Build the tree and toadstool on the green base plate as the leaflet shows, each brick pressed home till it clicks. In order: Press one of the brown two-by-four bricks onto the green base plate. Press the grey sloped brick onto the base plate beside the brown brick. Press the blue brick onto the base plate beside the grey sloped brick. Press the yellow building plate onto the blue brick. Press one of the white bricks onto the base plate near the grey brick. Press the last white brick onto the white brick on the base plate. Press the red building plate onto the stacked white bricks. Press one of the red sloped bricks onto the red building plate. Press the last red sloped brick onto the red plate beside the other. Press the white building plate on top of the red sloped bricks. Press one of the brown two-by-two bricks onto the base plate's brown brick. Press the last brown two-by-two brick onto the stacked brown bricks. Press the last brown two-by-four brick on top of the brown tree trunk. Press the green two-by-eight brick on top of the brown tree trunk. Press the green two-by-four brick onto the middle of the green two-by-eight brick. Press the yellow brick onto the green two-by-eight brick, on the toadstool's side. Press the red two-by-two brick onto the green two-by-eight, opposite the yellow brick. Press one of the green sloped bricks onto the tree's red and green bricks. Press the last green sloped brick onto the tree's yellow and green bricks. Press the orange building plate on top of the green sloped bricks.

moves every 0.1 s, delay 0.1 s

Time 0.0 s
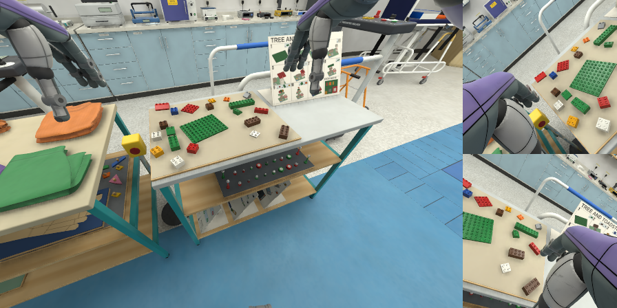C547 R535525332500600500486500599096t515488623i521606624m504606625r487607622e601511283 L436526312500600500514500401096t515512623i521394624m504394625r487393622e383509248 E492547

hold
R501500500
R506500499500501500500
R515499498500503501500
R525498496500506501500
R536497493500509502500
R545497490500511502500
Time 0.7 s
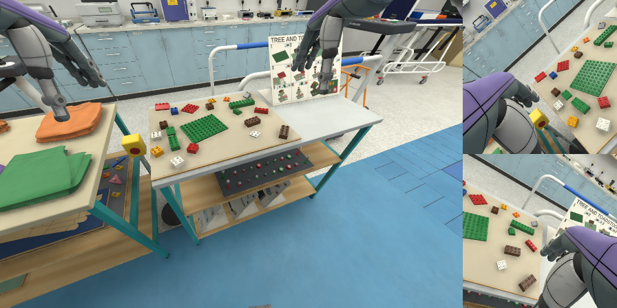C547 R540525331499600500491500600096t515488623i521606624m504606625r487607622e605512280 L436526312500600500514500401096t515512623i521394624m504394625r487393622e383509248 E492547

R552497486500513502500
R558497481500514501500
R562498475500516501500
R563499468500517501500
R563499462500518501500
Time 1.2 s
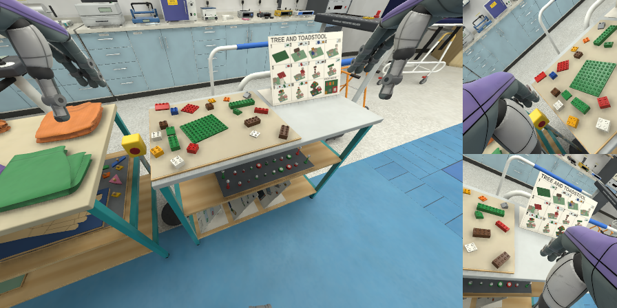C547 R568524323496600501514499599096t515488623i521606624m504606625r487607622e618516261 L436526312500600500514500401096t515512623i521394624m504394625r487393622e383509248 E492547

R562500456499519500500
R557501452499519500500
R553502448499520499500
R546502447499519499500e501508440
R540502446498518499500e497506441
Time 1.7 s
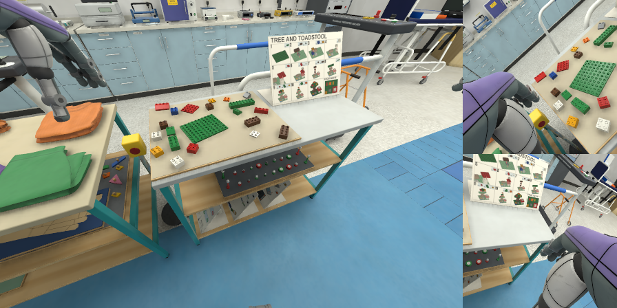C547 R598524300496600503546499589096t515488623i521606624m504606625r487607622e626522230 L436526312500600500514500401096t515512623i521394624m504394625r487393622e383509248 E492547

R533502448498517498500e493504445
R525502453498515498500e490502454
R519502458498514498500e489501461
R514501465498511499500e490503467
R510501473498508499500
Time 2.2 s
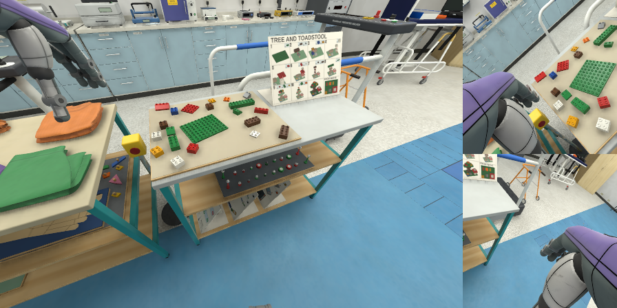C547 R614525275499600502570500572096t515488623i521606624m504606625r487607622e622524203 L436526312500600500514500401096t515512623i521394624m504394625r487393622e383509248 E492547

R507501480499506499500
R503501490499504499500
hold
R500500500
hold
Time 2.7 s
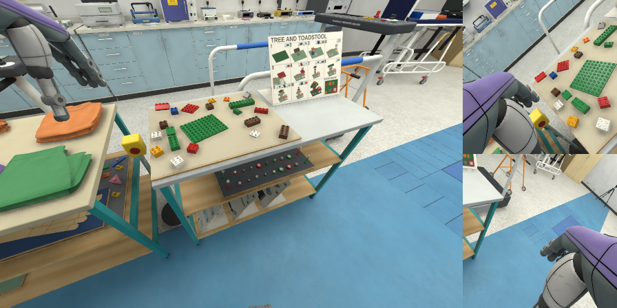C547 R617525266500600500576500565096t515488623i521606624m504606625r487607622e619525196 L436526312500600500514500401096t515512623i521394624m504394625r487393622e383509248 E492547

hold
hold
B502498501
B504495502
B507491503
B510487503
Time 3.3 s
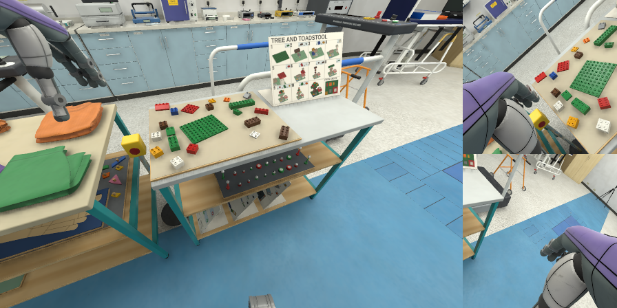C546 R617525266501600500576500565096t515488623i521606624m504606625r487607622e620525196 L436526312500600500514500401096t515512623i521394624m504394625r487393622e383509248 E492547

B514484504
B516482505
B519479507
B521475508
B523472509
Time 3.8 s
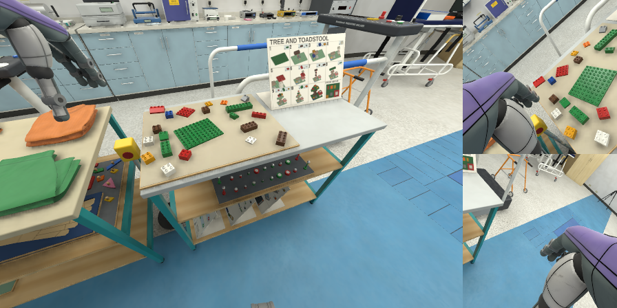C546 R617525266501600500576500565096t515488623i521606624m504606625r487607622e620525196 L436526312500600500514500401096t515512623i521394624m504394625r487393622e383509248 E492547

B525470509
B528468510
B529466510
B531464511
B532463511
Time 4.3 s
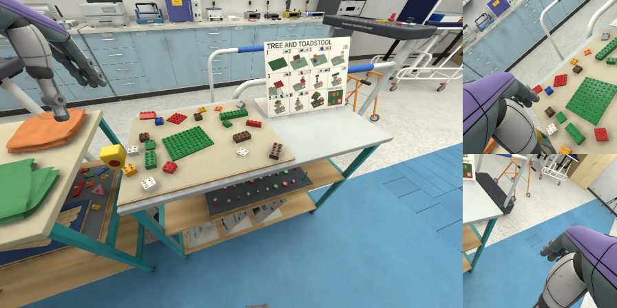C547 R617525266500600500576500565096t515488623i521606624m504606625r487607622e620525196 L436526312500600500514500401096t515512623i521394624m504394625r487393622e383509248 E492547

B534461512
B534460512
B534460512
B535458513
B535459513
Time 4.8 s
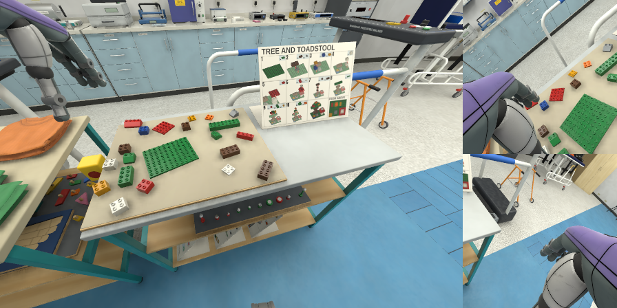C547 R617525266500600500576500565096t515488623i521606624m504606625r487607622e619525196 L436526312500600500514500401096t515512623i521394624m504394625r487393622e383509248 E492547

B536459513
B536459513
B535459512
B534460512
B533462512
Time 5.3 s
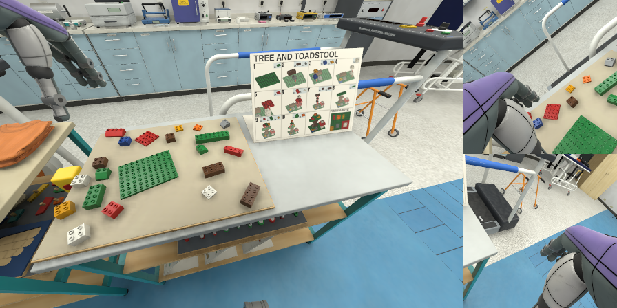C547 R617525266500600500576500565096t515488623i521606624m504606625r487607622e618525193 L436526312500600500514500401096t515512623i521394624m504394625r487393622e381509246 E492547

B531464511
B529465510
B527467510
B526469510
B525471509
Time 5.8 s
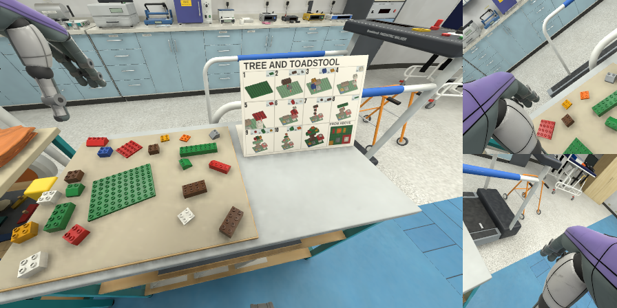C547 R617525266500600500576500565096t515488623i521606624m504606625r487607622e619525196 L436525312500600500514500401096t515512623i521394624m504394625r487393622e383509248 E492547

B523474508
B520477507
B517480506
B514483505
B511486504
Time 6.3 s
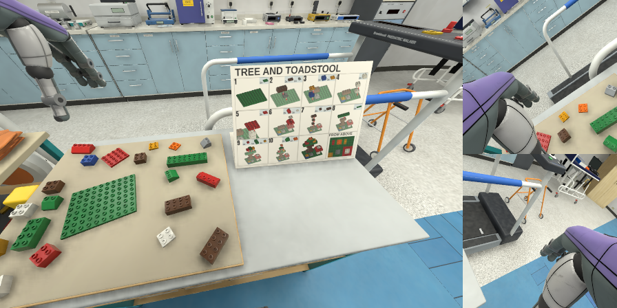C547 R617525266500600500576500565096t515488623i521606624m504606625r487607622e619525196 L436526312500600500514500401096t515512623i521394624m504394625r487393622e383509248 E492547

B509490503
B506494502
B503497501
hold
hold
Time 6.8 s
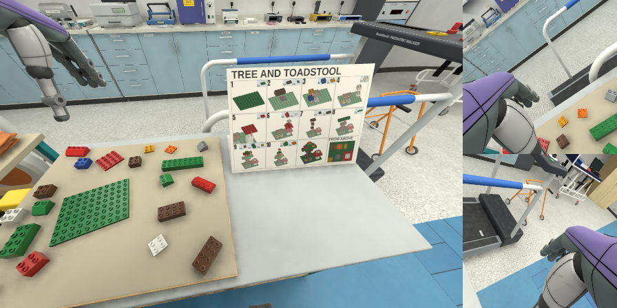C547 R617525266500600500576500565096t515488623i521606624m504606625r487607622e620525196 L436526312500600500514500401096t515512623i521394624m504394625r487393622e383509248 E492547

hold
hold
hold
E511499
E537498
E572495
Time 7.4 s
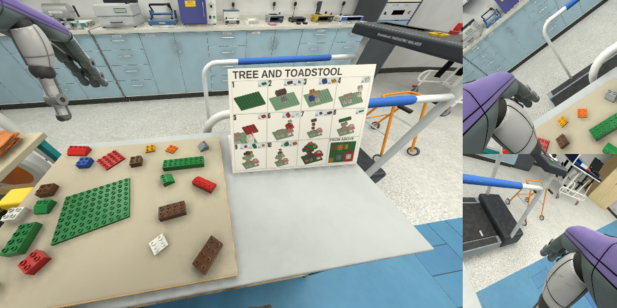C546 R618525264500600500577500563096t515488623i521606624m504606625r487607622e619525194 L437526313500600500512500401096t515512623i521394624m504394625r487393622e383509250 E493547

E606493
E628492
E633491
E621492
E593494
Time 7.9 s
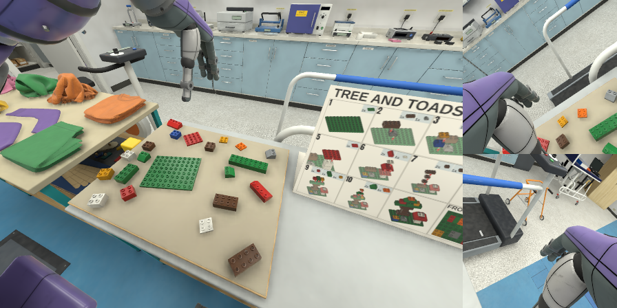C544 R616526188500600500600500507096t515488623i521606624m504606625r487607622e577526130 L498526332500600500452500412096t515512623i521394624m504394625r487393622e417510312 E529544

hold
hold
hold
hold
hold
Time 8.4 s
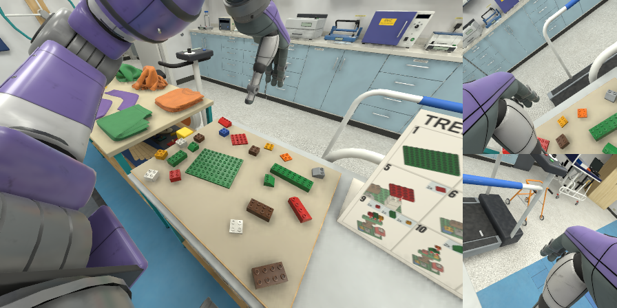C543 R606526166500600500599500488096t515488623i521606624m504606625r487607622e557526117 L517527331500600500436500423096t515512623i521394624m504394625r487393622e435511326 E539544

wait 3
Lr500504501
Li501500500m501500500r500524499
Li502500500m502500500r501557481
Li502500500r502558455
Lr503536451
hold
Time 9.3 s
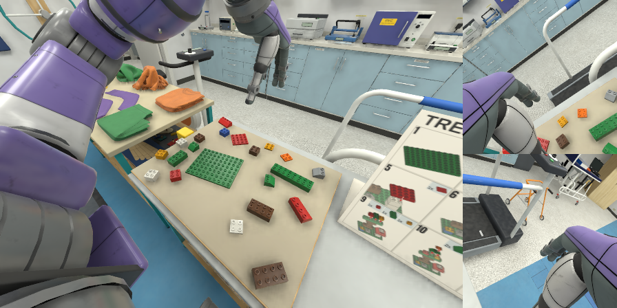C543 R606526166500600500599500487096t515488623i521606624m504606625r487607622e557526117 L517527331500600500436500423096t515512623i523395624m506394625r489451601e435511326 E540544

Lr501501489
Lr500500495
Lt500496501i500507501m500504500r500499496
L500499500t500495501i500508501m500505500
L500498499500501500500t500496501m500505500
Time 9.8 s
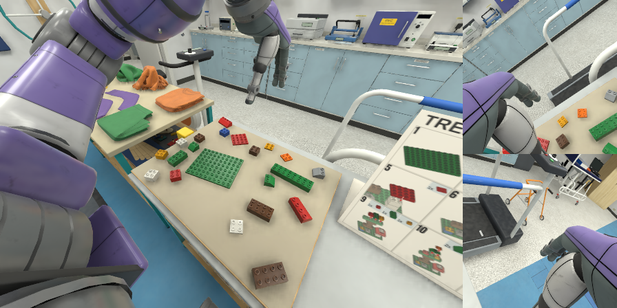C543 R606526166500600500599500487096t515488623i521606624m504606625r487607622e557526117 L517527331500600500436500423096t515511623i523397625m506395625r490460567e435511326 E540544

L500498499t500496500m500505500
L500499499500502500500t500494501i500502500m500502500r500500499
L500500498500503500500t500499500i501500500r499500500
L500502495500506500500t500499500m500501500
L500509489500513500500t500501500
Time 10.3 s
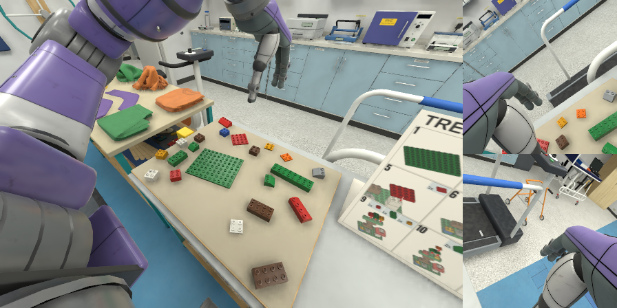C543 R606526166500600500599500487096t515488623i521606624m504606625r487607622e557526117 L517526330500600500434500425087t515504625i523404625m506401625r490460566e435510326 E540544

L499517484500521500500i500499500
L499525480500527500500r501500500
L499529478500530500500
L499531477500530500500
L500533476499530500500
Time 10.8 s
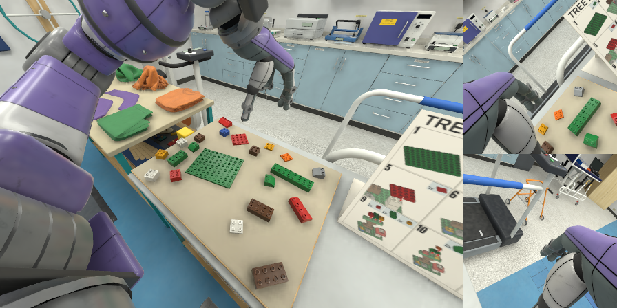C543 R606526166500600500599500487096t515488623i521606624m504606625r487607622e557526117 L517535322499600501411500454088t515505625i524402625m506402625r490460566e428517325 E540544

L500535476499531500500
L500536476499531499500e488511495
L499538477500530499500
L499539476500530500500
L499541477500531500500
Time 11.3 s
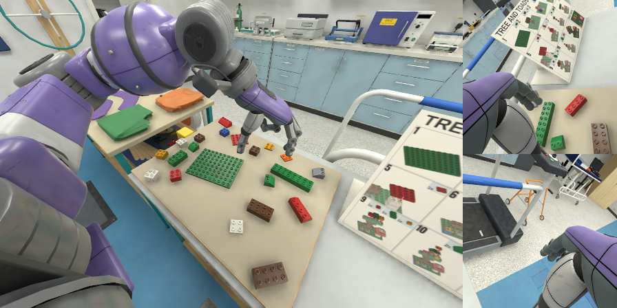C543 R606526166500600500599500487096t515488623i521606624m504606625r487607622e557526117 L517555308500600501401500511088t515505625i524402625m506402625r490460566e422525323 E540544

L500540479499529500500
L500537483499523500500
L500531487500517500500
L500521493
L500512498500503500500
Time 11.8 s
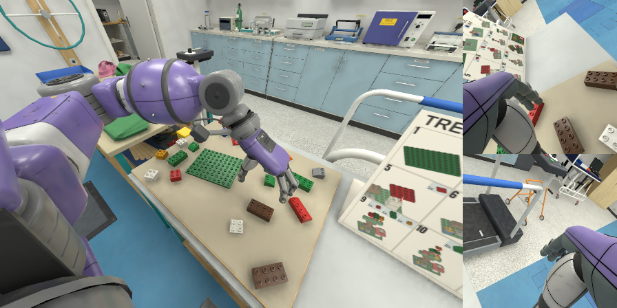C543 R606526166500600500599500487096t515488623i521606624m504606625r487607622e557526117 L517574299500600500414500550088t515505625i524402625m506402625r490460566e425532323 E540544

hold
hold
hold
L501507497500499500500t500497500i500504500m500504500
L502515495t500496500i500505500m500505500
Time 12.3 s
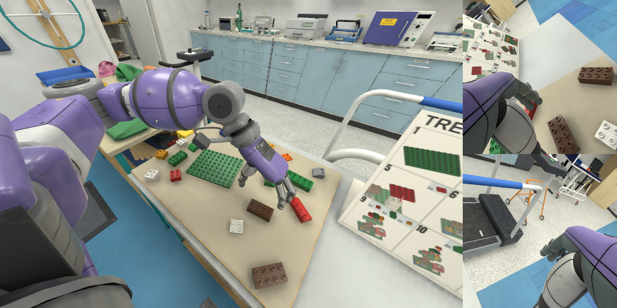C543 R606526166500600500599500487096t515488623i521606624m504606625r487607622e557526117 L517576299500600500414500551086t515504625i524403625m506403625r490460566e425533323 E540544

L503520493500499500500t500496500
L503519494t500497500
L502519496t500490501i500505501m500505500r500500498
L500518499t499500500i499500500m501500500r499500500
L500515501t500502499i500499500
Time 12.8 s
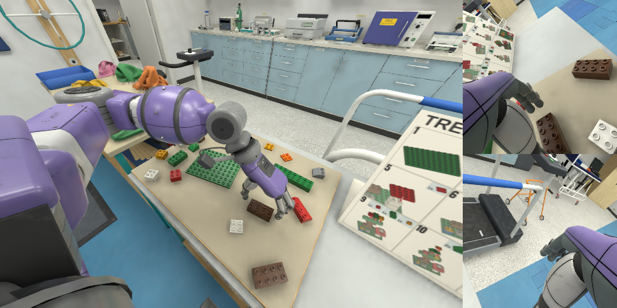C543 R606526166500600500599500487096t515488623i521606624m504606625r487607622e557526117 L518585296500600500414500550072t515496625i524409626m506409625r490460565e426536324 E540544

L500511501r500500501e500500500
L500508500m500499500
L500504500t500501500
L500503500
hold
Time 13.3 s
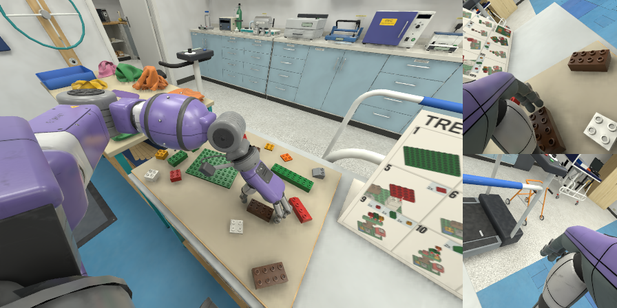C543 R606526166500600500599500487096t515488623i521606624m504606625r487607622e557526117 L518590297500600500413500550078t515500624i524407626m507407625r490460566e426537323 E540544

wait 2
Lt500494500i500504500m500505500
hold
Lt500495500i500504500m500505500
Lt500495500i500504500m500505500
Lt500495500i500504500m500505500
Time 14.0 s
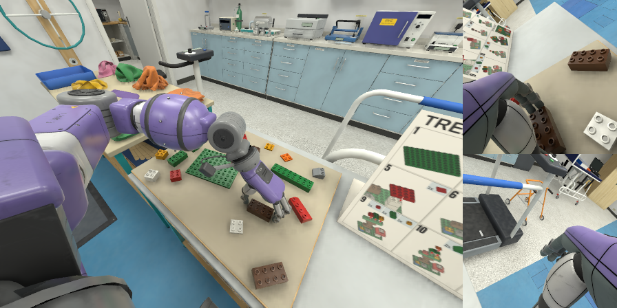C543 R606526166500600500599500487096t515488623i521606624m504606625r487607622e557526117 L518590297500600500413500550068t515495624i524411626m507412625r490460566e426537323 E540544

Lt500495500i500504500m500505500
Lt499500500i500504500m500501500
Li500504500
Lt500493500i500502500m500503500
Lt502479498i499507499m500509498r500500497
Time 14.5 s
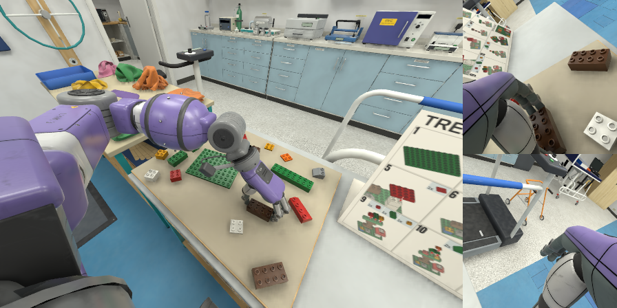C543 R606526166500600500599500487096t515488623i521606624m504606625r487607622e557526117 L518590297500600500413500550062t515493624i524416626m506415625r490460566e426537323 E540544

Lt503468495i499512499m499514497
Lt503467494i499515499m499516497r500500497
Lt502467493i499517498m499518496r500500497
Lm500518496
Lt502467493r500500497
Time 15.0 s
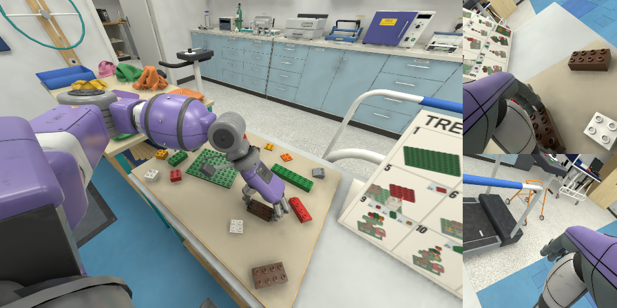C543 R606526166500600500599500487096t515488623i521606624m504606625r487607622e557526117 L518590297500600500413500550058t515489624i524416625m506416625r490460562e426537323 E540544

Lr500500497
hold
L500497500r500499497
L500494500
L497490502500499500500
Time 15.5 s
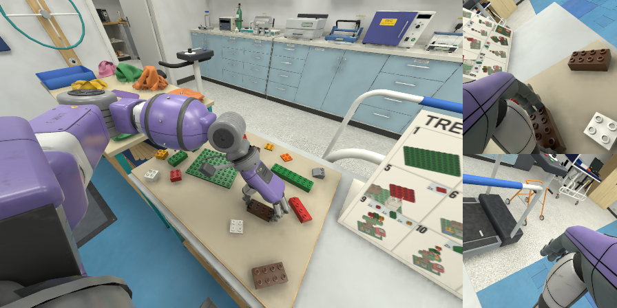C543 R606526166500600500599500487096t515488623i521606624m504606625r487607622e557526117 L518590297500600500413500550058t515489624i524417625m507416625r490459558e426537323 E540544

L493487506r500499499
L484484515500498500500
L473482526500497500500
L464483536500496500500
L461487539500496500500
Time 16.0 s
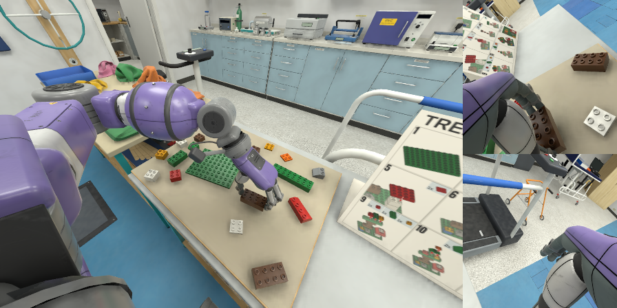C543 R606527166500600500599500487096t515488623i521606624m504606625r487607622e556526117 L512583302500600500412500548058t515489624i524417625m507416625r490458556e418533320 E540544

L461492538500497500500
L461496538500497501500
L463502536500496501500
L469508531500496501500
L478511522
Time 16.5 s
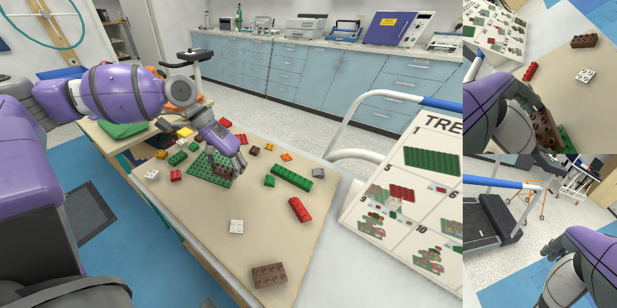C543 R606526166500600500599500487096t515488623i521606624m504606625r487607622e557526117 L491580324501600500409501541058t515489624i524417625m507417625r490458556e402526308 E540544

L489509511
L496508504
L499509501
L500508500
hold
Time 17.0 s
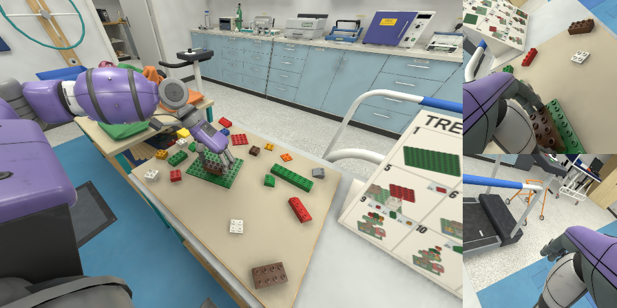C543 R606526166500600500599500487096t515488623i521606624m504606625r487607622e557526117 L486585328500600500408500540058t515489624i524417625m507417625r490458556e401526307 E540544

hold
hold
L500504500
L501507500500499500500
L501507500
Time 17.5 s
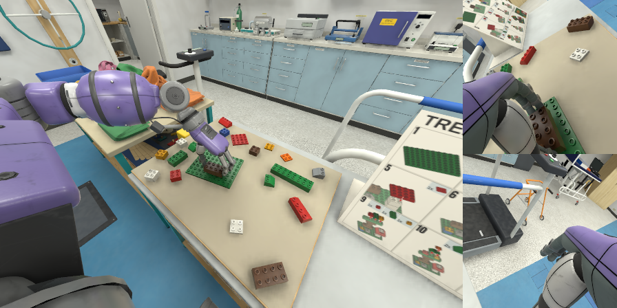C543 R606526166500600500599500487096t515488623i521606624m504606625r487607622e557526117 L486586328500600500408500540058t515489624i524417625m507417625r490458556e401526307 E540544

L501505499
L500504500
L500504500
L499507500
L498510500499500500500
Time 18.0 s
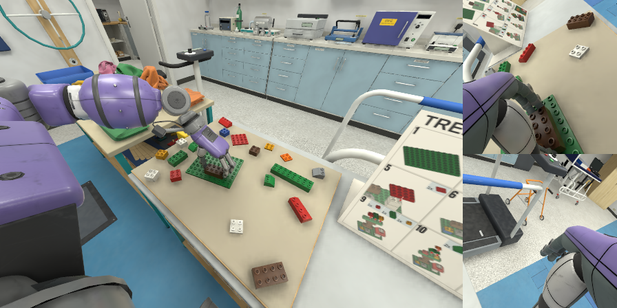C543 R606527166500600500599500487096t515488623i521606624m504606625r487607622e557526117 L487588328500600500408500539058t515489624i524417625m507417625r490458556e401527308 E540544

L498512500
L498513500499501501500
L497513500
hold
hold
L499504500t501483498i499508500m500509499
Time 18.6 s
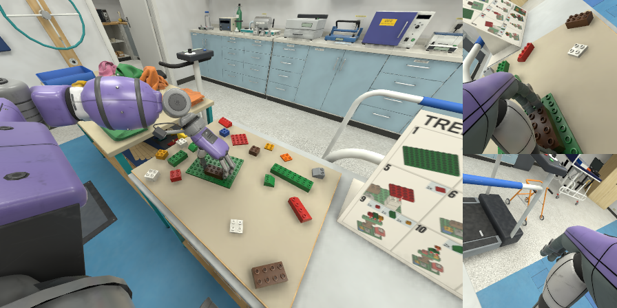C543 R606527166500600500599500487096t515488623i521606624m504606625r487607622e556526117 L486589328500600500408500540057t515489624i524417625m506417625r490458556e402527308 E540544

L500499500500500501500t500501500i500501500m500501500
L500499500i500499500m500499500
Lt500501500i500499500m500499500
L500499500t500501500i500498500m500498500
L500497500t500502500i500497500m500498500
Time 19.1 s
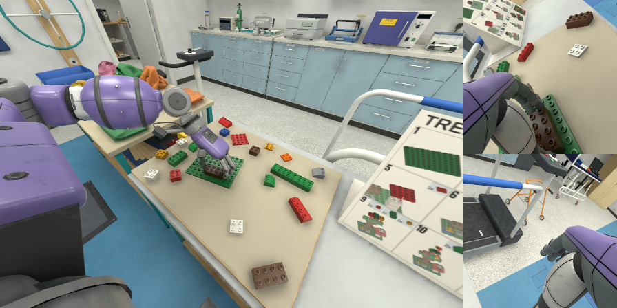C543 R606526166500600500599500487096t515488623i521606624m504606625r487607622e557526117 L486589328500600500408500540062t515492624i524415625m506415625r490458556e402527308 E540544

L500492500t500508500i500492500m500492500r500501504
L500488500t500508500i500492500m500492500r500502506
L500485500t500505500i500495500m500495500r500502507
L500486500i500499500r500501506
L500491500
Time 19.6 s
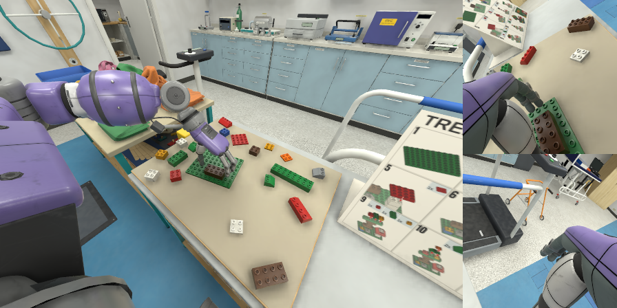C543 R606526166500600500599500487096t515488623i521606624m504606625r487607622e557526117 L486584328500600500408500540078t515500624i524407625m507407625r490460562e401526307 E540544

hold
Lr500500501
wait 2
Lt500501500i499498500m499505500
Lt500505500i496494500m498525492
Lt500509499i493491499m499540474
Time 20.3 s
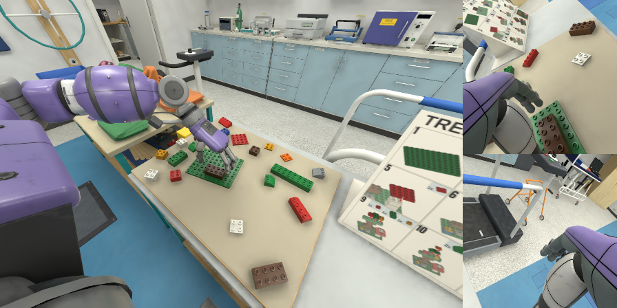C543 R606526166500600500599500487096t515488623i521606624m504606625r487607622e557526117 L486582328499600500408500540077t515502624i522404625m505417623r490460566e401526307 E540544

Lt500510499i493491499m500539460
Li497494499m500522462
Li498497499m500508481
Lm501502491
Li499500500m501501495
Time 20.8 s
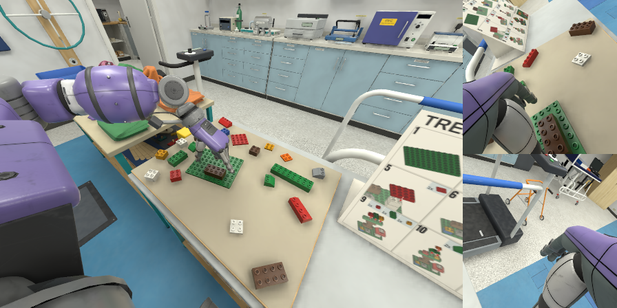C543 R606526166500600500599500487096t515488623i521606624m504606625r487607622e557526117 L486582328499600500408500540071t515512623i516396624m505456579r490460566e401526307 E540544

hold
Lt500490502i499505501
L500498500t500485501i499512501
L503496500500498499500t500486501i500512501
L506494500500496499500t500490500i500511500
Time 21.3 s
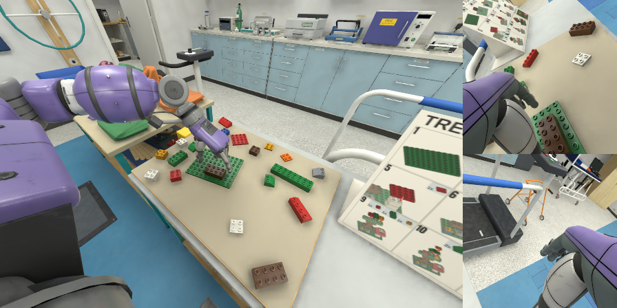C543 R606526166500600500599500487096t515488623i521606624m504606625r487607622e557526117 L487581328500600500408500539051t515498625i515407626m506457574r490460566e401526307 E540544

L517492500500490500500t500490500i500511500
L532489500500482500500i500507500
L545489500500475500500t500500499i500499500
L550491500500472500500t500498500i500502500e524507522
L552494499500470500500t501491499i501512499m500500499r500500499
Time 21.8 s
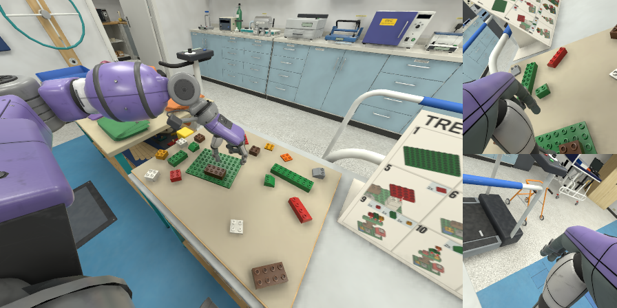C543 R606526166500600500599500487096t515488623i521606624m504606625r487607622e557526117 L503577328499600499400499507040t515491624i515415626m506457574r490460566e408529314 E540544

L551495499501471500500t500498500i500501500m500499500r500500501
L552497499501471499500t500501500i500498500
L551498500501471499500m500500501r500500501
L551499500500470499500
L551500500500470500500
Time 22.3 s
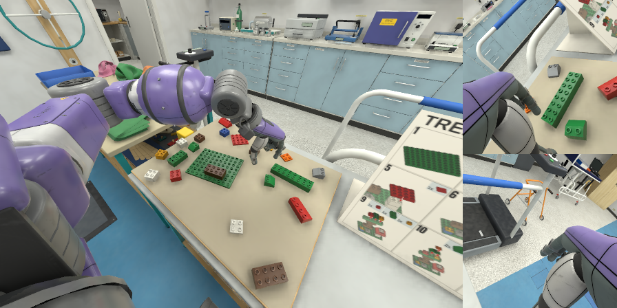C543 R606526166500600499599500487096t515488623i521606624m504606625r487607622e557526117 L530575328500600499410500456036t515488624i515418625m506456575r490460567e433534327 E540544

L551501500501470500500
L552503500501470500500e573505508
L551505500501471500500
L551506500501471500500
L547509499501472501500
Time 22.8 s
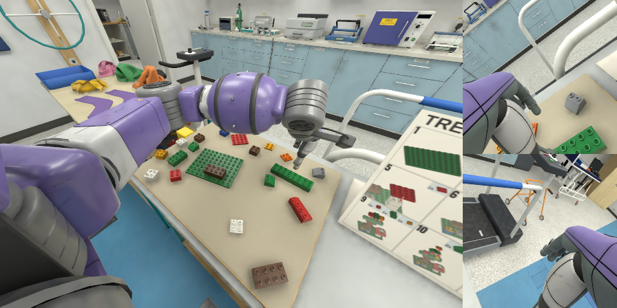C543 R606526166500600499599500487096t515488623i521606624m504606625r487607622e557526117 L553576328501600499439500421036t515488624i515418625m506456575r490460567e462536330 E540544

L544512499501474501500
L532513500501481500500
L517511500500490500500
L505508501500496500500
L501507500
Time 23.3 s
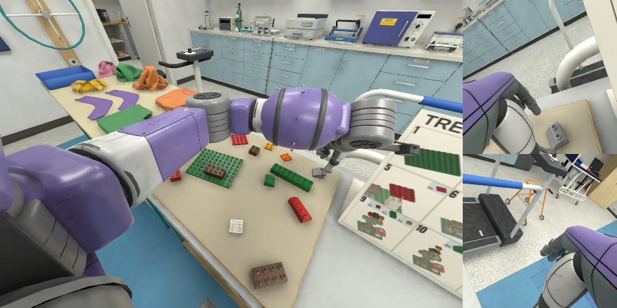C543 R606526166500600499599500487096t515488623i521606624m504606625r487607622e557526117 L569581327500600499468499405036t515488624i515418625m506456575r490460567e488539323 E540544

L500506500
hold
L499501500
hold
hold
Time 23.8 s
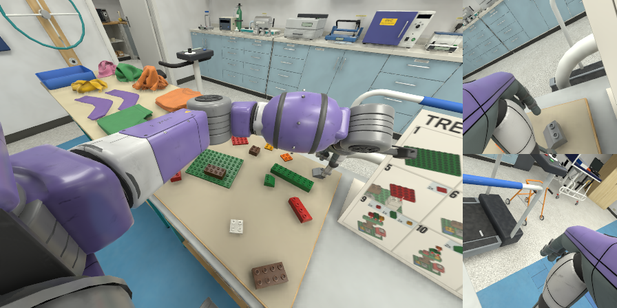C543 R606526166500600500599500487096t515488623i521606624m504606625r487607622e557526117 L569583327501600500469500405036t515488624i515418625m506456575r490460567e488540323 E540544

hold
L501504502t500496500i500503500e501498500
L501508503500499501500r500500499
L501510502t501486499i501513499m500500498r500499498
L500511500500499500500t500499500i500501500m500500499r500499500
L500511500t501490499i501510499m500500498r500500499
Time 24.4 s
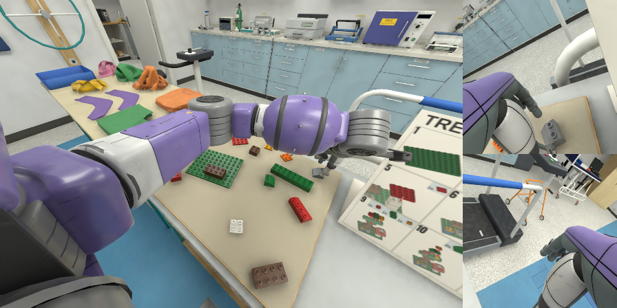C543 R606526166500600500599500487096t515488623i521606624m504606625r487607622e557526117 L570587328500600500470500405023t516479624i516427625m506456573r490459565e488541323 E540544

L500510500t499505500i499496500m500500501r500500501
L500507500
L500505500r500500501
Li500498500
hold
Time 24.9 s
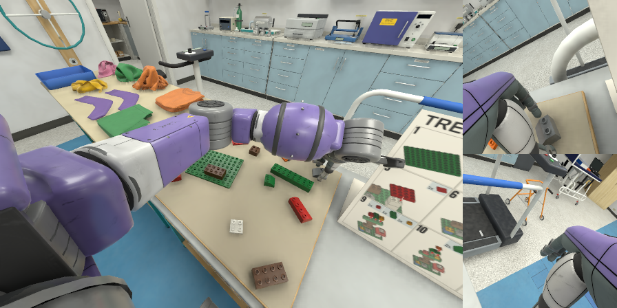C543 R606526166500600500599500487096t515488623i521606624m504606625r487607622e557526117 L570590328500600500470500405029t515484624i515423625m506456574r490459566e488543322 E540544

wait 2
Lt500495500i500504500
hold
Lt500495500i500505500
Lt500496500i500504500
Li500504500
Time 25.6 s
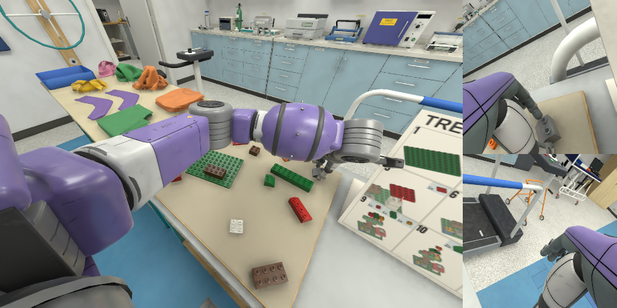C543 R606526166500600500599500487096t515488623i521606624m504606625r487607622e557526117 L570590328500600500470500405021t515478624i515428625m506456574r490459566e488543322 E540544

Lt500497500i500504500
Lt500497500i500504500
Lt500497500i500504500
Lt500499500i500499500
Lt501494499i501507499m500500499r500500499
Lt501486497i502515496m500500497r500500497
Lt502480494i503521493
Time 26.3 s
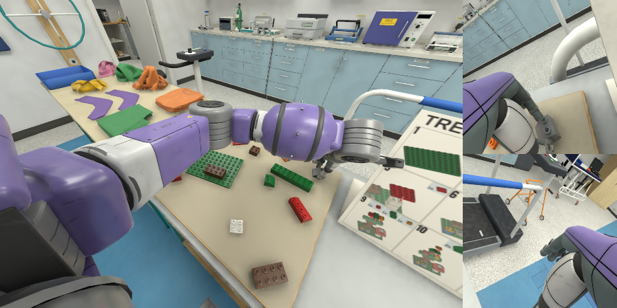C543 R606526166500600500599500487096t515488623i521606624m504606625r487607622e557526117 L570590328500600500470500405016t515475624i516432625m506456574r490459566e488543322 E540544

Lm500500497r500500497
Lt502479494i503520494m500500497r500500497
Li502520494m500500497r500500497
Lm500500497r500500497
Lm500500497r500499497
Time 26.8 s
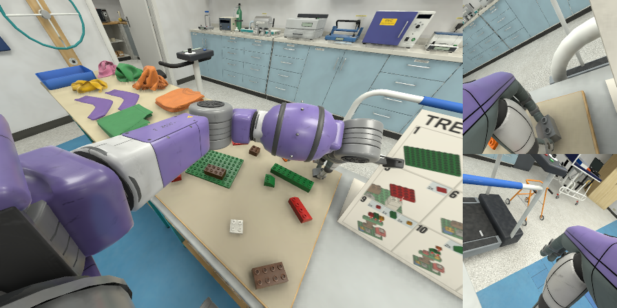C543 R606526166500600500599500487096t515488623i521606624m504606625r487607622e557526117 L570590328500600500470500405014t515474624i515433625m506456568r490459560e488543322 E540544

L500498500
L500495500m500500497r500499498
L498491500
L494490501m500499498r500499498
L483489504500501500500
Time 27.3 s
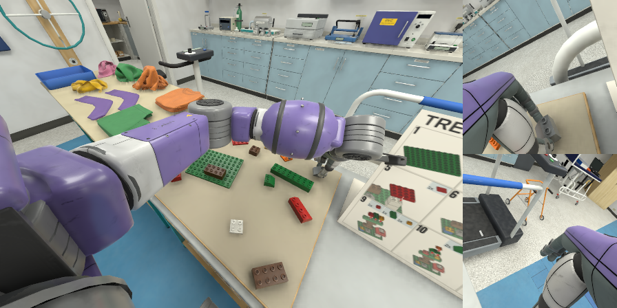C543 R606526166500600500599500487096t515488623i521606624m504606625r487607622e557526117 L569588328500600500470500405014t515474624i515433625m507456564r490458557e488542323 E540544

L466487507e468493513
L453486509500502500500e456491515
L446488510e447492514
L445491510500502500500e444494510
L446493510e443494506
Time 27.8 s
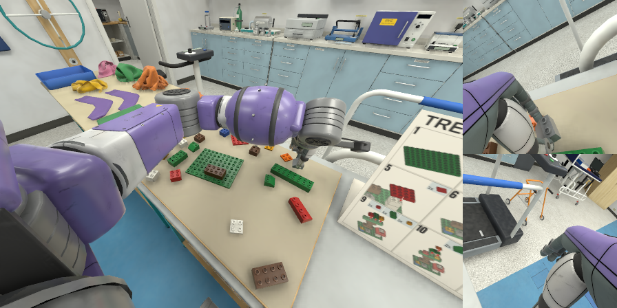C543 R606526166500600500599500487096t515488623i521606624m504606625r487607622e557526117 L549581332501600500468501405015t515474624i515433625m507455564r490457556e471539328 E540544

L445495510499502501500
L444497511499502501500
L445498510500502501500
L444498511500502500500
L445501510500502500500
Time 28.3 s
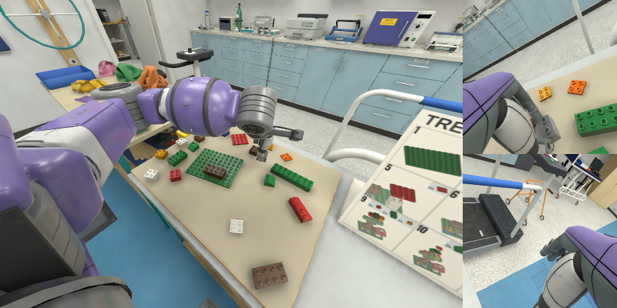C543 R606526166500600500599500487096t515488623i521606624m504606625r487607622e557526117 L518579338501600500464501407015t515474624i515433625m507455564r490457556e434536327 E540544

L444502511500502500500
L448506509499502501500
L454509509
L467511506500501500500
L483508503500501500500
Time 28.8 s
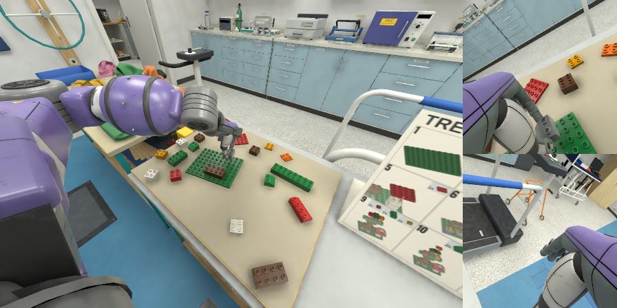C543 R606526166500600500599500487096t515488623i521606624m504606625r487607622e557526117 L495582342500600500462500408015t515474624i515433625m507455564r490457556e411531316 E540544

L495507501
L499508501
L500508501
Lt501479494m500500499
hold
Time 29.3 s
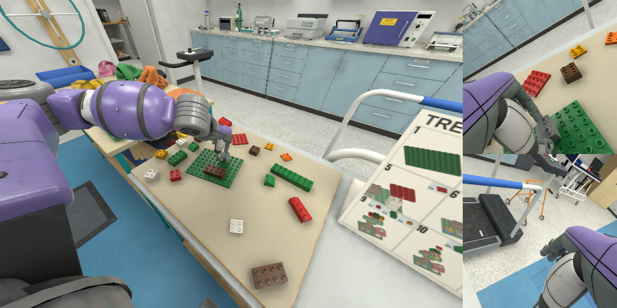C543 R606526166500600500599500487096t515488623i521606624m504606625r487607622e557526117 L493586343500600500461500408015t515474624i515433625m507455563r490457556e407530313 E540544

hold
L499502500
L499503500500501499500
L499504500
L500504500
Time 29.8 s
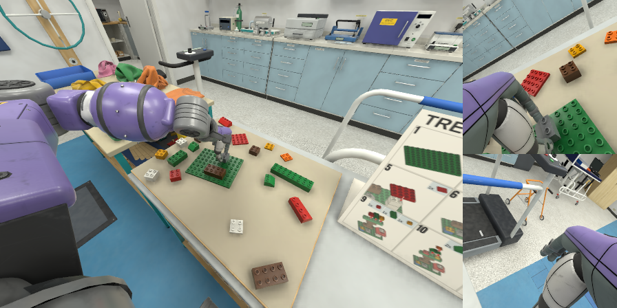C543 R606526166500600500599500487096t515488623i521606624m504606625r487607622e557526117 L492587343501600500460500408015t514474624i515433625m507455563r490457556e407530312 E540544

L500504500
L500504500
L499505500
L499508500499500501500
L499510500
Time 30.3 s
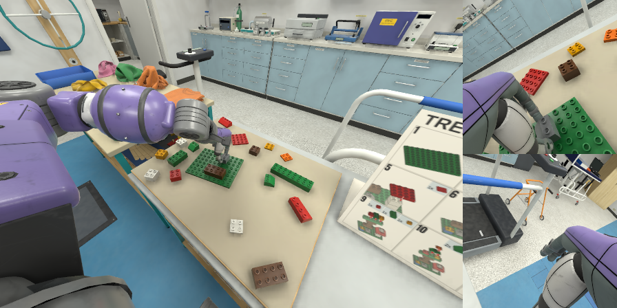C543 R606526166500600500599500487096t515488623i521606624m504606625r487607622e557526117 L492588343501600500460500408015t515474624i515433625m507455563r490457556e407530312 E540544

L499510500
L498508500
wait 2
L499503500t501489498i502510498
L500499500t500499500i500500501
L500499500500500500500t500501500i500499500
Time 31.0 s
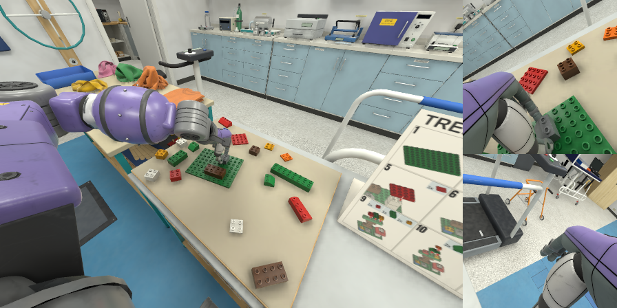C543 R606526166500600500599500487096t515488623i521606624m504606625r487607622e557526117 L492589343501600499460500408015t515475624i515433625m507455563r490457556e407530313 E540544

Lt500501500i500499500
L500499500t500501499i500498499
L500497500t500502500i500498500
L500492500t500507500i500492500m500501504r500501504
L500488499m500502507r500501505
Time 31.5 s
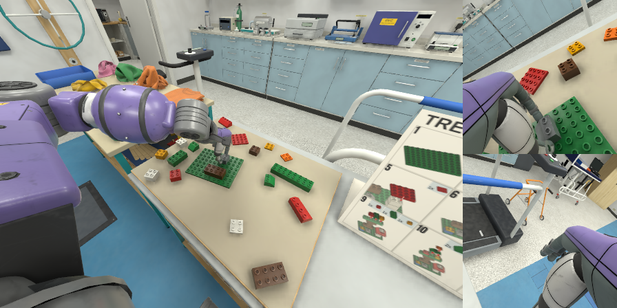C543 R606526166500600500599500487096t515488623i521606624m504606625r487607622e557526117 L492588343501600500460500408019t515477624i515430625m507455563r490457556e407530312 E540544

L500486500m500502507r500501505
L500486500m500500506r500501505
L500491500m500499505r500501505
hold
hold
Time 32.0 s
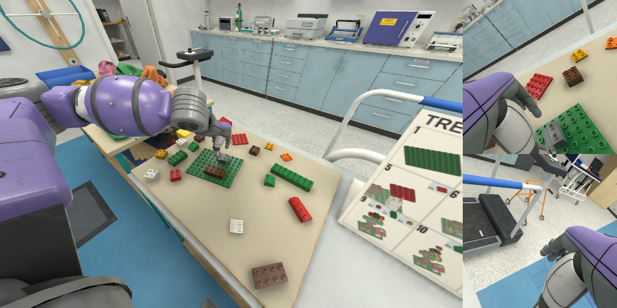C543 R606526166500600500599500487096t515488623i521606624m504606625r487607622e557526117 L492582342501600500460500408028t515483624i515423625m507457572r490459564e406529312 E540544

hold
Lt500501500i500498500m500500501
Lt500507501i502491501m499499511
Lt500517501i504483501m498490532
Lt501521500i507477499m499462546
Lt501520498i506485499m501441536
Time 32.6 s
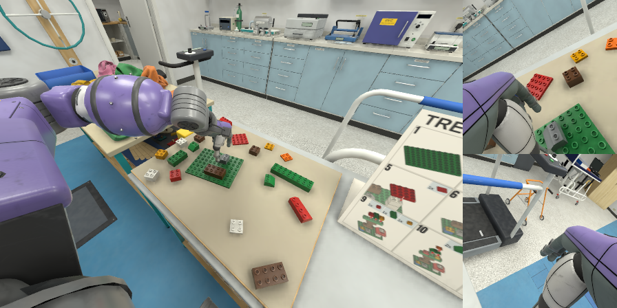C543 R606526166500600500599500487096t515488623i521606624m504606625r487607622e557526117 L492582343501600500460500408050t515495625i518409627m505452599r490460566e406529312 E540544

Lt500513497i505490498m502457516
Li502496499m501476502
Lt500503499m500489499
Lm500493500
Lt500490502i500503501m500504500
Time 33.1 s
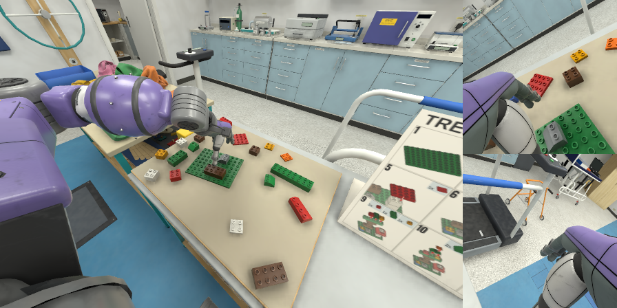C543 R606526166500600500599500487096t515488623i521606624m504606625r487607622e557526117 L492582343501600500460500408096t515512623i524395625m506395625r490460566e406529312 E540544

L500499501t500484502i500509501m500512500
L500496502t500483501i500512501m500512500
L500493505500501500500t500488500i500511499m500512500
L500490511500503500500t500495500i500510499m500512500
L499489525500506500500t500494500i500510500m500506500
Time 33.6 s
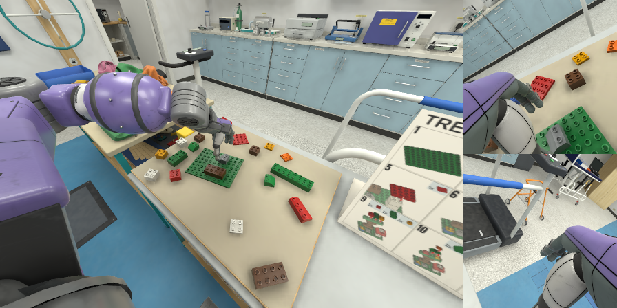C543 R606526166500600500599500487096t515488623i521606624m504606625r487607622e557526117 L492580344501600500459500409068t515493624i523410625m506411625r490460566e406528312 E540544

L499488539500509500500t500490500i500501501m500501500
L500491547500511500500t500498500i500502500m500502500
L500495550501512500500t500498500i500503500e509500508
L500500552501512500500t500492499i500508499m500507499r500500498e512500510
L499503551501512500500t500501500i500502500m500502500r500500501
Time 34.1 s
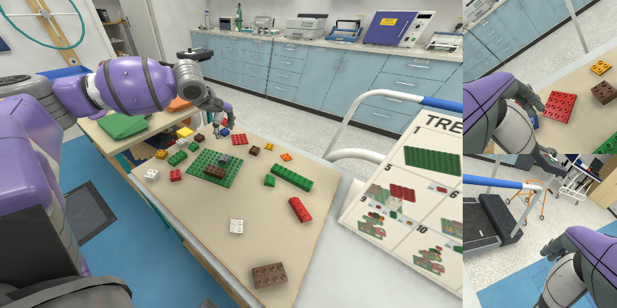C543 R606526166500600500599500487096t515488623i521606624m504606625r487607622e557526117 L492576368500600499442500419051t515485624i523419625m506418625r490460565e410528315 E540544

L499509544501511500500r500500501
L499513535501508500500
L500513522501505500500
L500510510
L500508502
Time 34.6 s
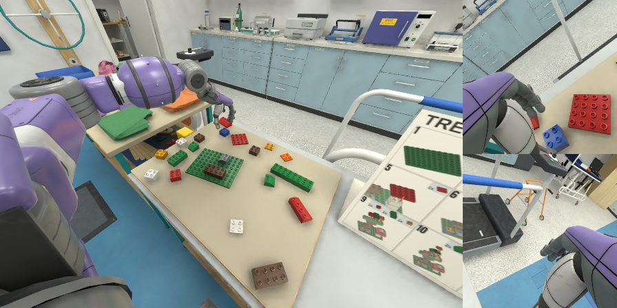C543 R606526166500600500599500487096t515488623i521606624m504606625r487607622e557526117 L492580383500600500432500427054t515488624i523418625m506418625r490460566e417530319 E540544

L500507500
L500505500
hold
hold
hold
L499505499t500495500i500505500m500505500
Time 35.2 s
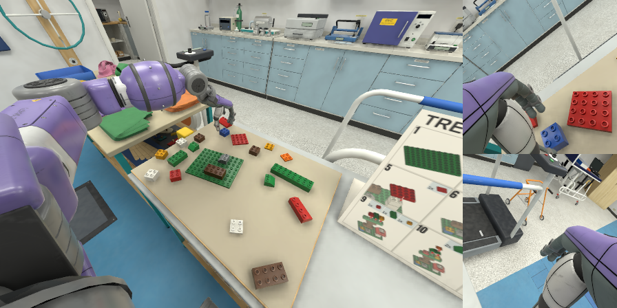C543 R606526166500600500599500487096t515488623i521606624m504606625r487607622e557526117 L492583383500600500432500427054t515488624i523418625m506418625r490460566e417531319 E540544

L499510500500499500500
L499513500t500495500i500505500m500505500
L500513500500499500500t500496500i500505500m500505500
L500511500t500496500i500505500m500505500
L500509500t500496500i500505500m500505500
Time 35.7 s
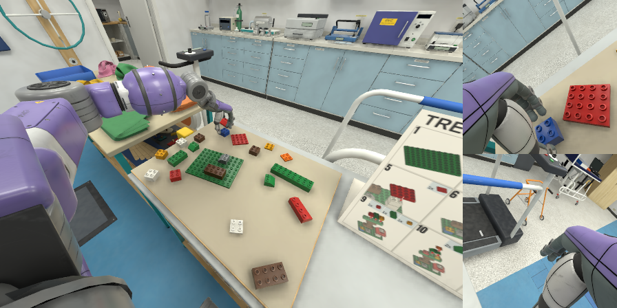C543 R606526166500600500599500487096t515488623i521606624m504606625r487607622e557526117 L492588383500600500433500426041t515482624i523426626m506426625r490460566e417532319 E540544

L500505500t500496500i500505500m500505500
L500503500t500496500i500505500m500505500
L500501500t500496500i500505500m500505500
Lt500495500i500506500m500505500
Lt500496499i500502499m500502499
Lt501486497i499506498m500506498r500500498
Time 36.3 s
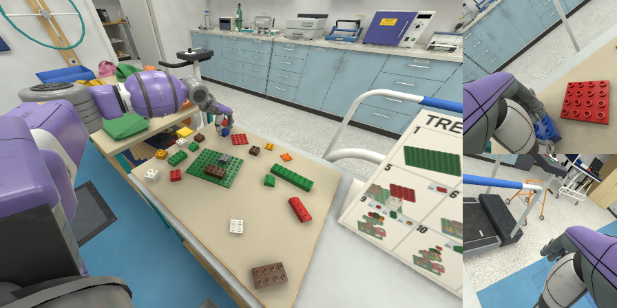C543 R606526166500600500599500487096t515488623i521606624m504606625r487607622e557526117 L492590383500600500433500426029t515477625i524433626m506433626r490460566e417533319 E540544

Lt502476493i499511497m500510496r500500497
Lt502474491i499512496m500511495r500500497
Lt502474492i498514496m499513495r500500497
L500496500i498514496r500500497
L500491499r500500497
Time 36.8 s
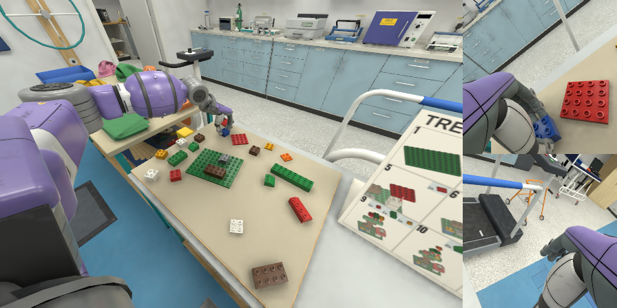C543 R606526166500600500599500487096t515488623i521606624m504606625r487607622e557526117 L492590383500600500433500426026t515475624i523434625m506434625r490459561e417533319 E540544

L501487495500499500500r500500497
L504485488500497500500
L509483474500494500500r500499497
L514482459500491500500
L516486451500489500500
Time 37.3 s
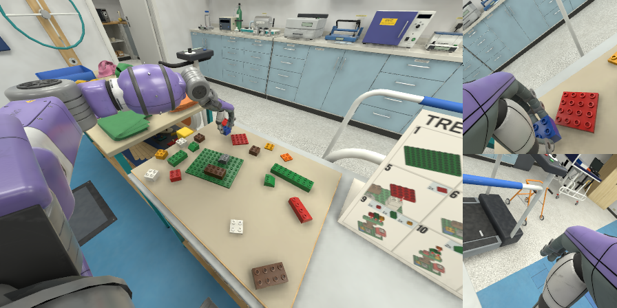C543 R606526166500600500599500487096t515488623i521606624m504606625r487607622e557526117 L494583376500600500437500422026t515475624i524434625m506434625r490459557e415531318 E540544

L518490448499488500500r500499499
L517496449499488500500
L518500449499489500500
L516506454499490500500e513503508
L513510463499492500500
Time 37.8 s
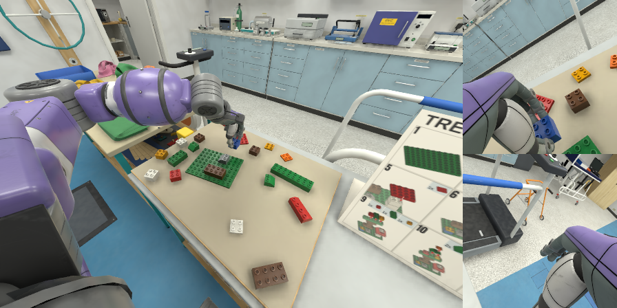C543 R606526166500600500599500487096t515488623i521606624m504606625r487607622e557526117 L503580348501600500456501410026t515475624i524434625m506434625r490458556e416532319 E540544

L508511478500495501500
L503510490499498501500
L501509498
L500509500
L500506500
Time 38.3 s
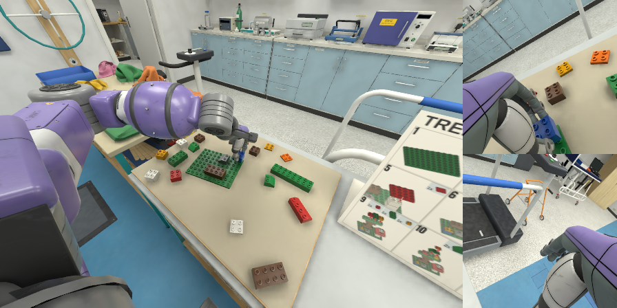C543 R606527166500600500599500487096t515488623i521606624m504606625r487607622e557526117 L506585342500600500460500408026t515475624i524434625m506434625r490458556e419534321 E540544

hold
hold
L499502500500501499500
L498504500
L498504500500501499500
L500504500
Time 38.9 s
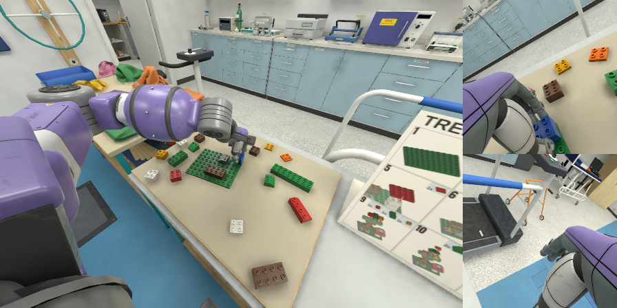C543 R606527166500600500599500487096t515488623i521606624m504606625r487607622e557526117 L505587342501600500459500409026t515475624i524434625m506434625r490458556e418534320 E540544

L500504500
L500505500
L500505500
L499508500
L499510500499500501500
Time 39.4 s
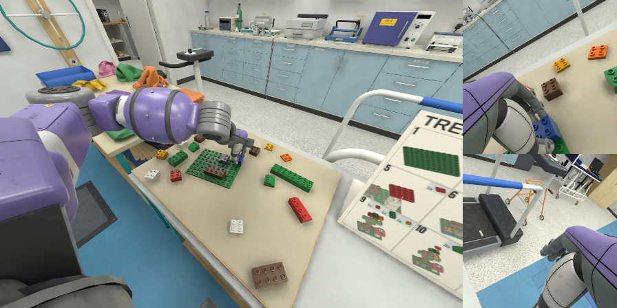C543 R606527166500600500599500487096t515488623i521606624m504606625r487607622e557526117 L505588342502600500459501409026t515475624i524434625m506434625r490458556e418535320 E540544

L498510500
L498508500
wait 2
L499503500500500501500t501486497i499507498m500506498
L500500500t499500500i500501500m500501500
L500499500500500500500t500501500i500499500m500499500
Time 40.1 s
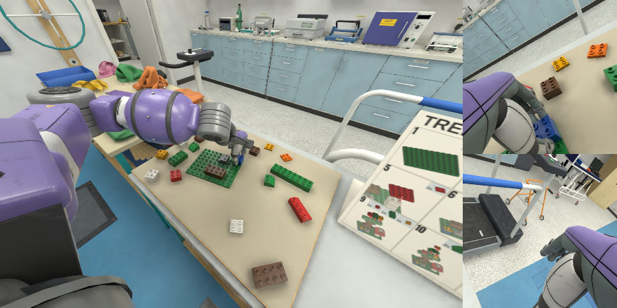C543 R606527166500600500599500487096t515488623i521606624m504606625r487607622e556526117 L505589342501600500459500409026t516475624i524434625m506434625r490458556e418535320 E540544

Lt500501500i500498500m500499500
L500499499t500501500i500498500m500498500
L500497500t500502500i500498500m500498500
L500492500t500507500i500492500m500491500r500501504
L500488500i500492500r500502506
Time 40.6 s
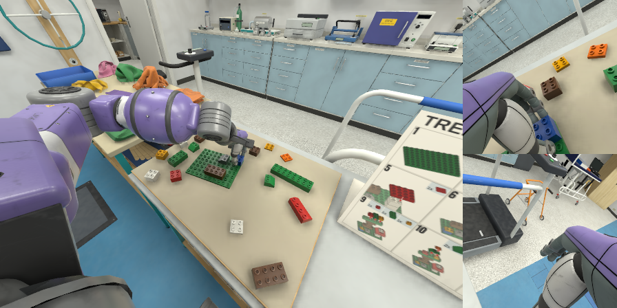C543 R606527166500600500599500487096t515488623i521606624m504606625r487607622e556526117 L505588342501600500459500409032t516478625i524431626m506431625r490458556e418535320 E540544

L500486500r500502506
L500486500t500501500r500501505
L500491500r500500504
hold
hold
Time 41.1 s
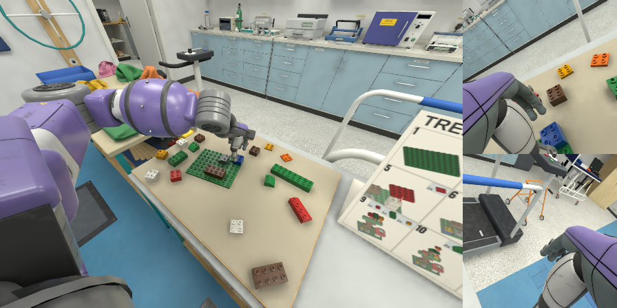C543 R606527166500600500599500487096t515488623i521606624m504606625r487607622e557526117 L505582342501600500459501409046t515484625i524423626m506423625r490460564e418533320 E540544

L500500500r500500501
hold
Lt499503500i499495501m500504498
Lt500511501i497486501m499520487
Lt499521500i495481500m499528472
Lt500522499i494479498m500526459
Lt500517497i494485497m501512466
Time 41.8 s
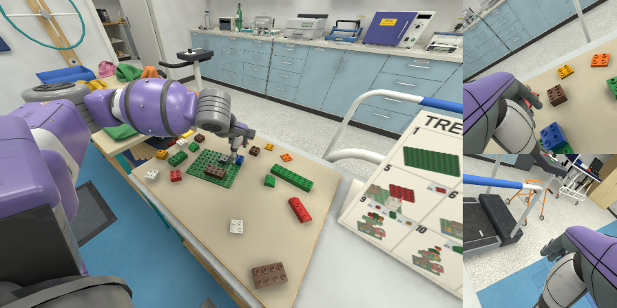C543 R606527166500600500599500487096t515488623i521606624m504606625r487607622e557526117 L505582342501600500459500409061t515504625i519402626m505453595r490460566e418533320 E540544

Li498492498m501504481
Li498498499m501501492
hold
Lt500493502i499502501
L500499500t500487502i500507502
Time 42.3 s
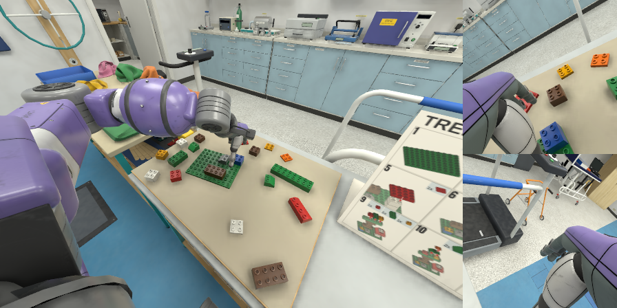C543 R606527166500600500599500487096t515488623i521606624m504606625r487607622e557526117 L505582342501600500459500409070t515511623i515395624m506457574r490460566e418533320 E540544

L501497501t500485500i500513502
L502495501t500489496i500511500
L504494503t500491491i500507499
L511493507500501500500t501489484i500507490
L518493512t501490486i501511482
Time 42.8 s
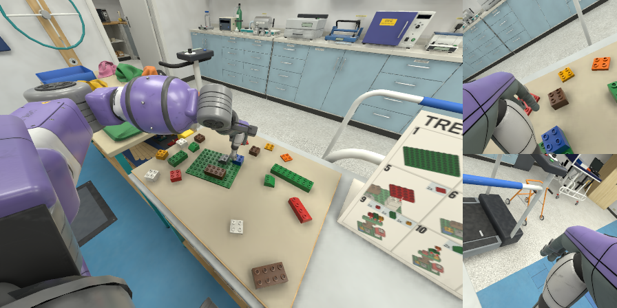C543 R606527166500600500599500487096t515488623i521606624m504606625r487607622e557526117 L506580343501600500459500409043t515491618i515411625m506457574r490460566e419533320 E540544

L526495517500502500500t500495492i501510484e525501512
L532498521500502500500i500502499e532501514
L535501523501503501500t501493498i500504503m500500498r500500498
L535504523t500500501i500501499m500499500r499500500
L535507523501502500500t500496500i501507494m500500499r500500499
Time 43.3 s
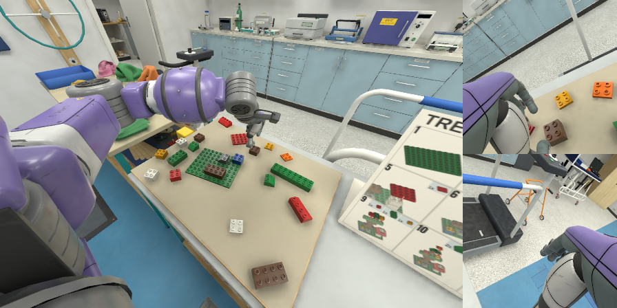C543 R606526166500600500599500487096t515488623i521606624m504606625r487607622e557526117 L521578352500600500455500411026t516481607i516423613m506457573r490460565e432534326 E540544

L533510521500502500500t500492498i502510493m500500497r500500497
L527513518500502500500t500501499i500499498m500500501r500500501
L520514514r500500502
L511512508501501499500
L505509503t500503500
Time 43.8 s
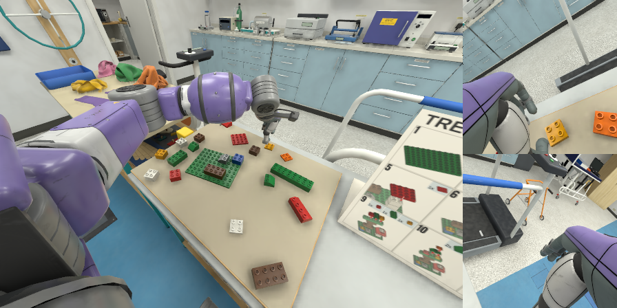C543 R606526166500600500599500487096t515488623i521606624m504606625r487607622e557526117 L535584362500600499453499412025t516481606i516425607m506456574r490460566e447537329 E540544

L501507501
L501507500
hold
L500502500
hold
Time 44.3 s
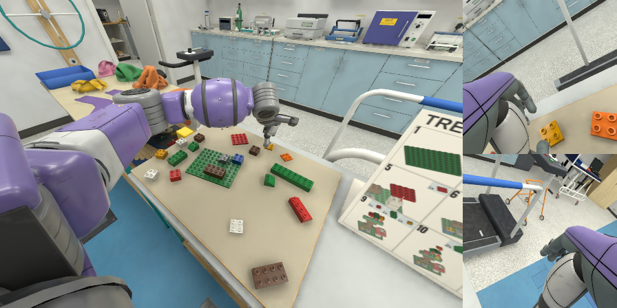C543 R606526166500600500599500487096t515488623i521606624m504606625r487607622e557526117 L536587362500600500452500412028t516483606i516424607m506456574r490460566e449539329 E540544

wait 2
L500504500t500497500i500502500
L499508500t501495500i501505500
L499511500
L500511500i500505500e502500500
L500511500t500498500i500504501
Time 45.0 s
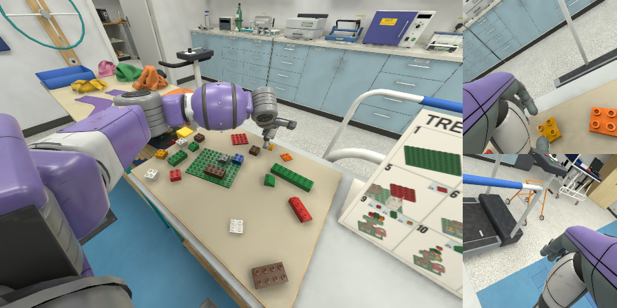C543 R606526166500600500599500487096t515488623i521606624m504606625r487607622e557526117 L536591362500600500453500412020t517478606i517429607m506456574r490460566e449541329 E540544

L500509500
L500508500t500497500i500502500
L500505500500499500500t500500499i500502499
Lt500497499i501505498m500500498r500500498
Lt500499500i500501500m499500500r501500500
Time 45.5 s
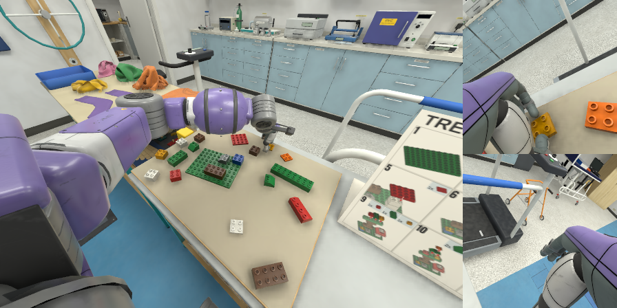C543 R606526166500600500599500487096t515488623i521606624m504606625r487607622e557526117 L536595362500600500453500412015t517475606i517434607m506456574r490460566e449542329 E540544

Lt500497500i500502500m500500499r500500499
Lt500500501i499497501m500500501r500500501
Lt500498500i500502500
Lt501496500i501505500
Lt501495500i501505500
Li500505500
Lt500502500i500501500
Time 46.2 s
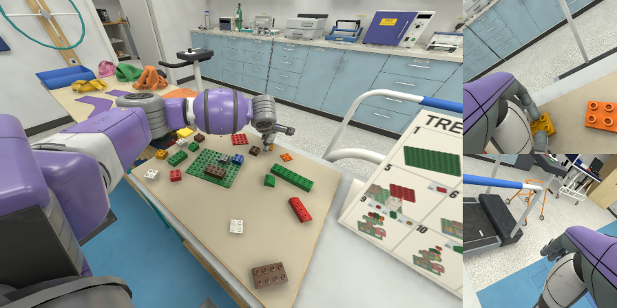C543 R606526166500600500599500487096t515488623i521606624m504606625r487607622e557526117 L536595362500600500453500412008t517470607i518438608m506457574r490460566e449542329 E540544

Lt500499499i500503499m500500499r500500499
Li500502499m500500497r500500497
Li500502499
Lt500498499i500503499m500500497r500500497
Lm500500497r500499498
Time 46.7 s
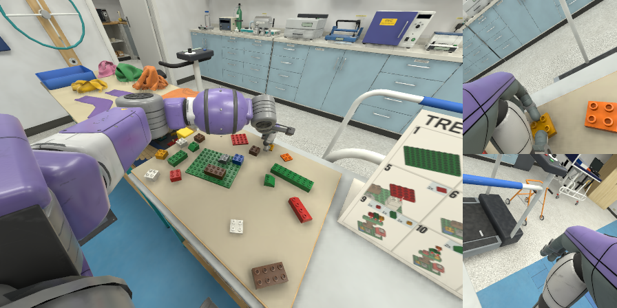C543 R606526166500600500599500487096t515488623i521606624m504606625r487607622e557526117 L536595362500600500453500412008t517470607i518438608m506456571r490460563e449542329 E540544

Lr500499498
hold
L500498500
L500496500
L500493500
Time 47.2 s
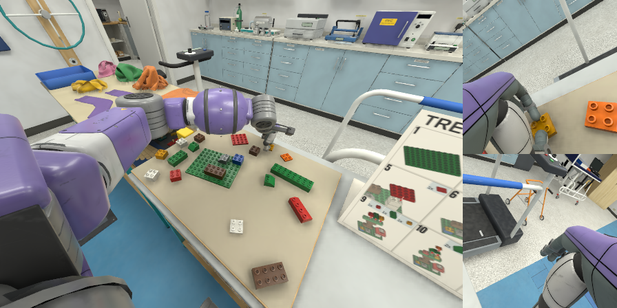C543 R606526166500600500599500487096t515488623i521606624m504606625r487607622e557526117 L536594362500600500453500412008t517470607i518438608m506456569r490459561e449542329 E540544

L499491499
L494486496
L487481492500499500500
L477479485500498500500
L468479479500498500500
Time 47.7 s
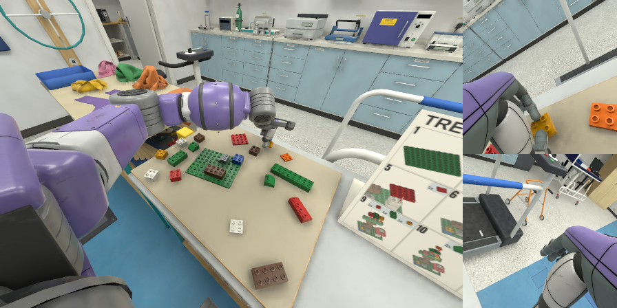C543 R606526166500600500599500487096t515488623i521606624m504606625r487607622e557526117 L533588360500600500454500411007t518470607i518438608m506456569r490459561e446539329 E540544

L462483475499497501500
L460487473499497501500i501504498m500500499r500500499
L460494473499497500500t500498499e462490487
L461498474500497500500m500500499r500500499e462488486
L469503479m500499499r500500499e471493487
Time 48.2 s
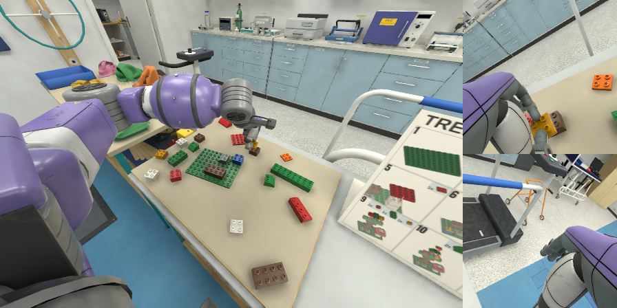C543 R606526166500600500599500487096t515488623i521606624m504606625r487607622e557526117 L515581348501600500458501409007t518470607i518438608m506456568r490459560e428535324 E540544

L479507486499498501500e482498491
L489508493
L495508497
L499507499
L500508500
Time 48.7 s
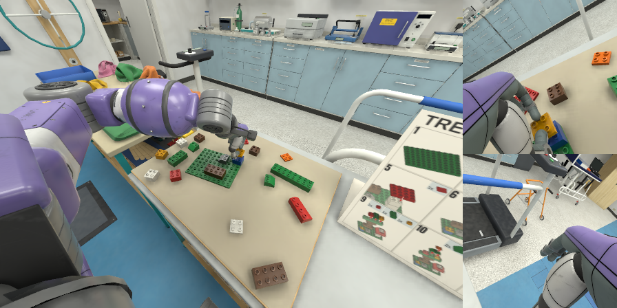C543 R606526166500600500599500487096t515488623i521606624m504606625r487607622e557526117 L505583342500600500461500408008t518470607i518438608m506456567r490459559e419533320 E540544

L501506500
hold
hold
hold
L499502501500502499500
L498503501500504499500
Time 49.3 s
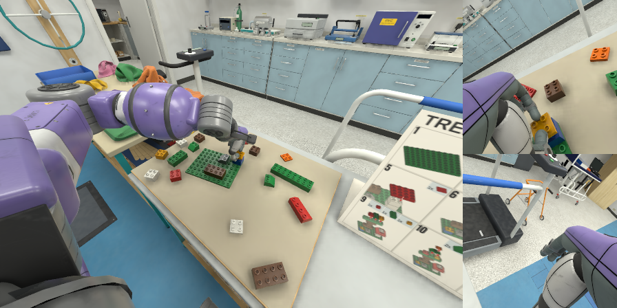C543 R606526166500600500599500487096t515488623i521606624m504606625r487607622e557526117 L505585342500600500460500408008t518470607i518438608m506456567r490459559e418534320 E540544

L498504501
L499504500
L500504500
L500504500
L500506500
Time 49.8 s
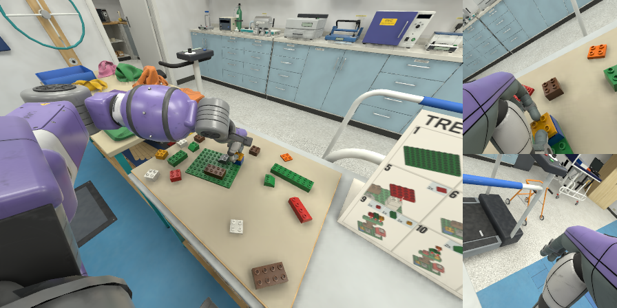C543 R606526166500600500599500487096t515488623i521606624m504606625r487607622e557526117 L504587342501600500457500410008t518470607i518438608m506456567r490459559e417534319 E540544

L499508500
L499509500
L498510501499500501500
hold
hold
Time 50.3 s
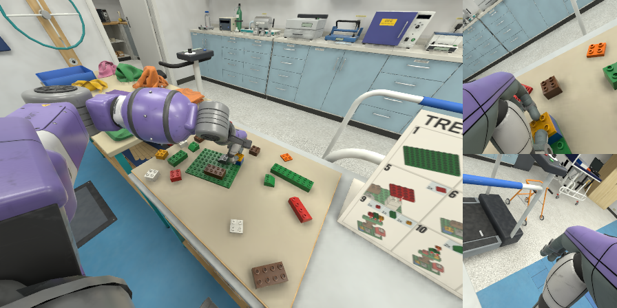C543 R606526166500600500599500487096t515488623i521606624m504606625r487607622e557526117 L504589342501600500457501410008t518470606i518438607m506456567r490459559e417534319 E540544

hold
L500503500t499499499i500503499
L500499500500500500500t500499500i500501500
L500498500t500501500i500499500
Lt500502500
L500498500t500503501i500498500
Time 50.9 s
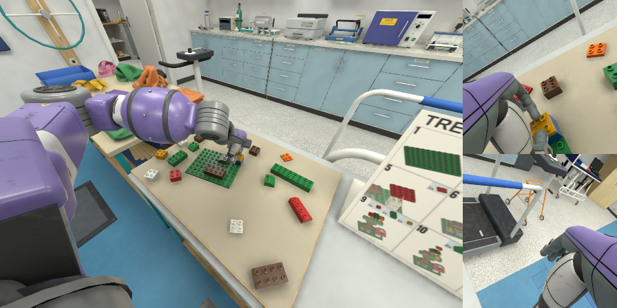C543 R606526166500600500599500487096t515488623i521606624m504606625r487607622e557526117 L504588342501600500457500410009t518470606i518437608m506456567r490459559e417534319 E540544

L501497500t500503500i500497500
L500493500i500496500m500500501r500500501
L500488500i499497500m500501504r500501504
L500485500m500501505r500501505
L500486500t499500500m500500505r500501504
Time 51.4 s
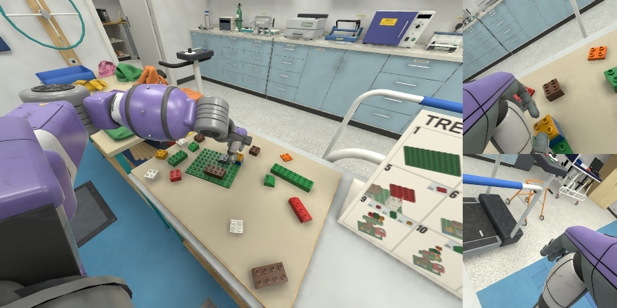C543 R606526166500600500599500487096t515488623i521606624m504606625r487607622e557526117 L504585342501600500457500410014t518473606i518433608m506456568r490459561e417533319 E540544

L500492500m500500503r500500503
L500497500m500500502
hold
hold
Lt500501501i500499502m500500501
Lt501506509i500491511m499499512
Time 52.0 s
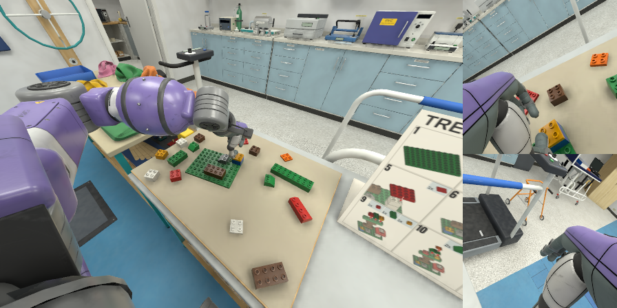C543 R606526166500600500599500487096t515488623i521606624m504606625r487607622e557526117 L504582342501600500457500410014t517474607i517432608m506457574r490460566e417532319 E540544

Lt501517516i502477517m499490532
Lt500530515i502468512m499462546
Lt500528508i505474504m501441536
Lt498520500i504490500m501450516
Lt498509499i504497500m501473502
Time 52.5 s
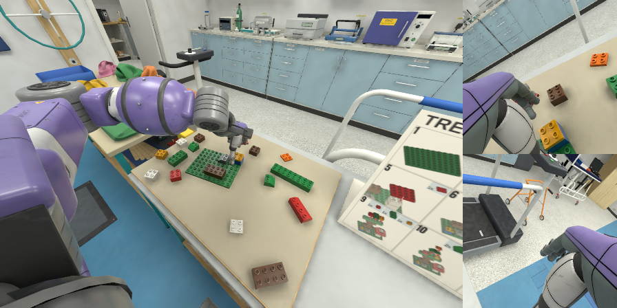C543 R606526166500600500599500487096t515488623i521606624m504606625r487607622e557526117 L504582342501600500457500410094t517508624i521396625m506402626r490460566e417532319 E540544

Lt498504499i502498500
hold
Lt499494501i500505501m500503500
L500498500t500488501i500510501m500509500
L498496501t500485501i501510500m500511500
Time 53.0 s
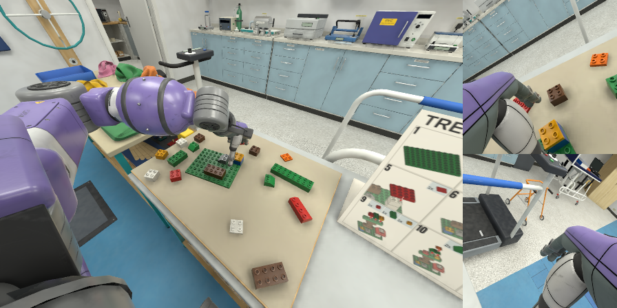C543 R606526166500600500599500487096t515488623i521606624m504606625r487607622e557526117 L504582342501600500457500410095t515508624i523400626m506396625r490460566e417532319 E540544

L494493503t500488500i501507499m500511500
L488490506500502500500t500489500i500508499m500512500
L473488512500504500500t500494500i500511500m500512500
L458488519500506500500i499500500m500500499
L450491522500507500500t500492500i500501500m500501500r500500498
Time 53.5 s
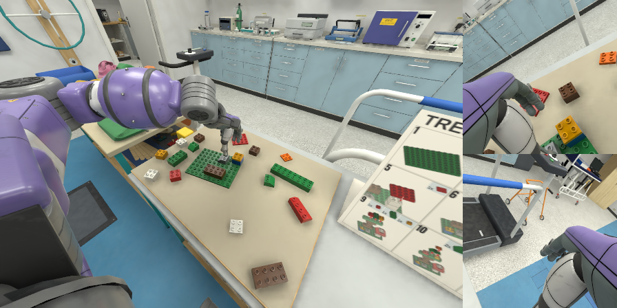C543 R606526166500600500599500487096t515488623i521606624m504606625r487607622e557526117 L497577345501600500454500411060t515490625i524416626m506415625r490460566e411530316 E540544

L447494524500508500500t500501500r500500501
L449498523500508501500t500498500i500504500m500505500r500500499
L447500524500508501500t500501500i500501500m500502500r500500501e476489469
L448503523500508500500e481494473
L449505523501508500500t500494500i500503500m500502500r500500499e486496478
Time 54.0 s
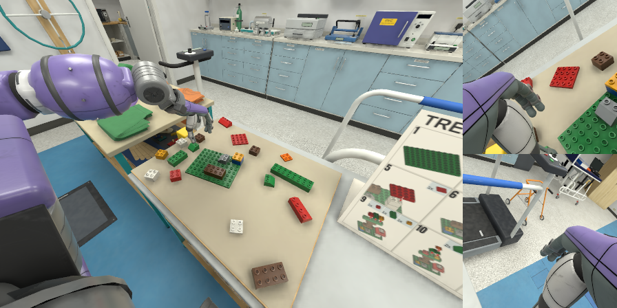C543 R606526166500600500599500487096t515488623i521606624m504606625r487607622e557526117 L470575357500600500442500419057t515488625i523416626m506416625r490460565e394521298 E540544

L453510522501507500500t500501500i501500500m500501500r500500501e491494484
L459514519500506501500t500496500i500502500m500503500r500500499e495497491
L473513512500504501500t500503500m500501500r500500501
L489509505
L497509501
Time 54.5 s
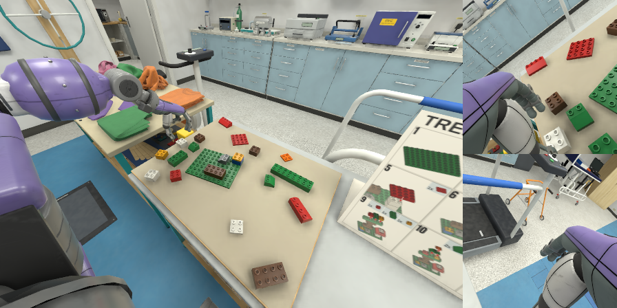C543 R606526166500600500599500487096t515488623i521606624m504606625r487607622e557526117 L451581366500600500434500425053t515486625i524418626m506419625r490460566e389520291 E540544

L500507500
L500505500
hold
hold
hold
L500505499t500495500i500505500m500505500
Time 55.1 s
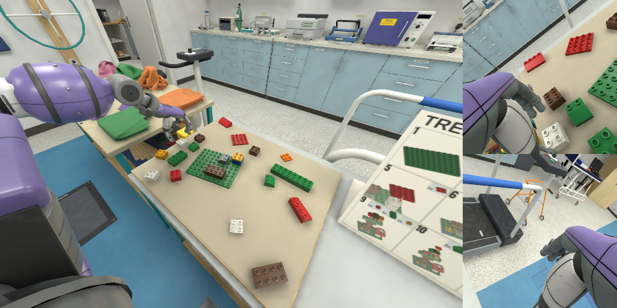C543 R606527166500600500599500487096t515488623i521606624m504606625r487607622e557526117 L450583366500600500434500425055t515488625i524418626m506419625r490460566e389520291 E540544

L500510498500499500500
L500513498i500505500m500505500
L500512499t500496500i500505500m500505500
L499511500t500496500i500505500m500505500
L500509500t500496500i500506500m500505500
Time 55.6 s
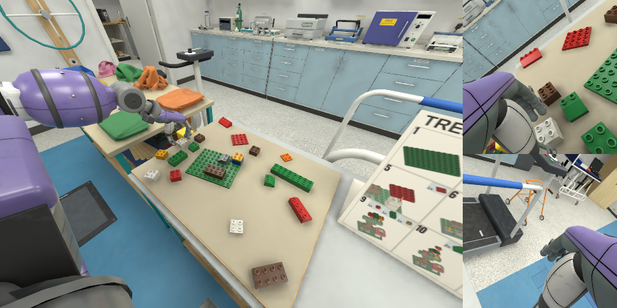C543 R606527166500600500599500487096t515488623i521606624m504606625r487607622e557526117 L450588366500600500434500425041t515482625i524425626m506426625r490460566e390520292 E540544

L500505500t500495500i500506500m500505500
L500503500t500495500i500506500m500505500
Lt499495500i500506500m500505500
Lt499495500i500503500m500505500
Lt500494499i500503499m500502499
Lt501484496i499508498m500506497r500500497
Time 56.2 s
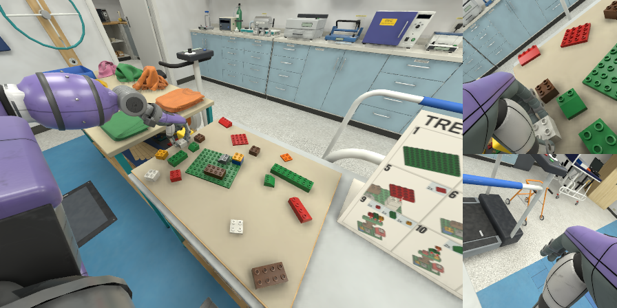C543 R606527166500600500599500487096t515488623i521606624m504606625r487607622e557526117 L450590366500600500434500425028t515476625i524433626m506433626r490460566e390520292 E540544

Lt502475492i498512496m500511495
Lt502474491i498513496m499512495r500500497
Lt502474491i498515495m499514495r500500497
L500495500r500500497
L501488499r500500497
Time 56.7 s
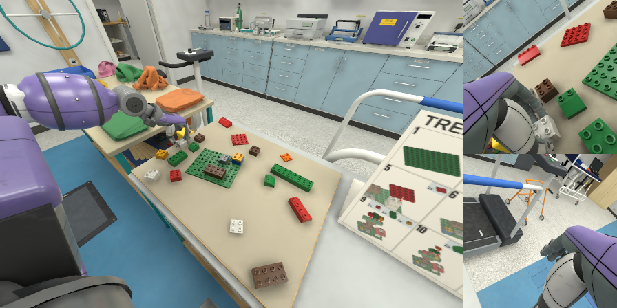C543 R606527166500600500599500487096t515488623i521606624m504606625r487607622e557526117 L450590366500600500434500425026t515474624i523434625m506434625r490460562e390520292 E540544

L506482496500498500500i499514496m500513495r500500497
L513479493500496500500
L525480486500492500500t503473491r500499498
L537483479500488500500
L544491474500486500500e507507513
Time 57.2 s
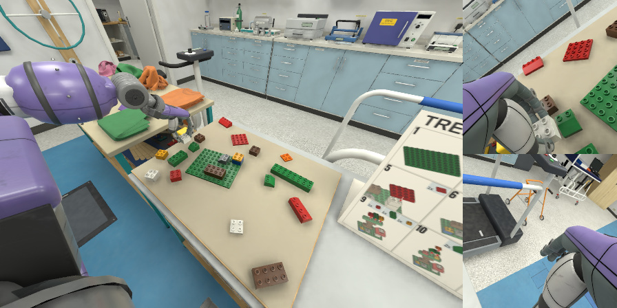C543 R606527166500600500599500487096t515488623i521606624m504606625r487607622e557526117 L457581362500600500441500419026t515475624i524434625m507434625r490459558e390519291 E540544

L545498473500486500500r500499499
L539506477500487499500
L532511482499490499500
L520511489499494500500r500499499
L509509495
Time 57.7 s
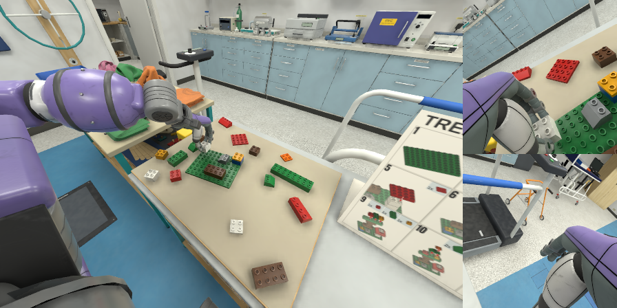C543 R606526166500600500599500487096t515488623i521606624m504606625r487607622e557526117 L477582350500600500459500409026t515475624i524434625m507434625r490458557e395523300 E540544

L501509499500499500500
L500509499
hold
L500502500
hold
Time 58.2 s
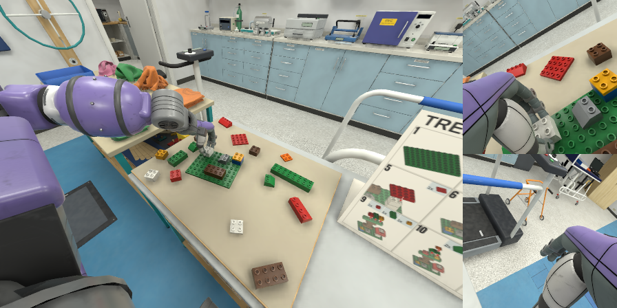C543 R606526166500600500599500487096t515488623i521606624m504606625r487607622e557526117 L478586349500600500461500408026t515475624i524434625m507434625r490457556e397524303 E540544

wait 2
L499502500500499500500t504473491
L499503500501499500500
L499504500501499500500
L500504500
L500505500
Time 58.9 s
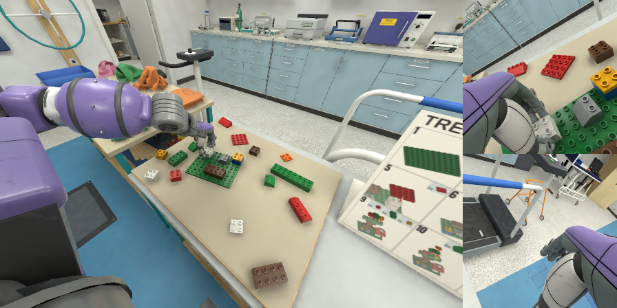C543 R606526166500600500599500487096t515488623i521606624m504606625r487607622e557526117 L478587349500600501462501408026t516475624i524434625m507434625r490457556e397524303 E540544

L500505500
L499506500
L498509500
L498511500499500501500
L498512500
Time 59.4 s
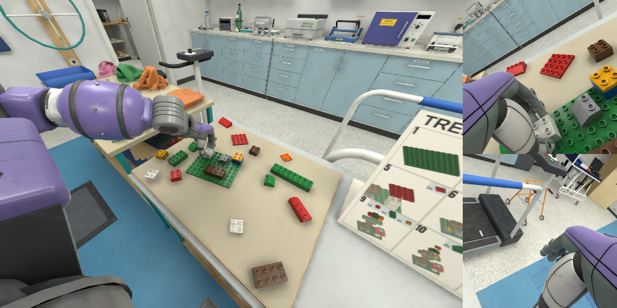C543 R606527166500600500599500487096t515488623i521606624m504606625r487607622e557526117 L478588350501600502462502408026t516475624i524434625m507434625r490457556e397524303 E540544

L499510500
hold
hold
L499503500t503479494i498510497m499509497
L500499500t501493498i499503499m500503499
L500499500500499500500t500501500i500499500m500499500
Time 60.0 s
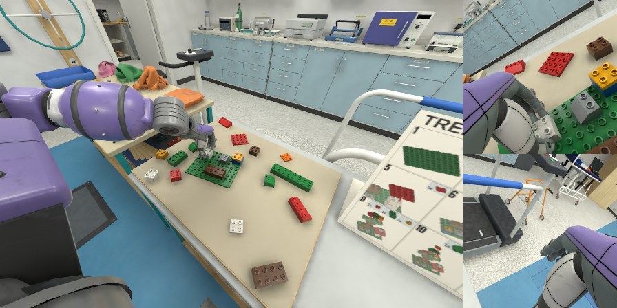C543 R606527166500600500599500487096t515488623i521606624m504606625r487607622e557526117 L477589350500600501462501408026t516475624i524434625m507434625r490457556e397525303 E540544

Lt500501500
L500499499t500501500i500498500m500498500
L500497500t500502500i500498500m500498500
L500492500t500505500i500494500m500495500r500501502
L500488500t500509500i500489500m500489500r500501505
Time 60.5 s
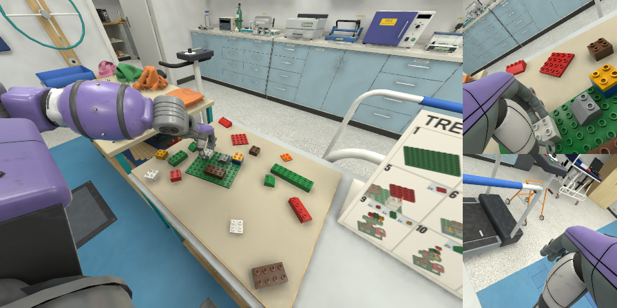C543 R606526166500600500599500487096t515488623i521606624m504606625r487607622e557526117 L477587349500600501462501407035t516479624i524430625m507430625r490457556e397524303 E540544

L500486500500501500500t499509500i500488500m500489500r500503506
L499487499r500502506
L496487498500504500500m499497500r500501505
L491487495500509500500i499499500
L481488490500519500500m500499500r500500502e481489471
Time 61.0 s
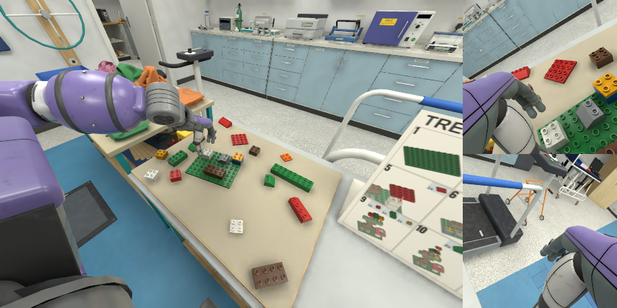C543 R606526166500600500599500487096t515488623i521606624m504606625r487607622e557526117 L476581349500600501459501409055t515488624i524418625m506419625r490460565e396523301 E540544

L473488485499527500500e476486460
L468490483499531500500e476486456
L467492482500532500500
L467496483500532500500
L466498483500533500500
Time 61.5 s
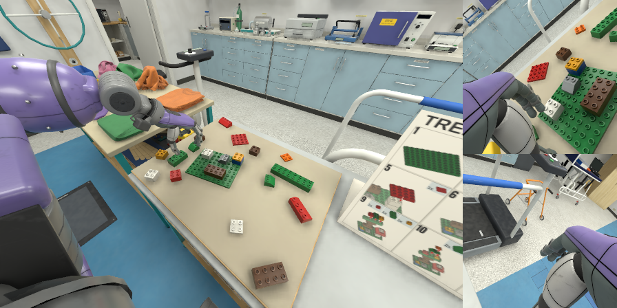C543 R606526166500600500599500487096t515488623i521606624m504606625r487607622e557526117 L462576341500600501421500439055t515488624i523418625m507418625r490460566e386517283 E540544

L467499483499533499500e491508477
L468500483499532500500e493513483
L468503482499532500500
L468505482499532500500
L470509483499531500500
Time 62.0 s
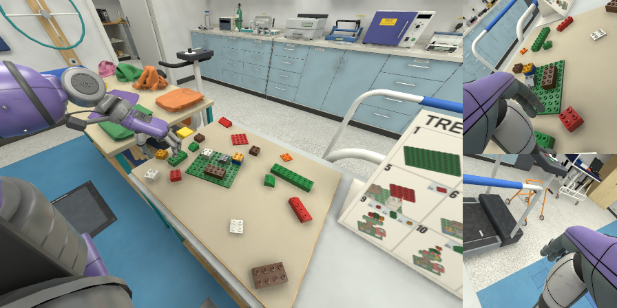C543 R606526166500600500599500487096t515488623i521606624m504606625r487607622e557526117 L444576331501600501400501497055t515488624i523418625m507418625r490460566e381520271 E540544

L472512484499529501500
L481512489499519501500
L490510494499510501500
L497509498
L499509499
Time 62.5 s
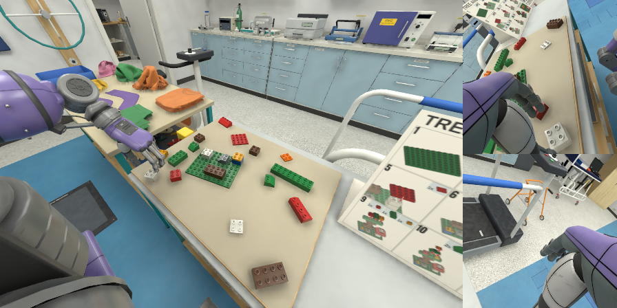C543 R606526166500600500599500487096t515488623i521606624m504606625r487607622e557526117 L436582326501600500403501526055t515488624i523418625m507418625r490460566e381521272 E540544

hold
hold
hold
L501505499t500495500i500505500m500505500
L501509498500499500500
L501512498t500495500i500505500m500505500
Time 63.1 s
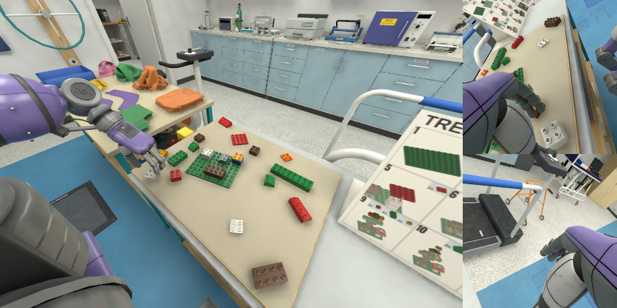C543 R606526166500600500599500487096t515488623i521606624m504606625r487607622e557526117 L436584326500600500403500526050t515486624i523421625m507421625r490460566e381521272 E540544

L500513499t500496500i500505500m500505500
L500511500t500496500i500505500m500504500
L500508501t500496500i500505500m500504500
L500505501t500496500i500505500m500504500
L500504500t500496500i500505500m500504500
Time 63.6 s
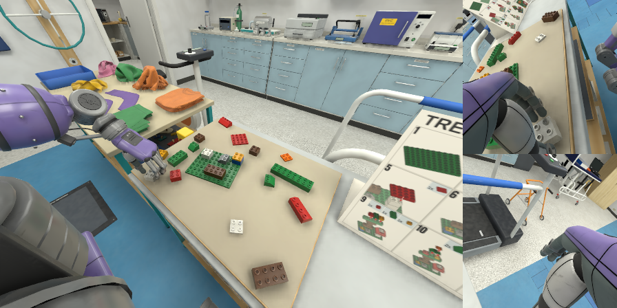C543 R606526166500600500599500487096t515488623i521606624m504606625r487607622e557526117 L436589326500600500403500525038t515480624i523428625m507427625r490460566e382522273 E540544

Lt500496500i500505500m500504500
Lt500495500i500505500m500504500
Lt500498500i500501500m500504500
Lt500495499i500503499m500501500
Lt501485496i499507498m499505498r500500498
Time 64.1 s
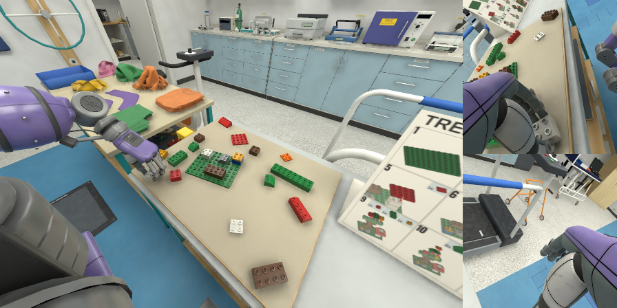C543 R606526166500600500599500487096t515488623i521606624m504606625r487607622e557526117 L436590326500600500403500525029t515477625i524433626m507433625r490460566e382522273 E540544

Lt502476493i499512497m499509496r500500497
L500499500t502474492i498513496m499512495r500500497
L500496500i498515496r500500497
L501492500r500500497
L504489502m500512496r500500497e500502500
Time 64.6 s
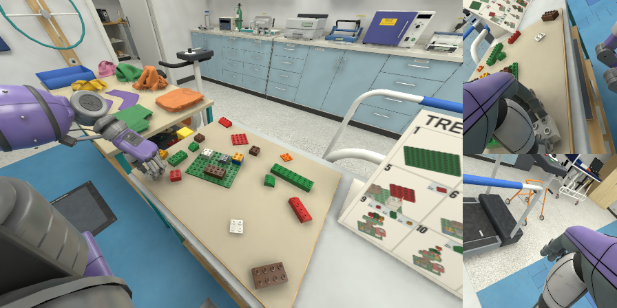C543 R606526166500600500599500487096t515488623i521606624m504606625r487607622e557526117 L436588326500600500403500525026t515475624i523434626m506433625r490460561e382521273 E540544

L510486506500501500500t503474492r500500497e502503507
L523483513500502500500e506503520
L534481518500504500500r500499498
L540482522500504500500
L543485524500504500500
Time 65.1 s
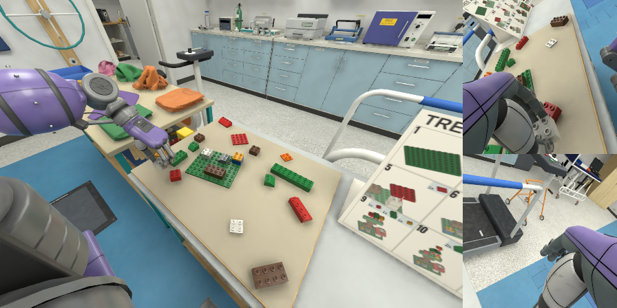C543 R606526166500600500599500487096t515488623i521606624m504606625r487607622e557526117 L447581331500600500404500529026t515475624i523434626m506434625r490459558e384522279 E540544

L543489524500504500500r500499499
L545491524500505500500
L544494524500505500500
L544498524501504500500r499499499
L535503520501503500500
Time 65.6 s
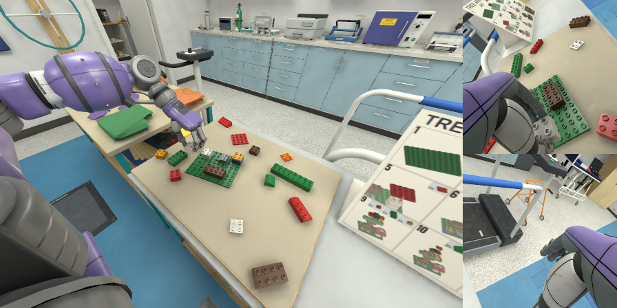C543 R606526166500600500599500487096t515488623i521606624m504606625r487607622e557526117 L471576345500600500407500537026t515475624i523434626m506434625r490458556e399525305 E540544

L524507513500502499500
L513508507
L505507503
L501507501501500500500
L500508500
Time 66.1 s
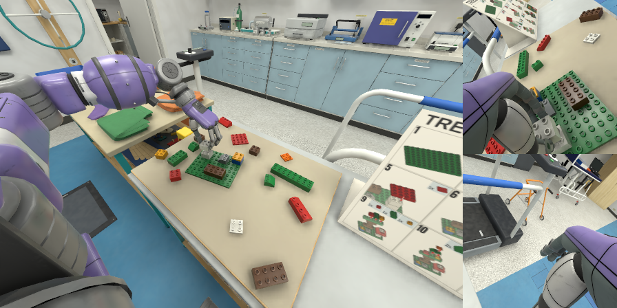C543 R606526166500600500599500487096t515488623i521606624m504606625r487607622e557526117 L478579349500600499408501539026t515475624i523434626m506434625r489457556e405526311 E540544

L500506500
L500503500
hold
hold
L499502500499499500500
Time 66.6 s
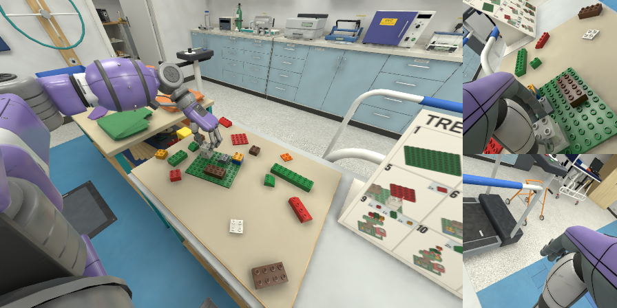C543 R606526166500600500599500487096t515488623i521606624m504606625r487607622e557526117 L478581349500600500408500539026t515475624i523434626m506434625r489457556e405527311 E540544

L499503500498497500500
L499504500
L500504500
L500504500
L500504500
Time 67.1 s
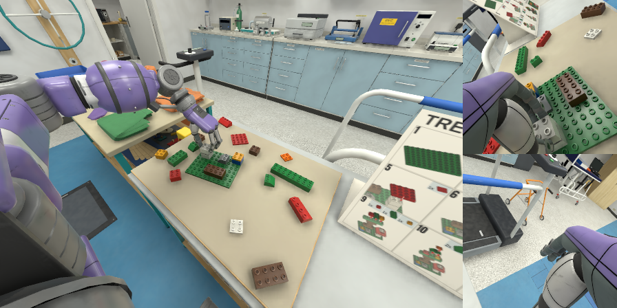C543 R606526166500600500599500487096t515488623i521606624m504606625r487607622e557526117 L478583349500600498407501536026t515475624i523434626m506434625r489457556e405527311 E540544

L500506500
L499508500
L499509500
L498509501499500501500
hold
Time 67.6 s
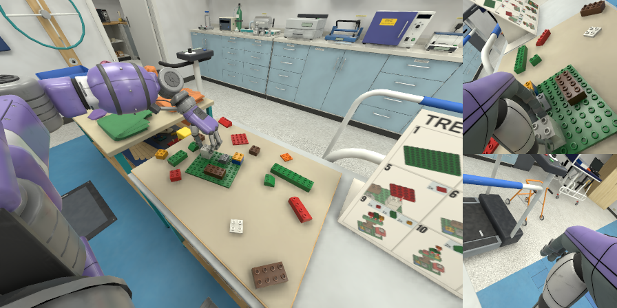C543 R606526166500600500599500487096t515488623i521606624m504606625r487607622e557526117 L478584349501600499407501536026t515475624i523434626m506434625r489457556e405527311 E540544

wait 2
L499504500500500500500t502486497i499507498m500506498
L500500500t499500500i500501500m500501500
L500500500t500501500i500499500m500499500
L500500500t500501500i500499500m500499500
L500499500t500501500i500498500m500498500
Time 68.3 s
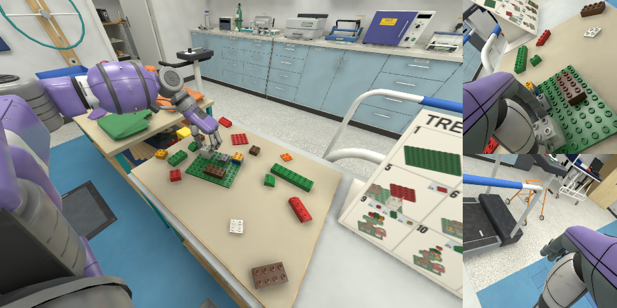C543 R606526166500600500599500487096t515488623i521606624m504606625r487607622e557526117 L478584349500600498407501536030t515477625i523433626m506432625r489457556e405527311 E540544

L500498500t500502500i500497500m500498500
L500493500t500508500i500491500m500492500r500501504
L500488500r501502506
L500485500t500504500r501502507
L500486500m500498500r500501505
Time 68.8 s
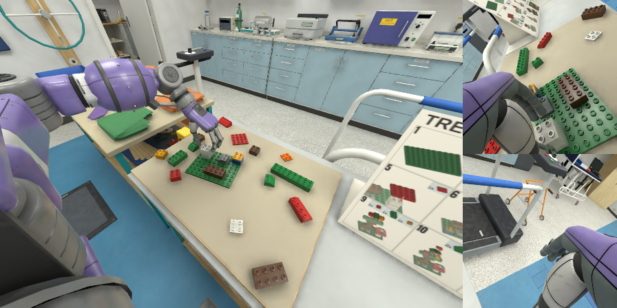C543 R606526166500600500599500487096t515488623i521606624m504606625r487607622e557526117 L478580349500600498407501536046t514484625i523423626m507424625r490459562e405527311 E540544

L500491500r500500504
hold
L500500500
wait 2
Lt501503500i500496500m499504498
Lt500511501i497486501m499520487
Lt500521500i495481500m499528472
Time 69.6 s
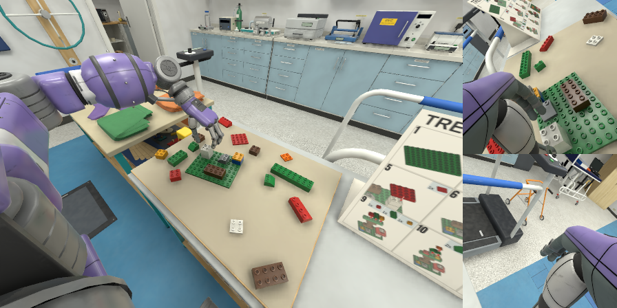C543 R606526166500600500599500487096t515488623i521606624m504606625r487607622e557526117 L478577349500600498407501536046t515484625i523422626m506424625r490459566e405526311 E540544

Lt500523498i494478498m500526459
Lt501517497i495485497m501512466
Lm501504484
Li498498499m500501493
Lt500501500m500500496
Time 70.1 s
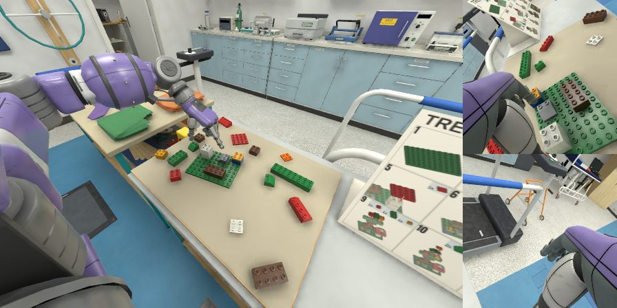C543 R606526166500600500599500487096t515488623i521606624m504606625r487607622e557526117 L478577349500600498407501536071t515511623i516394624m506456578r490459566e405526311 E540544

hold
L500499500t500489502i500503501m500500499
L500498500t500484501i500508501
L501496501501499500500t500485498i500512500
L503495502t500489492
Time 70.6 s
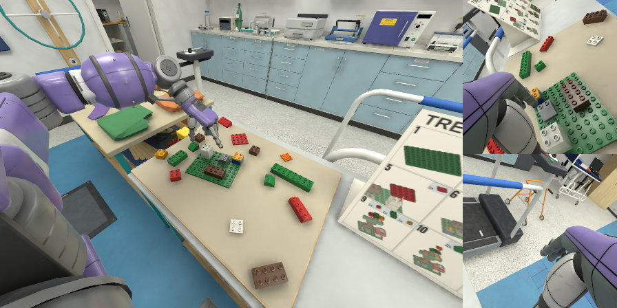C543 R606526166500600500599500487096t515488623i521606624m504606625r487607622e557526117 L478577349500600498407501536059t515502625i515401626m506456575r490459566e405526311 E540544

L508494507500496500500t500491489i500505497
L518495515500491500500t500497495i500506490
L527497523500487500500t500496492i500505492e518499516
L534501528501484500500i500503492e523498518
L537505532501482500500i500503492
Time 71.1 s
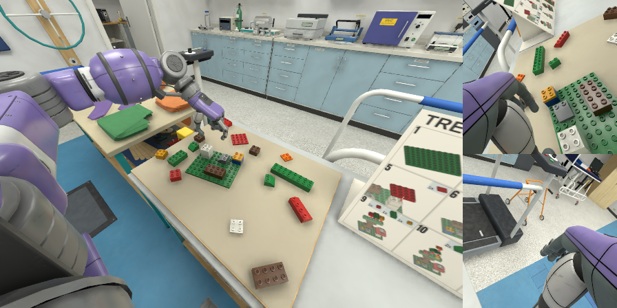C543 R606526166500600500599500487096t515488623i521606624m504606625r487607622e557526117 L486575356500600498403501523036t516488612i515416617m506456575r490459566e412526316 E540544

L538511532501481500500t499497499i500503500m500500499
L536516531501481500500t499500500i500500499
L534520528501483500500t500501500i500501498
L527521523501486500500i500501496
L516517514501491500500m500500501
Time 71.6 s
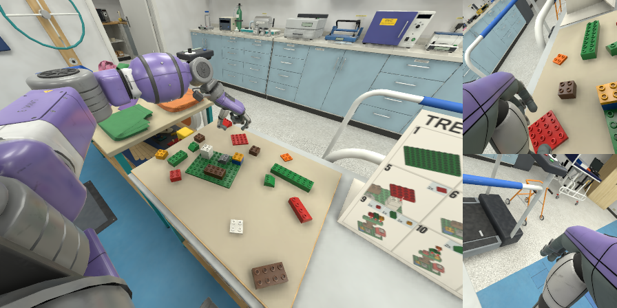C543 R606526166500600500599500487096t515488623i521606624m504606625r487607622e557526117 L505582371500600499400500492033t515486609i515419612m506456574r490459566e427529325 E540544

L506512506
L501509501
L500508500
hold
hold
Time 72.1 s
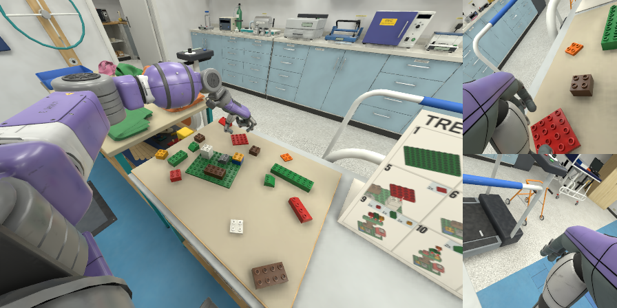C543 R606526166500600500599500487096t515488623i521606624m504606625r487607622e557526117 L507587374500600500401500486034t515487609i515420610m506456575r490459566e428531325 E540544

hold
L500504500
L500508500
L500511499
L500511500
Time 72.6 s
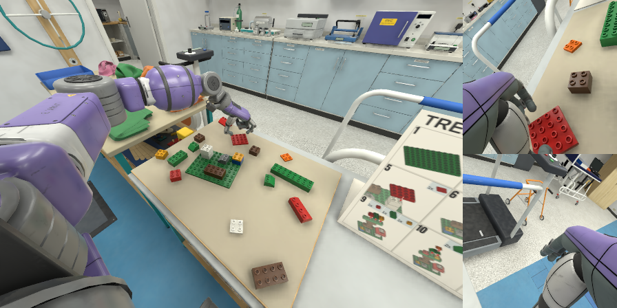C543 R606526166500600500599500487096t515488623i521606624m504606625r487607622e557526117 L507589374500600500401500487034t515487609i515420610m506456575r490459566e428531325 E540544

L500511500
L500510500
L500507500
L500505500
hold
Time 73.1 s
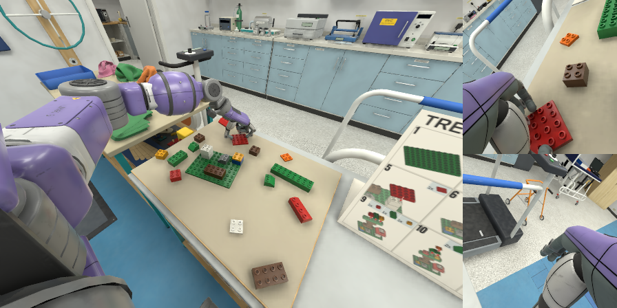C543 R606526166500600500599500487096t515488623i521606624m504606625r487607622e557526117 L507594374500600500401500487034t515487609i515420610m506456575r490459566e429533325 E540544

L499502500
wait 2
L499503500
hold
L500504500
hold
Lt501500501
hold
Lt501496498i501503498
Lt501494497i501505497
Li501505498
Lt500499500i500501500m500500499
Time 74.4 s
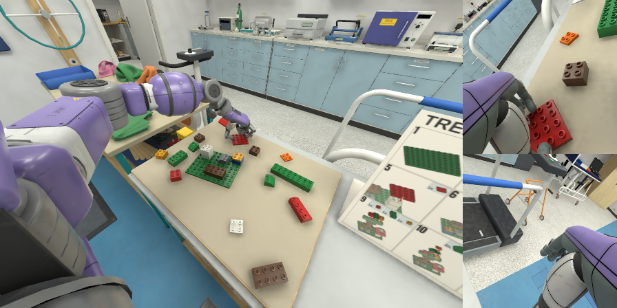C543 R606526166500600500599500487096t515488623i521606624m504606625r487607622e557526117 L507595374500600500401500487030t516484607i516422608m506456575r490459566e429534325 E540544

Lt500499501i500502501m500500497r500500498
Lr500500497
Lm500500497
Li500501500m500500497r500500497
hold
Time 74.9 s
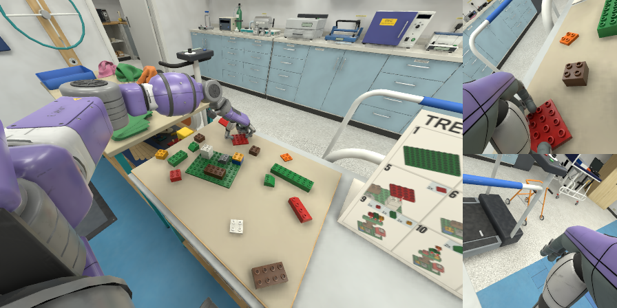C543 R606526166500600500599500487096t515488623i521606624m504606625r487607622e557526117 L508594374500600500401500486030t516484608i516423609m506456571r490459563e429534325 E540544

L499502500
L499500500
L499497500
L499494500e500494501
L499491499m500500499
L494485494500503500500
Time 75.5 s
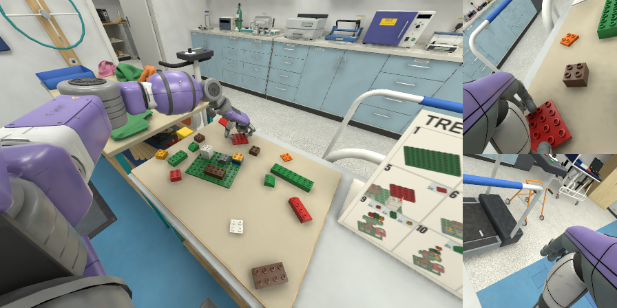C543 R606526166500600500599500487096t515488623i521606624m504606625r487607622e557526117 L507593374500600500401500487030t516484608i516422609m506456569r490459561e429533325 E540544

L487481489500507500500
L477476481500512500500
L468475474500517500500
L464477470500519500500
L462480468499520500500
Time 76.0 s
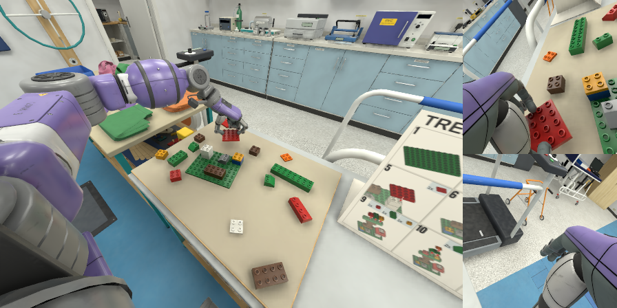C543 R606526166500600500599500487096t515488623i521606624m504606625r487607622e557526117 L495581363500600501400500509030t516484608i516422609m506456568r490459561e417529319 E540544

L461485466499521500500
L461489467499521500500
L470497475499516501500
L481502484499510501500
L491505492499505500500
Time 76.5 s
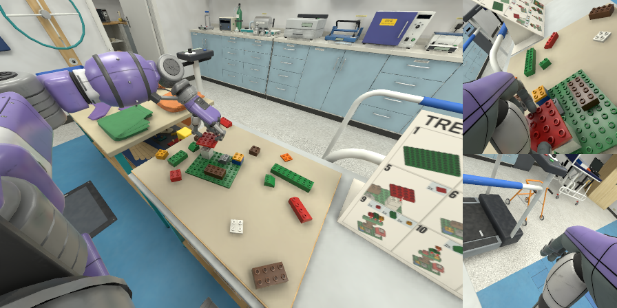C543 R606526166500600500599500487096t515488623i521606624m504606625r487607622e557526117 L479577350500600501407500536030t516484608i516422609m506456568r490459561e406527312 E540544

L497506497499502500500
L499508499
L500509500
hold
hold
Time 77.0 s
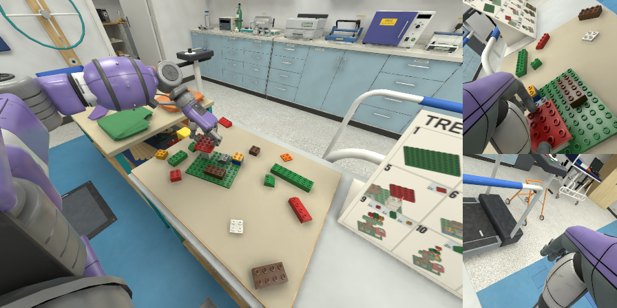C543 R606526166500600500599500487096t515488623i521606624m504606625r487607622e557526117 L478580349500600500408500539030t516484608i516422609m506456568r490459561e405527311 E540544

L500500500
hold
L500500500500501500500
L500501501499502501500
L500503501498504501500
L500504501
L500504500
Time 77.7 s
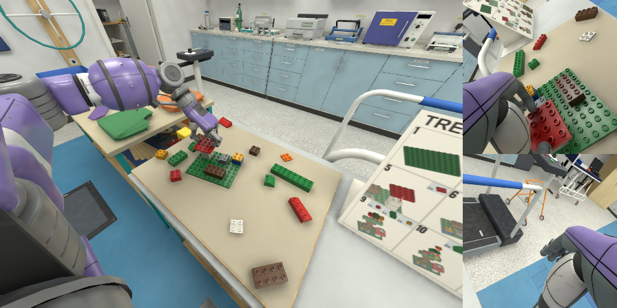C543 R606526166500600500599500487096t515488623i521606624m504606625r487607622e557526117 L478581349499600498409500542030t516484608i516422609m506456568r490459561e406527312 E540544

L499504499
L499504499
L499505500
L499508501
L499509501499500501500
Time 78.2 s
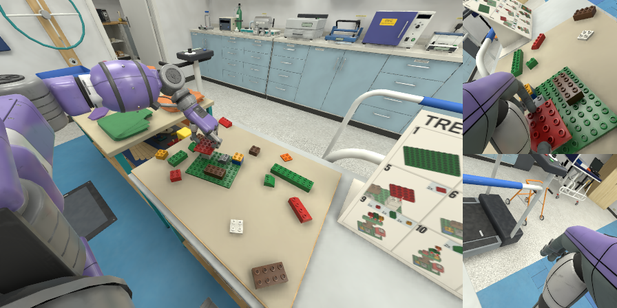C543 R606526166500600500599500487096t515488623i521606624m504606625r487607622e557526117 L477583349500600498409500542030t516484608i516422608m506456568r490459561e406528312 E540544

L499510501
hold
hold
L499503500
L500499500501500500500t500499500i500501500
L500499500t500501500i500500501
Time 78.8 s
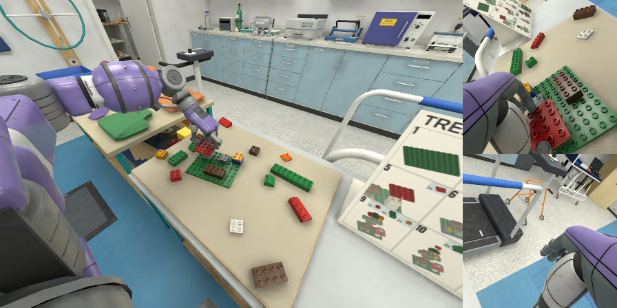C543 R606527166500600500599500487096t515488623i521606624m504606625r487607622e557526117 L477583349499600497409500542030t516484607i516422608m506456568r490459561e407528312 E540544

L500499500t500502500i500499502
L500498500t500503501i500497504
L500497500i499497504
L500493500t499502501i499497503
L500489500i499498503
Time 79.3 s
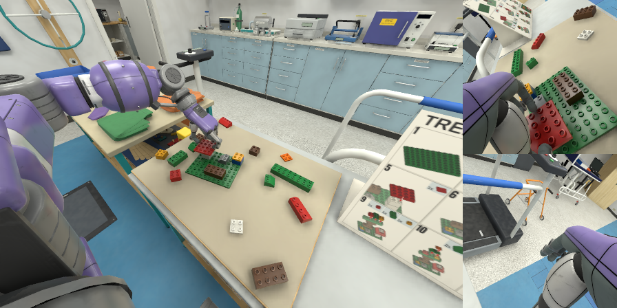C543 R606526166500600500599500487096t515488623i521606624m504606625r487607622e557526117 L477582349499600498409500542034t516486608i515419612m506456568r490459561e406527312 E540544

L500486500t499502502i500500499m500500502r500500502
L500487500t499501502i500501498m500500504r500500503
L500491500t500500501m500500504r500500504
Lm500500503
Lm500500502
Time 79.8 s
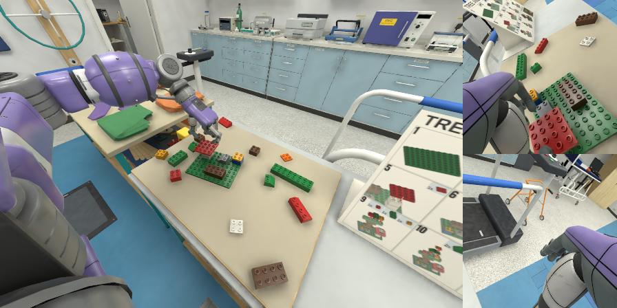C543 R606526166500600500599500487096t515488623i521606624m504606625r487607622e557526117 L477577349499600498409500542035t515487610i515419612m506456573r490459565e406527312 E540544

hold
Lr500501501
Lt500502503i501497504m500500504
Lt502508510i502489511m499499521
Lt499516513i504481512m499478542
Lt499520509i505484508m500445544
Lt499516503i506490502m501447527
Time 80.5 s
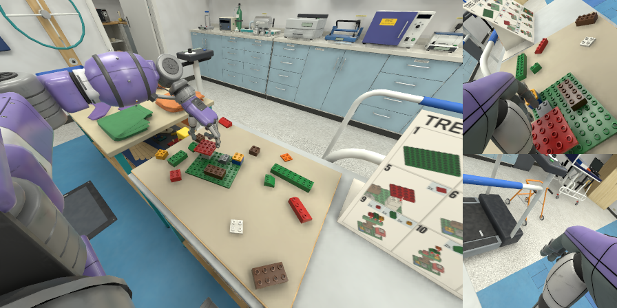C543 R606526166500600500599500487096t515488623i521606624m504606625r487607622e557526117 L477577349499600498409500542062t516500623i518401624m505446609r490460566e406527312 E540544

Lt500507500i505496500m501465507
Lt500503499m501483499
hold
Lt500497501i500503501m500504500
L500498500t500492501i500505500m500506500
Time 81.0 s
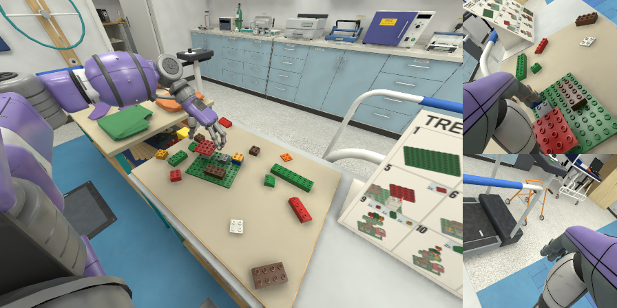C543 R606526166500600500599500487096t515488623i521606624m504606625r487607622e557526117 L477577349499600498409500542096t515511623i524397625m506396625r490460566e406527312 E540544

L501497501500498500500t500492501i500504500m500506500
L502494504500494500500i500501499m500503500
L502493508500489500500
L503493513500481500500
L504494518500474500500t500498500i501493498m500501500
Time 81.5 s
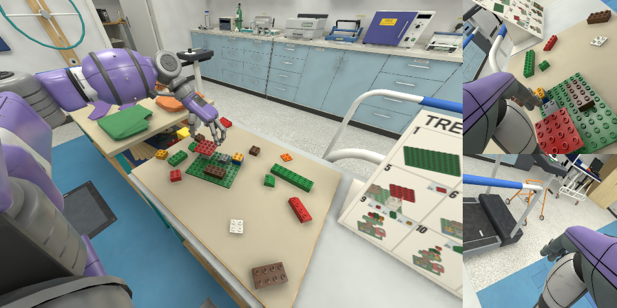C543 R606526166500600500599500487096t515488623i521606624m504606625r487607622e557526117 L478574351499600498405500532085t515503624i523405627m506403625r490460566e406526311 E540544

L505495521500471500500t500495501i500494498m500503500r500499498
L506497521501470500500t500501500i500497498m500501500r500499500
L506498520501470500500t500502500m500499500
L506499520501470499500r500500501
L505500521501470499500m500499500
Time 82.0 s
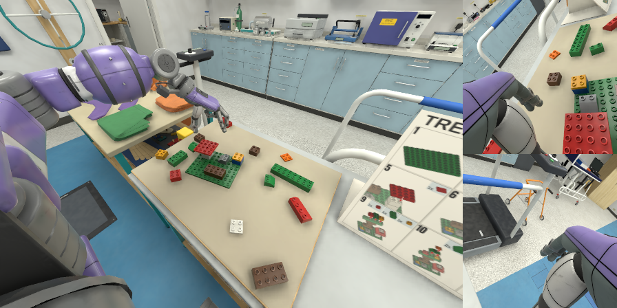C543 R606526166500600500599500487096t515488623i521606624m504606625r487607622e557526117 L481572362500600498402499480084t515503625i523405627m506404625r490459566e404526310 E540544

L505500521500470500500i501496498
L506501520500470500500i501496498
L506502520501470500500t500496500i501493498m500502500r500500499
Re500500501 L506502521501470500500r500500497e509499508
L506502520500470500500t500496500i500495498m500502500e512498512
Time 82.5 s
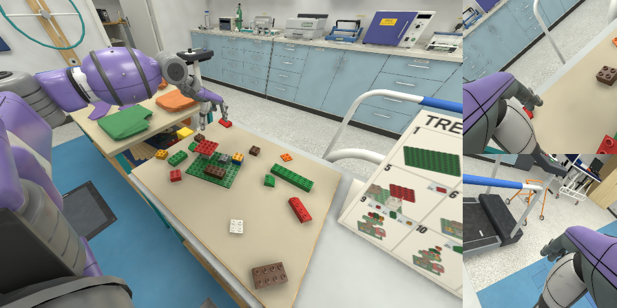C543 R606526166500600500599500487096t515488623i521606624m504606625r487607622e557526117 L484573373501600499426500433082t515501625i524403627m506404625r490459565e406526311 E540544

L506502521500470500500t500503500i500503500m500499500r500500501
L506503520501470501500i500500499m500498500
L506503521501470501500i500500499
L506504521500470500500i501496498
L506505520500470500500i501496498
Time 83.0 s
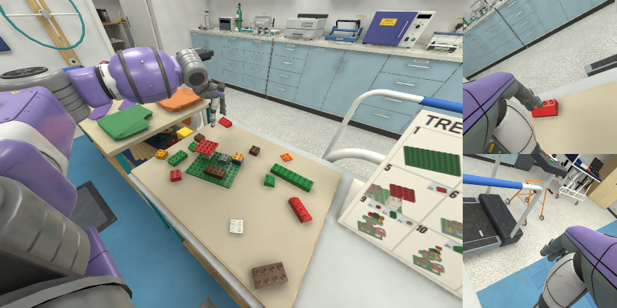C543 R606526166500600500599500487096t515488623i521606624m504606625r487607622e557526117 L487574383501600500471500404083t515503625i523408628m506403625r490459566e414526318 E540544

L505505520500470501500i501495498
L506505521500470501500i500495498
L506506521500470501500i500495498e538500516
L506507521500469501500i500495498
L506507520501470501500
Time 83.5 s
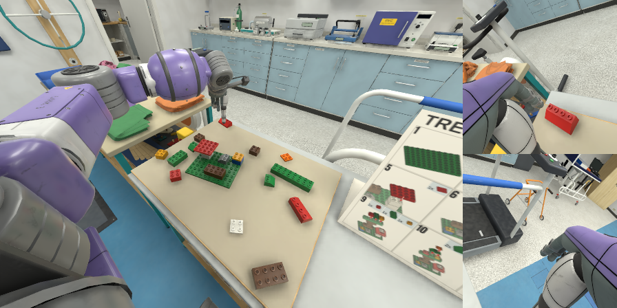C543 R606526166500600500599500487096t515488623i521606624m504606625r487607622e557526117 L490577395501600500529499404083t515503625i523407628m506403625r490459566e434527327 E540544

L506510520500470501500
L506513519500472501500
L504512514500479500500
L502510507501488500500
L500508502
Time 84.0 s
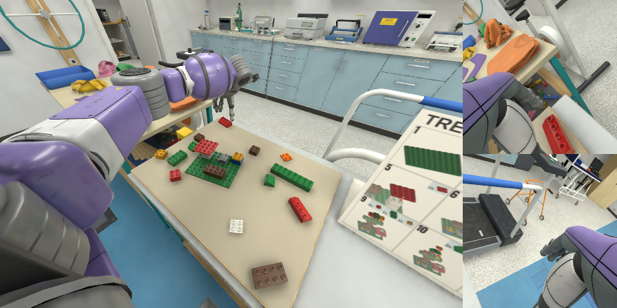C543 R606526166500600500599500487096t515488623i521606624m504606625r487607622e557526117 L492582403501600500565500424083t515503625i523407628m506403625r490459566e453530331 E540544

L500508501
L500506500
L500503500
hold
hold
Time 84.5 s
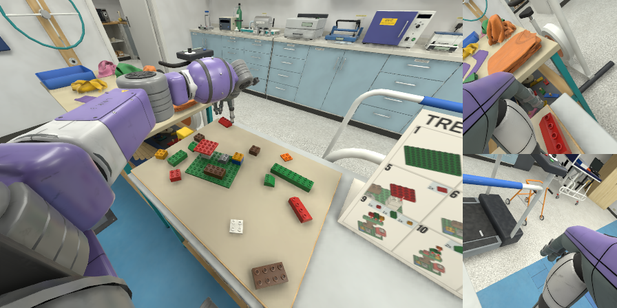C543 R606526166500600500599500487096t515488623i521606624m504606625r487607622e557526117 L492584403500600500565500424083t515503625i523407628m506403625r490459566e454531331 E540544

L500504500500499500500t500498500i500492498m500503500
L499509499t500496500i500494498m500505500
L499512499t500496500i500495498m500505500
L500512500t500496500m500505500
L500511500t500496500i501497498m500505500
L500509500t500496500i501496498m500505500
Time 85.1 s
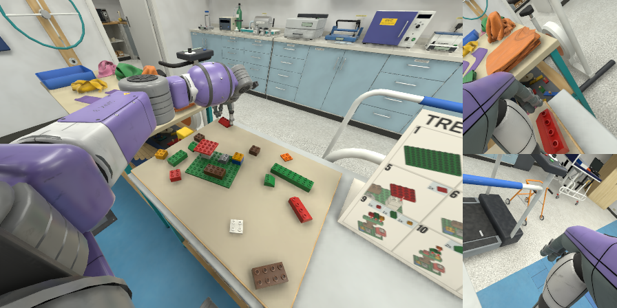C543 R606526166500600500599500487096t515488623i521606624m504606625r487607622e557526117 L492588403500600500566500425077t515498625i523404627m506409625r490459566e454533330 E540544

L500506500t500496500i501491498m500505500
Lt500496500m500505500
Lt500496500i500493498m500505500
Lt500497500m500505500
Lt500496500i499500500m500502500
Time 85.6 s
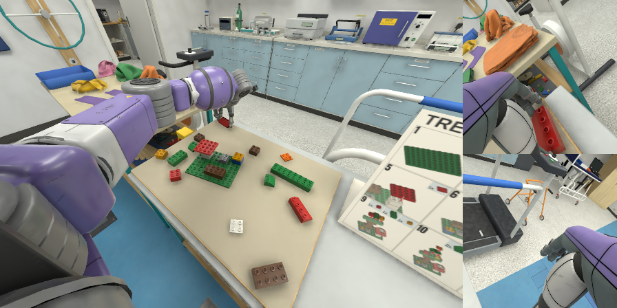C543 R606526166500600500599500487096t515488623i521606624m504606625r487607622e557526117 L492591403500600500566500425071t515493625i524398626m506416625r490459566e455534330 E540544

Lt501485499i500507502m500506499r500500498
Lt501474497i500512503m500512498r500500497
Lt501472496i500512503m500514497r500500497
L500501500i499510501m500519496r500500497
Li499507500m500521495r500500497
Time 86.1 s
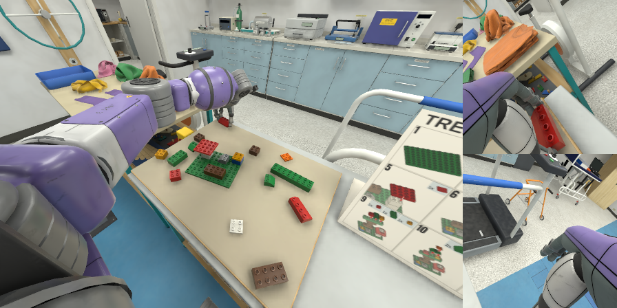C543 R606526166500600500599500487096t515488623i521606624m504606625r487607622e557526117 L492591403500600500566500425060t516486625i523410628m506414626r490459563e455534330 E540544

Lt500475495m500523495r500500497
Li500503500r500499497
hold
Lt499475495r500499497
hold
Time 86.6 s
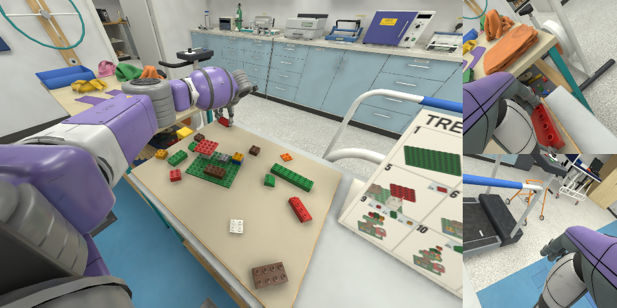C543 R606526166500600500599500487096t515488623i521606624m504606625r487607622e557526117 L492591403500600501566500425058t517487625i523412628m506414625r490458558e455534330 E540544

Lt499481497i500502500m500517497
Lt500494499i500501500m500506499r500500501
Lt500501500i500499500m500499500r500500502
L500500500499500500500t500501500i500498500m500499500
Lt500501500m500499500
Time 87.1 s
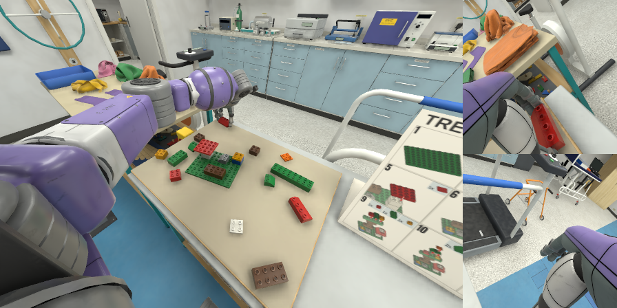C543 R606526166500600500599500487096t515488623i521606624m504606625r487607622e557526117 L492591403500600500566500425062t517489624i523411628m506413625r490458558e455534330 E540544

Lt500502500i500498500m500498500
Lt500507500i500495499m500494500r500501501
Lt499514500i500490498m500490500r500501504
Li501489498m500493500r500501505
Li501491498r500501505
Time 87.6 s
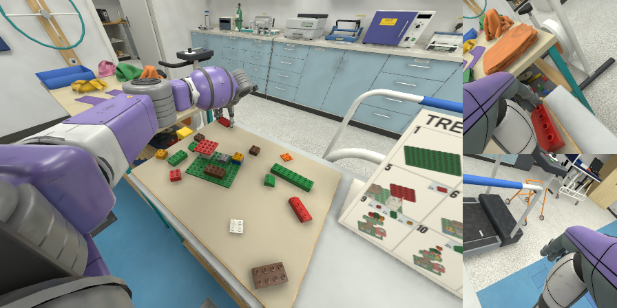C543 R606526166500600500599500487096t515488623i521606624m504606625r487607622e557526117 L492591403500600500566500425085t516501625i523400626m506403625r490459562e455534330 E540544

Lr500501504
hold
L500499500i500501500
L500494500i500502501
L500489500i500503500e498492500
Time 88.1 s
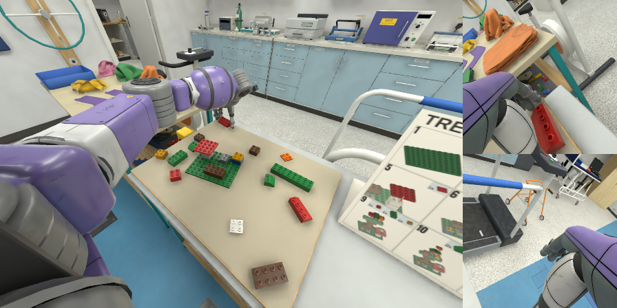C543 R606526166500600500599500487096t515488623i521606624m504606625r487607622e557526117 L492591403500600500566500425089t515504624i524397625m506403625r490460566e455534330 E540544

L500488500i500503500
L500489500i500504500
L500488500i500503500
L501486500
L501492500i500501500
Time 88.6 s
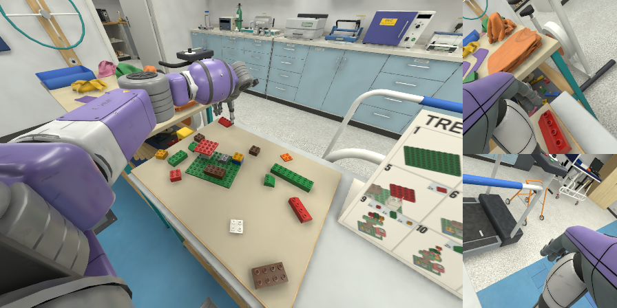C543 R606526166500600500599500487096t515488623i521606624m504606625r487607622e557526117 L492585403500600500566500425086t515504624i524403625m506403625r490460566e454532331 E540544

L501500500
L500504500
hold
hold
hold
L499505501500497500500t500495500i500505500m500505500
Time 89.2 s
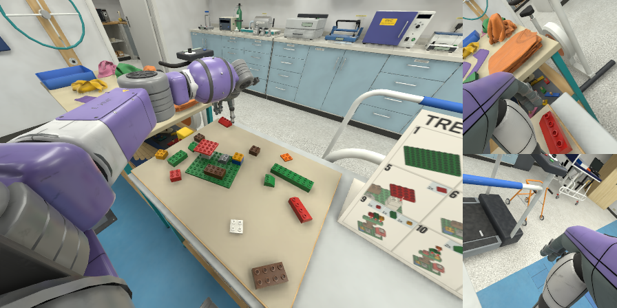C543 R606526166500600500599500487096t515488623i521606624m504606625r487607622e557526117 L492584403500600500566500425086t515504624i524403625m506403625r490460566e455531331 E540544

L498509502500495500500
L499513501500496500500t499495500i500505500m500505500
L499512501t499495500i500505500m500505500
L500511500t500495500i500505500m500505500
L500508500t500496500i500505500m500505500
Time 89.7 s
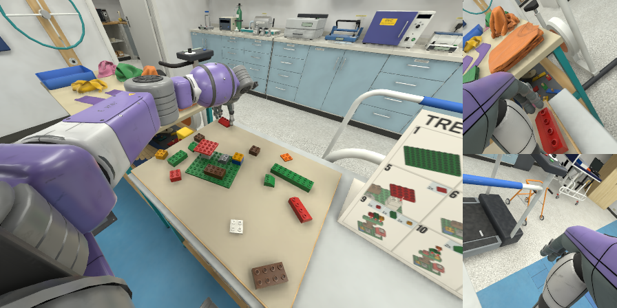C543 R606526166500600500599500487096t515488623i521606624m504606625r487607622e557526117 L491589404500600500570500428071t515496624i524411625m506410625r490460566e457533331 E540544

L501505500t500496500i500505500m500505500
L500503500t500496500i500505500m500505500
L500502500t500496500i500505500m500505500
Lt500499500i500501500m500501500
Lt500489500i500505500m500505499r500499499
Lt501477498i499510499m500510498r500500497
Lt502470495i499514498m500514497
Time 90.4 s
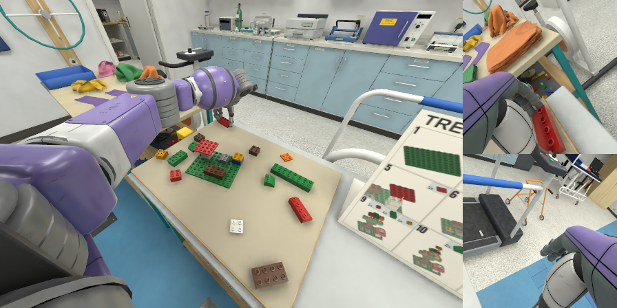C543 R606526166500600500599500487096t515488623i521606624m504606625r487607622e557526117 L492591404500600500569500428061t515492624i524417625m506416625r490460565e457534330 E540544

Lr500500497
Lt502470495i499516498m500515497r500500497
hold
Lr500500497
L499501501
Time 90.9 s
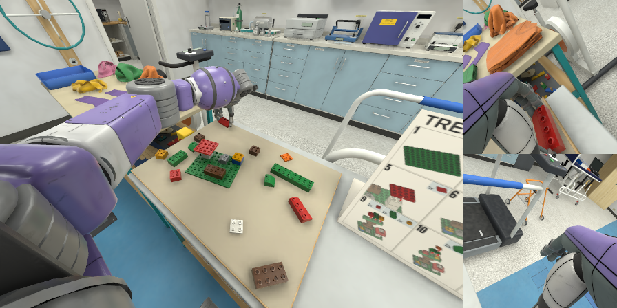C543 R606526166500600500599500487096t515488623i521606624m504606625r487607622e557526117 L492591404500600500569500428058t515490625i524417625m507417625r490460561e457534330 E540544

Lm499515497r500499497
hold
hold
L500497500r500499499
L499492499
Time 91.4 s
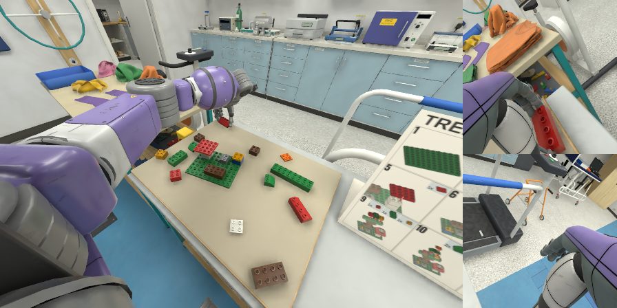C543 R606526166500600500599500487096t515488623i521606624m504606625r487607622e557526117 L491591404500600500569500428058t515490625i524418625m506417625r490459557e457534330 E540544

L498487495500504500500
L496484488500508500500r500499499
L492480475500516500500e454488496
L488477464500523500500e439486490
L485478456500528500500e436488485
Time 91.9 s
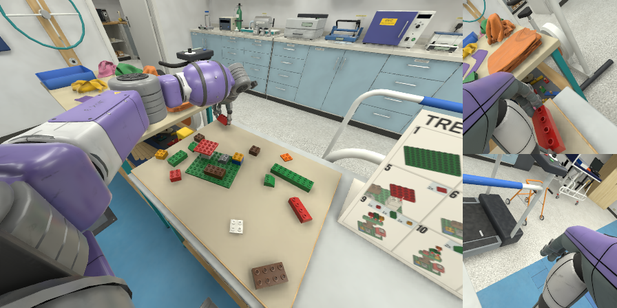C543 R606526166500600500599500487096t515488623i521606624m504606625r487607622e557526117 L490585399500600500561500421058t515490625i524418625m506417625r490457556e447531330 E540544

L484480454499529500500e440492480
L485483454499529500500e444492476
L485485455499529500500
L485488455499529500500
L485490455499529500500
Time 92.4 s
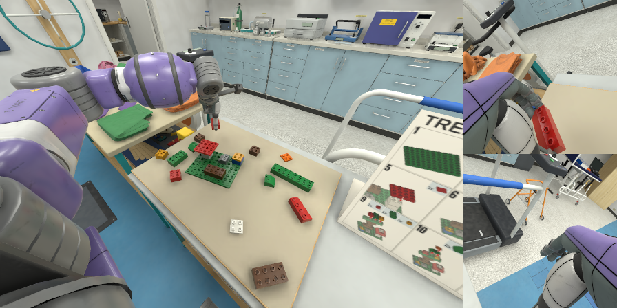C543 R606526166500600500599500487096t515488623i521606624m504606625r487607622e557526117 L482575376500600501515501401058t515490625i524418625m506417625r490457556e417527319 E540544

L485493454499529499500
L486495456499528499500
L488500465499522500500
L492505477499515500500
L497507488499509500500
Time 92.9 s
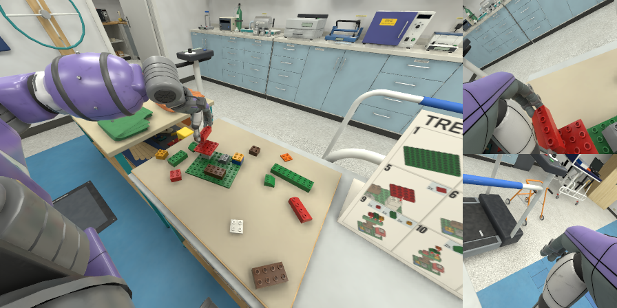C543 R606526166500600500599500487096t515488623i521606624m504606625r487607622e557526117 L475572354500600501468501405058t515490625i524418625m506417625r490457556e397525302 E540544

L499506495
L499507499499501500500
L499508500
L500506500
hold
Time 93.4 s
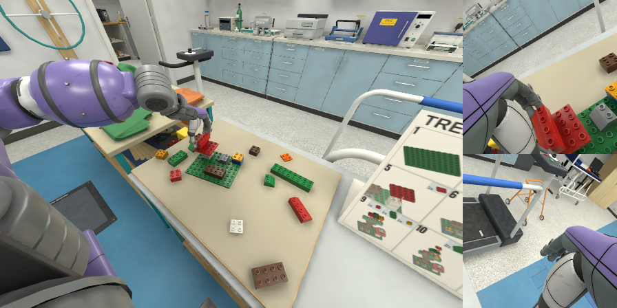C543 R606526166500600500599500487096t515488623i521606624m504606625r487607622e557526117 L474575351500600500461500408058t515490625i524418625m506417625r490457556e394524299 E540544

hold
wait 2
L499501501
L499503501500499500500
L499504500
L500505500
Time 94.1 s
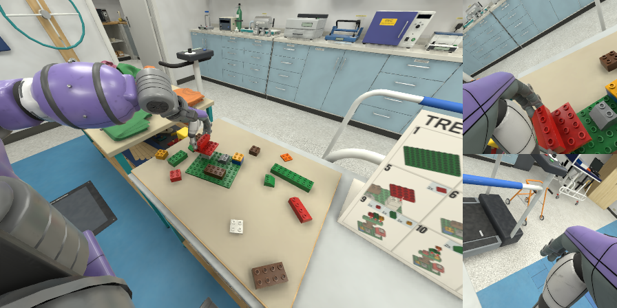C543 R606526166500600500599500487096t515488623i521606624m504606625r487607622e557526117 L473577351500600500461500408058t515490625i524418625m506417625r490457556e394524299 E540544

L500504500
L500504500
L499508500499500500500
L499512500
L498515500498500501500
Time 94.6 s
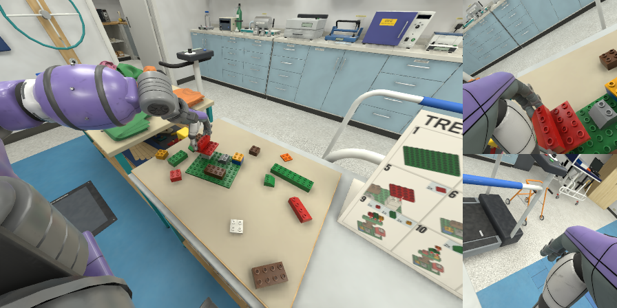C543 R606527166500600500599500487096t515488623i521606624m504606625r487607622e557526117 L473578351500600500461500408058t515490625i524418625m506418625r490457556e394524299 E540544

L497517500
hold
L498508499
hold
hold
L500498499500500500500t501477497i499511499m500511498
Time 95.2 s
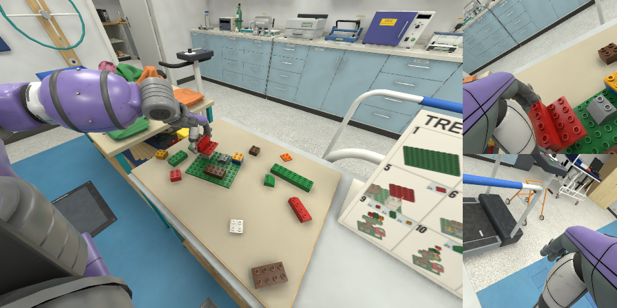C543 R606526166500600500599500487096t515488623i521606624m504606625r487607622e557526117 L473581351500600499461499408058t515491624i524418625m506418625r490457556e394524299 E540544

L501492499t500492500i500504500m500504500
L502492500501500499500t500501500i500499500m500499500
L501495500t500501500i500499500m500499500
L500497500t500501500i500498500m500498500
L500496500t500501500i500498500m500498500
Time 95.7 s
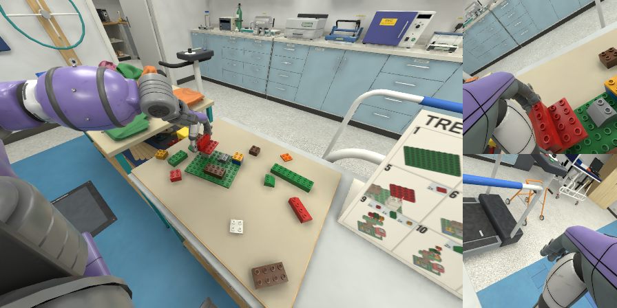C543 R606526166500600500599500487096t515488623i521606624m504606625r487607622e557526117 L473579351500600500461500408062t515493625i524416625m506416625r490457556e394524299 E540544

L500492500t500504500i500494500m500495500r500501502
L500488500t500506500i500492500m500493500r500501505
L500486500m500494500r500501505
L500487500t500502500r500501506
L500491500r500501505
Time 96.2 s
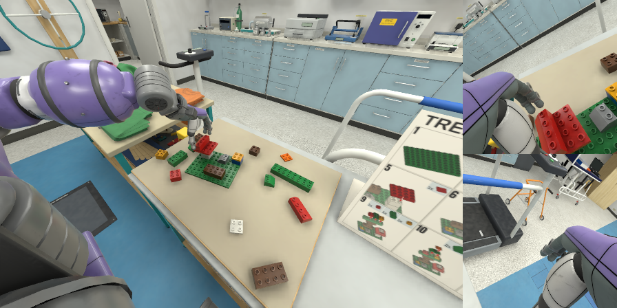C543 R606526166500600500599500487096t515488623i521606624m504606625r487607622e557526117 L473574351500600500461500408075t515499625i524408625m506409625r490458560e394524299 E540544

Lr500501504
hold
Lr500500501
Lt500498500i499504500m500503500r500500501
L501499501t500493500i499509500m500509500
L501498502501500500500t500489500i500513500m500512500
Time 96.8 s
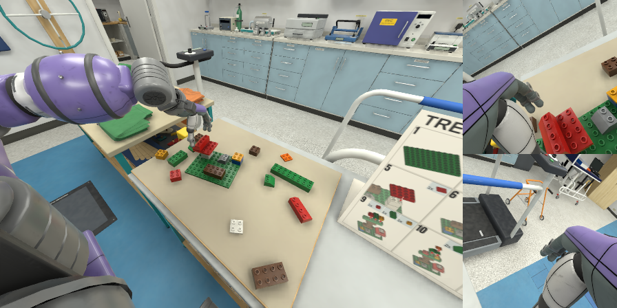C543 R606526166500600500599500487096t515488623i521606624m504606625r487607622e557526117 L473572351500600500461500408075t515499625i524409625m506409625r490460566e394524298 E540544

L503497505502500500500t500489500i500507500m500511500
L504497508503500499500t500491500i500505500m500505500
L505498510503500499500t500497500i500503500m500503500
L505500510503500499500t500497500
L504501509503500499500t500496500i500503500m500504500r500500499
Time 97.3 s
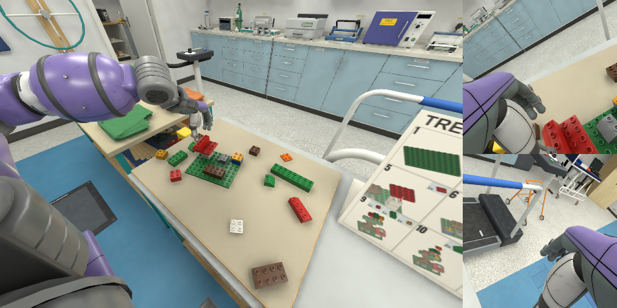C543 R606526166500600500599500487096t515488623i521606624m504606625r487607622e557526117 L475571354501600503461503408049t515485625i524421625m506422625r490460566e395524300 E540544

L503502507502500499500t500499500i500501500m500501500r499500500
L502502504502500499500m500499500r500500501
L501503502r500500501
L500505500
L500508500
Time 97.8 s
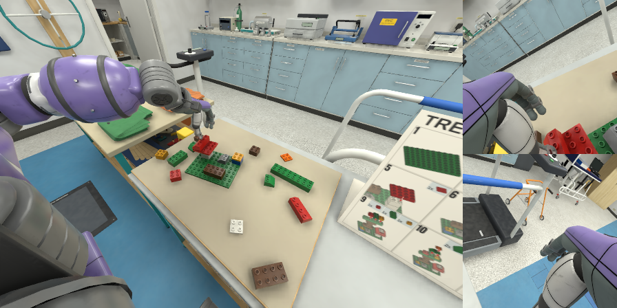C543 R606526166500600500599500487096t515488623i521606624m504606625r487607622e557526117 L476572357503600507461507408046t515484625i524423625m506423625r490460567e396524301 E540544

L499512500499500500500
L498517501
L497518501499500501500
L496521501
Lt498500500
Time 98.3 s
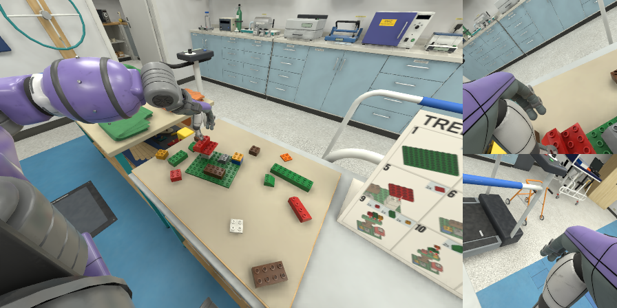C543 R606527166500600500599500487096t515488623i521606624m504606625r487607622e557526118 L477573358503600505461506408045t517483624i524423625m506422625r490460567e396524303 E540544

L497519501500499501500
Lt497501501
hold
L498517501t497505502i500496500m500497500
L499511501503500500500t496512502i500491500m500491500
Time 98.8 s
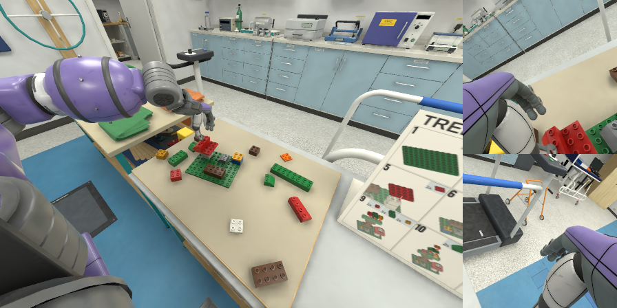C543 R606527166500600500599500487096t515488623i521606624m504606625r487607622e557526118 L476573358503600503462504408045t516483623i524423625m506422625r490460567e397524303 E540544

L500504501504500500500t496521501i500486500m500486500
L499499501t496528499i500485500m500484500
L498495499t497529497e497502497
L499492499t499514498i500495500m500495500e498502498
L501492499t502497501e499501500
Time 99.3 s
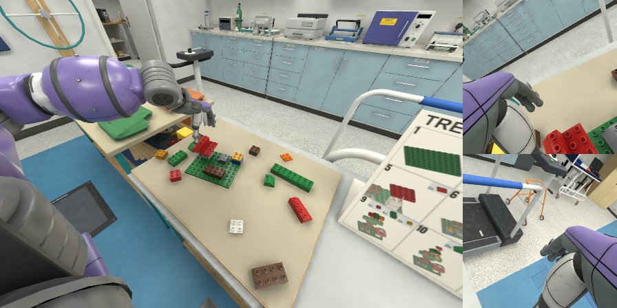C543 R606526166500600500599500487096t515488623i521606624m504606625r487607622e557526117 L476572357502600505462506408089t512509623i524405625m506404625r490460567e396524301 E540544

L503493498501499500500t502491502e501499502
L507493495500498500500e503499504
L518492484499495500500t501496500e511500513
L531491474499492500500
L539492467499490500500
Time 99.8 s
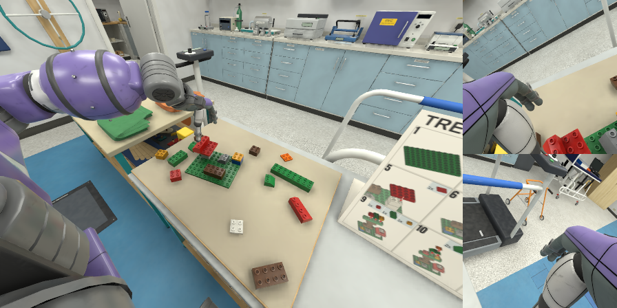C543 R606526166500600500599500487096t515488623i521606624m504606625r487607622e557526117 L480568354502600506465506407085t515504625i524403625m506403625r490460567e398525304 E540544

L542495465499489500500
L541498465499488501500e552497540
Re499499499 L541499464499488501500e559496539
L542499464499488501500
L542502464498489500500
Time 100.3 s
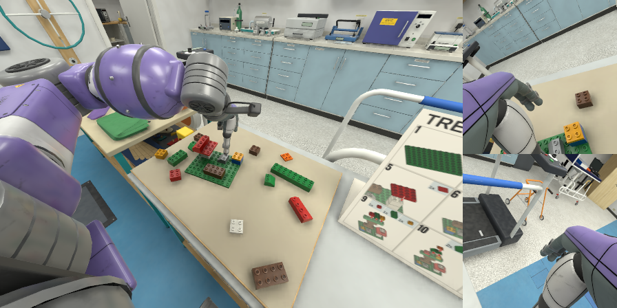C543 R606526166500600499599500487096t515488623i521606624m504606625r487607622e557526117 L500565337501600505484505401085t515503624i524403625m506403625r490460567e421524322 E540544

L542503463498489500500e575490520
L542503464498489500500e575477511
L541503465498488500500e573471503
L541505464498488500500e572470494
L541506464498488500500e571469486
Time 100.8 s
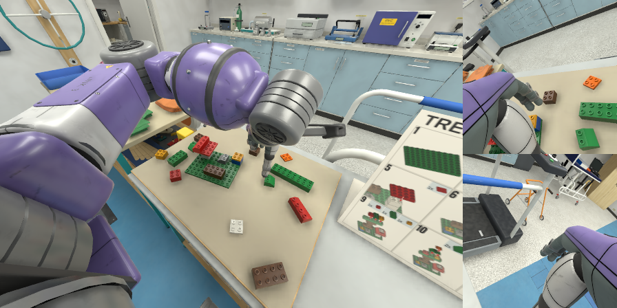C543 R606526166500600499599500487096t515488623i521606624m504606625r487607622e557526117 L523567316500600502507502400085t515503624i524403625m506403625r490460567e466514330 E540544

L541507465499489500500e567470479
L540510465498489500500e563473473
L537512468498490500500e555477470
L525513477499493500500e538487477
L513513488500497499500
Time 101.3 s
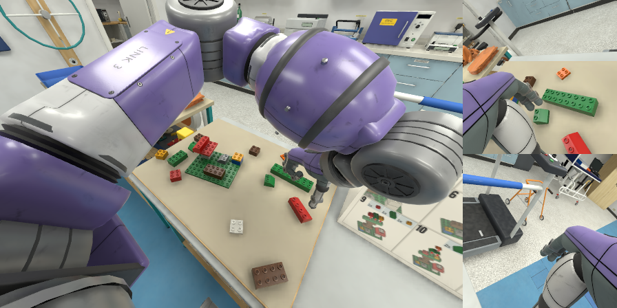C543 R606526166500600499599500487096t515488623i521606624m504606625r487607622e557526117 L542572300499600500525501403085t515503624i524403625m506403625r490460567e492503319 E540544

L504520496499499499500
L501529500
L500527501
L500517500
L500508500
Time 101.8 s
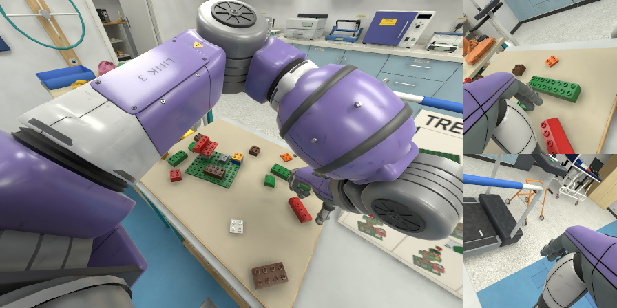C543 R606526166500600500599500487096t515488623i521606624m504606625r487607622e557526117 L545583297500600500528500404085t515503624i524403625m506403625r490460567e499509317 E540544

hold
hold
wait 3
L500499500
hold
hold
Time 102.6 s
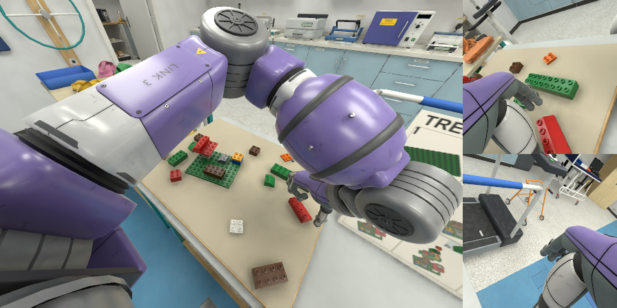C543 R606526166500600500599500487096t515488623i521606624m504606625r487607622e557526117 L545584297500600500527500404085t515503624i524403625m506403625r490460567e499509317 E540544

hold
L500505500t500495500i500505500m500505500
L500509500500499500500
L500513500t500495500i500505500m500505500
L500513500t500496500i500505500m500505500
L500511500t500496500i500505500m500505500
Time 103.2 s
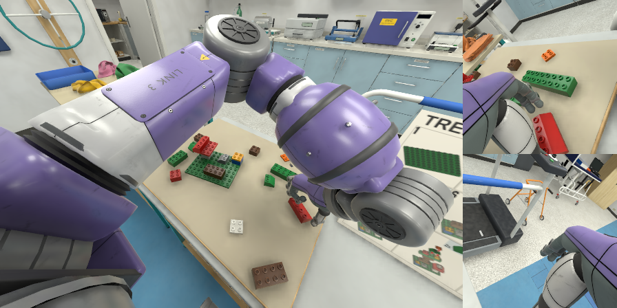C543 R606526166500600500599500487096t515488623i521606624m504606625r487607622e557526117 L545588297500600500528500404074t515498624i524409625m506409625r490460567e500511317 E540544

L500508500t500496500i500505500m500505500
L500505500t500496500i500505500m500505500
L500504500t500496500i500505500m500505500
Lt500496500i500505500m500505500e502497499
Lt500499500i500501500m500501500
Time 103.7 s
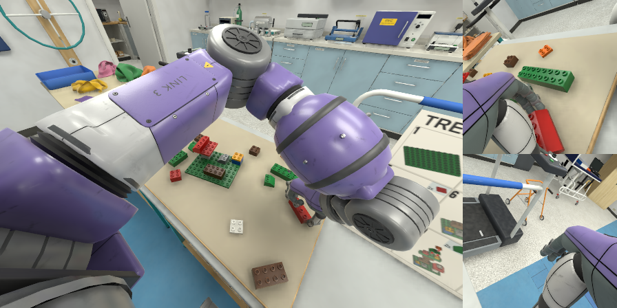C543 R606526166500600500599500487096t515488623i521606624m504606625r487607622e557526117 L545591297500600500528500404061t515493624i524417625m506416625r490460567e501514317 E540544

Lt500489500i500505500m500505499r500500498
Lt501478498i499510499m500510498r500500497
Lt502470496i499515499m500514497r500500497
Lr500500497
L500499500t502470495i499516498m499516497r500500497
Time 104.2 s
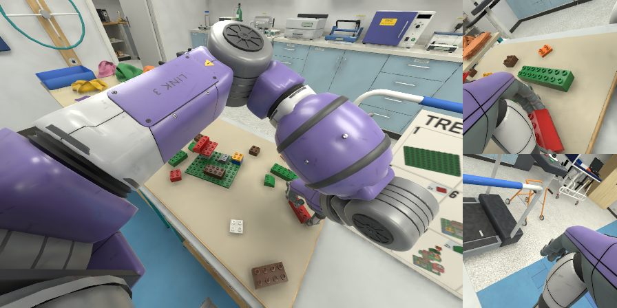C543 R606526166500600500599500487096t515488623i521606624m504606625r487607622e557526117 L545591297500600500528500404058t515490625i524417626m507417625r490460563e501513317 E540544

L500493500r500500497
L500485500r500500497
L500470500
L500459500m500515497r500499497
L499460501e491475498
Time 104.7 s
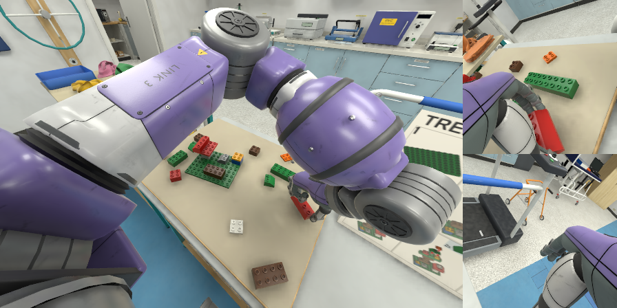C543 R606526166500600500599500487096t515488623i521606624m504606625r487607622e557526117 L545582297500600500528500404058t515491625i524418625m506418625r490460559e499510317 E540544

L497470503500501500500e491473496
L490479508500503500500r500499499e484473499
L481484515500506500500e472478506
L470487524500509501500
L463489531500511501500
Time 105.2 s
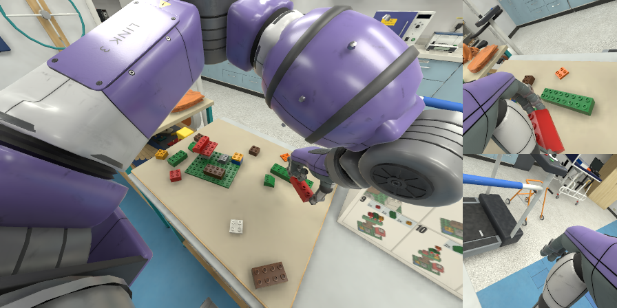C543 R606526166500600500599500487096t515488623i521606624m504606625r487607622e556526117 L540569302500600500522500403058t515491625i524418625m506418625r490458557e491496317 E540544

L459491533500513500500
L458493534500513500500
L457495534501513500500
L458496534501513500500
L459497533500513500500e422528499
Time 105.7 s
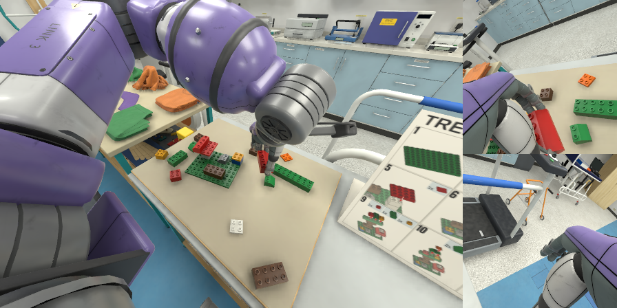C543 R606526166500600500599500487096t515488623i521606624m504606625r487607622e557526117 L519566319500600500500500400058t515491625i524418625m506418625r490458556e457497326 E540544

L458498534500513500500e421539492
L458500534500513500500e426541483
L457501535501513501500e430538475
L458502534501512501500
L458504533501512500500
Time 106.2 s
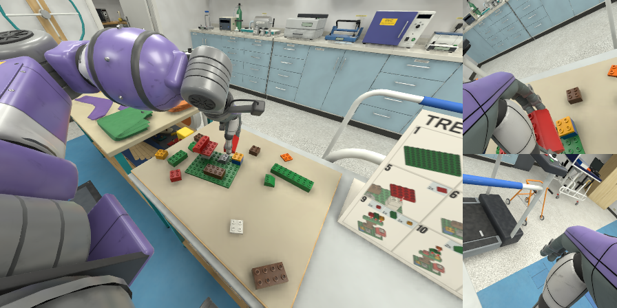C543 R606526166500600500599500487096t515488623i521606624m504606625r487607622e557526117 L497565336500600500476500403058t515491625i524418625m506418625r490458556e419514320 E540544

L463509529500511500500
L469511524500510500500
L482510515
L492507507501503500500
L499507501
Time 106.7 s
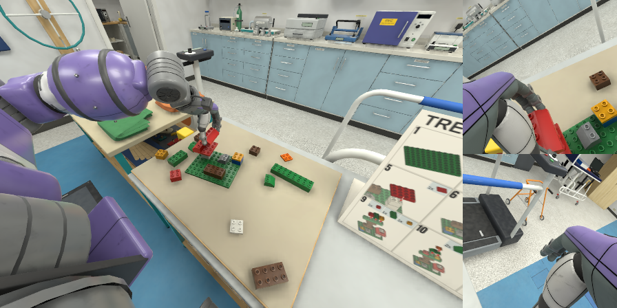C543 R606526166500600500599500487096t515488623i521606624m504606625r487607622e557526117 L482569348500600500462500408058t515491625i524418625m506418625r490458556e400526306 E540544

L500508500
L500506500
hold
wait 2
L499501499
L497503498
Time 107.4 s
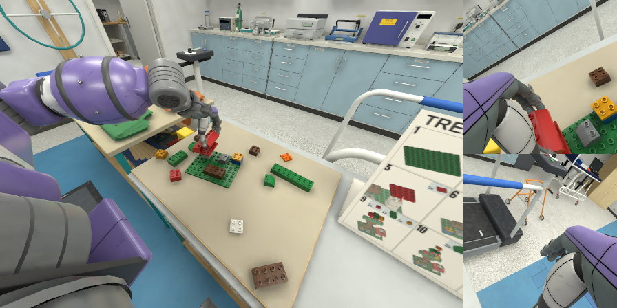C543 R606526166500600500599500487096t515488623i521606624m504606625r487607622e557526117 L482572348500600500461500408058t515491625i524418625m506418625r490458556e399527305 E540544

L497507498
L499509499
L500510500499500500500
L499509500
hold
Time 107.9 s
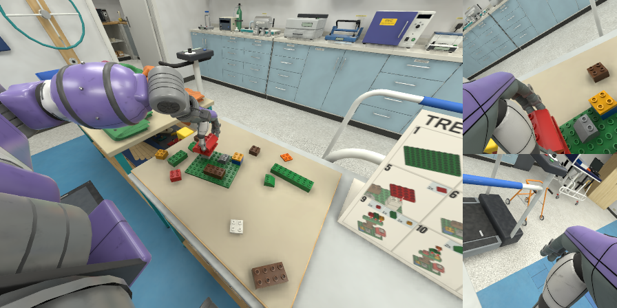C543 R606526166500600500599500487096t515488623i521606624m504606625r487607622e557526117 L481575348500600500461500408058t515491625i524418625m506418625r490458556e398527304 E540544

L500502500
hold
hold
hold
L500501500501499500500
L500502500
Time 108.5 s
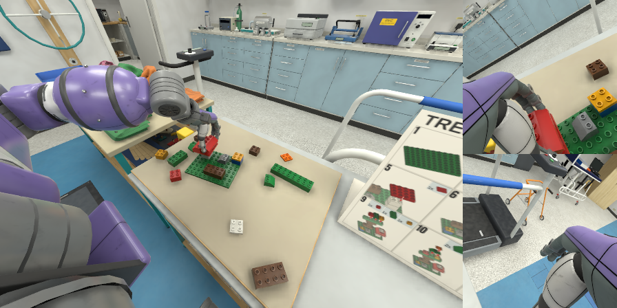C543 R606526166500600500599500487096t515488623i521606624m504606625r487607622e557526117 L481577348500600500461500408058t515491625i524418625m506418625r490458556e398527304 E540544

L500503500
L500504500
L499505500
L498509500
L497512499498500501500
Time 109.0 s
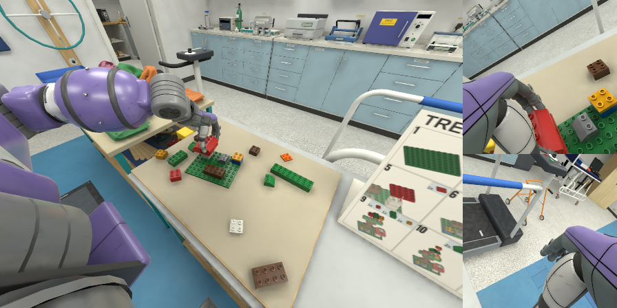C543 R606526166500600500599500487096t515488623i521606624m504606625r487607622e557526117 L481577348500600501462501408058t515490625i524418625m507418625r490458556e398528304 E540544

L496515499
L496517499
L496516499
L497510499498500501500
hold
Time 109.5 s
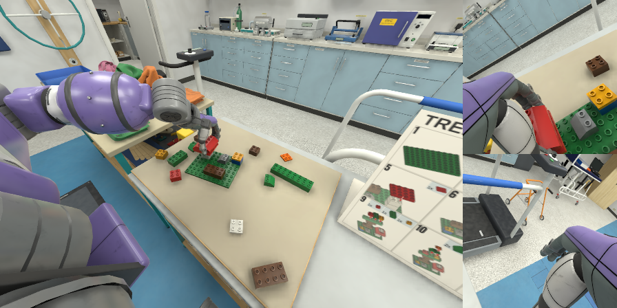C543 R606526166500600500599500487096t515488623i521606624m504606625r487607622e557526117 L481580348500600500461500408058t515490624i524417625m507417625r490458556e398528304 E540544

hold
L499501498500499500500
L500494498
L500491499501500500500
L500491500
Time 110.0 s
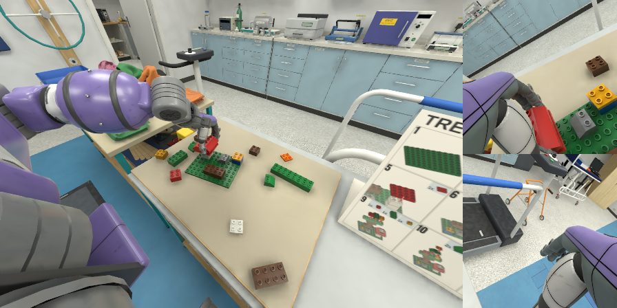C543 R606526166500600500599500487096t515488623i521606624m504606625r487607622e557526117 L481578348500600500462500408058t515490625i524417625m507417625r490458556e398528304 E540544

L500495500
hold
hold
hold
L500504500
L499508500501501499500
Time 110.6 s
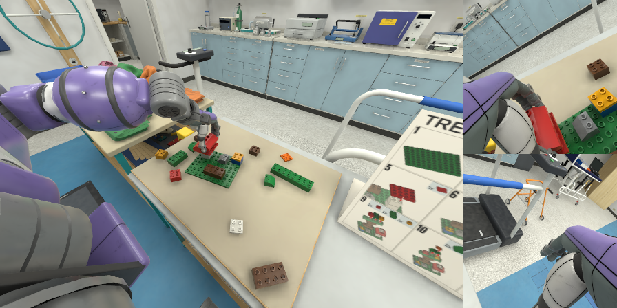C543 R606526166500600500599500487096t515488623i521606624m504606625r487607622e557526117 L481577348500600501462500408058t515490625i524417625m506417625r490458556e398527304 E540544

L499508500
L499506500
L500505500
L500505500
L499508500
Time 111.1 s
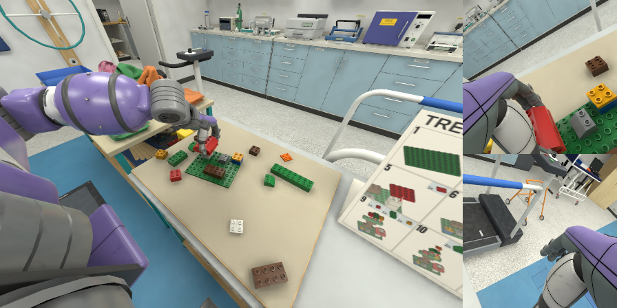C543 R606526166500600500599500487096t515488623i521606624m504606625r487607622e557526117 L481580348501600502461502408058t515490625i524418625m506417625r490458556e398528303 E540544

L498512500499499501500
L498514500
L497516500t501476496i499512499m500510498r500499499
L497516500t501481498i499509499m500507499r500499500
Lt501487500i499506500m500504500r500500501
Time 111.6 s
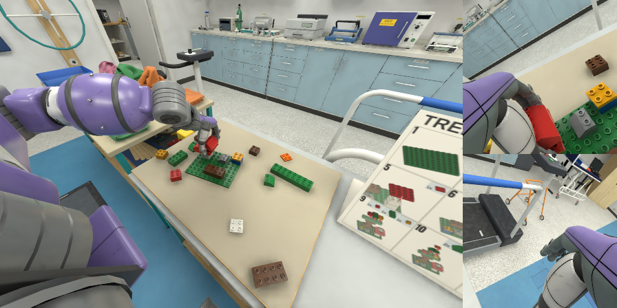C543 R606527166500600500599500487096t515488623i521606624m504606625r487607622e557526118 L481581349501600501461502408055t515490624i524419625m507420624r490457556e398528304 E540544

Lt500493500i500503500m499502500r500501503
Lt500491500i500505500m499505500r500502504
Lt500491500i500505500
Lt500489499i499507499m500506499
L501497500t500489499i499509499
L502489500501501499500t500488499m500507499
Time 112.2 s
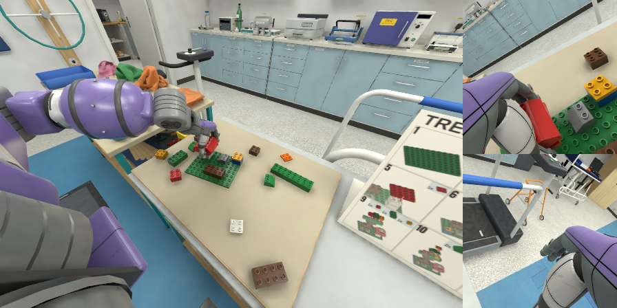C543 R606526166500600500599500487096t515488623i521606624m504606625r487607622e557526117 L480584348500600501462501408055t515489624i524418625m506420625r490459560e398528304 E540544

L502484500t500486499
L501487500
L501493500t501484498i499510499m500508498r500499500
Lt501483498i499511499r500499499
Lt501482498m500509498
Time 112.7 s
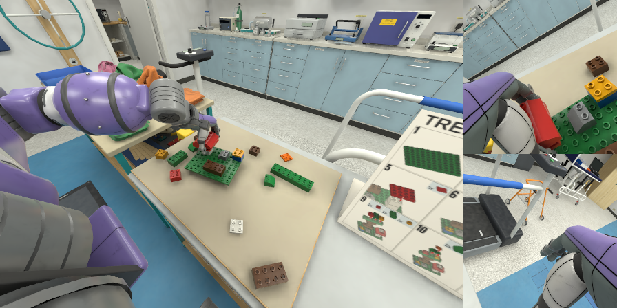C543 R606526166500600500599500487096t515488623i521606624m504606625r487607622e557526117 L481579348501600502461502408054t515488624i524419625m506420625r490459560e398528303 E540544

Lt501481498i499512499
Lt501479497m499509498r500500499
L500501500
L500505500499500501500t502477496i498513498m499510497
L500509500t502476496r500499499
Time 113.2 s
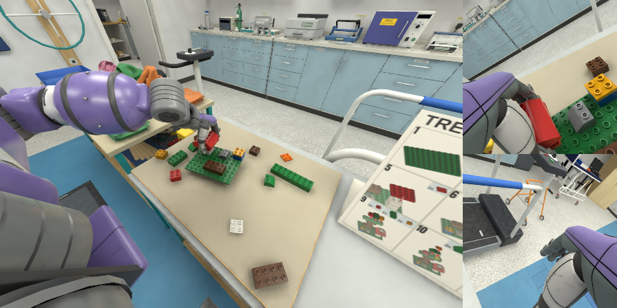C543 R606526166500600500599500487096t515488623i521606624m504606625r487607622e557526117 L481579348501600502461502408052t515488624i524420625m506421625r490458558e398528303 E540544

L500511500499500501500t501475495i498514498m500511497
L500509500499500501500t501474495i499514498r500499499
L500507500
L500505500t500473495i499515498m499511497r499500499
hold
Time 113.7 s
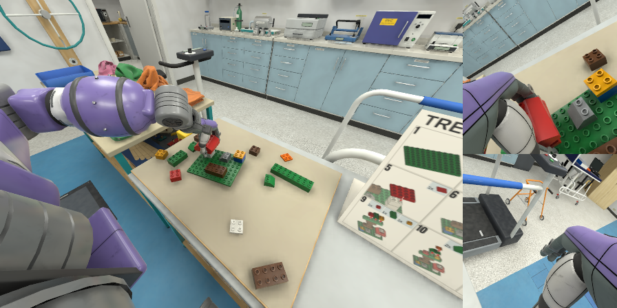C543 R606526166500600500599500487096t515488623i521606624m504606625r487607622e557526117 L481584348499600500461500408050t516486624i524421625m507423625r490457557e399527305 E540544

hold
Lt499483498i499509500m500507499r500500499
Lt500497500i500501500m500501500r501500500
Lt500501500i500499500m500499500
Lt500501500i500499500m500499500
Lt500501500i500499500m500499500
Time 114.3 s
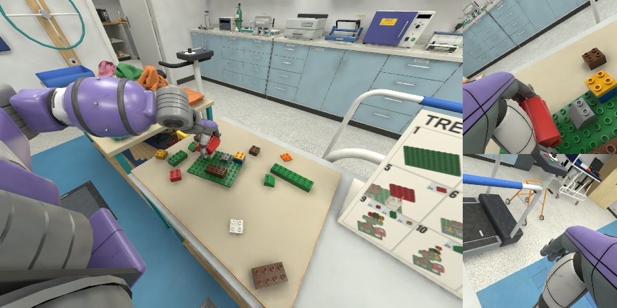C543 R606526166500600500599500487096t515488623i521606624m504606625r487607622e557526117 L481584348498600500461499408053t517488624i525419625m507422625r490457557e399527305 E540544

L500501500t500502500i500498500m500498500r499500500
Lt499506500i499494500m500492500r499501502
Lt499512500i499487500m499484500r499500504
Lt499510500i499490500m499487500r500502507
Lm500493500r500501506
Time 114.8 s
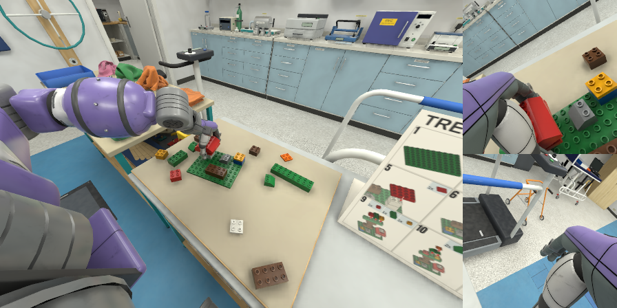C543 R606526166500600500599500487096t515488623i521606624m504606625r487607622e557526117 L481584348499600500461500408069t516495625i524411625m507412625r490458559e399527305 E540544

Lm500499500r500501506
Lr500501506
Lr500501506
hold
hold
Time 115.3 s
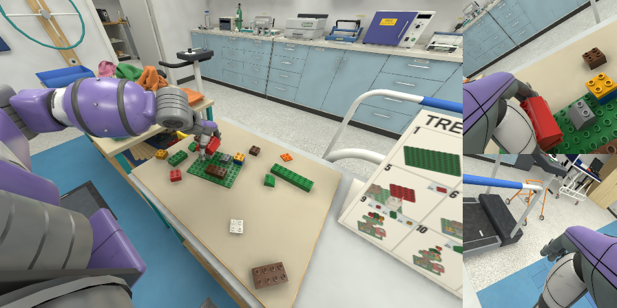C543 R606526166500600500599500487096t515488623i521606624m504606625r487607622e557526117 L481584348499600500461500408081t515501624i524406625m506405625r490460569e399527305 E540544

Lr500500501
L500501500
Lr500500499
L500499500
L500493500
L502486499500498500500r501500498
L505481498500494499500r500500498
L506484497500492499500r500500498
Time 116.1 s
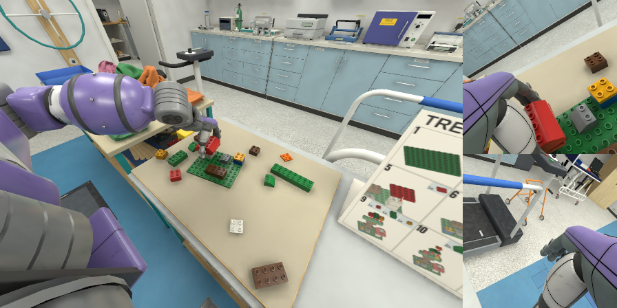C543 R606526166500600500599500487096t515488623i521606624m504606625r487607622e557526117 L481581348499600500463500407081t515501624i524406625m506405625r490460568e399527305 E540544

L504490498
hold
hold
hold
L503501500501500503500t500495500i500505500m500504500
L505501500501500505500m500505500
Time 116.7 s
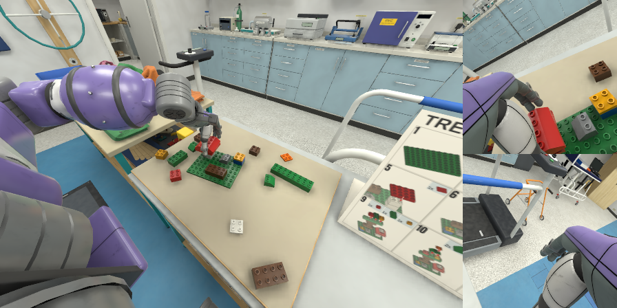C543 R606526166500600500599500487096t515488623i521606624m504606625r487607622e557526117 L483577347500600500468500405081t515501624i524406625m506405625r490460566e401526307 E540544

Lt500495500i500505500m500505500
L501500500500500502500t499495500i500505500m500505500
Lt499495500i500505500m500505500
Lt500495500i500505500m500505500
Lt500495500i500505500m500505500
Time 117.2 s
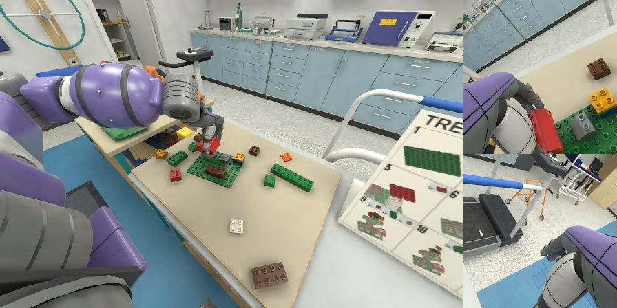C543 R606526166500600500599500487096t515488623i521606624m504606625r487607622e557526117 L484577347495600501468499405065t515494624i524414625m506413625r490460566e403525309 E540544

Lt500501500i500499500m500505500
Lt500495500i500503500m500502499
Lt501482499i499508500m500506499r500500497
Lt502471496i499514499m500511498
Lt502470495i499514498m500513497r500500497
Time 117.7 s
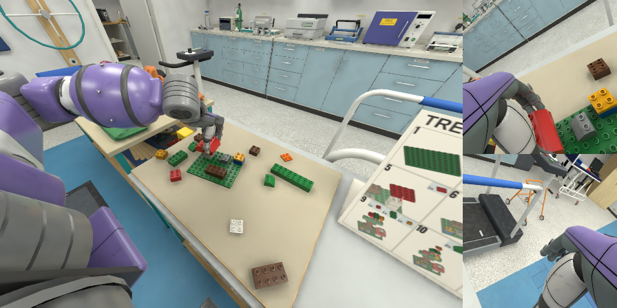C543 R606526166500600500599500487096t515488623i521606624m504606625r487607622e557526117 L484577347495600501468499405060t515491624i524417625m506416625r490460566e403525309 E540544

Lt502470495i499516498m500516497r500500497
Li499517498r500500497
Li499516498r500500497
Lm499515497r500499497
L500499500
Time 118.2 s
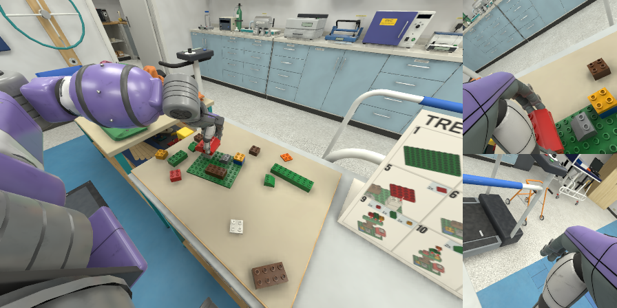C543 R606526166500600500599500487096t515488623i521606624m504606625r487607622e557526117 L484577347495600501468499405058t515490625i524417625m507417625r490460560e403525309 E540544

L500497500500501499500r500499498
L499498502500505498500
L497499503499509496500r500499498
L497500503499508497500
L498500501
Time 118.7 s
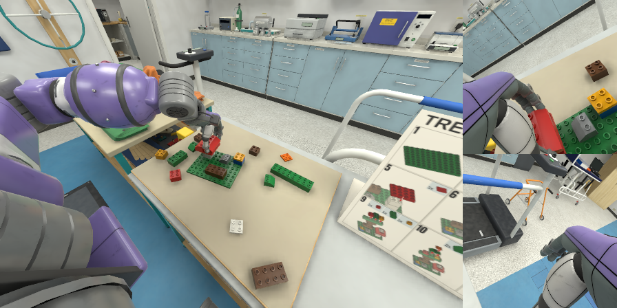C543 R606526166500600500599500487096t515488623i521606624m504606625r487607622e557526117 L483577348498600500461499408058t515490625i524417625m506417625r490458557e400526306 E540544

Lr500499499
hold
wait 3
L500501499
hold
hold
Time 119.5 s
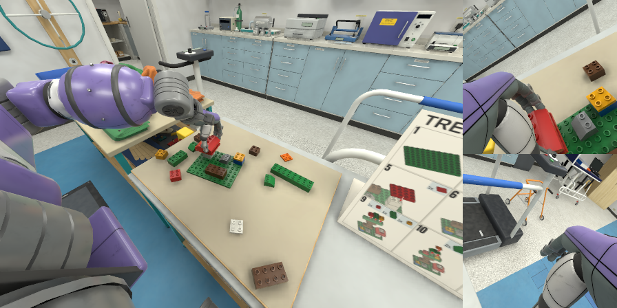C543 R606526166500600500599500487096t515488623i521606624m504606625r487607622e557526117 L483577347498600500459500409058t515490625i524417625m506417625r490457556e400526306 E540544

hold
L500500501499500500500
L500501501499500501500
hold
L500502500
L500502500
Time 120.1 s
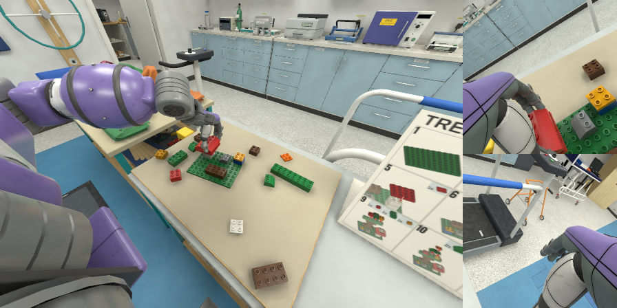C543 R606526166500600500599500487096t515488623i521606624m504606625r487607622e557526117 L483577348498600499459498409058t515490625i524417625m506417625r490457556e400526306 E540544

L500503500
L500503500
L500504500
hold
hold
L499506500
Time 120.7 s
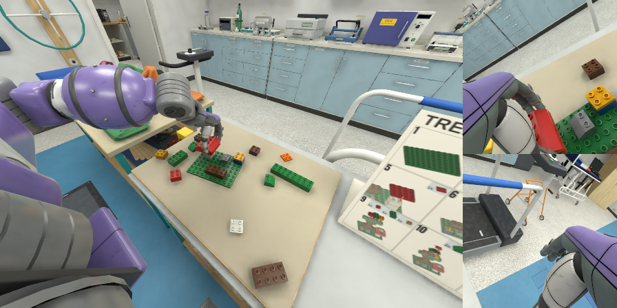C543 R606526166500600500599500487096t515488623i521606624m504606625r487607622e557526117 L483578348498600500459499409058t515490625i524418625m506417625r490457556e400526307 E540544

L498508500499500500500
L498510500
L498511500498499501500
hold
L497510500
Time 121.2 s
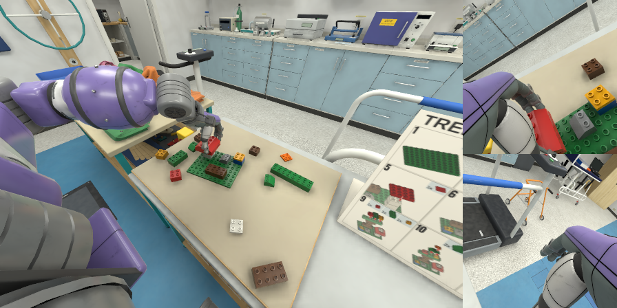C543 R606526166500600500599500487096t515488623i521606624m504606625r487607622e557526117 L483578348498600499460498409058t515491624i524418625m506418625r490457556e400526307 E540544

L497510500499500501500
hold
L498509500t501476497i499511499m500510498
L498506500t500492500i500504500m500504500
L499502499500500500500t500501500i500499500m500499500
L499501499t500501500i500499500m500499500
Lt500501500i500498500m500498500
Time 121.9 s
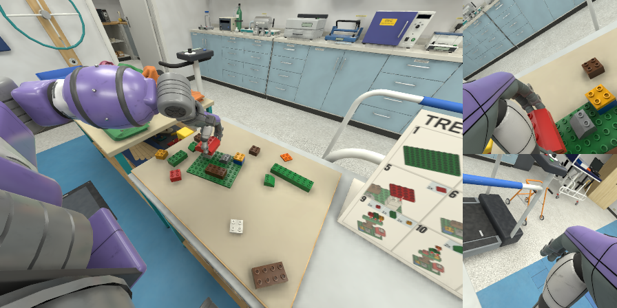C543 R606526166500600500599500487096t515488623i521606624m504606625r487607622e557526117 L483578348498600499459498409061t515493624i524417625m506416625r490457556e400526306 E540544

L500500500t500502500i500498500m500498500
L500498500t500505500i500494500m500495500r500501502
L500492500t500506500i500492500m500492500r500501505
L500488500m500494501r500501505
L500485500i500498501r500501506
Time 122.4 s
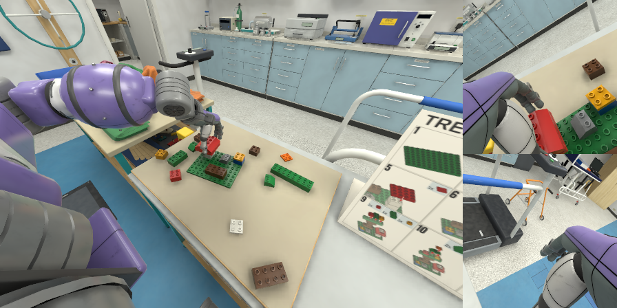C543 R606526166500600500599500487096t515488623i521606624m504606625r487607622e557526117 L483577348498600499459498409074t515498625i524409625m506409625r490458559e400526306 E540544

L500486500r500501505
L500491500i500501500r500501504
hold
L500500500t500499500r500500501
hold
Lt500498500i500503500m500502500
L500499501t500492500i500509500m500508500
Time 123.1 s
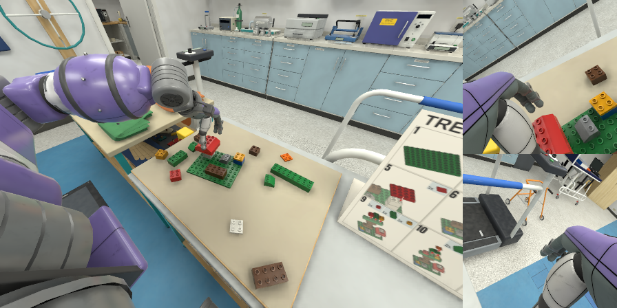C543 R606526166500600500599500487096t515488623i521606624m504606625r487607622e557526117 L483572348498600499459498409076t515499624i524408625m506407626r490460566e400526306 E540544

L501498502501500500500t500488500i500513500m500512500
L502497505502500499500t500489500i500511500m500512500
L503497508503500498500t500497500i500505500m500505500
L504498510503500497500t500497500i500502500m500504500
L504499510503500497500t500497500
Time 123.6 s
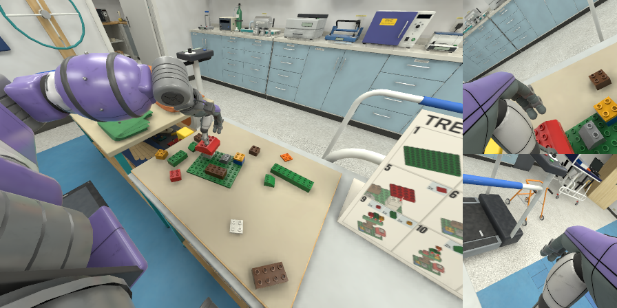C543 R606526166500600500599500487096t515488623i521606624m504606625r487607622e557526117 L484571351500600502459502409051t515487625i524422625m506421626r490460566e401525307 E540544

L504501510503500497500t500501500m500501500
L503503507503500498500t500496500i499503500m500503499
L501503504t500498500i499500500m500500499
L501503502
L500505501i500499500m500499500
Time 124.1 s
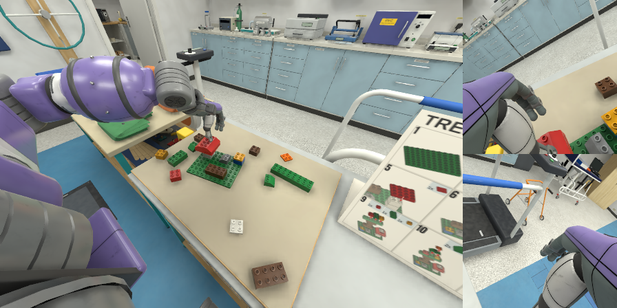C543 R606526166500600500599500487096t515488623i521606624m504606625r487607622e557526117 L485572354503600506459507409045t515484625i523424625m506424625r490460566e401526307 E540544

L500507500
L499510500
L498512500499500500500t499502500
L497515500
L497517501499500501500
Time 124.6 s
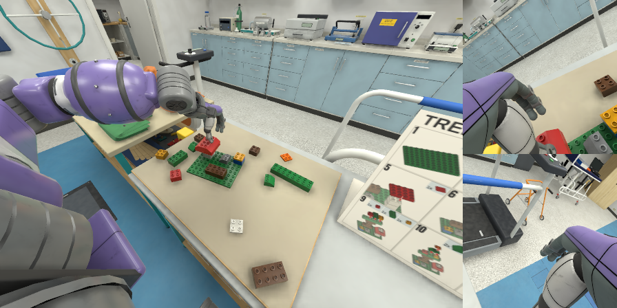C543 R606527166500600500599500487096t515488623i521606624m504606625r487607622e557526117 L485574354503600505459506409043t515481624i523423625m506423625r490460566e401526308 E540544

Lt499504501
hold
Lt499505501
Lt499506501
hold
L498508500t499507502
L499501500502499499500
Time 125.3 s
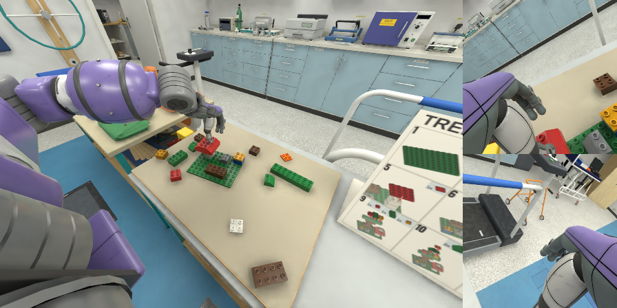C543 R606527166500600500599500487096t515488623i521606624m504606625r487607622e557526117 L485574355502600504459505409043t515481623i523423625m506423625r490460566e401526308 E540544

L500495500
L500490499502500499500t499508501
L500485499
L500485500t500499499
L500491500t501496499
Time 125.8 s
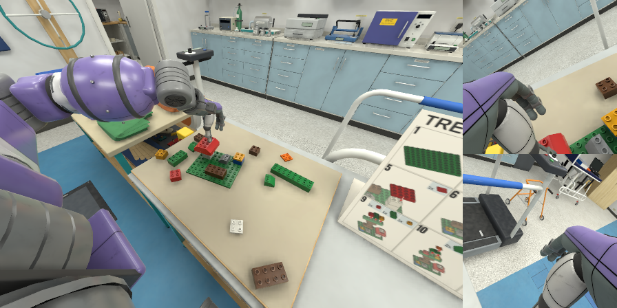C543 R606526166500600500599500487096t515488623i521606624m504606625r487607622e557526117 L485570354503600506460507409051t514489626i523423625m506423625r490460566e401525307 E540544

Lt501496499
hold
Lt500499500
Lt500499500
hold
hold
L500500501
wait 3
Lt500501500i500498500
Lt500507501i499491502m499509497
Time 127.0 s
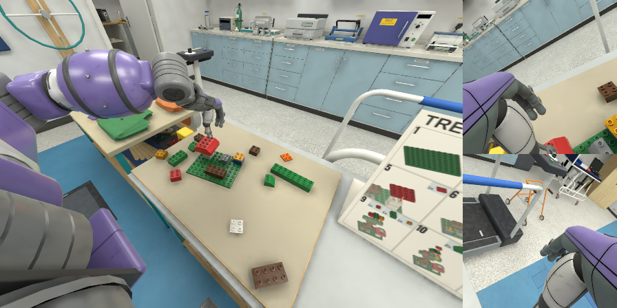C543 R606526166500600500599500487096t515488623i521606624m504606625r487607622e557526117 L485568354503600506460507409046t515484624i523423625m506423625r490460566e401525307 E540544

Lt500517501i496482501m499525480
Lt500521500i495477499m500531461
Lt500520497i494484497m500520461
Lt500512497i495490497m501507476
Lm501501489
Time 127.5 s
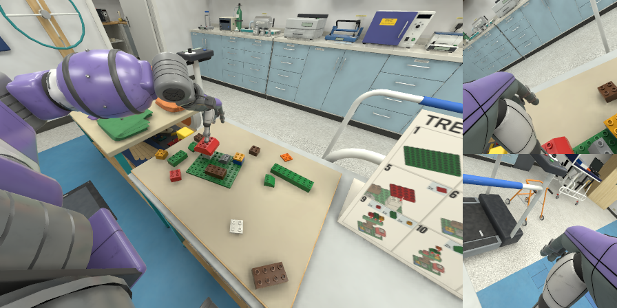C543 R606526166500600500599500487096t515488623i521606624m504606625r487607622e557526117 L485568354503600506460507409069t515510623i516396624m506456581r490460566e401525307 E540544

Lm500501494
Lt500501500
Lt500491502i500509502
L500498500t500485502i500514502m500500499
L500497499500501500500t500485499i500516496
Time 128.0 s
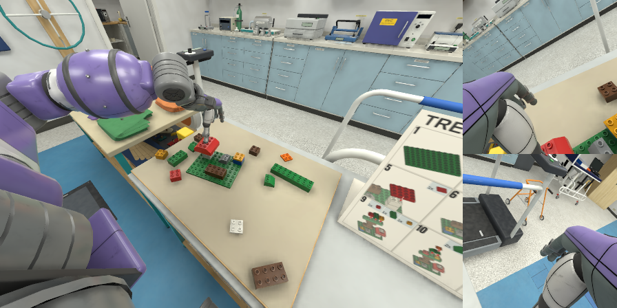C543 R606526166500600500599500487096t515488623i521606624m504606625r487607622e557526117 L485568354503600506460507409064t515507624i515400625m506457575r490460566e401525307 E540544

L501496497500504500500t500489494i500512492
L502496493500508500500t500490487i500511485
L503496486500517500500t501490485i501510487
L505497479500525500500t500495491i500503493
L506499475500529501500t500496495i500500498
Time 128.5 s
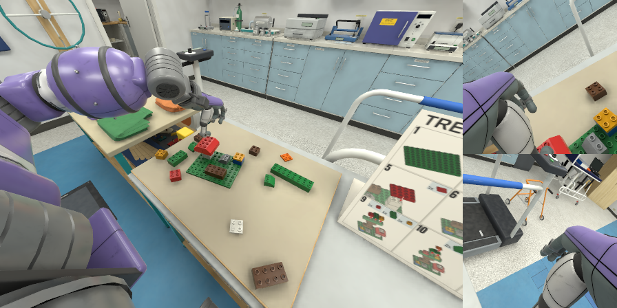C543 R606526166500600500599500487096t515488623i521606624m504606625r487607622e557526117 L487566349504600505440507420031t516486609i516423609m506456574r490460566e398526304 E540544

L507501474499531501500t500496499i500502500m500500499e493506491
L507502474499531501500t500499498i500501499m501500500e495505492
L507503475499532500500t500497499i500503499e497503495
L507504475499532500500t501492499i501508498m500500497r500500497e499501498
L507506474499532501500t500500499i500502499m499500500r500500501
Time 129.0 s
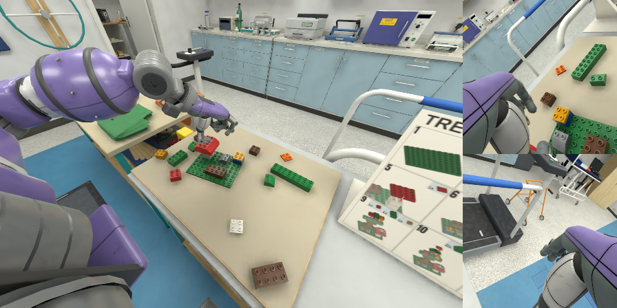C543 R606526166500600500599500487096t515488623i521606624m504606625r487607622e557526117 L490567335505600502407505464024t516480607i516426608m507456573r490459565e396528301 E540544

L507506474499531501500i500498500r500500501
L507506473499532501500m500500502
L507506474500532501500
L507507474500532501500i500499500
L506507474500532501500
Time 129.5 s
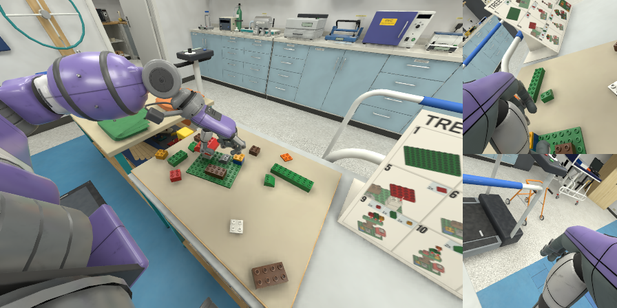C543 R606526166500600500599500487096t515488623i521606624m504606625r487607622e557526117 L494570323504600500401504513027t516483606i516424608m506456574r490460566e398526304 E540544

L507508473500532501500
L507508473500531501500
L507508474500531501500
L507508474500531500500e523493520
L507509474500532500500e527492521
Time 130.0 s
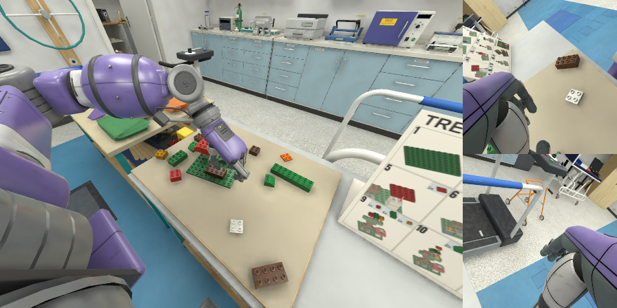C543 R606526166500600500599500487096t515488623i521606624m504606625r487607622e557526117 L497574308502600499427502568028t516483606i516424608m506456574r490460566e409523314 E540544

L507510473500532501500e530493521
L507510473500531501500e532494521
L507511474501531501500e535495519
L507511474501531500500e538496518
L507514474500531500500e540498517
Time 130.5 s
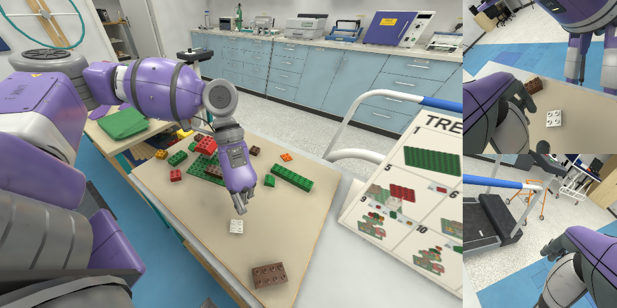C543 R606526166500600500599500487096t515488623i521606624m504606625r487607622e557526117 L500579296500600500470500595028t516483606i516424608m506456574r490460566e422521323 E540544

L506516474500530500500
L505515481501522500500
L503511490501512500500
L501509496500505500500
L500508499
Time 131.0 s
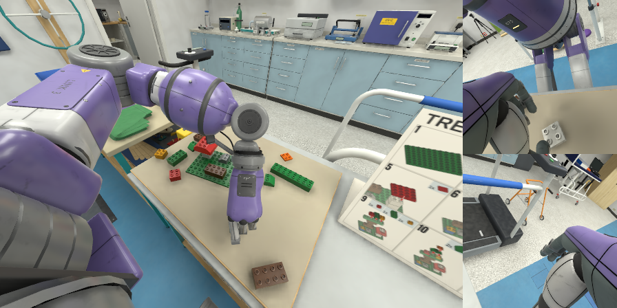C543 R606526166500600500599500487096t515488623i521606624m504606625r487607622e557525117 L503586286500600500508500600028t516483606i516424608m506456574r490460566e440521329 E540544

hold
L500502500
hold
hold
L500503500500501500500t501495500i500505500
L501507501
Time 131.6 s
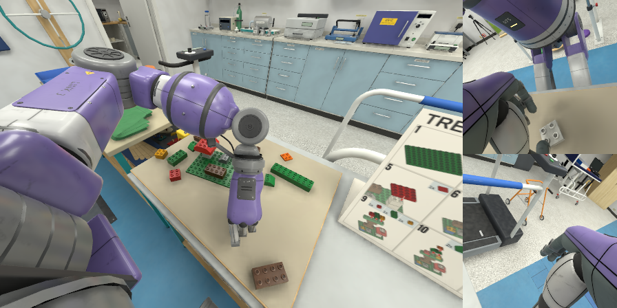C543 R606526166500600500599500487096t515488623i521606624m504606625r487607622e557525117 L503587286500600500508500600027t516483606i516424608m506456574r490460566e440521329 E540544

L501510501i501505500
L500512500i501505500
L499511500t500499500
L500510500t500499500
L500507500t501496500
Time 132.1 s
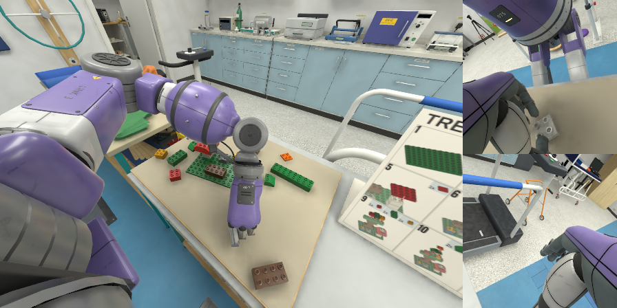C543 R606526166500600500599500487096t515488623i521606624m504606625r487607622e557525117 L503592286500600500509500600018t517477606i517432608m506456574r490460566e441524329 E540544

L500505500t500498499i500503499m500500499
Lt500499500i499500500m499500500
Lt500499500i500502500m500500499
Li500499500m500500501
Li500499500
Lt500498500i500503500
Lt500495500i500505500
hold
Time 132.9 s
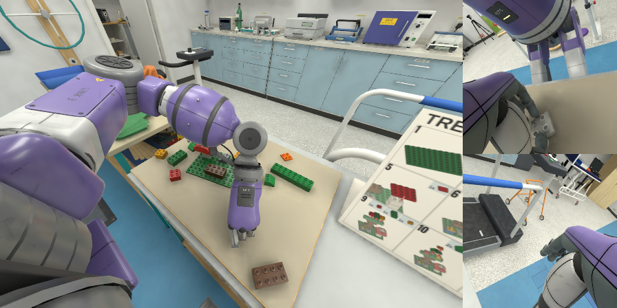C543 R606526166500600500599500487096t515488623i521606624m504606625r487607622e557525117 L503594286500600500509500600013t517473606i517433608m506457575r490460566e442525329 E540544

Li501505500
Lt500498500i500505500
Lt500502499i500501499
Lt501499498i501502498m500500497r500500498
Lr500500497
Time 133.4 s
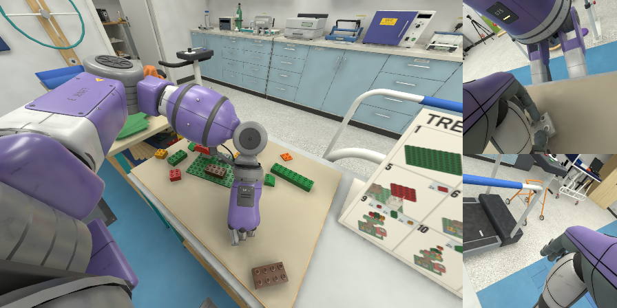C543 R606526166500600500599500487096t515488623i521606624m504606625r487607622e557525117 L503594286500600500509500600008t517471606i518438607m506457574r490459565e442525329 E540544

Lt500498500i500502500m500500497r500500497
Lm500500497r500500497
Li500503499m500500497r500499498
hold
hold
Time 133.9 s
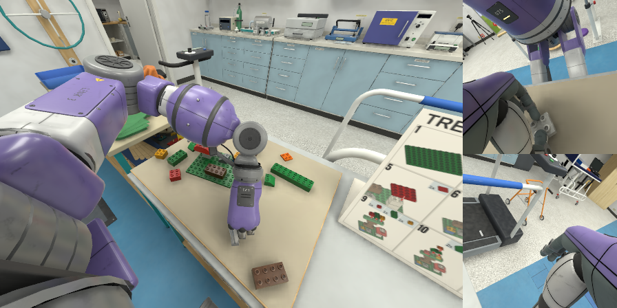C543 R606526166500600500599500487096t515488623i521606624m504606625r487607622e557525117 L503594286500600500509500600008t517470607i518438608m506456569r490459561e442525329 E540544

L500498500
L500496500
L500494500
L500493502500499500500
L497488509500495500500e488492497
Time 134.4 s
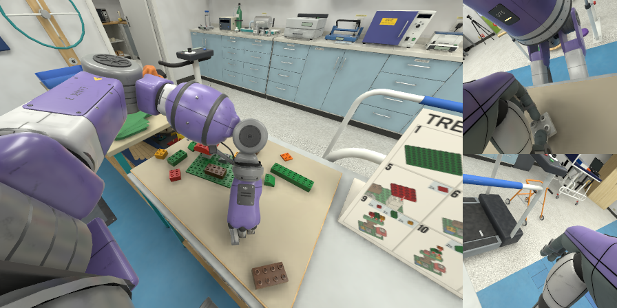C543 R606526166500600500599500487096t515488623i521606624m504606625r487607622e557525117 L503592287500600500509500600007t517470607i518438608m506457569r490459561e441524329 E540544

L493482519500489500500e476491493
L487478532500482500500e460493488
L483477542500476500500e453497483
L481477548500473500500e455498481
L481477551500471500500
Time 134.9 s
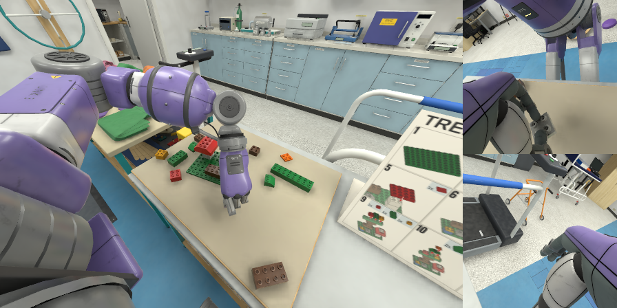C543 R606526166500600500599500487096t515488623i521606624m504606625r487607622e557526117 L497582303501600500476500597007t517470607i518438608m506457569r490459561e422522323 E540544

L481481551500471500500
L481483551500471501500
L480484552500471501500m500500499r500500499
L480486552500470501500t500498498i501504498
L480488553500470500500m500499498r500500498
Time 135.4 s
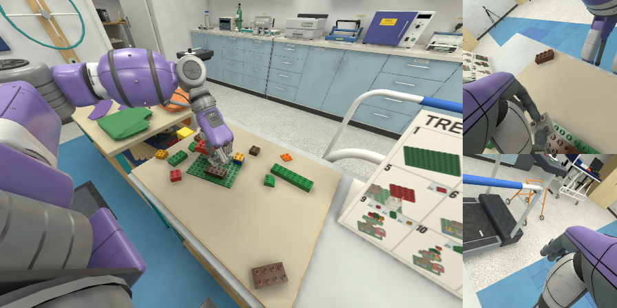C543 R606526166500600500599500487096t515488623i521606624m504606625r487607622e557526117 L486573330500600499430501572007t517470607i518438608m506457568r490459560e409523314 E540544

L481491551501471500500
L484497544501476500500t500497499i501505498
L489503531501483501500
L494505517501490501500
L497505507
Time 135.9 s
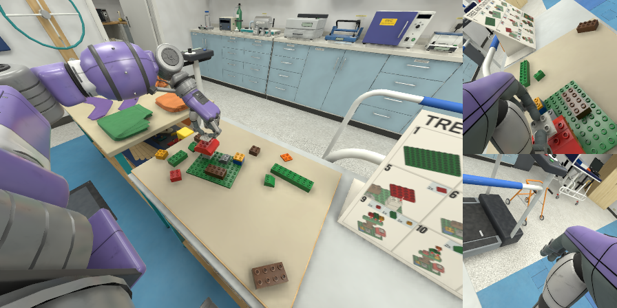C543 R606526166500600500599500487096t515488623i521606624m504606625r487607622e557526117 L479571349500600500409500542008t518470607i518438608m506456566r490459559e406524312 E540544

L500507502500499500500
L500508500500500500500
L500506500
hold
hold
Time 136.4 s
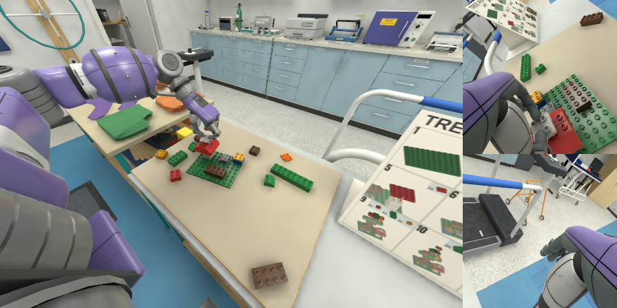C543 R606526166500600500599500487096t515488623i521606624m504606625r487607622e557526117 L479574350500600500409500540008t518470607i518438608m506456566r490459559e406524312 E540544

hold
L500502499501501501500
L500504499
L500505499501501501500
L500504500
L500504500
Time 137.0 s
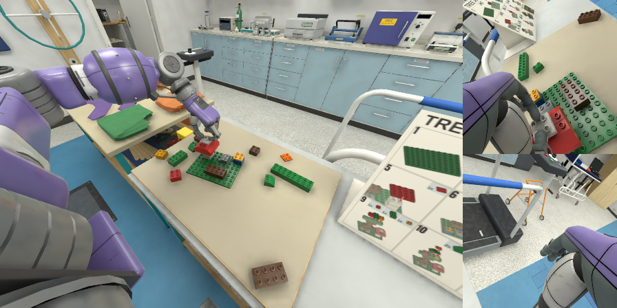C543 R606526166500600500599500487096t515488623i521606624m504606625r487607622e557526117 L479576349499600501409498541008t518470607i518438608m506456566r490459559e406524312 E540544

L500504500
L499506500
L499509500499500501500
L498510501
L498512500
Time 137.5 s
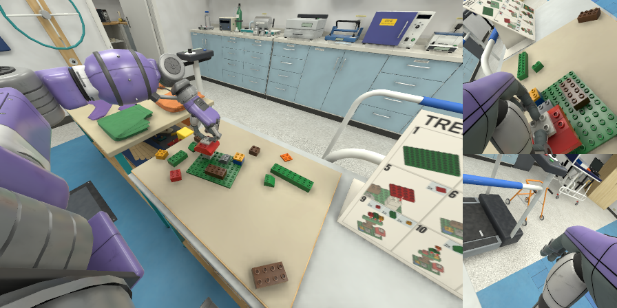C543 R606526166500600500599500487096t515488623i521606624m504606625r487607622e557526117 L479577350499600501409498541008t518470606i518438607m506456566r490459559e406525312 E540544

hold
hold
L499506500
L500501499500500500500
L500498499
L500496500
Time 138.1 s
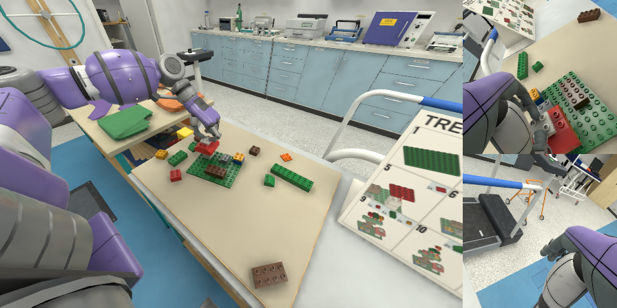C543 R606526166500600500599500487096t515488623i521606624m504606625r487607622e557526117 L479576350499600501409498541008t517470606i518438607m506456566r490459559e406525312 E540544

Li500504499
L500498500t500498499r500500501
Lt500498498m500501501
hold
hold
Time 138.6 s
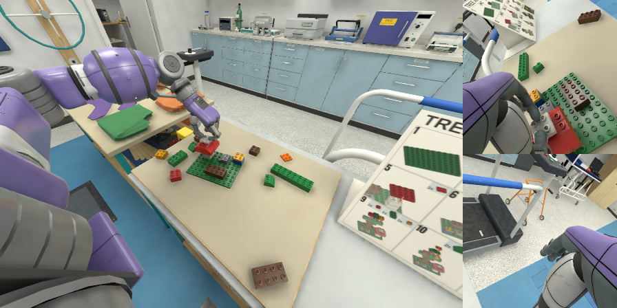C543 R606526166500600500599500487096t515488623i521606624m504606625r487607622e557526117 L479575349499600501409498541007t517470607i518438608m506456567r490459560e406525312 E540544

L500501500498501498500
L500503501497501496500
L500504501497501497500
L500503500
L500503499
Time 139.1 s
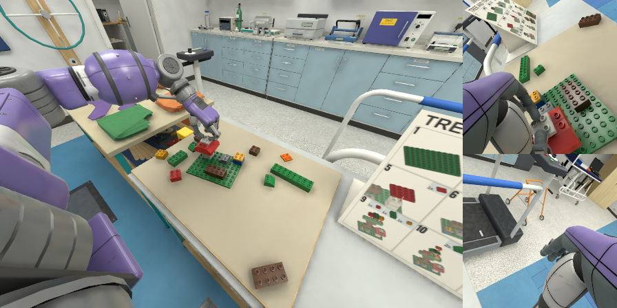C543 R606526166500600500599500487096t515488623i521606624m504606625r487607622e557526117 L479576349502600498409503542007t517470607i518438608m506457567r490459560e407525312 E540544

L500505499
L500507499
L499510500
L499512500499500501500i501505498
L499513500i501505499
L499513499t500498500
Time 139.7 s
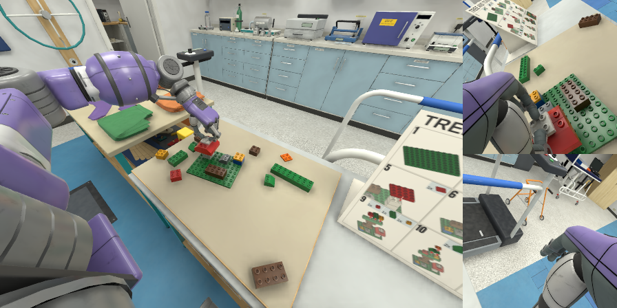C543 R606527166500600500599500487096t515488623i521606624m504606625r487607622e557526117 L479577350503600498409504542007t517469605i518437607m506457567r490459560e407525313 E540544

Lm500499499r500500499
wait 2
L500507499
L500502499
L501499499500501500500
L500498499
L500498499
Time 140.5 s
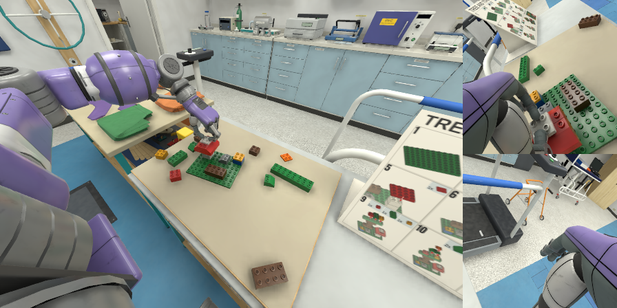C543 R606526166500600500599500487096t515488623i521606624m504606625r487607622e557526117 L479576349502600497410503543008t518470607i518438608m506456566r490459559e407525312 E540544

Li500503498
Lm500500501r500500501
hold
hold
L501501500
L501502501499500500500
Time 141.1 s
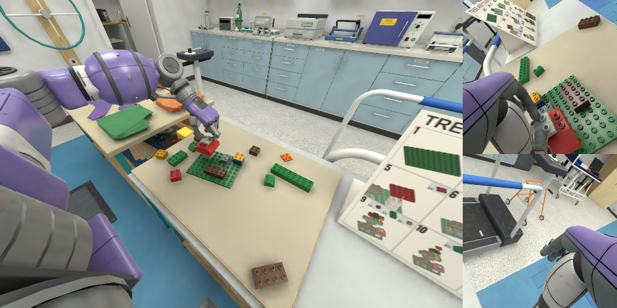C543 R606526166500600500599500487096t515488623i521606624m504606625r487607622e557526117 L479576349502600498410503543008t518469607i518438608m506456567r490459560e407525312 E540544

hold
L500503500
L500504499
L500505499
L499507500
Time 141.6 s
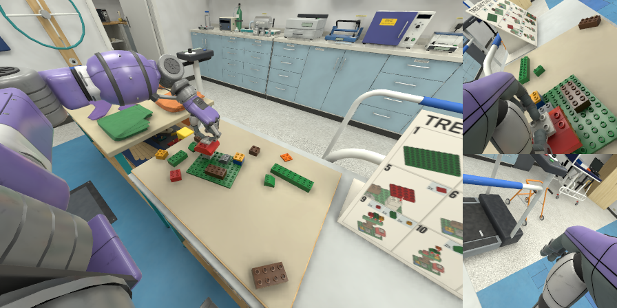C543 R606526166500600500599500487096t515488623i521606624m504606625r487607622e557526117 L479576350503600497410504543008t517469606i518437608m506456567r490459560e407525313 E540544

L499510500499501500500
L499512500
L499513500i501505499
L499513500499500501500i501506499
Lm500500499r500500499
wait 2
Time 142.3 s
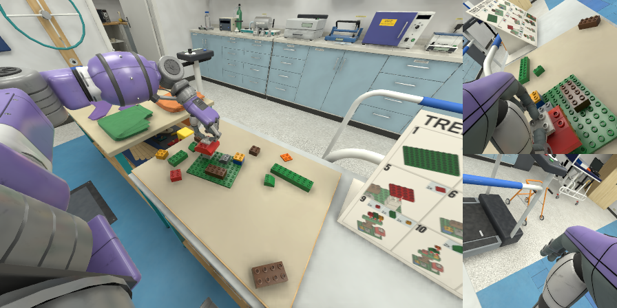C543 R606527166500600500599500487096t515488623i521606624m504606625r487607622e557526117 L479577350503600497410504543008t518469605i518436607m506456567r490459559e407525313 E540544

L500508499
L500503499500500501500
L500500499
L500498499
hold
L500499500i500504499
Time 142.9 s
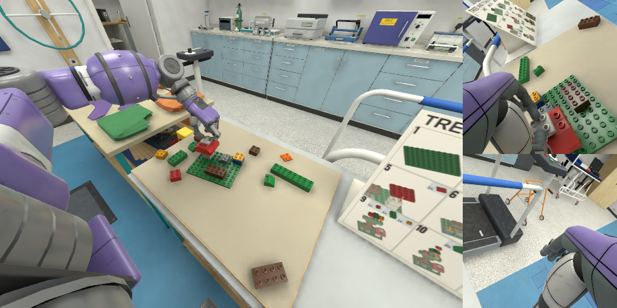C543 R606526166500600500599500487096t515488623i521606624m504606625r487607622e557526117 L479576349502600497410503543008t517469606i518438608m506456566r490459559e407525313 E540544

Lm500500501r500500501
hold
hold
L500501500499500499500
hold
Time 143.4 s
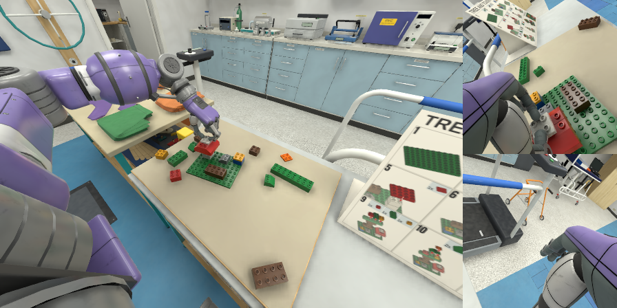C543 R606526166500600500599500487096t515488623i521606624m504606625r487607622e557526117 L479576349502600497410504543008t517469607i518438609m506456567r490459560e407525313 E540544

L500502500
L500503500
L500504500
L500505500
L500508500
L499511500499500501500
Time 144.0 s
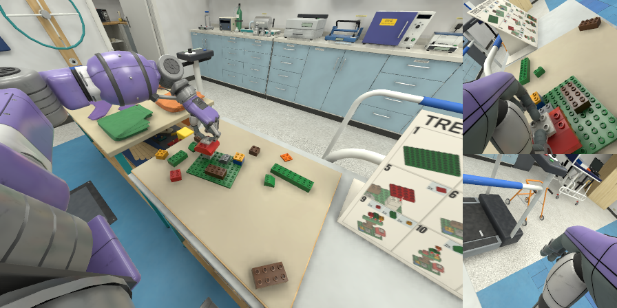C543 R606526166500600500599500487096t515488623i521606624m504606625r487607622e557526117 L479576349504600496410505543008t517469606i518438608m506456567r490459560e407525313 E540544

L499513500i501504498
L499514501i501505499
hold
Li501506499m500500499r500500499
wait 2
L500508500
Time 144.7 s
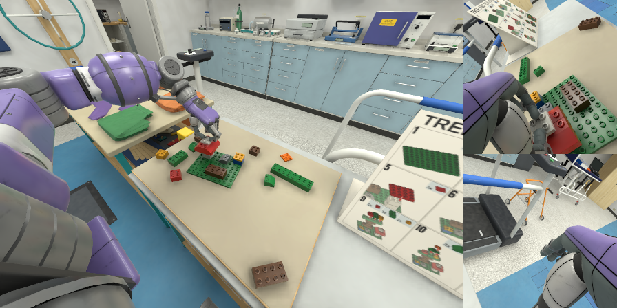C543 R606527166500600500599500487096t515488623i521606624m504606625r487607622e557526117 L479577350503600496410505543008t518469605i518437607m506456566r490459559e407525313 E540544

L501503499
L501500499500500500500
L500498500
hold
L500499500i500504498
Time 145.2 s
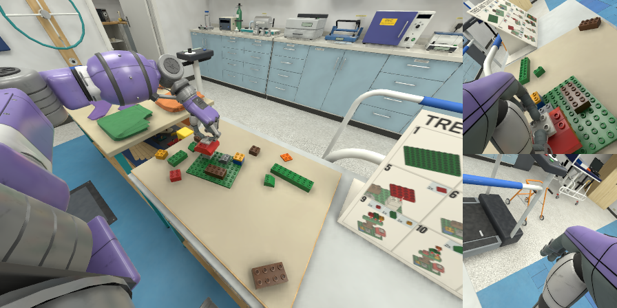C543 R606526166500600500599500487096t515488623i521606624m504606625r487607622e557526117 L479576349503600496410505543008t518469606i518438608m506456566r490459559e407525313 E540544

Lm500500501r500500501
hold
Li501503499
L500501500499501501500
L500502500499501502500
L501502500
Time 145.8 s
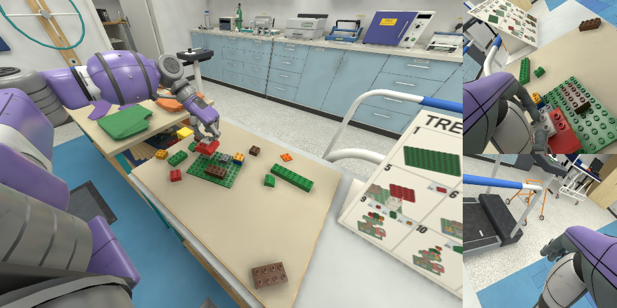C543 R606526166500600500599500487096t515488623i521606624m504606625r487607622e557526117 L479576349503600495410505543008t518469607i518438608m506456567r490459560e407525313 E540544

L500503500
L500504500
L500505500
L500508500
L499511500499500501500
L499513500
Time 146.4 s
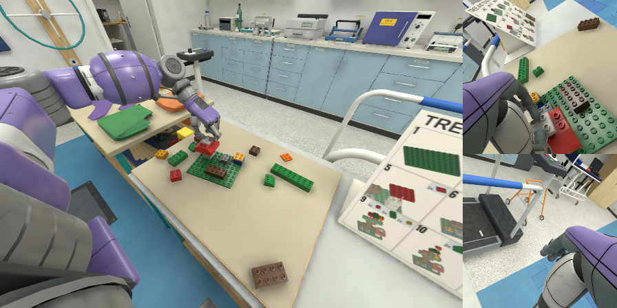C543 R606526166500600500599500487096t515488623i521606624m504606625r487607622e557526117 L479576350502600495410504543008t518469606i518437608m506456567r490459560e408525314 E540544

L499514500i500505499
L499514500i500506499
Lm500500499r500500499
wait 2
L500508500
L500503500500500500500
L500500500
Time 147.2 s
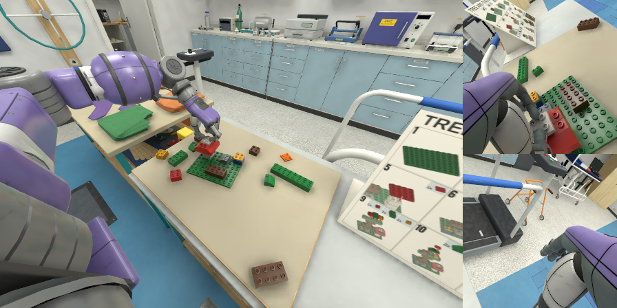C543 R606527166500600500599500487096t515488623i521606624m504606625r487607622e557526117 L479577350501600495410503543008t517469605i518437607m506456566r490459559e408525314 E540544

L500499500
L500499500
Li501504498
Lm500500501r500500501
hold
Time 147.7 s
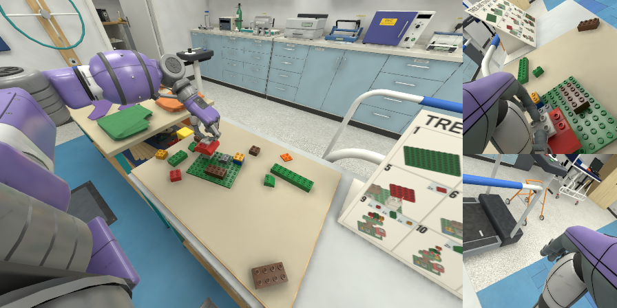C543 R606526166500600500599500487096t515488623i521606624m504606625r487607622e557526117 L479576349501600495410503543008t517470607i518438608m506456566r490459559e408525313 E540544

hold
L500500500499500500500
L500501501498499500500
L500502501
L500503500
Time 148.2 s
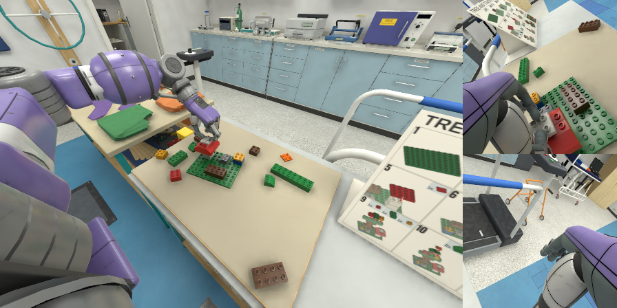C543 R606526166500600500599500487096t515488623i521606624m504606625r487607622e557526117 L479576349502600493410504542008t518469607i518438608m506456567r490459560e408525314 E540544

L500504500
L500505500
L500508500
L499510500499500501500
L499512500
L499514500
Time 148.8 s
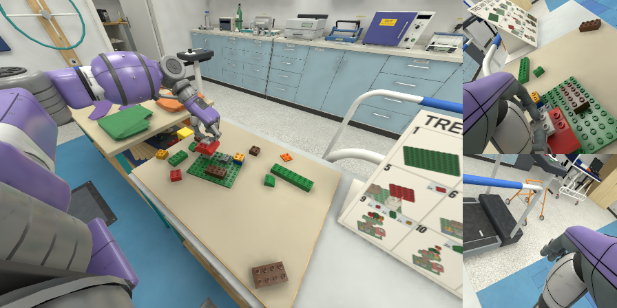C543 R606527166500600500599500487096t515488623i521606624m504606625r487607622e557526117 L479577350501600493409504542008t518469605i518437607m506456567r490459560e408525314 E540544

L499514500499501501500r500500499
Lm500500499
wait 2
L500508500
L500503499500500500500
L501500499
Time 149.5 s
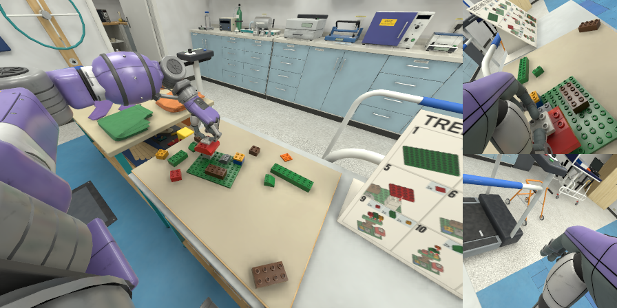C543 R606526166500600500599500487096t515488623i521606624m504606625r487607622e557526117 L479577350501600492410504543008t518469605i518437607m506456566r490459559e409525314 E540544

L500499499
L500499500
L500499500
Lm500500501r500500501
hold
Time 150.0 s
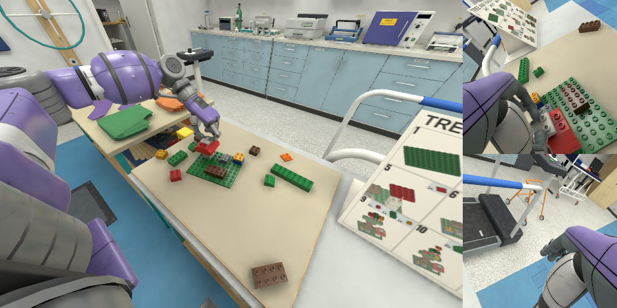C543 R606526166500600500599500487096t515488623i521606624m504606625r487607622e557526117 L479576349501600493410504543008t517469606i518438608m506456566r490459559e408525314 E540544

hold
L500500500499500501500
L500501500
L500502500
L500503500
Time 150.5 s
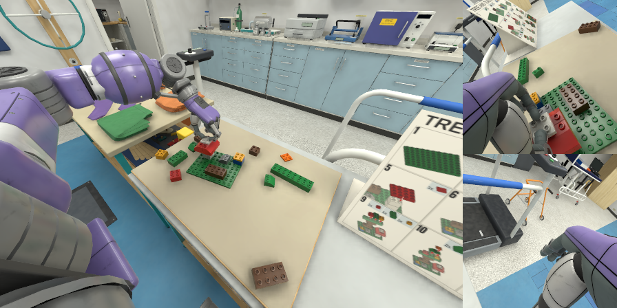C543 R606526166500600500599500487096t515488623i521606624m504606625r487607622e557526117 L479576349500600492410504543008t518469607i518438608m506456567r490459560e409525314 E540544

L500504500
L500505500
L500508500499500501500
L499510501
L499512501
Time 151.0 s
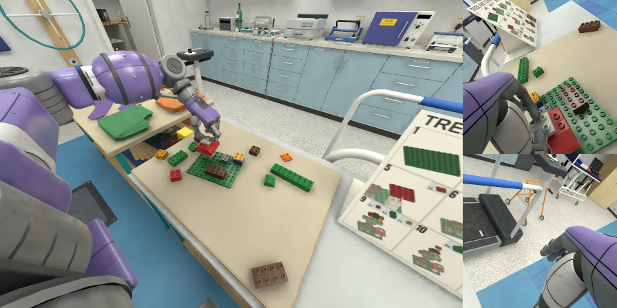C543 R606526166500600500599500487096t515488623i521606624m504606625r487607622e557526117 L479577350500600492410504542008t518469606i518437608m506456567r490459560e409525314 E540544

L499514501
hold
Lm500500499r500500499
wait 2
L500508500
L501503500
L501500500500500500500
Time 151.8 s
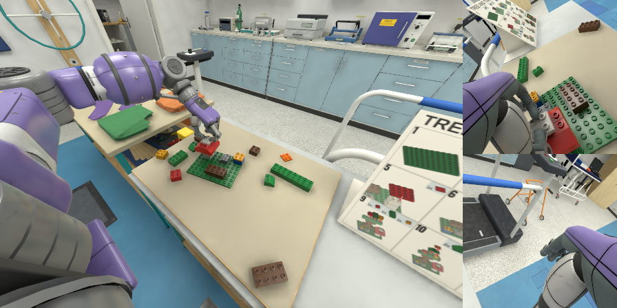C543 R606527166500600500599500487096t515488623i521606624m504606625r487607622e557526117 L479577350500600492410504542008t518469605i518436607m506456566r490459559e409525315 E540544

L500498500
hold
hold
Lm500500501r500500501
hold
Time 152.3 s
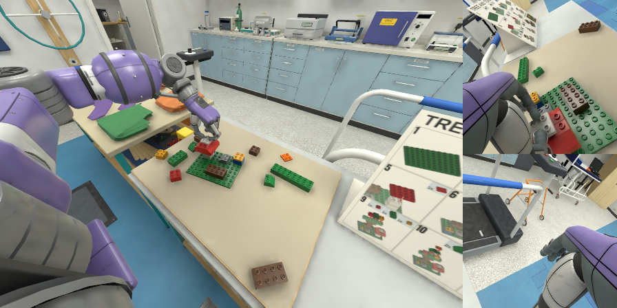C543 R606526166500600500599500487096t515488623i521606624m504606625r487607622e557526117 L479576349500600492410504542008t518469606i518438608m506456566r490459559e409525314 E540544

hold
L501500500499500501500
L501501500
L500502500499500501500
L500503500
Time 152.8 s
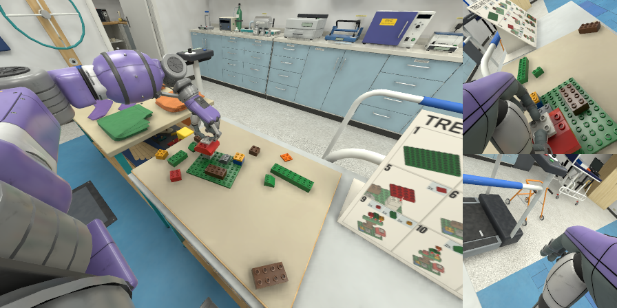C543 R606526166500600500599500487096t515488623i521606624m504606625r487607622e557526117 L479576349499600491409503542008t518469607i518438608m506456567r490459560e409525314 E540544

L500504500
L500505500
L499508500
L499510501
L499512501
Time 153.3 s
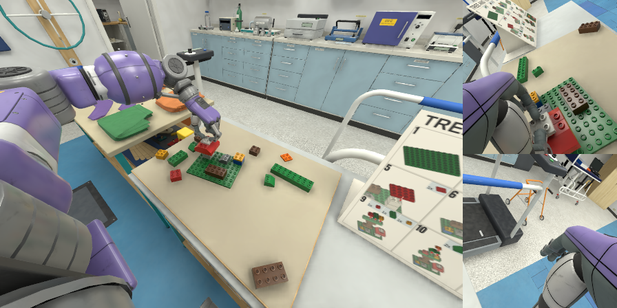C543 R606526166500600500599500487096t515488623i521606624m504606625r487607622e557526117 L479577350499600491409503542008t518469605i518437608m506456567r490459560e410525315 E540544

L499514501499500501500
hold
Lm500500499r500500499
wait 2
L500508500
L500503500500500500500
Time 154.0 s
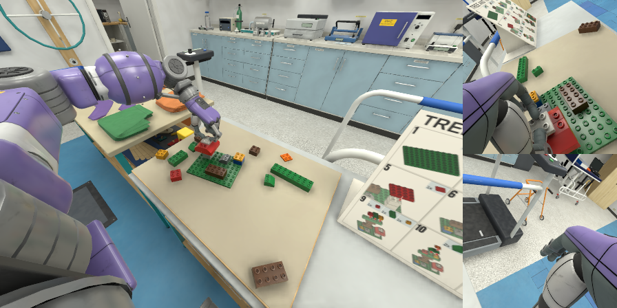C543 R606527166500600500599500487096t515488623i521606624m504606625r487607622e557526117 L479577350499600490409503542008t518469604i518436607m506456566r490459559e410526315 E540544

L500500500
L500498500
hold
hold
Lm500500501r500500501
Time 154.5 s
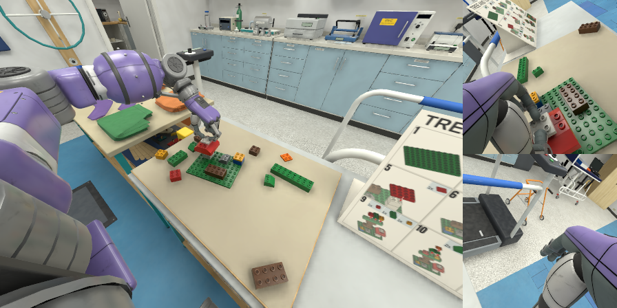C543 R606526166500600500599500487096t515488623i521606624m504606625r487607622e557526117 L479576349499600491409503542008t518469606i518438608m506456566r490459559e409525315 E540544

hold
hold
L500499500
L500498500
L500499500500500502500
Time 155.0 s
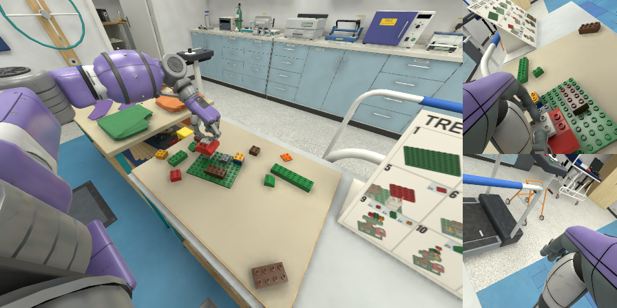C543 R606526166500600500599500487096t515488623i521606624m504606625r487607622e557526117 L479576349499600490409503542008t518469607i518438608m506456567r490459560e409525315 E540544

L499500500501499503500
hold
hold
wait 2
L500501500500500501500
L500502500
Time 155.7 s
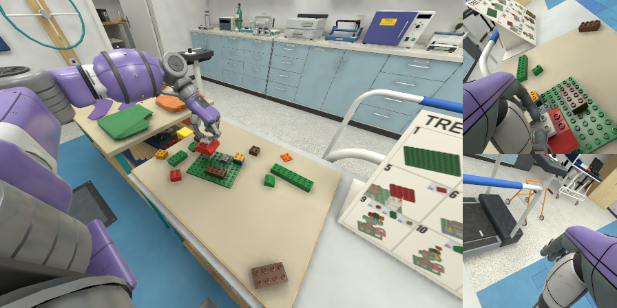C543 R606526166500600500599500487096t515488623i521606624m504606625r487607622e557526117 L479576349497600491409501541008t518469607i518438608m506456567r490459560e409525315 E540544

L500503500
L500503500
L500503500
L500505500
L499508500
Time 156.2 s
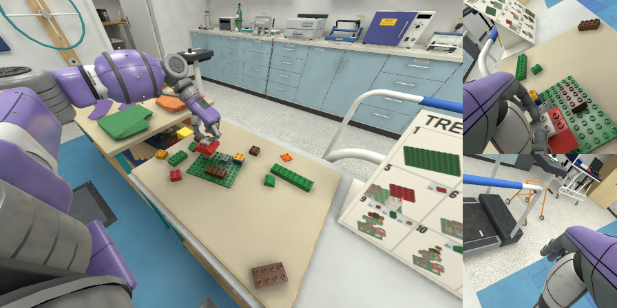C543 R606526166500600500599500487096t515488623i521606624m504606625r487607622e557526117 L479577350496600491409500542008t518469606i518438608m506456567r490459560e410525315 E540544

L499510500
L499510501499500501500
Lt500497499i500504500
L499508500
Lr500500499
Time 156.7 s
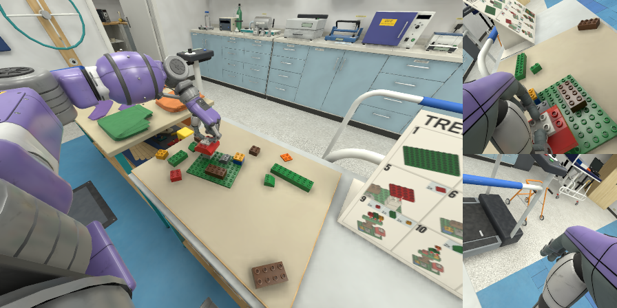C543 R606526166500600500599500487096t515488623i521606624m504606625r487607622e557526117 L479578350496600491409500542008t517469606i518437607m506456567r490459560e410526315 E540544

Lm500500499
Lt500498499i500503500
L500504500t500499500i500501500m500501500r500500501
L500500500501500500500t500501500i500499500m500500501r500500501
L500499500501500500500t500502500
Lt500503500i500497500
L501499500t500503500
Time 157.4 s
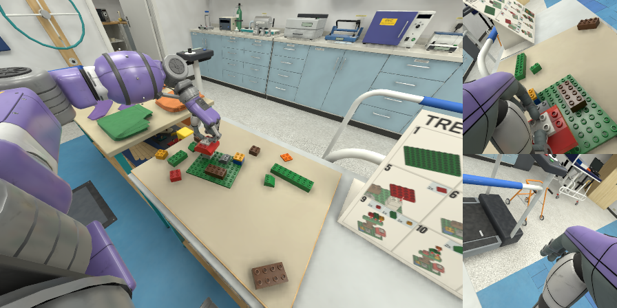C543 R606526166500600500599500487096t515488623i521606624m504606625r487607622e557526117 L479577349496600492409500542009t517470606i518437607m506456567r490459560e409525315 E540544

L501497500i500497500m500500502r500501502
L500493500m500501504r500501504
L500488500m500501505r500501504
L500486500m500500504r500500503
L500486500r500500502
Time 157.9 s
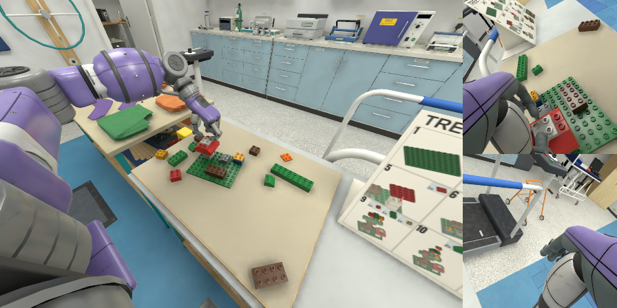C543 R606526166500600500599500487096t515488623i521606624m504606625r487607622e557526117 L479575349496600492409500541013t517473606i518433607m506457571r490460563e409525315 E540544

L500491500
Lm500500501r500500501
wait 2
Lt500501502i499498503m500500501
Lt500507509i499491511m499499511
Lt500517517i501477517m499490532
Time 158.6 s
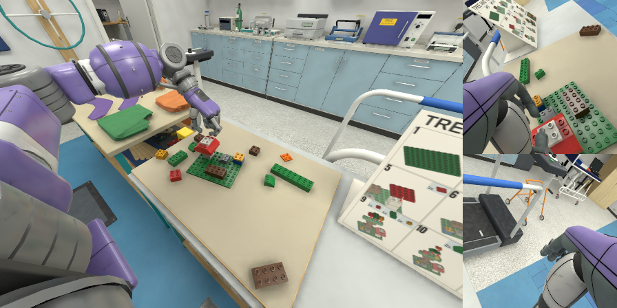C543 R606526166500600500599500487096t515488623i521606624m504606625r487607622e557526117 L479571349496600492409500542014t517473606i518432608m506456574r490460566e409525315 E540544

Lt499530515i505469512m499462546
Lt499529507i504477504m501441536
Lt499521500i503489500m501450516
Lt498509499i503497500m501476501
Lt499504499i503497499m501492499
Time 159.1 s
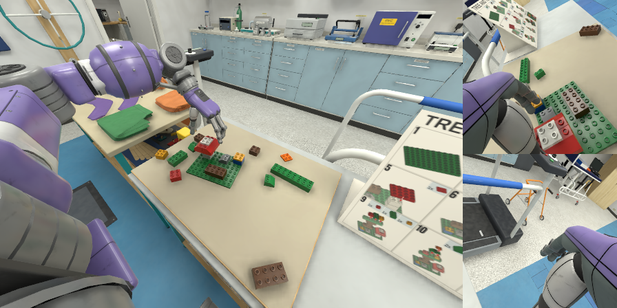C543 R606526166500600500599500487096t515488623i521606624m504606625r487607622e557526117 L479571349496600492409500542096t516510623i521397625m506398626r490460566e410525315 E540544

Lt499501500
Lt500494501i501502500m500503500
L500499500t500489501i500511501m500510500
L500498500t500485501i500516501m500513500
L498494503500501500500t500487500i500514500m500513500
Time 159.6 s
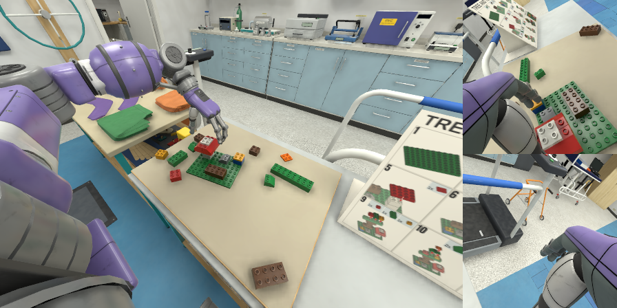C543 R606526166500600500599500487096t515488623i521606624m504606625r487607622e557526117 L479571349496600492409500542086t515503624i524403625m506402625r490460566e410525315 E540544

L496490508501502500500t500488500i500512500m500513500
L490487519502504499500t500493500i500506500m500505500
L484486531503507498500t500495500i500504500m500505500
L481494538504509498500t500496500m500501500
L480504540504509498500t499500500
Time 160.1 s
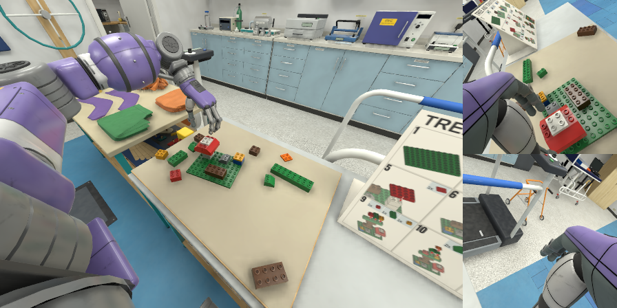C543 R606526166500600500599500487096t515488623i521606624m504606625r487607622e557526117 L475566357497600494412500547058t515490624i524417625m506415625r490460566e413524317 E540544

L482518536504508499500t500499500i500501500m500501500
L485530528503507499500t500501500i500500501m500502500e521502512
L491535518502505499500e516506508
L495534511e511508505
L498526504
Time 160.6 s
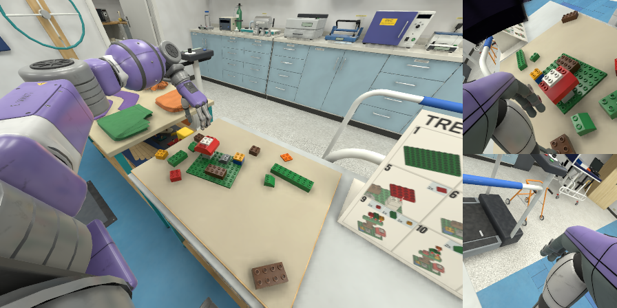C543 R606526166500600500599500487096t515488623i521606624m504606625r487607622e557526117 L467577373501600499419501558056t515488624i524418626m506418625r490460566e424526324 E540544

L499518501
L499509500
hold
hold
hold
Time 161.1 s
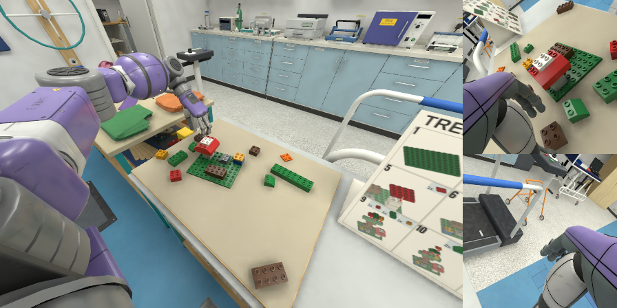C543 R606527166500600500599500487096t515488623i521606624m504606625r487607622e557526117 L466583374500600500419500558056t515489624i524418626m506418625r490460566e425528324 E540544

L501504500t500496500i500504499m500504500
L501508500t500495500m500505500
L501512500t500495500i500505500m500505500
L500512500t500496500i500505500m500505500
L500511500t500496500i500505500m500505500
L500508500t500496500i500505500m500505500
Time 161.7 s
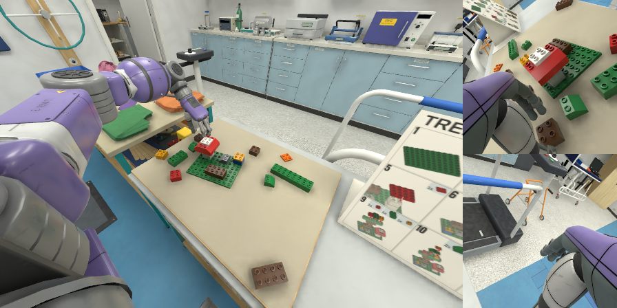C543 R606527166500600500599500487096t515488623i521606624m504606625r487607622e557526117 L467587374500600500419500558044t515483624i524424625m506424625r490460566e425529324 E540544

L500506500t500496500i500505500m500505500
L501503500t500496500i500505500m500505500
Lt500496500i500505500m500505500
Lt500496500i500505500m500505500
Lt500499500i500505500m500505500
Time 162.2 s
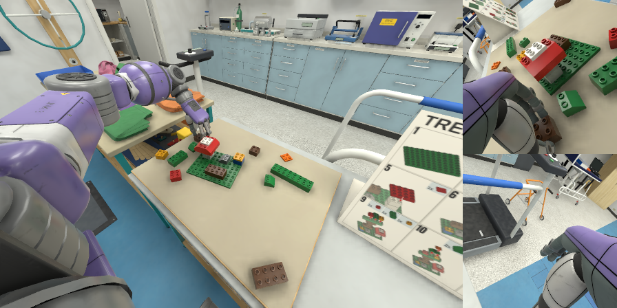C543 R606527166500600500599500487096t515488623i521606624m504606625r487607622e557526117 L467590374500600500419500558029t515477625i524433626m506433625r490460566e426530324 E540544

Lt500495499i499502499m500502499
L499501500t501484496i499506498m500505497r500500498
Lt502474493i499509497m499509496r500500497
Lt502474492i499511497m499511496r500500497
L500500500t502474492i498513496m499512496r500500497
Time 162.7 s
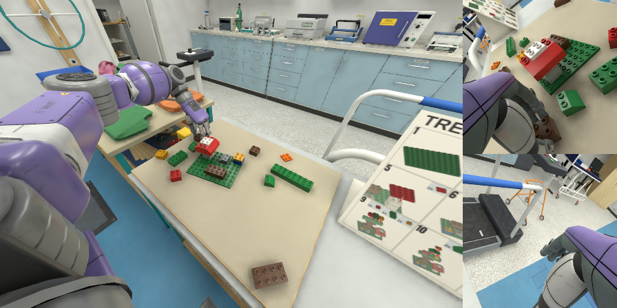C543 R606527166500600500599500487096t515488623i521606624m504606625r487607622e557526117 L467590374500600500419500558026t515475624i524434625m506434625r490460563e426530324 E540544

L500496500r500500497
L500490499t503475492r500500497
L498480494r500499497
L494470485501499500500
L489465473500497500500r500499497
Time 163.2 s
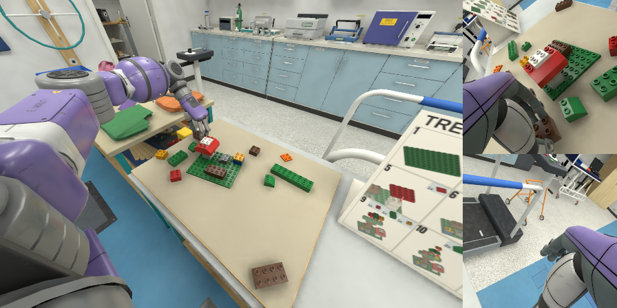C543 R606527166500600500599500487096t515488623i521606624m504606625r487607622e556526117 L466585372500600500419500558026t515475624i523434625m506434625r490459559e424529323 E540544

L487468462500496500500
L490473453500495500500
L496481449499495500500t502475492r500499499
L507486448499494499500
L518492450499494499500
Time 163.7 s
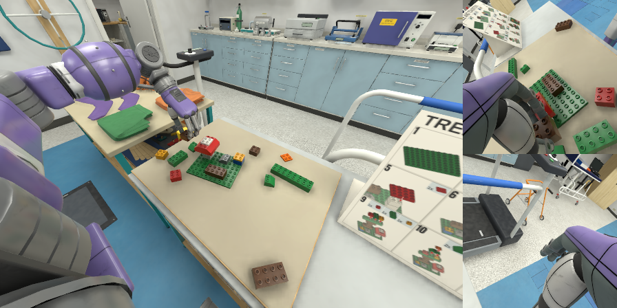C543 R606527166500600500599500487096t515488623i521606624m504606625r487607622e557526117 L462571351499600501414499551026t515475624i523434625m506434625r490458556e403525309 E540544

L530499455498494499500
L539505461498494500500
L545511470499494500500
L545518477499495499500
L537521485
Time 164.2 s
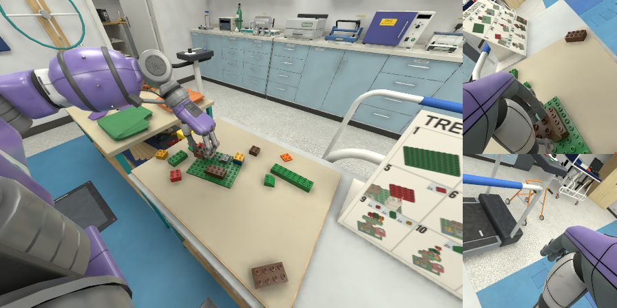C543 R606527166500600500599500487096t515488623i521606624m504606625r487607622e557526117 L481573330499600501409499541026t515475624i523434625m506434625r490457556e399525305 E540544

L522520491499498499500
L509515497500499499500
L502512499
L501509500
hold
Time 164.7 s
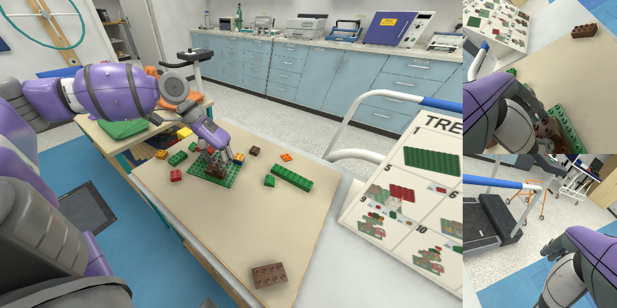C543 R606526166500600500599500487096t515488623i521606624m504606625r487607622e557526117 L487581328500600500408500540026t515475624i523434625m506434625r490457556e401526308 E540544

hold
hold
L499501500500501499500
L498503501500502499500
L498504500
L500504500
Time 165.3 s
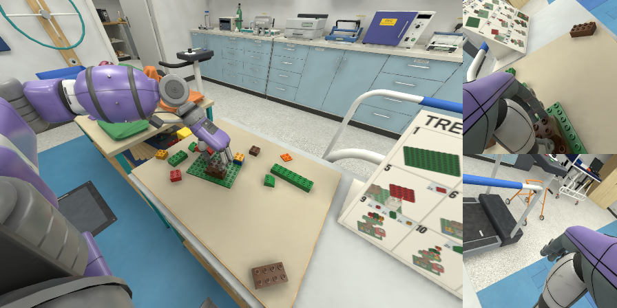C543 R606527166500600500599500487096t515488623i521606624m504606625r487607622e557526117 L487582328501600500409501541026t515475624i523434625m506434625r490457556e401526307 E540544

L500504500
L500504500
L499505500
L499507500
L499509500
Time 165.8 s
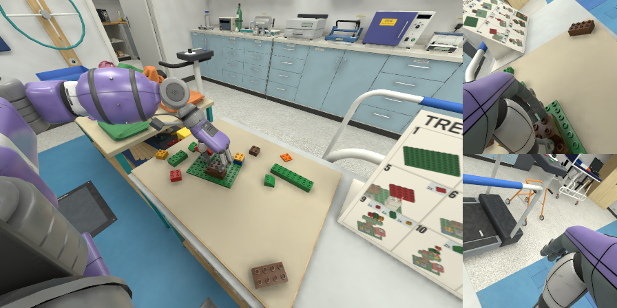C543 R606527166500600500599500487096t515488623i521606624m504606625r487607622e557526117 L487583328501600500409501541026t515475624i523434625m506434625r490457556e401526308 E540544

L499509500
hold
hold
L499503500t501481495i499510498m500509497
L500500500t500494499i500503499m500503499
L500500500t500501500i500499500m500499500
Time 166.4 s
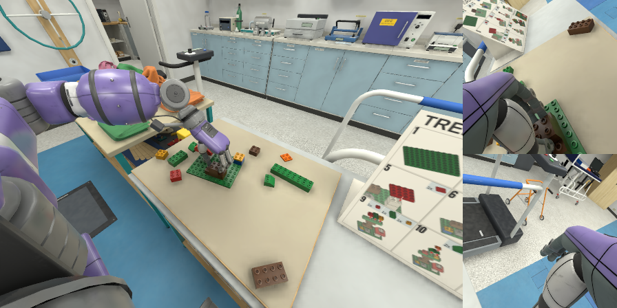C543 R606527166500600500599500487096t515488623i521606624m504606625r487607622e557526117 L487584328501600500409501541026t515475624i523433625m506434625r490457556e401526308 E540544

L500500500t500501500
L500499500t500501500i500499500m500499500
L500497500t500502500i500498500m500498500
L500493500t500505500i500494500m500494500r500501502
L500488500t500507500i500492500m500491500r500501505
L500487500t500505500r500501505
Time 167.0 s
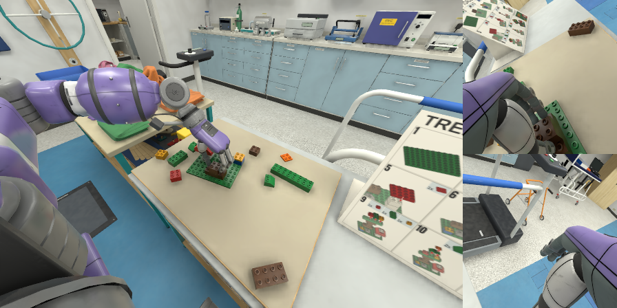C543 R606526166500600500599500487096t515488623i521606624m504606625r487607622e557526117 L487582328501600500409501541037t515480624i523428625m506428625r490458557e401526307 E540544

L501488501r500501506
L503489502500499500500r500501505
L507490504500496500500r500501504
L519489511500488500500
L533487520500479500500r500500501
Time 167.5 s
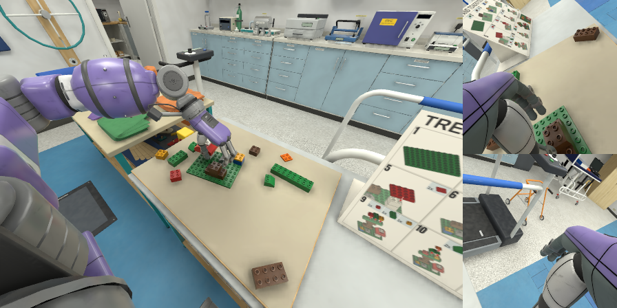C543 R606526166500600500599500487096t515488623i521606624m504606625r487607622e557526117 L489576329501600500407501537046t515484624i523423625m506422625r490460565e403526309 E540544

L542488525500474500500
L546490527500472500500
L547493528500471500500
L547495528501470500500e536497523
L546496528501471499500
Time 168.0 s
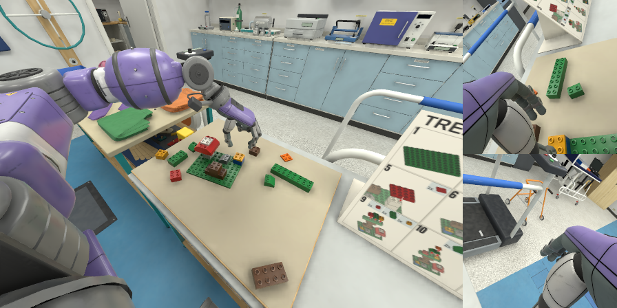C543 R606526166500600500599500487096t515488623i521606624m504606625r487607622e557526117 L509571341500600500400500497046t515484624i523423625m506422625r490460566e415527318 E540544

L548496528501470499500
L548499528500470500500
L547501528501470500500
L547503528501470500500e555497513
L546505528501470500500e558497509
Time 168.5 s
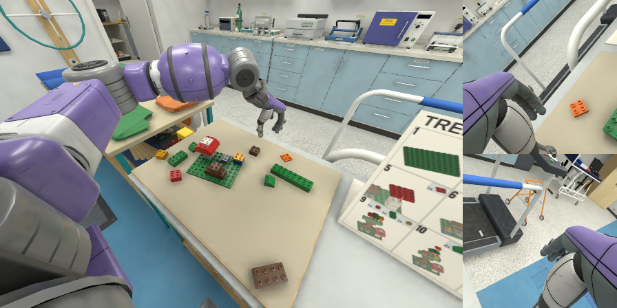C543 R606527166500600499599500487096t515488623i521606624m504606625r487607622e556526117 L535570356500600500418500443046t515484624i523423625m506422625r490460566e444526330 E540544

L544508527501472500500e560499505
L539512524501475500500
L525511515501484500500
L511508507501493500500
L502505503501498500500
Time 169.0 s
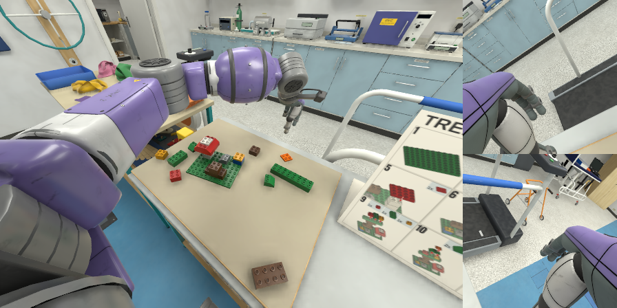C543 R606527166500600500599500487096t515488623i521606624m504606625r487607622e556526117 L553574367500600499445499416046t515484624i523423625m506422625r490460566e465526331 E540544

L500503501
hold
hold
hold
B499501500
B492504500
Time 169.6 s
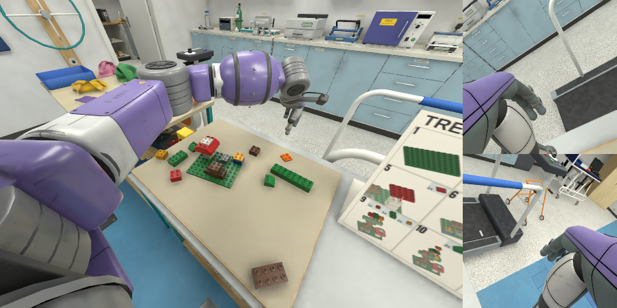C543 R606527166500600500599500487096t515488623i521606624m504606625r487607622e557526117 L553575368500600500447500415046t515484624i523423625m506422625r490460566e466527330 E540544

B480511500
B465519500
B455525500
B450527500
B452526500
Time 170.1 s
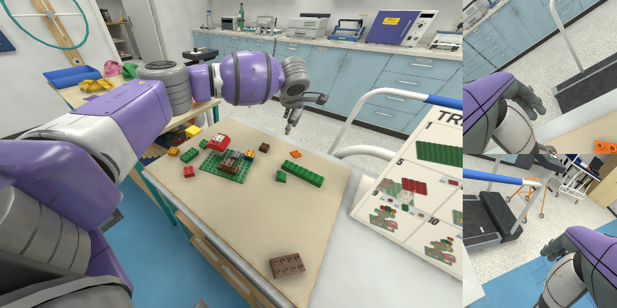C543 R606527166500600500599500487096t515488623i521606624m504606625r487607622e557526117 L553575368500600500447500415046t515484624i523423625m506422625r490460566e466527330 E539544

B457523500
B470516500
B485508500
hold
hold
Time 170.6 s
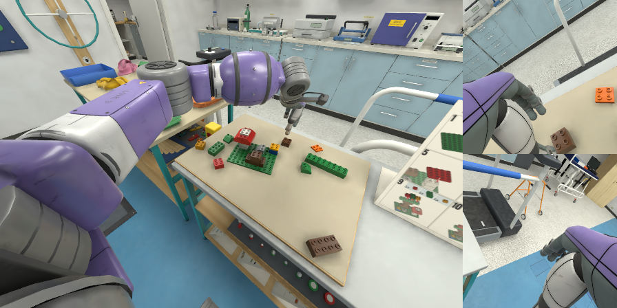C543 R606526166501600500599499487096t515488623i521606624m504606625r487607622e557526117 L554575368501600500447501415046t515484624i523423625m506422625r490460566e467527331 E540544

hold
hold
hold
hold
hold
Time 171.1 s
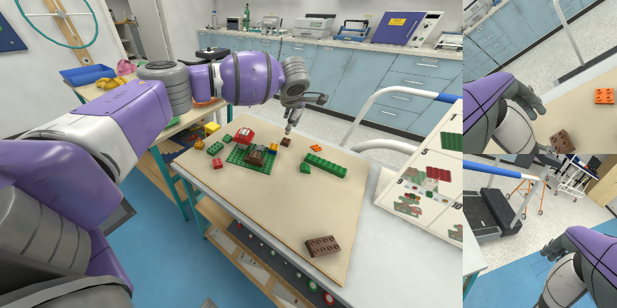C543 R606527166500600500599500487096t515488623i521606624m504606625r487607622e557526117 L553575368500600500447500415046t515484624i523423625m506422625r490460566e466527330 E540544

L499506500t500504500i500496500m500496500
L498512500i500495500
L498514500500499500500
L499511500
L500507500
L500503500
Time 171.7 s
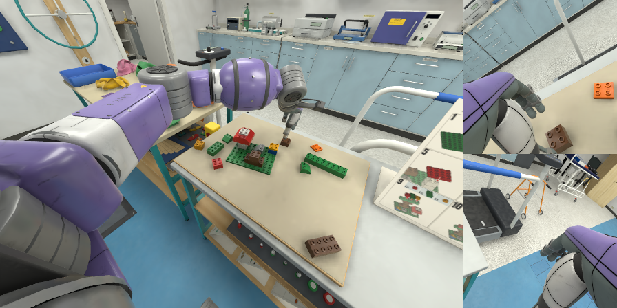C543 R606527166500600500599500487096t515488623i521606624m504606625r487607622e557526117 L553580368500600500448500415054t515488624i523418625m506419625r490460566e466529330 E540544

hold
hold
L500508500t500498500i500501500m500501500
L500516499500501500500t501492500i500503500m500503500
L501519499t500497500i500502500m500502500
L501514500t500496500i500502500m500502500
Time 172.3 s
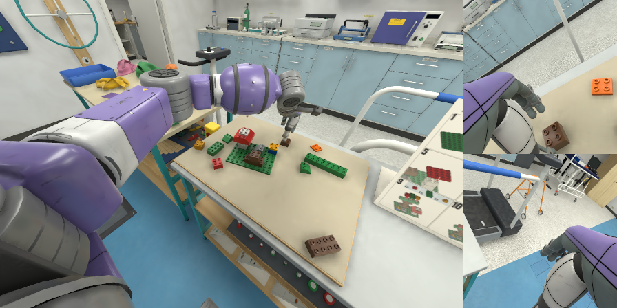C543 R606527166500600500599500487096t515488623i521606624m504606625r487607622e557526117 L553585367500600500447500415048t515483624i523420625m506420625r490460566e466532330 E540544

L500511500t501488498i500507499m500507498r500500498
L500510500t500498500i500501500m500501500r500500501
L500507500t500504500i500500501m501500500r500500501
L500505500i500498501
hold
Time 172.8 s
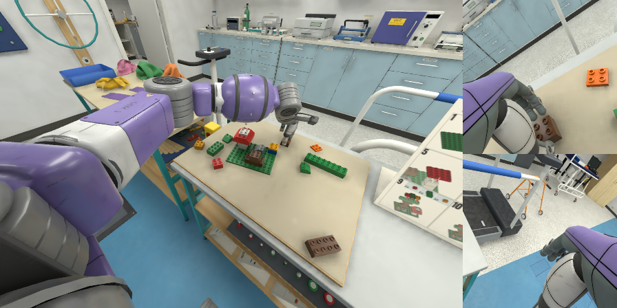C543 R606527166500600500599500487096t515488623i521606624m504606625r487607622e557526117 L553590367500600500447500415043t515481624i524423626m506423625r490460566e466534330 E540544

hold
hold
Lt500495500i500507499m500504500
hold
Lt500495500m500504500
Lt500496500i500504500m500504500
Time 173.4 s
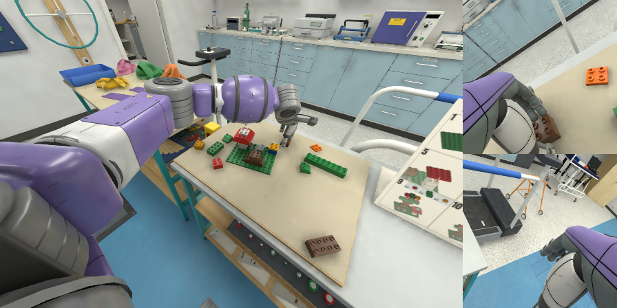C543 R606527166500600500599500487096t515488623i521606624m504606625r487607622e557526117 L553590367500600500447500415036t515479624i524429625m507427625r490460566e466534330 E540544

Li500504500m500504500
Lt500497500m500504500
Lt500497500i500504500m500504500
Lt500501500i500499500m500504500
Lt500496500i500501500m499501500
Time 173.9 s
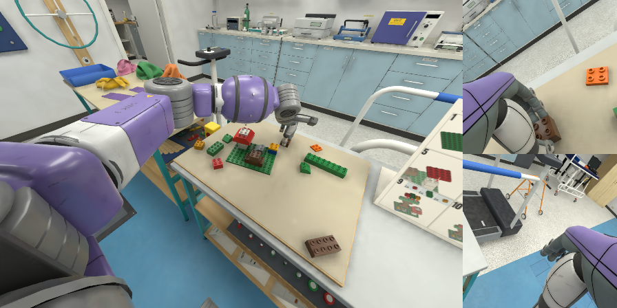C543 R606527166500600500599500487096t515488623i521606624m504606625r487607622e557526117 L553590367500600500447500415030t515476624i524432625m507431625r490460566e466534330 E540544

L500501500t501486497i499506499m499505498r500500498
Lt502476493i499511497m499509496r500500497
Lt502475492i499512497m500511496r500500497
Lt502475492i498513496m500512496r500500497
Li498513496r500500497
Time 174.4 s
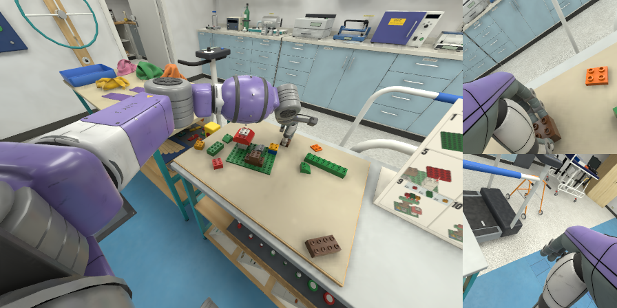C543 R606527166500600500599500487096t515488623i521606624m504606625r487607622e557526117 L553590367500600500447500415026t515474624i524433625m506433625r490460563e466534330 E540544

Lr500500497
Lt502475492r500500497
hold
L500497500r500499497
L500493500
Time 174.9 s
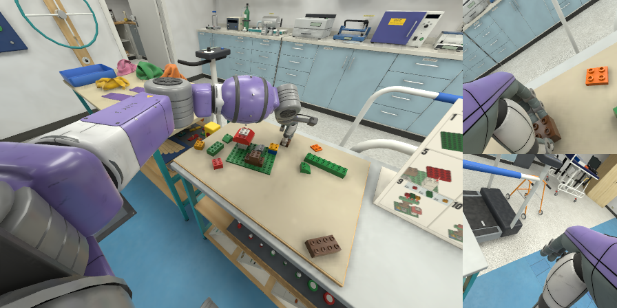C543 R606527166500600500599500487096t515488623i521606624m504606625r487607622e557526117 L553590367500600500447500415026t515474624i523433625m506433625r490459559e466534330 E540544

L496485497500499500500e496488502
L488477491500498500500r500499499e488485503
L478471483500497500500
L469471476499496500500
L463474472499496500500
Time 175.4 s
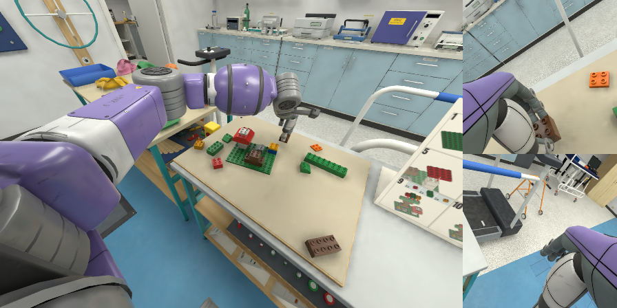C543 R606526166500600500599500487096t515488623i521606624m504606625r487607622e557526117 L548581364500600500449501414026t515474624i523433625m506433625r490458556e460529331 E540544

L460479469500495501500
L458483467500494501500e463491495
L458488467499494501500e463493494
L461494470499495501500e467495493
L469503476499496501500
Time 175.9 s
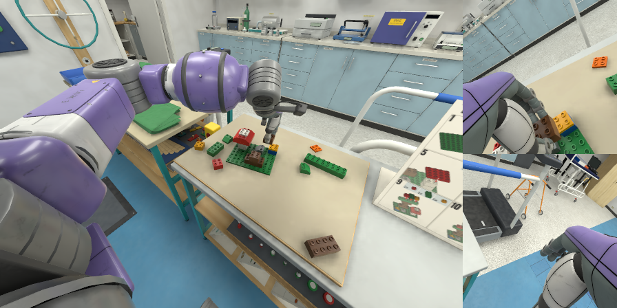C543 R606527166500600500599500487096t515488623i521606624m504606625r487607622e556526117 L528571348501600501457501410026t515474624i523433625m506433625r490458556e441525329 E540544

L481504485
L490508493
L497508498
L500509500
L500508500
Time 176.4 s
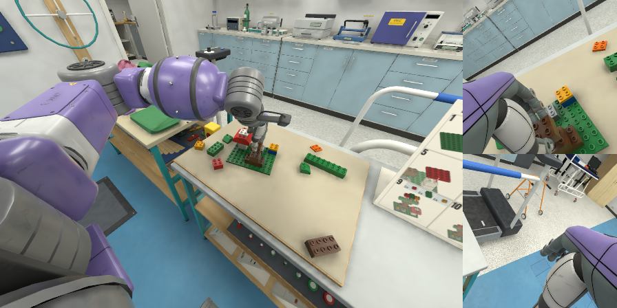C543 R606527166500600500599500487096t515488623i521606624m504606625r487607622e556526117 L519574341500600500460500408026t515474624i523433625m506433625r490458556e433526327 E540544

hold
hold
hold
hold
L500503500500499500500
L500506500500498500500
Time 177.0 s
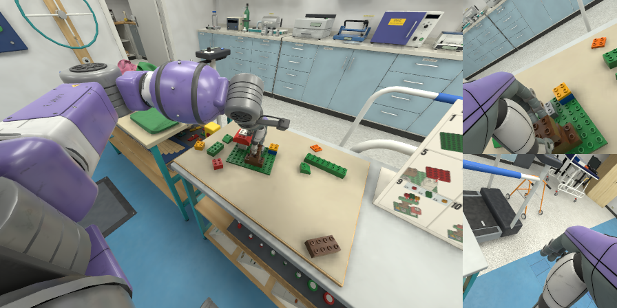C543 R606527166500600500599500487096t515488623i521606624m504606625r487607622e556526117 L519576341500600500461500408026t515474624i523433625m506433625r490458556e434527327 E540544

L500507500
L500505500
L500504500
L500504500
L500506500
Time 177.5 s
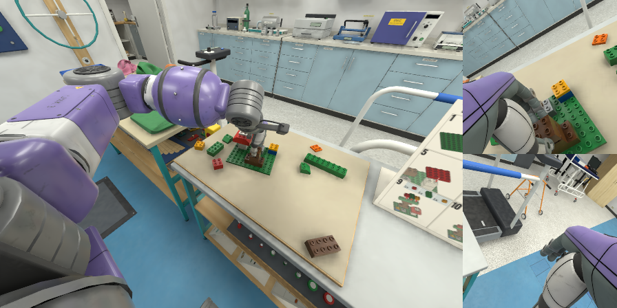C543 R606527166500600500599500487096t515488623i521606624m504606625r487607622e556526117 L519579341500600500462500407026t515474624i523433625m506433625r490458556e434528327 E540544

L499508500
L499509500
L499509500499500501500
L499509500
hold
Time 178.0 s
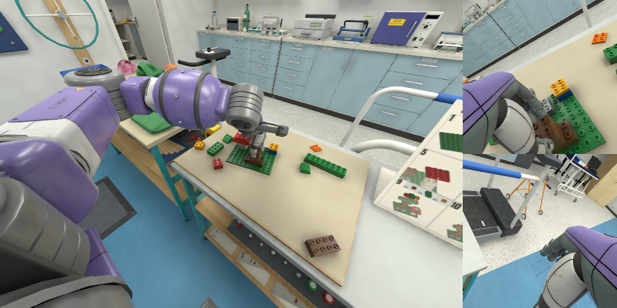C543 R606527166500600500599500487096t515488623i521606624m504606625r487607622e556526117 L519580342500600500462500407026t515474624i523434625m506433624r490458556e434529328 E540544

hold
L499503500t501487497i499506499m500506498
L500500499500500500500t500499500i500500501m500501500
L500499499t500501500i500499500m500499500
Lt500501500i500499500m500499500
L500499500t500502499i500498499m500498499
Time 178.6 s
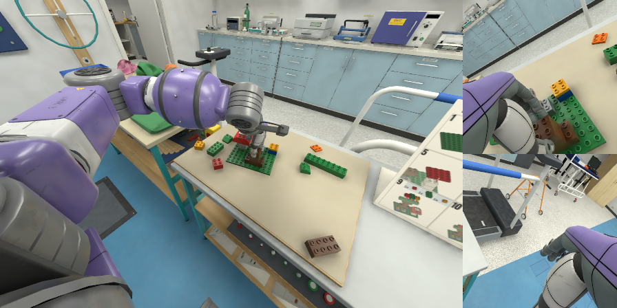C543 R606527166500600500599500487096t515488623i521606624m504606625r487607622e556526117 L519579341500600500462500407030t515476624i524432626m507431625r490458556e434529327 E540544

L500497500t500503500m500498500
L500492500t500508500i500491500m500491500r500501504
L500488500t500512500i500486500m500487500r500501505
L500487500t500516500i500483500m500484500r500501505
L500489500t500517500i500483500m500483500r500501505e501492500
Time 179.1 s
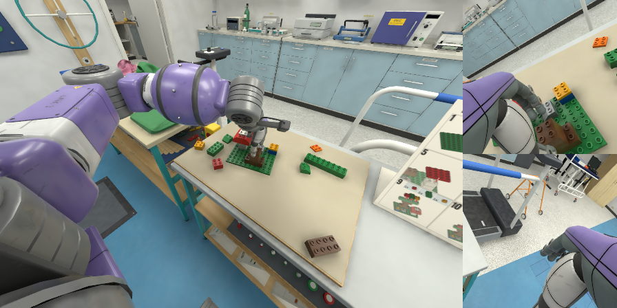C543 R606527166500600500599500487096t515488623i521606624m504606625r487607622e556526117 L519576341500600500462500407052t515486624i524420625m507420625r490459560e434528327 E540544

L501490498500501500500t500515500i500487500m500485500r500501505
L503492494500503500500i500491500
L508493483500508500500
L514492471500513500500
L519494459500517500500
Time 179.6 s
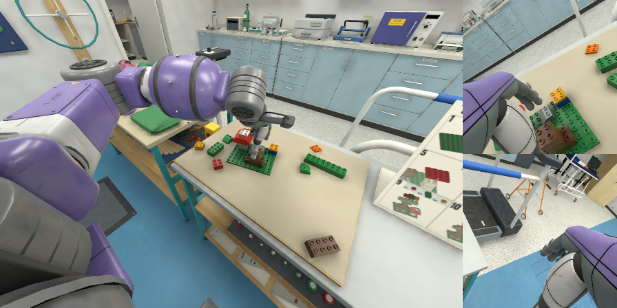C543 R607527166500600500599500487096t515488623i521606624m504606625r487607622e556526117 L521572337500600501455501411087t515504624i524402625m507402625r490460566e435526328 E540544

L522497453500520500500e520497505
L523501452500521500500e524497505
L523503452500521500500e526499505
L523504452499521500500e529501504
L522506452499521500500e531503503
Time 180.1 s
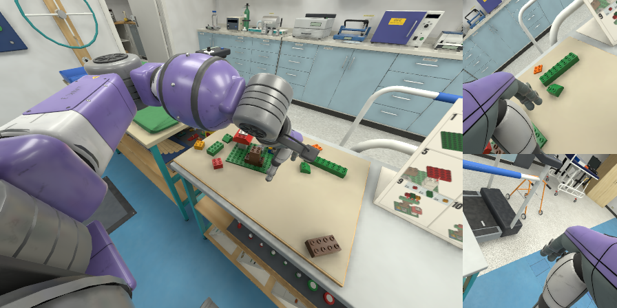C543 R606526166500600500599500487096t515488623i521606624m504606625r487607622e557526117 L534571310500600501424501434087t515504624i524402625m507402625r490460566e448524330 E540544

L522508453499520500500e534504502
L522509453499520500500
L522510453500520500500
L523511453500521500500
L521515456499520500500e537509494
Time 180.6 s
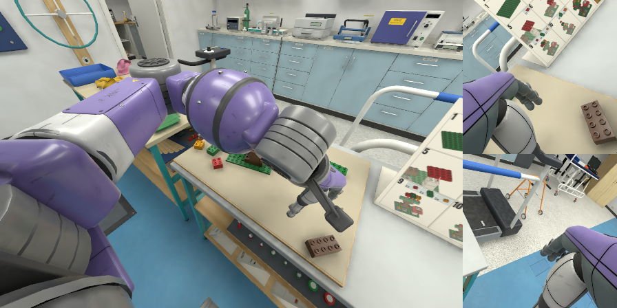C543 R606526166500600500599500487096t515488623i521606624m504606625r487607622e557526117 L544574288500600501408500462087t515504624i524402625m507402625r490460566e463526331 E540544

L519518461499517500500e532510494
L512515475500511499500
L505510489500505499500
L501507497
L500507499
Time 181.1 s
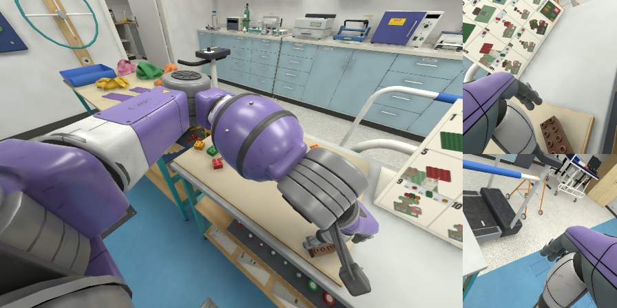C543 R606527166500600500599500487096t515488623i521606624m504606625r487607622e557526117 L551582275500600501402500482087t515504624i524402625m507402625r490460566e477531328 E540544

L500505500
hold
hold
hold
L500505501t500494500i500505500m500506500
L499510502
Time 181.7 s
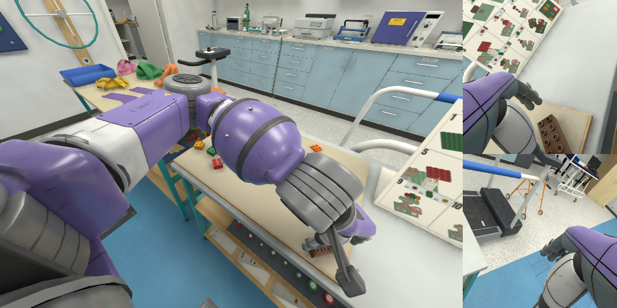C543 R606527166500600500599500487096t515488623i521606624m504606625r487607622e557526117 L551584275500600500402500482084t515503624i524403625m507404625r490460566e476533328 E540544

L499513502499500501500t500495500i500505500m500506500
L500512501t500495500i500505500m500506500
L500510500500500500500t500494500i500505500m500505500
L500508500i500505500m500505500
L500506500t500495500i500505500m500505500
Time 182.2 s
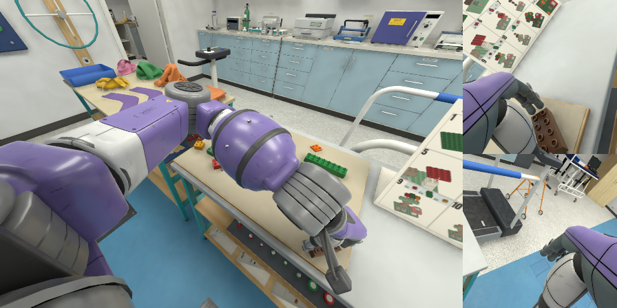C543 R606527166500600500599500487096t515488623i521606624m504606625r487607622e556526117 L550589275500600500402500482067t515494624i524411625m507413625r490460566e475536328 E540544

L500504500t500495500i500505500m500505500
Lt500495500i500505500m500501500
Lt500499500i500501500
Lt501487500i500506500m500506500r500500499
Lt502475497i499512499m499512498r500500497
Lt503467494i499516499m499516497
Lr500500497
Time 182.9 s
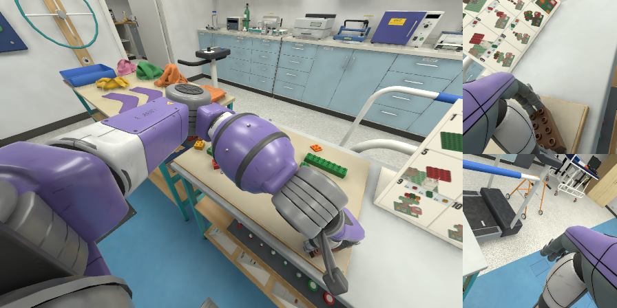C543 R606527166500600500599500487096t515488623i521606624m504606625r487607622e557526117 L550590275500600500402500482058t515489624i524416625m506416625r490460564e475537328 E540544

Lt503468493i499518498m500517496r500500497
hold
L500498500r500500497
L500495500
L499490503m499517497r500499497
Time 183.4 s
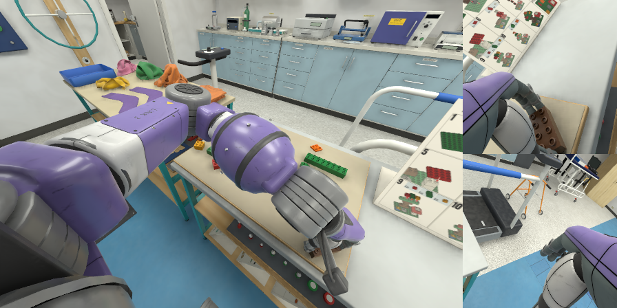C543 R606527166500600500599500487096t515488623i521606624m504606625r487607622e557526117 L550590275500600500402500482058t515489624i524416625m507416625r490460559e475537328 E540544

L497487508500502500500
L492483519500505500500e475482507
L485479531500508500500r500499499e458477508
L480477542500510500500e445477506
L478479545500511500500e441481502
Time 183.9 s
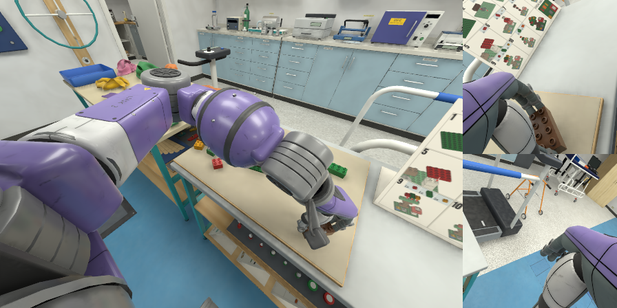C543 R606526166500600500599500487096t515488623i521606624m504606625r487607622e556526117 L546581285500600500400500490058t515489624i524416625m506416625r490458557e466530330 E540544

L478482546500512500500t502468493r500499499
L478483548500512500500
L477484548500512500500
L477486548500512500500
L478488547500513500500
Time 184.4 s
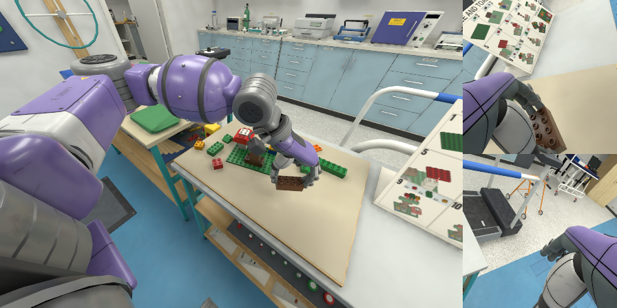C543 R606527166500600500599500487096t515488623i521606624m504606625r487607622e556526117 L533572311500600500401500513058t515489624i524416625m506416625r490457556e436524328 E540544

L477489549501513500500
L477490549501513501500
L477493547500512501500
L480497542500511500500e497499499
L484503533501509500500
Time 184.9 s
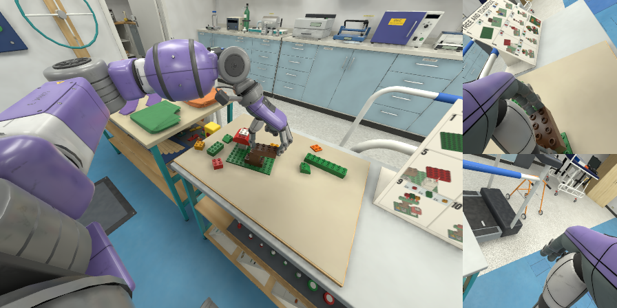C543 R606527166500600500599500487096t515488623i521606624m504606625r487607622e556526117 L522568335500600499406501534058t515489624i524416625m506416625r490457556e430524326 E540544

L490505521501506500500
L495506511
L499505503
L500508500
L500508500
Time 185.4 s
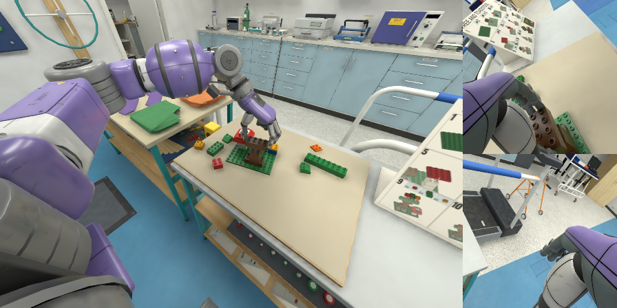C543 R606527166500600500599500487096t515488623i521606624m504606625r487607622e557526117 L519570341501600500408501539058t515489624i524416625m506416625r490457556e430525326 E540544

L500504500500500501500
hold
hold
L500500500
L500501501
L501503501500501499500
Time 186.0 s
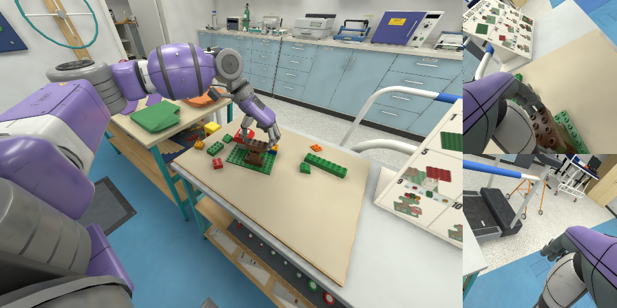C543 R606527166500600500599500487096t515488623i521606624m504606625r487607622e557526117 L519572341500600500408500539058t515489624i524416625m506416625r490457556e430525326 E540544

L501504501500502499500
L501504501
L500504501
L500504500
L499505500t501468493m500517496
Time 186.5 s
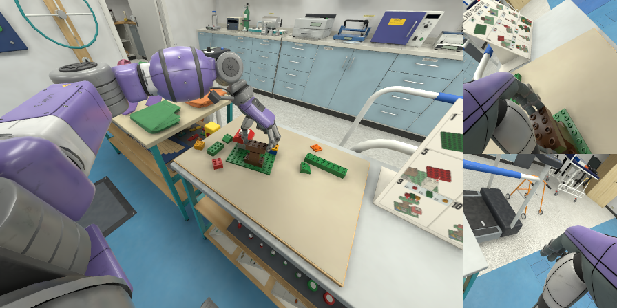C543 R606527166500600500599500487096t515488623i521606624m504606625r487607622e557526117 L519573341501600500409501541058t515489624i524416625m506417625r490457556e431526326 E540544

L499507500500500501500
L499509500
L498511501
L498510501499500501500
hold
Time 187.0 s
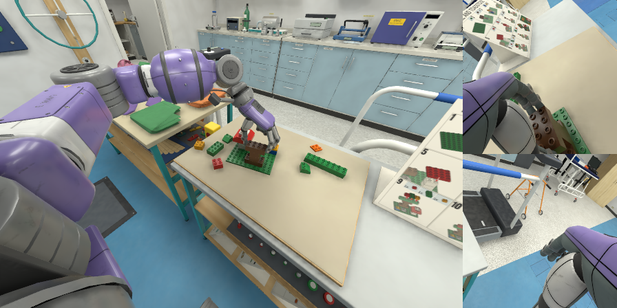C543 R606527166500600500599500487096t515488623i521606624m504606625r487607622e557526117 L519575342501600500409501540057t515489624i524417625m507417625r490457556e431527326 E540544

hold
L499504500t501475496i499513499m500512498
L499500500501500500500t500492500i500504500m500504500
L500499500t500501500i500499500m500499500
Lt500501500i500499500
L500499500t500501500i500498500m500499500
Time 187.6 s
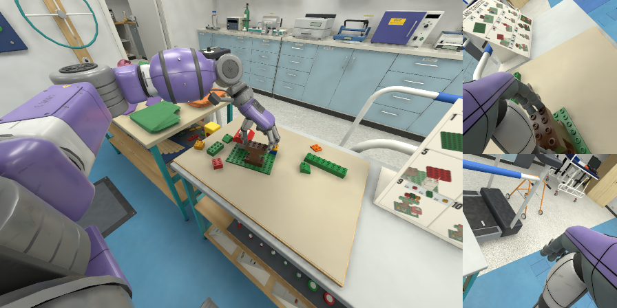C543 R606527166500600500599500487096t515488623i521606624m504606625r487607622e556526117 L519574341500600500408500540060t515491624i524416625m507415625r490457556e430527326 E540544

L500497500t500502500i500498500m500498500
L500492500t500506500i500495500m500495500r500501502
L500488500t500510500i500491500m500490500r500501505
L500486500t500507500i500494500m499493500r500501505
L500486500t500503500m499498500r500501506
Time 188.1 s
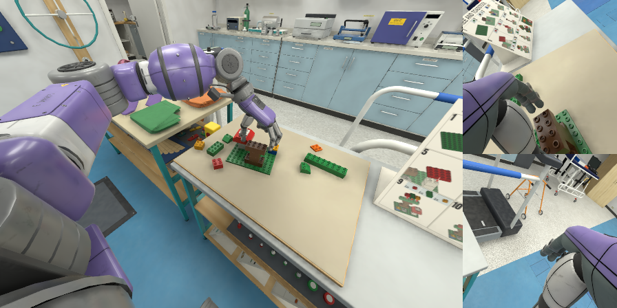C543 R606527166500600500599500487096t515488623i521606624m504606625r487607622e557526117 L519571341500600500408500540077t515499624i524407625m507407625r490458559e430526326 E540544

L500491500r500501505
Lt500499500m500501500r500501504
L500500500
hold
Lt500496500i500503500m500503500r500500501
L500499500t500491500i500508500m500509500
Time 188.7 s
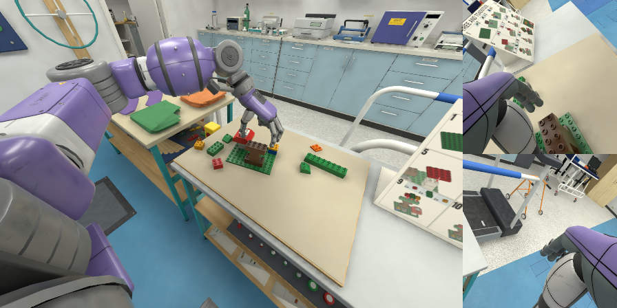C543 R606527166500600500599500487096t515488623i521606624m504606625r487607622e557526117 L519568341500600500408500540078t515500624i524407625m506407625r490460566e431525326 E540544

L501497500t500498500i500501500m500501500
L503495500500498500500t501490500i499504500m500504500r500500499
L508495499500495500500t500498500i500502500r499500500
L520495498500487500500t500495500i500505500m500505500r499500500e509493503
L533497497500479500500i500505500m500505500r500500501e516491505
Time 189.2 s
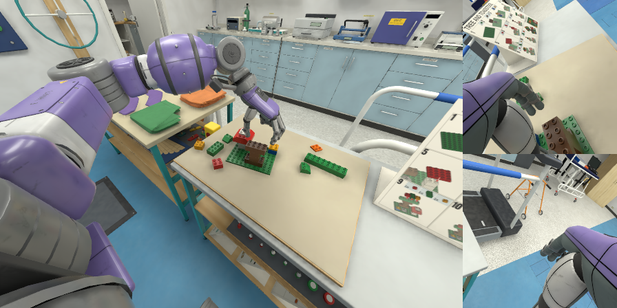C543 R606527166500600500599500487096t515488623i521606624m504606625r487607622e557526117 L522566341500600500407500536062t515490624i524413625m506414625r490460566e431525326 E540544

L543499497500473500500t500494500i500502500m500503500r501500500e522490506
L547504496500471500500t501483499i499507500m500507499r501500497
L548506496500470499500t500497500i500502500m500502500r500500499
L548509496500469499500t500505500m500499500r500500501
L549510496500469499500
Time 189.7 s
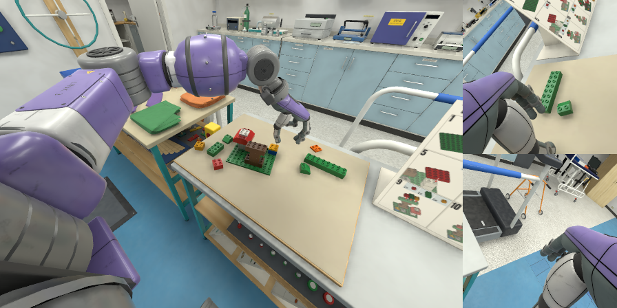C543 R606527166500600499599500487096t515488623i521606624m504606625r487607622e556526117 L543568340500600500401499488046t515481624i523420625m506420625r490460565e444521330 E540544

L549512496501469499500i500499500
L549515496501469500500e557496498
L548517496501469500500
L548521496501469500500
L543523497501472499500
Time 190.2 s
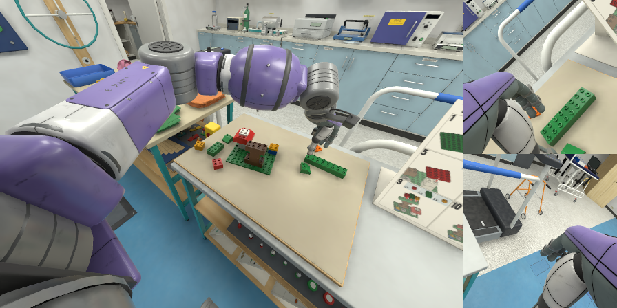C543 R606527166500600499599500487096t515488623i521606624m504606625r487607622e556526117 L568575338499600500421499439055t515488624i523419625m506418625r490460566e470519330 E540544

L530520498501481499500
L514514499501490500500
L504511500500496500500
L501509500
hold
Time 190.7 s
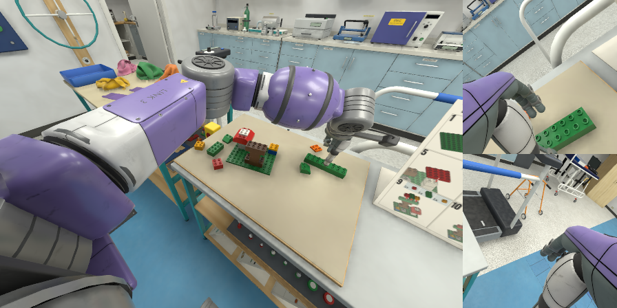C543 R606527166500600500599500487096t515488623i521606624m504606625r487607622e556526117 L579583337500600500438500421055t515488624i523418625m506418625r490460566e488524325 E540544

L500502500
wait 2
L500505501t500494500i500505500m500505500
L499510501e501501500
L499513501i500505500m500505500
L500512500t500496500i500505500m500505500
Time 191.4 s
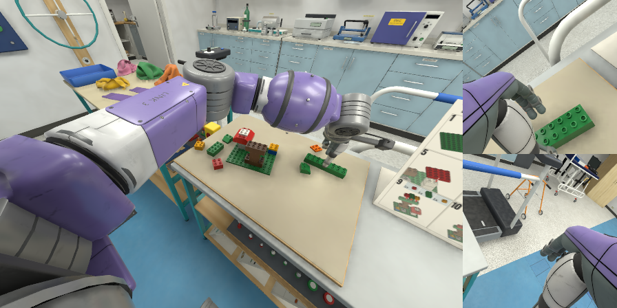C543 R606527166500600500599500487096t515488623i521606624m504606625r487607622e556526117 L578585337500600500438500422047t515484624i523422625m506422625r490460566e488525325 E540544

L500511500t500496500i500505500m500504500
L500509500i500505500m500504500
L500505500t500496500i500505500m500504500
L500503500t500496500i500505500m500504500
L500502500t500496500i500505500m500504500
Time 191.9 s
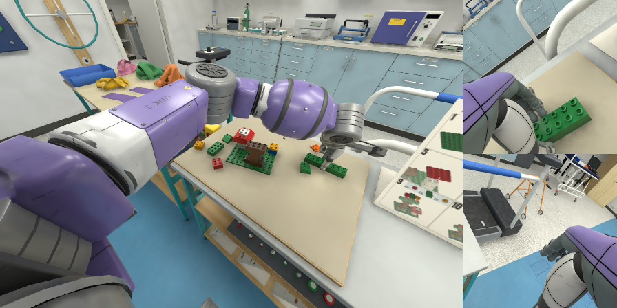C543 R606527166500600500599500487096t515488623i521606624m504606625r487607622e557526117 L578590337500600500438500422033t515478624i523430626m506429625r490460566e489527324 E540544

Lt500496500i500506500m500504500
Lt500501500i500501500m500504500
Lt500494499i500504499m500502500
Lt501482495i499510497m500507497r500500497
Lt502471490i498515495m500511495
L500499500t503469489i498516495m499513495r500500497
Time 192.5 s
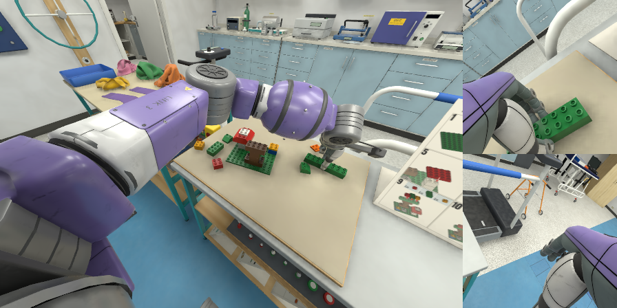C543 R606527166500600500599500487096t515488623i521606624m504606625r487607622e557526117 L578590337500600500438500422026t515474624i524434626m506433625r490460564e489527324 E540544

L500495500i498517494m499514494r500500497
L498489501r500500497
L491482501500499500500m500514495r500500497
L482476501500498500500r500500497
L470472502500496500500
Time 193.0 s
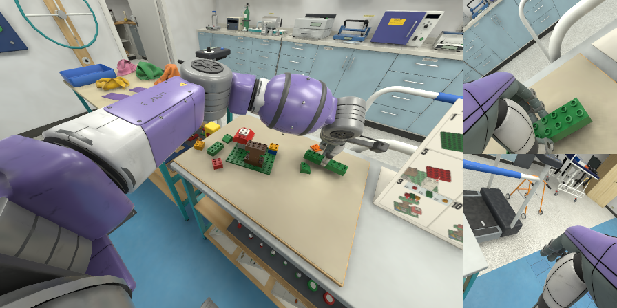C543 R606527166500600500599500487096t515488623i521606624m504606625r487607622e556526117 L576585337500600500439500421026t515474624i525434625m507433625r490460560e487525325 E540544

L461472503500495500500t504469489i497516495r500499498e464481510
L454473504500494500500e460481509
L452476504500494501500e457484507
L451478503499494501500r500499498e456488505
L450479503499493500500e454491502
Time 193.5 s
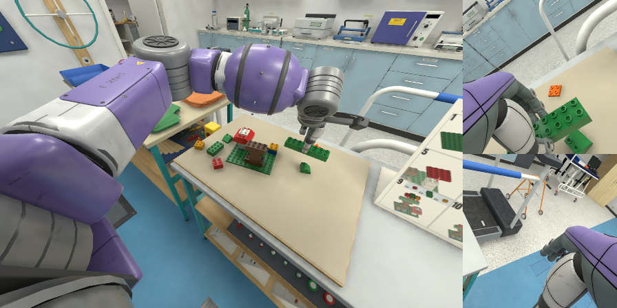C543 R606527166500600500599500487096t515488623i521606624m504606625r487607622e557526117 L555572339500600501446501416026t515474624i524434625m507433625r490459557e469517330 E540544

L449482504500493501500e453494500
L448485504500493501500e454496497
L448488504499493501500e454496494
L449491504499493501500
L460497503500495501500
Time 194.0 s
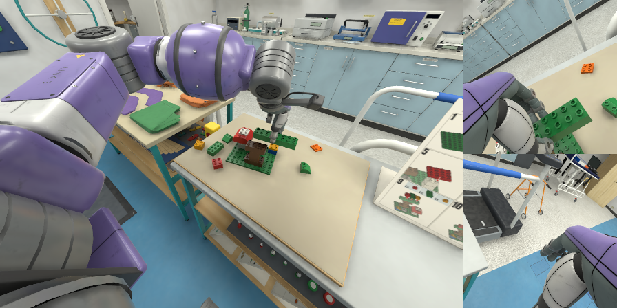C543 R606526166500600500599500487096t515488623i521606624m504606625r487607622e557526117 L529563341501600500457501410026t515474624i524434625m507433625r490458556e445514329 E540544

L474502502500497501500
L487505501
L495505500
L499507500
L500508500
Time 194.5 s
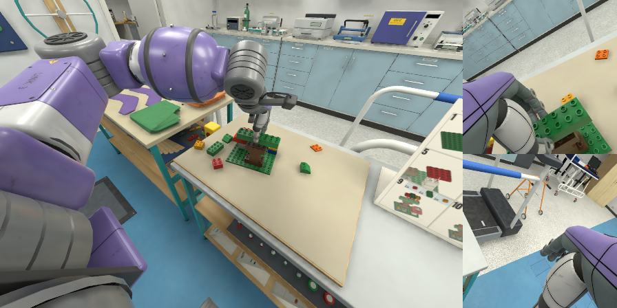C543 R606526166500600500599500487096t515488623i521606624m504606625r487607622e557526117 L519565341500600500460500408026t515474624i524434625m507433625r490458556e433516327 E540544

L500506500
hold
hold
hold
L500502501500498500500
L500503502
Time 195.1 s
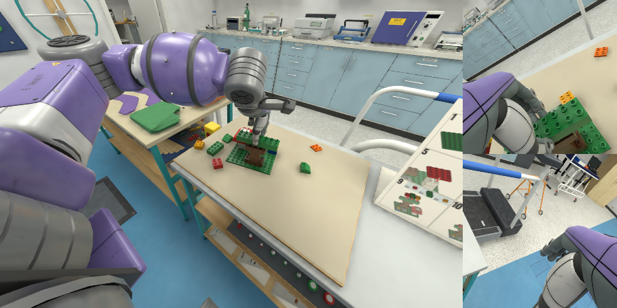C543 R606526166500600500599500487096t515488623i521606624m504606625r487607622e557526117 L519567341500600500461500408026t515474624i524434625m507433625r490458556e434517327 E540544

L500504501499498500500
L500504500
L500504500500500500500
L500504500
L499507500t505469489m499514494r499499500
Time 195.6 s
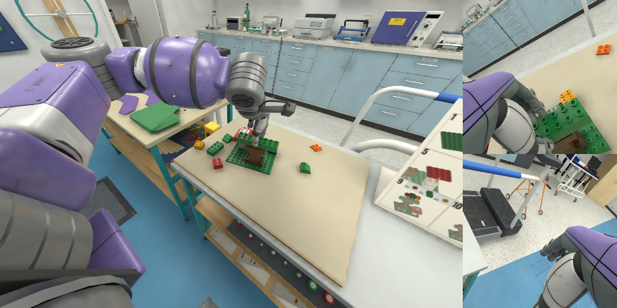C543 R606526166500600500599500487096t515488623i521606624m504606625r487607622e557526117 L519569342500600500463500407026t515474624i524434625m507433625r490458556e434517327 E540544

L499511501499500501500
L498514501
L498516501
Lt503469489m499513495
hold
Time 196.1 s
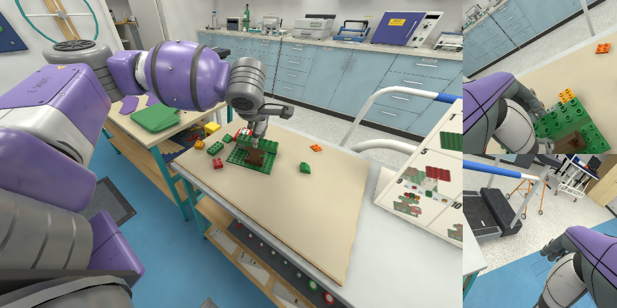C543 R606527166500600500599500487096t515488623i521606624m504606625r487607622e557526117 L519570342500600500462500407025t516475624i524435625m507434624r489457556e434518327 E540544

hold
L499505500t501484496i499508498m500506498
L499499500500500500500t501500500i500501500m500501500
L500498500t500501500i500499500m500499500
Lt500501500i500498500m500499500
L500498499t500501500i500498500m500498500
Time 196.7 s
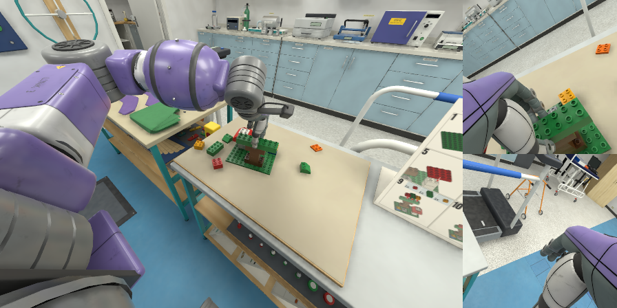C543 R606526166500600500599500487096t515488623i521606624m504606625r487607622e557526117 L519570342500600500462500407030t516478625i524433625m507433624r489457556e434518327 E540544

L500497500t500502500i500498500m500498500
L500492500t500507500i500492500m500491500r500502504
L500488500t500511500i500487500m500486501r501503506e501493499
L500486500t500515500i500483500m500482501r501503507e500492499
L499487500t500516500i500482500m500482501r500501506e500493499
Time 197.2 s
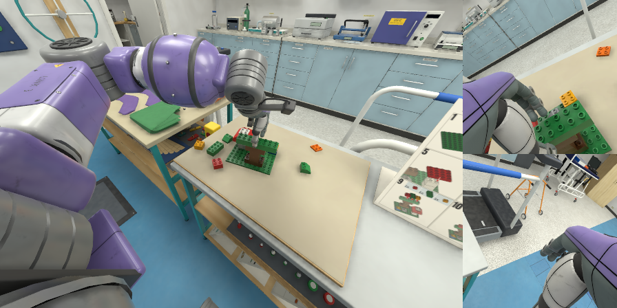C543 R606526166500600500599500487096t515488623i521606624m504606625r487607622e557526117 L519567342500600500462500407045t515484625i524424626m507423625r490459559e434517327 E540544

L498490501t500516500i500484500m500484500r500500504
L495493502m500491500
L487496506500502500500
L477496510500505500500r500500501
L465502515500507500500
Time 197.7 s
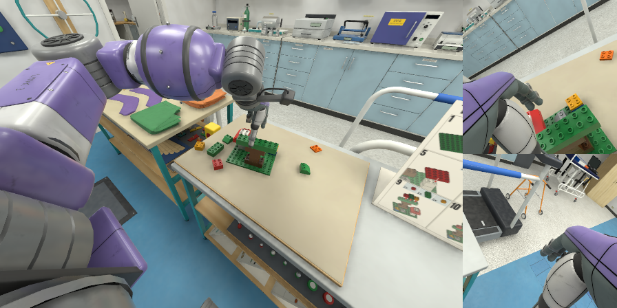C543 R606528166500600500599500487096t515488623i521606624m504606625r487607622e556526117 L517563343500600500461500408087t515505625i524403626m507402626r490460565e431516326 E540544

L457509519500508500500
L454516521500509500500
L455521521500509500500
L457527519500508500500
L462531517500507500500
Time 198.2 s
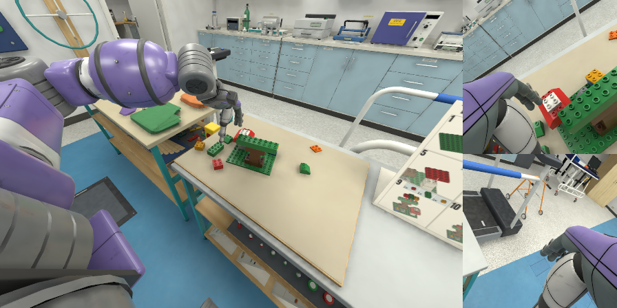C543 R607528166500600500599500487096t515488623i521606624m504606625r487607622e556526117 L496568352500600500448500414087t515505625i524403626m507402626r490460566e409523315 E540544

L472531512500505500500e481511482
L484527507
L493520503501501500500
L498513501
L500507500
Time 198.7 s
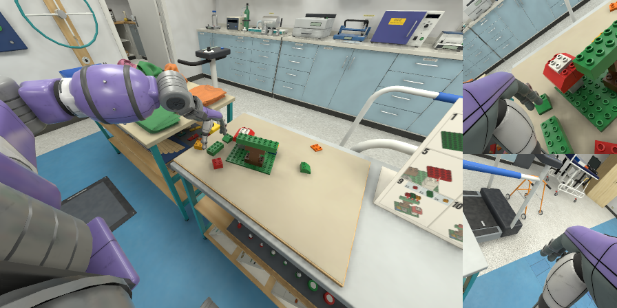C543 R606526166500600500599500487096t515488623i521606624m504606625r487607622e557526117 L483581357500600500442500419087t515505625i524403626m507402626r490460566e401526307 E540544

hold
hold
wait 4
L501499500
hold
hold
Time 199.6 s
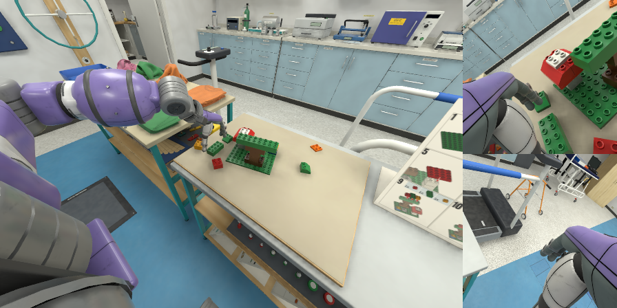C543 R606526166500600500599500487096t515488623i521606624m504606625r487607622e557526117 L484583357500600500442500419087t515505625i524403626m507402626r490460566e401526307 E540544

hold
L500506500t500496500i500504500m500504500
L500511501499500500500
L500514501t500496500i500504500m500504500
L500512501t499497500i500503500m500505500
L500511500t499497500i500503500
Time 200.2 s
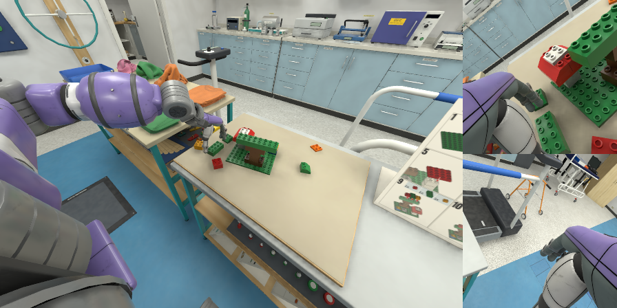C543 R606526166500600500599500487096t515488623i521606624m504606625r487607622e557526117 L484586358500600500442500419079t516501625i524407626m507406626r490460566e401527307 E540544

L500508500t500497500i500503500m500505500
L500505500t500497500i500503500m500505500
L500503500t500497500i500504500m500505500
Lt500497500m500505500
L500501500t500497500i500504500m500505500
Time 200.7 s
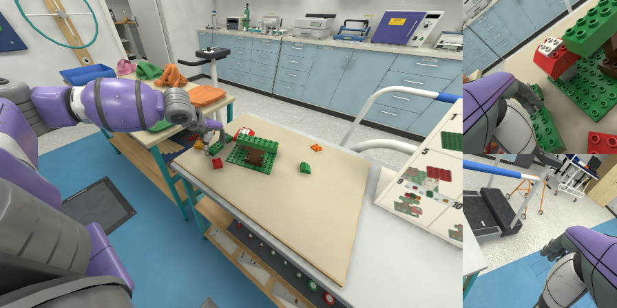C543 R606526166500600500599500487096t515488623i521606624m504606625r487607622e557526117 L484590358500600500442500419068t515496625i524412626m507414626r490460566e402527308 E540544

Lt500497500i500504500m500505500
Lt500497500i500504500m500505500
Lt500502500i500504500m500500499
Li500505500
Lm500499500
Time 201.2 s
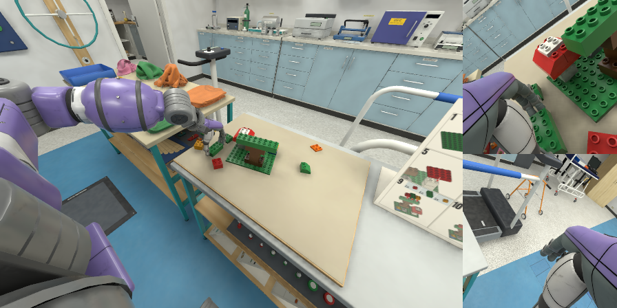C543 R606526166500600500599500487096t515488623i521606624m504606625r487607622e557526117 L484590358500600500442500419063t515496625i524419626m507418625r490460566e402527308 E540544

Lt501488500m500506500r500500499
Lt501474498i499508499m499512498r500500497
Lt502465495i498513498m499516496
Lt502468495i498515497r500500497
Lt502467494i499517497m500517495r500500497
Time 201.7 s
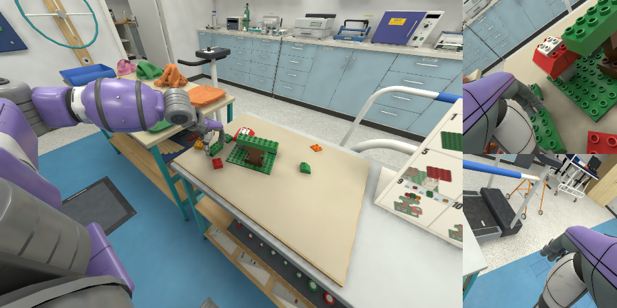C543 R606526166500600500599500487096t515488623i521606624m504606625r487607622e557526117 L484590358500600500442500419058t515492625i523419626m506419625r490460563e402527308 E540544

Lr500500497
L500499500m500517496r500500497
L500494500
L501486500r500499497
L505472498
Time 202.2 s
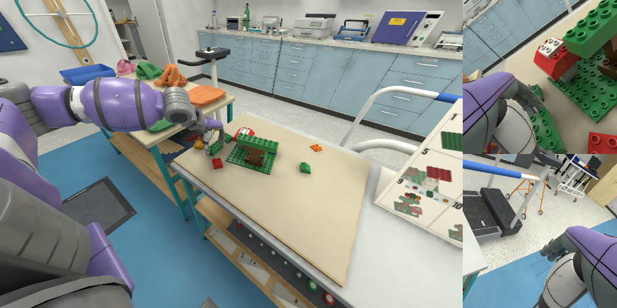C543 R606526166500600500599500487096t515488623i521606624m504606625r487607622e557526117 L484588358500600500442500419058t515492625i524420625m507420625r490460559e402527308 E540544

L509461496500499500500
L516457492500497500500r500499499
L523458489500496500500
L529463487500495500500
L534467484500494500500r500499499
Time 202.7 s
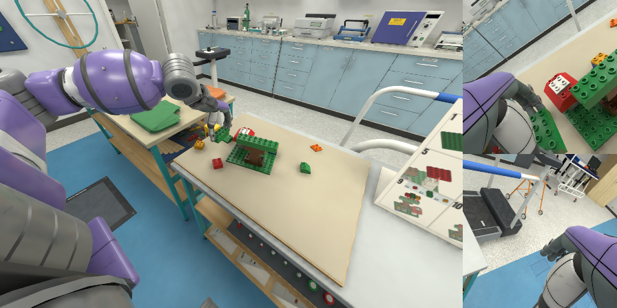C543 R606526166500600500599500487096t515488623i521606624m504606625r487607622e557526117 L491569354500600500445500416058t515492625i524420625m507420625r490458557e404525310 E540544

L538474482500493501500
Re500501500 L541478481500493501500e540485526
L543485480500493500500e545484524
L541492481500493500500e545485520
L532499484500494500500e537492515
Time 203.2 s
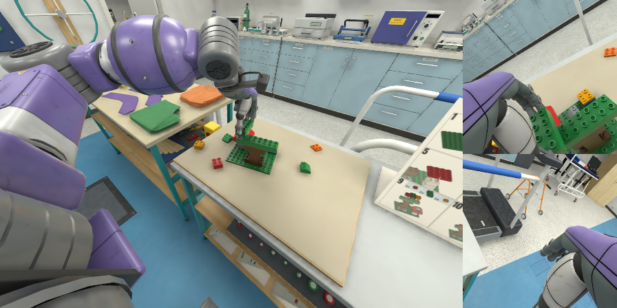C543 R606526166500600500599500487096t515488623i521606624m504606625r487607622e557526117 L511558345500600500456500410058t515492625i524420625m507420625r490457556e422519322 E540544

L521504490
L509507495
L503506499500500500500
L500507500
L500508500
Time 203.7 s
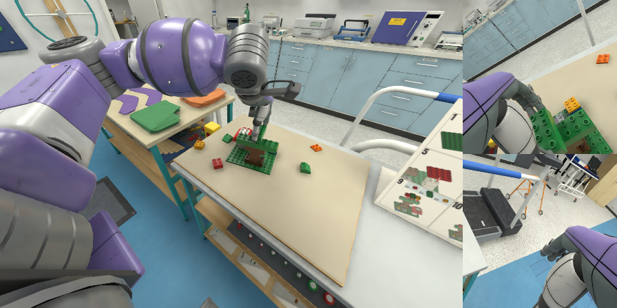C543 R606526166500600500599500487096t515488623i521606624m504606625r487607622e557526117 L519560341500600500460500408058t515492625i524420625m507420625r490457556e434517327 E540544

L500506500
L500503500
hold
hold
L500501502
L500501503
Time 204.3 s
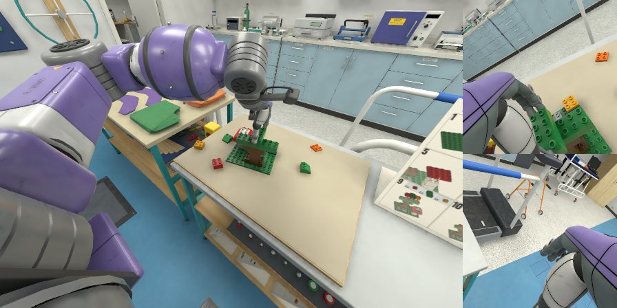C543 R606526166500600500599500487096t515488623i521606624m504606625r487607622e557526117 L519562341500600500460500408058t515492625i524420625m507420625r490457556e434518327 E540544

L500502503
L500502501
hold
hold
hold
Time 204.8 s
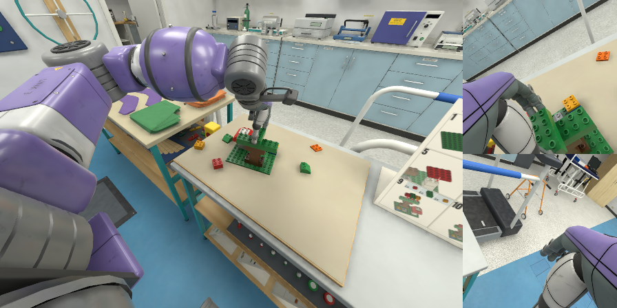C543 R606526166500600500599500487096t515488623i521606624m504606625r487607622e557526117 L519563342500600500460500408058t515492625i524420625m507420625r490457556e434518327 E540544

L501501500
hold
L500502500499500501500
L500503500
L500503500500500500500
L500503501
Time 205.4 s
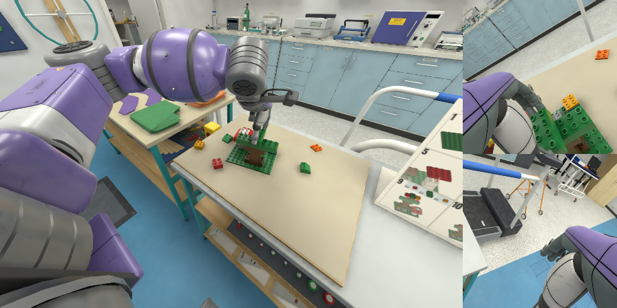C543 R606526166500600500599500487096t515488623i521606624m504606625r487607622e557526117 L519564342499600500460499408058t515492624i524420625m507420625r490457556e434519327 E540544

L499506501
L499509501499500501500
L499511501
L499512501
hold
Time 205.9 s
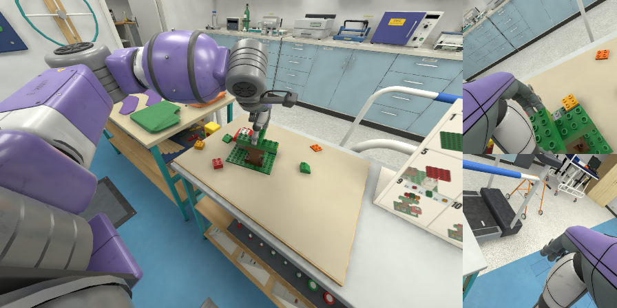C543 R606527166500600500599500487096t515488623i521606624m504606625r487607622e557526117 L520564342499600500460499408058t515493624i524421625m507421625r490457556e434519328 E540544

L498512500
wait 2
L499507500
L500503500500500501500
L500500500
L499498499500500500500
hold
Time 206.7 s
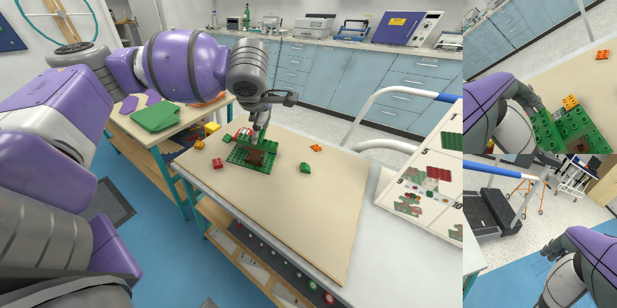C543 R606526166500600500599500487096t515488623i521606624m504606625r487607622e557526117 L519564342499600500460499408058t515493624i524421625m507421625r490457556e434519327 E540544

L500499500
hold
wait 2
L501499501
L501500501501500500500
hold
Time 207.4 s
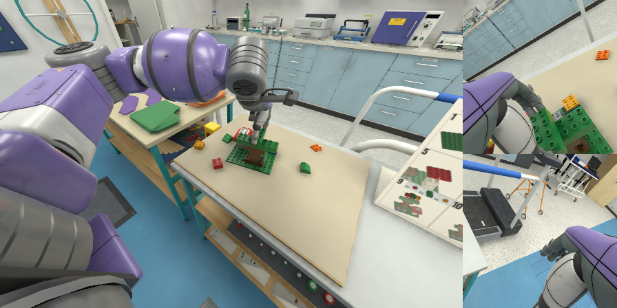C543 R606526166500600500599500487096t515488623i521606624m504606625r487607622e557526117 L520563342499600500460499408058t515493624i524421625m507421625r490457556e434519327 E540544

L500502500
L500502500
L500503500
L499503500
L499506500499500501500
L499509501
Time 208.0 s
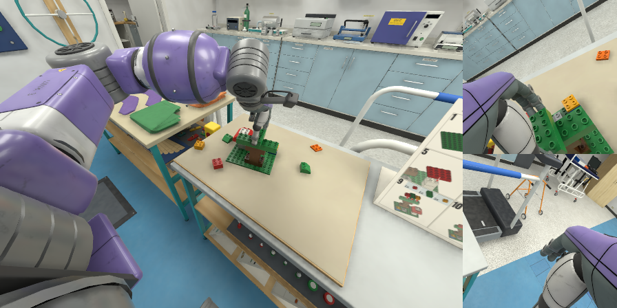C543 R606526166500600500599500487096t515488623i521606624m504606625r487607622e557526117 L520564342499600501460500408058t515493624i524421625m507421625r490457556e434519327 E540544

L499511501
L498512501499500501500
hold
L498512500
hold
hold
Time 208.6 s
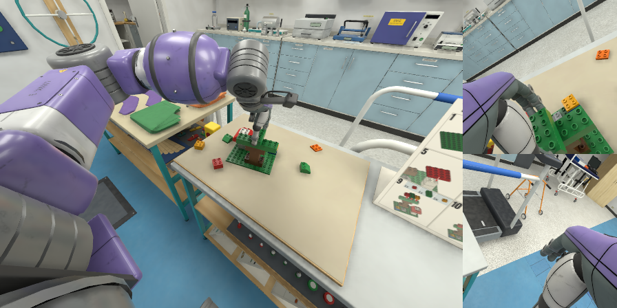C543 R606527166500600500599500487096t515488623i521606624m504606625r487607622e557526117 L520564343499600500460500408058t515493624i524421625m507421624r490457556e435520328 E540544

L499506500
L499501500500500500500e500496500
L499500500
L499499500
L499500500
L500501500
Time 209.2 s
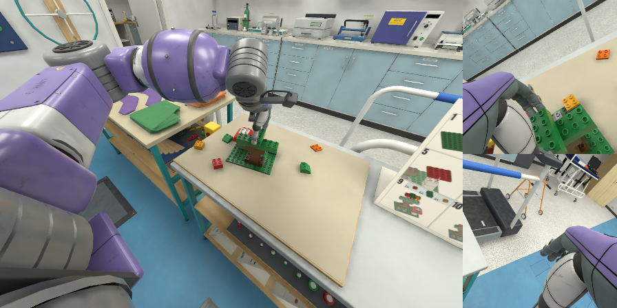C543 R606526166500600500599500487096t515488623i521606624m504606625r487607622e557526117 L519564342499600500460500408058t515493624i524421625m507421625r490457556e434519327 E540544

L500502500
L500502500
hold
hold
L499505500
L499508500499500501500
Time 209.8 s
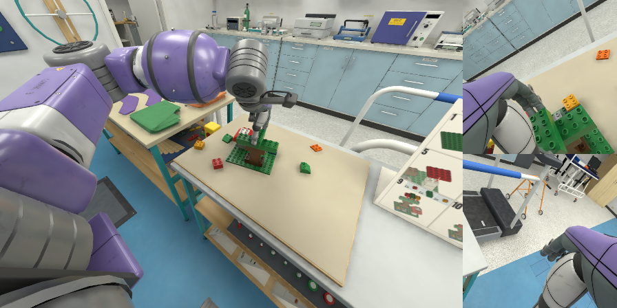C543 R606526166500600500599500487096t515488623i521606624m504606625r487607622e557526117 L519564342499600500460500408058t515493624i524421625m507421625r490457556e434519327 E540544

L499510500
L499511501
L498510501
hold
hold
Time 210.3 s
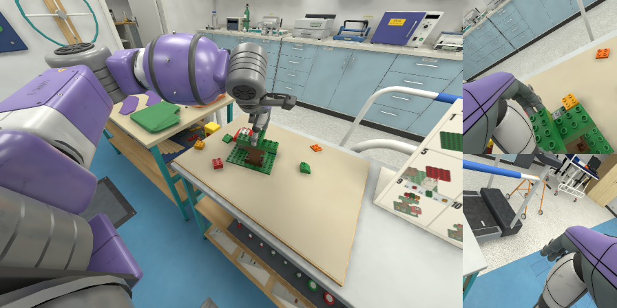C543 R606527166500600500599500487096t515488623i521606624m504606625r487607622e557526117 L519565343499600500460500408058t515493624i524421625m507421625r490457556e434519328 E540544

L499504500t501474498i499511499m499512498
L500499499500500501500t500491500i500504500m500504500
L500499500t500501500i500499500m500499500
Lt500501500i500499500
L499499500t500501500i500498500m500499500
L500497500t500502500i500498500m500498500
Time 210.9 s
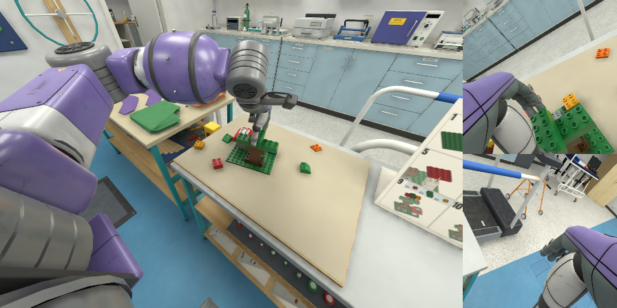C543 R606526166500600500599500487096t515488623i521606624m504606625r487607622e557526117 L519565342498600500460500408062t515496624i524419625m507419625r490457556e434519327 E540544

L500492500t500504500i500493500m500493500r500501502
L500488500t500507500i500489500m500488500r500501505
L500486499t500503500r500501505
L500486499i499495500r500501506
L500491500t500498500r500501505
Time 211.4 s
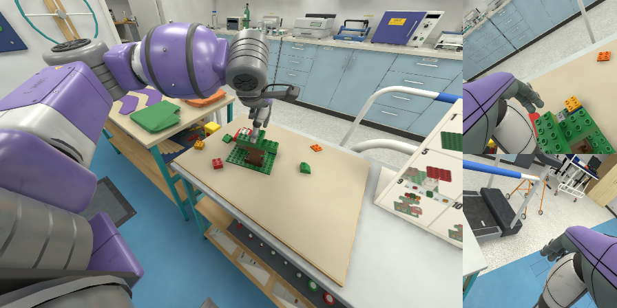C543 R606526166500600500599500487096t515488623i521606624m504606625r487607622e557526117 L519560342498600500460500408079t515502624i524408625m507407625r490459561e434517327 E540544

Lr500501504
L500500500
hold
Lt500496500i500503500m499503500r500500501
L500499500t500491500i500509500m499509500
L499497501t500498500i500501500m500501500
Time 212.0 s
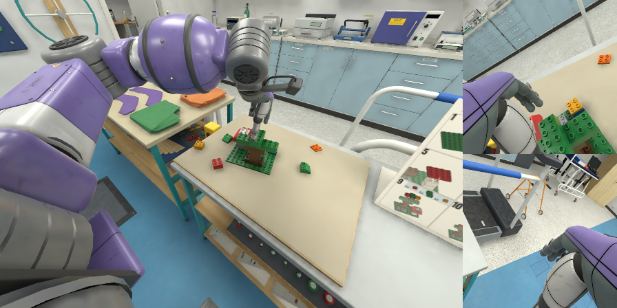C543 R606526166500600500599500487096t515488623i521606624m504606625r487607622e557526117 L519558342498600500460499408075t515498624i523408625m506408625r490460566e435517327 E540544

L498496501500499499500t500490500i500504500m500504500r500500499
L493496503t500498500r500500499
L481499507500498500500t500496500i500505500m500505500r499500500
L467502513500497500500t500498500i500505500m500505500r500500501
L457509517500496500500t500490500r500500499
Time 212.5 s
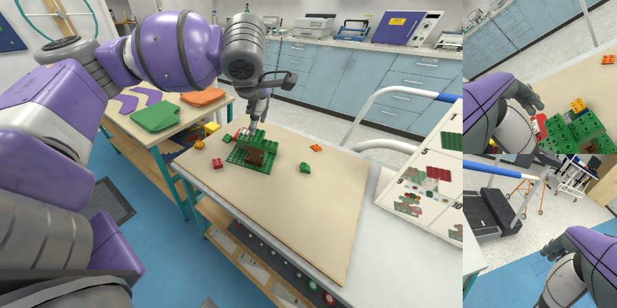C543 R606526166500600500599500487096t515488623i521606624m504606625r487607622e556526117 L514557344499600500462500408061t515490624i523415625m506415625r490460566e427518325 E540544

L450514519500495500500t501479497i500509499m500509498r500500497
L448519520500494500500t500498500i500502500m500502500r501500500
L449521520500495500500t500508500i500498500m500499500r500500502
L451524519500495500500t499512501m500496501r500500502
L451526518500495500500
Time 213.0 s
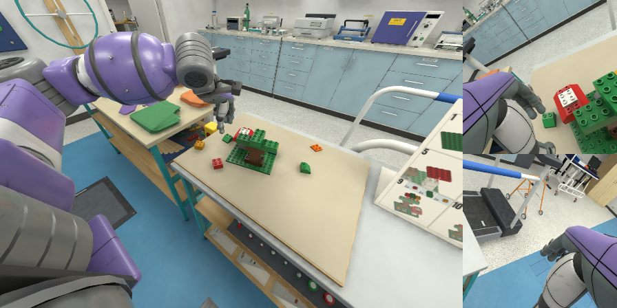C543 R606526166500600500599500487096t515488623i521606624m504606625r487607622e557526117 L491564353499600500469500405047t515482624i523420625m506420625r490460565e410523315 E540544

L452529518500495499500
L457530517500495499500
Re500500499 L468527512e485506483
L483520506
L494514503501499500500
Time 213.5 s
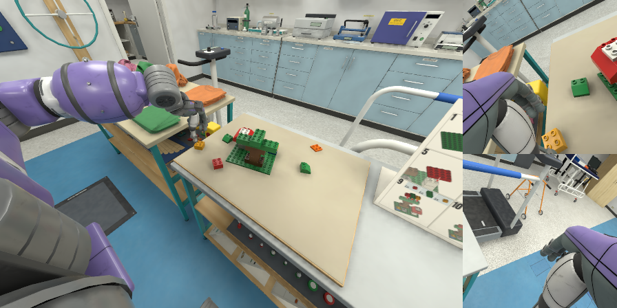C543 R606526166500600500599500487096t515488623i521606624m504606625r487607622e557526117 L469578361500600499477499403055t515488624i523418625m506418625r490460566e397526302 E540544

L498511501
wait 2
L500500500
hold
L500501500t500496500i500503500m500503500
L500505501t500494500i500505500m500505500
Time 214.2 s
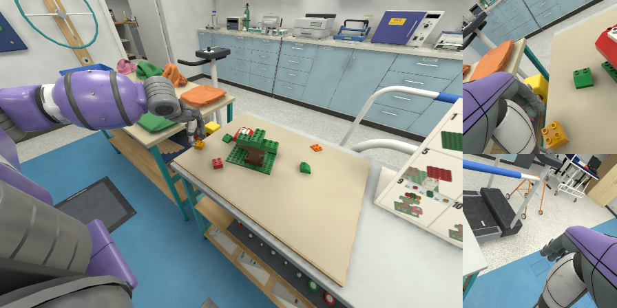C543 R606526166500600500599500487096t515488623i521606624m504606625r487607622e556526117 L468583362500600500478500403055t515488624i523418625m506418625r490460566e396527301 E540544

L499509502i500505500m500505500
L499512501t500496500i500505500m500505500
L500513500t500496500i500505500m500505500
L500512500i500505500m500505500
L500509500500501500500t500496500i500504500m500505500
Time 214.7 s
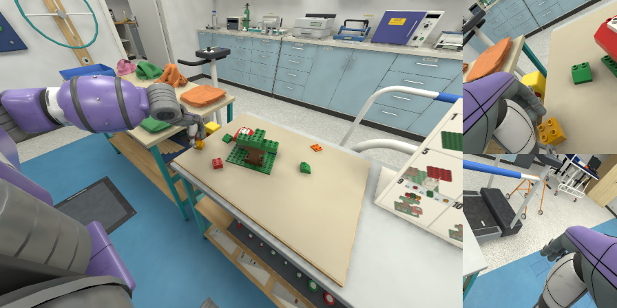C543 R606526166500600500599500487096t515488623i521606624m504606625r487607622e556526117 L467588362500600500478500403039t515481624i523426625m506426625r490460566e396527302 E540544

L500505500t500496500i500504500m500505500
L500503500t500496500i500504500m500505500
Lt500496500i500504500m500505500
Lt500496500i500504500m500502500
Lt500496499i500501499m500502499
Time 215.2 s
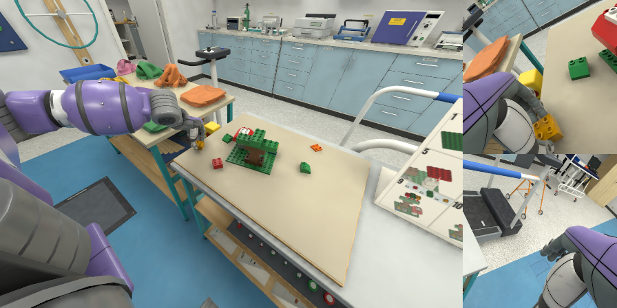C543 R606526166500600500599500487096t515488623i521606624m504606625r487607622e556526117 L467590363500600500477500403029t515476625i524432625m506432626r490460566e396527302 E540544

Lt501487496i499506498m500506497r500500498
Lt502477493i499510497m500511496r500500497
Lt502475492i499512497m500512495r500500497
Lr500500497
L501496500m499512496r500500497
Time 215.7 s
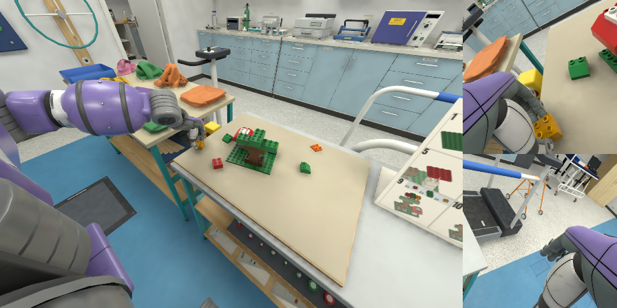C543 R606526166500600500599500487096t515488623i521606624m504606625r487607622e556526117 L467590362500600500477500403026t515474624i524433625m507433625r490460563e396527302 E540544

L502490499r500500497
L508481497r500500497
L515474494500501500500
L524469491500503500500i498512497r500499497
L531467488499504500500
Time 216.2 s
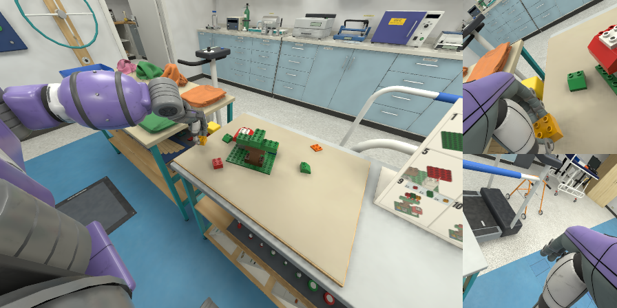C543 R606526166500600500599500487096t515488623i521606624m504606625r487607622e556526117 L473580360500600500475501403026t515474624i524433625m506433625r490459558e398526304 E540544

L534467486499504500500
L536468485500504500500r500499499
L538469484500505500500
Re499500500 L540470484500505500500e528488523
L540472484500505500500
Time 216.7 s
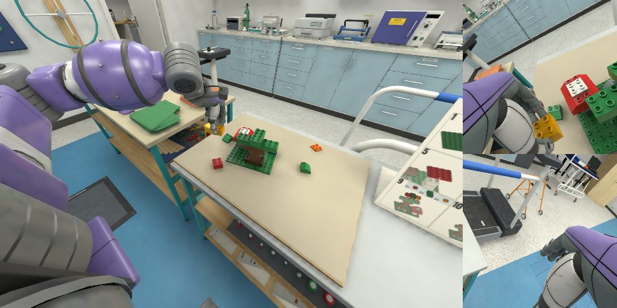C543 R606526166500600500599500487096t515488623i521606624m504606625r487607622e556526117 L492564352500600500468500405026t515474624i523433625m506433625r490458556e409523314 E540544

L541474484500504500500
L538481484499504500500
L534487486500504500500
L523494490500503500500
L511500496
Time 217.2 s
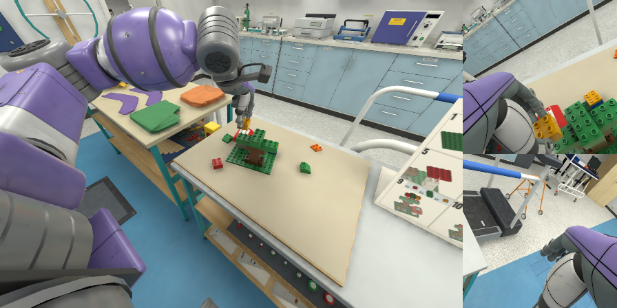C543 R606526166500600499599500487096t515488623i521606624m504606625r487607622e556525117 L509555345500600500462500408026t515474624i523433625m506433625r490458556e423518322 E540544

L503503499
L501504500
L501506499
L501508499
L500506500
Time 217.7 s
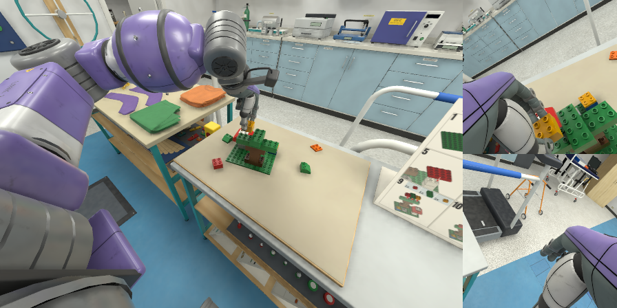C543 R606526166500600500599500487096t515488623i521606624m504606625r487607622e556525117 L511557345500600500461500408026t515474624i523433625m506433625r490458556e425518324 E540544

hold
hold
hold
L500501500501502500500
L500503500502504500500
L500507500
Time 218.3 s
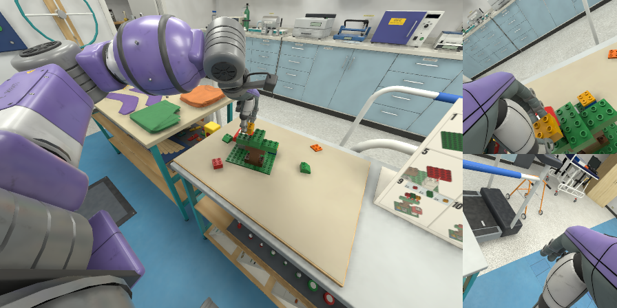C543 R606526166500600500599500487096t515488623i521606624m504606625r487607622e556526117 L511558345500600501459501409026t515474624i523433625m506433625r490458556e425519323 E540544

L500510500
L500510500
L501509500
L501505500500501499500
hold
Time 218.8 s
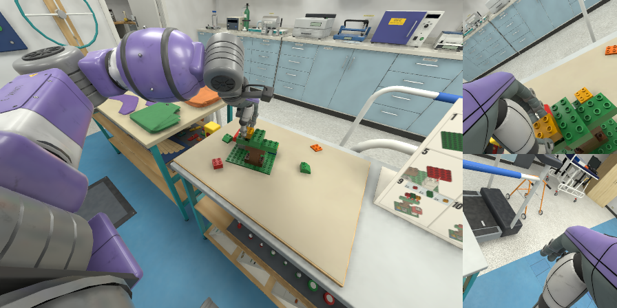C543 R606526166500600500599500487096t515488623i521606624m504606625r487607622e556526117 L511562345500600502458502409026t515474624i523433625m506433625r490458556e424520323 E540544

L499500500500500500500
hold
hold
L501501500
L501502500500500499500
L501503500
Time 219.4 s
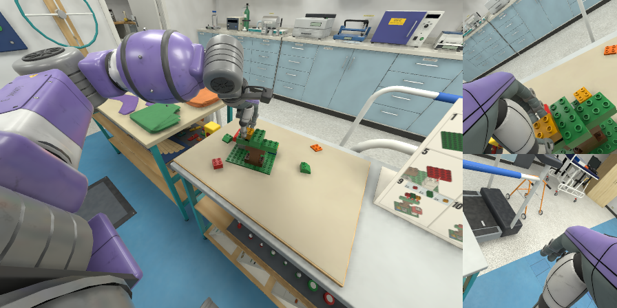C543 R606526166500600500599500487096t515488623i521606624m504606625r487607622e556526117 L511563345501600502457502410026t515474624i523433625m506433625r490458556e424520323 E540544

L500503500
L500503500
L500503500
L500505500e500497501
L501507499
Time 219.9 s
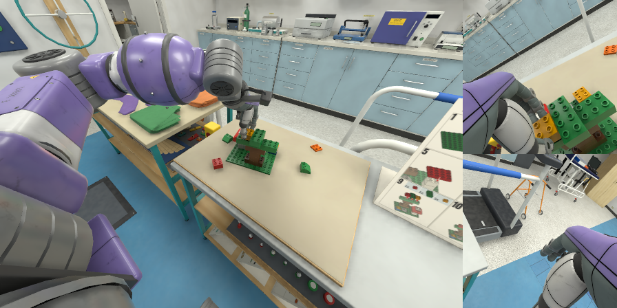C543 R606526166500600500599500487096t515488623i521606624m504606625r487607622e556526117 L511564345502600502458502409026t515474624i523433625m506433625r490458556e424521323 E540544

L501508499499500501500
L501510500
hold
hold
L500503499t502482496i499509498m500509497r500499500
L499500499500500500500t501494499i500503499m500503499
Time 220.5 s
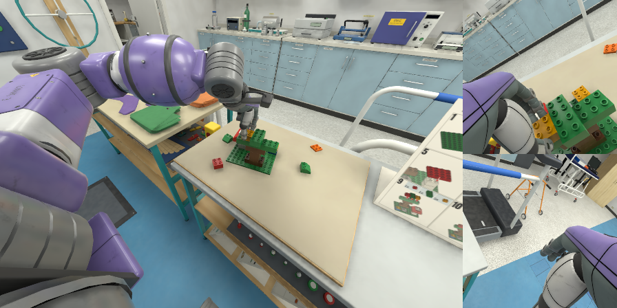C543 R606526166500600500599500487096t515488623i521606624m504606625r487607622e556526117 L511565345501600502458502409026t515474624i523433625m506434625r490458556e424520324 E540544

L499500500t500501500i500499500m500499500r500501500
L500500500t500501500i500499500r500501500
L500499500t500502500i500498500m500499500
L500497500t500502500i500498500m500498500
L500492500t500505500i500495500m500494500r500500502
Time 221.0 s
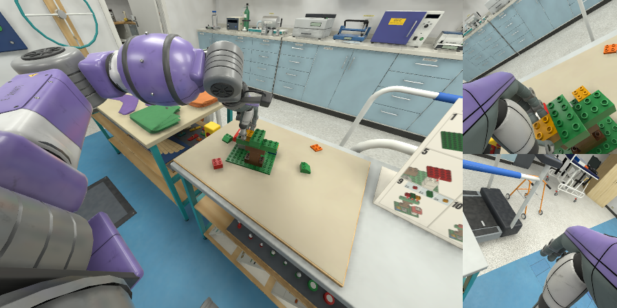C543 R606526166500600500599500487096t515488623i521606624m504606625r487607622e556526117 L511564345501600502458502409031t515477624i523431625m506431625r490458556e424520323 E540544

L500488500t500510500i500489500m500488500r500501505
L500485500t500510500i500490500m500489500r500501505
L500484500i500493500r500501506
L498485499500498500500r500501505
L496487499500497500500
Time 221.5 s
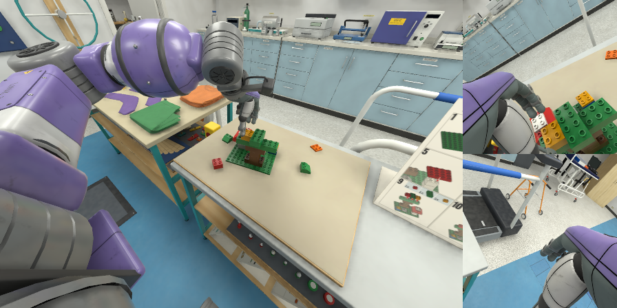C543 R606526166500600500599500487096t515488623i521606624m504606625r487607622e556525117 L511557345501600502459502409055t515488624i523419625m506418625r490460564e424518323 E540544

L494493498500495500500r500500502
L492498498500493500500
L486506496499487500500
L478514494499480501500
L472526492499474501500
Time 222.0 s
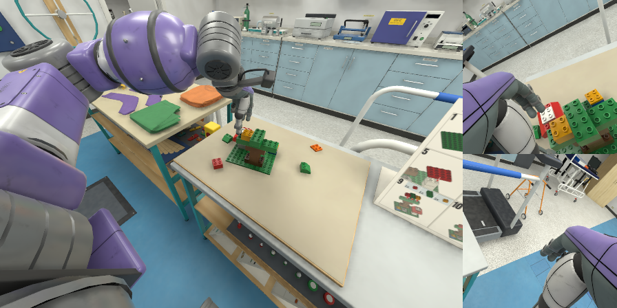C543 R606526166500600500599500487096t515488623i521606624m504606625r487607622e556526117 L506557343501600501473502404055t515489624i523418625m506418625r490460566e423518323 E540544

L470535491499472501500
L469541491499471501500e496510499
L471543491499473500500e497509499
L478537494500480500500
L484530496500486501500
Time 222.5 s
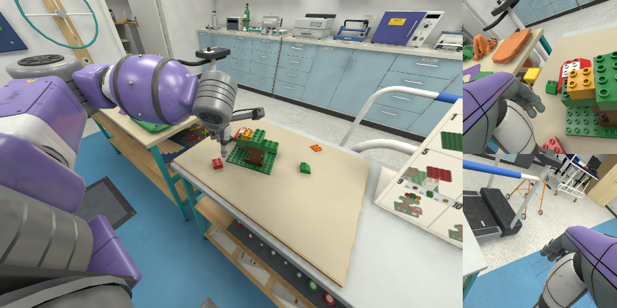C543 R606526166500600500599500487096t515488623i521606624m504606625r487607622e556525117 L491575339501600500520500402055t515489624i523418625m506418625r490460566e421522322 E540544

L492520498500492501500
L498512499
L500505500
L500502500
hold
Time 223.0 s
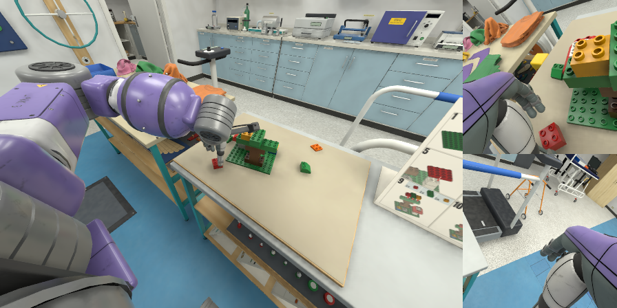C543 R606526166500600500599500487096t515488623i521606624m504606625r487607622e557525117 L488582338500600501529501404055t515489624i523418625m506418625r490460566e421525322 E540544

hold
L500505500t500497500i500503500m500503500
L499509501t500494500i500505500m500505500
L499512501m500505500
L499512500t500496500i500505500m500505500
L500511500499500499500t500496500i500505500m500505500
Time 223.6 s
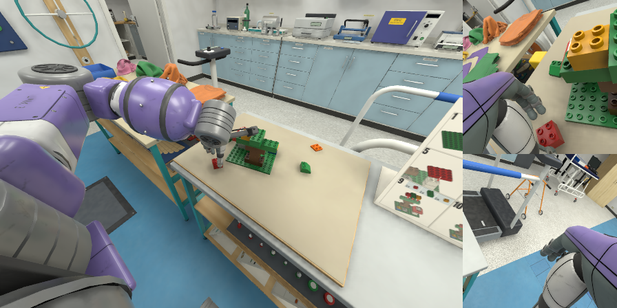C543 R606526166500600500599500487096t515488623i521606624m504606625r487607622e556525117 L488586338500600500529500404046t515484624i523423625m506423625r490460566e421526322 E540544

L501508500i500505500m500505500
L500506500500500500500t500496500i500505500m500505500
Lt500496500i500505500m500505500
L500501500t500496500i500505500m500505500
Lt500496500i500505500m500505500
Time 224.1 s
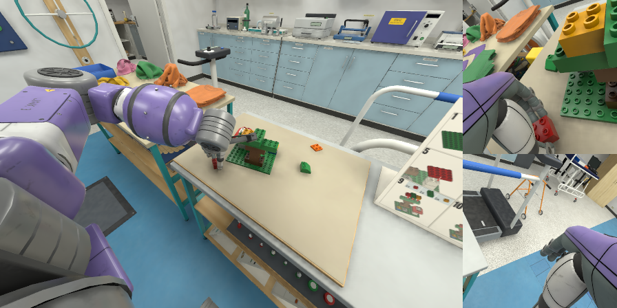C543 R606526166500600500599500487096t515488623i521606624m504606625r487607622e556525117 L488589338500600500529500404032t515478624i523431625m506431625r490460566e421528322 E540544

Lt500499500i500505500m500505500
Lt500496499i500502499m500502499
Lt501486497i499506498m500506497r500500498
Lt502475493i499509497m499509496r500500497
Lt503474493i499511497m499511496r500500497
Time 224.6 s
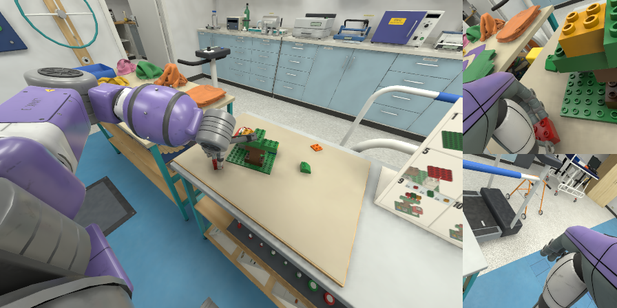C543 R606526166500600500599500487096t515488623i521606624m504606625r487607622e556525117 L488589338500600500529500404028t515477624i523434625m506434625r490460565e421528322 E540544

L500494500t503475492i499512496m499512495r500500497
L501485500i498513496r500500497
L503470500500502500500t502475492r500500497
L506458500500503500500r500499497
L511451500500506500500e504481502
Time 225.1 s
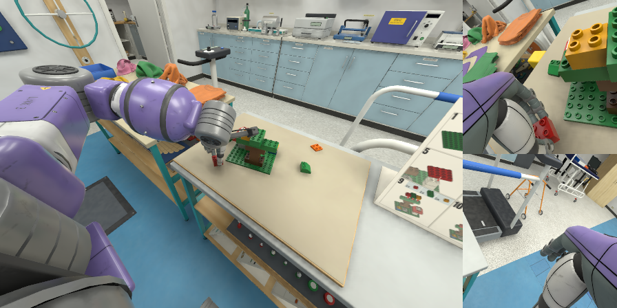C543 R606526166500600500599500487096t515488623i521606624m504606625r487607622e557525117 L489581338500600500527500404026t515475624i523434625m506434625r490460560e421525322 E540544

L517451500500509500500r500499498
L526453500500513500500
L532458499500515501500r500499498
L538465499500519500500
L544471499500522500500
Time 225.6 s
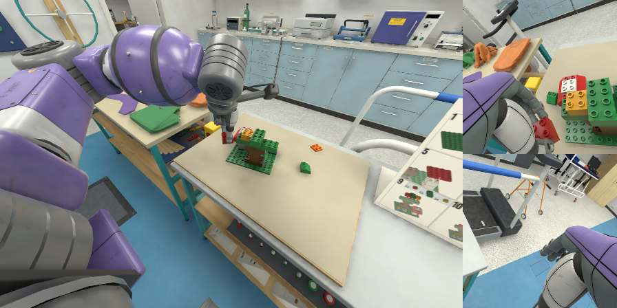C543 R606526166500600500599500487096t515488623i521606624m504606625r487607622e556525117 L501558338500600500507500400026t515475624i523434625m506434625r490458557e429516325 E540544

L548480499500524500500
L551489499500525500500e530490507
L544501499500522499500
L535509500500518499500
L520514500500511499500
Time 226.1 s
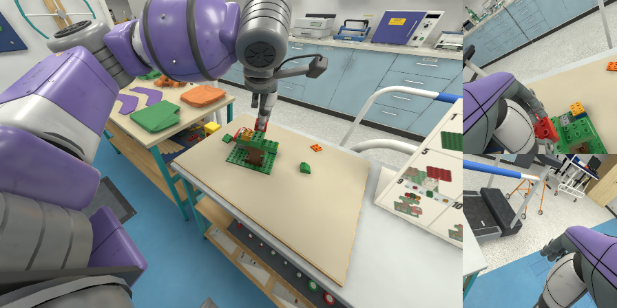C543 R606526166500600500599500487096t515488623i521606624m504606625r487607622e556526117 L522551338499600500470500405026t515475624i523434625m506434625r490458556e441512328 E540544

L509513500
L503512500501501499500
L501511500
hold
hold
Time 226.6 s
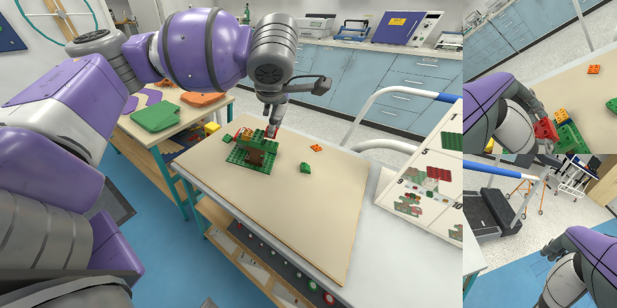C543 R606526166500600500599500487096t515488623i521606624m504606625r487607622e556526117 L528557338500600500461500408026t515475624i523434625m506434625r490458556e444516329 E540544

hold
L499502501499502500500
L498503501499503500500
L498506501
L499509500500501499500
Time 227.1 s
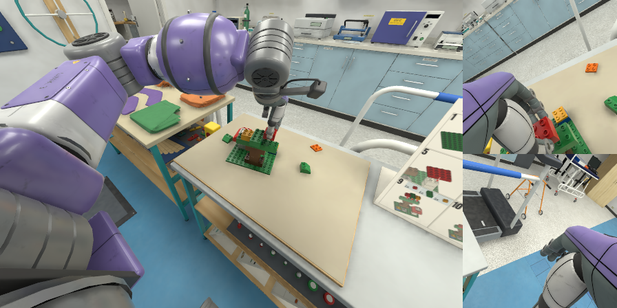C543 R606526166500600500599500487096t515488623i521606624m504606625r487607622e556526117 L527558338500600500459500409026t515475624i523434625m506434625r490458556e443516329 E540544

L500511500
L499509501
L499505500
L500502500
hold
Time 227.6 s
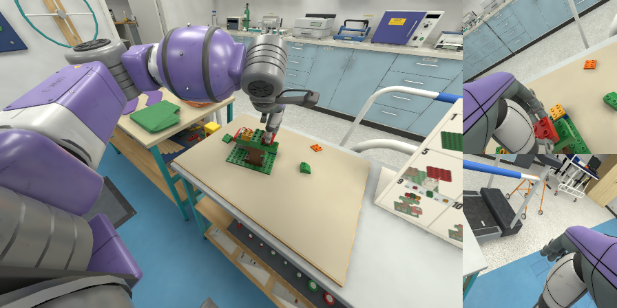C543 R606526166500600500599500487096t515488623i521606624m504606625r487607622e556526117 L527562338501600500458500409026t515475624i523434625m506434625r490458556e441518329 E540544

Lt501475492m500512496r500499500
L500500500
L500501500
L500502500
L500503500
L500503500
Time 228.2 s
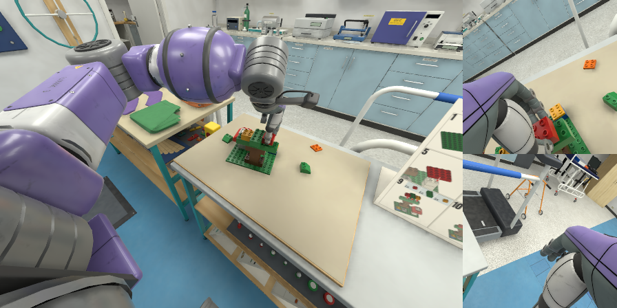C543 R606526166500600500599500487096t515488623i521606624m504606625r487607622e556526117 L527563338501600500458500409026t514475624i523434625m506434625r490457556e441518329 E540544

L500503500
L500503500
L499505501499500501500
L498507501
L498508501
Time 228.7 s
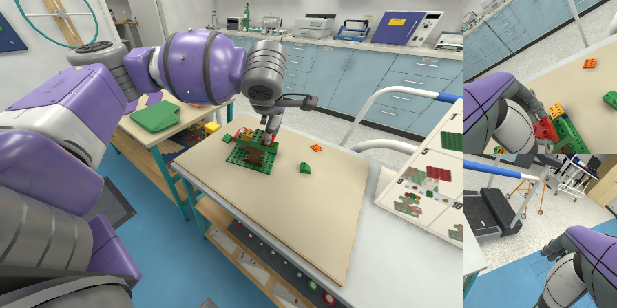C543 R606526166500600500599500487096t515488623i521606624m504606625r487607622e556526117 L527564338501600499458500409026t515475624i523434625m506434625r490457556e441519329 E540544

L497510501
hold
hold
L499503501t501481495i499510498m500509497
L500500500t500494499i500503499m500503499
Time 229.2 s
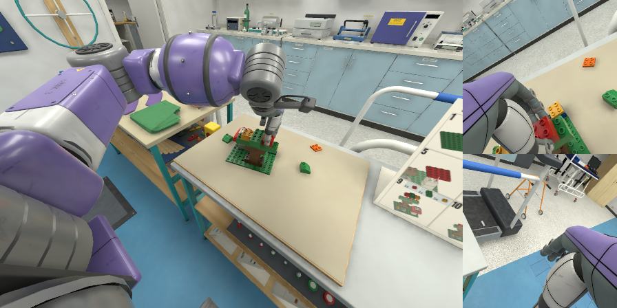C543 R606527166500600500599500487096t515488623i521606624m504606625r487607622e556526117 L527565338501600499458500409026t515475624i523434625m506434625r490457556e441520329 E540544

L500499499500500500500t500501500i500499500m500499500
Lt500501500i500499500
L500499500t500501500i500498500m500499500
L500497500t500502500i500498500m500498500
L500492500t500505500i500495500m500493500r500501501e501493500
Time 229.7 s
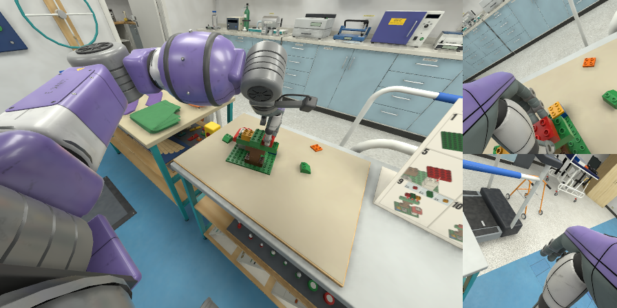C543 R606526166500600500599500487096t515488623i521606624m504606625r487607622e556526117 L527564338501600499458500409032t515478624i523431625m506432625r490457556e441519329 E540544

L500488500t500507500i500492500m500491500r500501505
L501485500t500505500r500503506
L500486500t500502500i500496500r500502507
L500491500r500501505
hold
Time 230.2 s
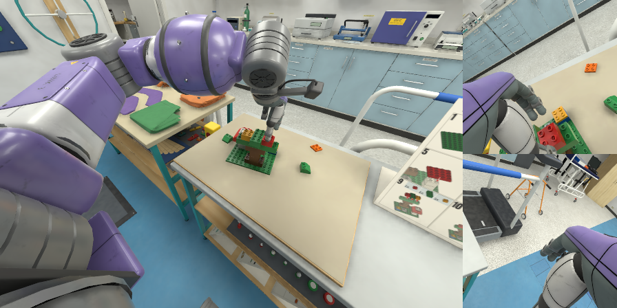C543 R606526166500600500599500487096t515488623i521606624m504606625r487607622e556526117 L527558338501600499458500409046t515484624i524423625m506423625r490460564e441516329 E540544

hold
Lr500500501
hold
Lt500503501i499495501m500504498
Lt500511501i497486501m499520487
Lt500521500i495478500m499528471
Lt500523498i494479498m500526459
Lt500517498i495486497m501512466
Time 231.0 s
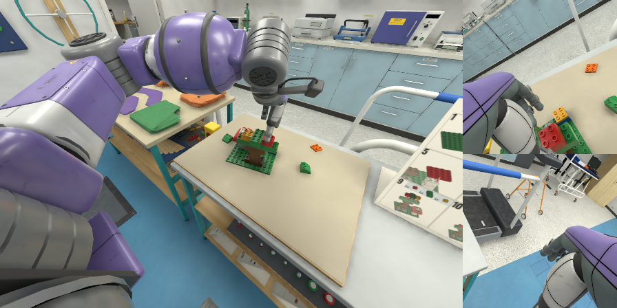C543 R606526166500600500599500487096t515488623i521606624m504606625r487607622e556526117 L527558338501600499458500409054t515495625i521408627m505444610r490460566e442516329 E540544

Lm501504481
Lm500501492
hold
Lt500495501i499503501
L500499500t500490501i499508501
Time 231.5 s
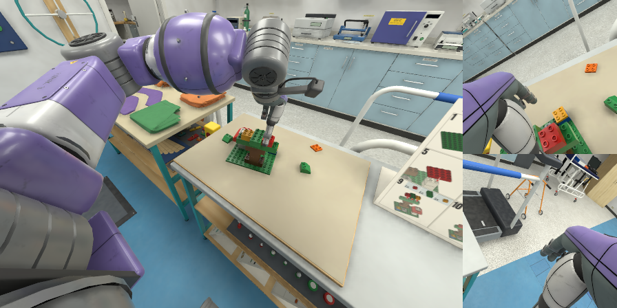C543 R606526166500600500599500487096t515488623i521606624m504606625r487607622e556526117 L527558338501600499458500409071t515512623i516395624m506457575r490460566e442516329 E540544

L501497500t500486501i500512501
L502497500t500487500i500512500
L504497500500499500500t500488500i500512500
L509499499500498500500t500496500i500504500
L516503497500497500500t501488500i501512500m500500498r500500498
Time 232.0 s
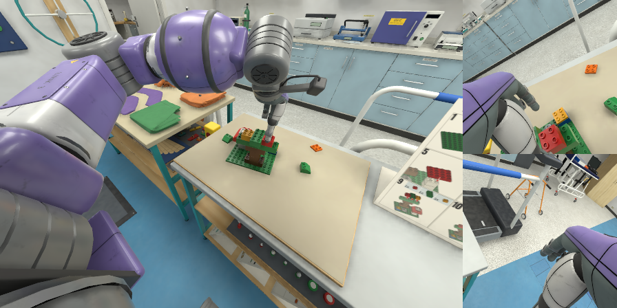C543 R606526166500600500599500487096t515488623i521606624m504606625r487607622e556526117 L528557338501600499459499409045t515494624i515411625m506457574r490460566e443516329 E540544

L529513496500496500500t500496500i500504500m500499500r500501500
L541522494500494500500t500492500i500507500m501500500r500500499e547502504
L547528493501493501500t500502500i500499500m500500501r500500501
L546531493501493500500i500499500
L543535494501493500500
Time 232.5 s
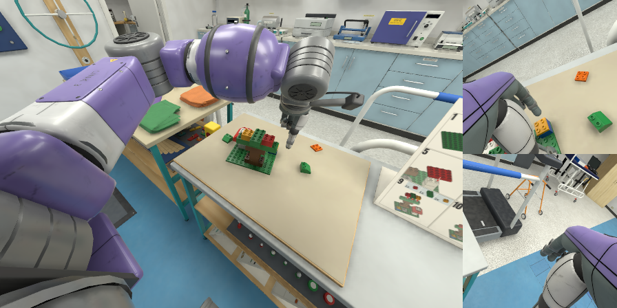C543 R606526166500600499599500487096t515488623i521606624m504606625r487607622e556525117 L544564336500600499466499406032t515485624i515420625m506456574r490460565e461516330 E540544

L538536495501494500500
L529531495501496500500
L517523497500498499500
L508516499500499499500
L502511500e503502499
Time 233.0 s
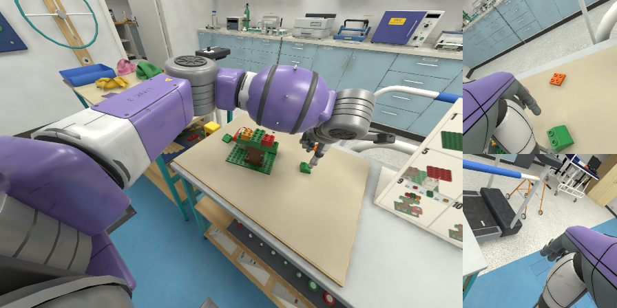C543 R606526166500600500599500487096t515488623i521606624m504606625r487607622e556525117 L560580333499600500475500403036t515488624i515419625m506457574r490460566e481525327 E540544

hold
L500501500
hold
hold
L500504501t500499500i500501500
L500508501t500493500i500507500m500500499r500500499
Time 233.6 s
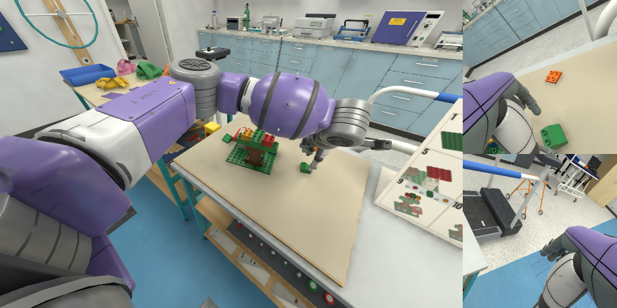C543 R606526166500600500599500487096t515488623i521606624m504606625r487607622e556525117 L561583333500600500475500403035t515488624i515419625m506457574r490460566e482526327 E540544

L500511501t500498500i500502500m501500500r500500501
L500511500t500495500i500504500m501500500r500499500
L499511500t500499500i499500500m500500501r500500501
L500509500
L500507500i500499500
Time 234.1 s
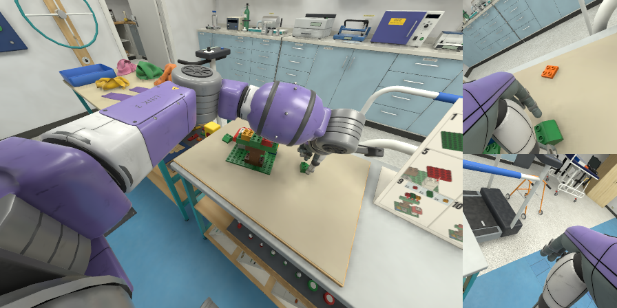C543 R606526166500600500599500487096t515488623i521606624m504606625r487607622e556526117 L561588333500600500475500403028t516483624i515423625m507457574r490460566e482528327 E540544

L500505500
L500503500
hold
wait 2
Lt500495500i500505500
hold
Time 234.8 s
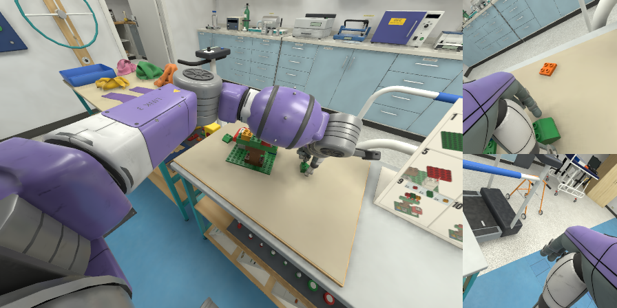C543 R606526166500600500599500487096t515488623i521606624m504606625r487607622e556525117 L561590333500600500475500403029t516483624i515423625m506457575r490460567e482530327 E540544

Lt500495500i500505500
Lt500496500i500505500
Lt500496500i500505500
Lt500496500i500505500
Lt500496500i500505500
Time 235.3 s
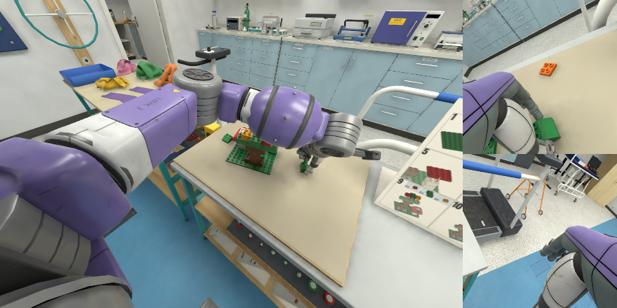C543 R606526166500600500599500487096t515488623i521606624m504606625r487607622e556525117 L561590333500600500475500403018t516476625i515430626m506457575r490460567e482530327 E540544

Lt499497499i500504499r500500499
Lt500489497i501512497m500500497r500500497
Lt501481494i502519494
Lt502478493i503520493m500500497r500500497
Lt502478494i504521493m500500497r500500497
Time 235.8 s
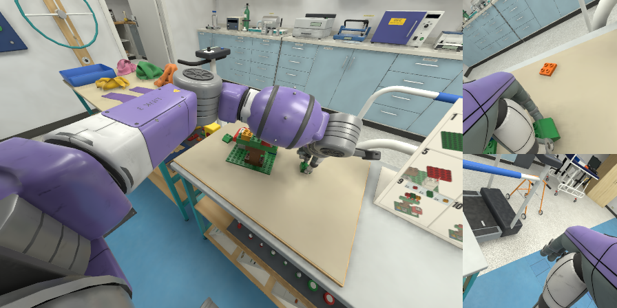C543 R606526166500600500599500487096t515488623i521606624m504606625r487607622e556525117 L561590333500600500475500403014t515474624i515433625m506456572r490460564e482530327 E540544

Lt502479494m500500497r500500497
Lm500500497r500500497
Lm500500497r500500497
L500497500
L499490500m500500497r500499498
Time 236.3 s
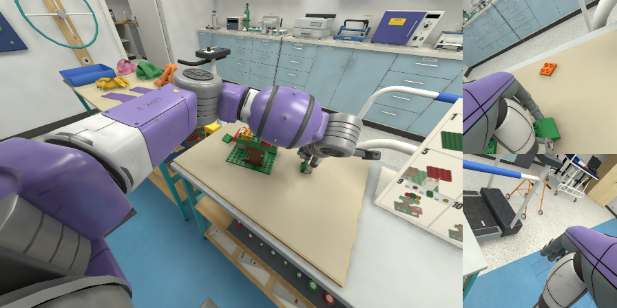C543 R606526166500600500599500487096t515488623i521606624m504606625r487607622e556525117 L561590333500600500475500403014t515474624i516433625m506456567r490460559e482529327 E540544

L495478501500501500500
L489466502500502500500m500500497r500499498e484480505
L480458503500502500500e477476506
L472456504500503500500e470476506
L467459505500504500500m500499499r500498499
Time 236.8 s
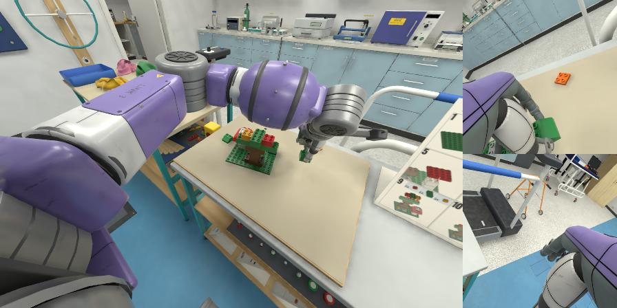C543 R606526166500600500599500487096t515488623i521606624m504606625r487607622e556526117 L555575334500600500473500404014t515474624i516433625m506456563r490459556e476523329 E540544

L463462506499504501500
L461465506499504501500
L458468507500505501500
L457473507500505500500
L457480506500505500500e452495494
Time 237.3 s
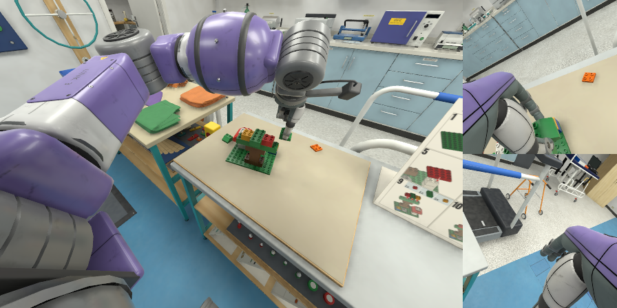C543 R606526166500600500599500487096t515488623i521606624m504606625r487607622e556526117 L533556338500600500464501407015t515474624i516433625m506455563r490457556e450515330 E540544

L465489505e462496493
L479498503500502501500t503479493i502521493
L490504502
L496505501
L498508501
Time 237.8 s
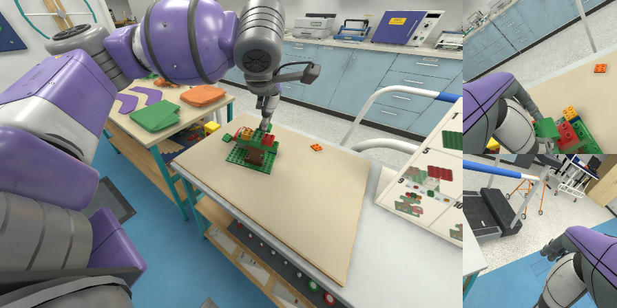C543 R606526166500600500599500487096t515488623i521606624m504606625r487607622e557525117 L523553339500600500461500408014t516473624i515433625m506455563r490457556e438514328 E540544

L499509500
L500508500
L500504500
hold
hold
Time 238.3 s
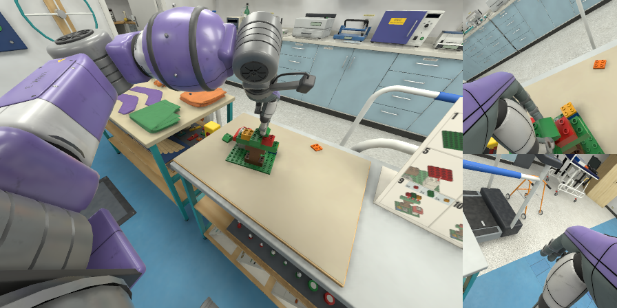C543 R606526166500600500599500487096t515488623i521606624m504606625r487607622e557525117 L522556339500600500461500408014t517473624i515433625m506455563r490457556e438515328 E540544

L500502501500503500500
L501505501501505500500
L501505501501504500500
L500505500
L500504500
L500504499t501479494
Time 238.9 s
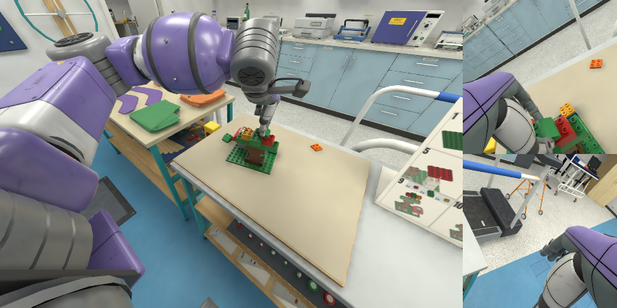C543 R606526166500600500599500487096t515488623i521606624m504606625r487607622e557525117 L523558340500600501457501410014t517473624i515433625m506455563r490457556e437516328 E540544

L500505500
L499508501
L499510501499500501500
L499510501
hold
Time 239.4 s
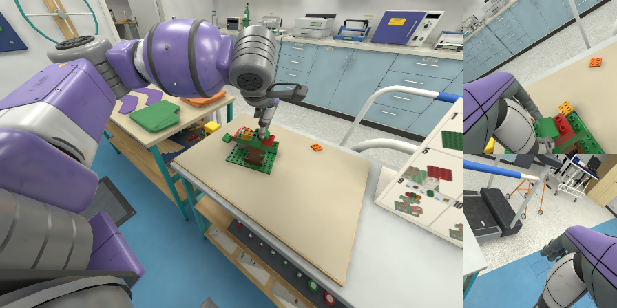C543 R606526166500600500599500487096t515488623i521606624m504606625r487607622e557525117 L523560340500600501457501410014t516474624i515433625m506455563r490457556e437517328 E540544

hold
L499504500t500489498i502511498
L500500499500500500500t500499500i500500501
L500499500t500501500i500499500
Lt500501500i500499500
L500499500t500502499i500499499
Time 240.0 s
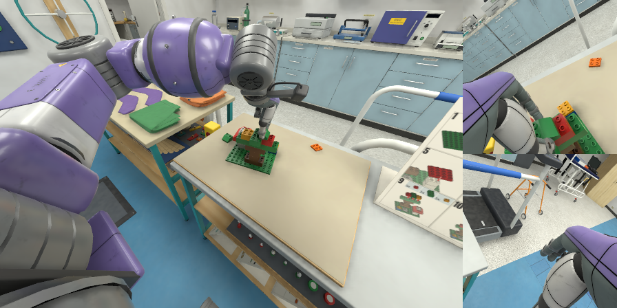C543 R606526166500600500599500487096t515488623i521606624m504606625r487607622e557525117 L523559339500600501457501410017t516475624i515431626m506455563r490457556e437517328 E540544

L500497500t500502500i500498500
L500492500t499508500i500491500m500501504r500502504
L500488500t499509500i500491500m500502507r500503506
L500487500t499507500m500501508r500503507
L500488500m500500506r500501506
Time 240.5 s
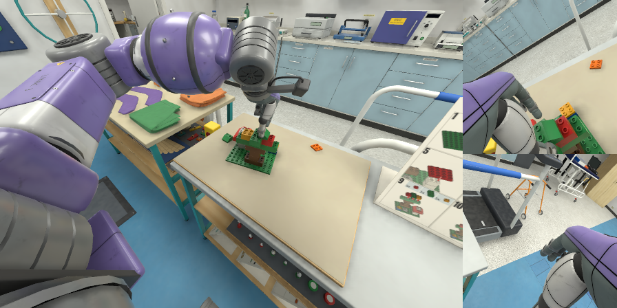C543 R606526166500600500599500487096t515488623i521606624m504606625r487607622e557525117 L523556339500600501456501410029t515484624i515422625m506457568r490459560e437516328 E540544

L499490501500498500500m500499504r500500504
L497493503500496500500
L493495509500491499500m500500502r500500501
L488497514499485498500e495498499
Re500500500 L483500520499479496500e493498498
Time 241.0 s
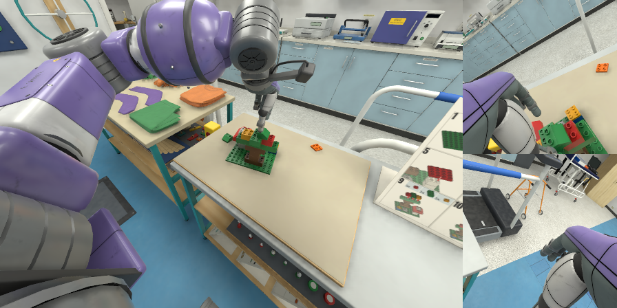C543 R606526166500600500599500487096t515488623i521606624m504606625r487607622e557525117 L521552341500600501462501407032t515486624i515421625m506456574r490460565e437515327 E540544

L479505524499474496500
L477509526499472496500
L478509526500472496500
L478513526500472496500
L477515526501471496500
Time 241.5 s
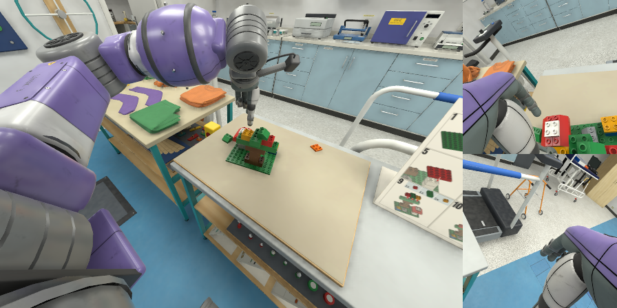C543 R606526166500600500599500487096t515488623i521606624m504606625r487607622e557526117 L511555353507600501505501400032t515486624i515421625m506457574r490460566e434516327 E540544

L477516525501472496500
L478517525502472496500e499504501
L478521526502471496500
L479523525503473496500
L481528521503476497500
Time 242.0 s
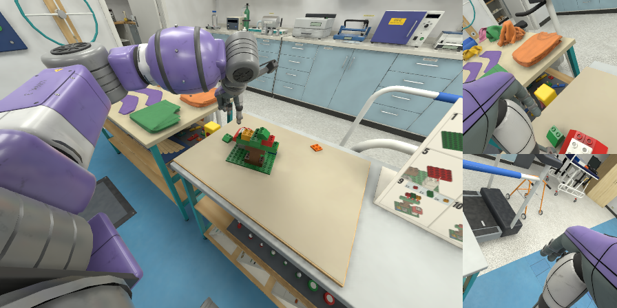C543 R606526166500600500599500487096t515488623i521606624m504606625r487607622e557526117 L500563366513599508554500416032t515486624i515421625m506457574r490460566e433520327 E540544

L485531517502481498500
L492532510501489499500
L497531504
L500524500
L500515499e501503500
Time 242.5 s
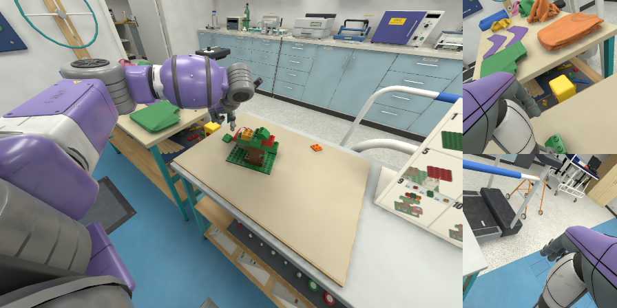C543 R606526166500600500599500487096t515488623i521606624m504606625r487607622e557526117 L494579374513598515575500434032t515486624i515421625m506457574r490460566e435526328 E540544

L500507500e500499500
hold
hold
hold
L500504500
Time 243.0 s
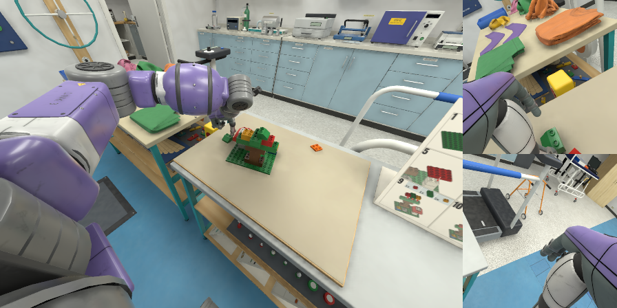C543 R606526166500600500599500487096t515488623i521606624m504606625r487607622e557526117 L494583374513598515574500433032t515486624i515421625m506457574r490460566e435527328 E540544

L500508500
L500511500
L500511500
L500511500
L500510500
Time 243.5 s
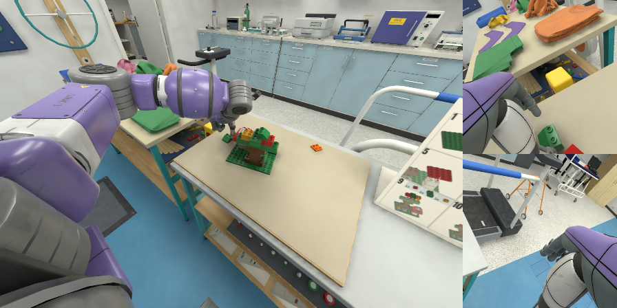C543 R606526166500600500599500487096t515488623i521606624m504606625r487607622e557526117 L494586374513598515574500433032t515486624i515421625m506457574r490460566e435528328 E540544

L500507500
L500505500
hold
hold
hold
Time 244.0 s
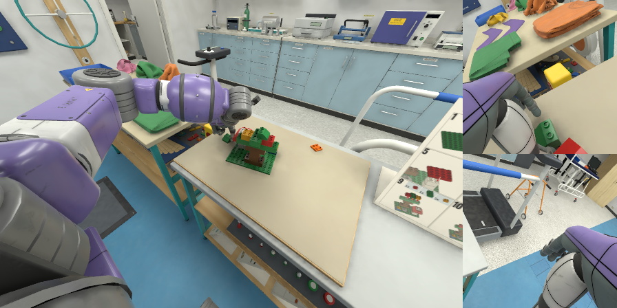C543 R606526166500600500599500487096t515488623i521606624m504606625r487607622e557526117 L494590374513598515574500433032t515486624i515421625m506457574r490460566e436529328 E540544

Lt500495500i500505500
hold
Lt500495500i500505500
Lt500496500i500505500
Lt500497500i500505500
Lt500497500i500505500
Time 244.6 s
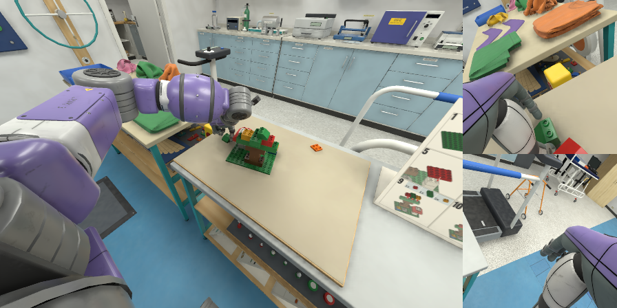C543 R606526166500600500599500487096t515488623i521606624m504606625r487607622e557526117 L494590374513598515574500433023t515480624i515427625m506457574r490460566e436529328 E540544

Lt500497500i500505500
Lt500496500i500505500
Li500505500
Li501504499
Lt501489498i502511497m500500498r500500498
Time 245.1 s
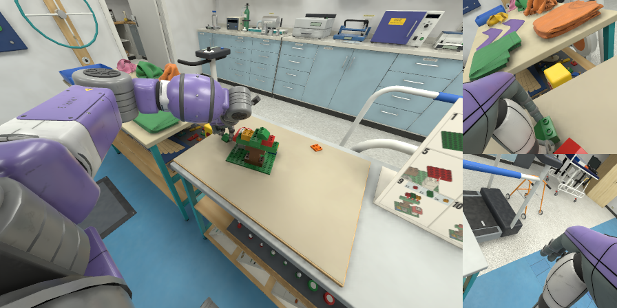C543 R606526166500600500599500487096t515488623i521606624m504606625r487607622e557526117 L494590374513598515574500433017t515477624i515433626m506457574r490460566e436529328 E540544

Lt501481495i503518494m500500497r500500497
Lt502479494i503520493m500500497r500500497
Lt502478494i503521493m500500497r500500497
Lm500500497r500500497
Lm500500497r500500497
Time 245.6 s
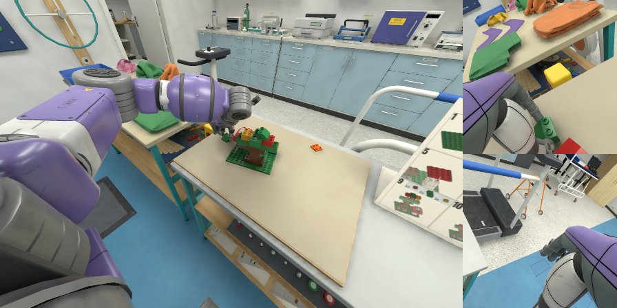C543 R606526166500600500599500487096t515488623i521606624m504606625r487607622e557526117 L494590374513598515574500433015t515475624i516435625m507456570r490460561e436529328 E540544

Lm500500497r500499497
L500496500
L500490500m500500497r500499498
L501477498500501500500
L503462496500504500500m500500497r500499498
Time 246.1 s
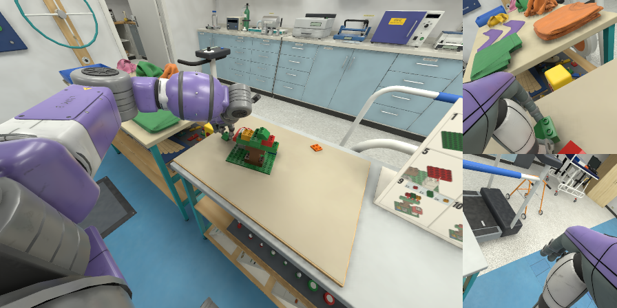C543 R606526166500600500599500487096t515488623i521606624m504606625r487607622e557526117 L494587374513598515574500433015t515475624i516435625m507456566r490459557e435529328 E540544

L507452491500511500500e490481497
L511453483500520500500e486481495
L515457477500526500500m500499499r500499500
L517461474500530500500
L518467474500531500500
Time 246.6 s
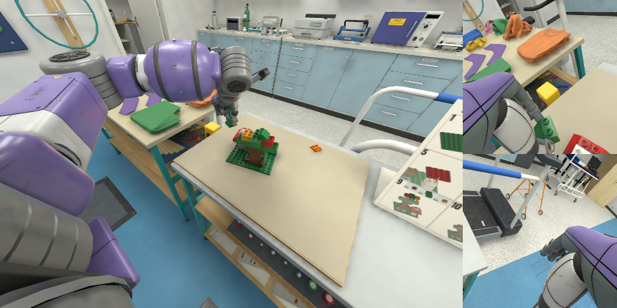C543 R606527166500600500599500487096t515488623i521606624m504606625r487607622e556526117 L499566366517598510551500414015t515475624i516435625m507456563r490457556e430522326 E540544

L518471474499531500500
L518475474499531500500
L518478473500531499500
L519482473500531499500e491495495
L518487475499530500500e493495496
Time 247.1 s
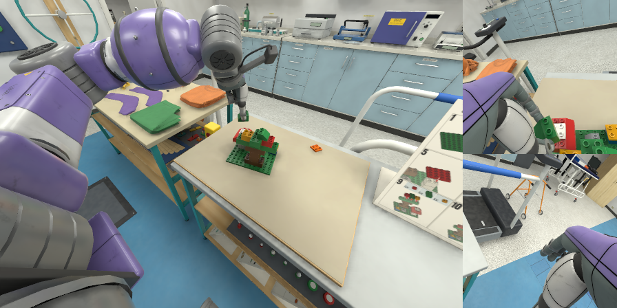C543 R606527166500600500599500487096t515488623i521606624m504606625r487607622e556526117 L509551351520598499493500400015t515475624i516435625m507455563r490457556e423519323 E540544

L516493479499526500500
L511499485500518500500
L506503491500510499500
L503506496499505499500
L501508499
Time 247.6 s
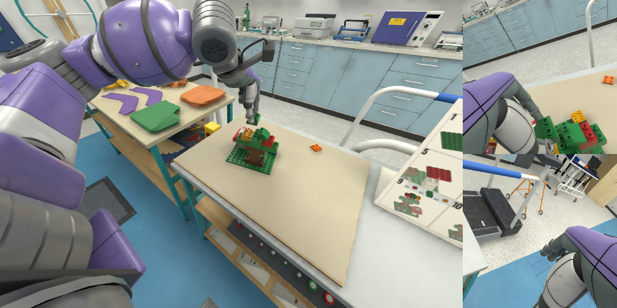C543 R606526166500600500599500487096t515488623i521606624m504606625r487607622e557526117 L514550343519598493465500406015t515475624i516435625m507455563r490457556e422518322 E540544

L500510500500501500500
L500508500
L500504500500500500500
hold
hold
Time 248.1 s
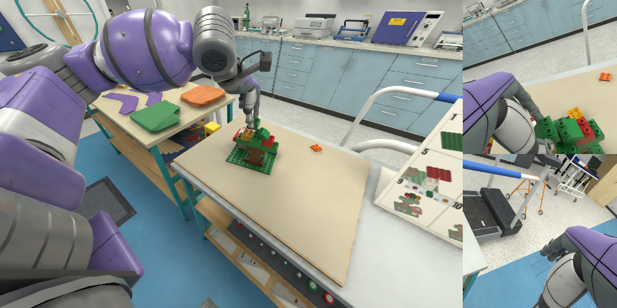C543 R606526166500600500599500487096t515488623i521606624m504606625r487607622e557526117 L515553343519598492464500407015t515475624i516435625m507455563r490457556e421519322 E540544

hold
L501501501500501501500
L501503501
L501507501499501501500
L500510500t503479494
L501511500
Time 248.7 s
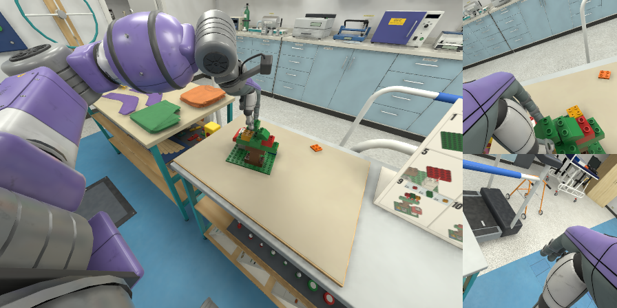C543 R606526166500600500599500487096t515488623i521606624m504606625r487607622e557526117 L515555344517598491462499407015t515475624i516435625m507455563r490457556e422519322 E540544

L501509500
L501505500
hold
hold
hold
L500501500501501500500
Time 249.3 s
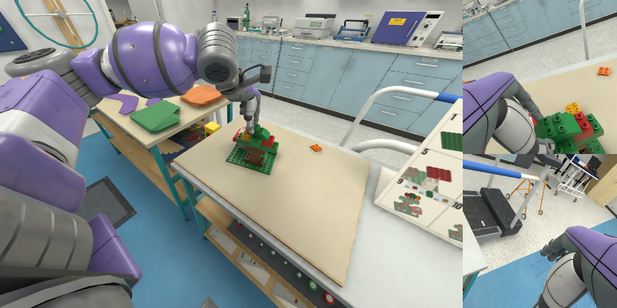C543 R606526166500600500599500487096t515488623i521606624m504606625r487607622e557526117 L515558343517598491462499407015t516475624i516435625m507455563r490457556e422521322 E540544

L500501499501502500500
L500502499500502500500
L500502500
L500503501
L500504500
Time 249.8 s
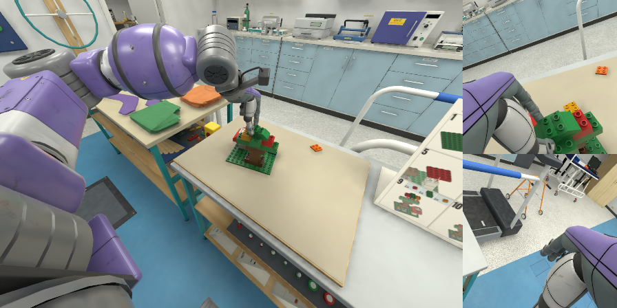C543 R606526166500600500599500487096t515488623i521606624m504606625r487607622e557526117 L515559343517598491460499408015t516475624i516435625m507455563r490457556e421521322 E540544

L500506500
L499508500
L499510501499500501500
L499511501
hold
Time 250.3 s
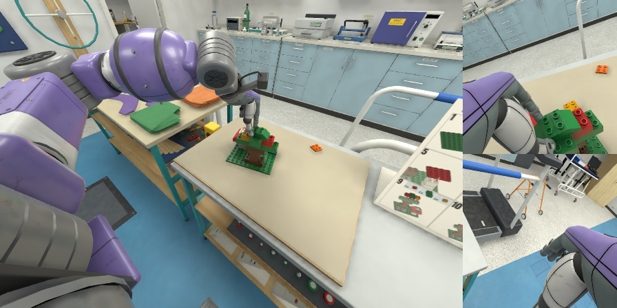C543 R606527166500600500599500487096t515488623i521606624m504606625r487607622e557526117 L515561344517598491460499408015t517476624i516435625m507455563r490457556e421522322 E540544

hold
Li503519494
hold
Lt500483496i501515496
L500503499t500494499i500505499
L501499499500500500500t500501500i499500500
L501498499t500502500i500499500
Lt500502500i500499500
L500499500t501502500i501498500
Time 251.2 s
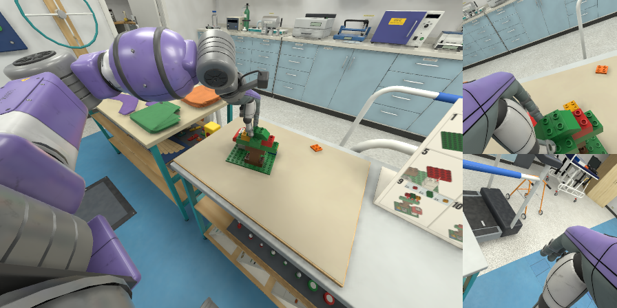C543 R606526166500600500599500487096t515488623i521606624m504606625r487607622e557526117 L515560343518598492460499408019t517478624i515433625m507455563r490457556e421521322 E540544

L500497500t500505500i501494500m500500502r500501501
L500492500t499505500i500491500m500501506r500501505
L500488500r500501505
L500486500m500500506r500501505
Re500500500 L500487500t499501500m500500506r500501505e502492500
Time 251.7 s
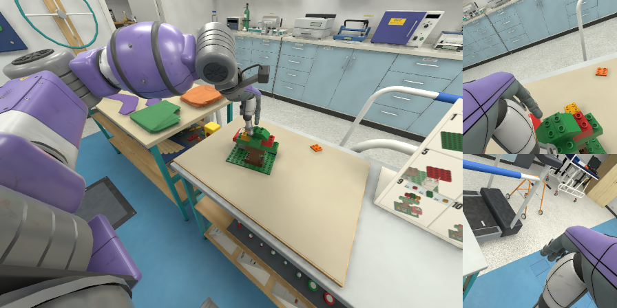C543 R606526166500600500599500487096t515488623i521606624m504606625r487607622e557526117 L515557343518598492460499408028t516483624i516424626m507456568r490458560e421521322 E540544

L500491500r500501504
Lr500501503
hold
hold
Li499498500
Lt499507501i499491501
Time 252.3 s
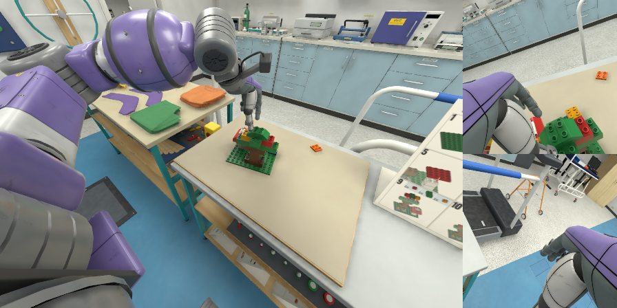C543 R606527166500600500599500487096t515488623i521606624m504606625r487607622e557526117 L515554343518598491460499408029t515484624i515423625m507456574r490460566e422519322 E540544

Lt499517501i499482501
Lt500524499i501480499
Lt501521498i501482497
hold
Lt500505499
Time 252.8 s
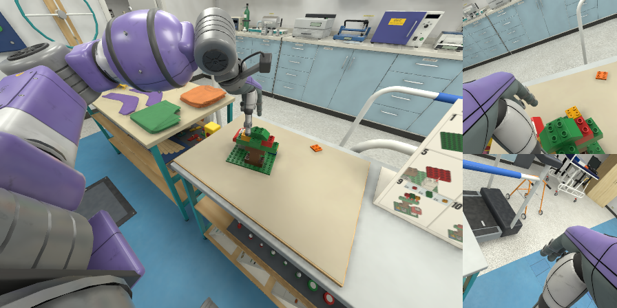C543 R606527166500600500599500487096t515488623i521606624m504606625r487607622e557526117 L515554343518598491460499408068t515510624i515397625m507456574r490460566e422519322 E540544

hold
hold
L501496500t500495502i500505502
L502492501t500489502i500511502
L505489502500502501500t500487501i500511501
L510490503501504501500t500489499i500512497
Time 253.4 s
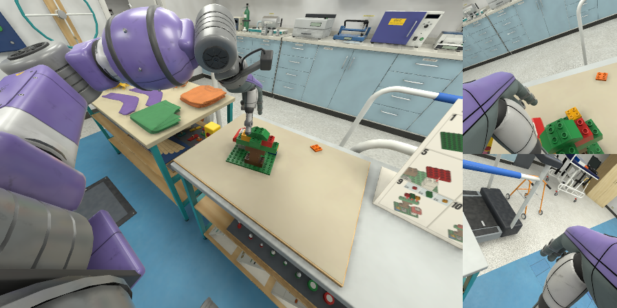C543 R606527166500600500599500487096t515488623i521606624m504606625r487607622e557526117 L516552343518598492460499408063t515507625i515400625m507456574r490460566e422519322 E540544

L521493505501507502500t500492495i500510491
L532498508501511502500t500491490i500512484
L542505511502515503500t501489484i501510486
L546512512503516503500t500492488i500503492
L549517513503517503500t500496492i501502497e543502512
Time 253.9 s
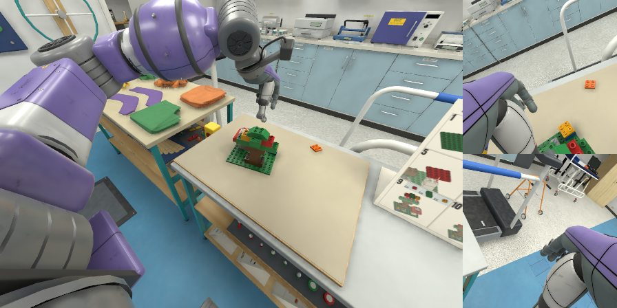C543 R606527166500600500599500487096t515488623i521606624m504606625r487607622e557526117 L530551347512599491444499417032t516486612i516422609m507456574r490460566e438517328 E540544

L548521512503516502500t499500500i500501500e541503508
L546523512503516502500t500495500i501505499m500500499r500500498e543506506
L546525512504516502500t500499500i500501500m500500501r499500500e544510504
L545526512504515501500t500495498i500504499m500500499r500500499e542510501
L545529512504515501500t500501498i499498500m499500501r500500501
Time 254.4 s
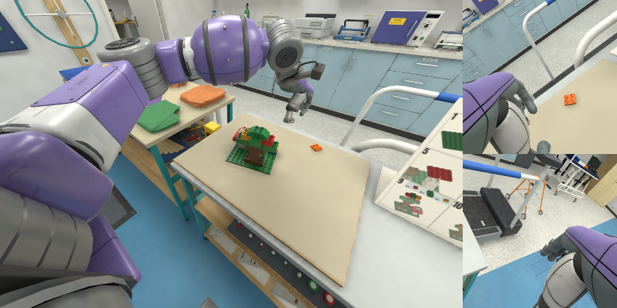C543 R606526166500600500599500487096t515488623i521606624m504606625r487607622e557526117 L551560353505600493425499434026t516482608i517425607m507456573r490460565e456518331 E540544

L542530511503515501500i500498500
L541532510504515501500m500500501
L539533510504514501500
L537535510504512501500
L527532508503509500500
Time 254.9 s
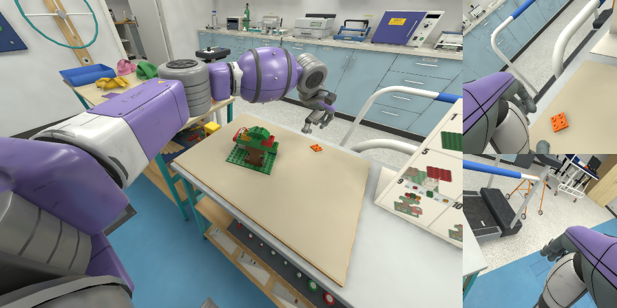C543 R606526166500600500599500487096t515488623i521606624m504606625r487607622e557526117 L573575358500600497410499457028t516483606i516424607m506456574r490460566e479527328 E540544

L517526505502506500500
L507518503
L502511501
L500506500
hold
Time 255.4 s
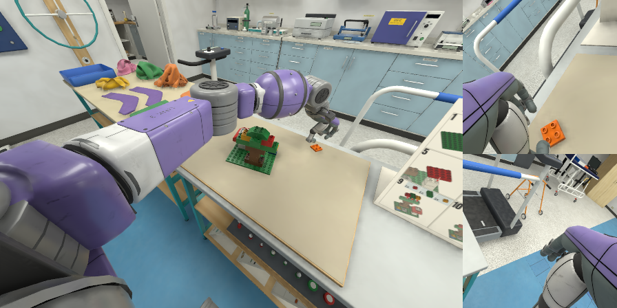C543 R606526166500600500599500487096t515488623i521606624m504606625r487607622e557526117 L581587361499600500406499465028t516483606i516424607m506456574r490460566e491534323 E540544

hold
hold
L501504501t501495500i500505500
L501508501500501499500
L501511500i501505500
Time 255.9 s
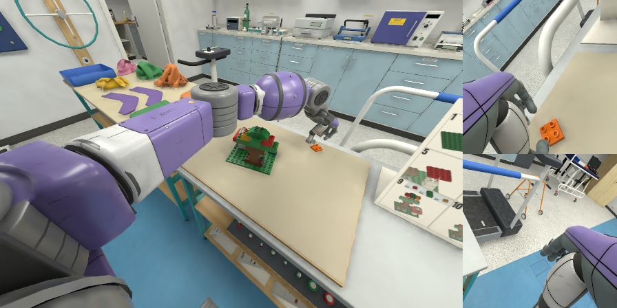C543 R606526166500600500599500487096t515488623i521606624m504606625r487607622e557526117 L581589361500600500406500466022t516479606i517427607m506456574r490460566e491535323 E540544

L500511501t500498500i500505500
L500511500i500504500
L500509500t500499500
L500508500t501497500
L500505500t500498499i500503499m500500499
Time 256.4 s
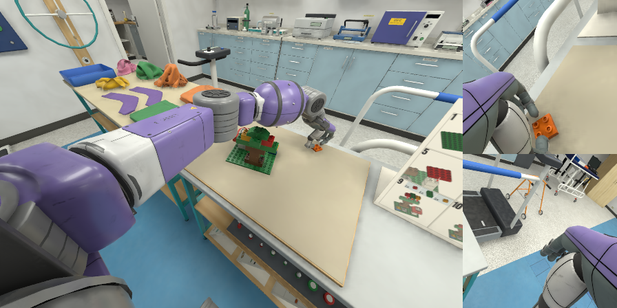C543 R606526166500600500599500487096t515488623i521606624m504606625r487607622e557526117 L581594361500600500406500466017t517476606i517432607m506456574r490460566e492538322 E540544

Lt500499500i500500501m499500500
Lt500498500i500502500m499500500
Lt500499500i500499500m500500501
Li500499500
Lt500498500i500503500
Lt501496500i501505500
Lt501496500
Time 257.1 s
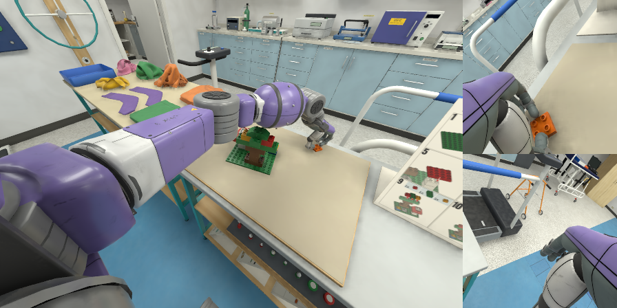C543 R606526166500600500599500487096t515488623i521606624m504606625r487607622e557526117 L581595361500600500406500466012t517473606i517434608m506457575r490460566e492538322 E540544

Lt500496500i500505500
Li500505500
Lt500502500i500501500
L500501500t500499499i500502498m500500498r500500499
Lt500499499m500500497r500500497
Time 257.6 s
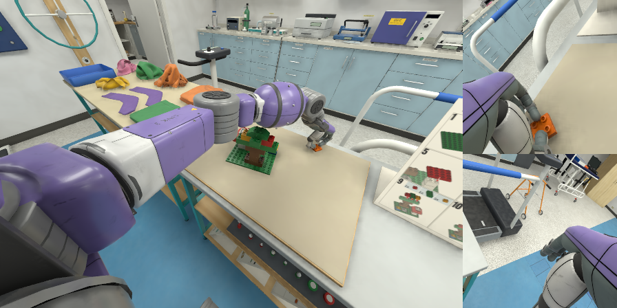C543 R606526166500600500599500487096t515488623i521606624m504606625r487607622e557526117 L581594361500600500406500466008t517471607i518438608m506457575r490460566e492538322 E540544

Lt500497499i500503499m500500497
Lm500500497r500500497
Lt500498499m500500497r500499498
Lr500499498
hold
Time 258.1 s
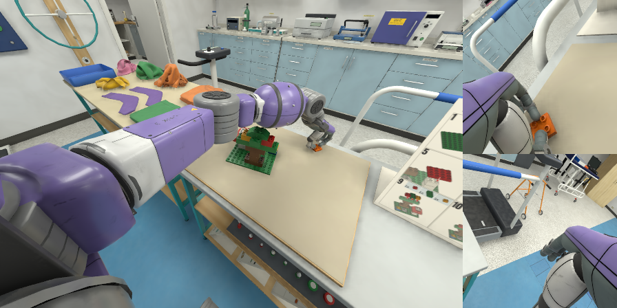C543 R606526166500600500599500487096t515488623i521606624m504606625r487607622e557526117 L581594361501600500406501466007t517470607i518438608m506457569r490459561e492538322 E540544

hold
L500498500
L500496500
L500493500
L498490500500499500500e496491503
L490481497500496500500
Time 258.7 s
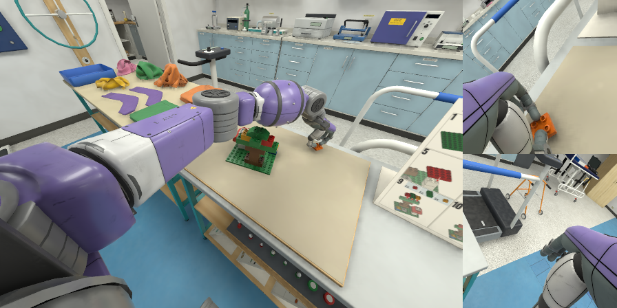C543 R606526166500600500599500487096t515488623i521606624m504606625r487607622e557526117 L581593361501600500406501466007t517470607i518438608m506457569r490459561e491537322 E540544

L480472494500493500500
L469466490500489500500
L463466488499486500500
L458467487499484501500
L457470486499484501500e457478507
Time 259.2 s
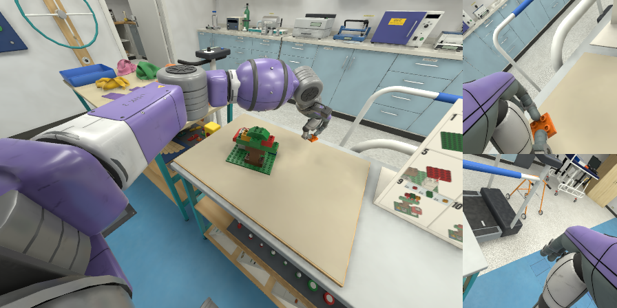C543 R606527166500600500599500487096t515488623i521606624m504606625r487607622e557526117 L566576356501600501415501448007t517469607i518438608m506457569r490459561e471526330 E540544

L456471486499484501500i501504498m500500499r500500499
L455471486499483501500m500499498
L454472486499483501500r500499499
L454474485500483501500r500499499
L454476486500483501500m500500499
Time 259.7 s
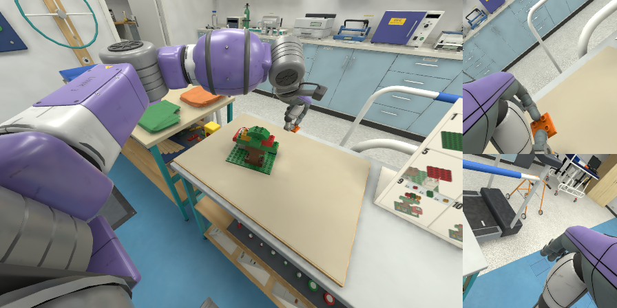C543 R606526166500600500599500487096t515488623i521606624m504606625r487607622e557526117 L545563350501600500432501427008t517470607i518438608m506456567r490458560e454519331 E540544

L453477485499482501500e467489494
L452480485499482501500e467488492
L454485486499483501500
L466493489499487501500
L481498494499493501500
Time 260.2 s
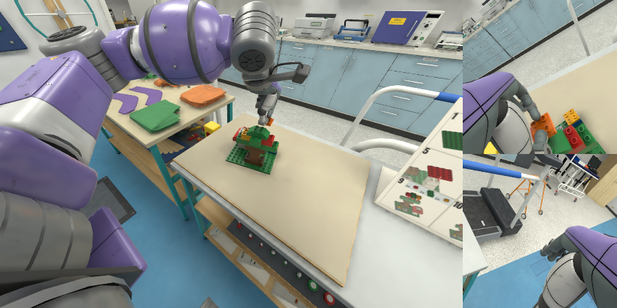C543 R606526166500600500599500487096t515488623i521606624m504606625r487607622e557526117 L520553342501600501458501409008t517470607i518438608m506456566r490458559e434514327 E540544

L492502498
L497504500500499501500t500499499
L499506500m500500501
L500508500r500501501
hold
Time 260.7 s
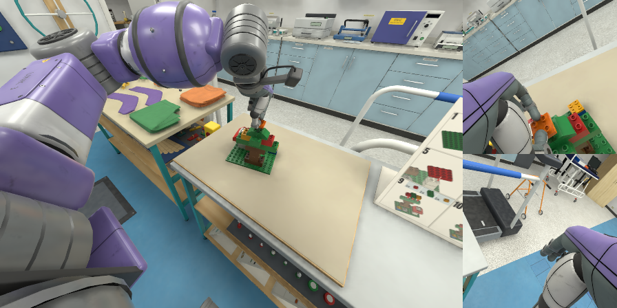C543 R606526166500600500599500487096t515488623i521606624m504606625r487607622e557526117 L518555341500600500460500408008t517470607i518438608m506456567r490458559e433515326 E540544

L500503500
hold
hold
L500502500500501499500
L501504501501502499500
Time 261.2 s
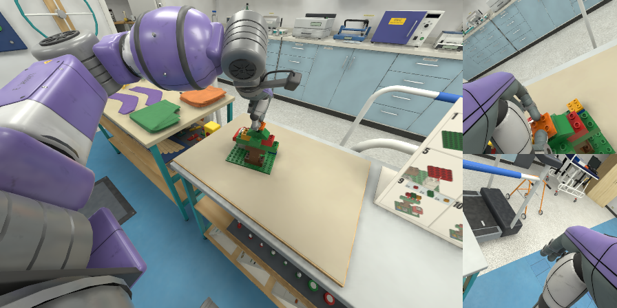C543 R606526166500600500599500487096t515488623i521606624m504606625r487607622e557526117 L518556341500600500460501408008t517470607i518438608m506456567r490459560e433515326 E540544

L501505501501502499500
L501504500
L500504500
L500504500
L499506501
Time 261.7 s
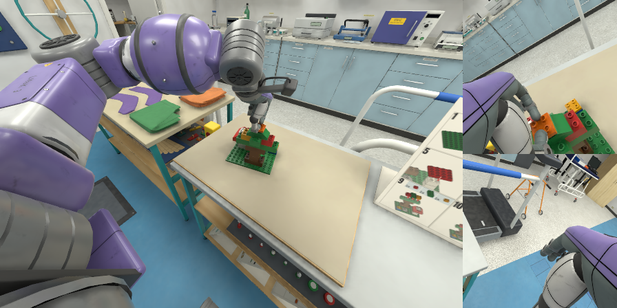C543 R606526166500600500599500487096t515488623i521606624m504606625r487607622e557526117 L519558341501600501458502409008t517470607i518438608m506456567r490459560e432516326 E540544

L499508501
L499510501499500501500
L499510501
L499508501m500500501
Lt500498499
L499508501499500501500m500500499r500499499
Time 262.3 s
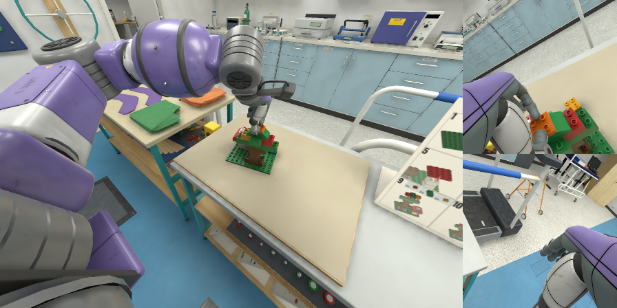C543 R606526166500600500599500487096t515488623i521606624m504606625r487607622e557526117 L518559342501600501458502409008t518470606i518438607m506456568r490459560e432517326 E540544

hold
L499507501t500499500i500503500m500500499
L500503500i500501500m500500501r500501500
L500499500500500500500t500501500i500499500r500501501
L500498500t500502500
Lt500503501i500498500
L500498500t500503500i500496500m500500501r500500501
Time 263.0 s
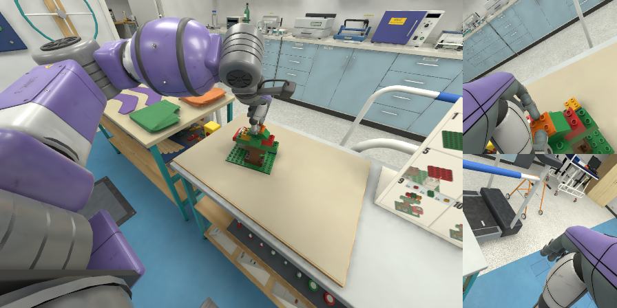C543 R606526166500600500599500487096t515488623i521606624m504606625r487607622e557526117 L518559341501600501458501409009t518470606i518437607m506456568r490459560e432517326 E540544

L500497500i499496500m500501504r500501503
L500492500m500501505r500501504
L500489500m500500504r500500504
L500490500r500500503
L499492501m500500502
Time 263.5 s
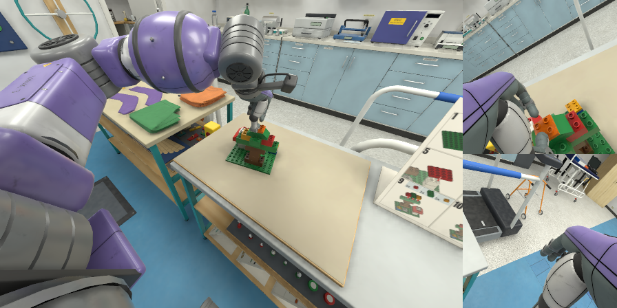C543 R606526166500600500599500487096t515488623i521606624m504606625r487607622e557526117 L518556341501600501458501409014t518473606i517432607m506456573r490460565e432516326 E540544

L494490502
L486486503e487493494
L473482506
L461481509
L455484511
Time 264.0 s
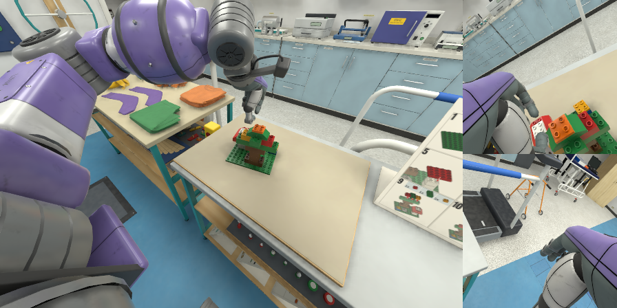C543 R606526166500600500599500487096t515488623i521606624m504606625r487607622e557526117 L513550343501600501458502409014t518473606i517432607m506457574r490460566e426515324 E540544

L453487511500499501500
L452491511
L453494511499500501500
L459500510
L470505507
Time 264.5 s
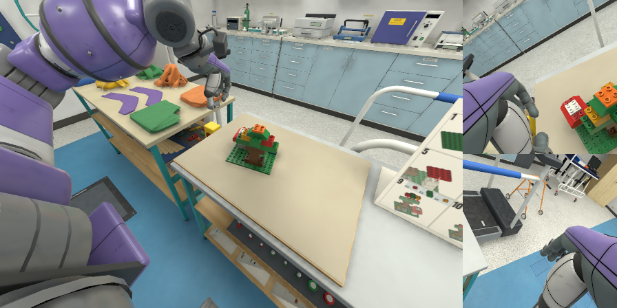C543 R606526166500600500599500487096t515488623i521606624m504606625r487607622e557526117 L487544349501600500458501409014t518473606i517432607m506457574r490460566e404521310 E540544

L484507504500500501500
L493506502
L499504501
L500503500
hold
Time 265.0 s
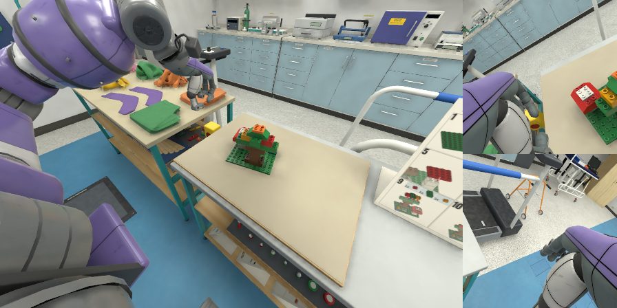C543 R606526166500600500599500487096t515488623i521606624m504606625r487607622e557526117 L480547350500600500458500409014t518473606i517432607m506457574r490460566e401523307 E540544

hold
hold
hold
hold
hold
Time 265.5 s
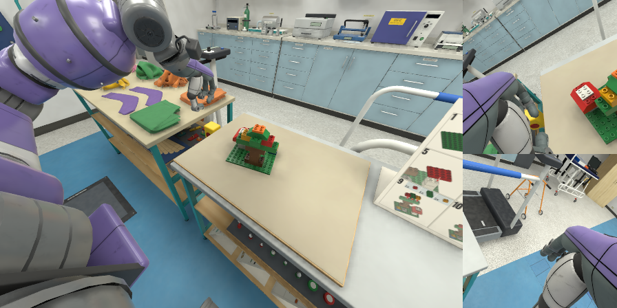C543 R606526166500600500599500487096t515488623i521606624m504606625r487607622e557526117 L480547350500600500458500409014t518473606i517432607m506457574r490460566e401523307 E540544

hold
hold
hold
hold
hold
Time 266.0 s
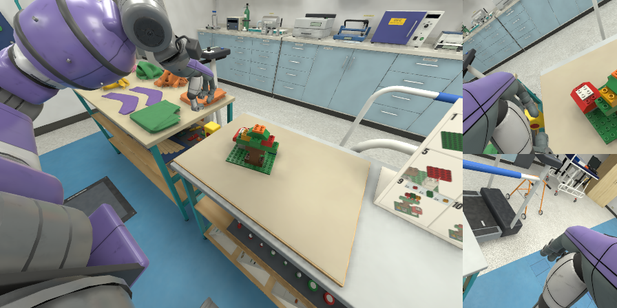C543 R606526166500600500599500487096t515488623i521606624m504606625r487607622e557526117 L480547350500600500458500409014t518473606i517432607m506457574r490460566e401523307 E540544

done
